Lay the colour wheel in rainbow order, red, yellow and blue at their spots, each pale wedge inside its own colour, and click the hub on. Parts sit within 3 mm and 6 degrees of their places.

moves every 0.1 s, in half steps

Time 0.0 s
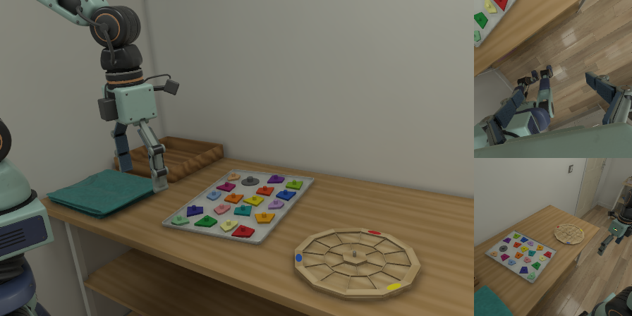C520 R448575440500600500561500420138e372462454

hold
B503498503
B509493509
B518486518
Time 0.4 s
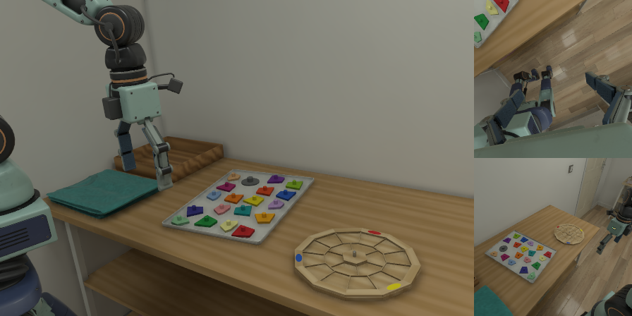C520 R451575442500600500562500421138e374462454

B527480526
B534474533
B538471538
B542469542
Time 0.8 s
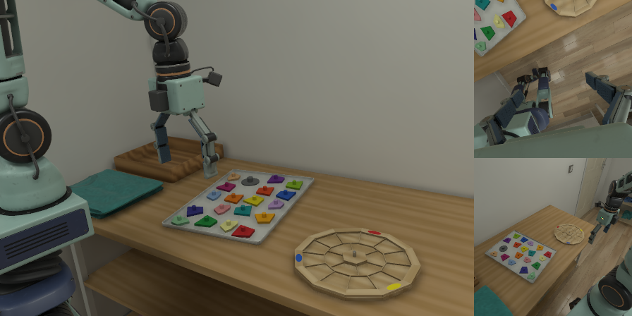C520 R471575452500600500570500429138e391462455

B543469543
B542470541
B539471538
B533475533
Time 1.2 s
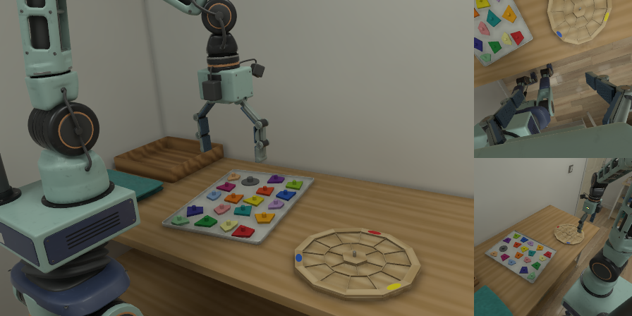C520 R492575466500600500578500438138e414462461

B526480527
B518487519
B508494509
hold
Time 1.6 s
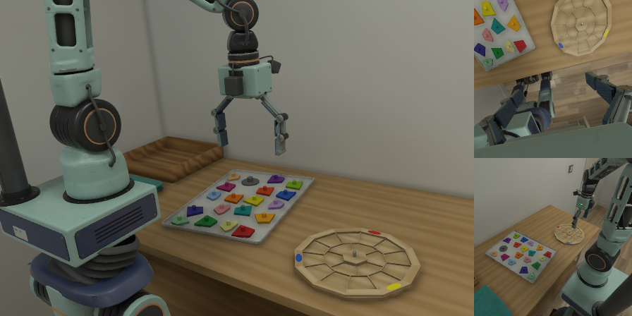C520 R500575473500600500581500441138e424462464

hold
hold
hold
hold
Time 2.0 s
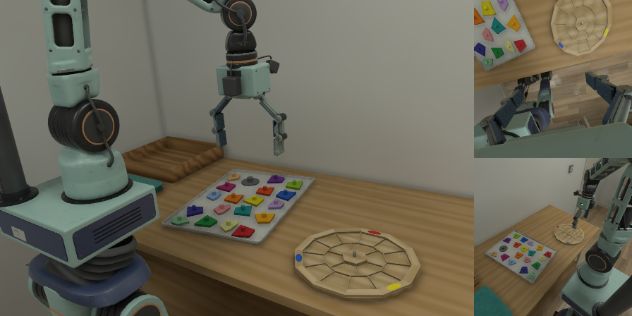C520 R499575472500600500581500441138e423462464

R500502500500500500460
R499510507500500500460
R496522518500498500460
R493544535500496500460
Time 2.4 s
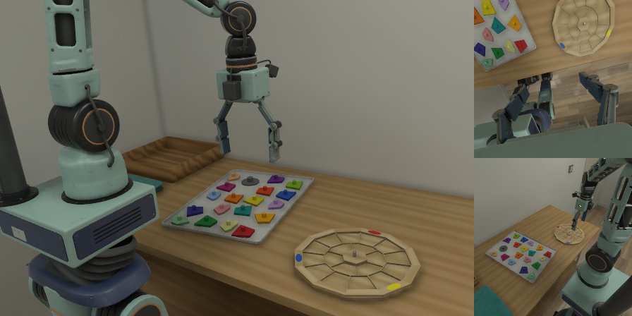C520 R499579475500600500582500442111e424462465

R491564549500494500460
R488580560500494500460
R487588567500492500460
R487594572500492500460
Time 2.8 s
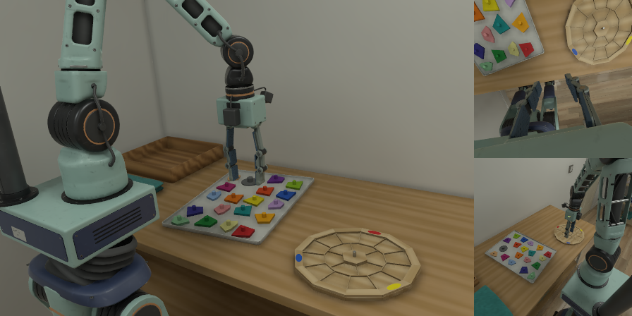C520 R496597489499600499585500447053e434465478

R487594572502492499468
R487594572501492497500
R486592570501492497500
R485594572502492499500
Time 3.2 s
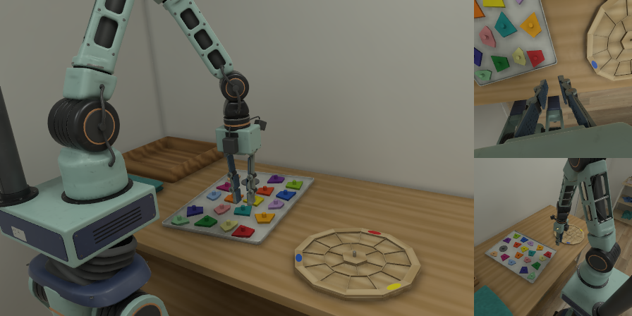C520 R493618505500600499588499452028e445473496

R487590572502494499500
R489582566502494499500
R490570556503494501500
R494550541504496500500
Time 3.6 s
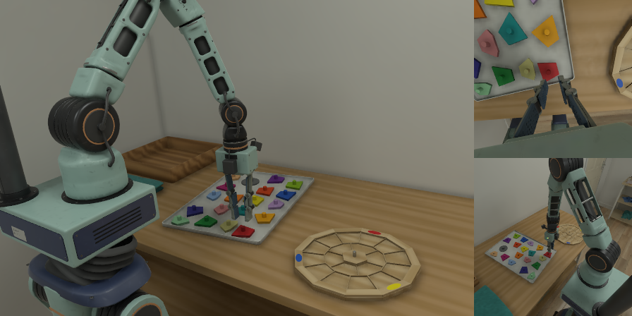C520 R490636518499600499590500456028e455484509

R497530526504496498500
R499512512502498499500
hold
hold
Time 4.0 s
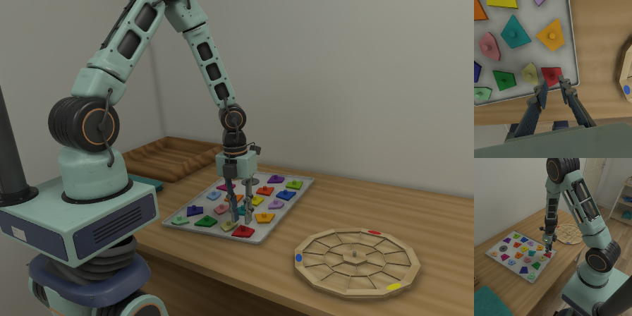C520 R490638520500600500590500457028e458487511

hold
R501504502
R502510504
R503516505
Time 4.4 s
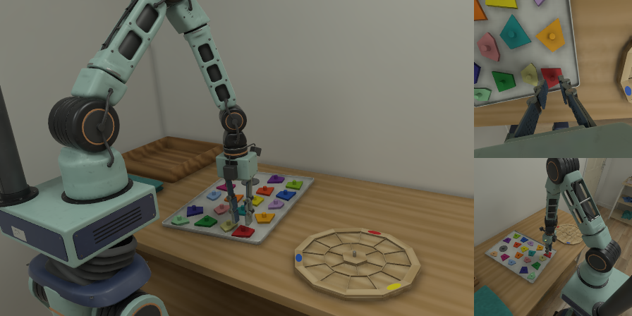C520 R490640521500600500590500457028e459488512

R501520506
R499522503
R500520500
R502514499
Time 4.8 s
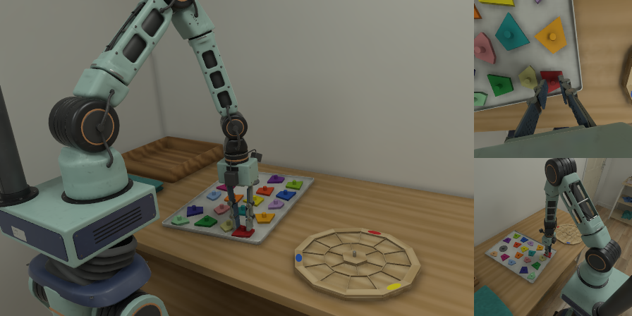C520 R490644521500600500590500457028e462491513

R500508500
hold
R500500500
R500500500500500500472
hold
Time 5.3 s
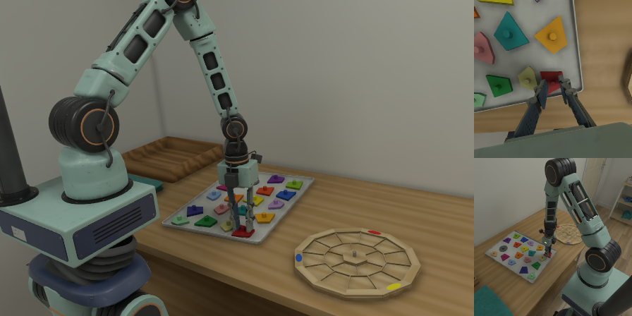C520 R490645522500600500590500457026e463492513

hold
hold
hold
hold
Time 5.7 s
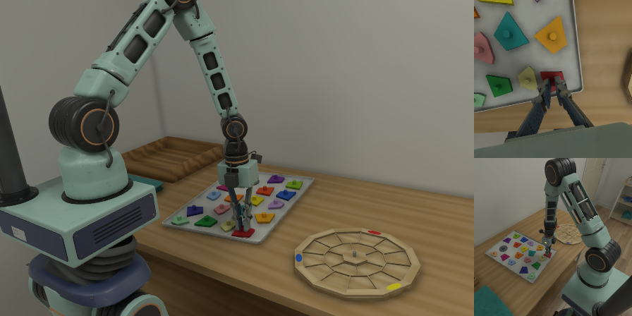C520 R490645522500600500590500457011e463492513

hold
hold
R500482500
R502464499500502500500e470476497
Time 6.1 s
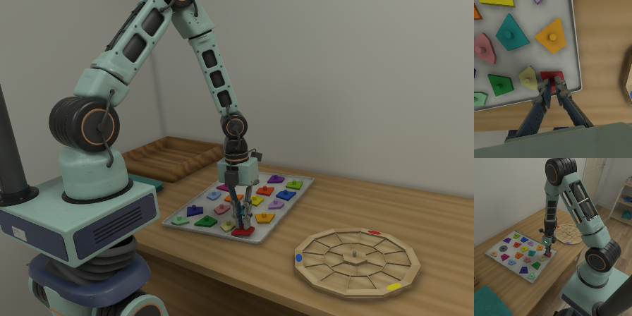C520 R490642522500600500590500456011e462491513

R512458496500508500500e468476498
R529460490500518500500
R558468482500534500500
R583478474500552500500
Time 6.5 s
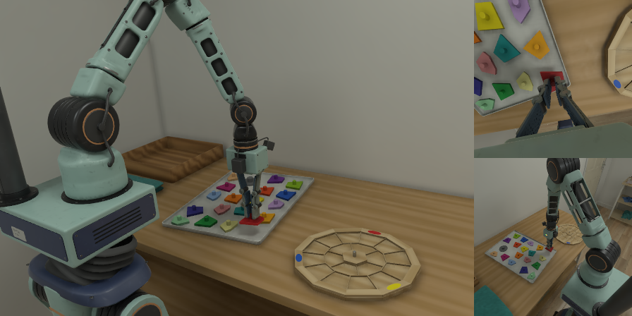C520 R500634519500600500580500439011e457487511

R602490467500564500500
R618496463499572498500
R622500461499576498500
R623502460499576498500
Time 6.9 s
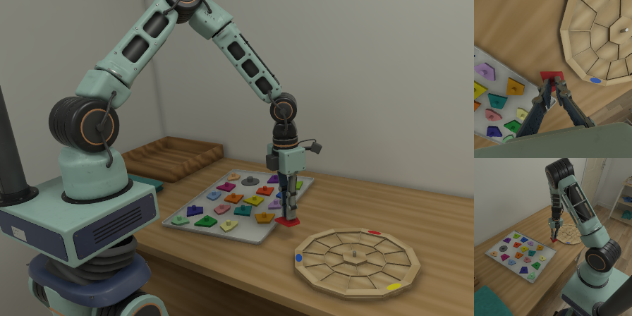C520 R525633510499600500536500407011e467495513

R623502460501576497500
R623500460501576497500e557570503
R620502462501576497500e557576498
R620504462501576497500
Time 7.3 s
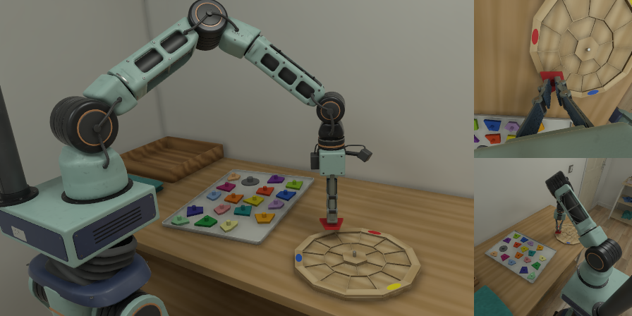C520 R552634502499600500478500403011e480511514

R610508465501568497500
R595508470501556497500
R568506479501542497500
R541506488501526497500
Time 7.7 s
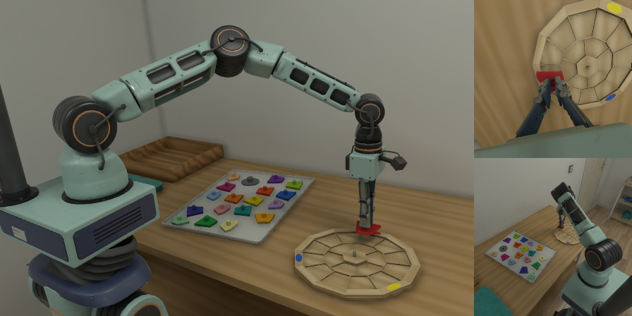C520 R570635496499600500443500418011e492527507

R518504495
R504500498499504498500
hold
hold
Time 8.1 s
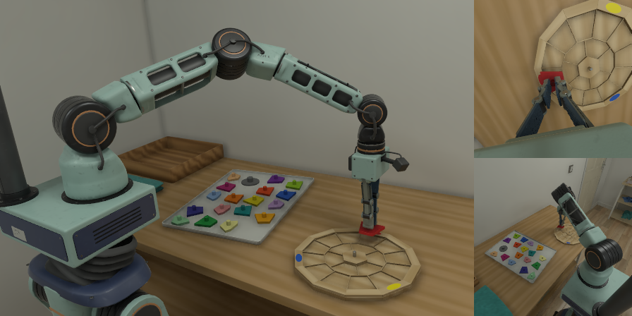C520 R571635496500600500440500420011e492528507

R500510500500498500500
R500520500
R500524500
R500524500
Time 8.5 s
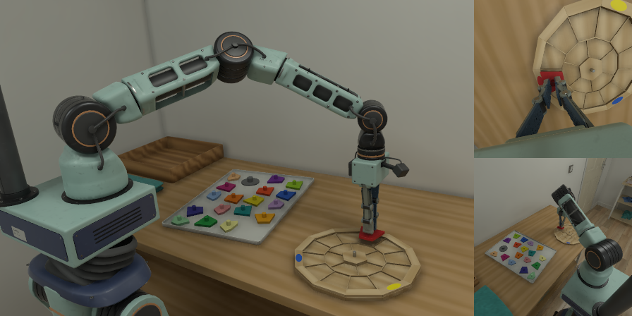C520 R571639496500600500441500420011e493530506

R501520502
R501516502
R500510500
hold
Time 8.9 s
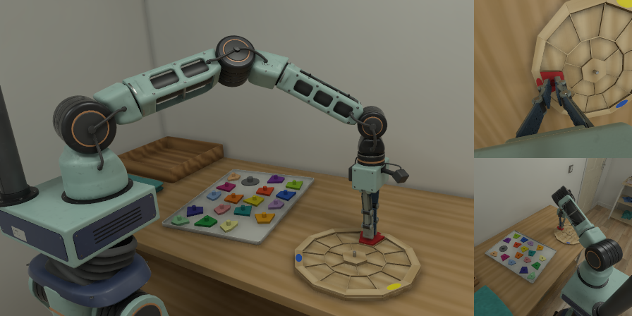C520 R571643496500600500441500419011e494533506

R500500500
hold
hold
R500500500500500500516
hold
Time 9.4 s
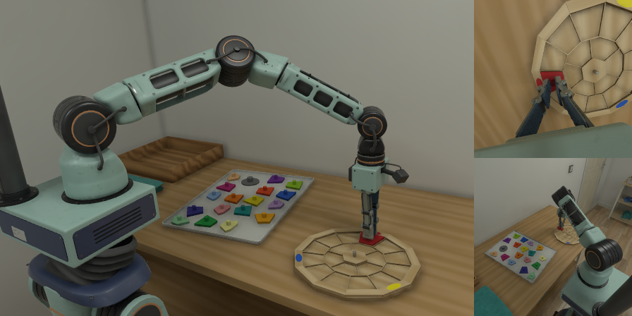C520 R571643496500600500441500419017e494533506

hold
hold
hold
hold
R500488500
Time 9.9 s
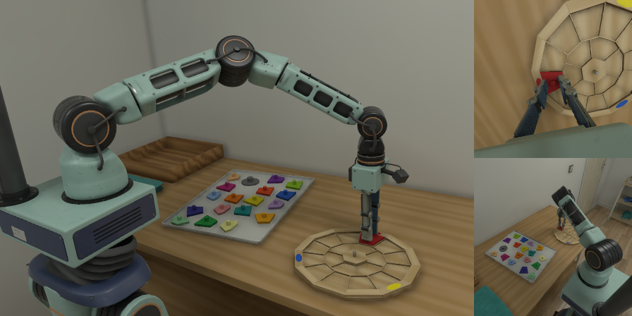C520 R571642496500600500441500419028e494533506

R499476503
R493472513
R483474524500498500500
R468478548500496500500e468474539
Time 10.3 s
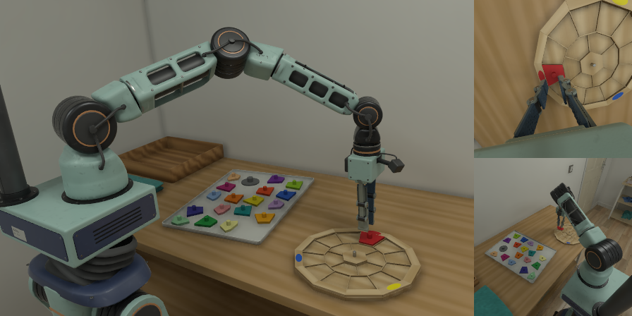C520 R569636500500600500441501419028e491528508

R453484571500492500500
R442492590498490501500
R434498600498490501500
R431500604500492500500
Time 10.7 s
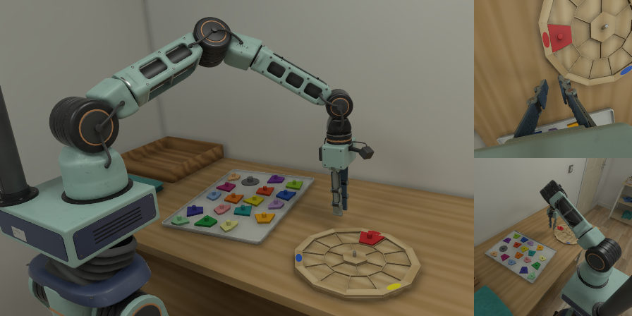C520 R555635520501600500447500415028e481522520

R430500605500492500500
R431500602501490502500e441494552
R432500606501488502500e441496548
R431500604498490501500e445498541
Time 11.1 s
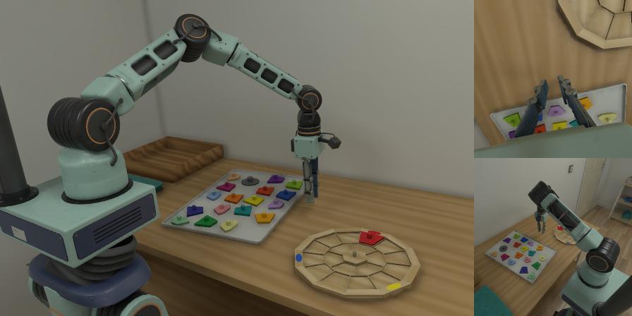C520 R540635543500600500454500411027e467519531

R431500604500490500500e446500539
R431500607501490502500
R431500604500490500500
R431504604500490500500
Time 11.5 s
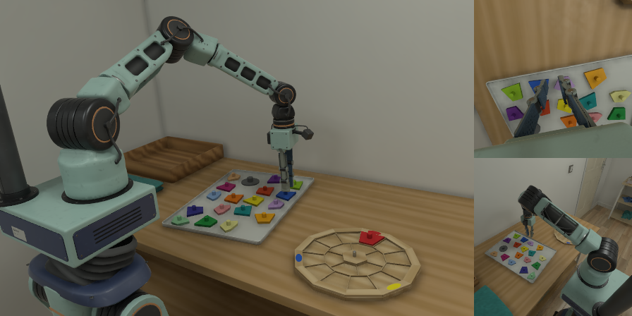C520 R524635566500600500461500408028e455520539

R431506604501490502500
R439512593501492502500
R448514580502492499500e467526523
R464512556e478522518
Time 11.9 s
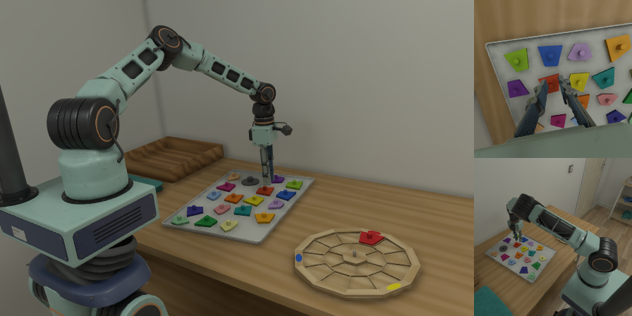C520 R511637585500600500467500406028e446525545

R477510534e488516511
R491504513501498502500
R499502503
R500500500
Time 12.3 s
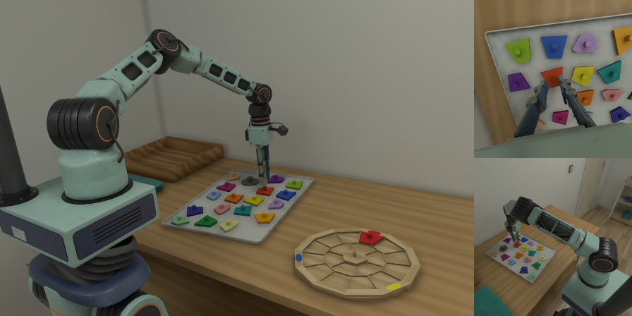C520 R509638588500600500468500405027e445527546

hold
hold
hold
R499512498
R499522498
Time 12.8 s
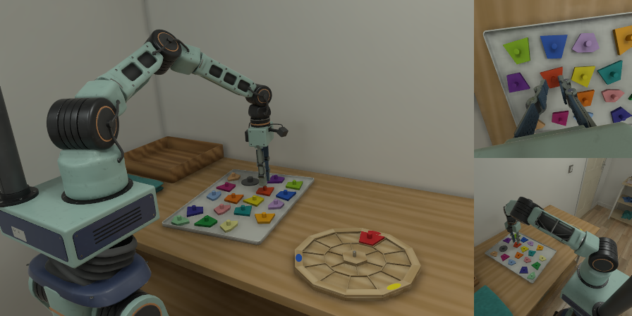C520 R509640588500600500468500405028e445527546

R499526498
R502524499
R502518499
R500510500
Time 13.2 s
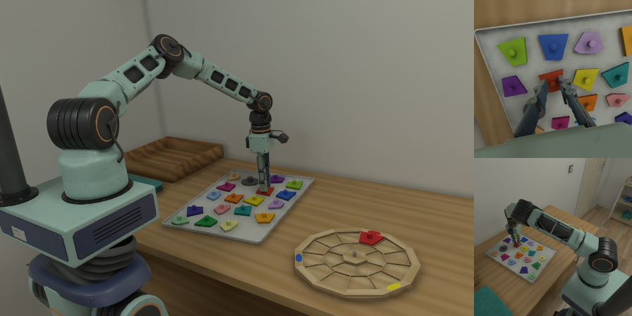C520 R509645588500600500468500405028e446530547

R498504501
hold
hold
R500500500500500500472
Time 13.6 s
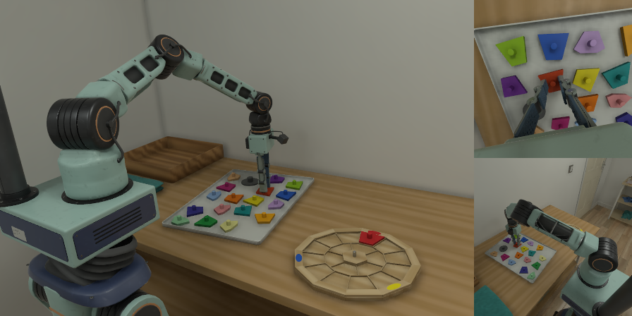C520 R509645588500600500468500405027e446530547

hold
hold
hold
hold
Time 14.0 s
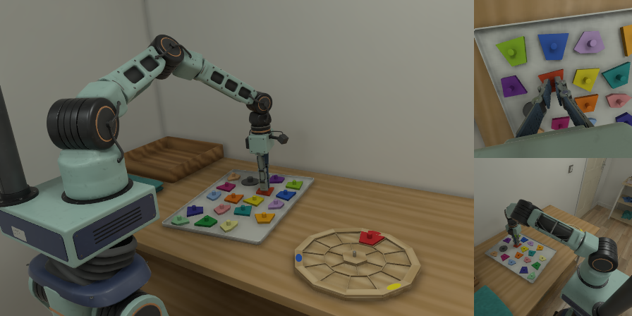C520 R509645588500600500468500405011e446530547

hold
hold
hold
R500482500
R502464499
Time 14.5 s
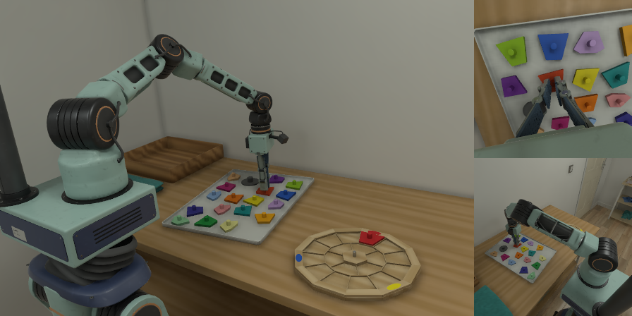C520 R509644588500600500468500405011e446529547

R506456490500498500500
R517460476500496500500
R534468452500490500500
R547478429500486500500
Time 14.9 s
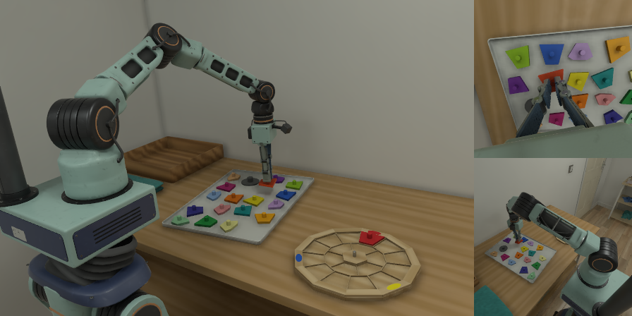C520 R513635582500600500472500404011e447522544

R561490411498482501500e538478474
R567498401498480501500e546486472
R569500398498480501500
R570498395500478500500
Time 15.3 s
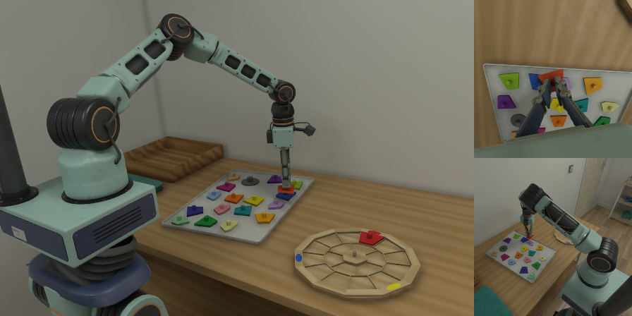C520 R528634561500600500486500401011e457518537

R568500399500478500500
R569500396499478498500
R569500398499480498500
R569500398500480500500e557506453
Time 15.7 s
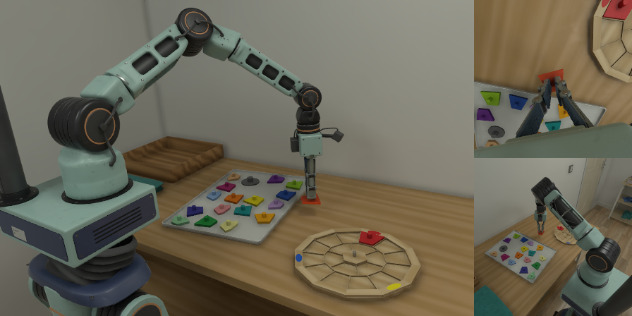C520 R543634539500600500502500400011e471515526

R569500398500478500500e558512451
R569502396499478498500e560514445
R570500395499478498500e557514440
R569500401500480500500e556522438
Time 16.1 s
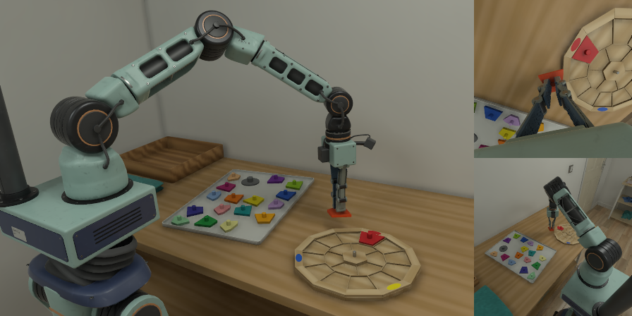C520 R559634516500600500519500402011e483518514

R569502401500480500500e555530436
R569506398499478498500
R563510408499480498500
R553512422500484500500
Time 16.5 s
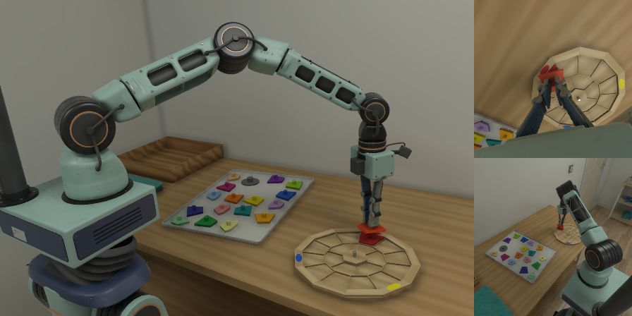C520 R574635494500600500534500406011e495526499

R536512446500490500500
R520508470501494497500
R512504487
R504500496
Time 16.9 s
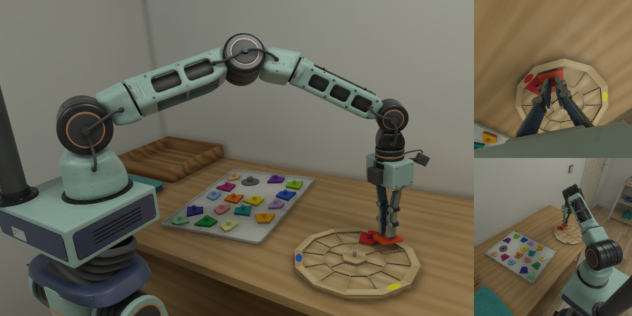C520 R579637486500600500540500408011e499531492

R500500500
hold
hold
hold
R500508500
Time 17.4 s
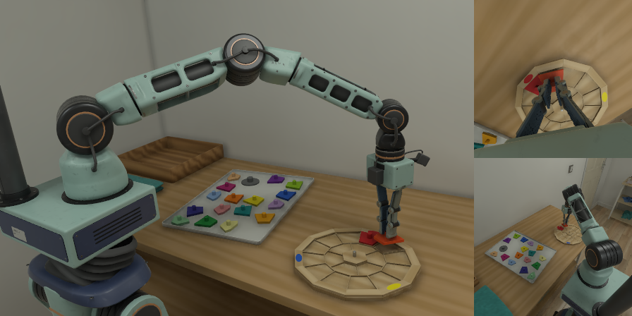C520 R579637486500600500540500408011e499531493

R500516500
R502522499
R502522499
R500518500
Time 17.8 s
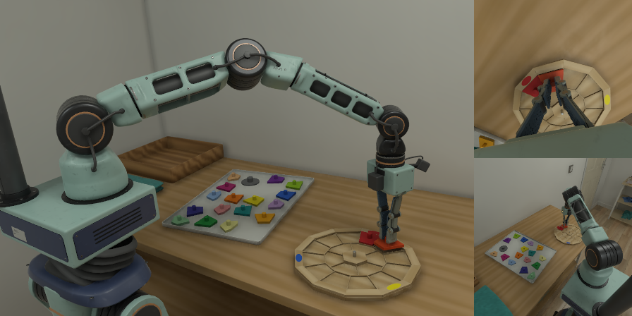C520 R579641485500600500540500408011e500534492

R501514502
hold
R500504500
hold
hold
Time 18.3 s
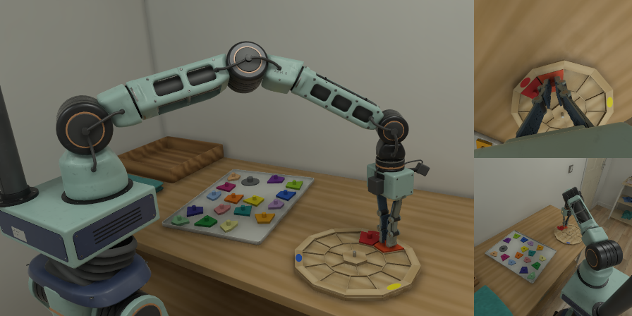C520 R580643486501600500540500408011e500535492

hold
R500500500500500500516
hold
hold
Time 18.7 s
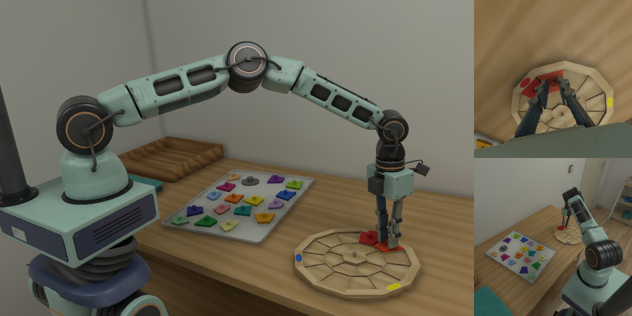C520 R580643486501600500540500408028e500535492

hold
hold
hold
R500488500
R499476503
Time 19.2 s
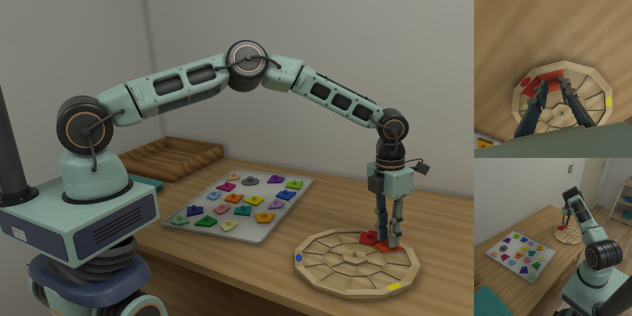C520 R580641486500600500540500408027e500534492

R489470510500502500500
R479472520500504500500
R461476538498508501500
R441482557498514501500e460452558
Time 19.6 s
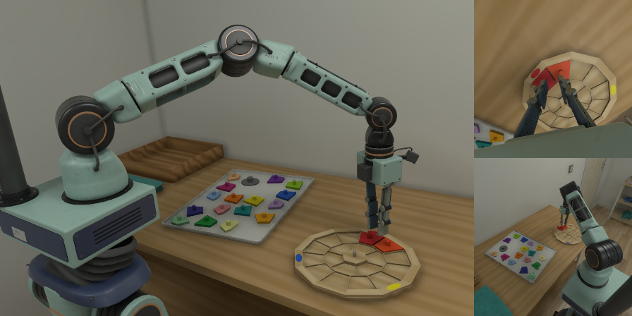C520 R573636492501600500535500406028e496526497

R427490573500518500500e451452567
R417496580500520500500e445454568
R413500584499520503500
R411500585499520503500
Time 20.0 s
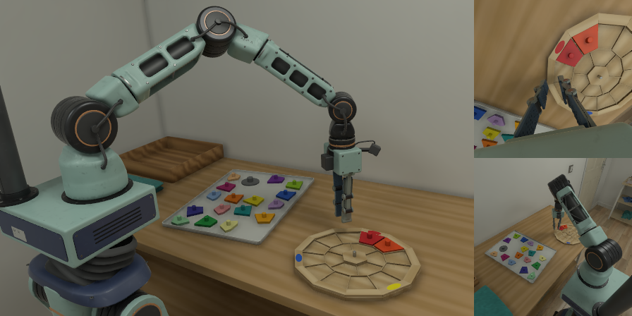C520 R554635510500600500521500402027e484516511

R413500584500520500500
R413500582500518500500
R413500584501518502500e434480551
R413500584501520502500
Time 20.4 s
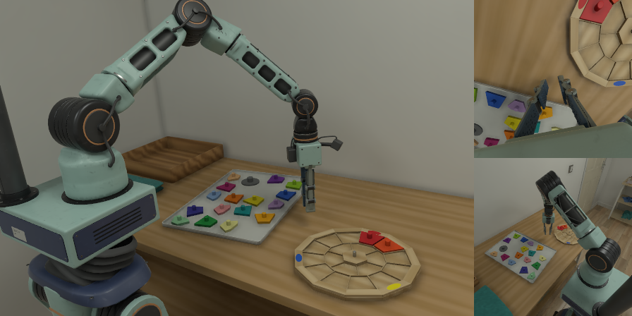C520 R535635528501600500506500400028e469509523

R416498583498520501500
R413500584499520503500
R414500583501520502500
R413500584501520502500
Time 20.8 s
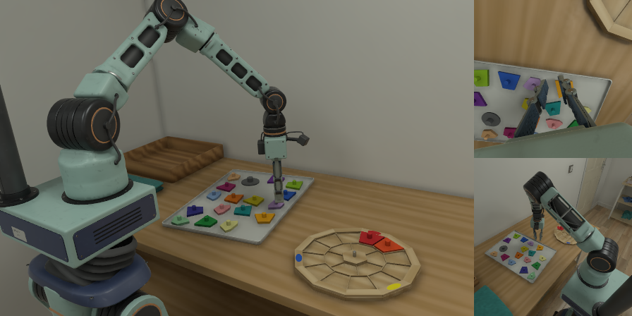C520 R516635547500600500490500400027e454506532

R414500583500520500500e425502538
R414502583500520500500e424506536
R413504584500518500500e428508530
R414506583501518502500e430512526
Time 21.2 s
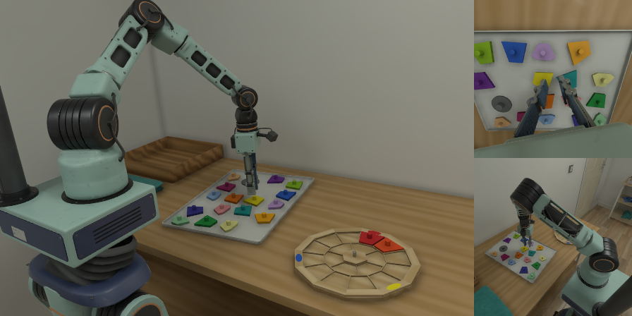C520 R496635565500600500476500403028e437507540

R422510577501518502500
R436512564500516500500
R455510543502510499500
R472508525503506501500
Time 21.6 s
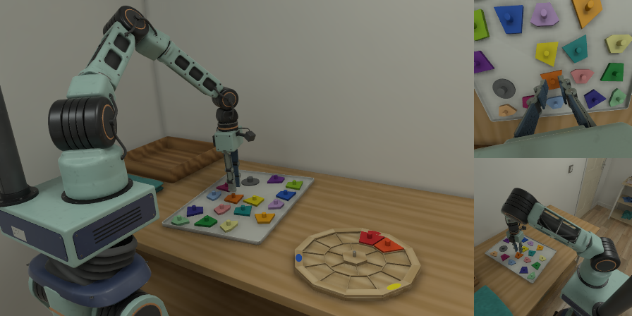C520 R483638577500600500466500406028e426511544

R489506510
hold
R501500502500500500500
hold
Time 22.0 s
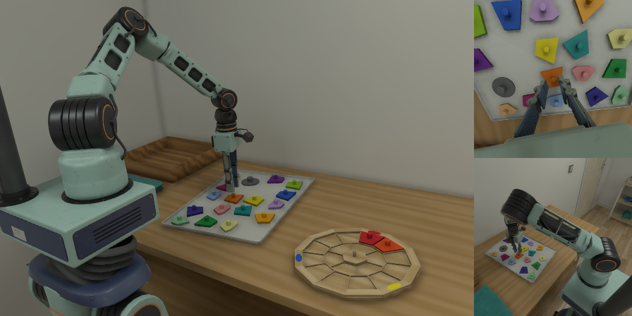C520 R482638578500600500465500406028e425511544

hold
R500512500
R499524498
R499526498
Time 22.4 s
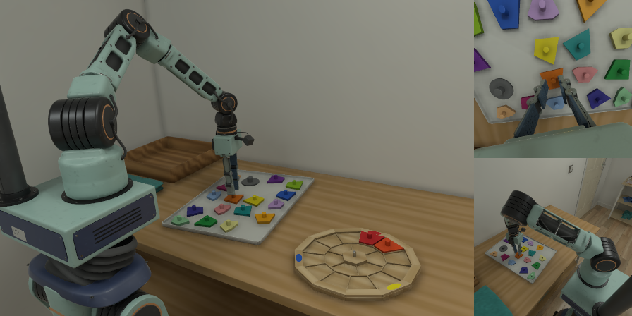C520 R482641578500600500465500406028e426513545

R498524501
R500518500
R500512500
hold
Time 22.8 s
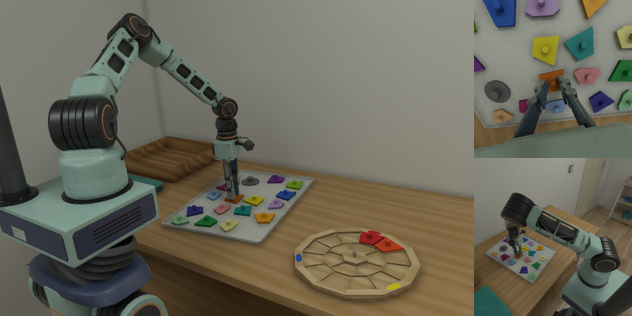C520 R482645578500600500465500406028e427515546

hold
R500500500500500500472
hold
hold
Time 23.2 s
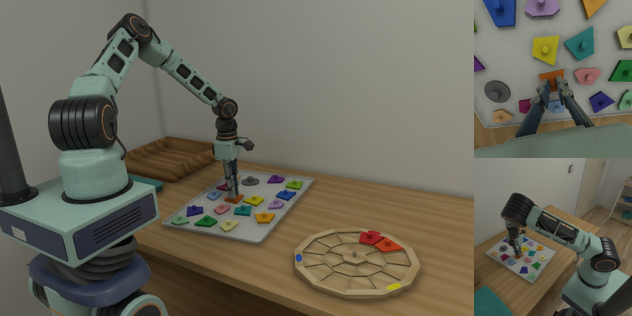C520 R482645578500600500465500406013e427515546

hold
hold
hold
hold
hold
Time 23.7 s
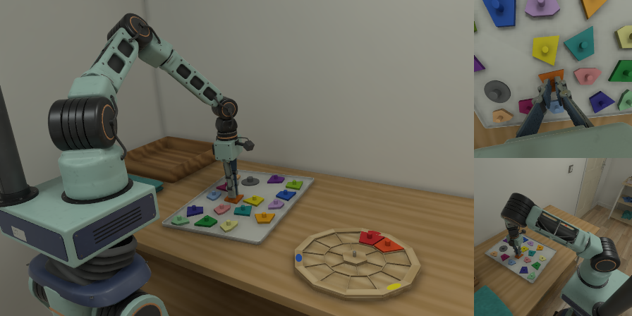C520 R482645578500600500465500406011e427515546

R500482500
R502464499
R509456491
R519460479500498500500
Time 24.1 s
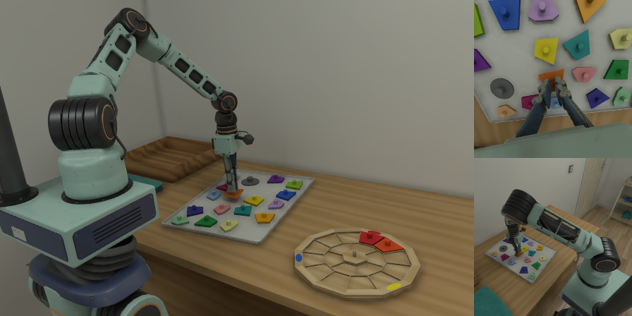C520 R483639578500600500465500406011e426511544

R537468459500496500500e517476485
R555478441498496501500
R570488426498494501500
R577496417500494500500
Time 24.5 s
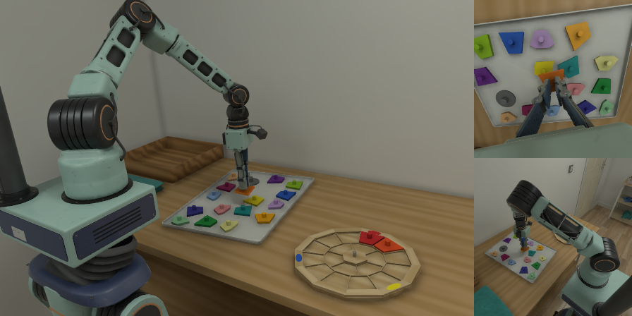C520 R494634566500600500469500405011e433506540

R579500413500494500500
R581500412500494500500e566498476
R580500415500494500500
R579500413499494498500
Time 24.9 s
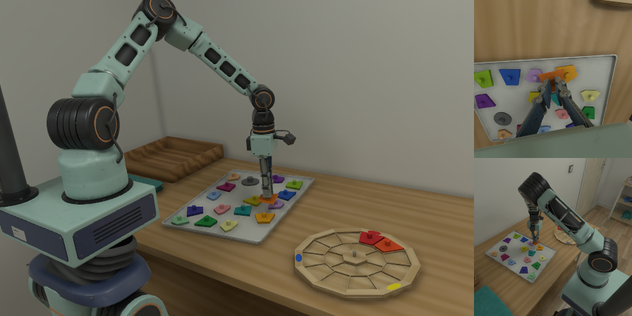C520 R512634547499600500473500404011e448505534

R583500411499494498500
R582500414500492500500
R579500413498492501500e565514465
R578500414499494498500e562520467
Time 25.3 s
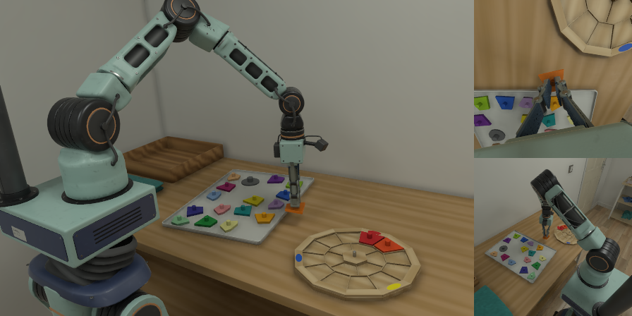C520 R530633527499600500478500402011e464507526

R580500415499494498500
R582500414500494500500
R581500412500494500500
R578500416499494498500
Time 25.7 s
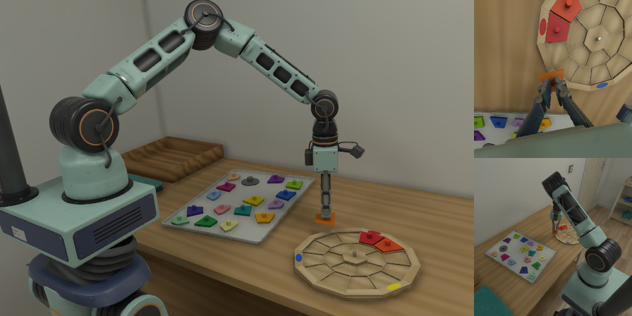C520 R548633508499600500483500401011e479512516

R580500415499494498500
R581502412499494498500e558542446
R582504414501494497500e555546441
R580506415501492497500e556552434
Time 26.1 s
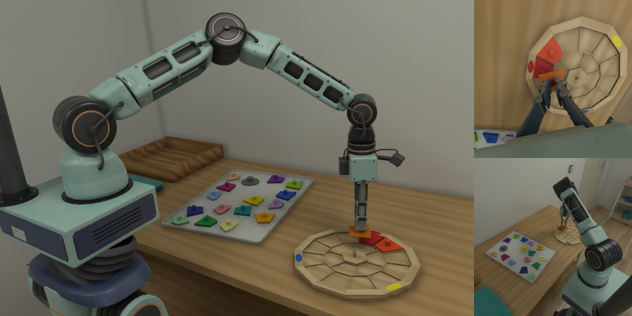C520 R566634489499600500488499401011e491521503

R573510423
R562512435501496497500
R543510456501496497500
R527508473
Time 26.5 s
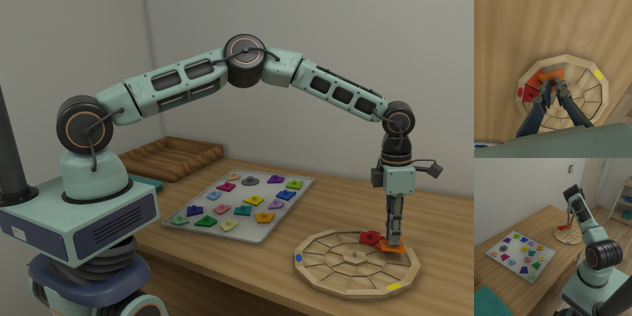C520 R580636474500600500492500400011e500532490

R512504489
R503502496
hold
hold
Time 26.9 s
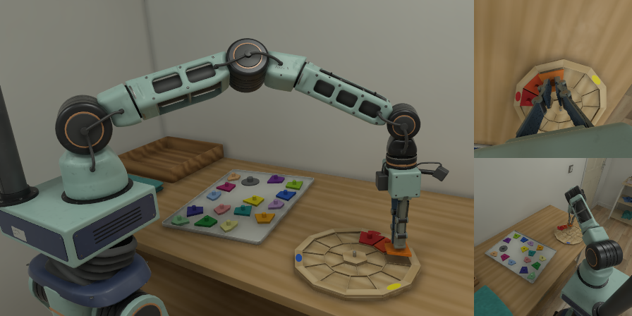C520 R581637473500600500492500400011e501533488

R501508502
R500516500
R500522500
R499522498
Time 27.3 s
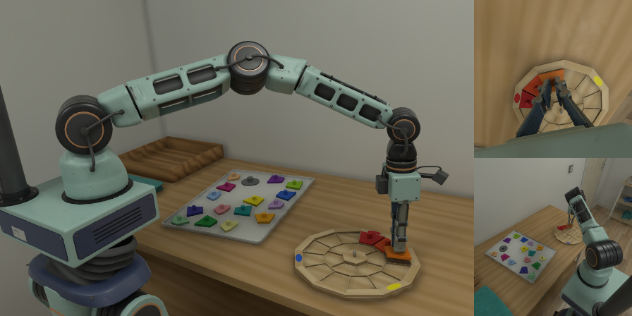C520 R581640473500600500492500400011e502535488

R499518498
R500512500500498500500
R500508500
hold
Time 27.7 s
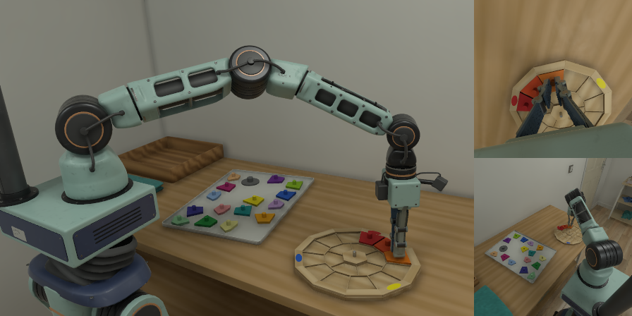C520 R581643473500600500493500400011e502537488

R500502500
hold
hold
R500502500500500500516
hold
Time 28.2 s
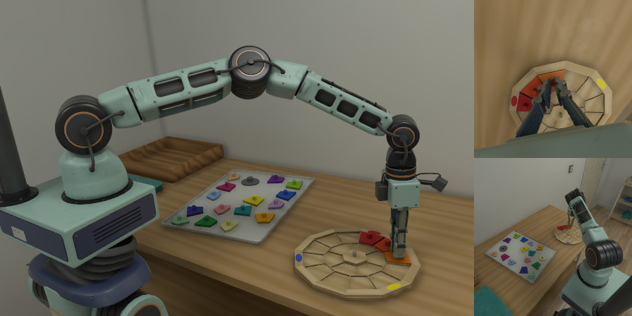C520 R581643473500600500493500400015e502537488

hold
hold
hold
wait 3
R500486500
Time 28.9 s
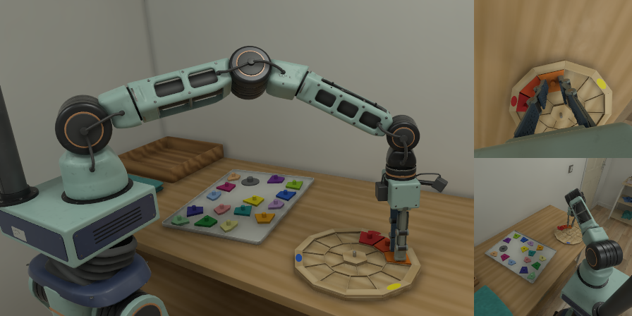C520 R581643473500600500493500400027e502537488

R499474503
R491468509500496500500
R479472517498488501500
R462476535500476500500
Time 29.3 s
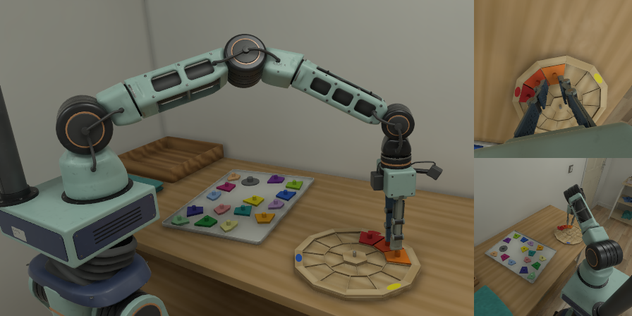C520 R578636476500600500499500400027e500531490

R443484551501468502500
R426490566498458501500e457440557
R418496573498452501500e451442558
R415500576501452502500e450444548
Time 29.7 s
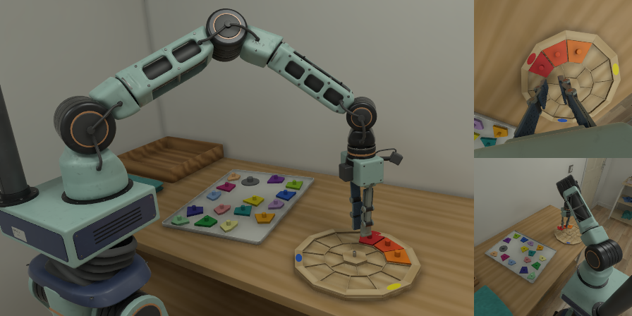C520 R562635490501600500532500405027e491518501

R414500575501452502500
R416500574499452503500
R413500577498450501500
R415500576500450500500
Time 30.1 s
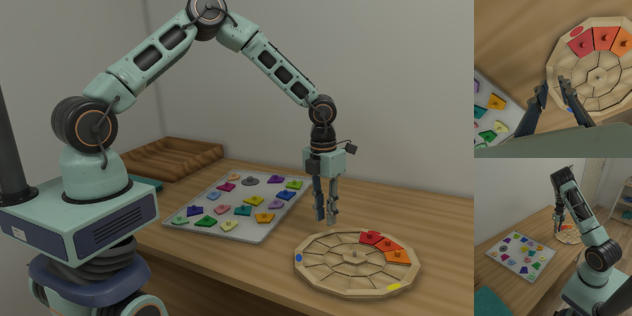C520 R542635507501600500565499424027e480506509

R414498575501450502500
R416498574499452503500
R415500576499452503500e452476529
R415504576501452502500e454482530
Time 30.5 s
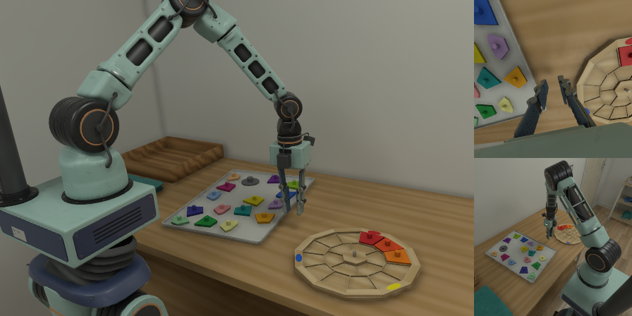C520 R524635524500600500588500453027e469498514

R416508574501452502500e459484525
R428510566500456500500
R437512557500464500500
R454512541501474502500
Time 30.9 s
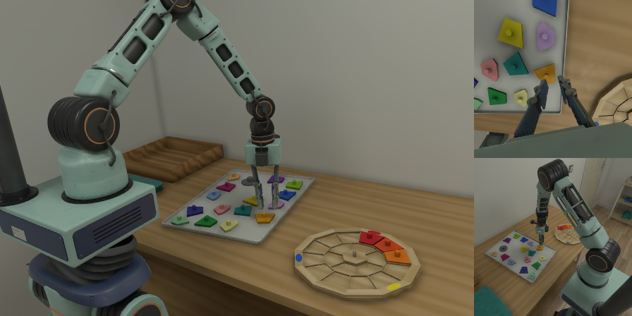C520 R508637537500600500598500482027e460496520

R474510524501484502500
R488506511
R496502502
hold
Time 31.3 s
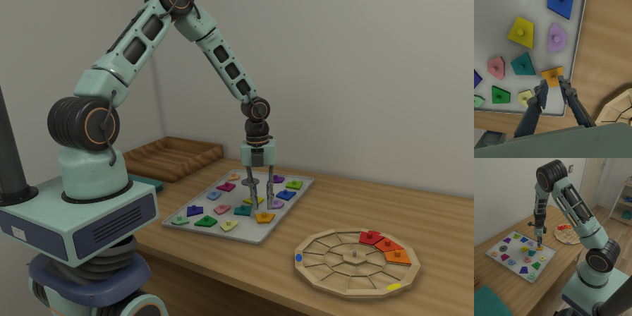C520 R505638539500600500599500487027e459496521

hold
hold
R501512502
R501522502
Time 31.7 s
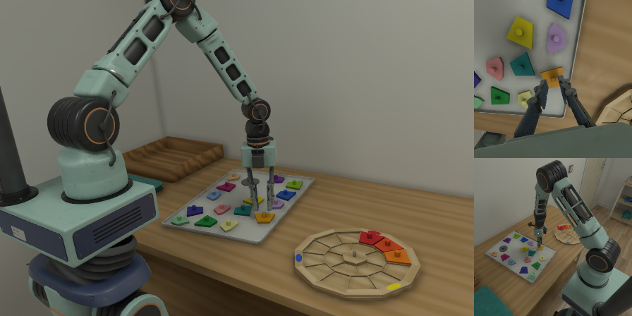C520 R506640540500600500599500487027e460497521

R503526501
R500524500
R500518500
R501510502
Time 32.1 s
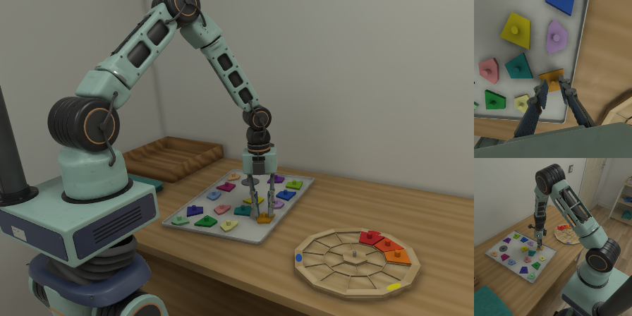C520 R506645540500600500599500487027e463500522

R500504500
hold
R500500500
R501500502500500500473
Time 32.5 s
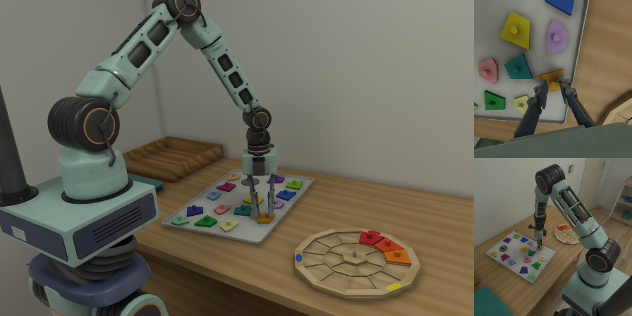C520 R506645540500600500599500487027e463501522

R500500500
hold
hold
hold
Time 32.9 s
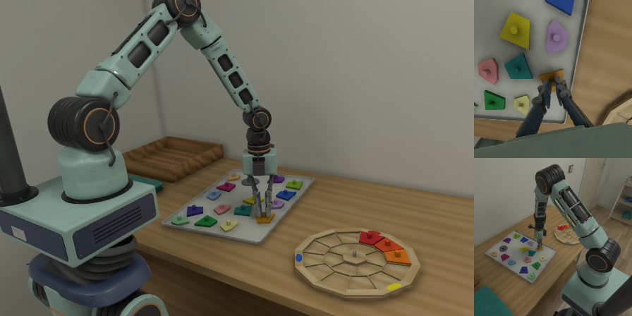C520 R506645540500600500599500487012e463501522

hold
hold
hold
R500482500
R502464499
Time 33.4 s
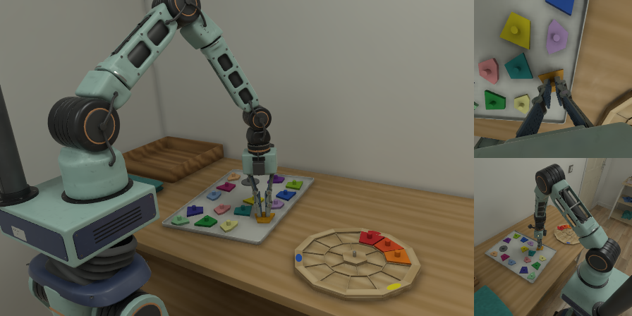C520 R506644540500600500599500487011e462500522

R509456491500506500500
R519460479498516501500
R535470458498532501500
R553478440500546500500
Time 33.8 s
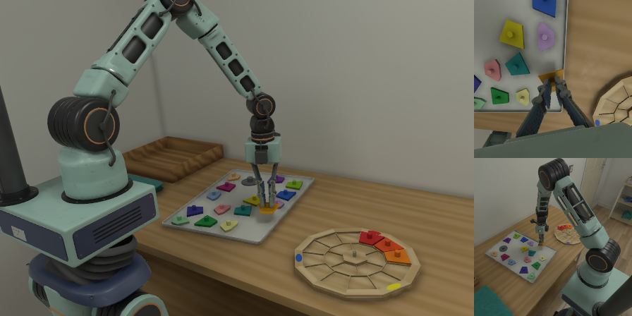C520 R510635535500600500597500474011e461495518

R569488423500558500500e529508481
R578496414500564500500e537518484
R579500413500566500500
R582500409499568498500
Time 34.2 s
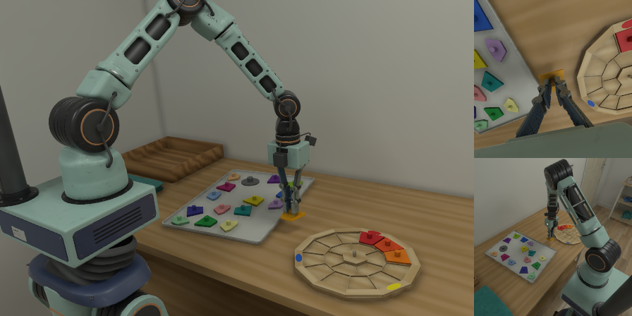C520 R527633517499600500574501433011e469498514

R579502409499568498500
R580500410499568498500
R579500413499566498500
R579500413499566498500
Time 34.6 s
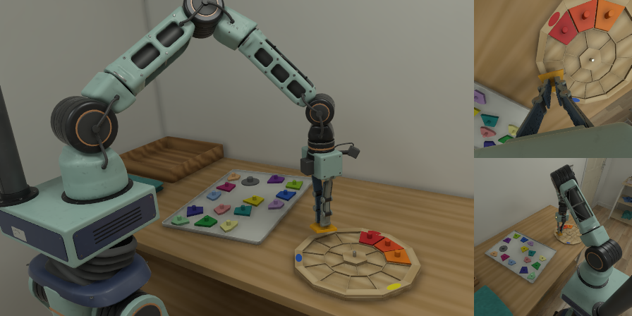C520 R544633497499600500530500405011e480506508

R578500411499566498500e549550473
R580500410499568498500e550556470
R578504414501566497500e552558460
R576508415501564497500
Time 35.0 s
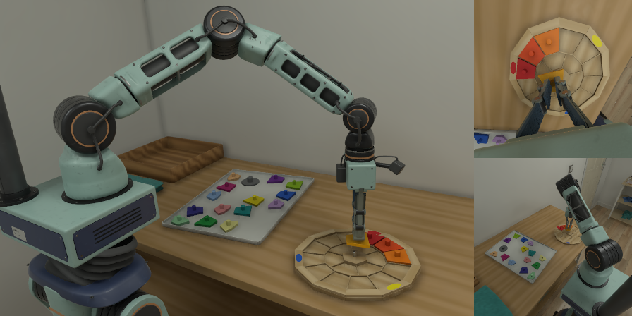C520 R562634477499600500479500402011e491518501

R571510419499560498500
R562512431499552498500
R542510454499536498500
R525508474501522497500
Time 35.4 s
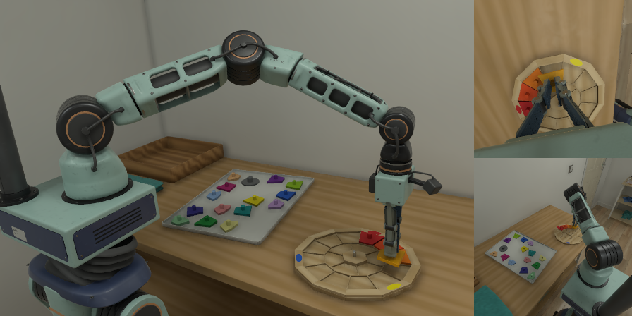C520 R575636462499600500444499417011e500530490

R512504489
R503502496499502498500
hold
hold
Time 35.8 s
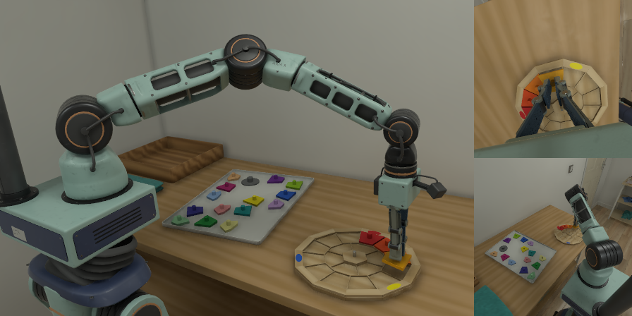C520 R577637461500600500440500420011e501531488

R500508500
R500516500
R500522500
R500522500
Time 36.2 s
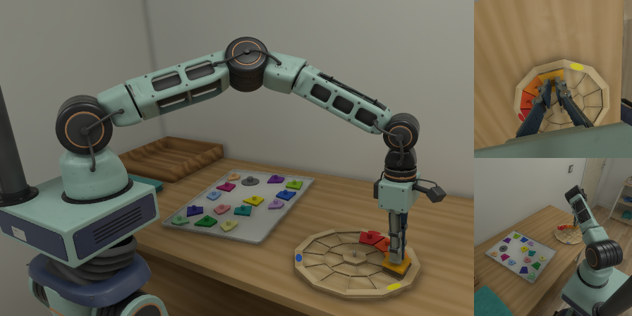C520 R577639461500600500440500420011e501533488

R500518500
R500514500
R500510500
hold
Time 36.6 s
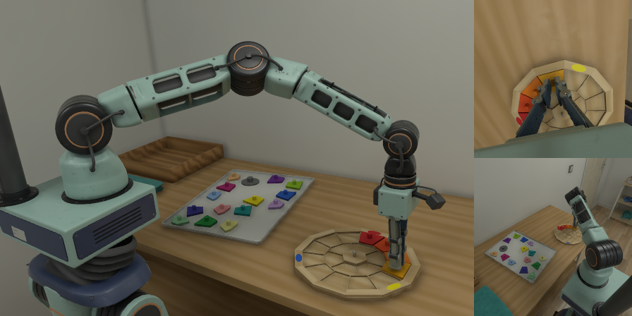C520 R577643461500600500440500420011e502535488

hold
R500500500500500500516
hold
hold
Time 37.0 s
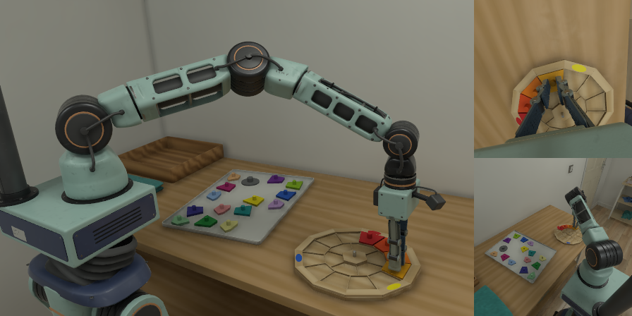C520 R577643461500600500440500420023e502535488

hold
hold
hold
R500488500
R498476501
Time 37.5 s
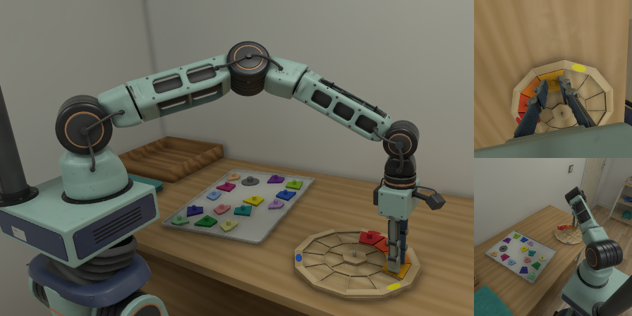C520 R577642461500600500440500420027e502535488

R492470511
R483472524
R470476547500502500500
R454482568e468462561
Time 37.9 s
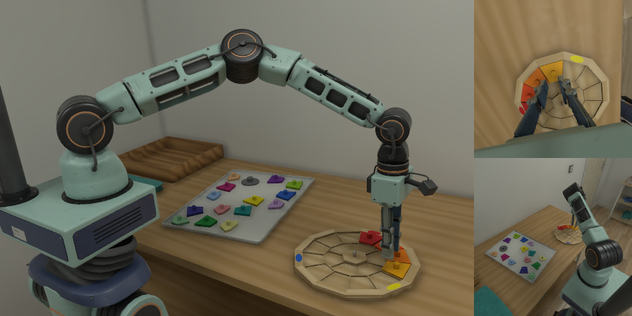C520 R573636466500600500440500420028e498527493

R440490586498504501500e456462576
R433498594498504501500e450462574
R431500599501504502500e446466570
R431500599501504502500e444472566
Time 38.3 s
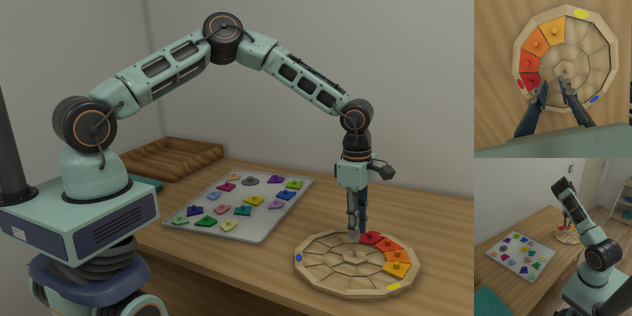C520 R559635487501600500438500422028e487519509

R433500599501504502500
R431500599501504502500
R431500599498504501500
R433500599498504501500
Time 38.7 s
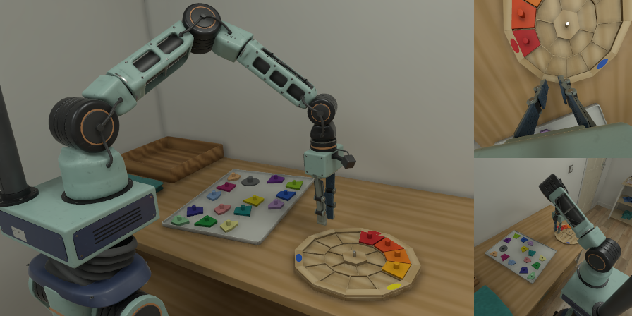C520 R543635509501600500435500424028e474513522

R430500600501504502500e434488551
R432500597501504502500
R431500599500504500500
R431500602500504500500
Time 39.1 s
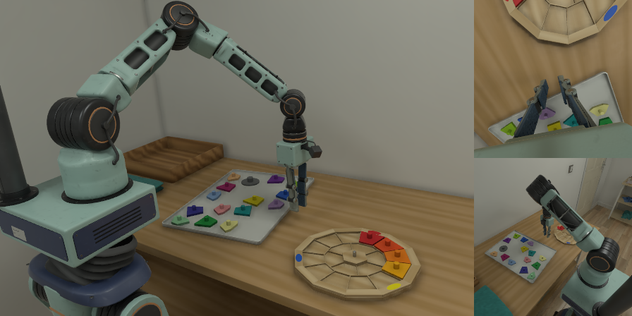C520 R528635531500600499433500426028e459511533

R431500602501504502500
R432502597501504502500e437506534
R431504599500504500500e434512533
R433506599500504500500e438514529
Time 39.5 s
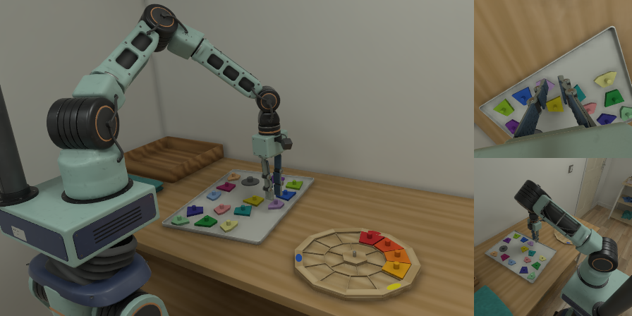C520 R512635553500600499430500428028e444512540

R439510589e450518525
R450512574503502501500e461518520
R464512554503502501500e473514513
R478510531
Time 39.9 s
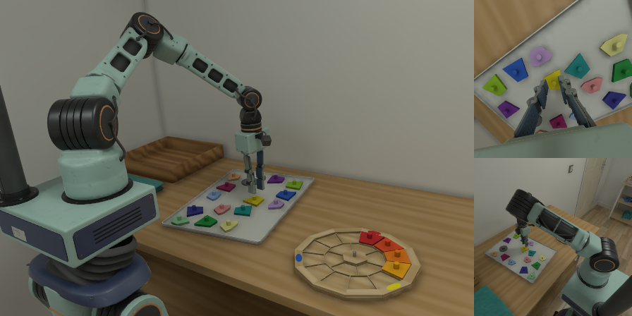C520 R501637569500600500429500429028e434516545

R489506514
hold
hold
R502500499500502500500
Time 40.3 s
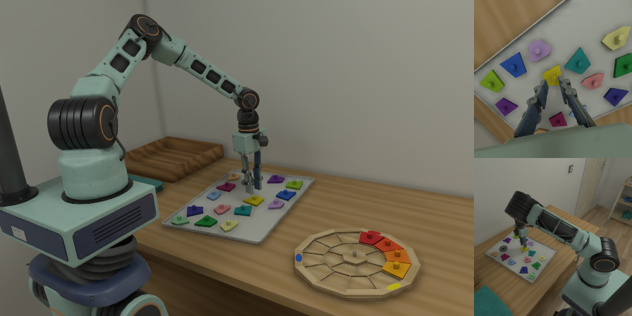C520 R499638571500600500429500429027e434516545

hold
hold
R499510498
R499522498
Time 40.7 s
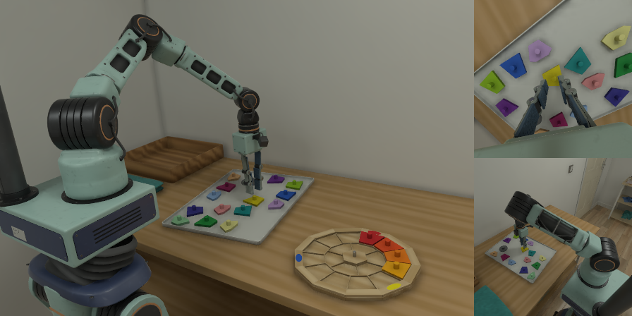C520 R500639571500600500428500430028e434517546

R499528498
R499526498
R500518500
R500510500
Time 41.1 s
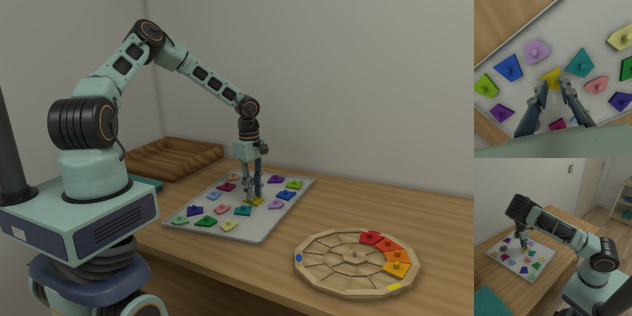C520 R499644571500600500429500430028e435520547

hold
hold
hold
R498500501500500500472
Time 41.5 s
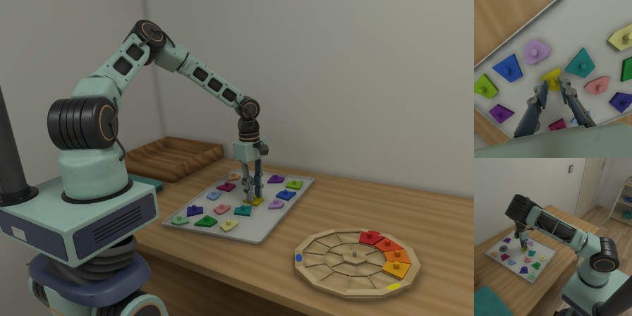C520 R499645571500600500428500430027e435520547

hold
hold
hold
hold
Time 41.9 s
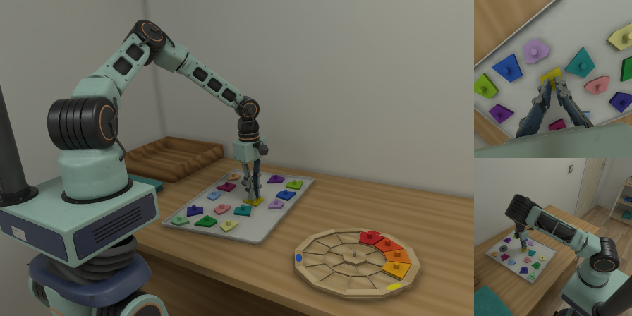C520 R499645571500600500428500430011e435520547

hold
hold
hold
R500482500
R502464499500498500500
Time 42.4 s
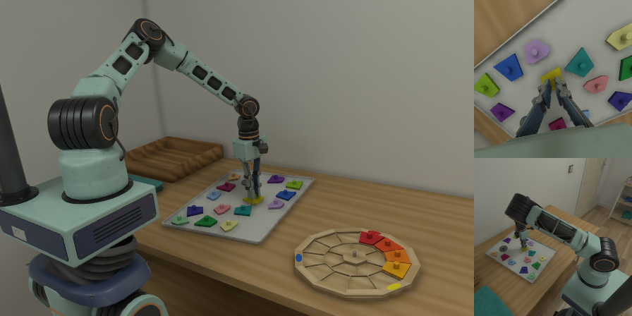C520 R499642571500600500429500430011e435519546

R508456489500496500500
R516460474500492500500
R528468450500486500500
R540476428498480501500
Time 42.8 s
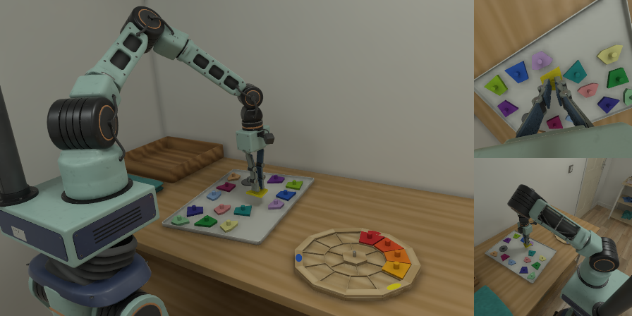C520 R504634563500600500435500424011e436512543

R550488408498474501500e548474471
R556496398501470502500e558480469
R559500394500470500500e564482463
R560500392497470499500e566486458
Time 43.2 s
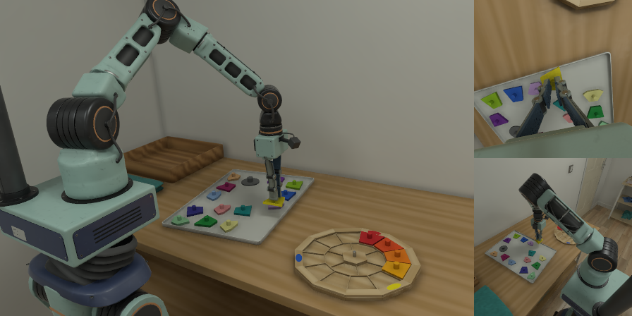C520 R517633540500600500453500412011e449506535

R559500394498468501500e565490456
R559500394498468501500e566492453
R560500393500468500500e566494449
R559500394500468500500e565498447
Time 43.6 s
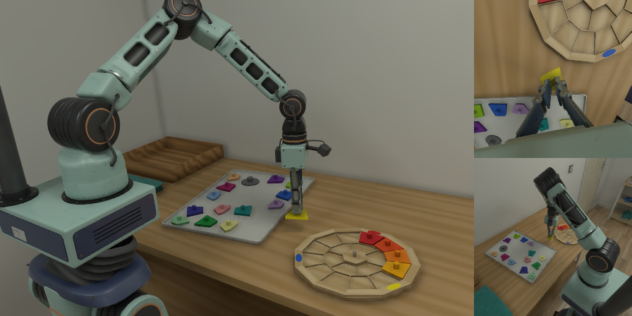C520 R530633516499600500476500403011e464505524

R560500396500470500500e562502444
R560500396499470498500e561506443
R560500393499468498500e559508439
R560500392499468498500e557512435
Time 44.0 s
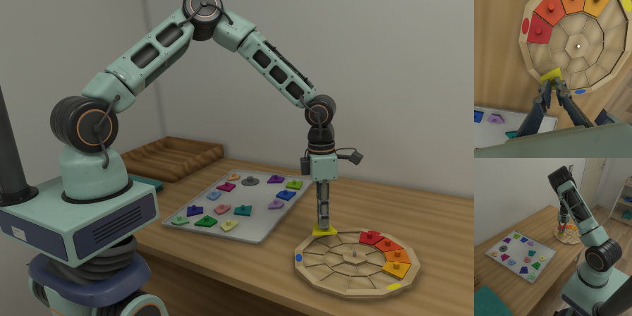C520 R544633493500600500500500400011e478506511

R560500393500470500500e555516432
R559500394500470500500e553520431
R559502394500468500500e550526430
R559506394499468498500
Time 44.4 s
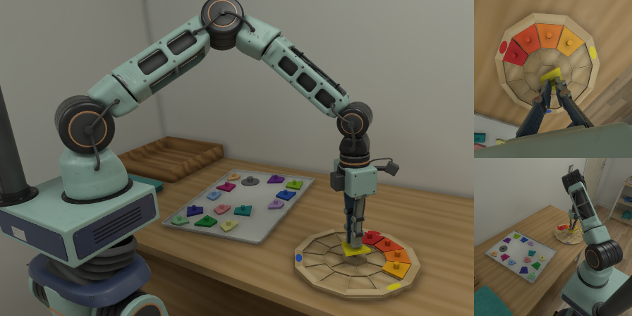C520 R557634469499600500524500403011e490511496

R554510408499474498500
R545512421499476498500
R532510444499482498500
R519508466499490498500
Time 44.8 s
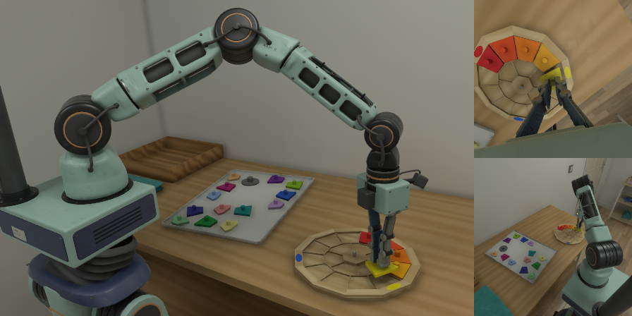C520 R566636454500600500539500408011e498518483

R509504487
R503500496500500500500
hold
hold
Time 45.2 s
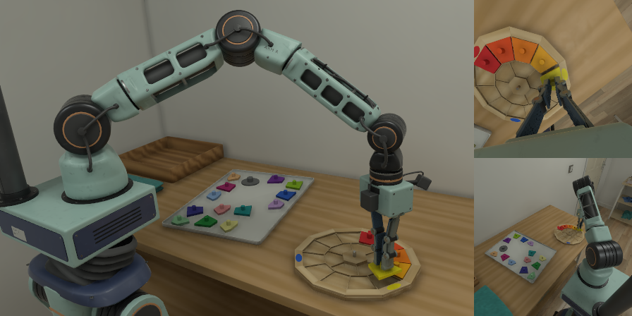C520 R567636453500600500540500408011e498519481

R500510500
R500518500
R500522500
R501522502
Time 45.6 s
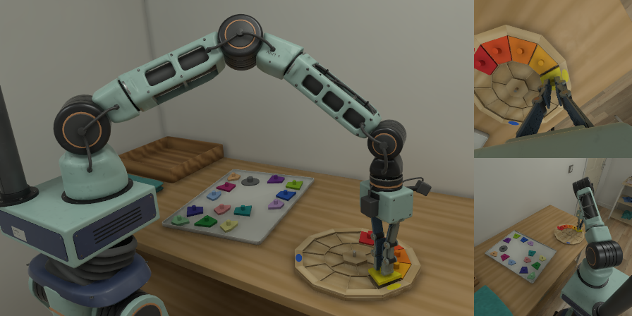C520 R567640453500600500539500408011e499521481

R501518502
R500514500
R500508500
R500504500
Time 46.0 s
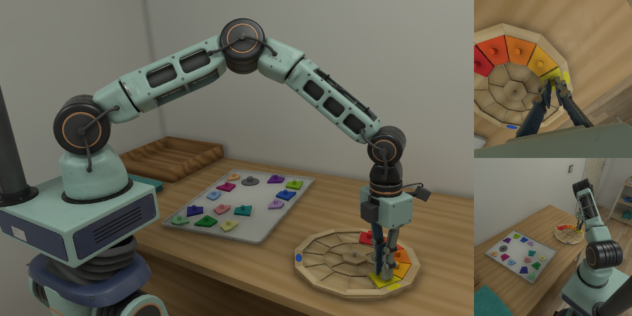C520 R567643453500600500539500408011e500523480

hold
hold
R500500500500500500516
hold
hold
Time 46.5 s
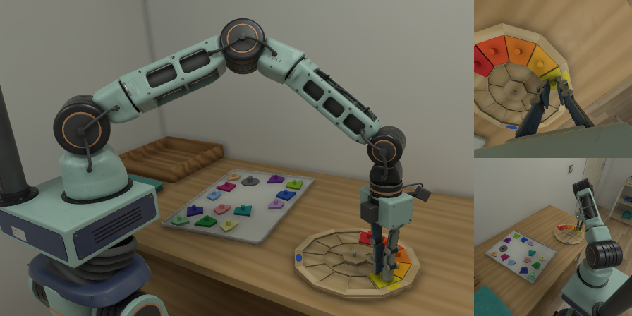C520 R567643453500600500539500408023e500523480

hold
hold
hold
R500488500
R499476503
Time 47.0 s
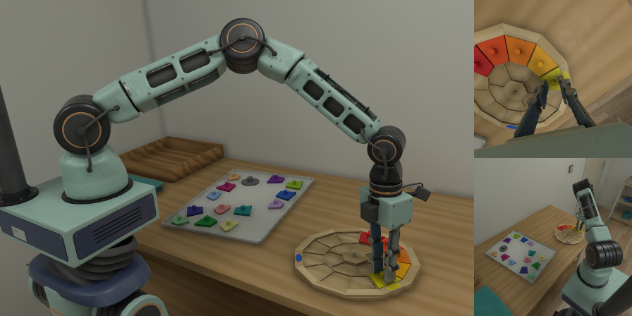C520 R567642453500600500539500408027e500522480

R497470513500498500500
R494472528
R489478555501496497500
R483486578501492497500e475474548
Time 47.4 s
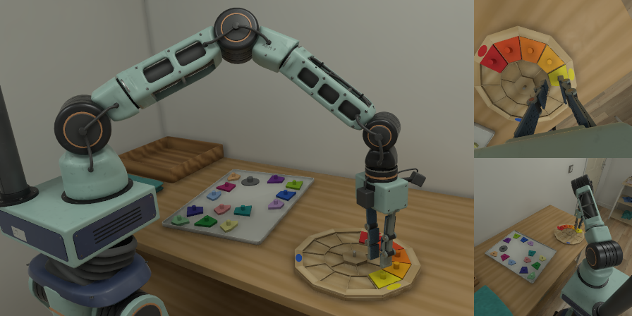C520 R565636459501600500541500409027e497516484

R477490601501490497500e472476559
R476496613501490497500e470478560
R474500616503488496500e469482558
R475502615504488498500
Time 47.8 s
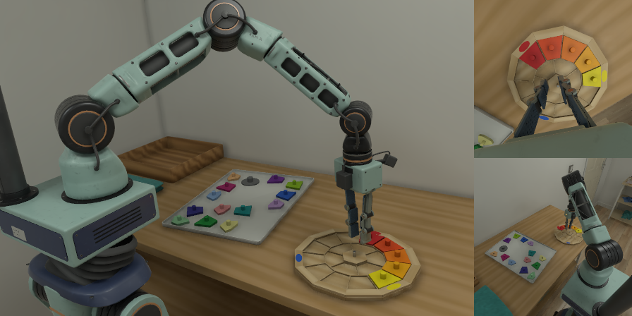C520 R560635483504600502549500413028e490511498

R474500614502488499500
R474500616501488497500
R474500616503490496500
R475500615503490496500
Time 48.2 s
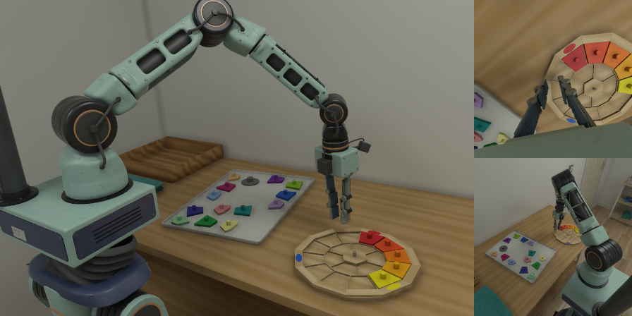C520 R554635509505600503556500417027e482510509

R474500614504488498500
R474500618504488498500
R475500615503488496500
R474500618503488496500e464516549
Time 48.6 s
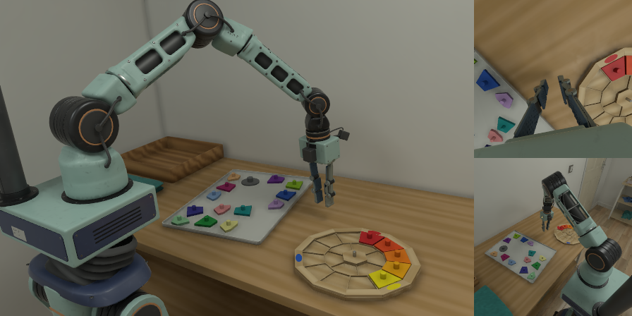C520 R548635535507600505563500422028e475511519

R475500615503490496500e467520546
R474500616504490498500e470524542
R474500614504488498500
R475502615503488496500
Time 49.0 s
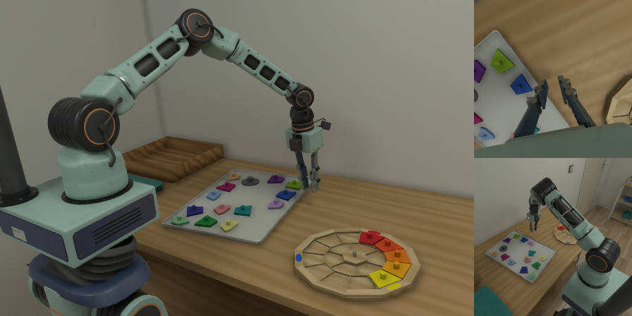C520 R542635560508599508569500428027e468517529

R474504618504488496500
R475506615505488497500
R478510603504490498500
R480514589504492498500
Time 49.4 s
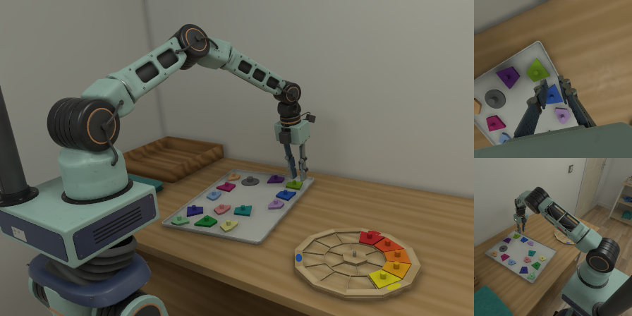C520 R536636585509599510575500434027e464526536

R485512564504494498500
R492508538
R497504517502498499500
hold
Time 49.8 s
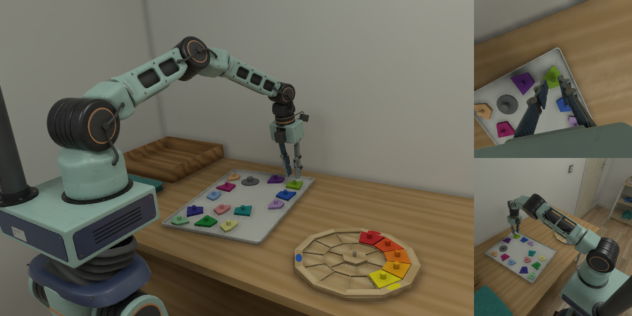C520 R534638595510599512577500437028e464532538

R500500500
hold
R502502499
R503510501
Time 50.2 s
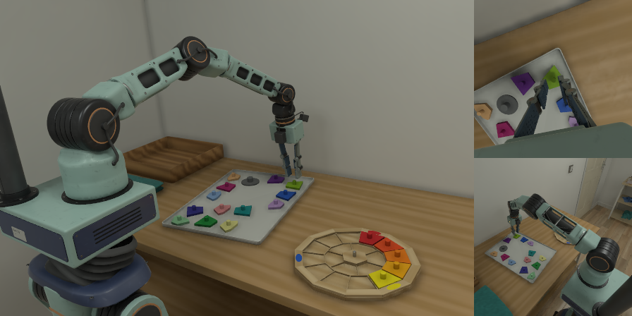C520 R534638595510599512577500437028e464532538

R504522503
R504526503
R504524503
R502516504
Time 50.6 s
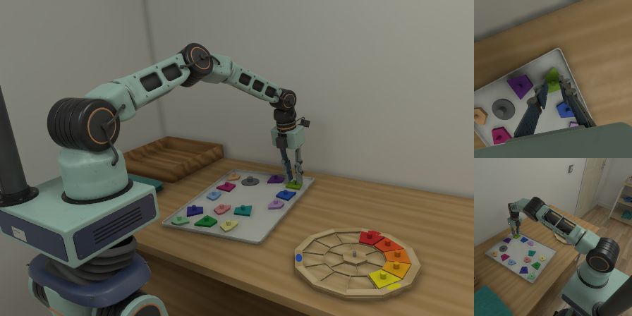C520 R535644596510599512577500437027e465537538

R501510502
hold
hold
R500500500500500500472
hold
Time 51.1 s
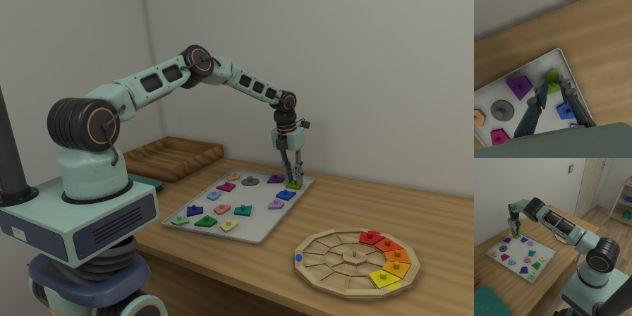C520 R535644596510599512577500437027e466538538

hold
hold
hold
hold
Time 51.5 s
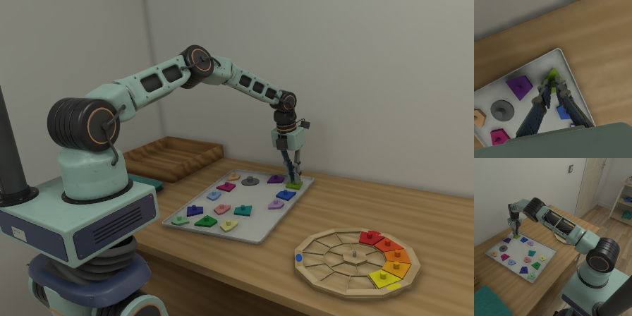C520 R535644596510599512577500437011e466538538

hold
hold
R500482500
R501464497
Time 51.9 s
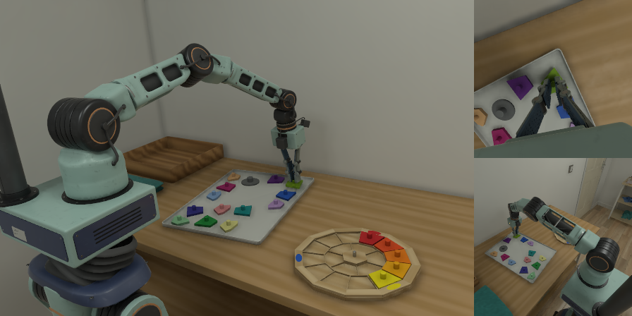C520 R535642596510599512577500437011e465537538

R501456488500504500500
R503460471500508500500
R508468445500514500500e487446491
R510476419500522500500e487442488
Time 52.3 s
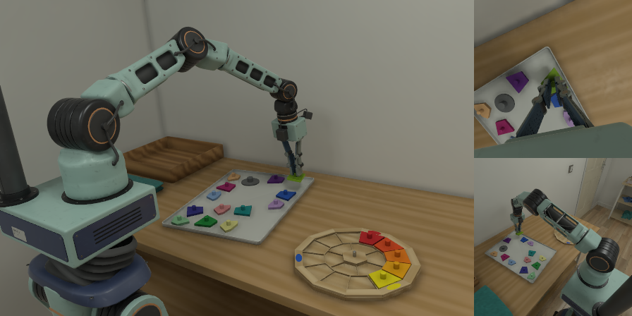C520 R536634587511599512572500430011e463526537

R513488397498528501500
R514496385498530501500
R516500380498532501500
R516500380498532501500
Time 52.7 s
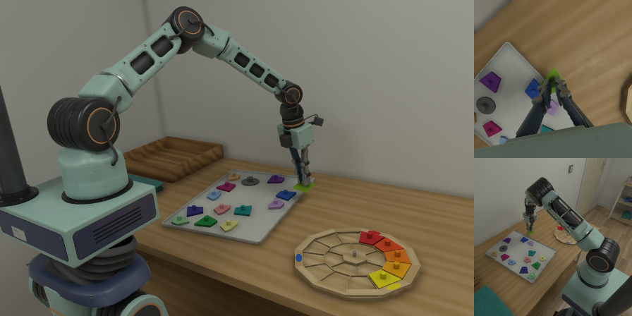C520 R540633562514599509554500416011e463514531

R516500380498532501500
R514500381500532500500
R514498381498532501500e514476470
R516500380498532501500e517482471
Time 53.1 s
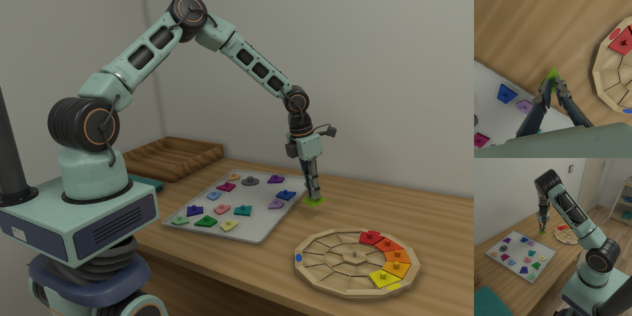C520 R543633536515599505532500405011e467507524

R515500383498532501500e520484470
R515500378498532501500e523486466
R516500380500532500500e526488462
R515500383500530500500e528492461
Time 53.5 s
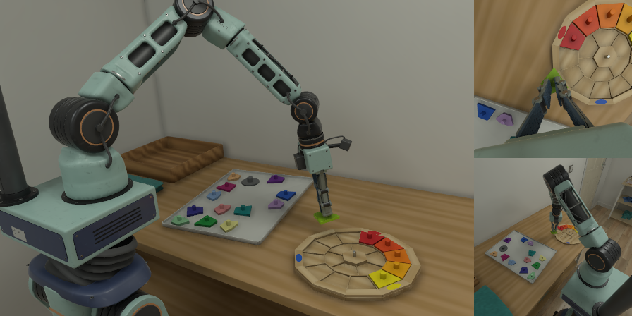C520 R547633509516599502508501400011e472503516

R514500381497532499500
R514500381497532499500
R515500383500532500500
R516500380500532500500
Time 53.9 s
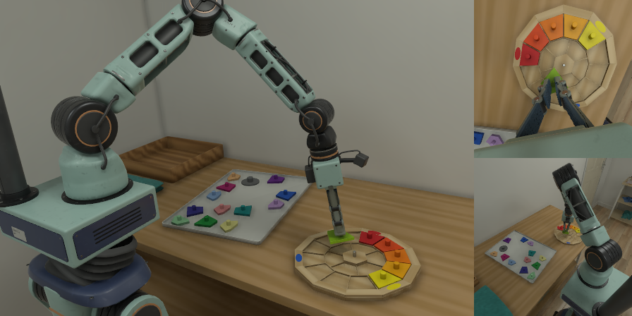C520 R550633483516599498483500401011e479503507

R514502381498532501500
R513506388498530501500
R513510397500528500500
R512510409499524498500e529520465
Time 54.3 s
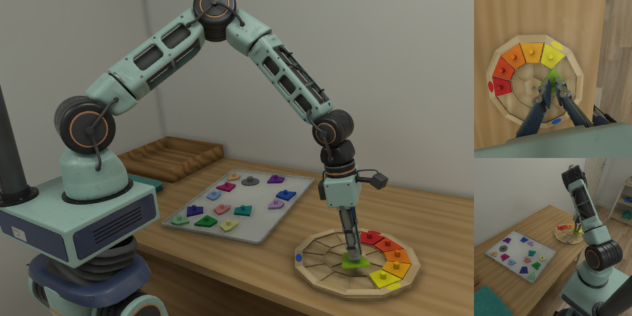C520 R553635458514599494461500408011e487506496

R508510436499516498500e521518478
R503508462499510498500
R501504484
hold
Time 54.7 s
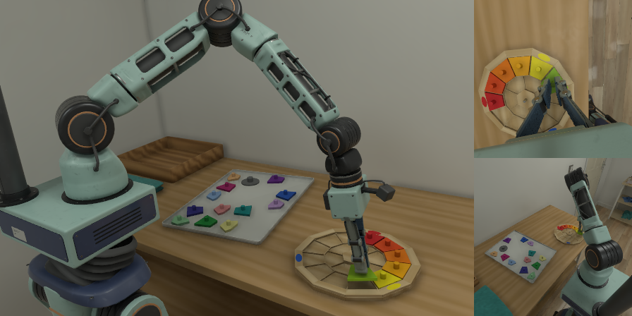C520 R554636451515599493456500410011e490508493

hold
hold
hold
R502508499
R502518499
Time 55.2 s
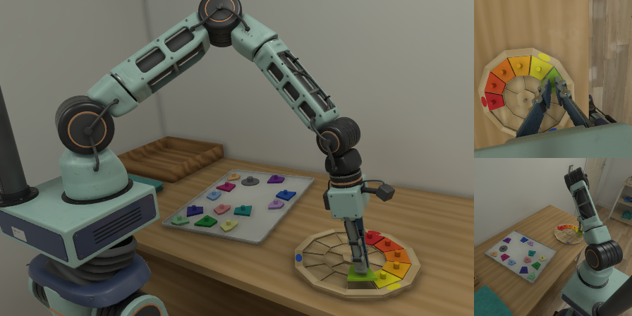C520 R554637451515599493456500410011e490509493

R501524502
R501522502
R500518500
R500516500
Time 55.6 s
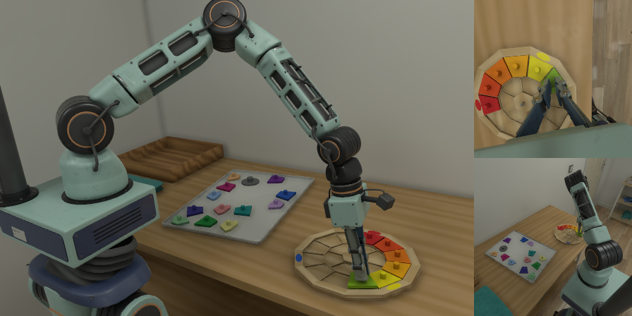C520 R554642451515599493456500410011e492512492

R500510500
hold
hold
R500502500501500502516
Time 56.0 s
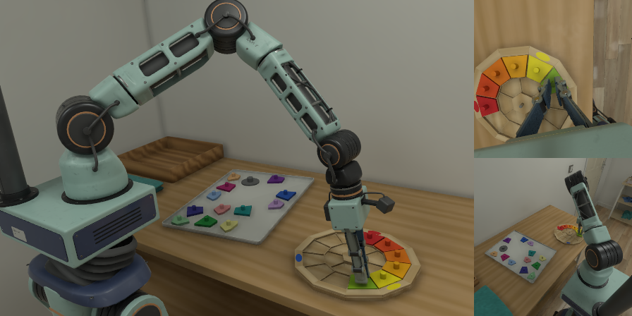C520 R554643451515599493456500410011e492512492

hold
hold
hold
hold
hold
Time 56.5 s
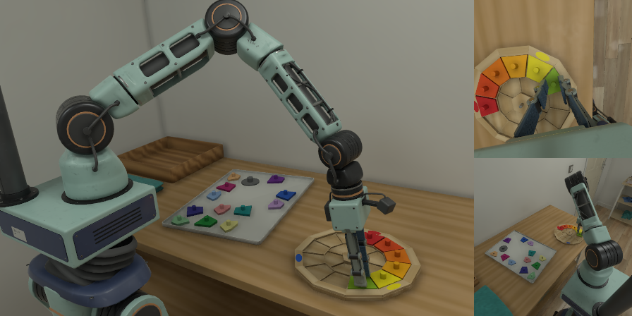C520 R554643451514599493456500410027e493513492

R500488500
R498474501
R489470510
R478474522500502500500
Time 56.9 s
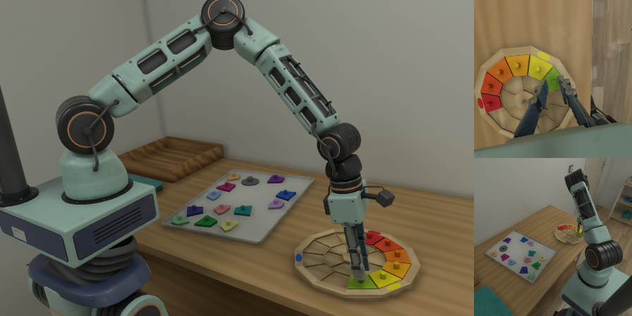C520 R553639452514599493456500410027e491509493

R459478543501504502500
R438484560502504504500
R423492574502504504500e450466552
R412498587502504504500e444468557
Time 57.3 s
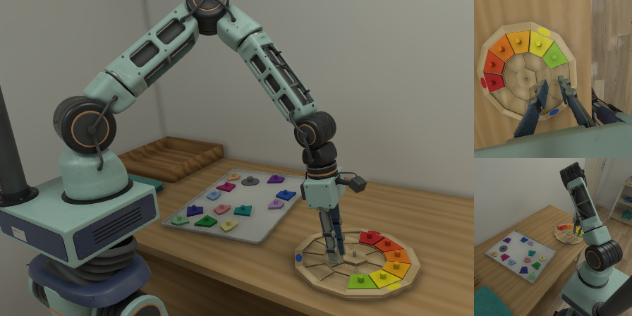C520 R541635465513599494453501412027e481501501

R409500591501504506500e441468552
R408500589501506506500e440472546
R409500591503506505500e436474546
R411500590503504505500e435478544
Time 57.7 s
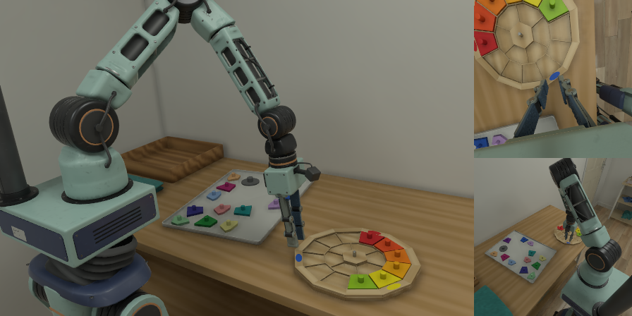C520 R520635485509599495450500414027e467494511

R411500590503504505500e433482540
R408502589503504505500e430484540
R407500592503506505500e427486537
R409500591503506505500e426488535
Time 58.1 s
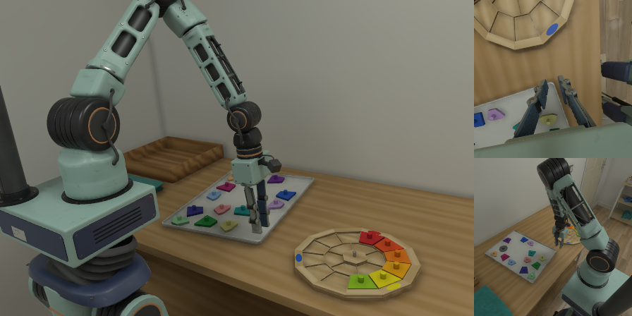C520 R500635505506600496447500415027e451490520

R413500589504504504500e424492532
R411502590504504504500
R409502591503504505500
R414504586503504505500
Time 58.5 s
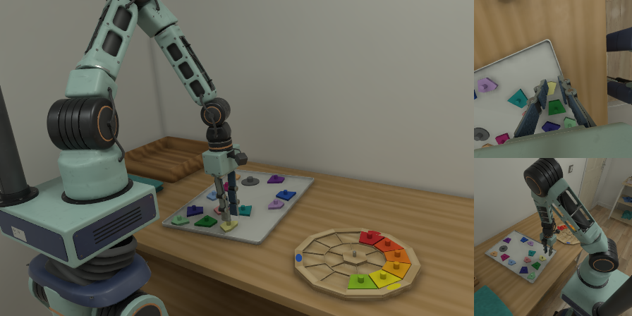C520 R479635524503600498444500417027e433489527

R421508578504504504500
R433510567504504503500
R451510549502504504500
R471508531
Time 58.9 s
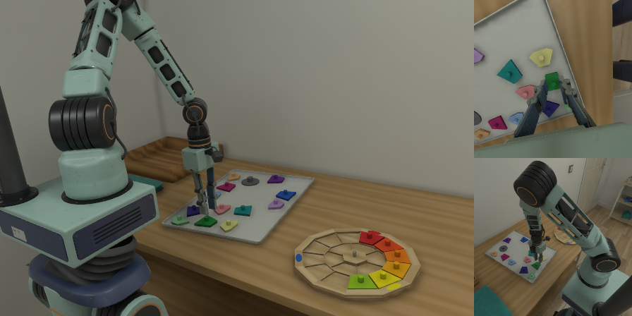C520 R464637539501600499441500419027e421491531

R488504513
R497500504
R500500500
hold
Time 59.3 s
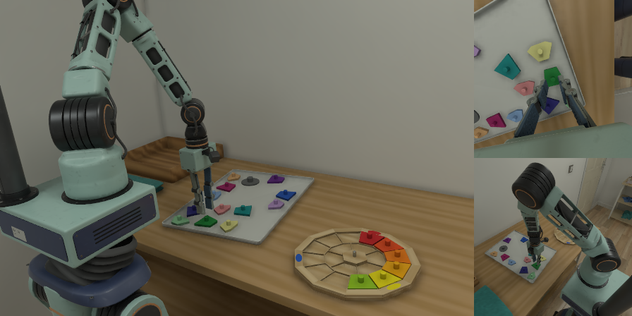C520 R463638541500600499441499419027e420491531

R500502500
R500512500
R498524501
R500530500
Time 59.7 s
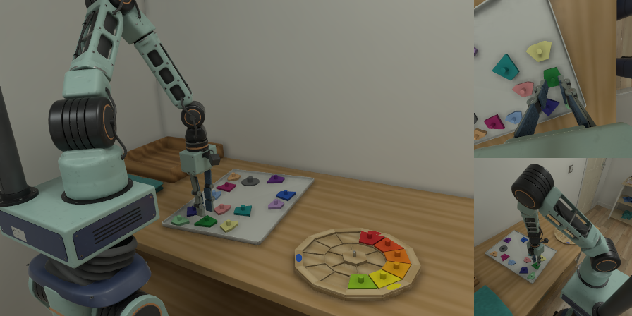C520 R462640541500600500441499419027e422493532

R500526500
R501518502e509512509
R500512500e504508507
Re504502503
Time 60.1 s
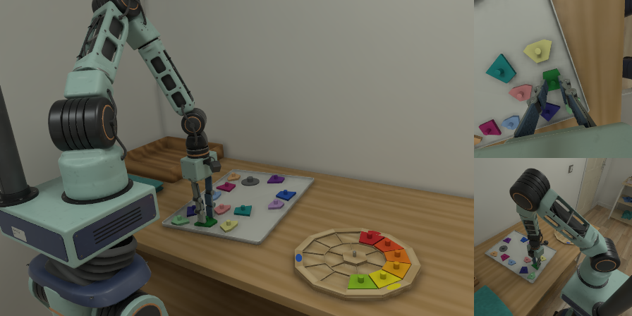C520 R462645541500600500441499419027e425496535

hold
hold
R498500501500500500473
hold
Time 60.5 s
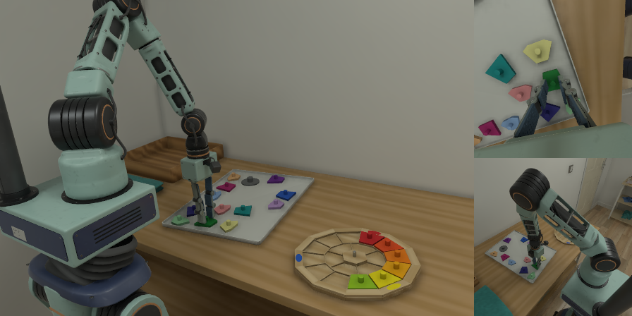C520 R462645541500600500441500419027e425496535

hold
hold
hold
hold
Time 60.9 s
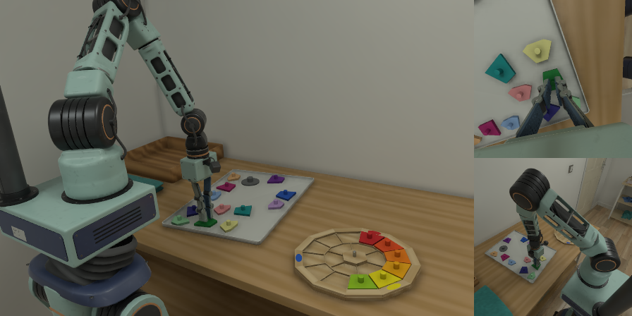C520 R462645541500600500441500419011e425496535

hold
hold
R501482502
R502464499
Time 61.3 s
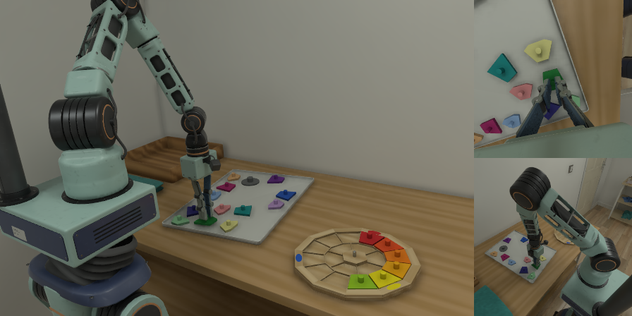C520 R462642541500600500441500419011e424495534

R509456491500496500500
R519460479500488500500
R537468459500478500500
R553478442500470500500
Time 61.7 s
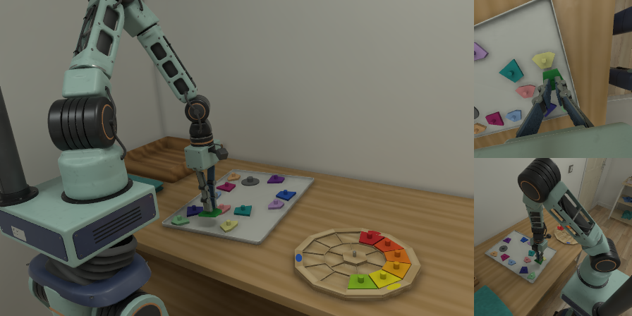C520 R469634534500600500452500412011e425488528

R567490428500464500500e568486470
R576498419498458501500
R577500417498456501500
R578500414500454500500
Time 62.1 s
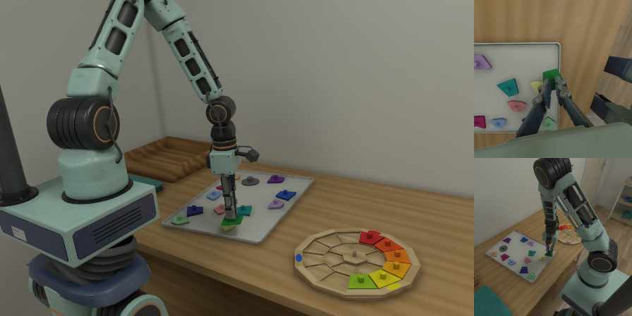C520 R485633517500600500482500402011e442486520

R579500413500454500500
R580500415500454500500
R577500417499454498500
R578500416499454498500e562512453
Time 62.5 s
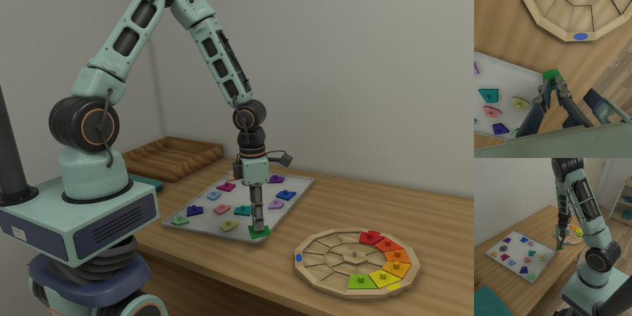C520 R503633498500600501517501401011e460486508

R578500416499456498500
R579500413498456501500
R580500415500454500500
R580502415500454500500
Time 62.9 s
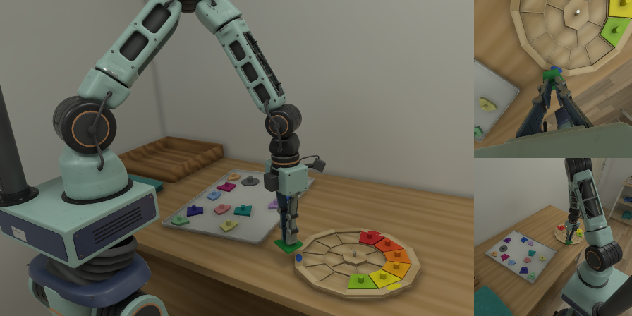C520 R521634479499600501549501413011e474490496

R578504416499456498500
R577506417499456498500
R571508424501460497500e544530449
R562510435501466497500e537530457
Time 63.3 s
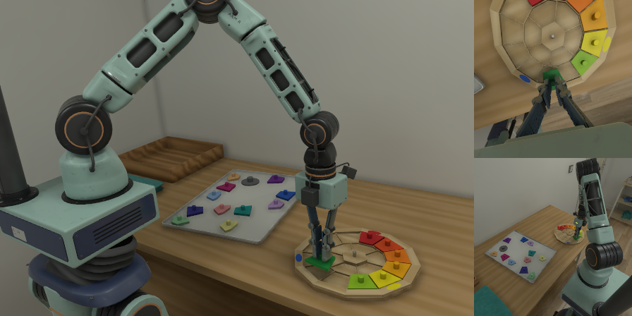C520 R537635461499600501574501433011e485496483

R543510456499476498500e526524467
R525508474499486498500e517516480
R512504487499492498500e507508492
Re501502497
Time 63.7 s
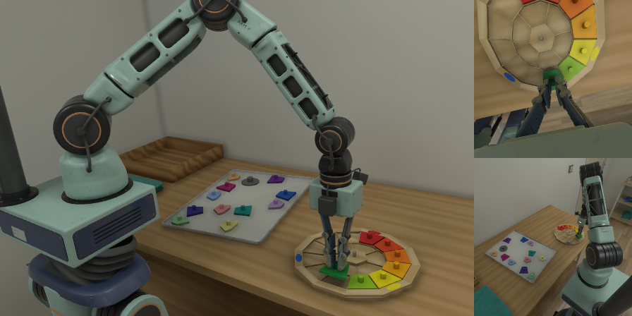C520 R542637456500600500581500441011e489500478

hold
hold
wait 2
R500508500
R500518500
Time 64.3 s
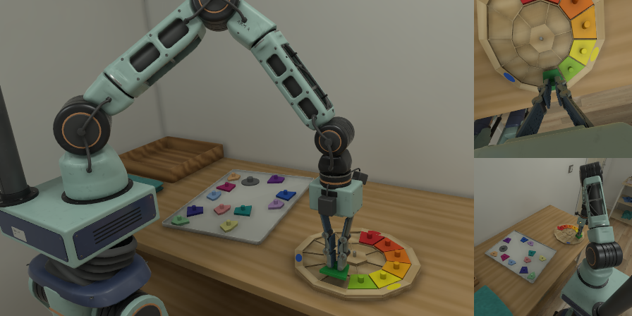C520 R542637456500600500580500441011e489501478

R502522499
R502520499
R499518498
R499514498
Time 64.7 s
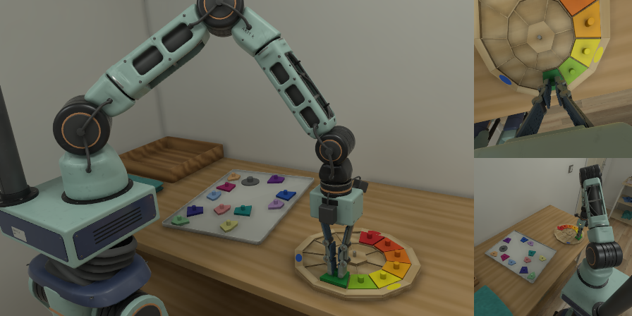C520 R542642456500600500580500441011e491504477

R500508500
R501504502
R500502500
hold
hold
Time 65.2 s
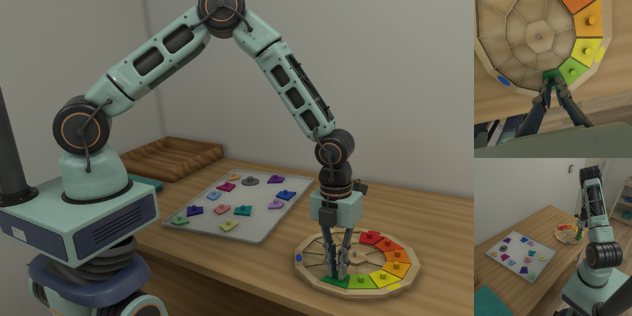C520 R542643456500600500580500441011e492504477

R500502500500500500516
hold
hold
hold
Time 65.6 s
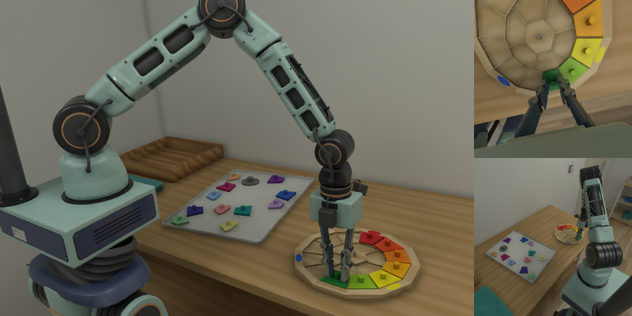C520 R542643456500600500580500440028e492504477

hold
hold
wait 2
R500486500
R499474503
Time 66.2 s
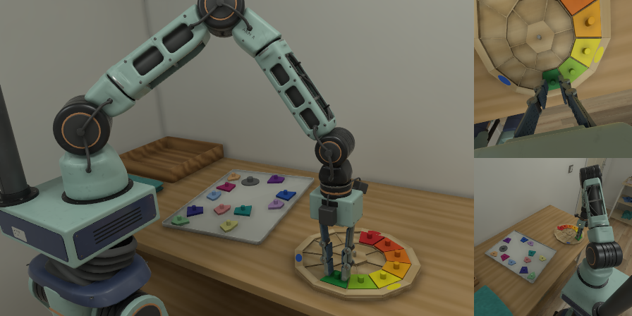C520 R542641456501600500580500441027e491504477

R493470513500498500500
R487472527501496502500
R474478551501492502500
R462484575498490501500
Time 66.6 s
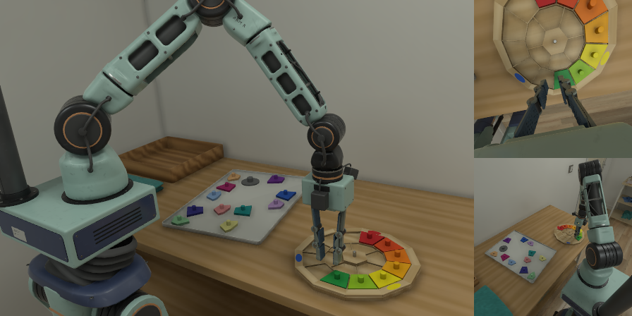C520 R538636464500600501583500444027e487498481

R449492595498486501500
R442498608500484500500
R441500610500484500500e459480561
R444500611500484500500e457486562
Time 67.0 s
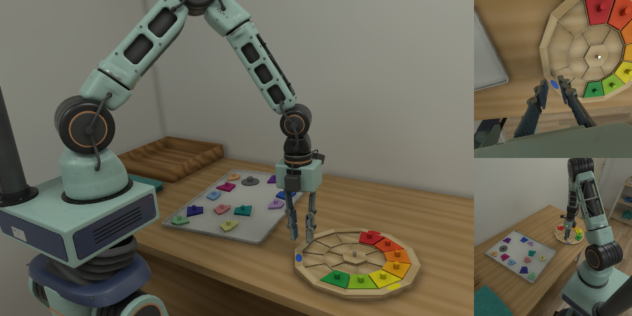C520 R525635488501600500589499454027e478493493

R444500611501484502500e457488557
R443500609501484502500
R442500612500484500500
R441500610500484500500
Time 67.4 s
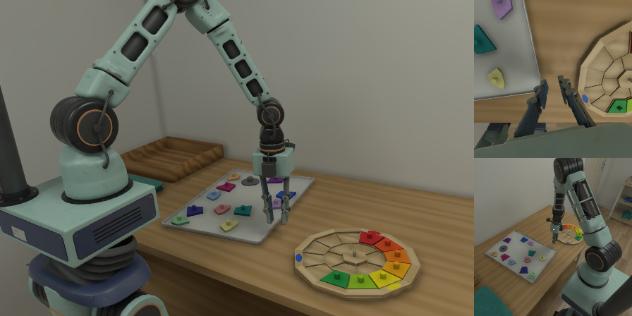C520 R512635512501600499594499466028e468491506

R441500610501484502500
R442500612501484502500
R442504612501484502500
R442508612502484499500
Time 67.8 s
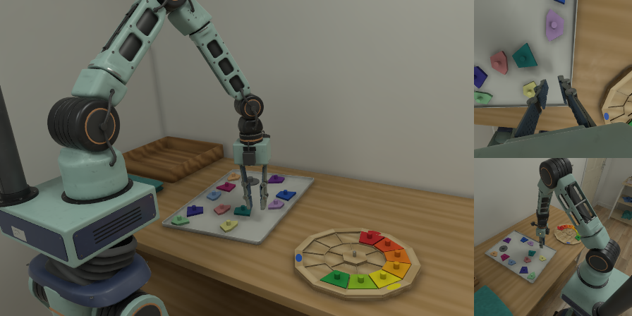C520 R499636537500600499597500477028e457491517

R449510599502486499500e457518548
R456512585501486502500e463520543
R471512557501490502500
R482510536
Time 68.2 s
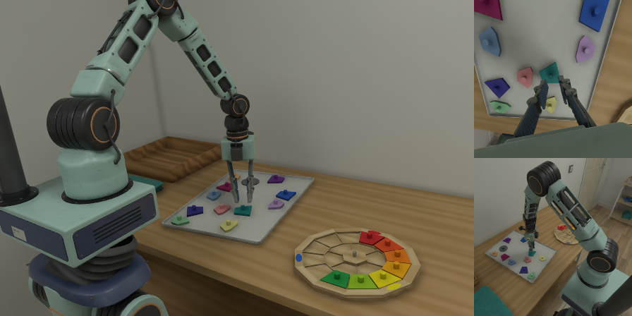C520 R491638553500600499599500486027e449496527

R493506517502498499500
hold
hold
hold
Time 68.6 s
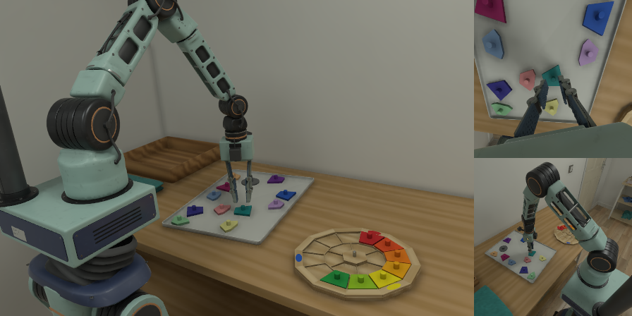C520 R490638555500600500599500487027e448496528

hold
R500510500
R500522500
R502526499
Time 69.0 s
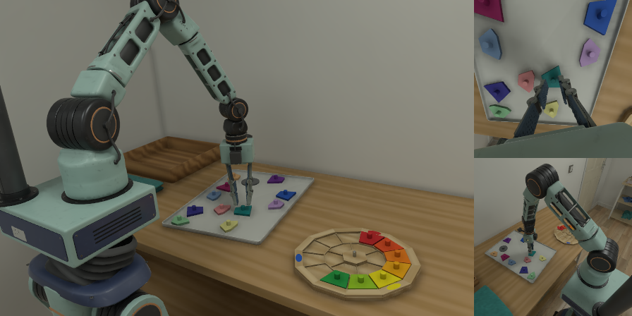C520 R490642555500600500599500486028e449498528

R500524500
R500516500
R500510500
hold
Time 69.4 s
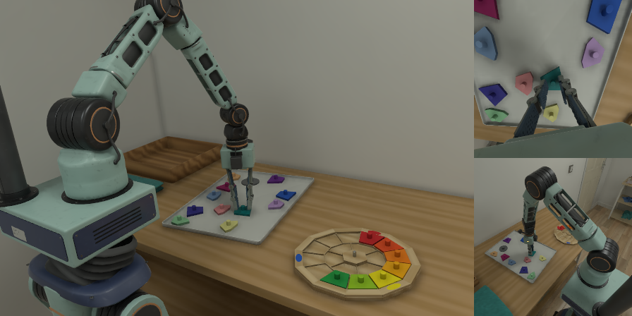C520 R490645555500600500599500487027e451500530

hold
R500500500500500500472
hold
hold
hold
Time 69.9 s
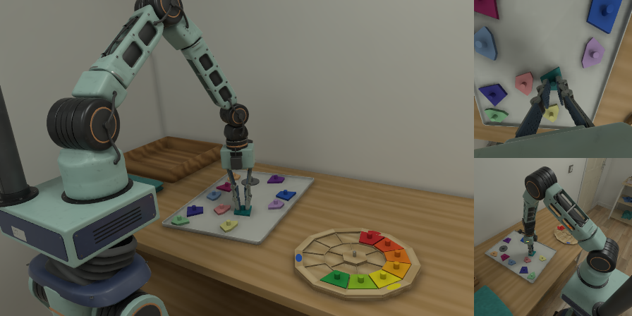C520 R490645555500600500599500487012e451500530

hold
hold
hold
hold
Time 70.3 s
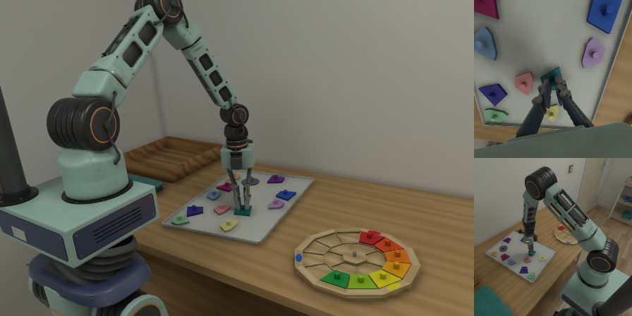C520 R490645555500600500599500487011e451500530

R500482500
R501464497500502500500
R504456489500508500500
R510460479500518500500
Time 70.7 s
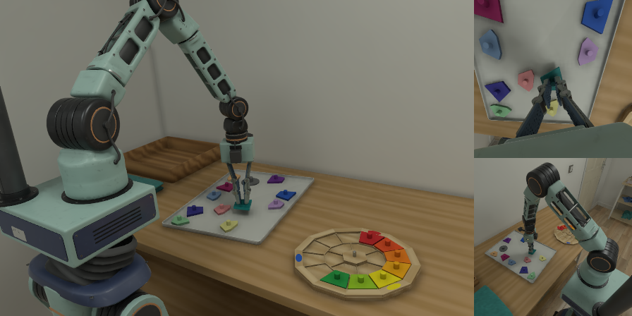C520 R491639554500600500599500484011e449496527

R520468461500534500500
R530476440500550500500
R537488423500564500500
R542498414498572501500
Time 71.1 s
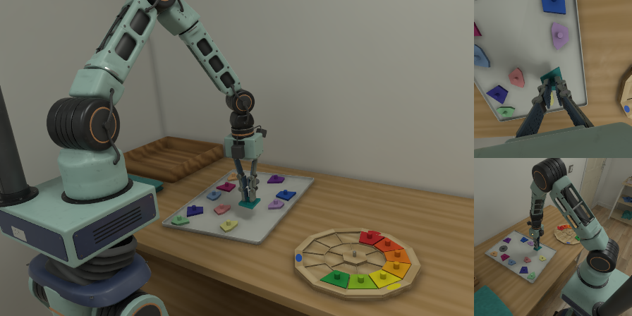C520 R497633541500600500586500450011e450491522

R544500413498574501500e522502487
R544500410500574500500e525504487
R542500410500574500500
R543500411499574498500
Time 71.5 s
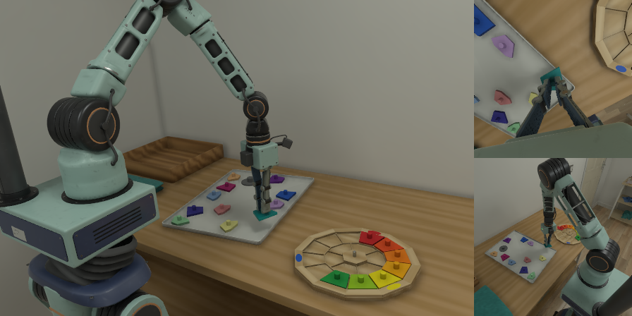C520 R507633522500600501545501411011e456492518

R543500411497574499500
R544500409497574499500
R544500410499574498500
R545500412499574498500
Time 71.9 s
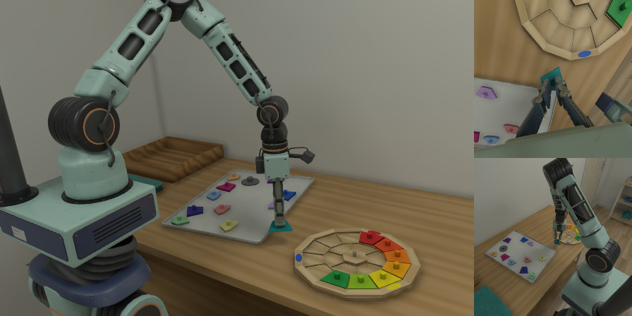C520 R516633502500600500490500401011e464494515

R543500411500574500500
R543500411500574500500e540528486
R544504410499576498500e543534487
R544506415499572498500e546534484
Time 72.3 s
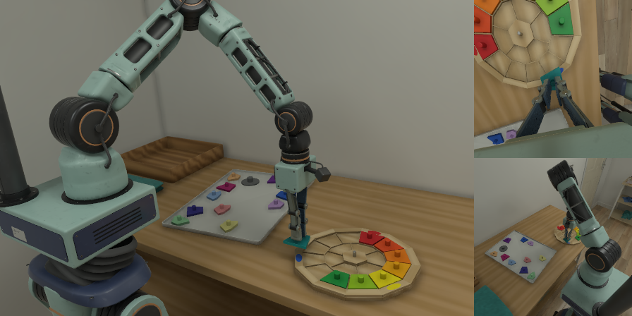C520 R526634482500600500436500423011e473500511

R539508422499564498500e544534480
R531510433499556498500e538534481
R521510453499542498500e529528486
R513508473499524498500e518518491
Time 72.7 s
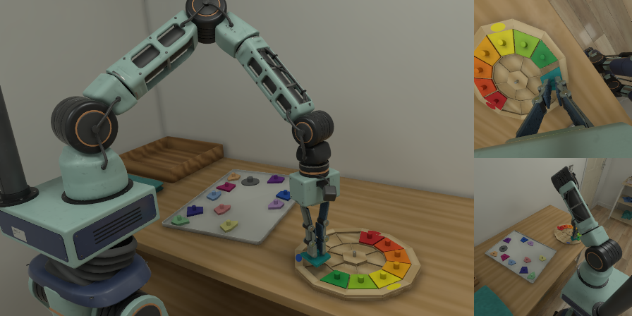C520 R533636468500600500410500456011e482507507

R506504486e510510497
R501502497500502500500
hold
hold
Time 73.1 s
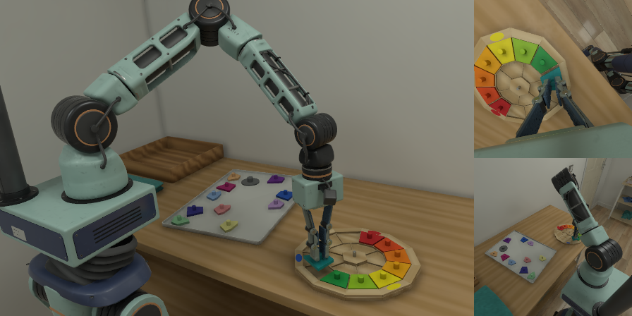C520 R534636466500600500408500460011e483508507

R500508500
R498518501
R498522501
R500522500
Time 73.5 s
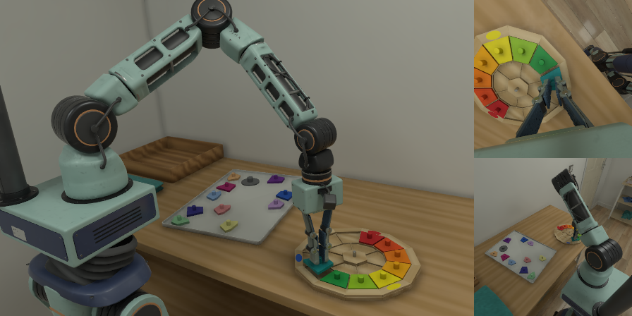C520 R534640466500600500408500460011e484510507

R499520498
R500516500
R500508500
R500504500
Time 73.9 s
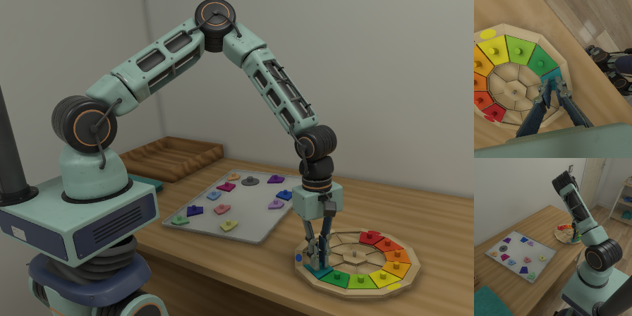C520 R534643466500600500408500460011e485512506

hold
hold
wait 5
R497502499500500500516
hold
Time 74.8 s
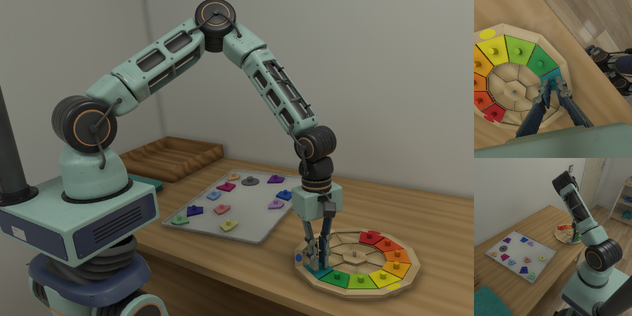C520 R534643466500600500408500460017e486512506

R500500500
hold
hold
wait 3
R500488500
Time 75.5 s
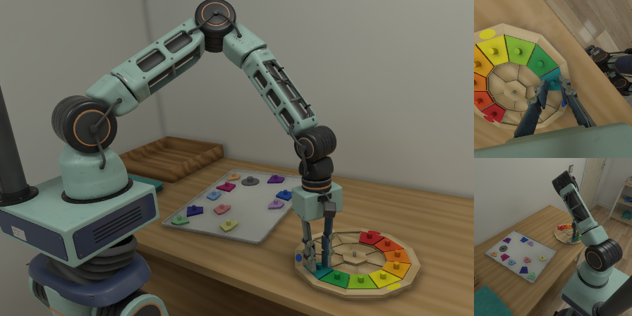C520 R534643466500600500408500460028e486512506

R499476503500498500500
R498470514500492500500
R497472530500484500500
R497478557500468500500
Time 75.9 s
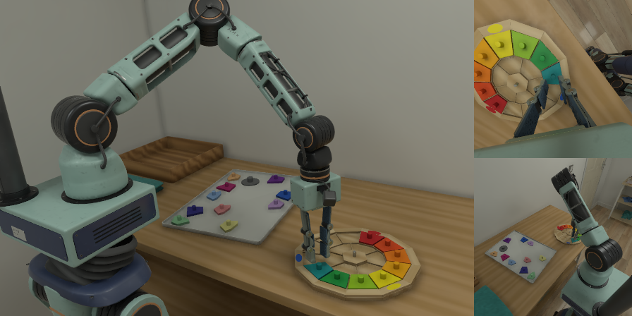C520 R533637469500600500411500454028e482508508

R496484585500452500500
R493494606500440500500
R491498621500432500500e459496543
R491500623499430503500
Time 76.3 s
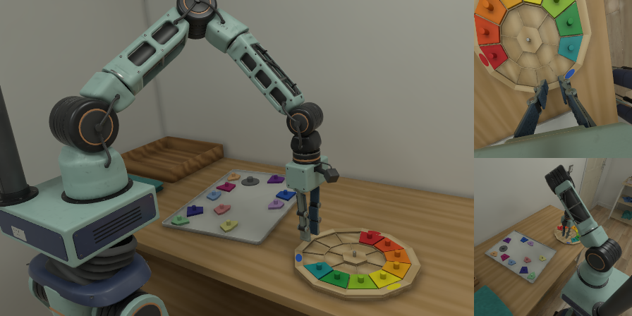C520 R532635491500600500439500421027e473504516

R491500628501430502500
R491502625500430500500
R492500623500430500500
R491500623502432499500
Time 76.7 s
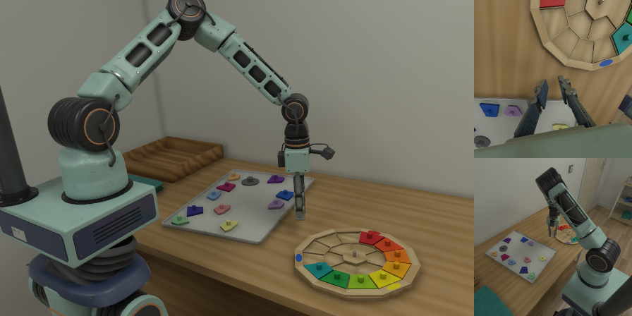C520 R530635519500600499489499401028e466505524

R491500625503430501500
R491502625501430502500e482524531
R491502628500430500500e483530533
R491504625502430499500e489532528
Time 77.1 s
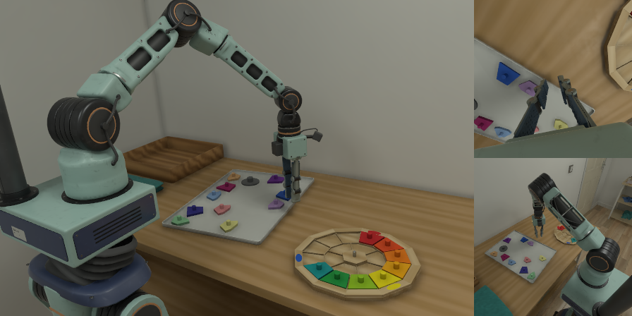C520 R527635547500600499542499409027e462510530

R491506621503432501500
R492510609503438501500
R494512595502448499500
R496510567502462499500
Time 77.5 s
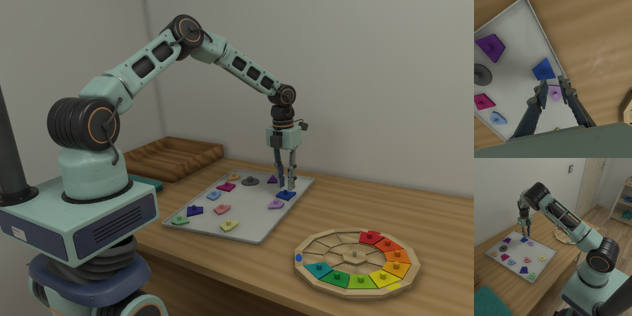C520 R526637572500600499579500439027e462520535

R497508539502478499500
R500504518502490499500
hold
hold
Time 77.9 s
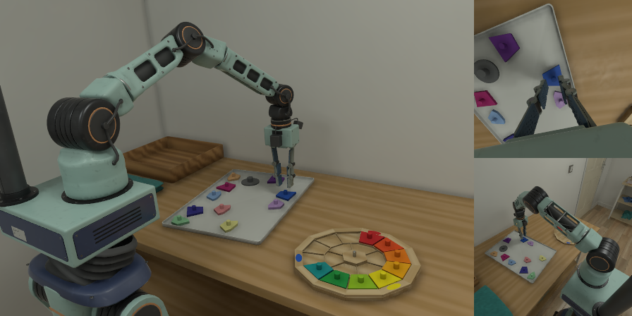C520 R525638577500600500585500448027e462523537

hold
hold
R502512499
R502522499
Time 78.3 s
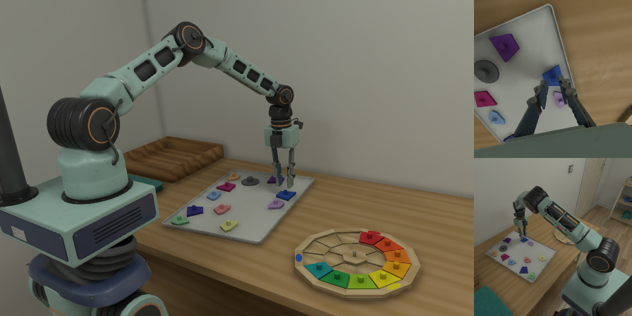C520 R525639577500600500585500447028e462523537

R501528497
R500524500
R500518500
R500510500
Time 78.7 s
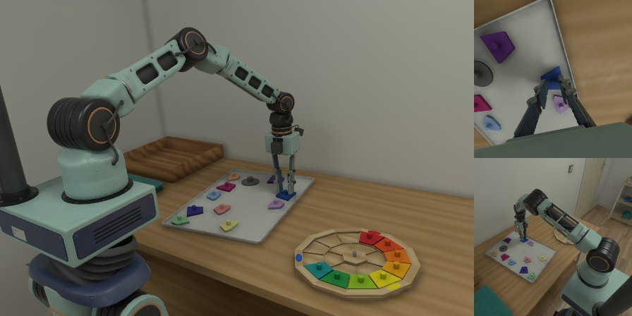C520 R525644577500600500585500447027e463527537

R500504500
hold
R500500500500500500472
hold
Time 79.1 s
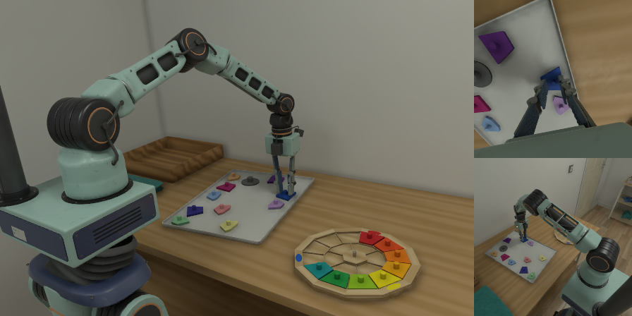C520 R525645577500600500585500447024e464527537

hold
hold
hold
hold
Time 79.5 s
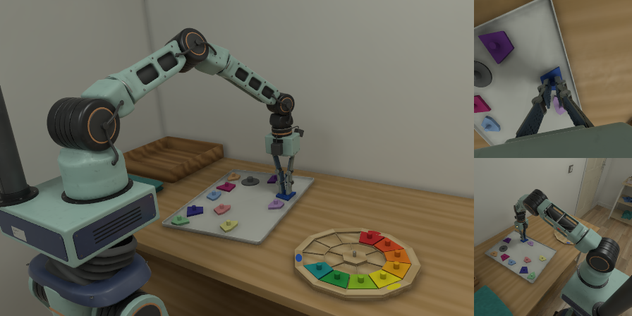C520 R525645577500600500585500447011e464527537

hold
hold
R500482500
R500466500500502500500
R500458491500508500500
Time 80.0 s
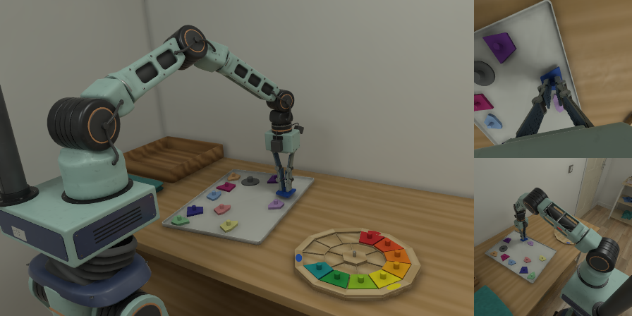C520 R525641577500600500585500447011e463524537

R501462475500518500500
R503468453500536500500
R504476433499552503500e488466490
R507488416499566503500
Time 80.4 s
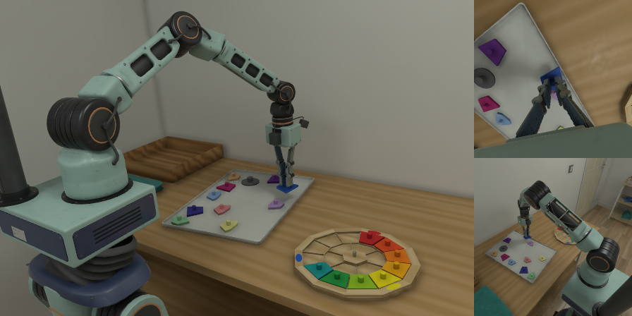C520 R526634567500600500568500427011e460516534

R507496407500574500500
R507498402499578498500
R507498402498576501500
R504500402498576501500
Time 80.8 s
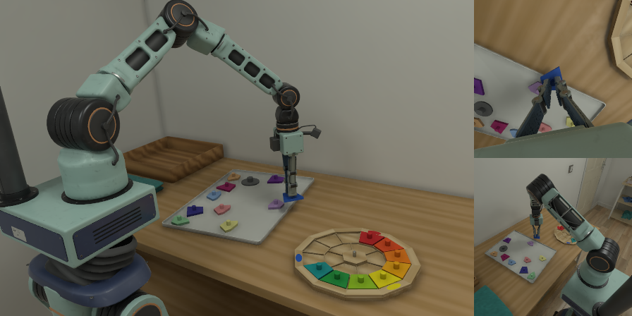C520 R528633546500600501516501401011e460509530

R505500403498576501500
R506500401498578501500e506492490
R507500402500578500500e509496491
R507500402500576500500
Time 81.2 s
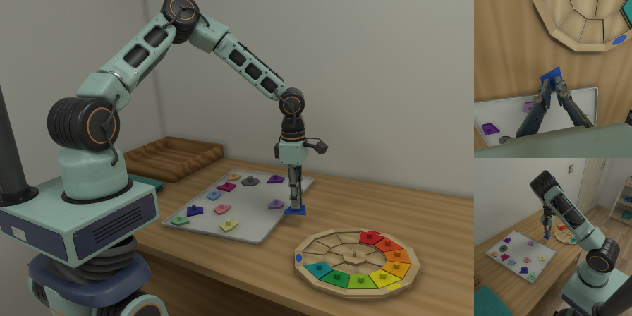C520 R529634524500600501457501410011e462507527

R507500402497576499500
R506500401497578499500
R505500403498576501500
R506502401500578500500
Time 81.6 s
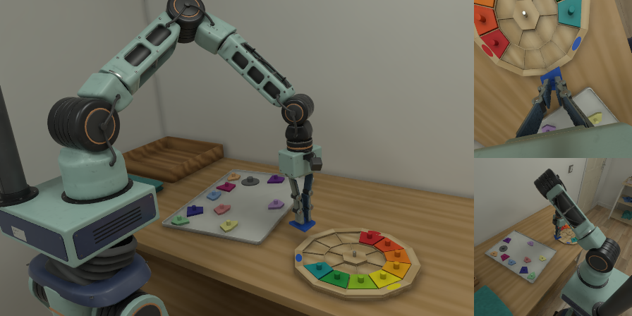C520 R530634502500600500414500449011e467507523

R506506405500574500500e530516485
R503510413498568501500
R504512424497560499500
R503510447499542498500
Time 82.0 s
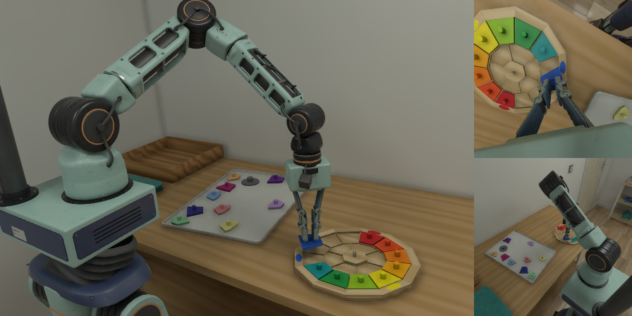C520 R532635483500600500400500499011e474510520

R502508468499524498500
R500504487500510500500
R501502497498504501500
hold
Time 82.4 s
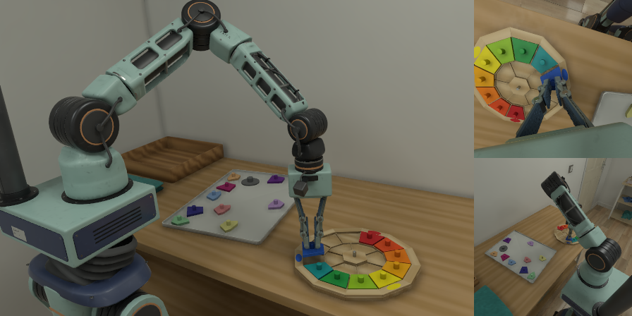C520 R532637479500600500401500512011e476512518

hold
R497508499
R497518499
R499522498502500499500
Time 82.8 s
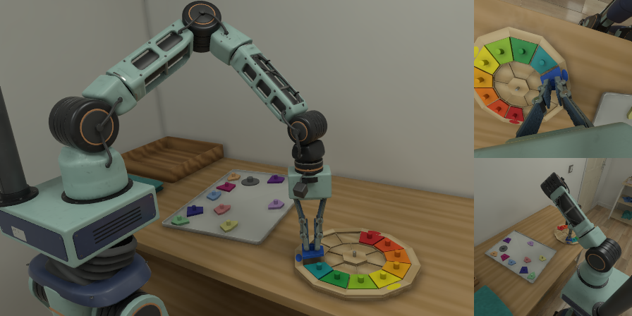C520 R532639479500600499401500512011e477513519

R500522500
R500518500
R500514500
R500508500
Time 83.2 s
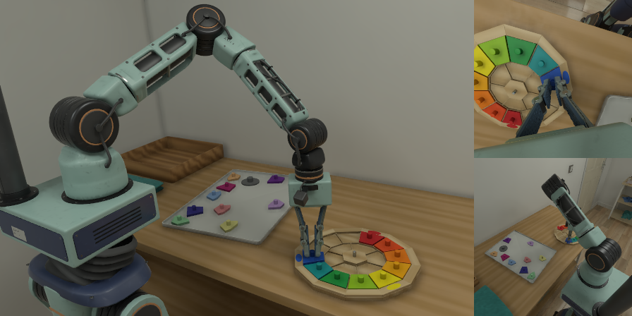C520 R532643479500600500401500511011e479515518

R500504500
hold
hold
R500500500500500500516
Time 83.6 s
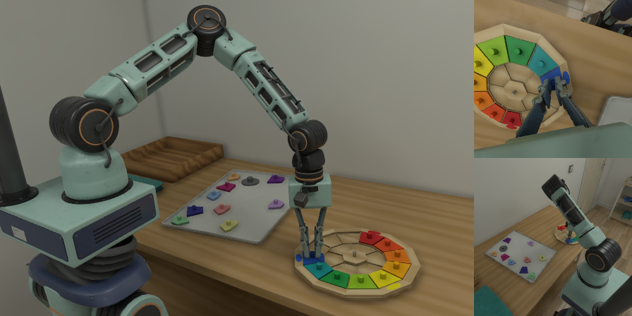C520 R532643479500600500401500511011e479515518

hold
hold
hold
hold
hold
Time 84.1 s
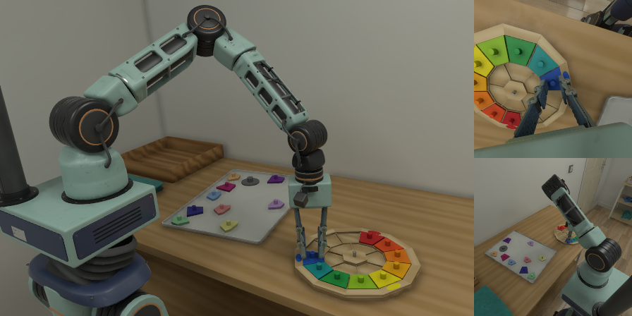C520 R532643479500600500401500511027e479515518

R500488500
R499476503500498500500
R489472510500494500500
R479472520500488500500
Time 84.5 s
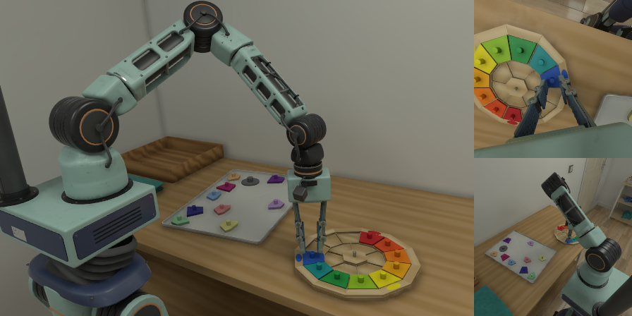C520 R531639480500600500400500509027e476512518

R463478539500478500500e459472521
R447484556499466503500
R433492572499456503500
R423498579500452500500
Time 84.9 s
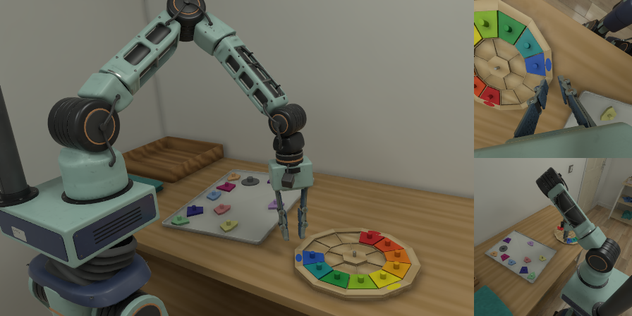C520 R520635491500600500401500485028e466504523

R419500583500450500500
R419500583500450500500e430470522
R422500582499450503500
R421500583499448503500
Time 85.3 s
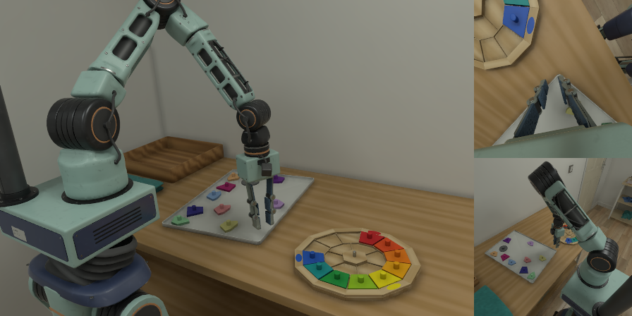C520 R502635510500600500414500449028e450497527

R421500583501450502500
R419500583501450502500
R421500583501450502500e434486511
R422500584500448500500
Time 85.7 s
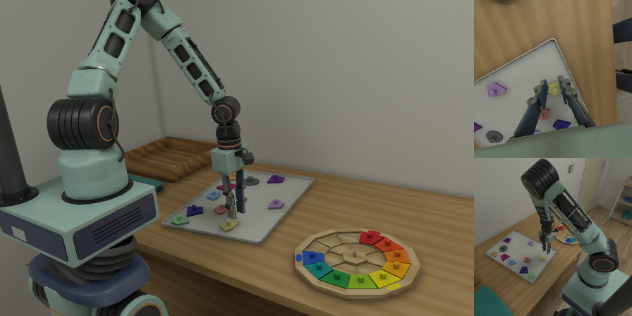C520 R484635528500600500441500420028e435492529

R422500582500450500500
R421500583501450502500
R421502583501450502500
R422506584501450502500
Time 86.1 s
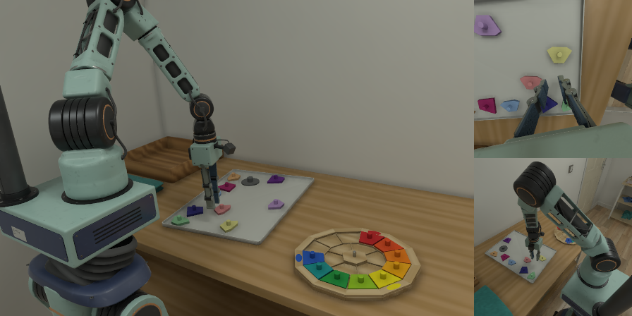C520 R466635546500600500476500403028e421491531

R430510574501456502500e451512514
R438510563501462502500
R458510546502472499500
R476508528502484499500
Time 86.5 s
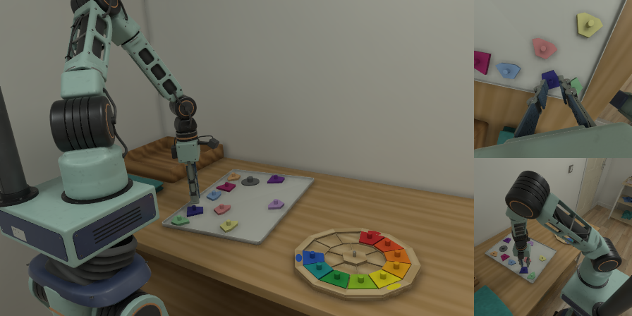C520 R453637560501600500504500400027e412494534

R488504513501492502500
hold
hold
hold
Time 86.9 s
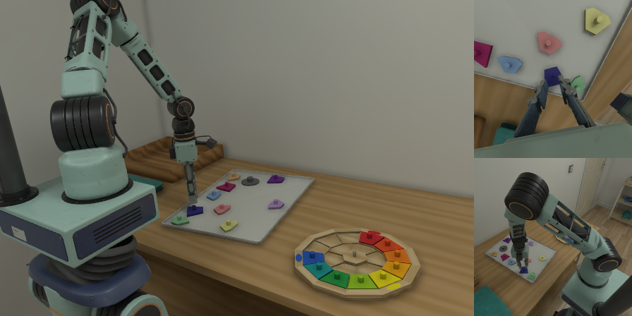C520 R451638561500600500508500400027e412495534

hold
hold
R500512500
R497524499
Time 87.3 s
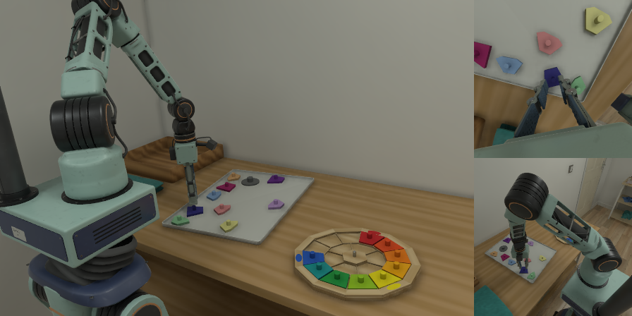C520 R451640561500600500508500400027e412495534

R497530499
R498526501
R500518500
R500510500
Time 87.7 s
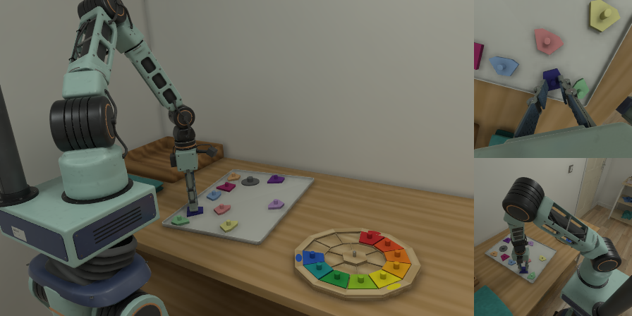C520 R451645561500600500508500400027e414499537

hold
R500502500
R500500500500500500472
hold
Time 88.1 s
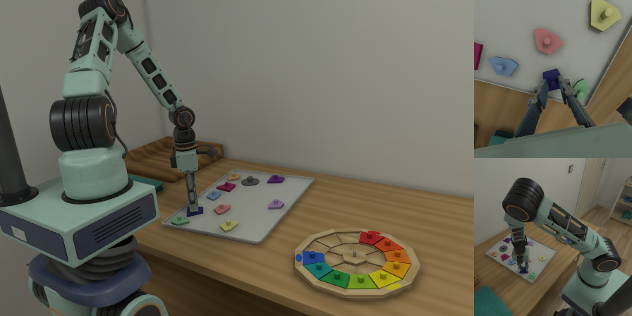C520 R451645561500600500508500400023e415499537

hold
hold
hold
hold
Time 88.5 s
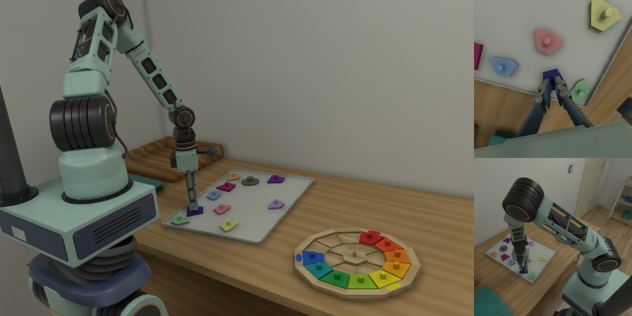C520 R451645561500600500508500400011e415499537

hold
hold
R500482500
R502464499
R509458491500504500500
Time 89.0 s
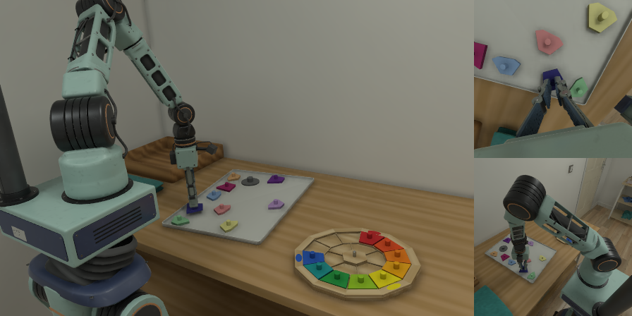C520 R451641561500600500508500400011e413496535

R521462480500506500500
R545468464500510500500
R566476444498516501500
R582488432498520501500e553490489
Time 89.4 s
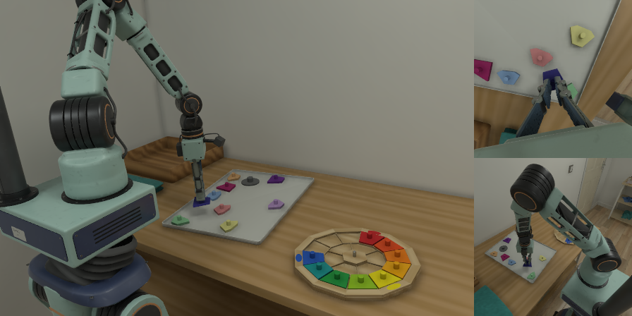C520 R461634553500600500499500400011e418491531

R592498425500522500500e563498493
R596502420499522498500
R595500418499522498500
R594500419499524498500
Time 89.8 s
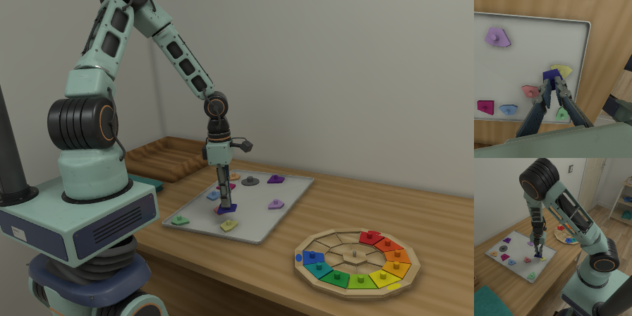C520 R481634536500600500483500401011e434491528

R594500419499524498500
R595500421500522500500
R595500423500522500500e571522485
R598500419499524498500e569528485
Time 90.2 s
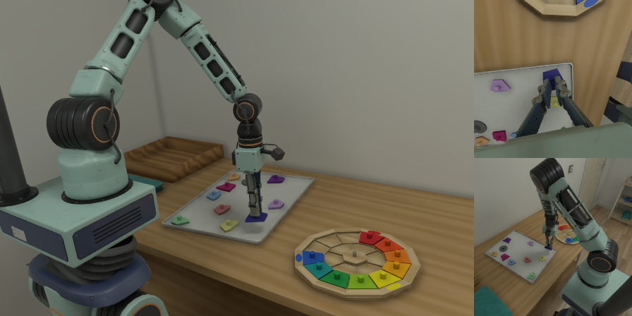C520 R503634518499600500465500406011e451494524

R595500421499524498500e569528481
R595502421499522498500e571532477
R595506421499522498500e572538475
R586510430499520498500e566540476
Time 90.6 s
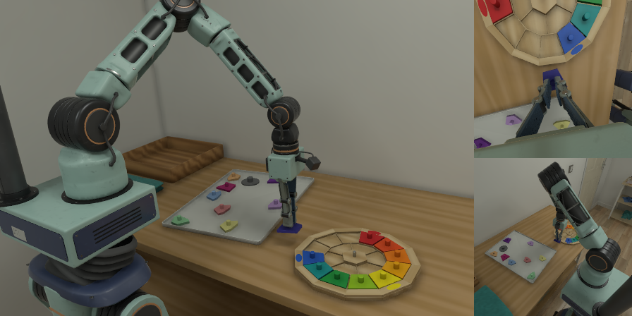C520 R524634501500600500450500414011e466501519

R572512439499518498500e557538476
R553510458499512498500e540528482
R530506476501508497500e525518487
R512504489
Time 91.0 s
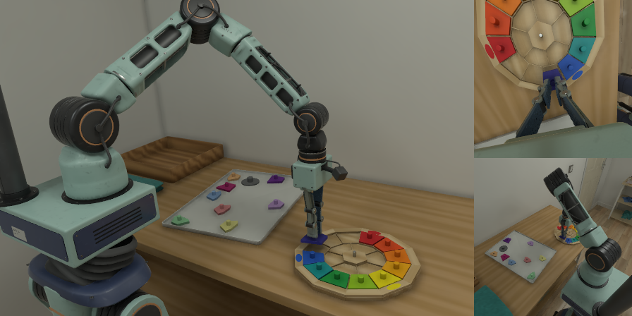C520 R536636491500600500441500419011e476508515

hold
R500500500
hold
hold
hold
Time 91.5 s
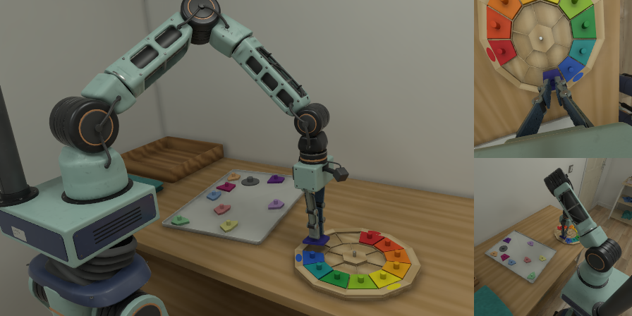C520 R537637491501600500441500420011e476508515

R500508500
R500516500501500502500
R500522500
R500522500500500500500
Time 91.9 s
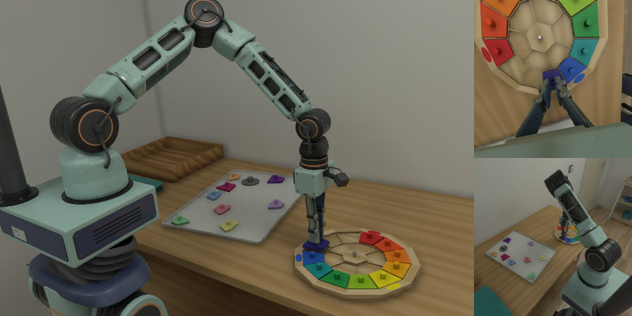C520 R537640491500600500441500420011e478510515

R500518500
R500514500
R500508500
R500504500
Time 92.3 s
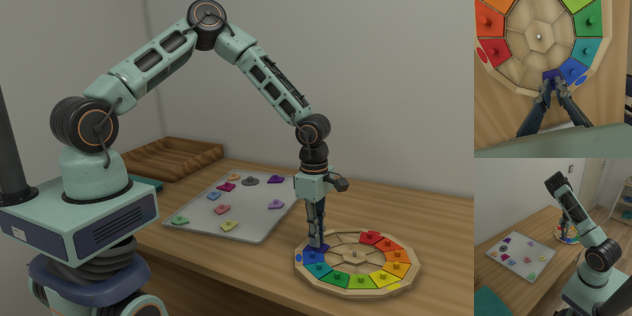C520 R537643491500600500441500420011e479512515

hold
hold
R500500500500500500516
hold
hold
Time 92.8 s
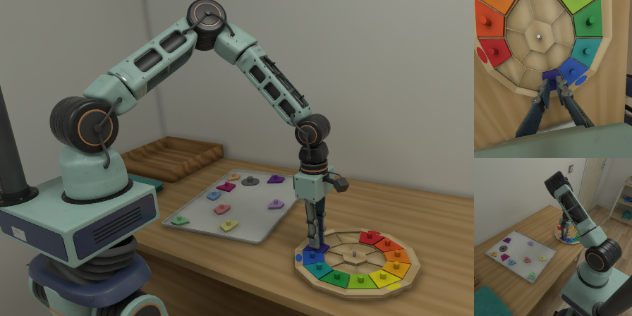C520 R537643491500600500441500420021e479511515

hold
hold
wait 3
R500488500
R499476503500498500500
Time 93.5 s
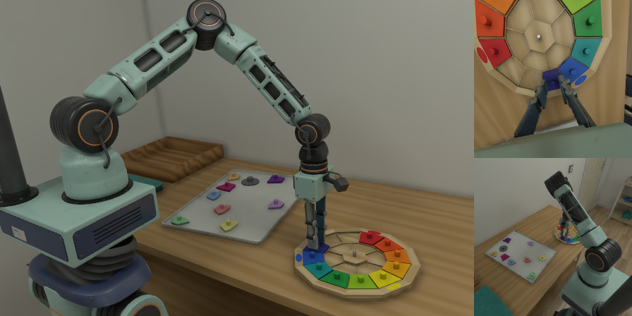C520 R537642491500600500441500420027e479511515

R498472514500494500500
R497474529500490500500
R494478555497480499500
R489484580496468497500
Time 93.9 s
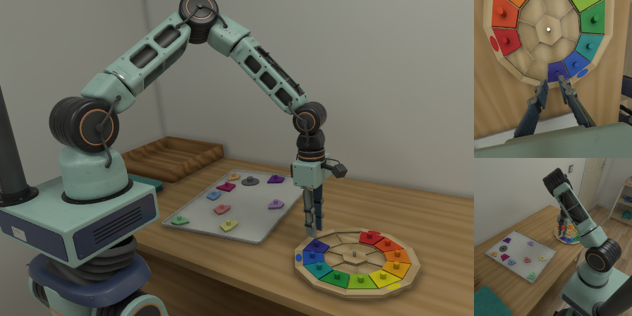C520 R536636497501600500448500414027e474507517

R487492603498460496500
R484498615500454496500e456502542
R483502618498452496500
R483502623498452496500
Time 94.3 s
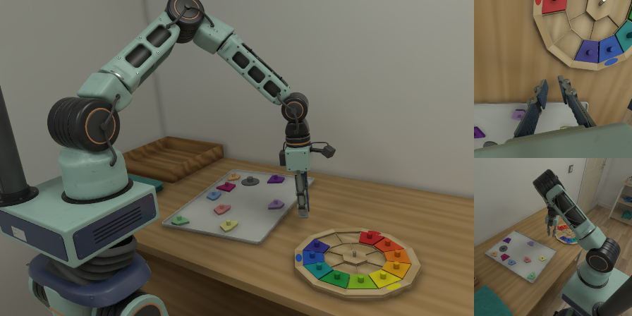C520 R532635522504600499480500402027e464507526

R486500619500454496500
R485500622502452495500
R483500623502452495500
R484500620503454496500
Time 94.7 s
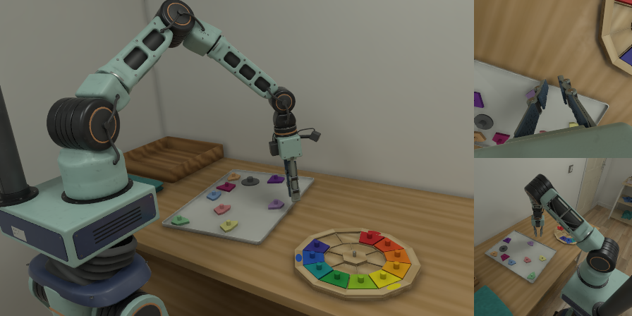C520 R529635548508600501516499401027e457510533

R483500623503452496500
R483500623503452496500
R482500621503454496500e486534525
R484502620504454496500e491538522
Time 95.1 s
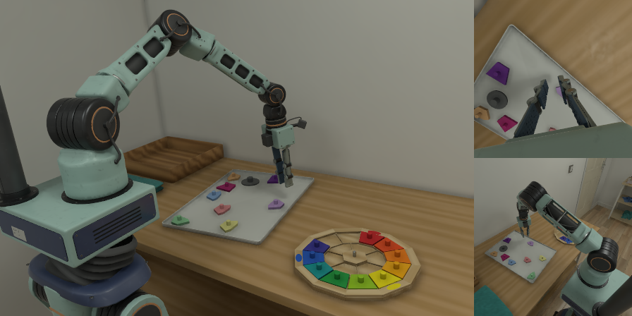C520 R525635575509599505550499413027e454517538

R484504620504452496500e498544519
R485506617504454496500
R485510608505458497500
R488510591505464497500
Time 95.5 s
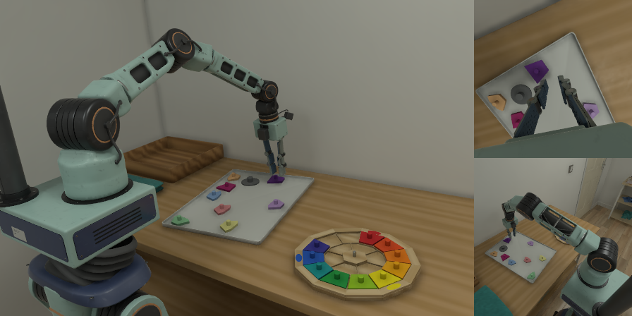C520 R521636601509599510577499436028e454528543

R493510562504474498500
R497508538504486500500
R498506519503494501500
hold
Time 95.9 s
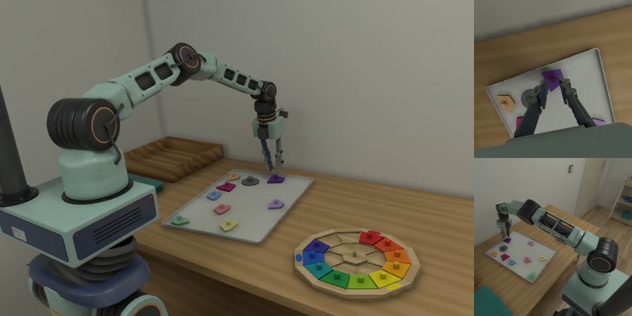C520 R519638611508599513585500447028e457536543

R502500499502500499500
hold
hold
R501512502
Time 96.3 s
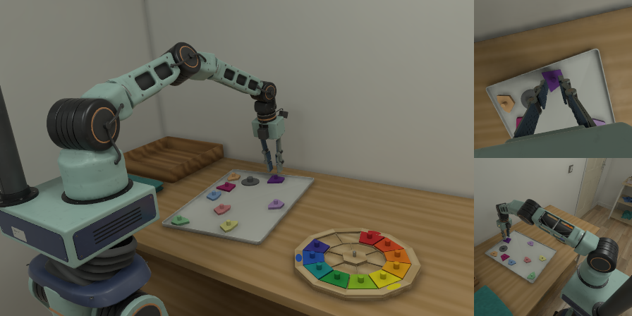C520 R520638611509599514585500447028e457536543

R504522503
R504526503
R504522503
R501518502
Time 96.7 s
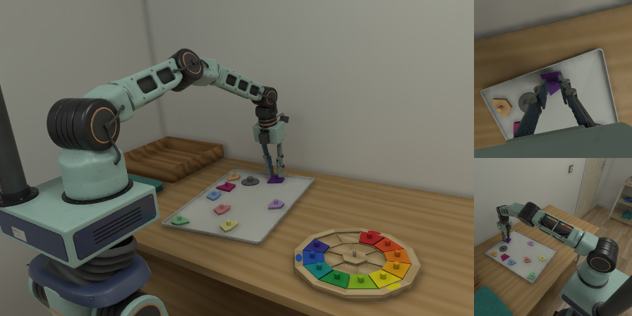C520 R520643611508599514585500447027e458540543

R501512502
hold
hold
R500500500500500500472
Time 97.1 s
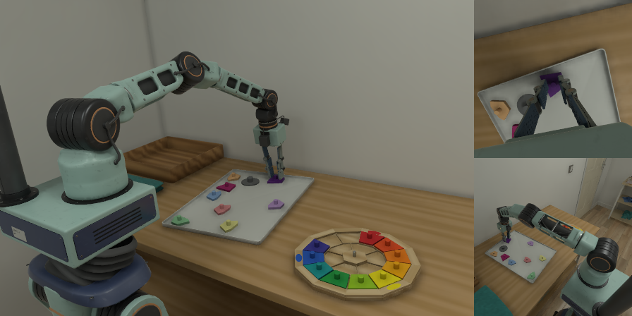C520 R520645612508599514585500447027e459542543

R500500500
hold
hold
hold
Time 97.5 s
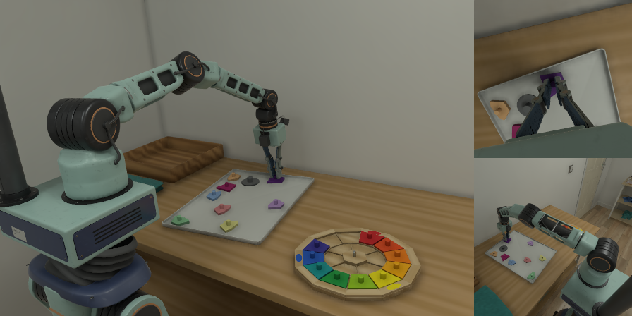C520 R520645612508599514585500447012e459542543

hold
hold
hold
R500482500
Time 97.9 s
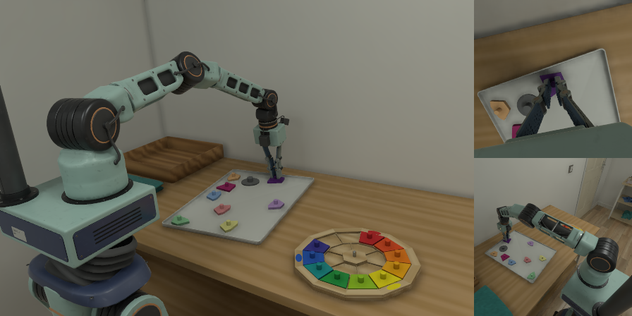C520 R520644611508599514585500447011e459542543

R501464497
R503458487500502500500
R506462472500506500500
R512468449498510501500
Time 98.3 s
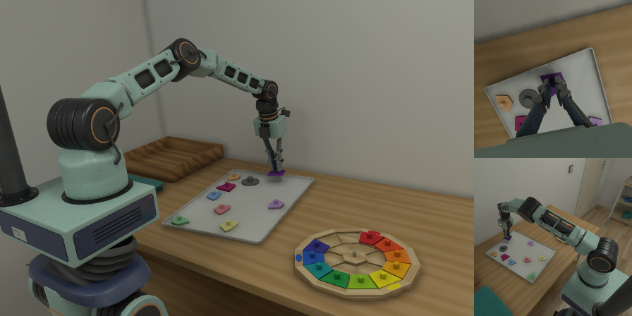C520 R521636607509599514583500444011e457533542

R518476424498514501500
R522488402500520500500e493434481
R524496392500522500500e496442479
R526498386498522501500
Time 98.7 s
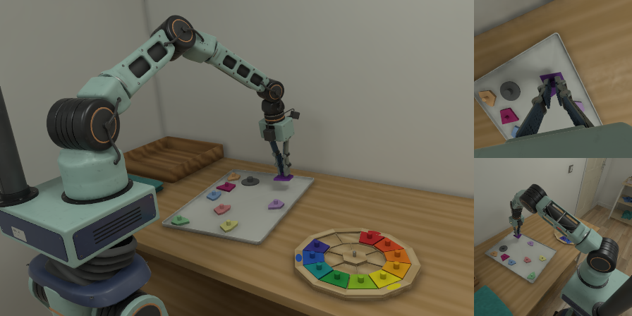C520 R526633586511599513574501433011e456519538

R526500384498522501500
R526500386498522501500
R525500389498522501500
R526500386497524499500
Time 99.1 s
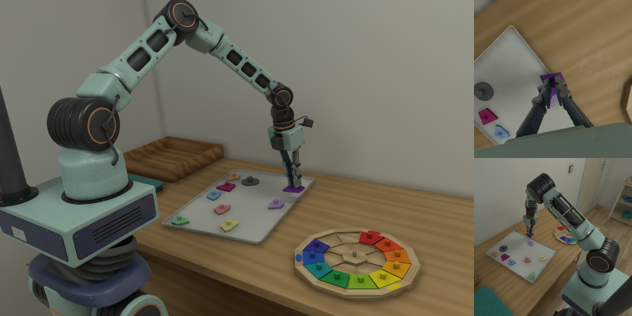C520 R532633560513599511561501421011e460509530

R526500384497524499500
R526500386498522501500
R526500386498522501500e527482464
R525500389498522501500e525486465
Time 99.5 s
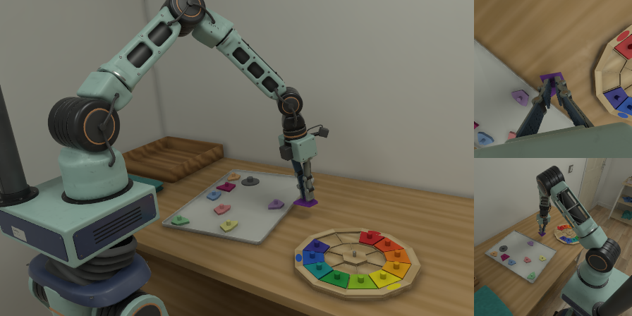C520 R538633535514599508547500412011e466503522

R526500386498522501500e529488461
R526502384500524500500e533490459
R525506389500522500500
R522510402500520500500
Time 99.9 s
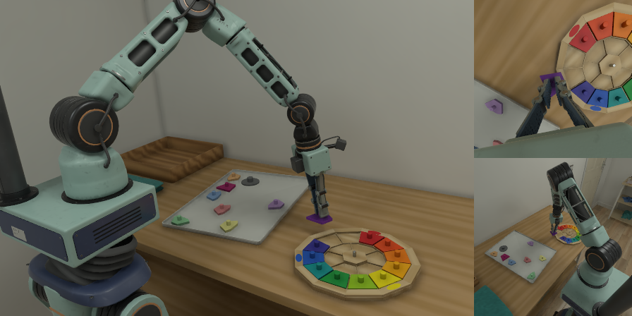C520 R544634510515599505531500405011e473501512

R518512415498516501500
R512510440497512499500
R508508462499508498500
R504504482
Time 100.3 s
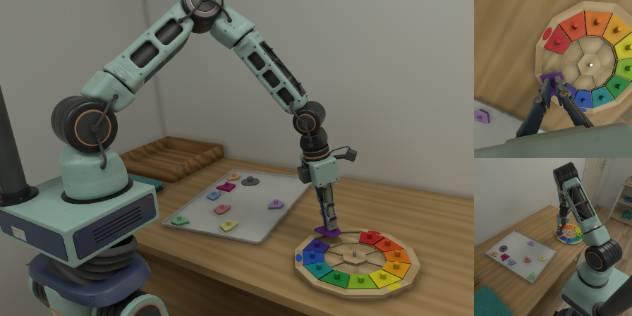C520 R547636499516599504523500403011e478502506

hold
hold
hold
R501508502
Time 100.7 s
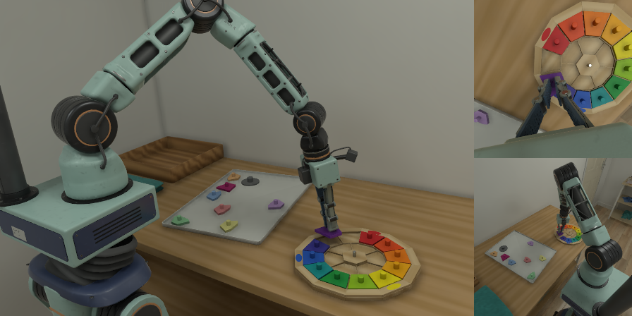C520 R547636499516599504523500403011e479502506

R501518502
R500522500
R500520500
R500516500
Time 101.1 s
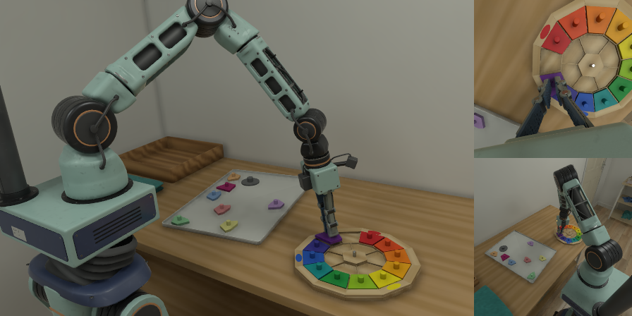C520 R547641499516599504523500403011e481504506

R500514500
R501508502
R498504501
hold
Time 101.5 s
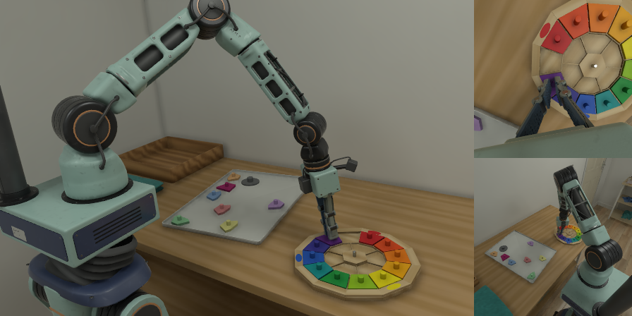C520 R547643499516599504523500403011e482505506

hold
R500500500501500502516
hold
hold
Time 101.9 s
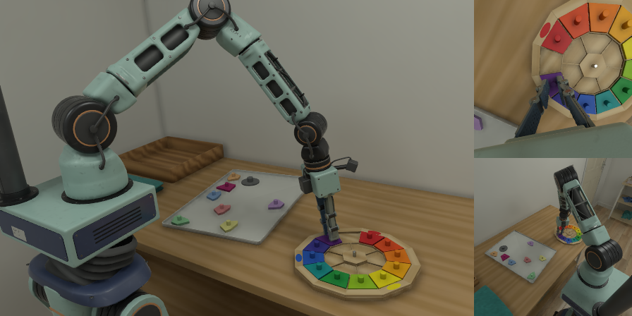C520 R547643499515599504523500403026e482505505

hold
hold
hold
R500488500
R498476501
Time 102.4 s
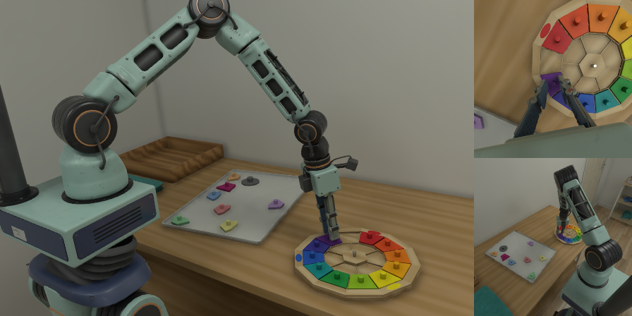C520 R547641499515599504523501403028e481505505

R492472511500498500500
R484474526498496501500
R469478549499492503500
R451486572499488503500e455486540
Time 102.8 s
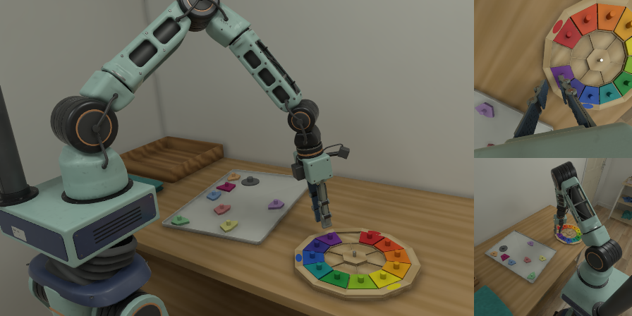C520 R541636507514599505528500404028e476501508

R440492591497484504500
R434498600497482504500
R431502604498482505500
R431500604498482505500
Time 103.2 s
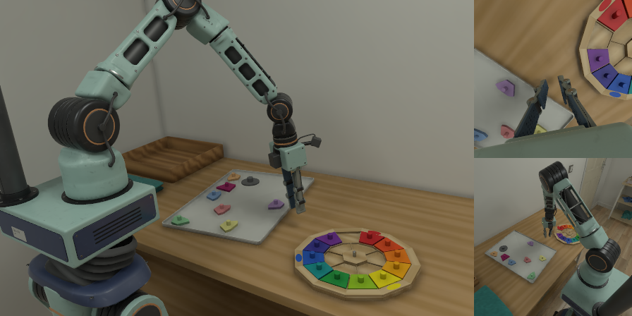C520 R527635529510599504541500409028e464499519

R429500608498480505500
R431500604498482505500
R432500606498482505500e443512547
R431502604499482503500e444516544
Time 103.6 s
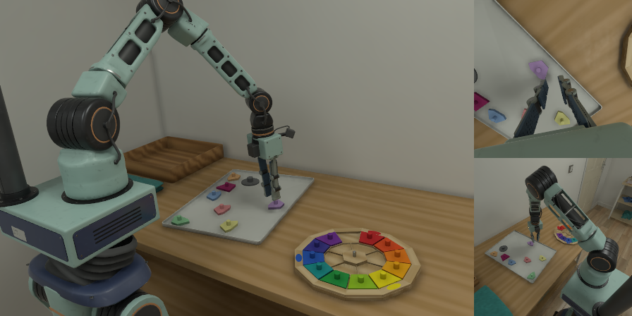C520 R511635552507600504553500415028e451501530

R430502605499482503500e447516538
R430500605498480505500e450520534
R431500607498480505500
R432500606497482504500
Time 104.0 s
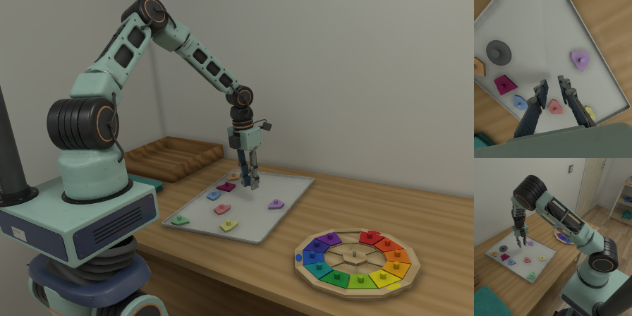C520 R495635575503600502565500424028e440505538

R431502607497482504500
R431506602499482503500
R438510594499484503500
R448512580499486503500
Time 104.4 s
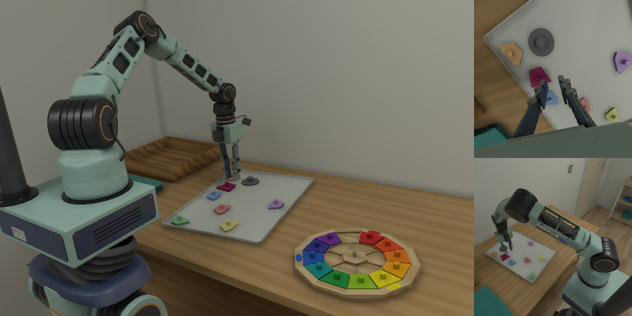C520 R481637597501600500574499433028e432514545

R464512556499490503500
R479508533501494502500e490522512
R489504514
hold
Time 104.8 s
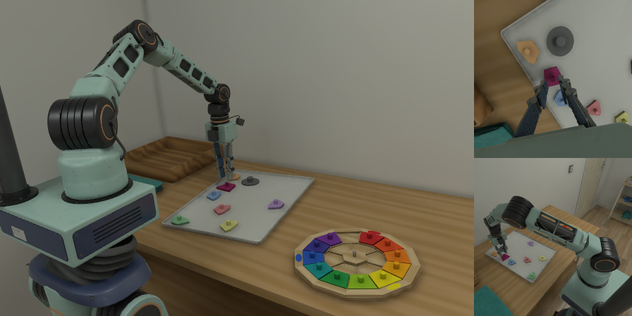C520 R476638603500600500577500436028e430519547

hold
hold
hold
R500512500
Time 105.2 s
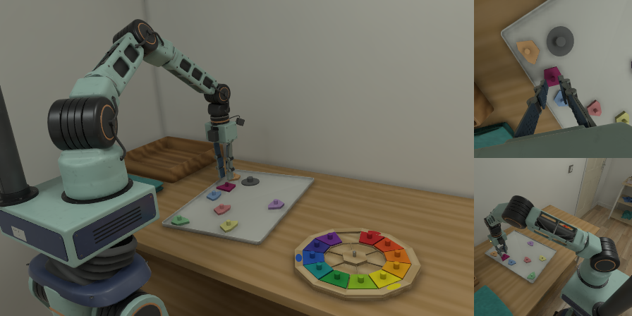C520 R476638603500600500577500436028e430519547

R500524500
R500528500
R500524500
R500518500
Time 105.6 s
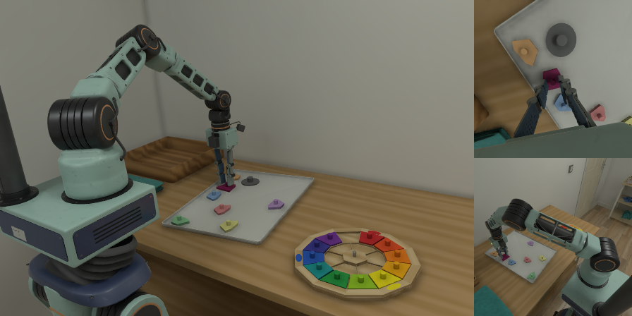C520 R476644603500600500577500436028e431522548

R500510500
R500504500
hold
R500500500500500500472
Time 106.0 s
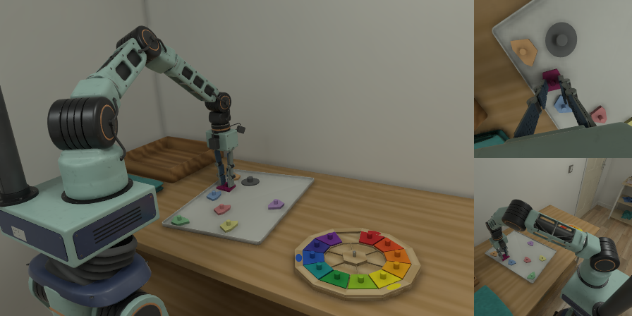C520 R476645603500600500577500436028e431523549

hold
hold
hold
hold
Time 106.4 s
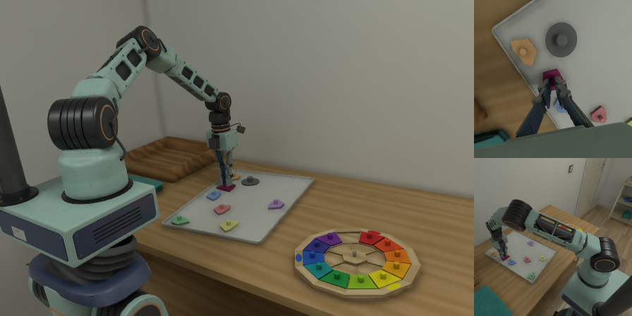C520 R476645603500600500577500436012e431523549

hold
hold
hold
R500482500
R500466500
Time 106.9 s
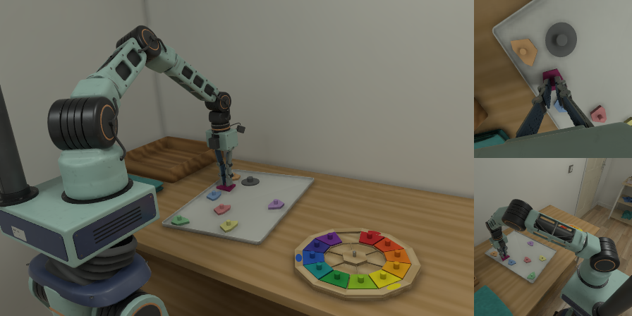C520 R476644603500600500577500436011e431522548

R506458490500506500500
R518460478500516500500
R537468457498530501500
R551478436498544501500
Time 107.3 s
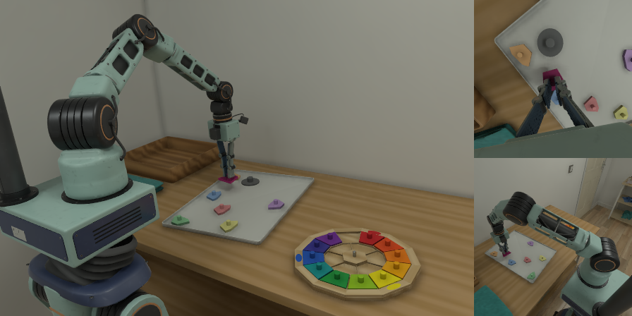C520 R480635598500600500568500427011e431515546

R564488418500558500500e519474484
R571496410500564500500e522484487
R575500409500566500500e531490486
R576500406498566501500e536492486
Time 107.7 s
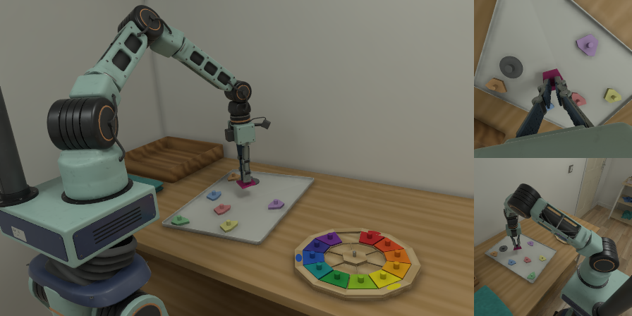C520 R496634579500600501527501404011e437511542

R572500408498564501500e537498488
R576500406499568498500
R576500406499568498500
R574500407499566498500
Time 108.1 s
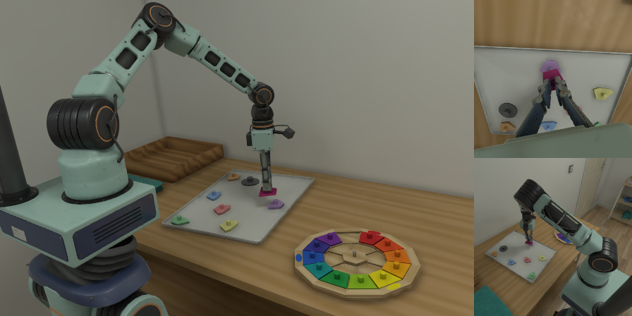C520 R512633559500600500476500403011e446510539

R574502407500566500500
R575500409500564500500e551518486
R577500408499566498500
R575500409499566498500
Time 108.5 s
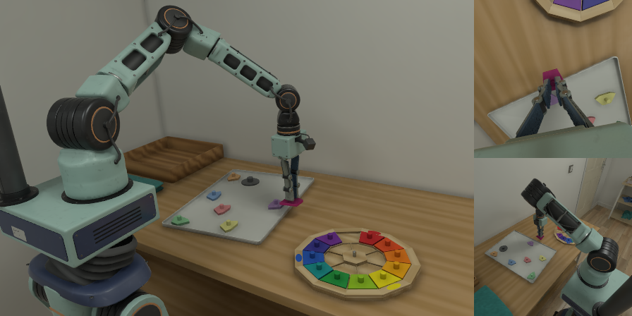C520 R529634538500600500432500427011e457514535

R574500407499566498500
R574500407499566498500
R574502407500568500500e563536469
R574506407502566499500e563542466
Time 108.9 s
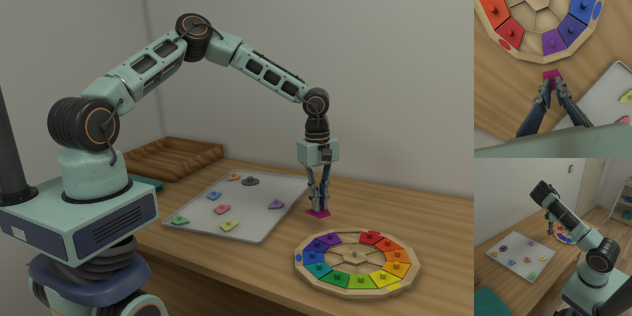C520 R546634518499600500405499470011e471520529

R568510417501558497500
R556510429499550498500
R538510452499536498500
R525508470499522498500
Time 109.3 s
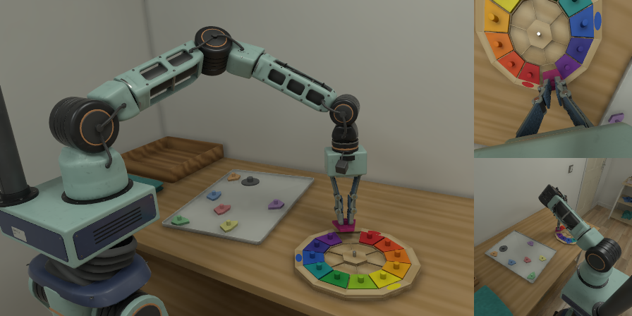C520 R558636502500600500400500508011e482528521

R512504487
hold
R499500503500500500500
hold
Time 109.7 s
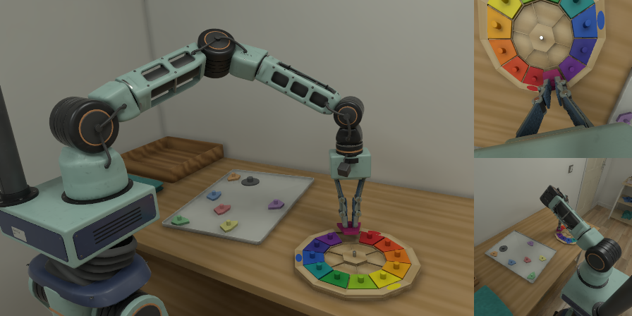C520 R560637501500600500401500512011e483529520

R500500500
R499508498
R497516499
R498520501
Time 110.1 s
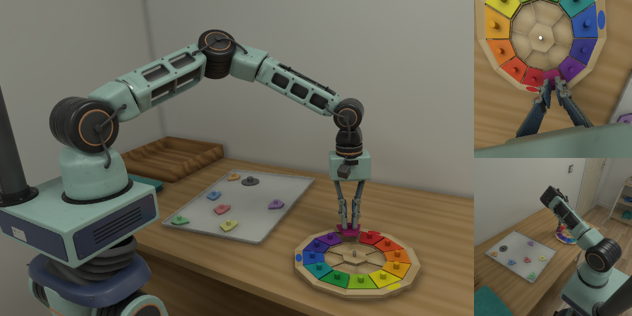C520 R559638501500600500401500512011e483529520

R498520501
R500518500
R500514500
R500508500
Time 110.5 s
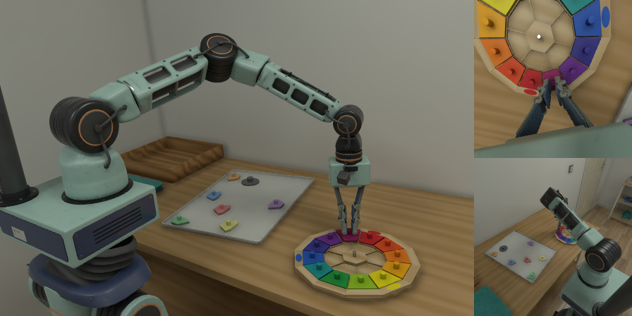C520 R559642501500600500401500512011e484531520

R498506501
hold
hold
hold
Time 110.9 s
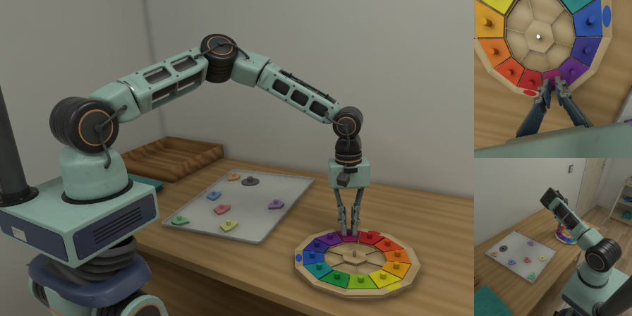C520 R559643501500600500401500512011e484532520

R500500500500500500516
hold
hold
hold
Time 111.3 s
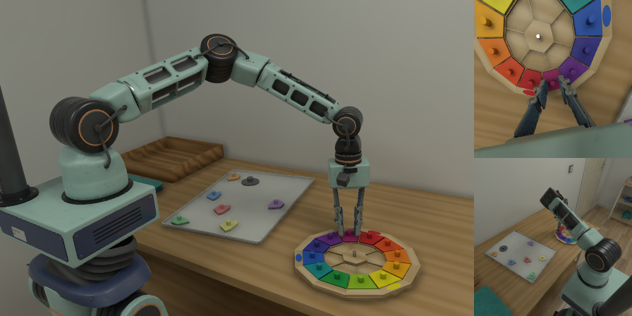C520 R559643501500600500401500512027e484532520

hold
hold
R500488500
R499476503
R490470507500496500500
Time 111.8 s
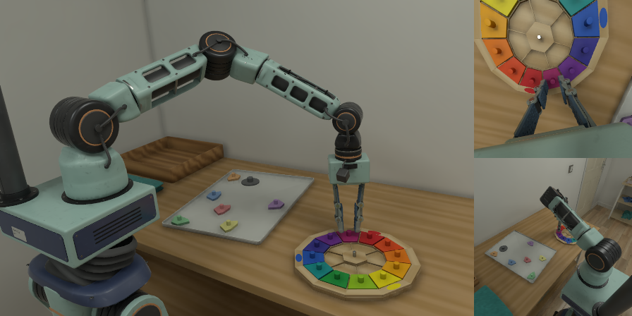C520 R559639501500600500401500511027e483530520

R477472516500492500500
R455478531500484500500e460470531
R434484547500476500500
R418492559500470500500
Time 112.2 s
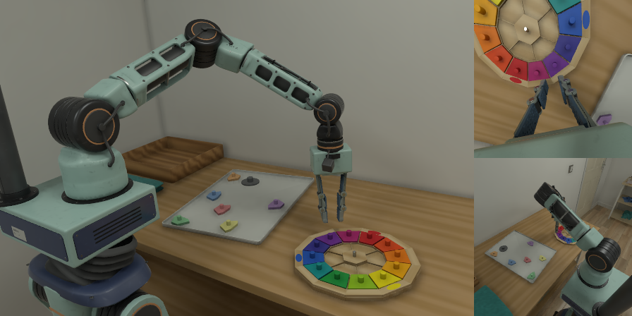C520 R547635509501600500400501497027e475523526

R407496565499466503500
R405500566499466503500
R405500568499464503500e425466533
R402500567498464501500e421468531
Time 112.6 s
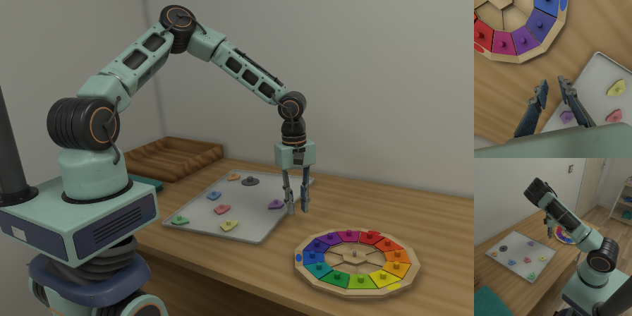C520 R526635524500600500405500470027e459513534

R404500566500466500500e424468523
R405500566501466502500
R405500566499466503500
R405500568498466501500
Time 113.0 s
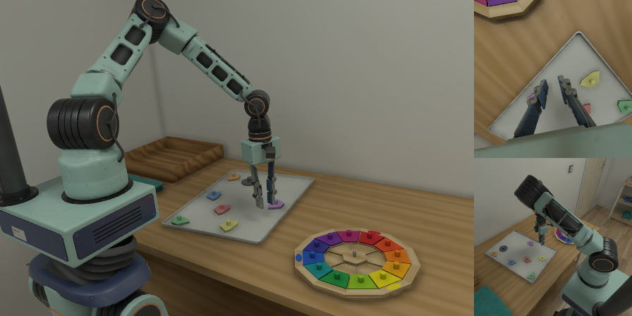C520 R505635538500600500416500446027e442506538

R405500568501466502500
R403504569501464502500e429486506
R407508565500466500500e430494508
R413510559500468500500e440496506
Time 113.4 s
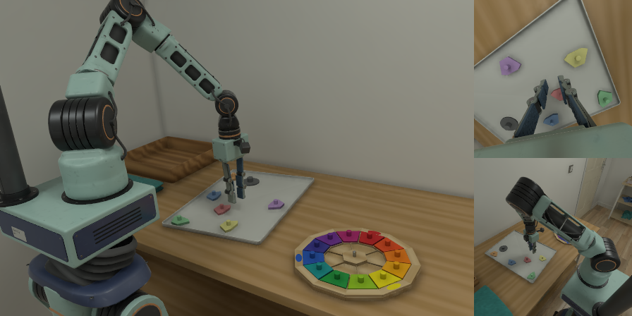C520 R483636553501600500433501426027e426503539

R427512550501474502500
R449512537499482503500
R471510522500488500500
R485506510
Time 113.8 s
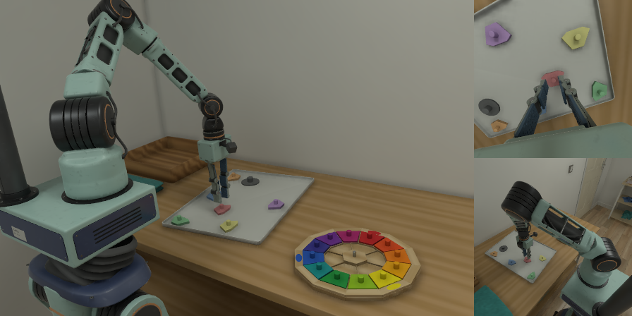C520 R473639560501600500443500418027e418503540

R496500502501500502500
hold
hold
hold
hold
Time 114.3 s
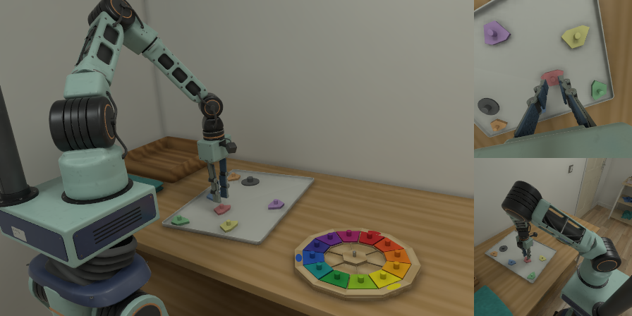C520 R473638560500600500443500418028e419503540

R501512502
R500522500
R500526500
R498524501
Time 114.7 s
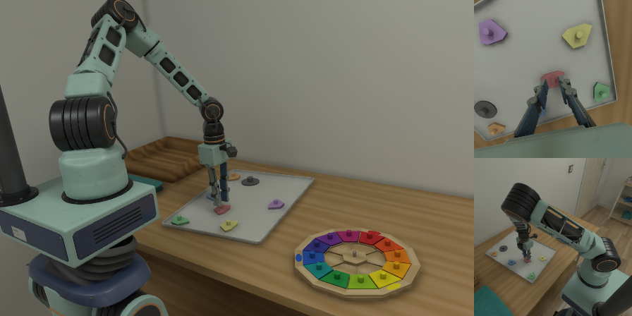C520 R473642560500600500443500418028e420505541

R500518500
R500510500
hold
hold
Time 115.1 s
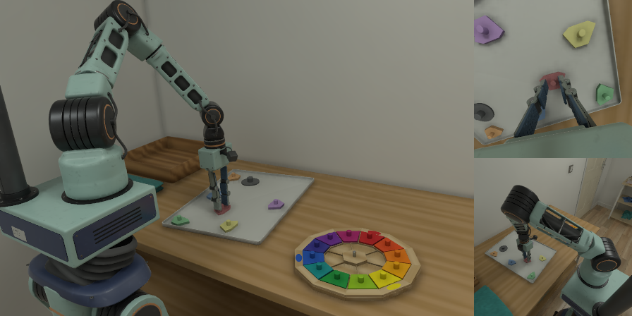C520 R473645560500600500443500418027e421507542

R499500498500500500472
hold
R500500500
hold
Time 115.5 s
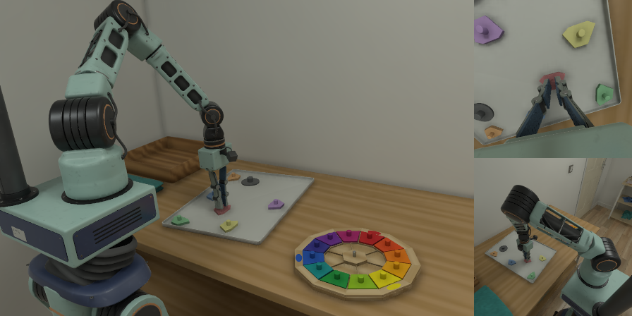C520 R473645560500600500443500418012e421507542

hold
hold
hold
hold
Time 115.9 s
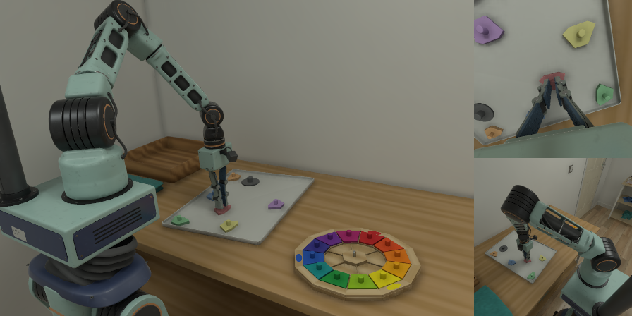C520 R473645560500600500443500418011e421507542

R500482500
R502466499500498500500
R509460491500494500500
R521462483500490500500
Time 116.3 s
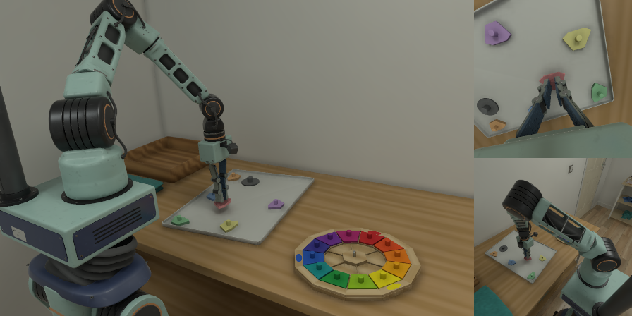C520 R475638559500600500445500416011e420503540

R541468466500480500500
R562476449498470501500e547482483
R579488435498462501500e567488482
R587498429500458500500e580494477
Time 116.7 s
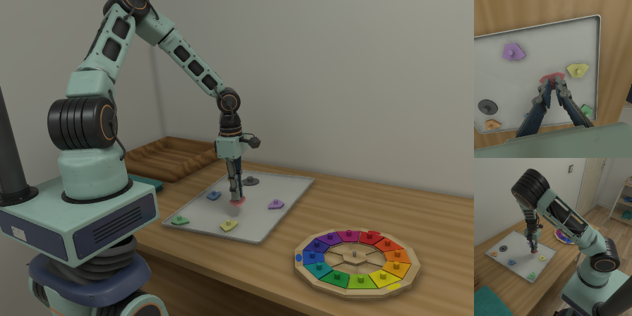C520 R489634547500600500467500405011e430498535

R589500428500458500500
R588500426500456500500
R590500425500454500500
R588500426500456500500
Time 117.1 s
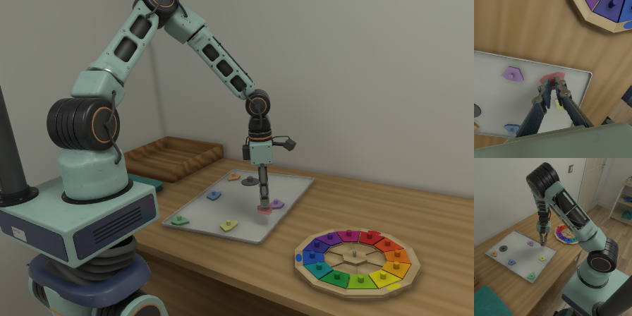C520 R509634531499600500500500400011e450498528

R588500426499456498500
R590500425499456498500e572514461
R590500425500456500500e571518460
R590500425500456500500e571520453
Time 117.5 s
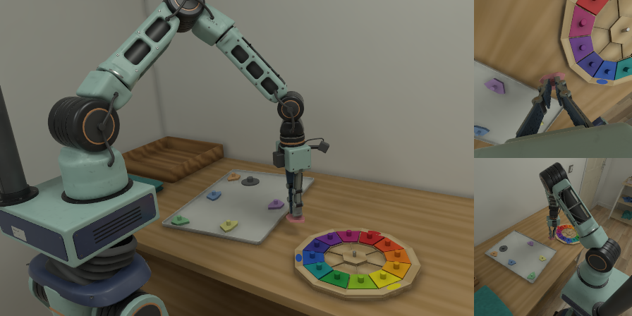C520 R529634514499600500534500406011e466500519

R590500425499454498500
R590500425499454498500
R591502427500456500500
R589506428502456499500
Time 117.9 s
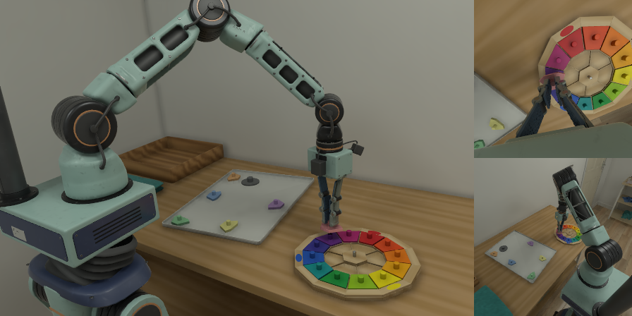C520 R550634498499600500564500423011e482507507

R579510435501462497500
R569512445501468497500e544540458
R548512462499476498500
R529508477499486498500
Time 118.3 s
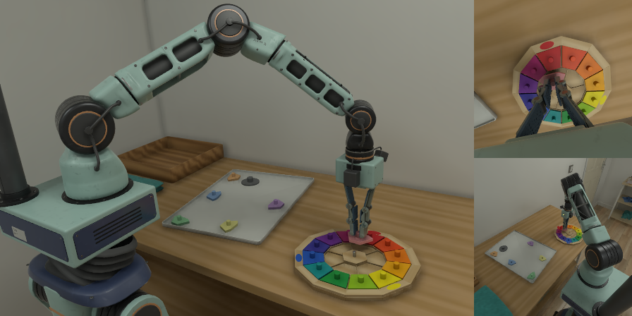C520 R563636487500600500579500439011e492515497

R512502489499494498500
R503500496500498500500
hold
hold
R503508501
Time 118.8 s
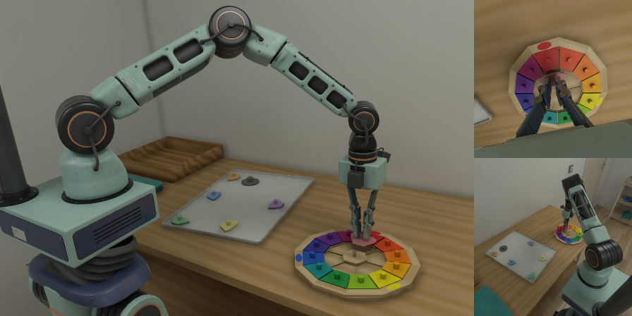C520 R564637486500600500580500440011e493516495

R503516501
R502522499
R499522498
R500516500
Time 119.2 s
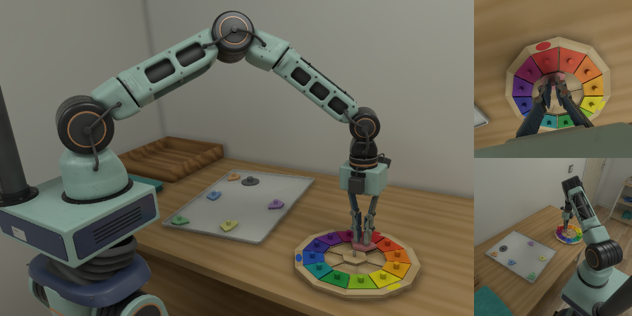C520 R564641486500600500580500440011e494519495

R500512500
R500508500
R500504500
hold
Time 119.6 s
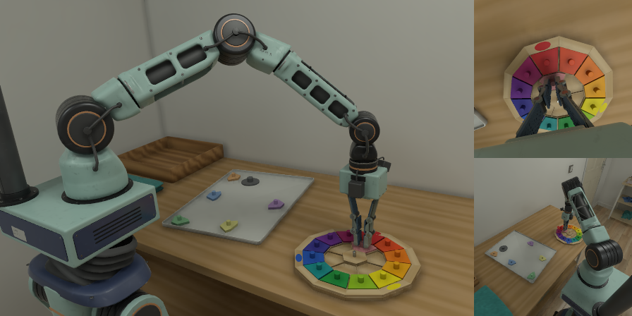C520 R564643486500600500580500440011e495520495

hold
R500502500500500500516
hold
R500500500
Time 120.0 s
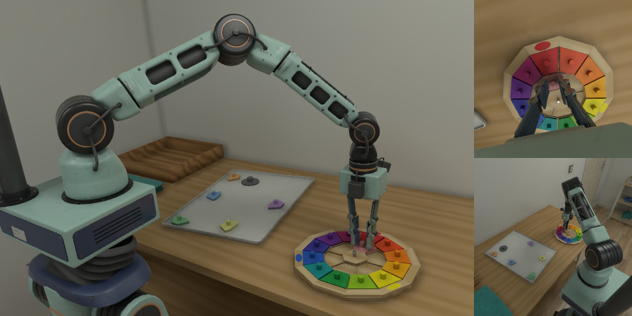C520 R564643486500600500580500440028e495520495

hold
hold
hold
R500488500
R498476501
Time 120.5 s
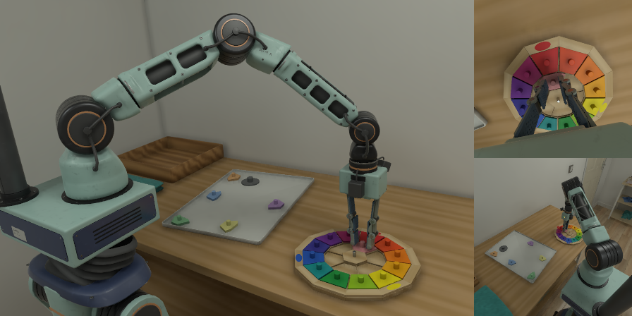C520 R564642486500600500580500440027e494519495

R492472511500498500500
R486474525
R473478549502496499500
R457484571502496499500
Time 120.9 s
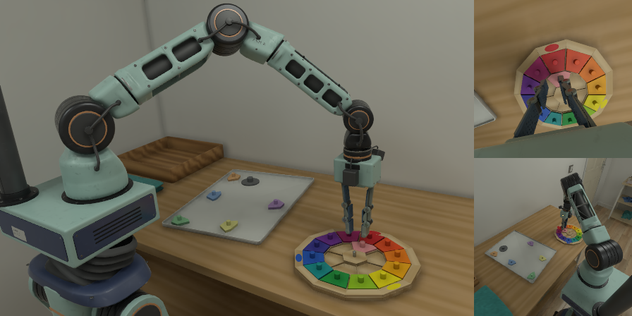C520 R561636492500600501581500442027e491513498

R447490590502494499500
R441496601502492499500e455476556
R439500605502494499500
R437502606502494499500
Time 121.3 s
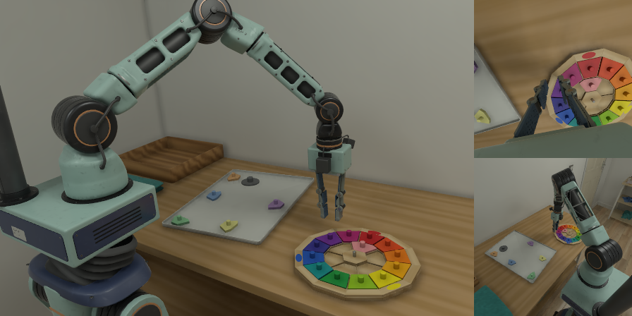C520 R548635513502600502584500445027e481508509

R439500605502492499500
R440500604502492499500
R439500605503494501500
R438500608504494500500
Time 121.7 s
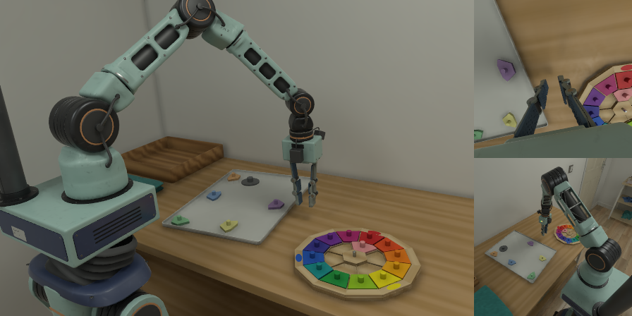C520 R534635536502600503587500450027e471505519

R439500605504492498500e451502545
R439500602502492499500
R437500606502494499500
R440500604504494498500
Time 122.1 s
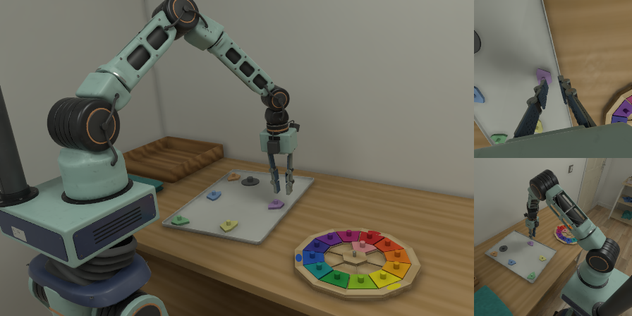C520 R520635559503600505589500455027e459506529

R440500604504492500500
R440500604503492501500
R439502605502494499500
R439500605504494498500e452526538
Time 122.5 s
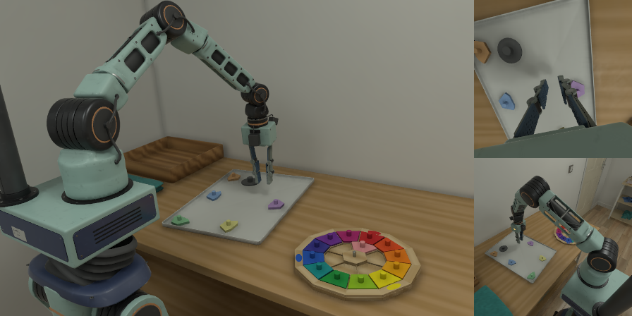C520 R507635582503600507591500459027e450510537

R439500605504492498500
R439500605504492498500
R440504604504494500500
R439506602504494500500
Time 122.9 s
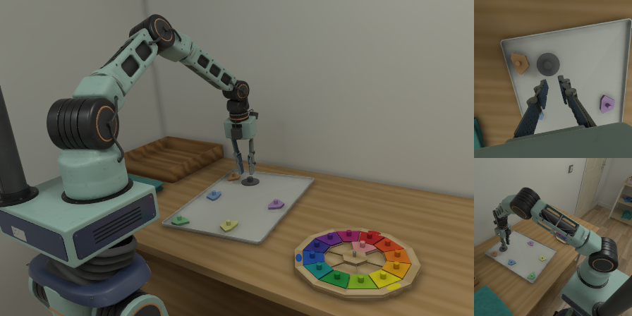C520 R493635606504600509593500464027e441518544

R446510592504494498500
R452512582504494498500
R468510556503496501500
R481508534503498501500
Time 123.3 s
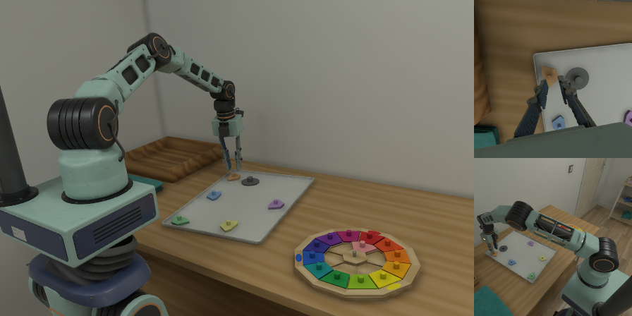C520 R482637623504599510595500468027e437529549

R492504515
hold
hold
hold
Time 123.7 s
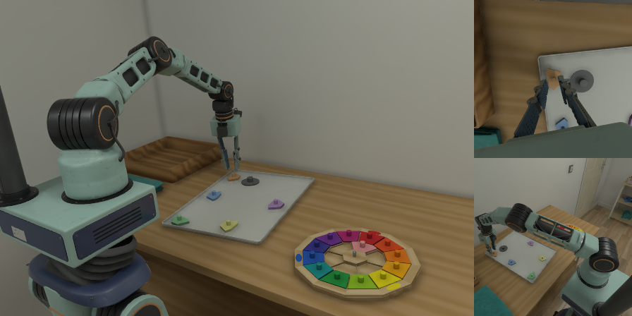C520 R481638625504599511595500468027e437530549

hold
R501512502
R504524503
R504528503
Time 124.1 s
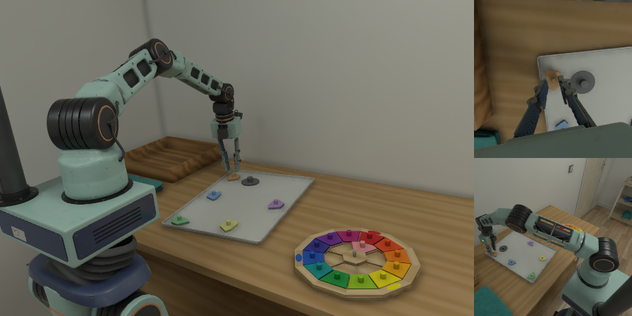C520 R482640625504599511595500468027e438533550

R502522504
R500516500
R500510500
hold
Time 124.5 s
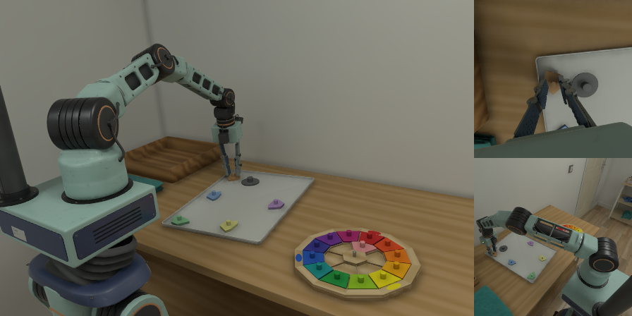C520 R482644625504599511595500468027e438536550

hold
R500500500500500500472
hold
hold
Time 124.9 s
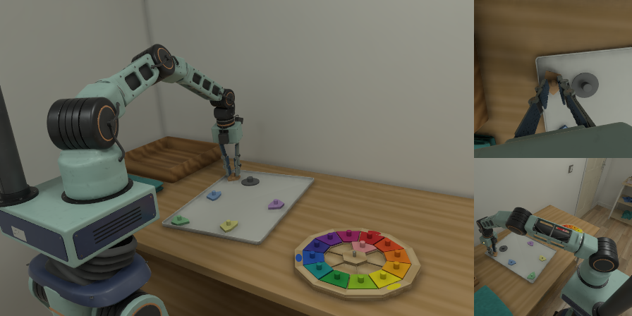C520 R482644625504599511595500468017e438536550

hold
hold
hold
hold
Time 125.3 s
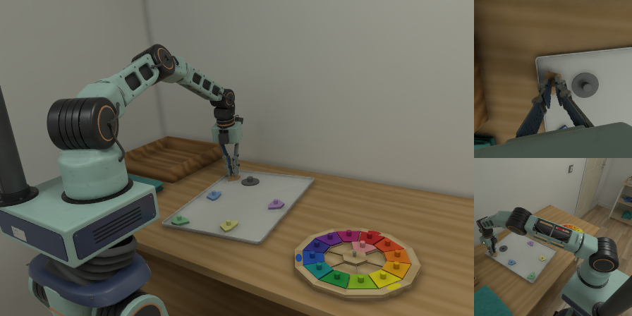C520 R482644625504599511595500468011e438536550

hold
R500482500
R502466499
R508456489500506500500e489468496
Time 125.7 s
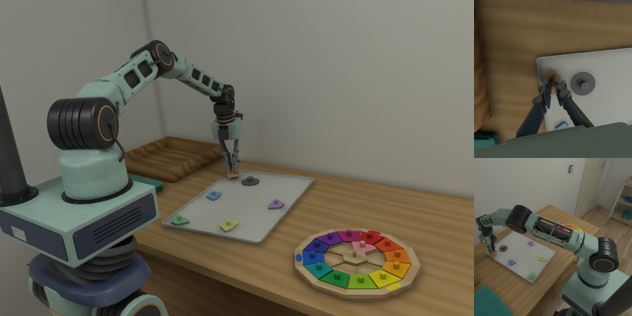C520 R482640625504599512595500468011e438533550

R516462474500514500500
R528466453500526500500
R540476428498540501500
R551488410498550501500
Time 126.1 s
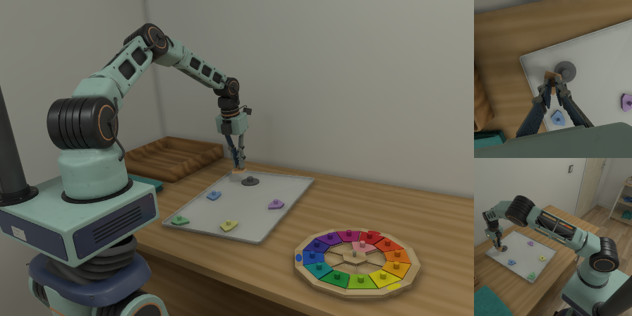C520 R489633613506599511584500446011e436522547

R559496399498556501500
R561500395499558498500
R560500393499558498500
R559500394498558501500e509480487
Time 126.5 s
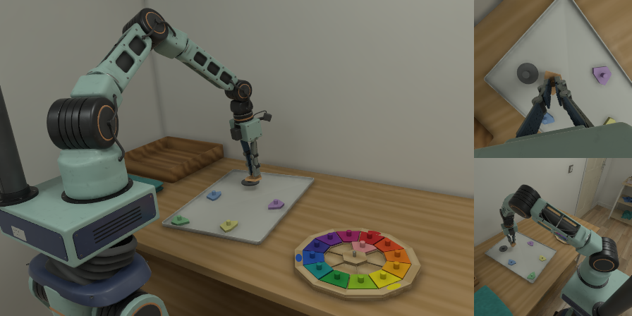C520 R503633590510599507553500415011e438513543

R562500392498560501500e514488488
R561498395497558499500e519490488
R560498396497558499500e521494489
R559500394500558500500e526498489
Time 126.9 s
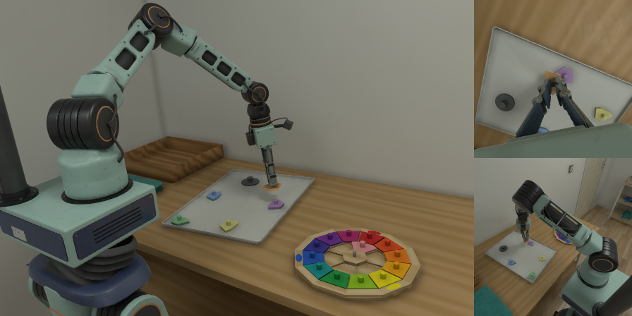C520 R516633566512599501510500401011e443510540

R560502393500558500500
R560500396499558498500
R559500394497558499500
R560500396500558500500
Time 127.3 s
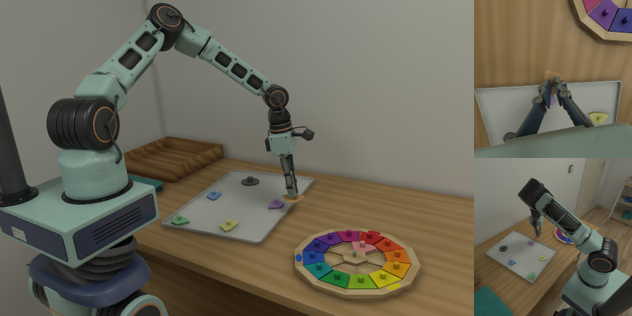C520 R530633543511599496466500406011e451511537

R560500396500558500500
R560500396500558500500e548522485
R559500394499558498500e552528483
R560500396499558498500e556530478
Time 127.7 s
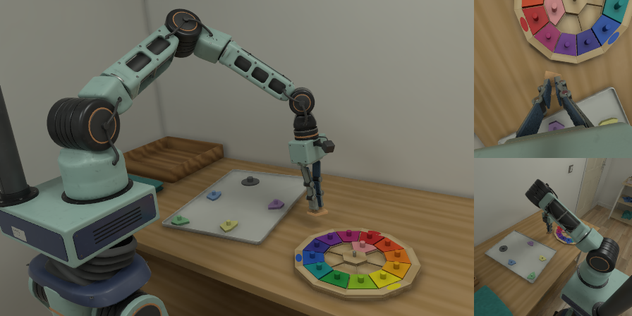C520 R543633520508599492428500431011e462516533

R560500396499558498500e560532472
R560500396499556498500e563534466
R558500397499556498500e566534458
R558502397499558498500e566540453
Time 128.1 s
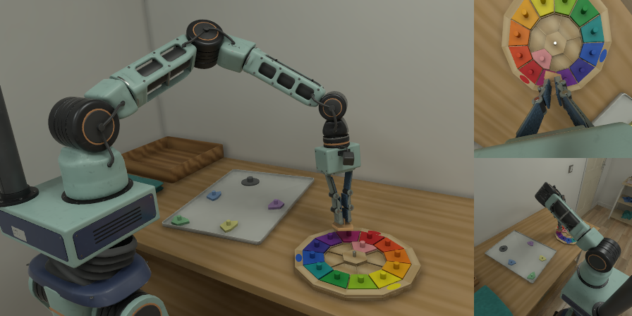C520 R556633497504599488405500469011e476523525

R560506396499558498500e567546446
R554510408501552497500e563544443
R544512422502542499500e552540447
R532510444499530498500
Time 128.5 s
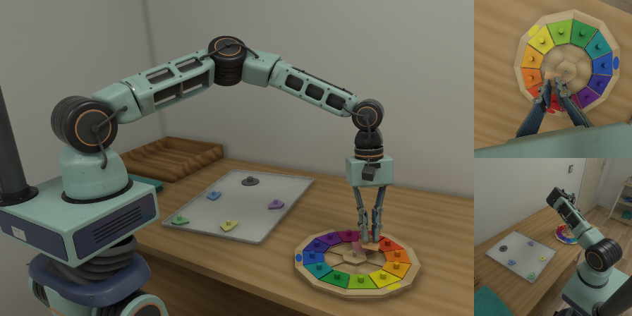C520 R567635477499599488400499505011e490533513

R520508468499520498500
R509504487
R502502495
hold
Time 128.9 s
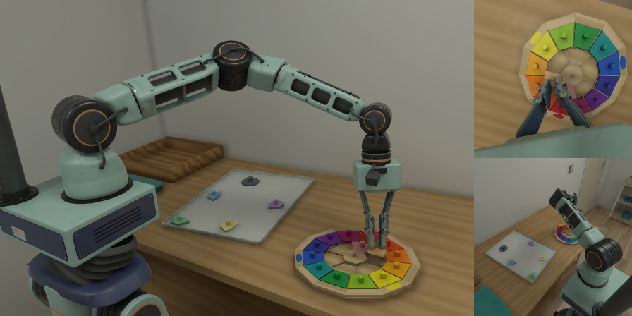C520 R569636474499599488401500511011e493536510

R500498500500500500500
R501500502
R500508500
R497518499
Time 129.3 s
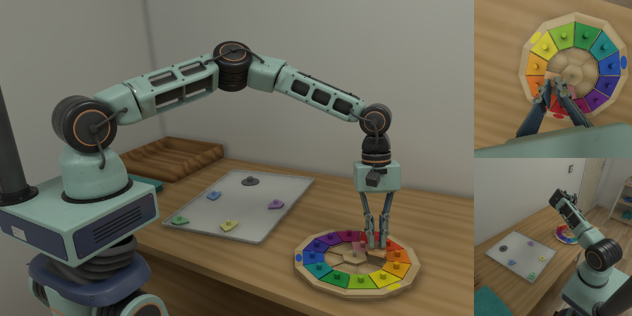C520 R569638474499599488401500511011e493536510

R497522499
R498522501
R501518502
R500514500
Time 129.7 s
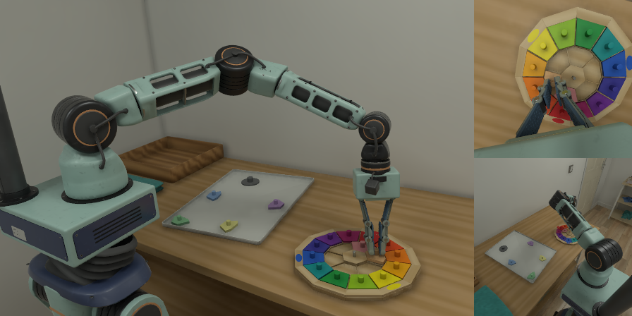C520 R569642474499599488401500511011e493538509

R500510500
hold
R500502500
hold
hold
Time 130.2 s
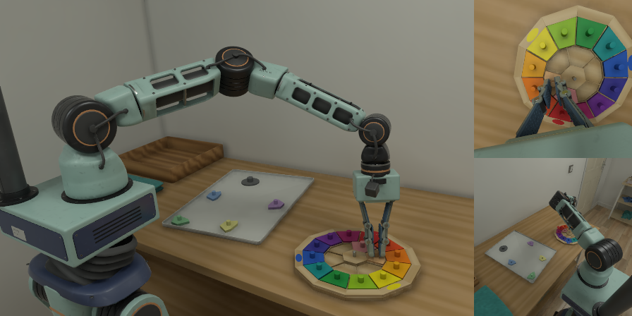C520 R569643474499599488401500511011e493539509

R500502500500500500516
hold
hold
hold
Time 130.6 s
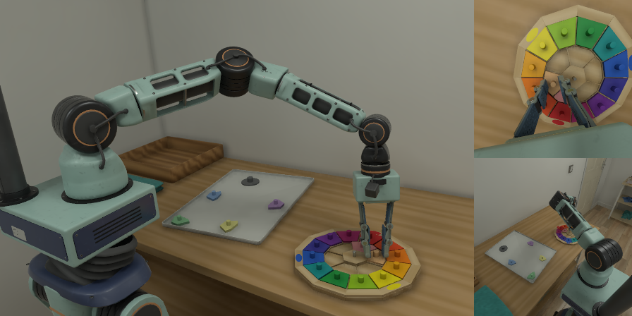C520 R569643474499599488401500511027e493539509

hold
hold
R500486500
R498474501
R490470507500496500500
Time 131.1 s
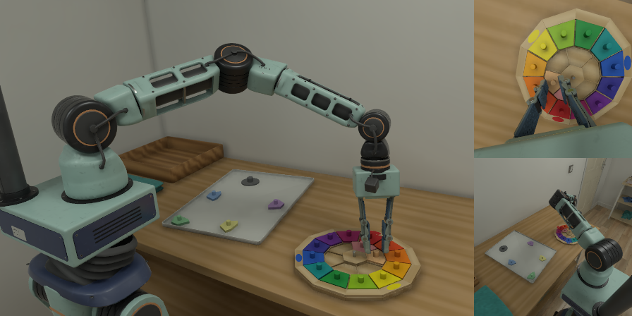C520 R568639475499599488401500511027e493537510

R477472516503492501500
R453478531503484501500
R430484544503476501500e446452554
R413490558503470501500e434448560
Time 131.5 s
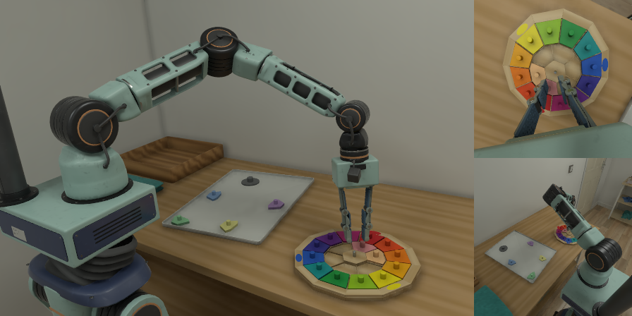C520 R557635482501600490400500496027e485528517

R404496562503466501500e429440551
R400500564503464501500
R398500565502464504500
R399500566502464504500
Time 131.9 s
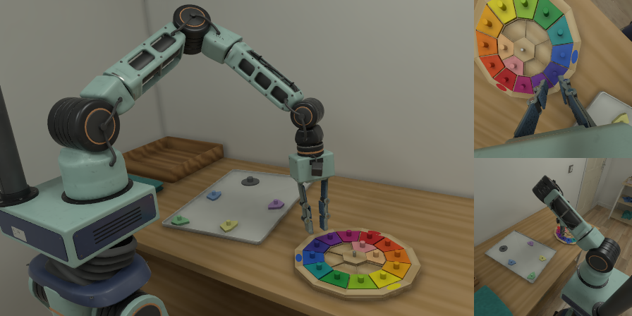C520 R534635497503600493405501469027e469514527

R401500566504464503500e430452522
R400500564504464504500
R398500565503464505500
R399500566502466504500
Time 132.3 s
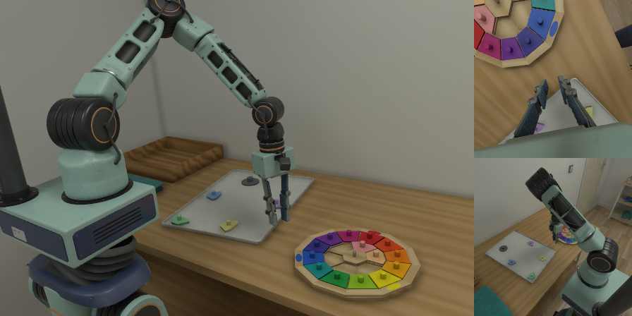C520 R512635511503600496417500444027e454503530

R399502566502464504500
R400504564503464505500e437470505
R404506562503466505500e442476505
R409508559503468505500e450480503
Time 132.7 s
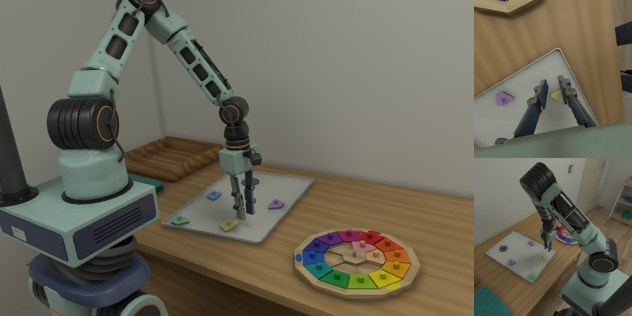C520 R490636525502600499435500424027e439495531

R422510550502474504500e461488502
R446512536502482504500e474494502
R468510521501488502500e487500502
R487504509e497500499
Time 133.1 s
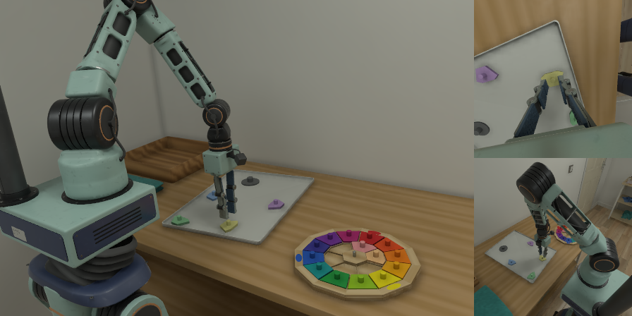C520 R479638532501600499445500416027e432494531

Re502500499
hold
hold
hold
hold
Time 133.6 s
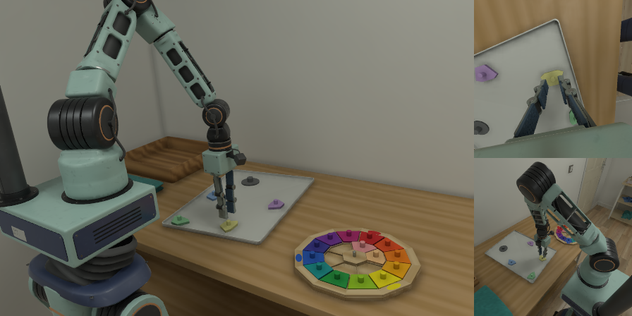C520 R479638532500600499445500416027e432494531

R501514502
R501526502
R501528502
R500524500
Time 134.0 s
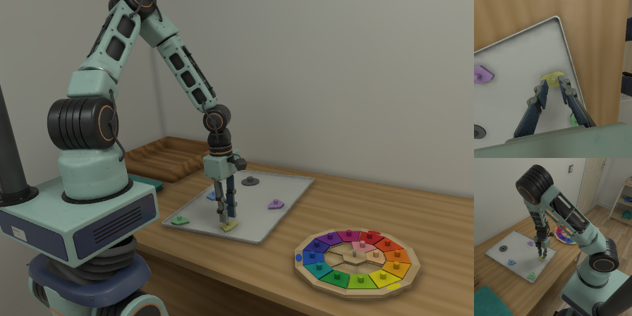C520 R480642532500600499445500416027e435497533

R500520500
R500512500
hold
hold
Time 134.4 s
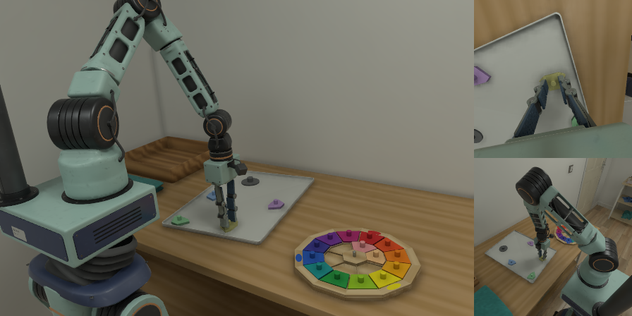C520 R479645532500600499445500416027e437498534

R500500500500500500473
hold
hold
hold
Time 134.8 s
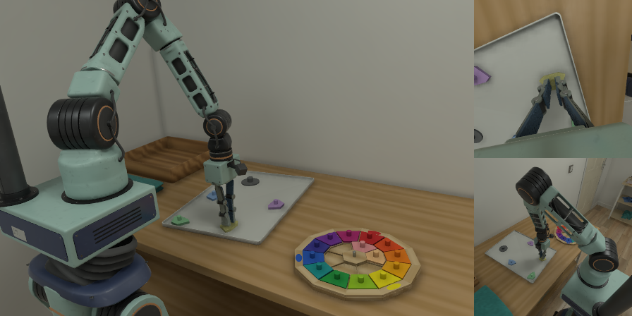C520 R479645532500600499445500416012e437498534

hold
hold
hold
hold
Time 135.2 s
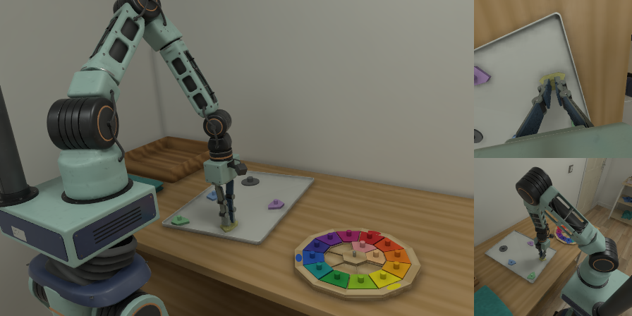C520 R479645532500600499445500416011e437498534

R500482500
R502464499
R509458491501502502500
R522460482501504502500e492480484
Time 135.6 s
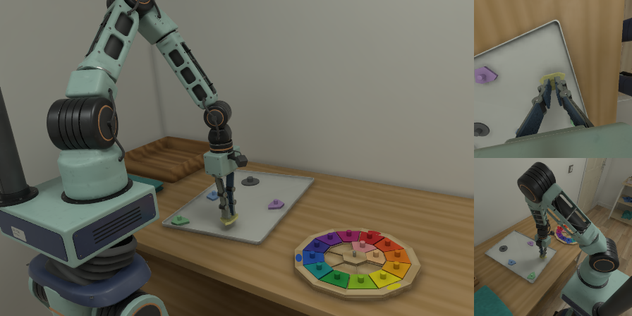C520 R481638531500600500444500417011e435494531

R543466465500508500500e511488486
R562476449500512500500e534496487
R579488435500516500500
R590498425500520500500
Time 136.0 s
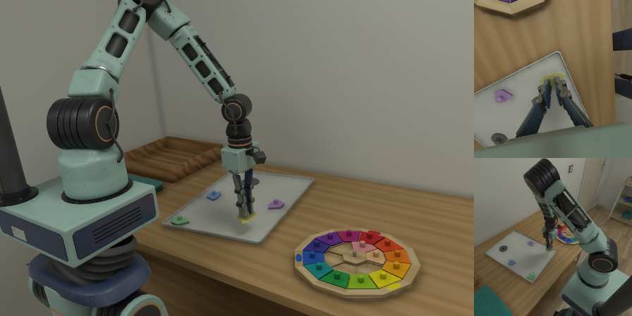C520 R496633519499600500436500423011e441493528

R591502423499520498500
R593500422499518498500
R591500423499518498500
R591500423499520498500e571534480
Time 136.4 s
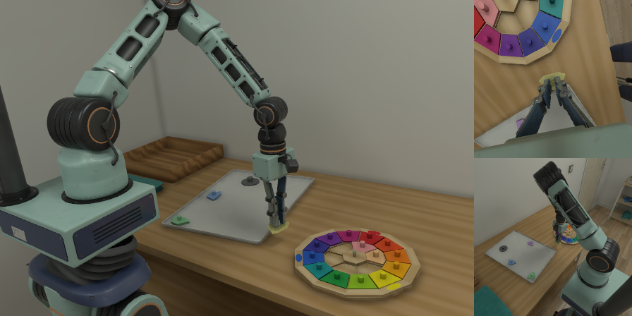C520 R516634502500600500426500433011e459498523

R594500424499520498500e570540478
R594500424499518498500e570540469
R591500423501518497500e569540463
R591500423501520497500
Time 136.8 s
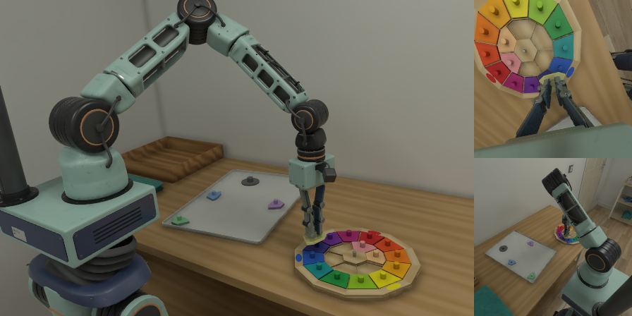C520 R537634484500600500416500445011e474508517

R590502425499520498500
R588506426499518498500
R582510432501516497500
R571512442501514497500
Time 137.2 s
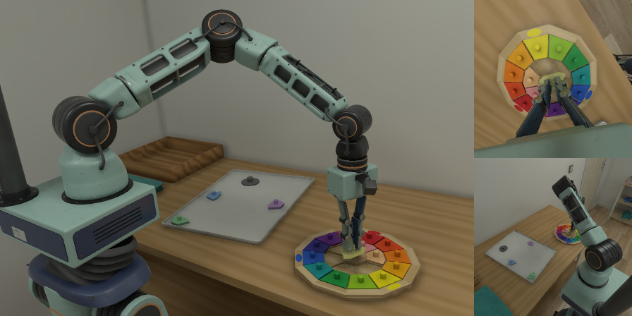C520 R556635469500600500410500457011e489518506

R550510461499510498500
R529508478499506498500
R512504489e509514496
hold
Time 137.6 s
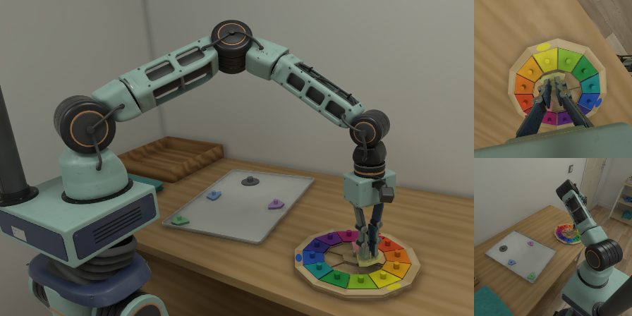C520 R561637464500600500408500461011e494524501

hold
hold
R503508501500498500500
R503518501
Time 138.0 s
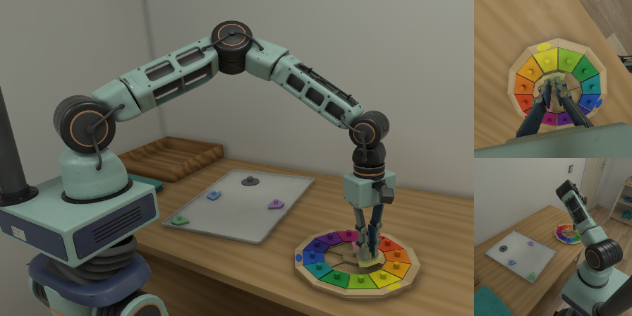C520 R562638464500600500408500460011e494525501

R502524499
R500524500
R500520500500498500500
R500514500
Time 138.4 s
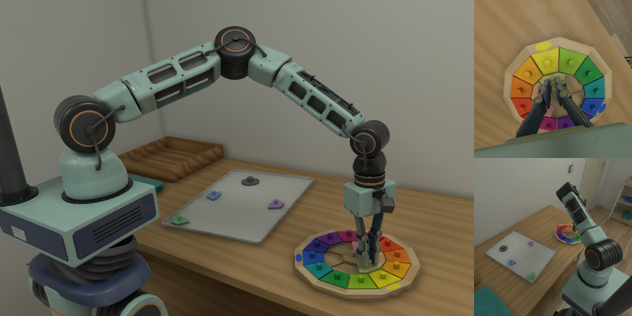C520 R562642464500600500409500459011e495528500

R500508500
R500506500
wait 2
R500498500
R500492500
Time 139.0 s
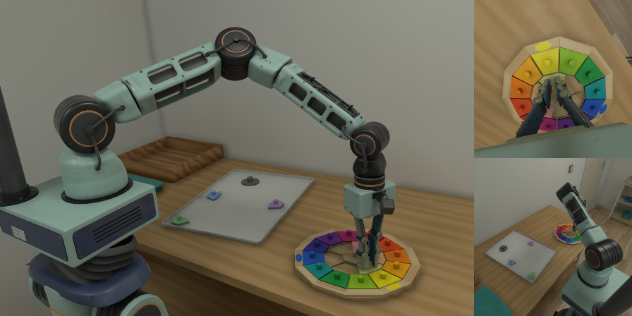C520 R562643464500600500409500459011e495528500

R500490500
R500492500
R500496500
R500498500500502500500
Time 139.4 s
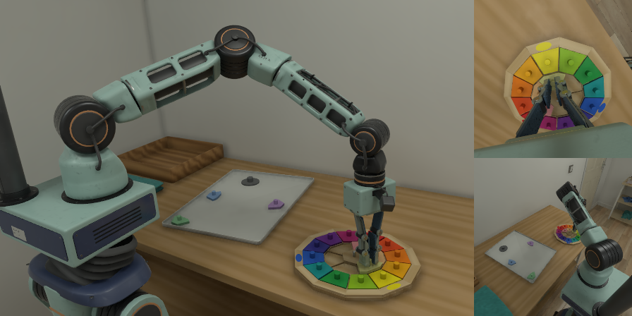C520 R562641464500600500409500459011e495527500

hold
hold
R500502500
R500504500500498500500
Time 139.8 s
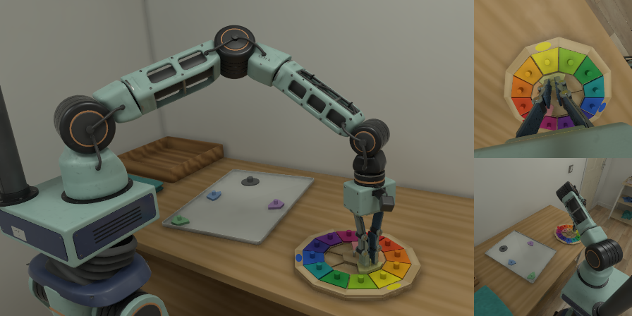C520 R562642464500600500409500460011e495527500

R500508500
R500510500
R500508500
R500504500
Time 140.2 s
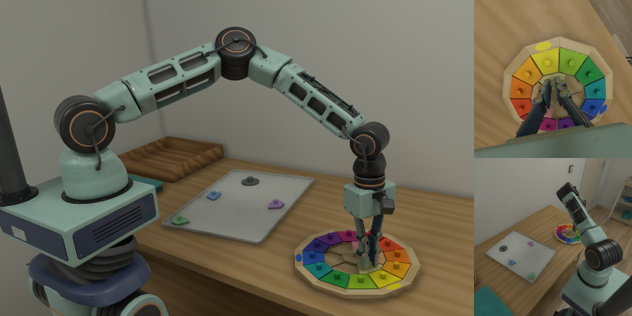C520 R562643464500600500409500459011e496528500

hold
hold
R500504500
hold
hold
R500500500
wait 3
R500500500500500500516
hold
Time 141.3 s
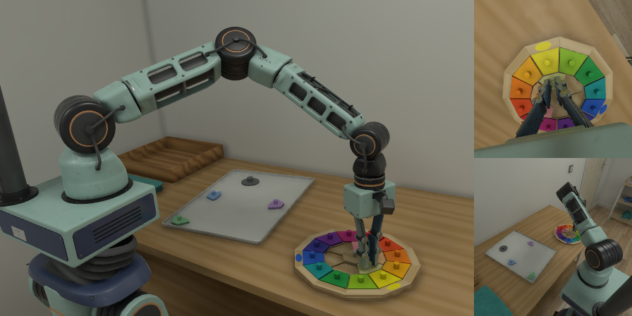C520 R562643464500600500409500459012e496528500

hold
hold
hold
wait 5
R502500499
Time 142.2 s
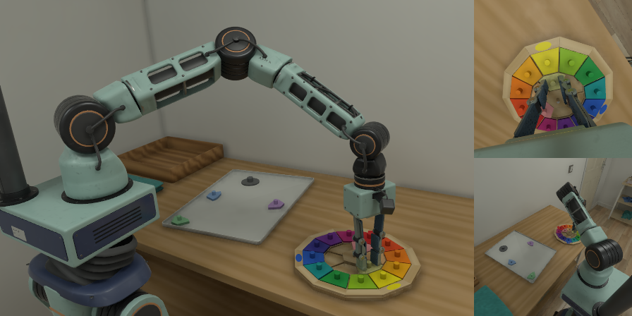C520 R562643464500600500409500459028e496528500

R503500501
hold
hold
R497490499
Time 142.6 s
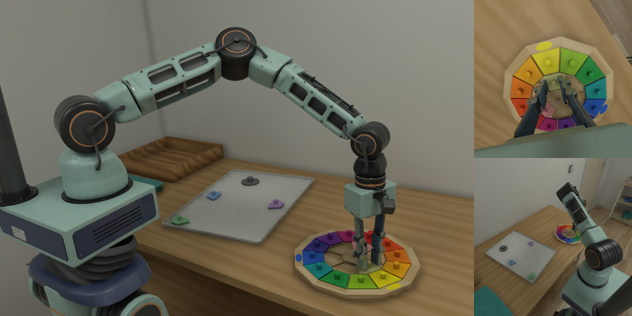C520 R562643464500600500409500459028e496528500

R496478500
R488470508500494500500
R477470516500488500500
R454476530500478500500
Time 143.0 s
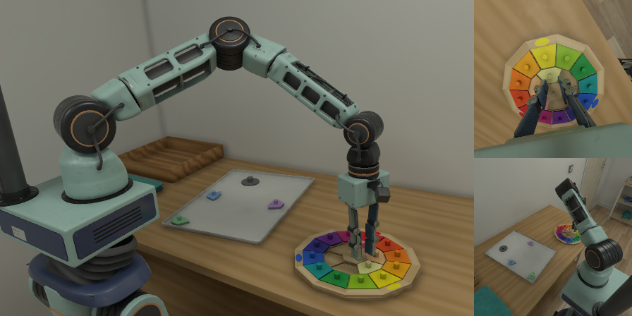C520 R558637467501600500412500453027e493522502

R433482545501468502500
R417490557501460502500e447444542
R405496566500454500500
R400500568498452501500
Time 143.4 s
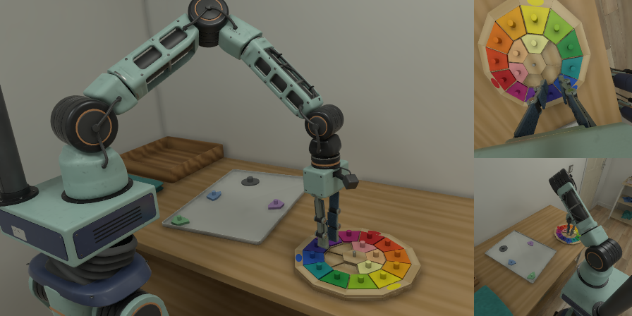C520 R539635480501600500431501428027e481509510

R402500567499454503500
R402500567499454503500
R402500567499452503500
R404500566499454503500e441460516
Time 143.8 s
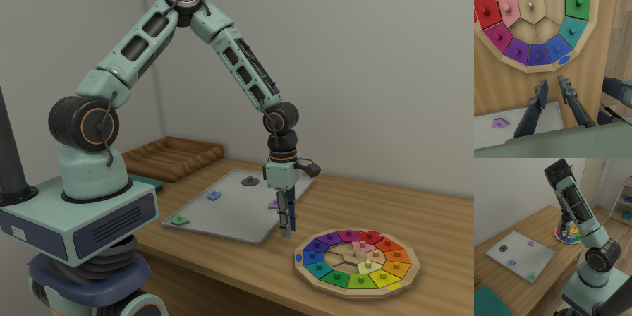C520 R517635495501600500461500408028e468497514

R404500566501454502500e440464514
R402500567501452502500
R404500566499454503500
R404500566499454503500
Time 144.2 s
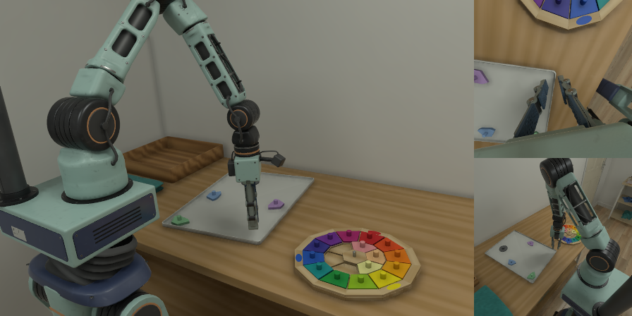C520 R495635510500600500497500400027e454489517

R402500567501452502500
R402500567501452502500
R404500566501454502500
R404500566501454502500
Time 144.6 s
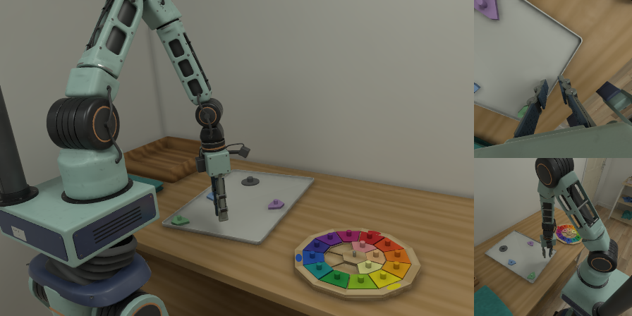C520 R473635524500600500533500405027e442484518

R404500566501454502500e433494518
R403502569500452500500e429498523
R406506567500454500500e436504519
R416510560501460502500e446508518
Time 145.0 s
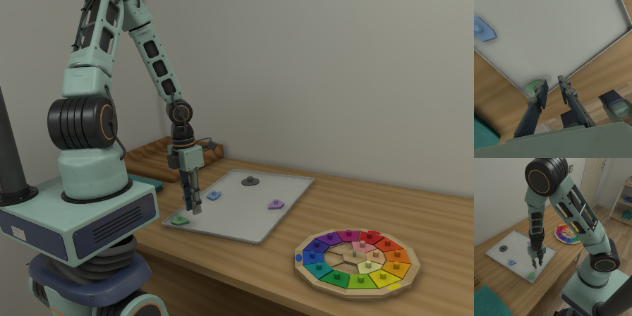C520 R452636539501600500564499423027e426484523

R425512551501464502500
R447512538501474502500
R469510522501486502500
R487504509501494502500
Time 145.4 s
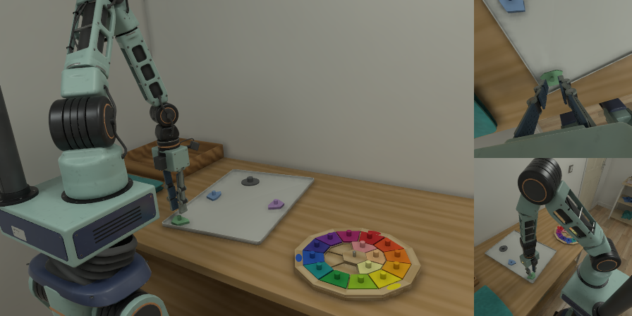C520 R441638546500600500576500435028e418486526

hold
hold
hold
R500512500
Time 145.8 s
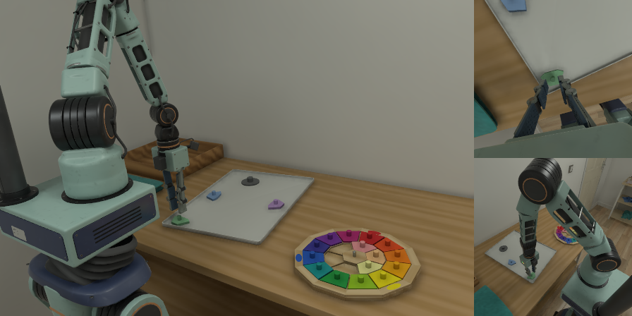C520 R441639546500600500576500435028e418486526

R498524501
R500526500
R500522500
R500516500
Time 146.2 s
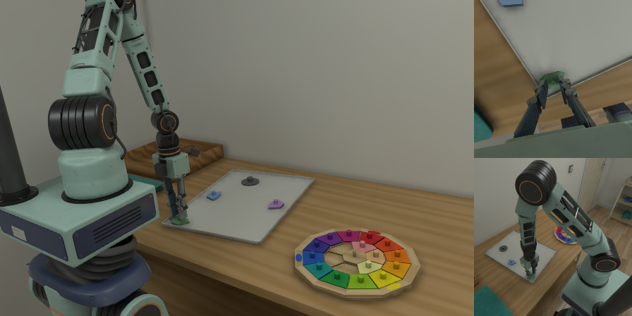C520 R441644546500600500576500435027e422490529

R500510500
R500506500
R500502500
hold
R500500500500500500472
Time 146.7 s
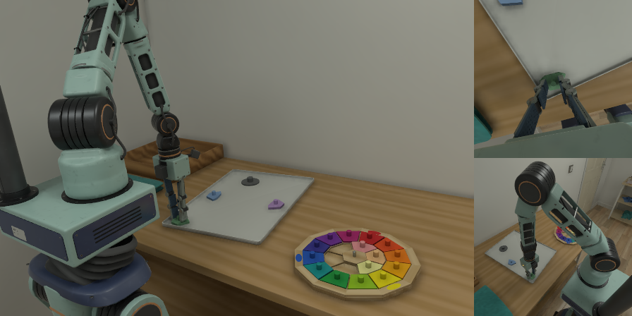C520 R441645546500600500576500435027e424491530

hold
hold
hold
hold
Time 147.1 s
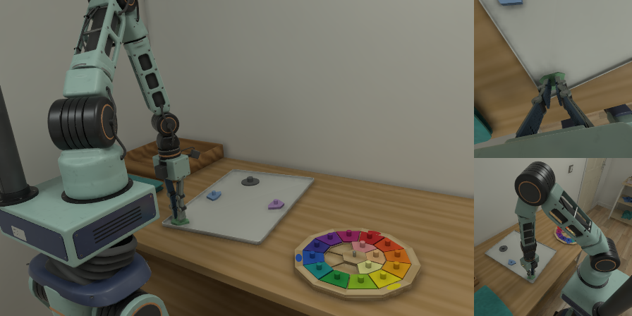C520 R441645546500600500576500435012e424491530

hold
hold
hold
R500482500
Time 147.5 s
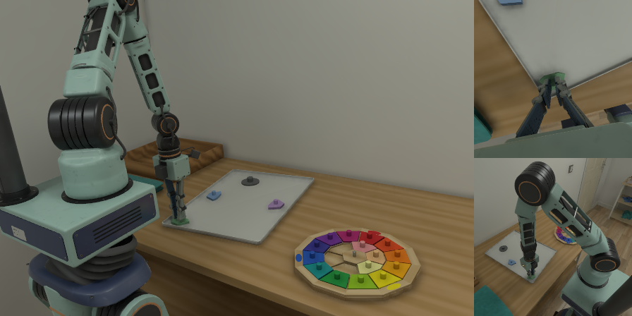C520 R441645546500600500576500435011e424491530

R502464499
R507456492500508500500
R521460483500518500500
R541470470500532500500
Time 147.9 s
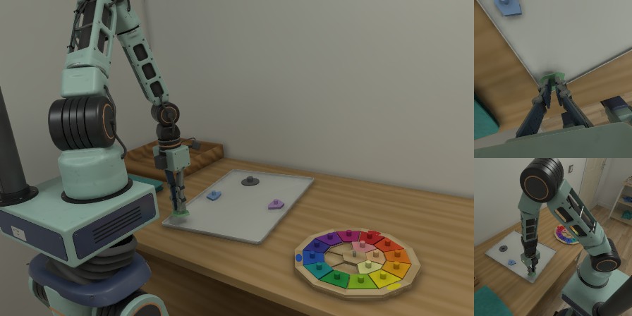C520 R443636544500600501571501430011e420484524

R560478454500548500500
R575488444499562498500
R584498435497570499500e541504497
R587500434498572501500e549508500
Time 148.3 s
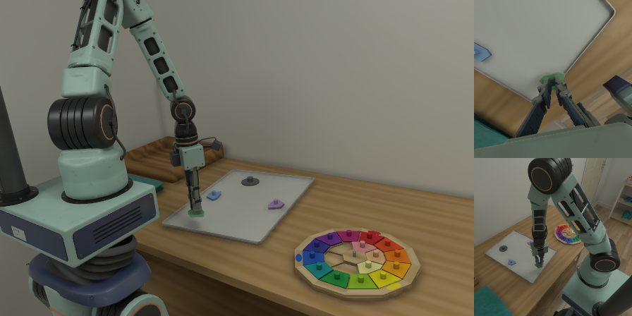C520 R459633533500600500534500406011e428483521

R587500434500572500500e551510499
R587500434499572498500
R587502434499572498500
R587502434499572498500
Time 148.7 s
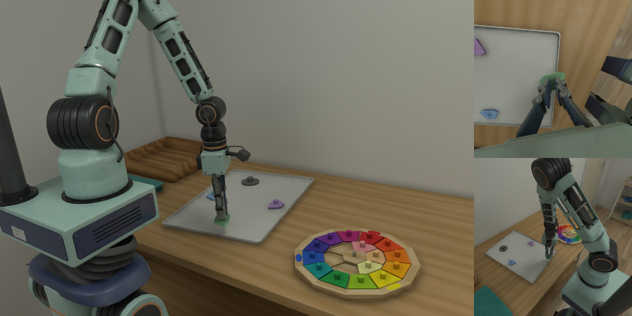C520 R479634518499600500479500402011e440485521

R587500434499570498500
R589500433499572498500
R587500434499574498500
R586500434499572498500e552540510
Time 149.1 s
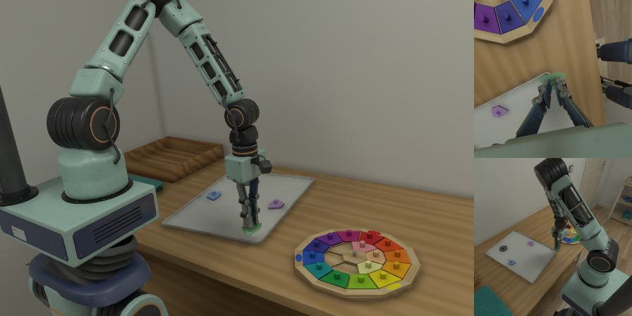C520 R498634503499600500430500428011e452492521

R587500434499572498500e555546508
R587500434499572498500e558548500
R589500433499572498500e560550494
R588500435499572498500e562550489
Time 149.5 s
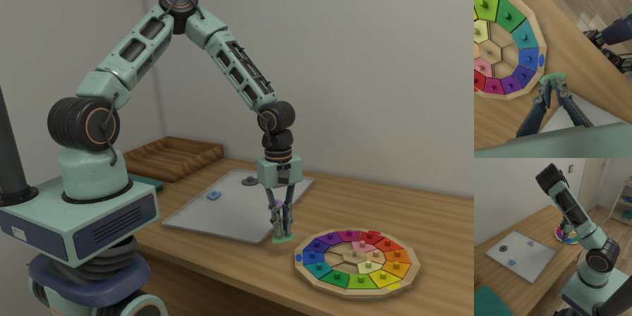C520 R518634489499600500403499476011e465502522

R588500435499574498500e563552484
R589504433501574497500e565556478
R587506434501572497500
R578510441499564498500
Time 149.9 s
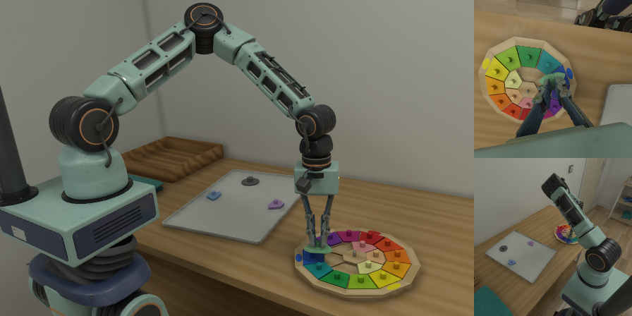C520 R538634474499600500405499531011e480515517

R567512451499554498500
R547510465500540496500
R528506479501524497500
R512504492499510498500
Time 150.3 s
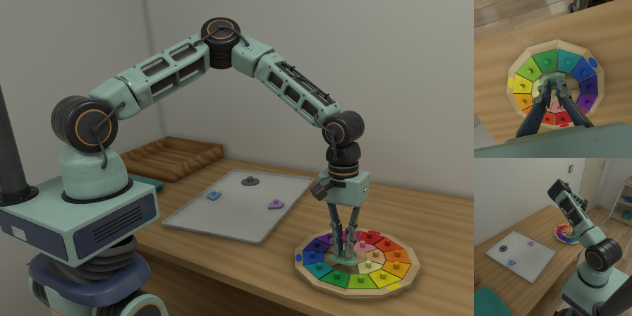C520 R548636466500600501419499559011e488523511

hold
hold
hold
R500508500
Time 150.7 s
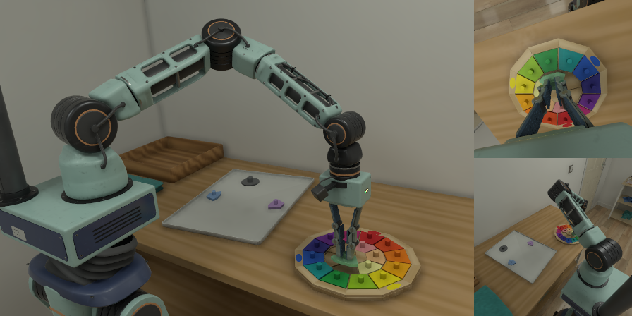C520 R549637466500600500420500560011e488523511

R501518502
R499522503
R498522501
R499518498
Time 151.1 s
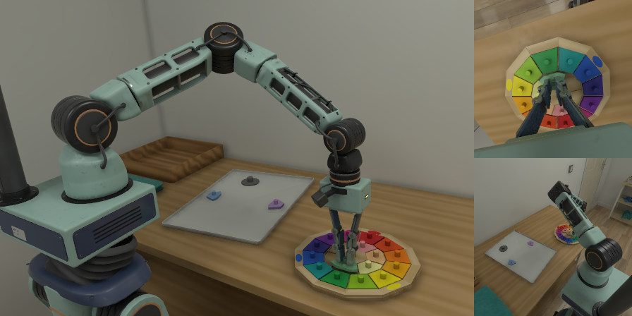C520 R549641466500600500420500560011e489525511

R500514500
R501508502e502512504
R500506500
hold
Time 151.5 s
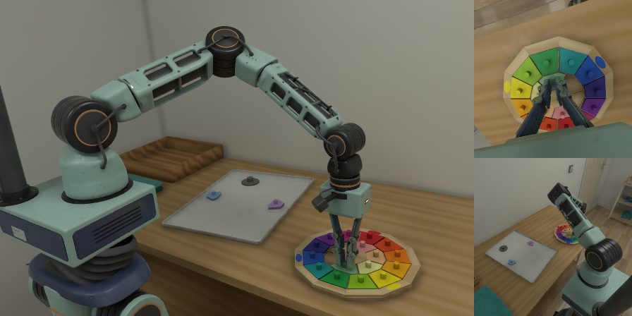C520 R549643466500600500420500560011e489527511

hold
R500502500500500500516
hold
hold
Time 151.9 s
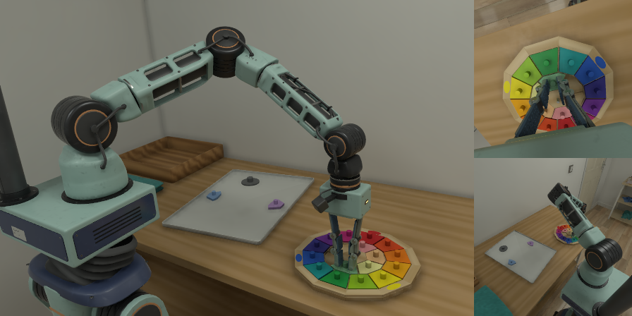C520 R549643466500600500420500560026e489528511

hold
hold
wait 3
R500486500
R498474501500498500500
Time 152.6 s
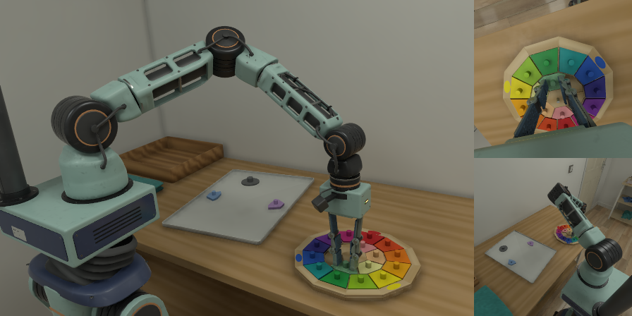C520 R549642466500600500420500560027e489527511

R494470510500492500500
R487472522500482500500
R472476541500466500500
R457482562500450500500
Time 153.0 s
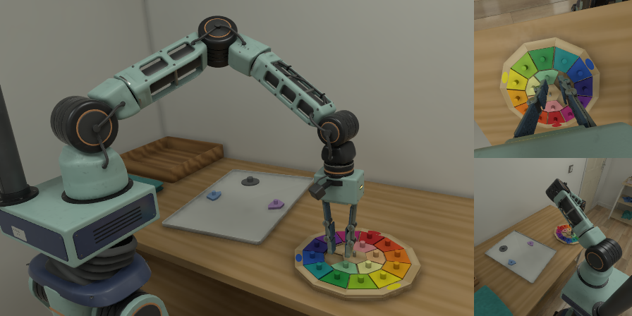C520 R545636471500600500412500547027e484520514

R447492578498440501500e447464542
R441498588499432503500e441464543
R439500591499428503500e440464537
R437500592501426502500e439462531
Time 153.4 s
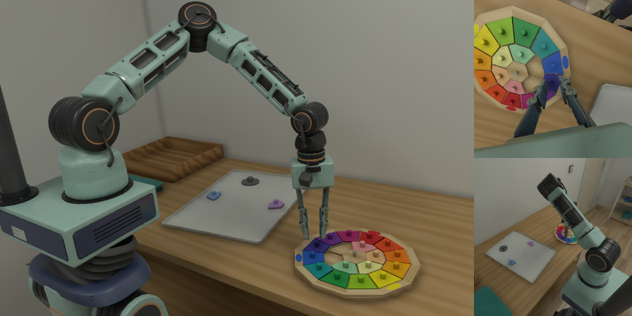C520 R533635490500600500400500498027e472511523

R439500591501426502500e442466527
R439500591501426502500
R437500592500426500500
R438500590500428500500
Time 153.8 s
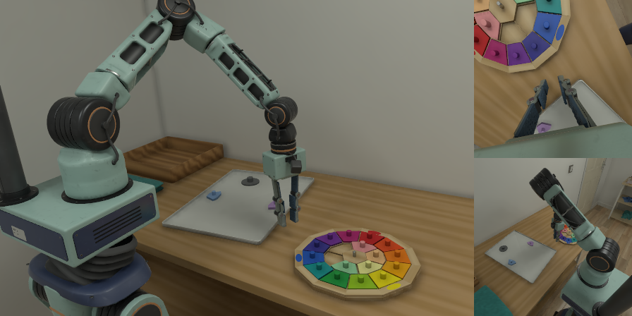C520 R519635510501600500417500444028e458504528

R439500591501428502500
R439500593499426503500
R439500593499426503500e448488517
R438502594501428502500e450490516
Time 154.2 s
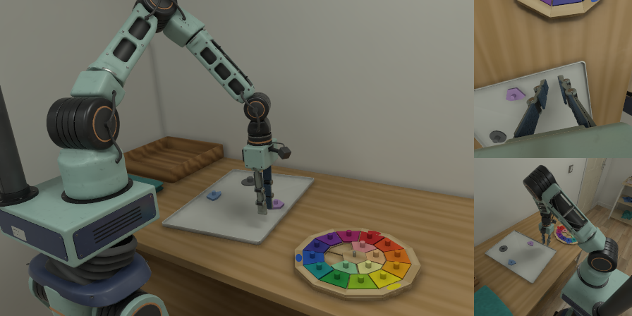C520 R505635530500600499460499408027e447499531

R437500592501428502500e454490512
R439500591500426500500e458492510
R439500593500426500500e460496509
R439500591501428502500e465500511
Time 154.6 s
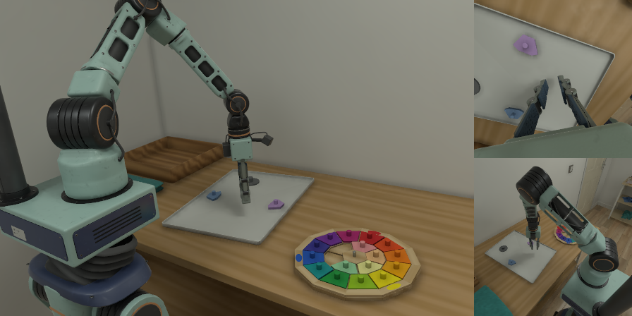C520 R491635550501600499515499401027e437498534

R437500592501428502500e466504513
R437502592501426502500e469508514
R439504589501428502500
R439506591503428501500
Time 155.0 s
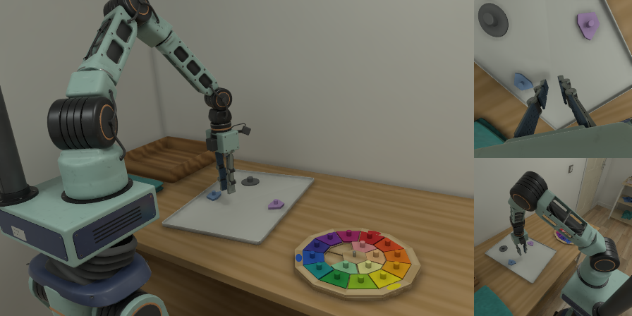C520 R477635571500600499566500425027e430500537

R444510584502434499500
R453512571500444500500
R466512548501462502500
R481510530503478501500
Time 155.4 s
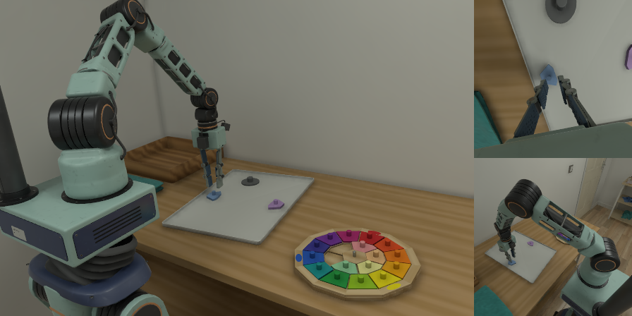C520 R467638586500600499591500458027e426504541

R493506513
R499500503500498500500
hold
R500500500
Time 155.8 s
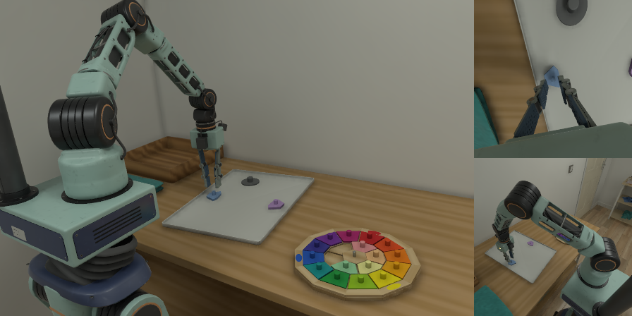C520 R466638587500600500593500463028e426505541

R500502500
R500512500
R501522497
R501526497
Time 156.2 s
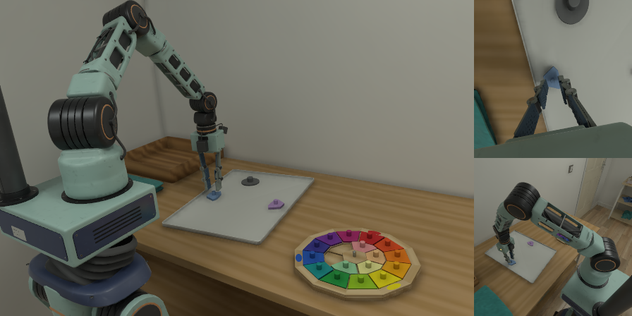C520 R466642587500600500593500462028e427507542

R499524498
R498516501
R500510500
hold
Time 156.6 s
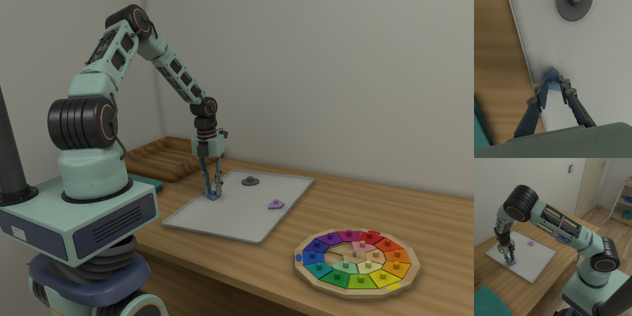C520 R465645587500600500593500462027e428509543

hold
R500500500500500500472
hold
hold
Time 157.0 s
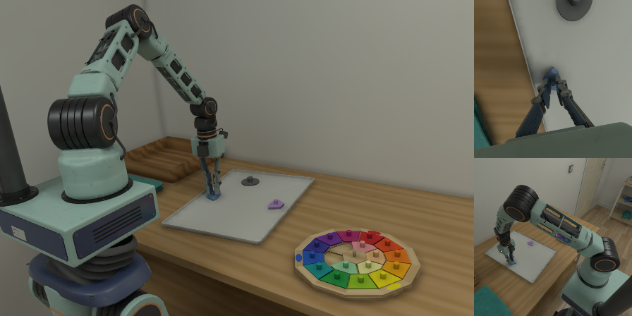C520 R465645587500600500593500462012e428509543

hold
hold
hold
hold
hold
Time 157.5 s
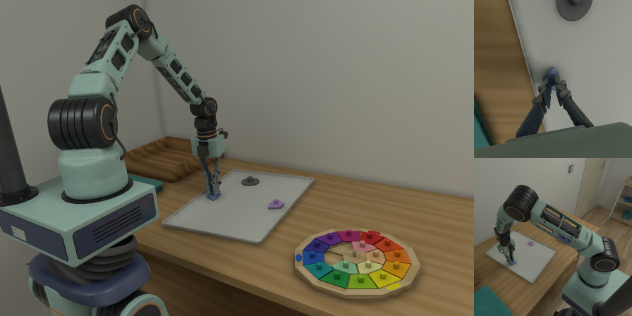C520 R466645587500600500593500462011e428509543

R500482500
R502464499
R506458490500508500500e488472486
R515462477500518500500e492472484
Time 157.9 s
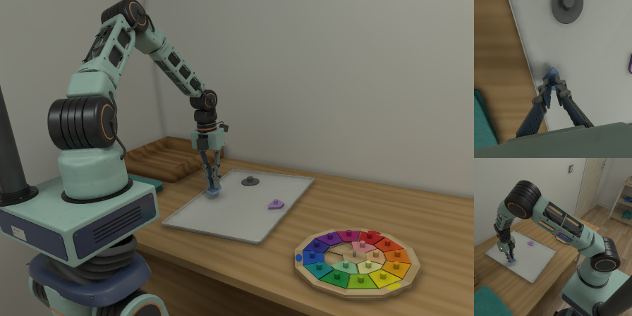C520 R467638586500600500591500458011e427505541

R533468454500534500500e503470479
R548476431500550500500e513472478
R561488416500562500500e523476479
R567496406500570500500e530484485
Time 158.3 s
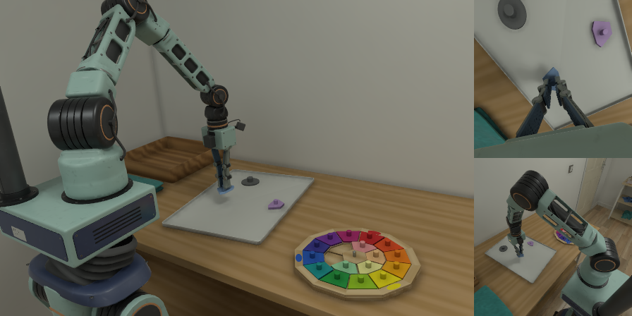C520 R478633570500600500567500426011e429499536

R569500401498574501500e535490485
R569500402498574501500e538494486
R570500400500574500500e538498487
R569500401499574498500e541502488
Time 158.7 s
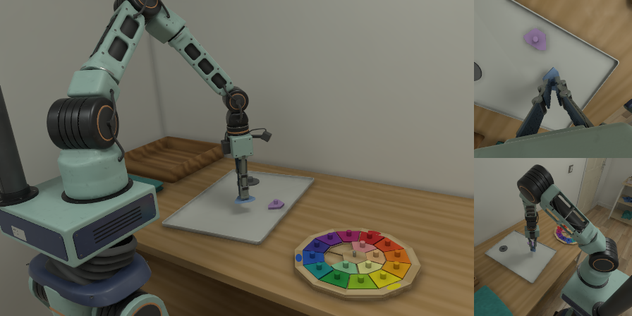C520 R494633548500600501516501401011e438497533

R570500400497576499500e546506488
R570500400497574499500e548510489
R569500402500572500500e550514488
R569500401499574498500
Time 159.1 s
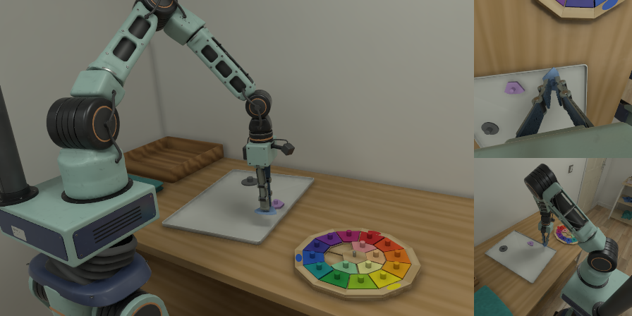C520 R509634526500600500459500409011e449499530

R570500400499574498500
R571500401499574498500
R572500399499576498500
R569500402499574498500e562536480
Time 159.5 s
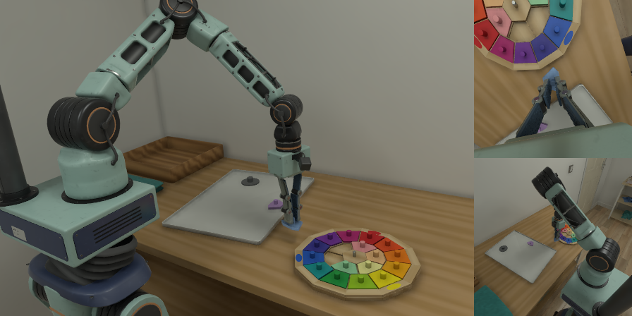C520 R525634504500600500416500446011e462504526

R568502403499572498500e563540477
R568506403499572498500e565544474
R561510413501566497500e562544471
R555512423501558497500
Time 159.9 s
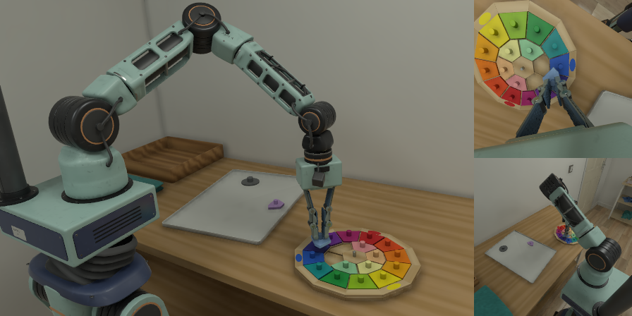C520 R539635484500600500400500496011e476513520

R538510447499540498500
R520508470499522498500
R509504487499510498500
hold
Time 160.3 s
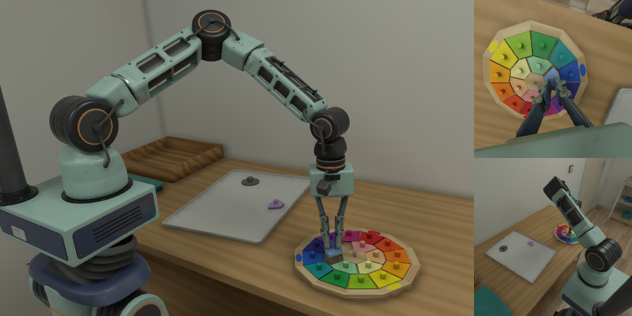C520 R544637477500600500401500512011e482518516

hold
hold
hold
R500508500
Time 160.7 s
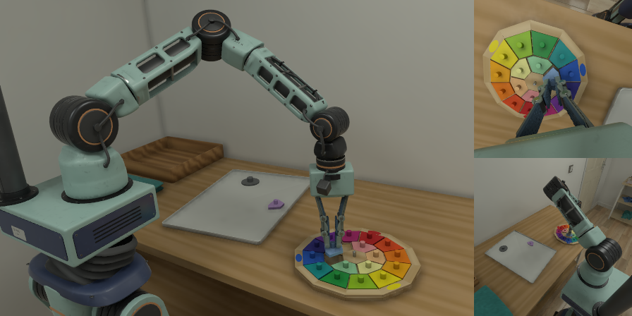C520 R544637478500600500401500511011e482518516

R500518500
R502522499
R502522499
R500520500
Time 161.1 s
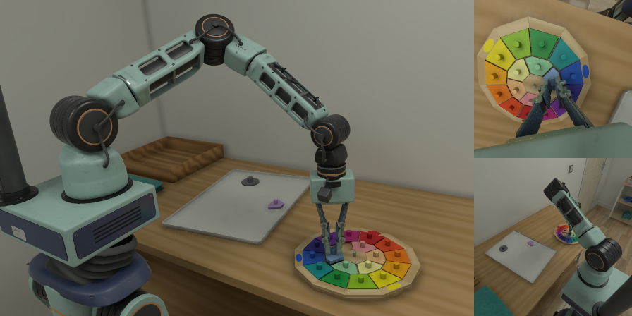C520 R544641477500600500401500511011e483520516

R500514500
R500508500
hold
R500502500
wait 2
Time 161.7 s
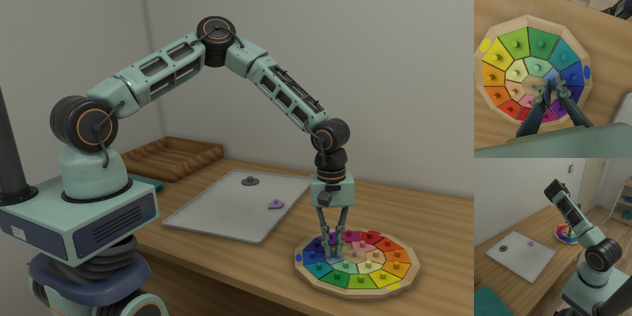C520 R544643478500600500401500511011e484522516

R500502500500500500516
hold
hold
hold
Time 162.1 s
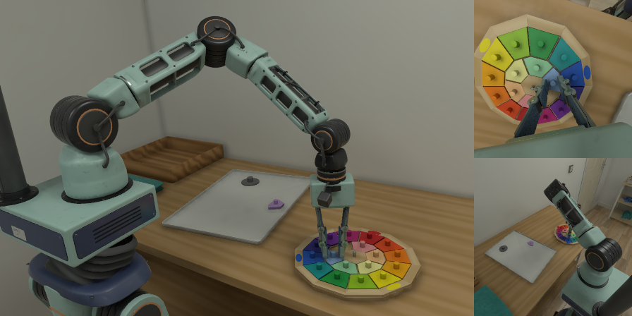C520 R544643478500600500401500511028e484522515

hold
hold
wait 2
R500486500
R498474501
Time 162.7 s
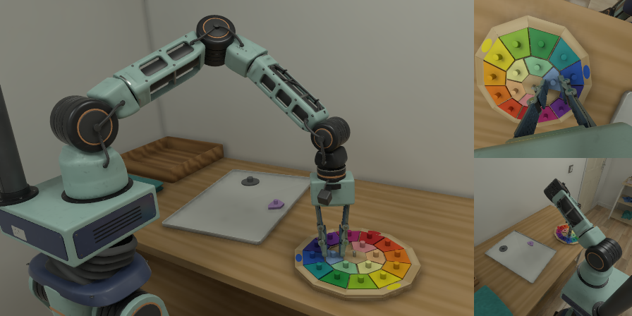C520 R544641478501600500401501511028e484521516

R495470512500496500500
R491474527501490502500e479486517
R485478550501480502500
R476484573498472501500
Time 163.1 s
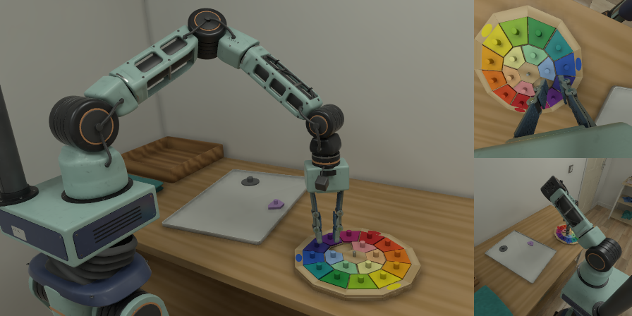C520 R541636486500600501400500500027e479517519

R470492591498466501500
R467498604500460500500
R465500607500458500500
R464500606500458500500e447492538
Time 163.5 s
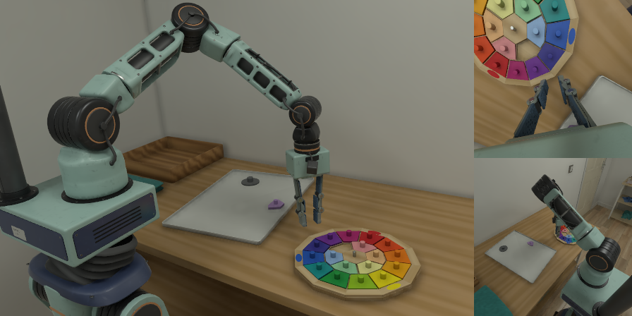C520 R534635508500600500404500470027e468513527

R465500607501458502500e448496535
R465500607501458502500e453498531
R465500605500460500500
R465500607500458500500
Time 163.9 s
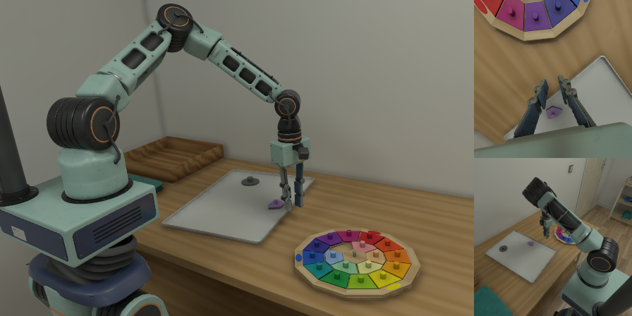C520 R526635532500600499419500441027e457512535

R465504607501458502500
R467508604501460502500
R470510596502462499500
R472510581502468499500e476516519
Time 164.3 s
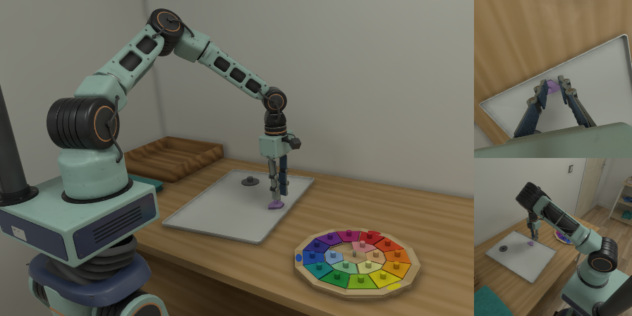C520 R518637554500600499440500420027e449514539

R480510557503478501500e483516515
R488508535501488502500e493512508
R496504515500494500500
hold
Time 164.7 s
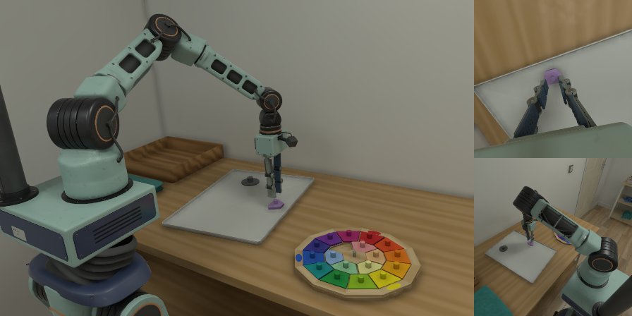C520 R516638561500600499448499415027e447517542

hold
hold
hold
R500512500
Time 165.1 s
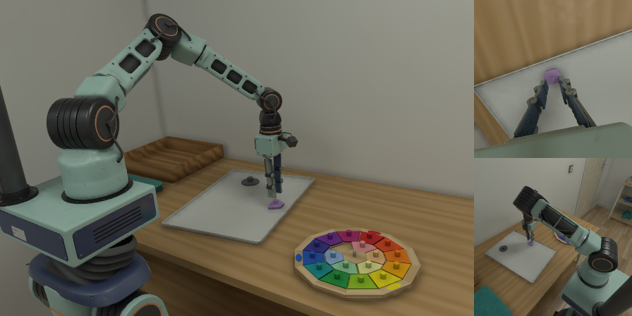C520 R516638561500600500447500415028e447517542

R502524499
R502528499
R500524500
R498518501
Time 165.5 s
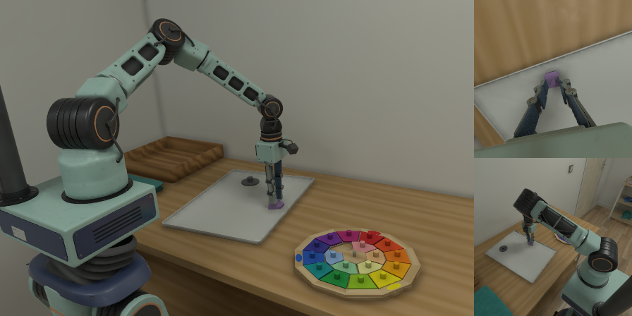C520 R516644560500600500447500415027e449521543

R500512500
hold
hold
R500500500500500500472
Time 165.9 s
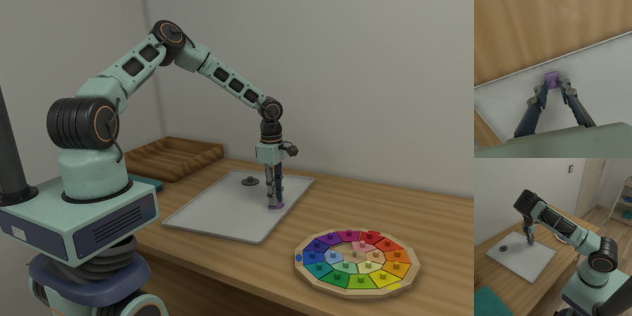C520 R516645560500600500447500415027e449521543

hold
hold
hold
hold
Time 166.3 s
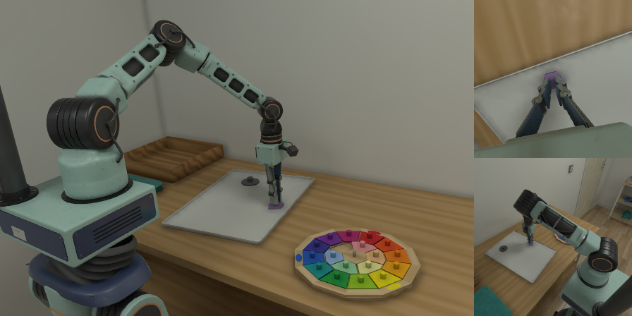C520 R516645560500600500447500415012e449522543

hold
hold
hold
R500482500
R501464497
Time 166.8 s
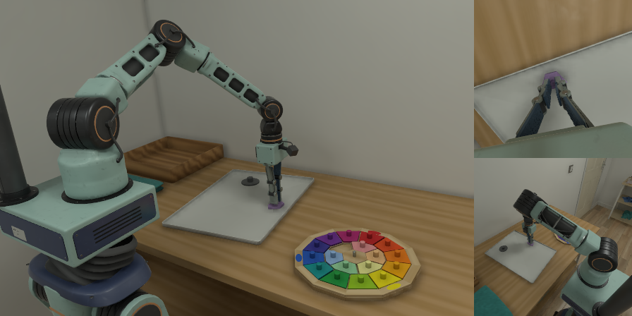C520 R516644560500600500447500415011e449521543

R505456488500504500500
R512460474500506500500
R524470450501512502500
R536478426501518502500e526484480
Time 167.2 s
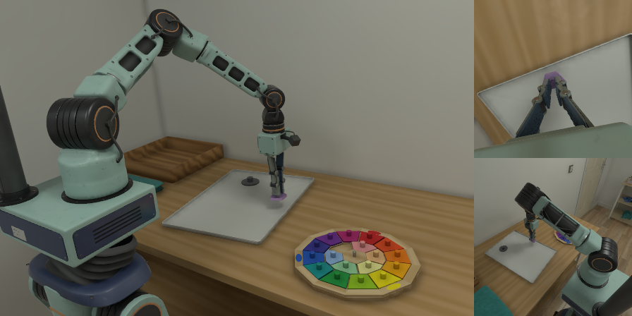C520 R519635554500600500443500418011e449514539

R544490406500522500500
R550496394499524498500
R553500388500526500500
R552500391498526501500
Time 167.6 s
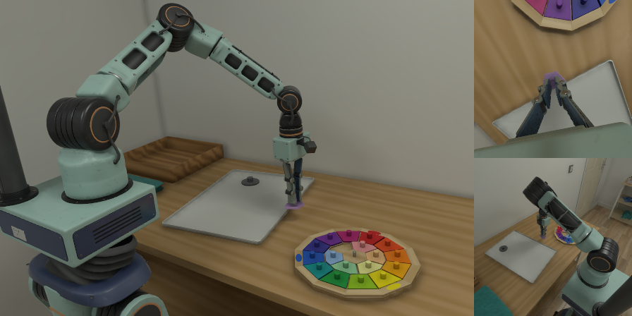C520 R530634532500600501429500430011e459512533

R553500388498526501500
R552502389499526498500e556512465
R552504391499526498500e554516464
R552506393499526498500e557520458
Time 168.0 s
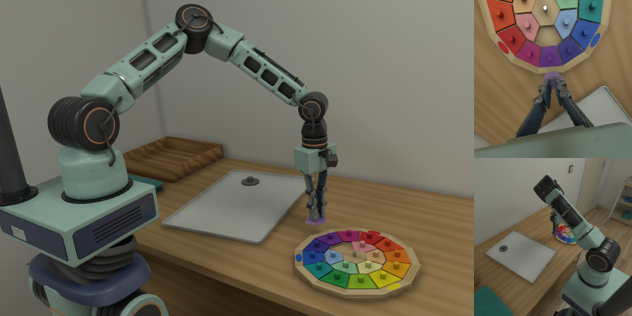C520 R542634507500600500416500445011e472514525

R547508402500522500500e553520458
R538510416500518500500e546522463
R529510443499514498500
R516510465499510498500
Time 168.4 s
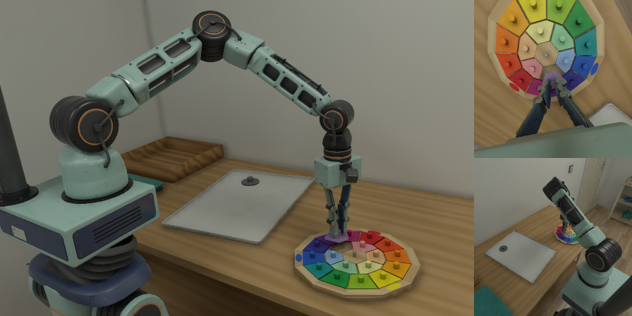C520 R551636489500600500409500458011e482519516

R506504486
hold
R500500500
R500500500
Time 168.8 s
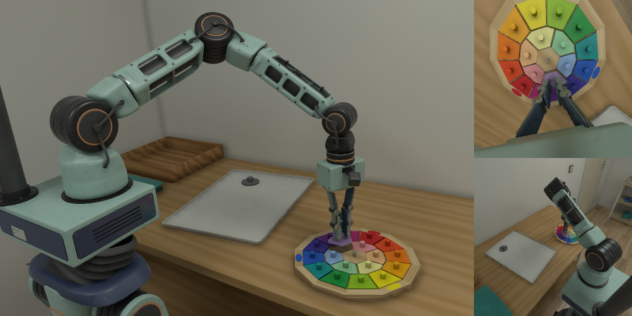C520 R551637487500600500408500460011e483519515

R500502500
R500508500
R500516500
R500520500
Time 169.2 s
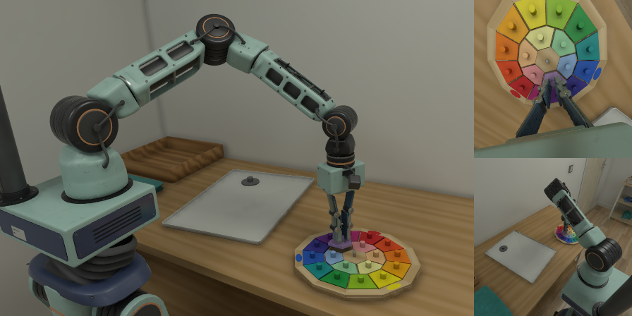C520 R551639487500600500408500460011e484520515

R500522500
R502518499
R500514500
R500508500
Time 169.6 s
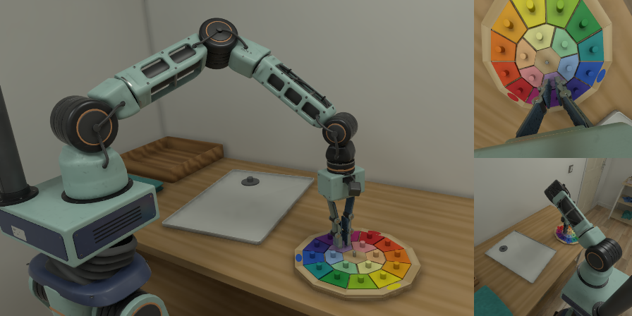C520 R551643487500600500408500460011e485523515

R500504500
R500502500
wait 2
R500502500500500500516
hold
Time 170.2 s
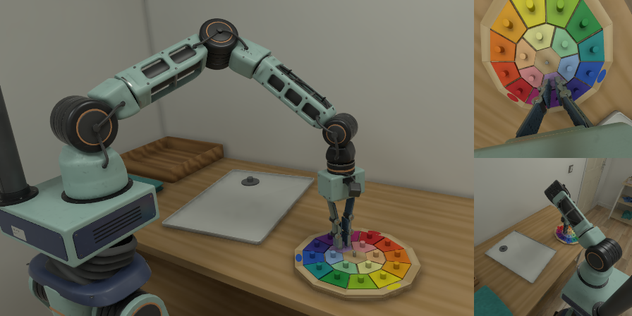C520 R552643487500600500408500460014e485523515

R500500500
hold
hold
hold
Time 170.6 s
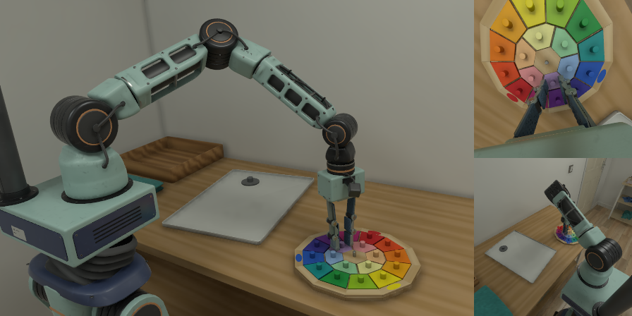C520 R552643487500600500408500460028e485523515

R500488500500500500511
R499476503
R496470513500496500500
R489470528500492500500
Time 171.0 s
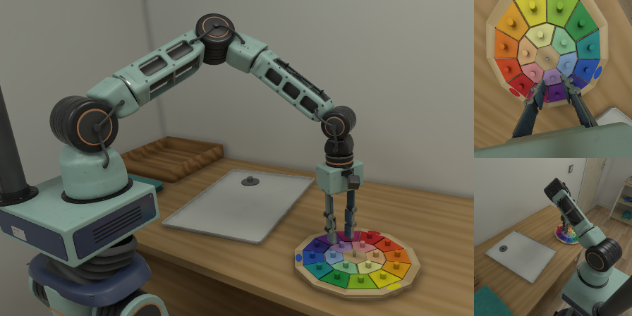C520 R551638489500600500409501458038e483520516

R477476552500484500500
R466484575500478500500
R458492599498472501500e449486546
R455498610499468503500e445494550
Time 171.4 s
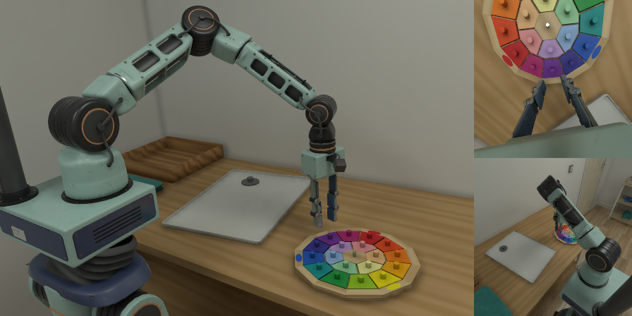C520 R543635507500600500418500442038e474515523

R452500614501466502500
R452500614500466500500
R453500611500468500500
R452500614501468502500
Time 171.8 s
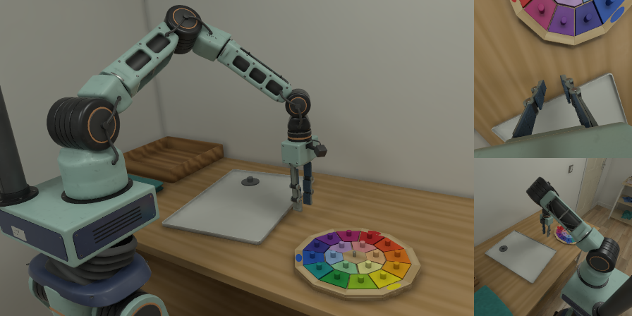C520 R532635532500600500436500423038e462514532

R452500614501468502500e452506533
R450500615500466500500e450510534
R452502614502466499500e456512529
R452502614502466499500
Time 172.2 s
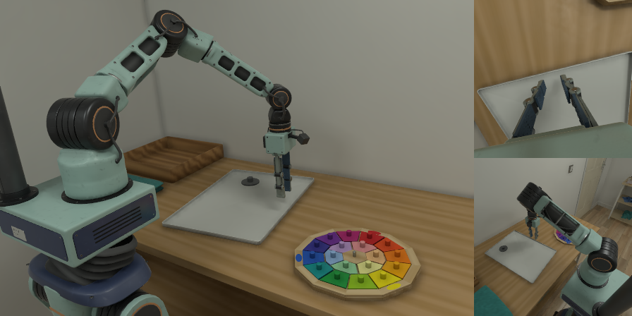C520 R521635557500600500458500409038e452515539

R452500614500468500500
R452500614501468502500
R453502611501468502500
R453502611502466499500
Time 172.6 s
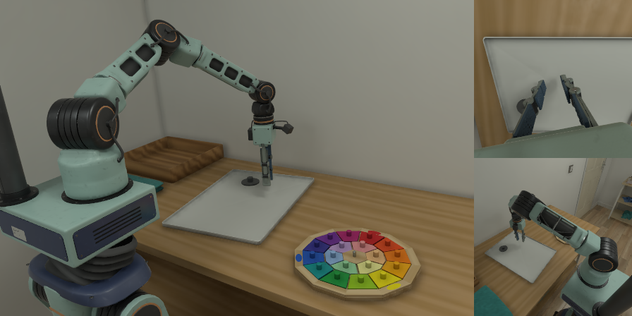C520 R510635582500600499481499402038e445521544

R452504614502466499500e479542522
R452508614503468501500e488554522
R456512600501472502500
R464514588503474501500
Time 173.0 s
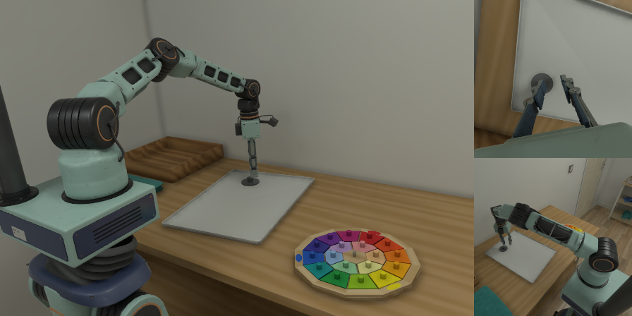C520 R500637606500600499505499400038e442532548

R477514561503482501500
R487512536502490499500
R495508516
hold
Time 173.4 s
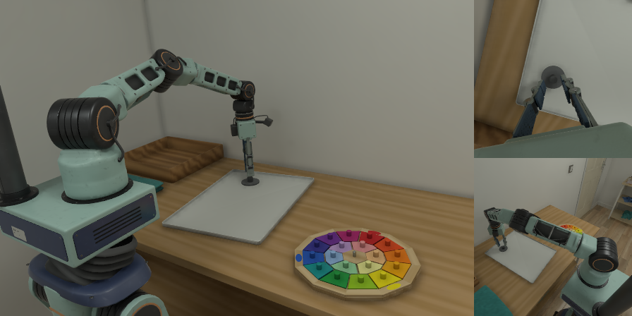C520 R497639613500600500512500401038e444540549

hold
hold
R500510500
R502522499
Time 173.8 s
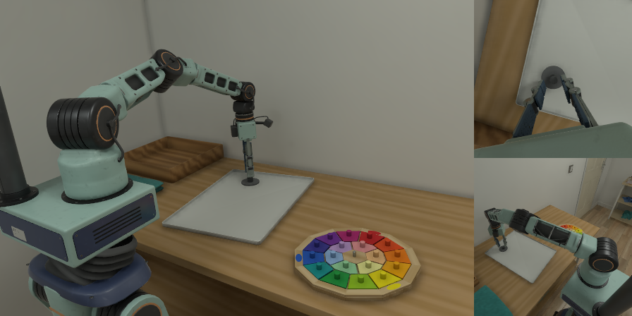C520 R497641613500600500512500401038e444540550

R502528499
R500526500
R500518500
R501512497
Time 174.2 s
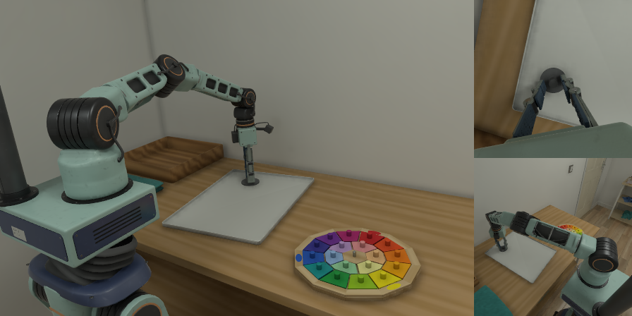C520 R497645613500600500512500401038e445544550

hold
hold
hold
R501500502500500500461
hold
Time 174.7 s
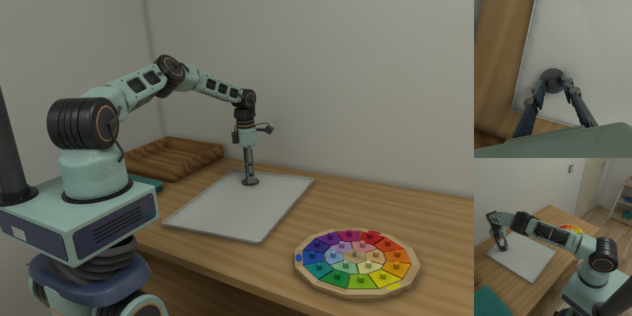C520 R497646613500600500512500401038e445544550

R500500500
hold
hold
hold
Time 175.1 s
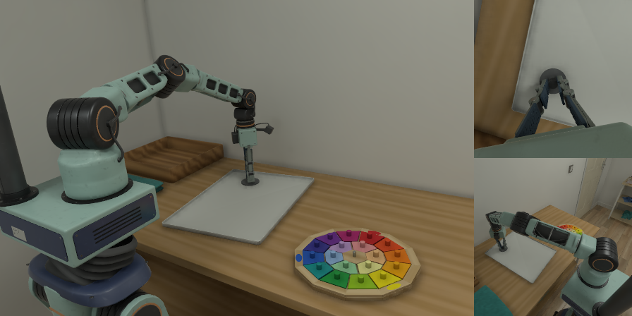C520 R497646613500600500512500401021e445544550

hold
hold
R500482500
R501464497
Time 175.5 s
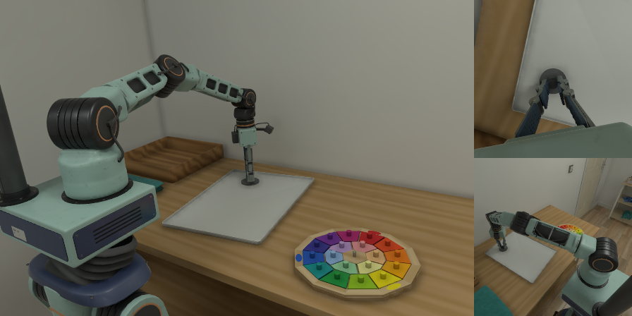C520 R497644613500600500512500401020e445543550

R504458487
R511462472
R521468449
R534476425e496444488
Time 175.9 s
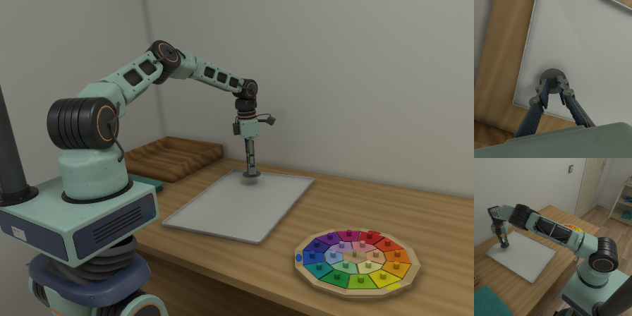C520 R500636606500600501512500401020e443532548

R543488402e504446485
R546496392e512448480
R547498389498500501500e521454476
R548500386
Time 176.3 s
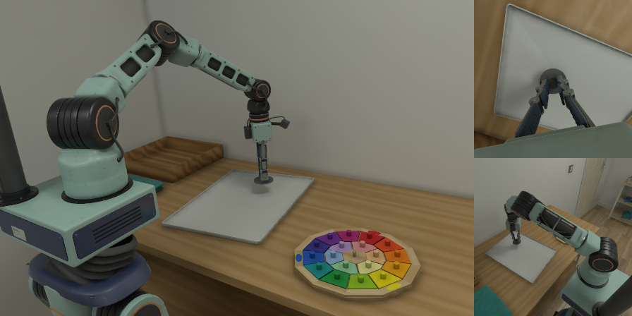C520 R510634583500600501512501401020e445520544

R546500387
R546500387
R549500388
R549500388e542480468
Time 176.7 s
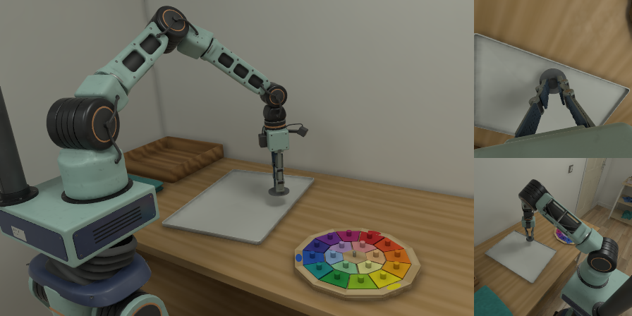C520 R521635558500600501512501401020e454512536

R547500389e540484469
R547500389
R549500388
R547500389
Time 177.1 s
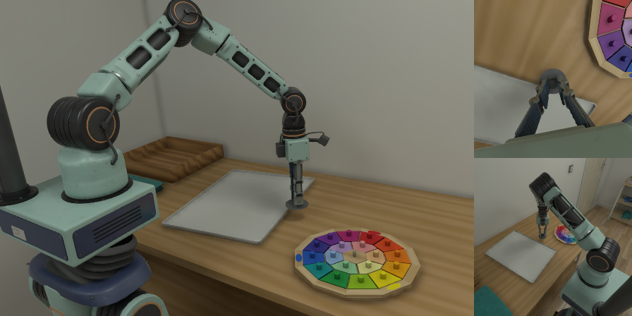C520 R532635534500600501512501401020e464509528

R547498389
R546498392
R547500389e546506454
R547502389
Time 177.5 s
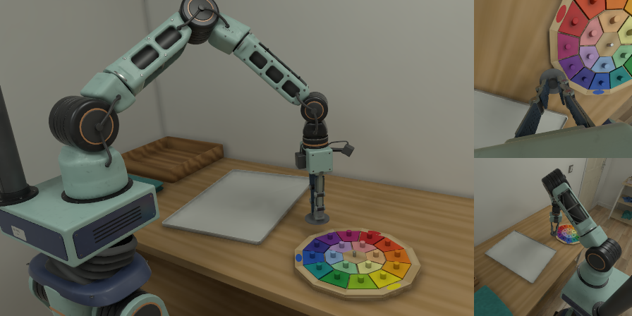C520 R542635509500600501512501401020e476508516

R547504389
R548506391
R542508401
R536510415
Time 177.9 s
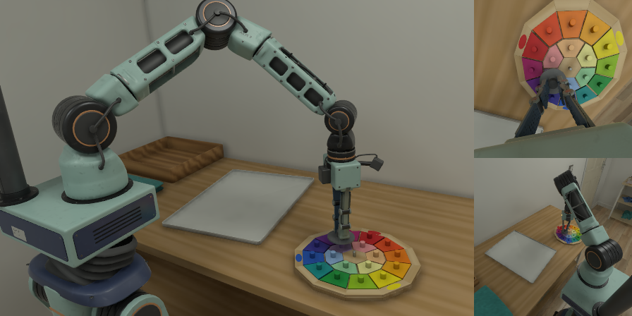C520 R553636485499600501512501401020e487511504

R526510440
R515508463
R506506486497500499500
hold
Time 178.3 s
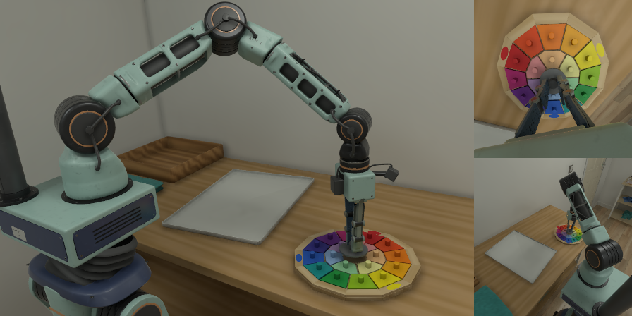C520 R556638476500600500512500401020e491514498

hold
R500498500
hold
hold
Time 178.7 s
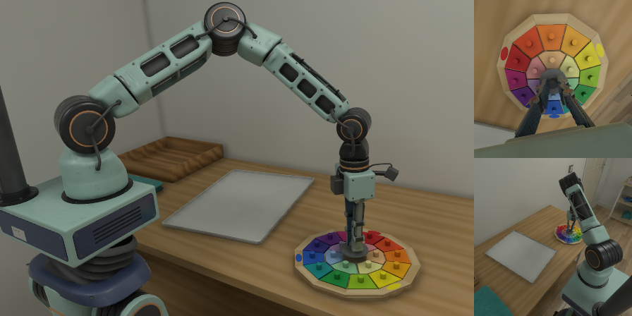C520 R557638476500600499512499401020e491514499

R502502499
hold
R502504499
R501506502
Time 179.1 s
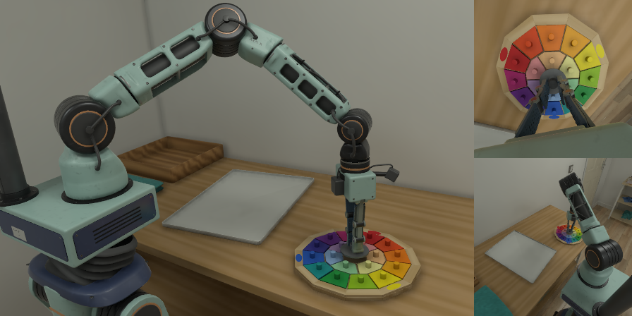C520 R557638476500600500512500401020e491515498

R500510500
R500512500
R500512500e504510503
R500512500e504510503
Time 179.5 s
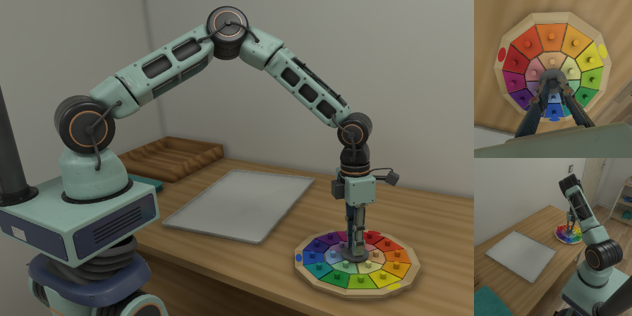C520 R557641476500600500512500401020e492516499

Re503506501
hold
hold
R500504500
R500510500
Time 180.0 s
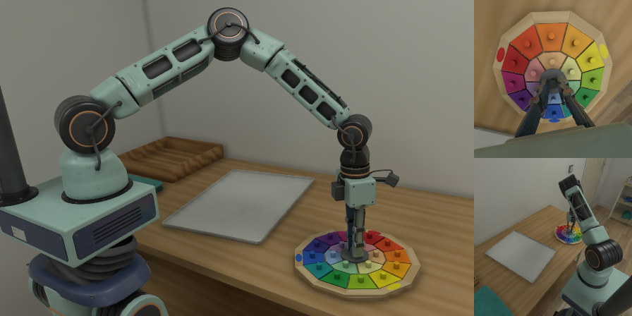C520 R557642476500600500512500401020e492517499

R500512500
R500516500
R498518501
R500520500
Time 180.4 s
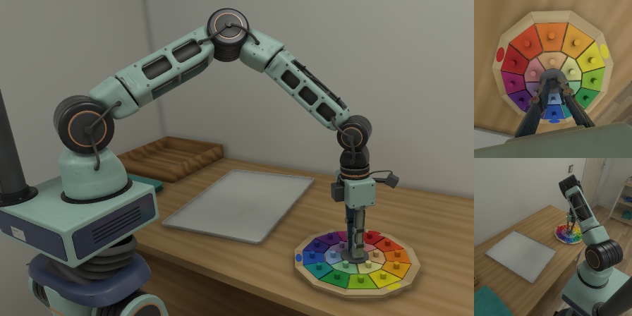C520 R557642476500600500512500401020e492518499

R500522500501500502500
hold
hold
hold
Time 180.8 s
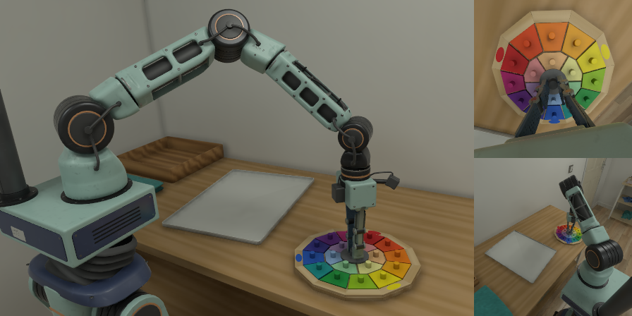C520 R557643476500600500513500401020e493518498

R497512499
R497506499
R498502501
R498500501
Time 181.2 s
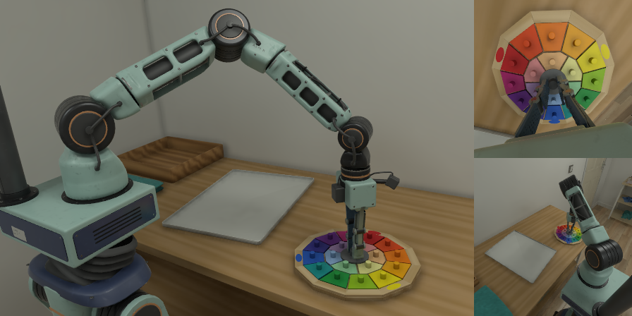C520 R557643476500600500512500401020e493518498

R499498498
R499496498
hold
hold
R500500500500500500500
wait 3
R500500500500500500518
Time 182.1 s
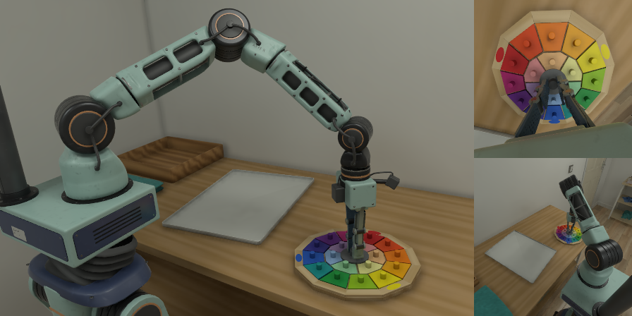C520 R557643476500600500512500401020e493518498

hold
hold
hold
hold
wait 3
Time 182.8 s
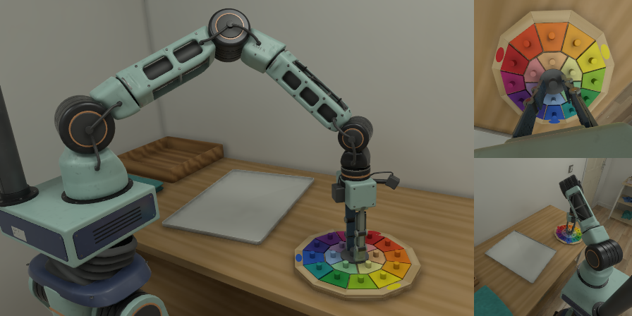C520 R557642476500600500512500401038e493518498

R498482501
R497460499500500500517
R493436499
R483420497500500500540
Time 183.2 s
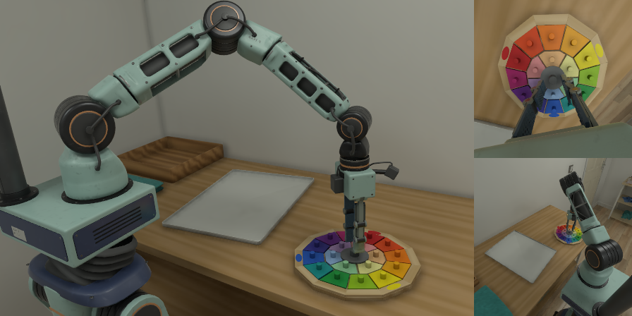C520 R556635476500600500513500401044e490512498

R465408497500500500539
R449406497498500501540
R435410495499500503540e432424507
R421420495501500502540
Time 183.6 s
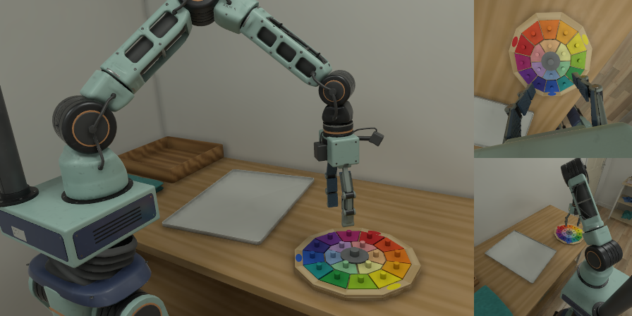C520 R546614475501600500512500401098e477495499

R414430494501500502540
R416440493
R430458495
R446474496
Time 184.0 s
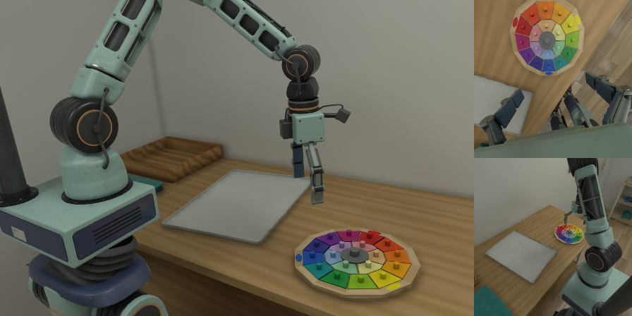C520 R528601474501600501512501401138e460480496

R472490498
R491498500
hold
hold
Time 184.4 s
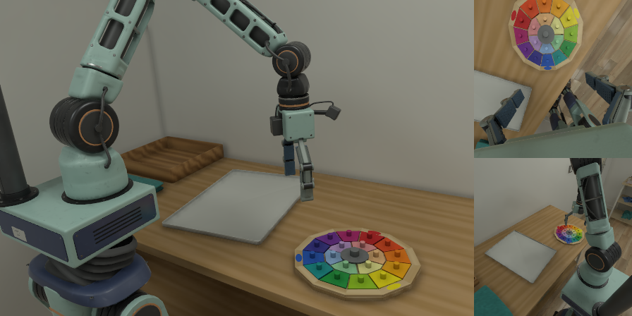C520 R524600473500600501512501401138e457478495

hold
hold
hold
hold
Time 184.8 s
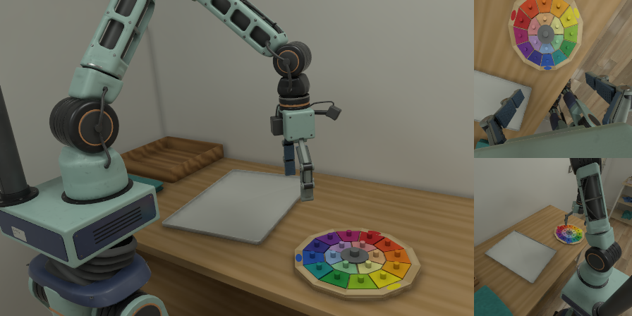C520 R525600473500600500512500401138e457478495

hold
hold
hold
hold
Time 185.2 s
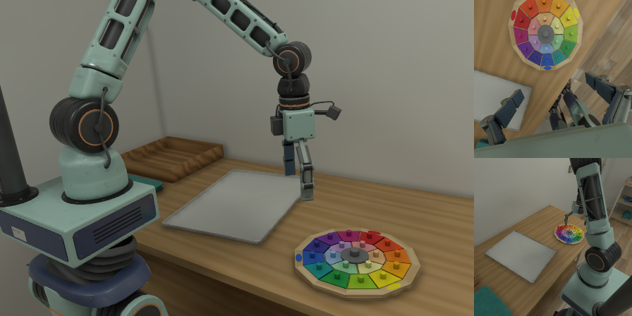C520 R525600473500600500512500401138e457478495

done
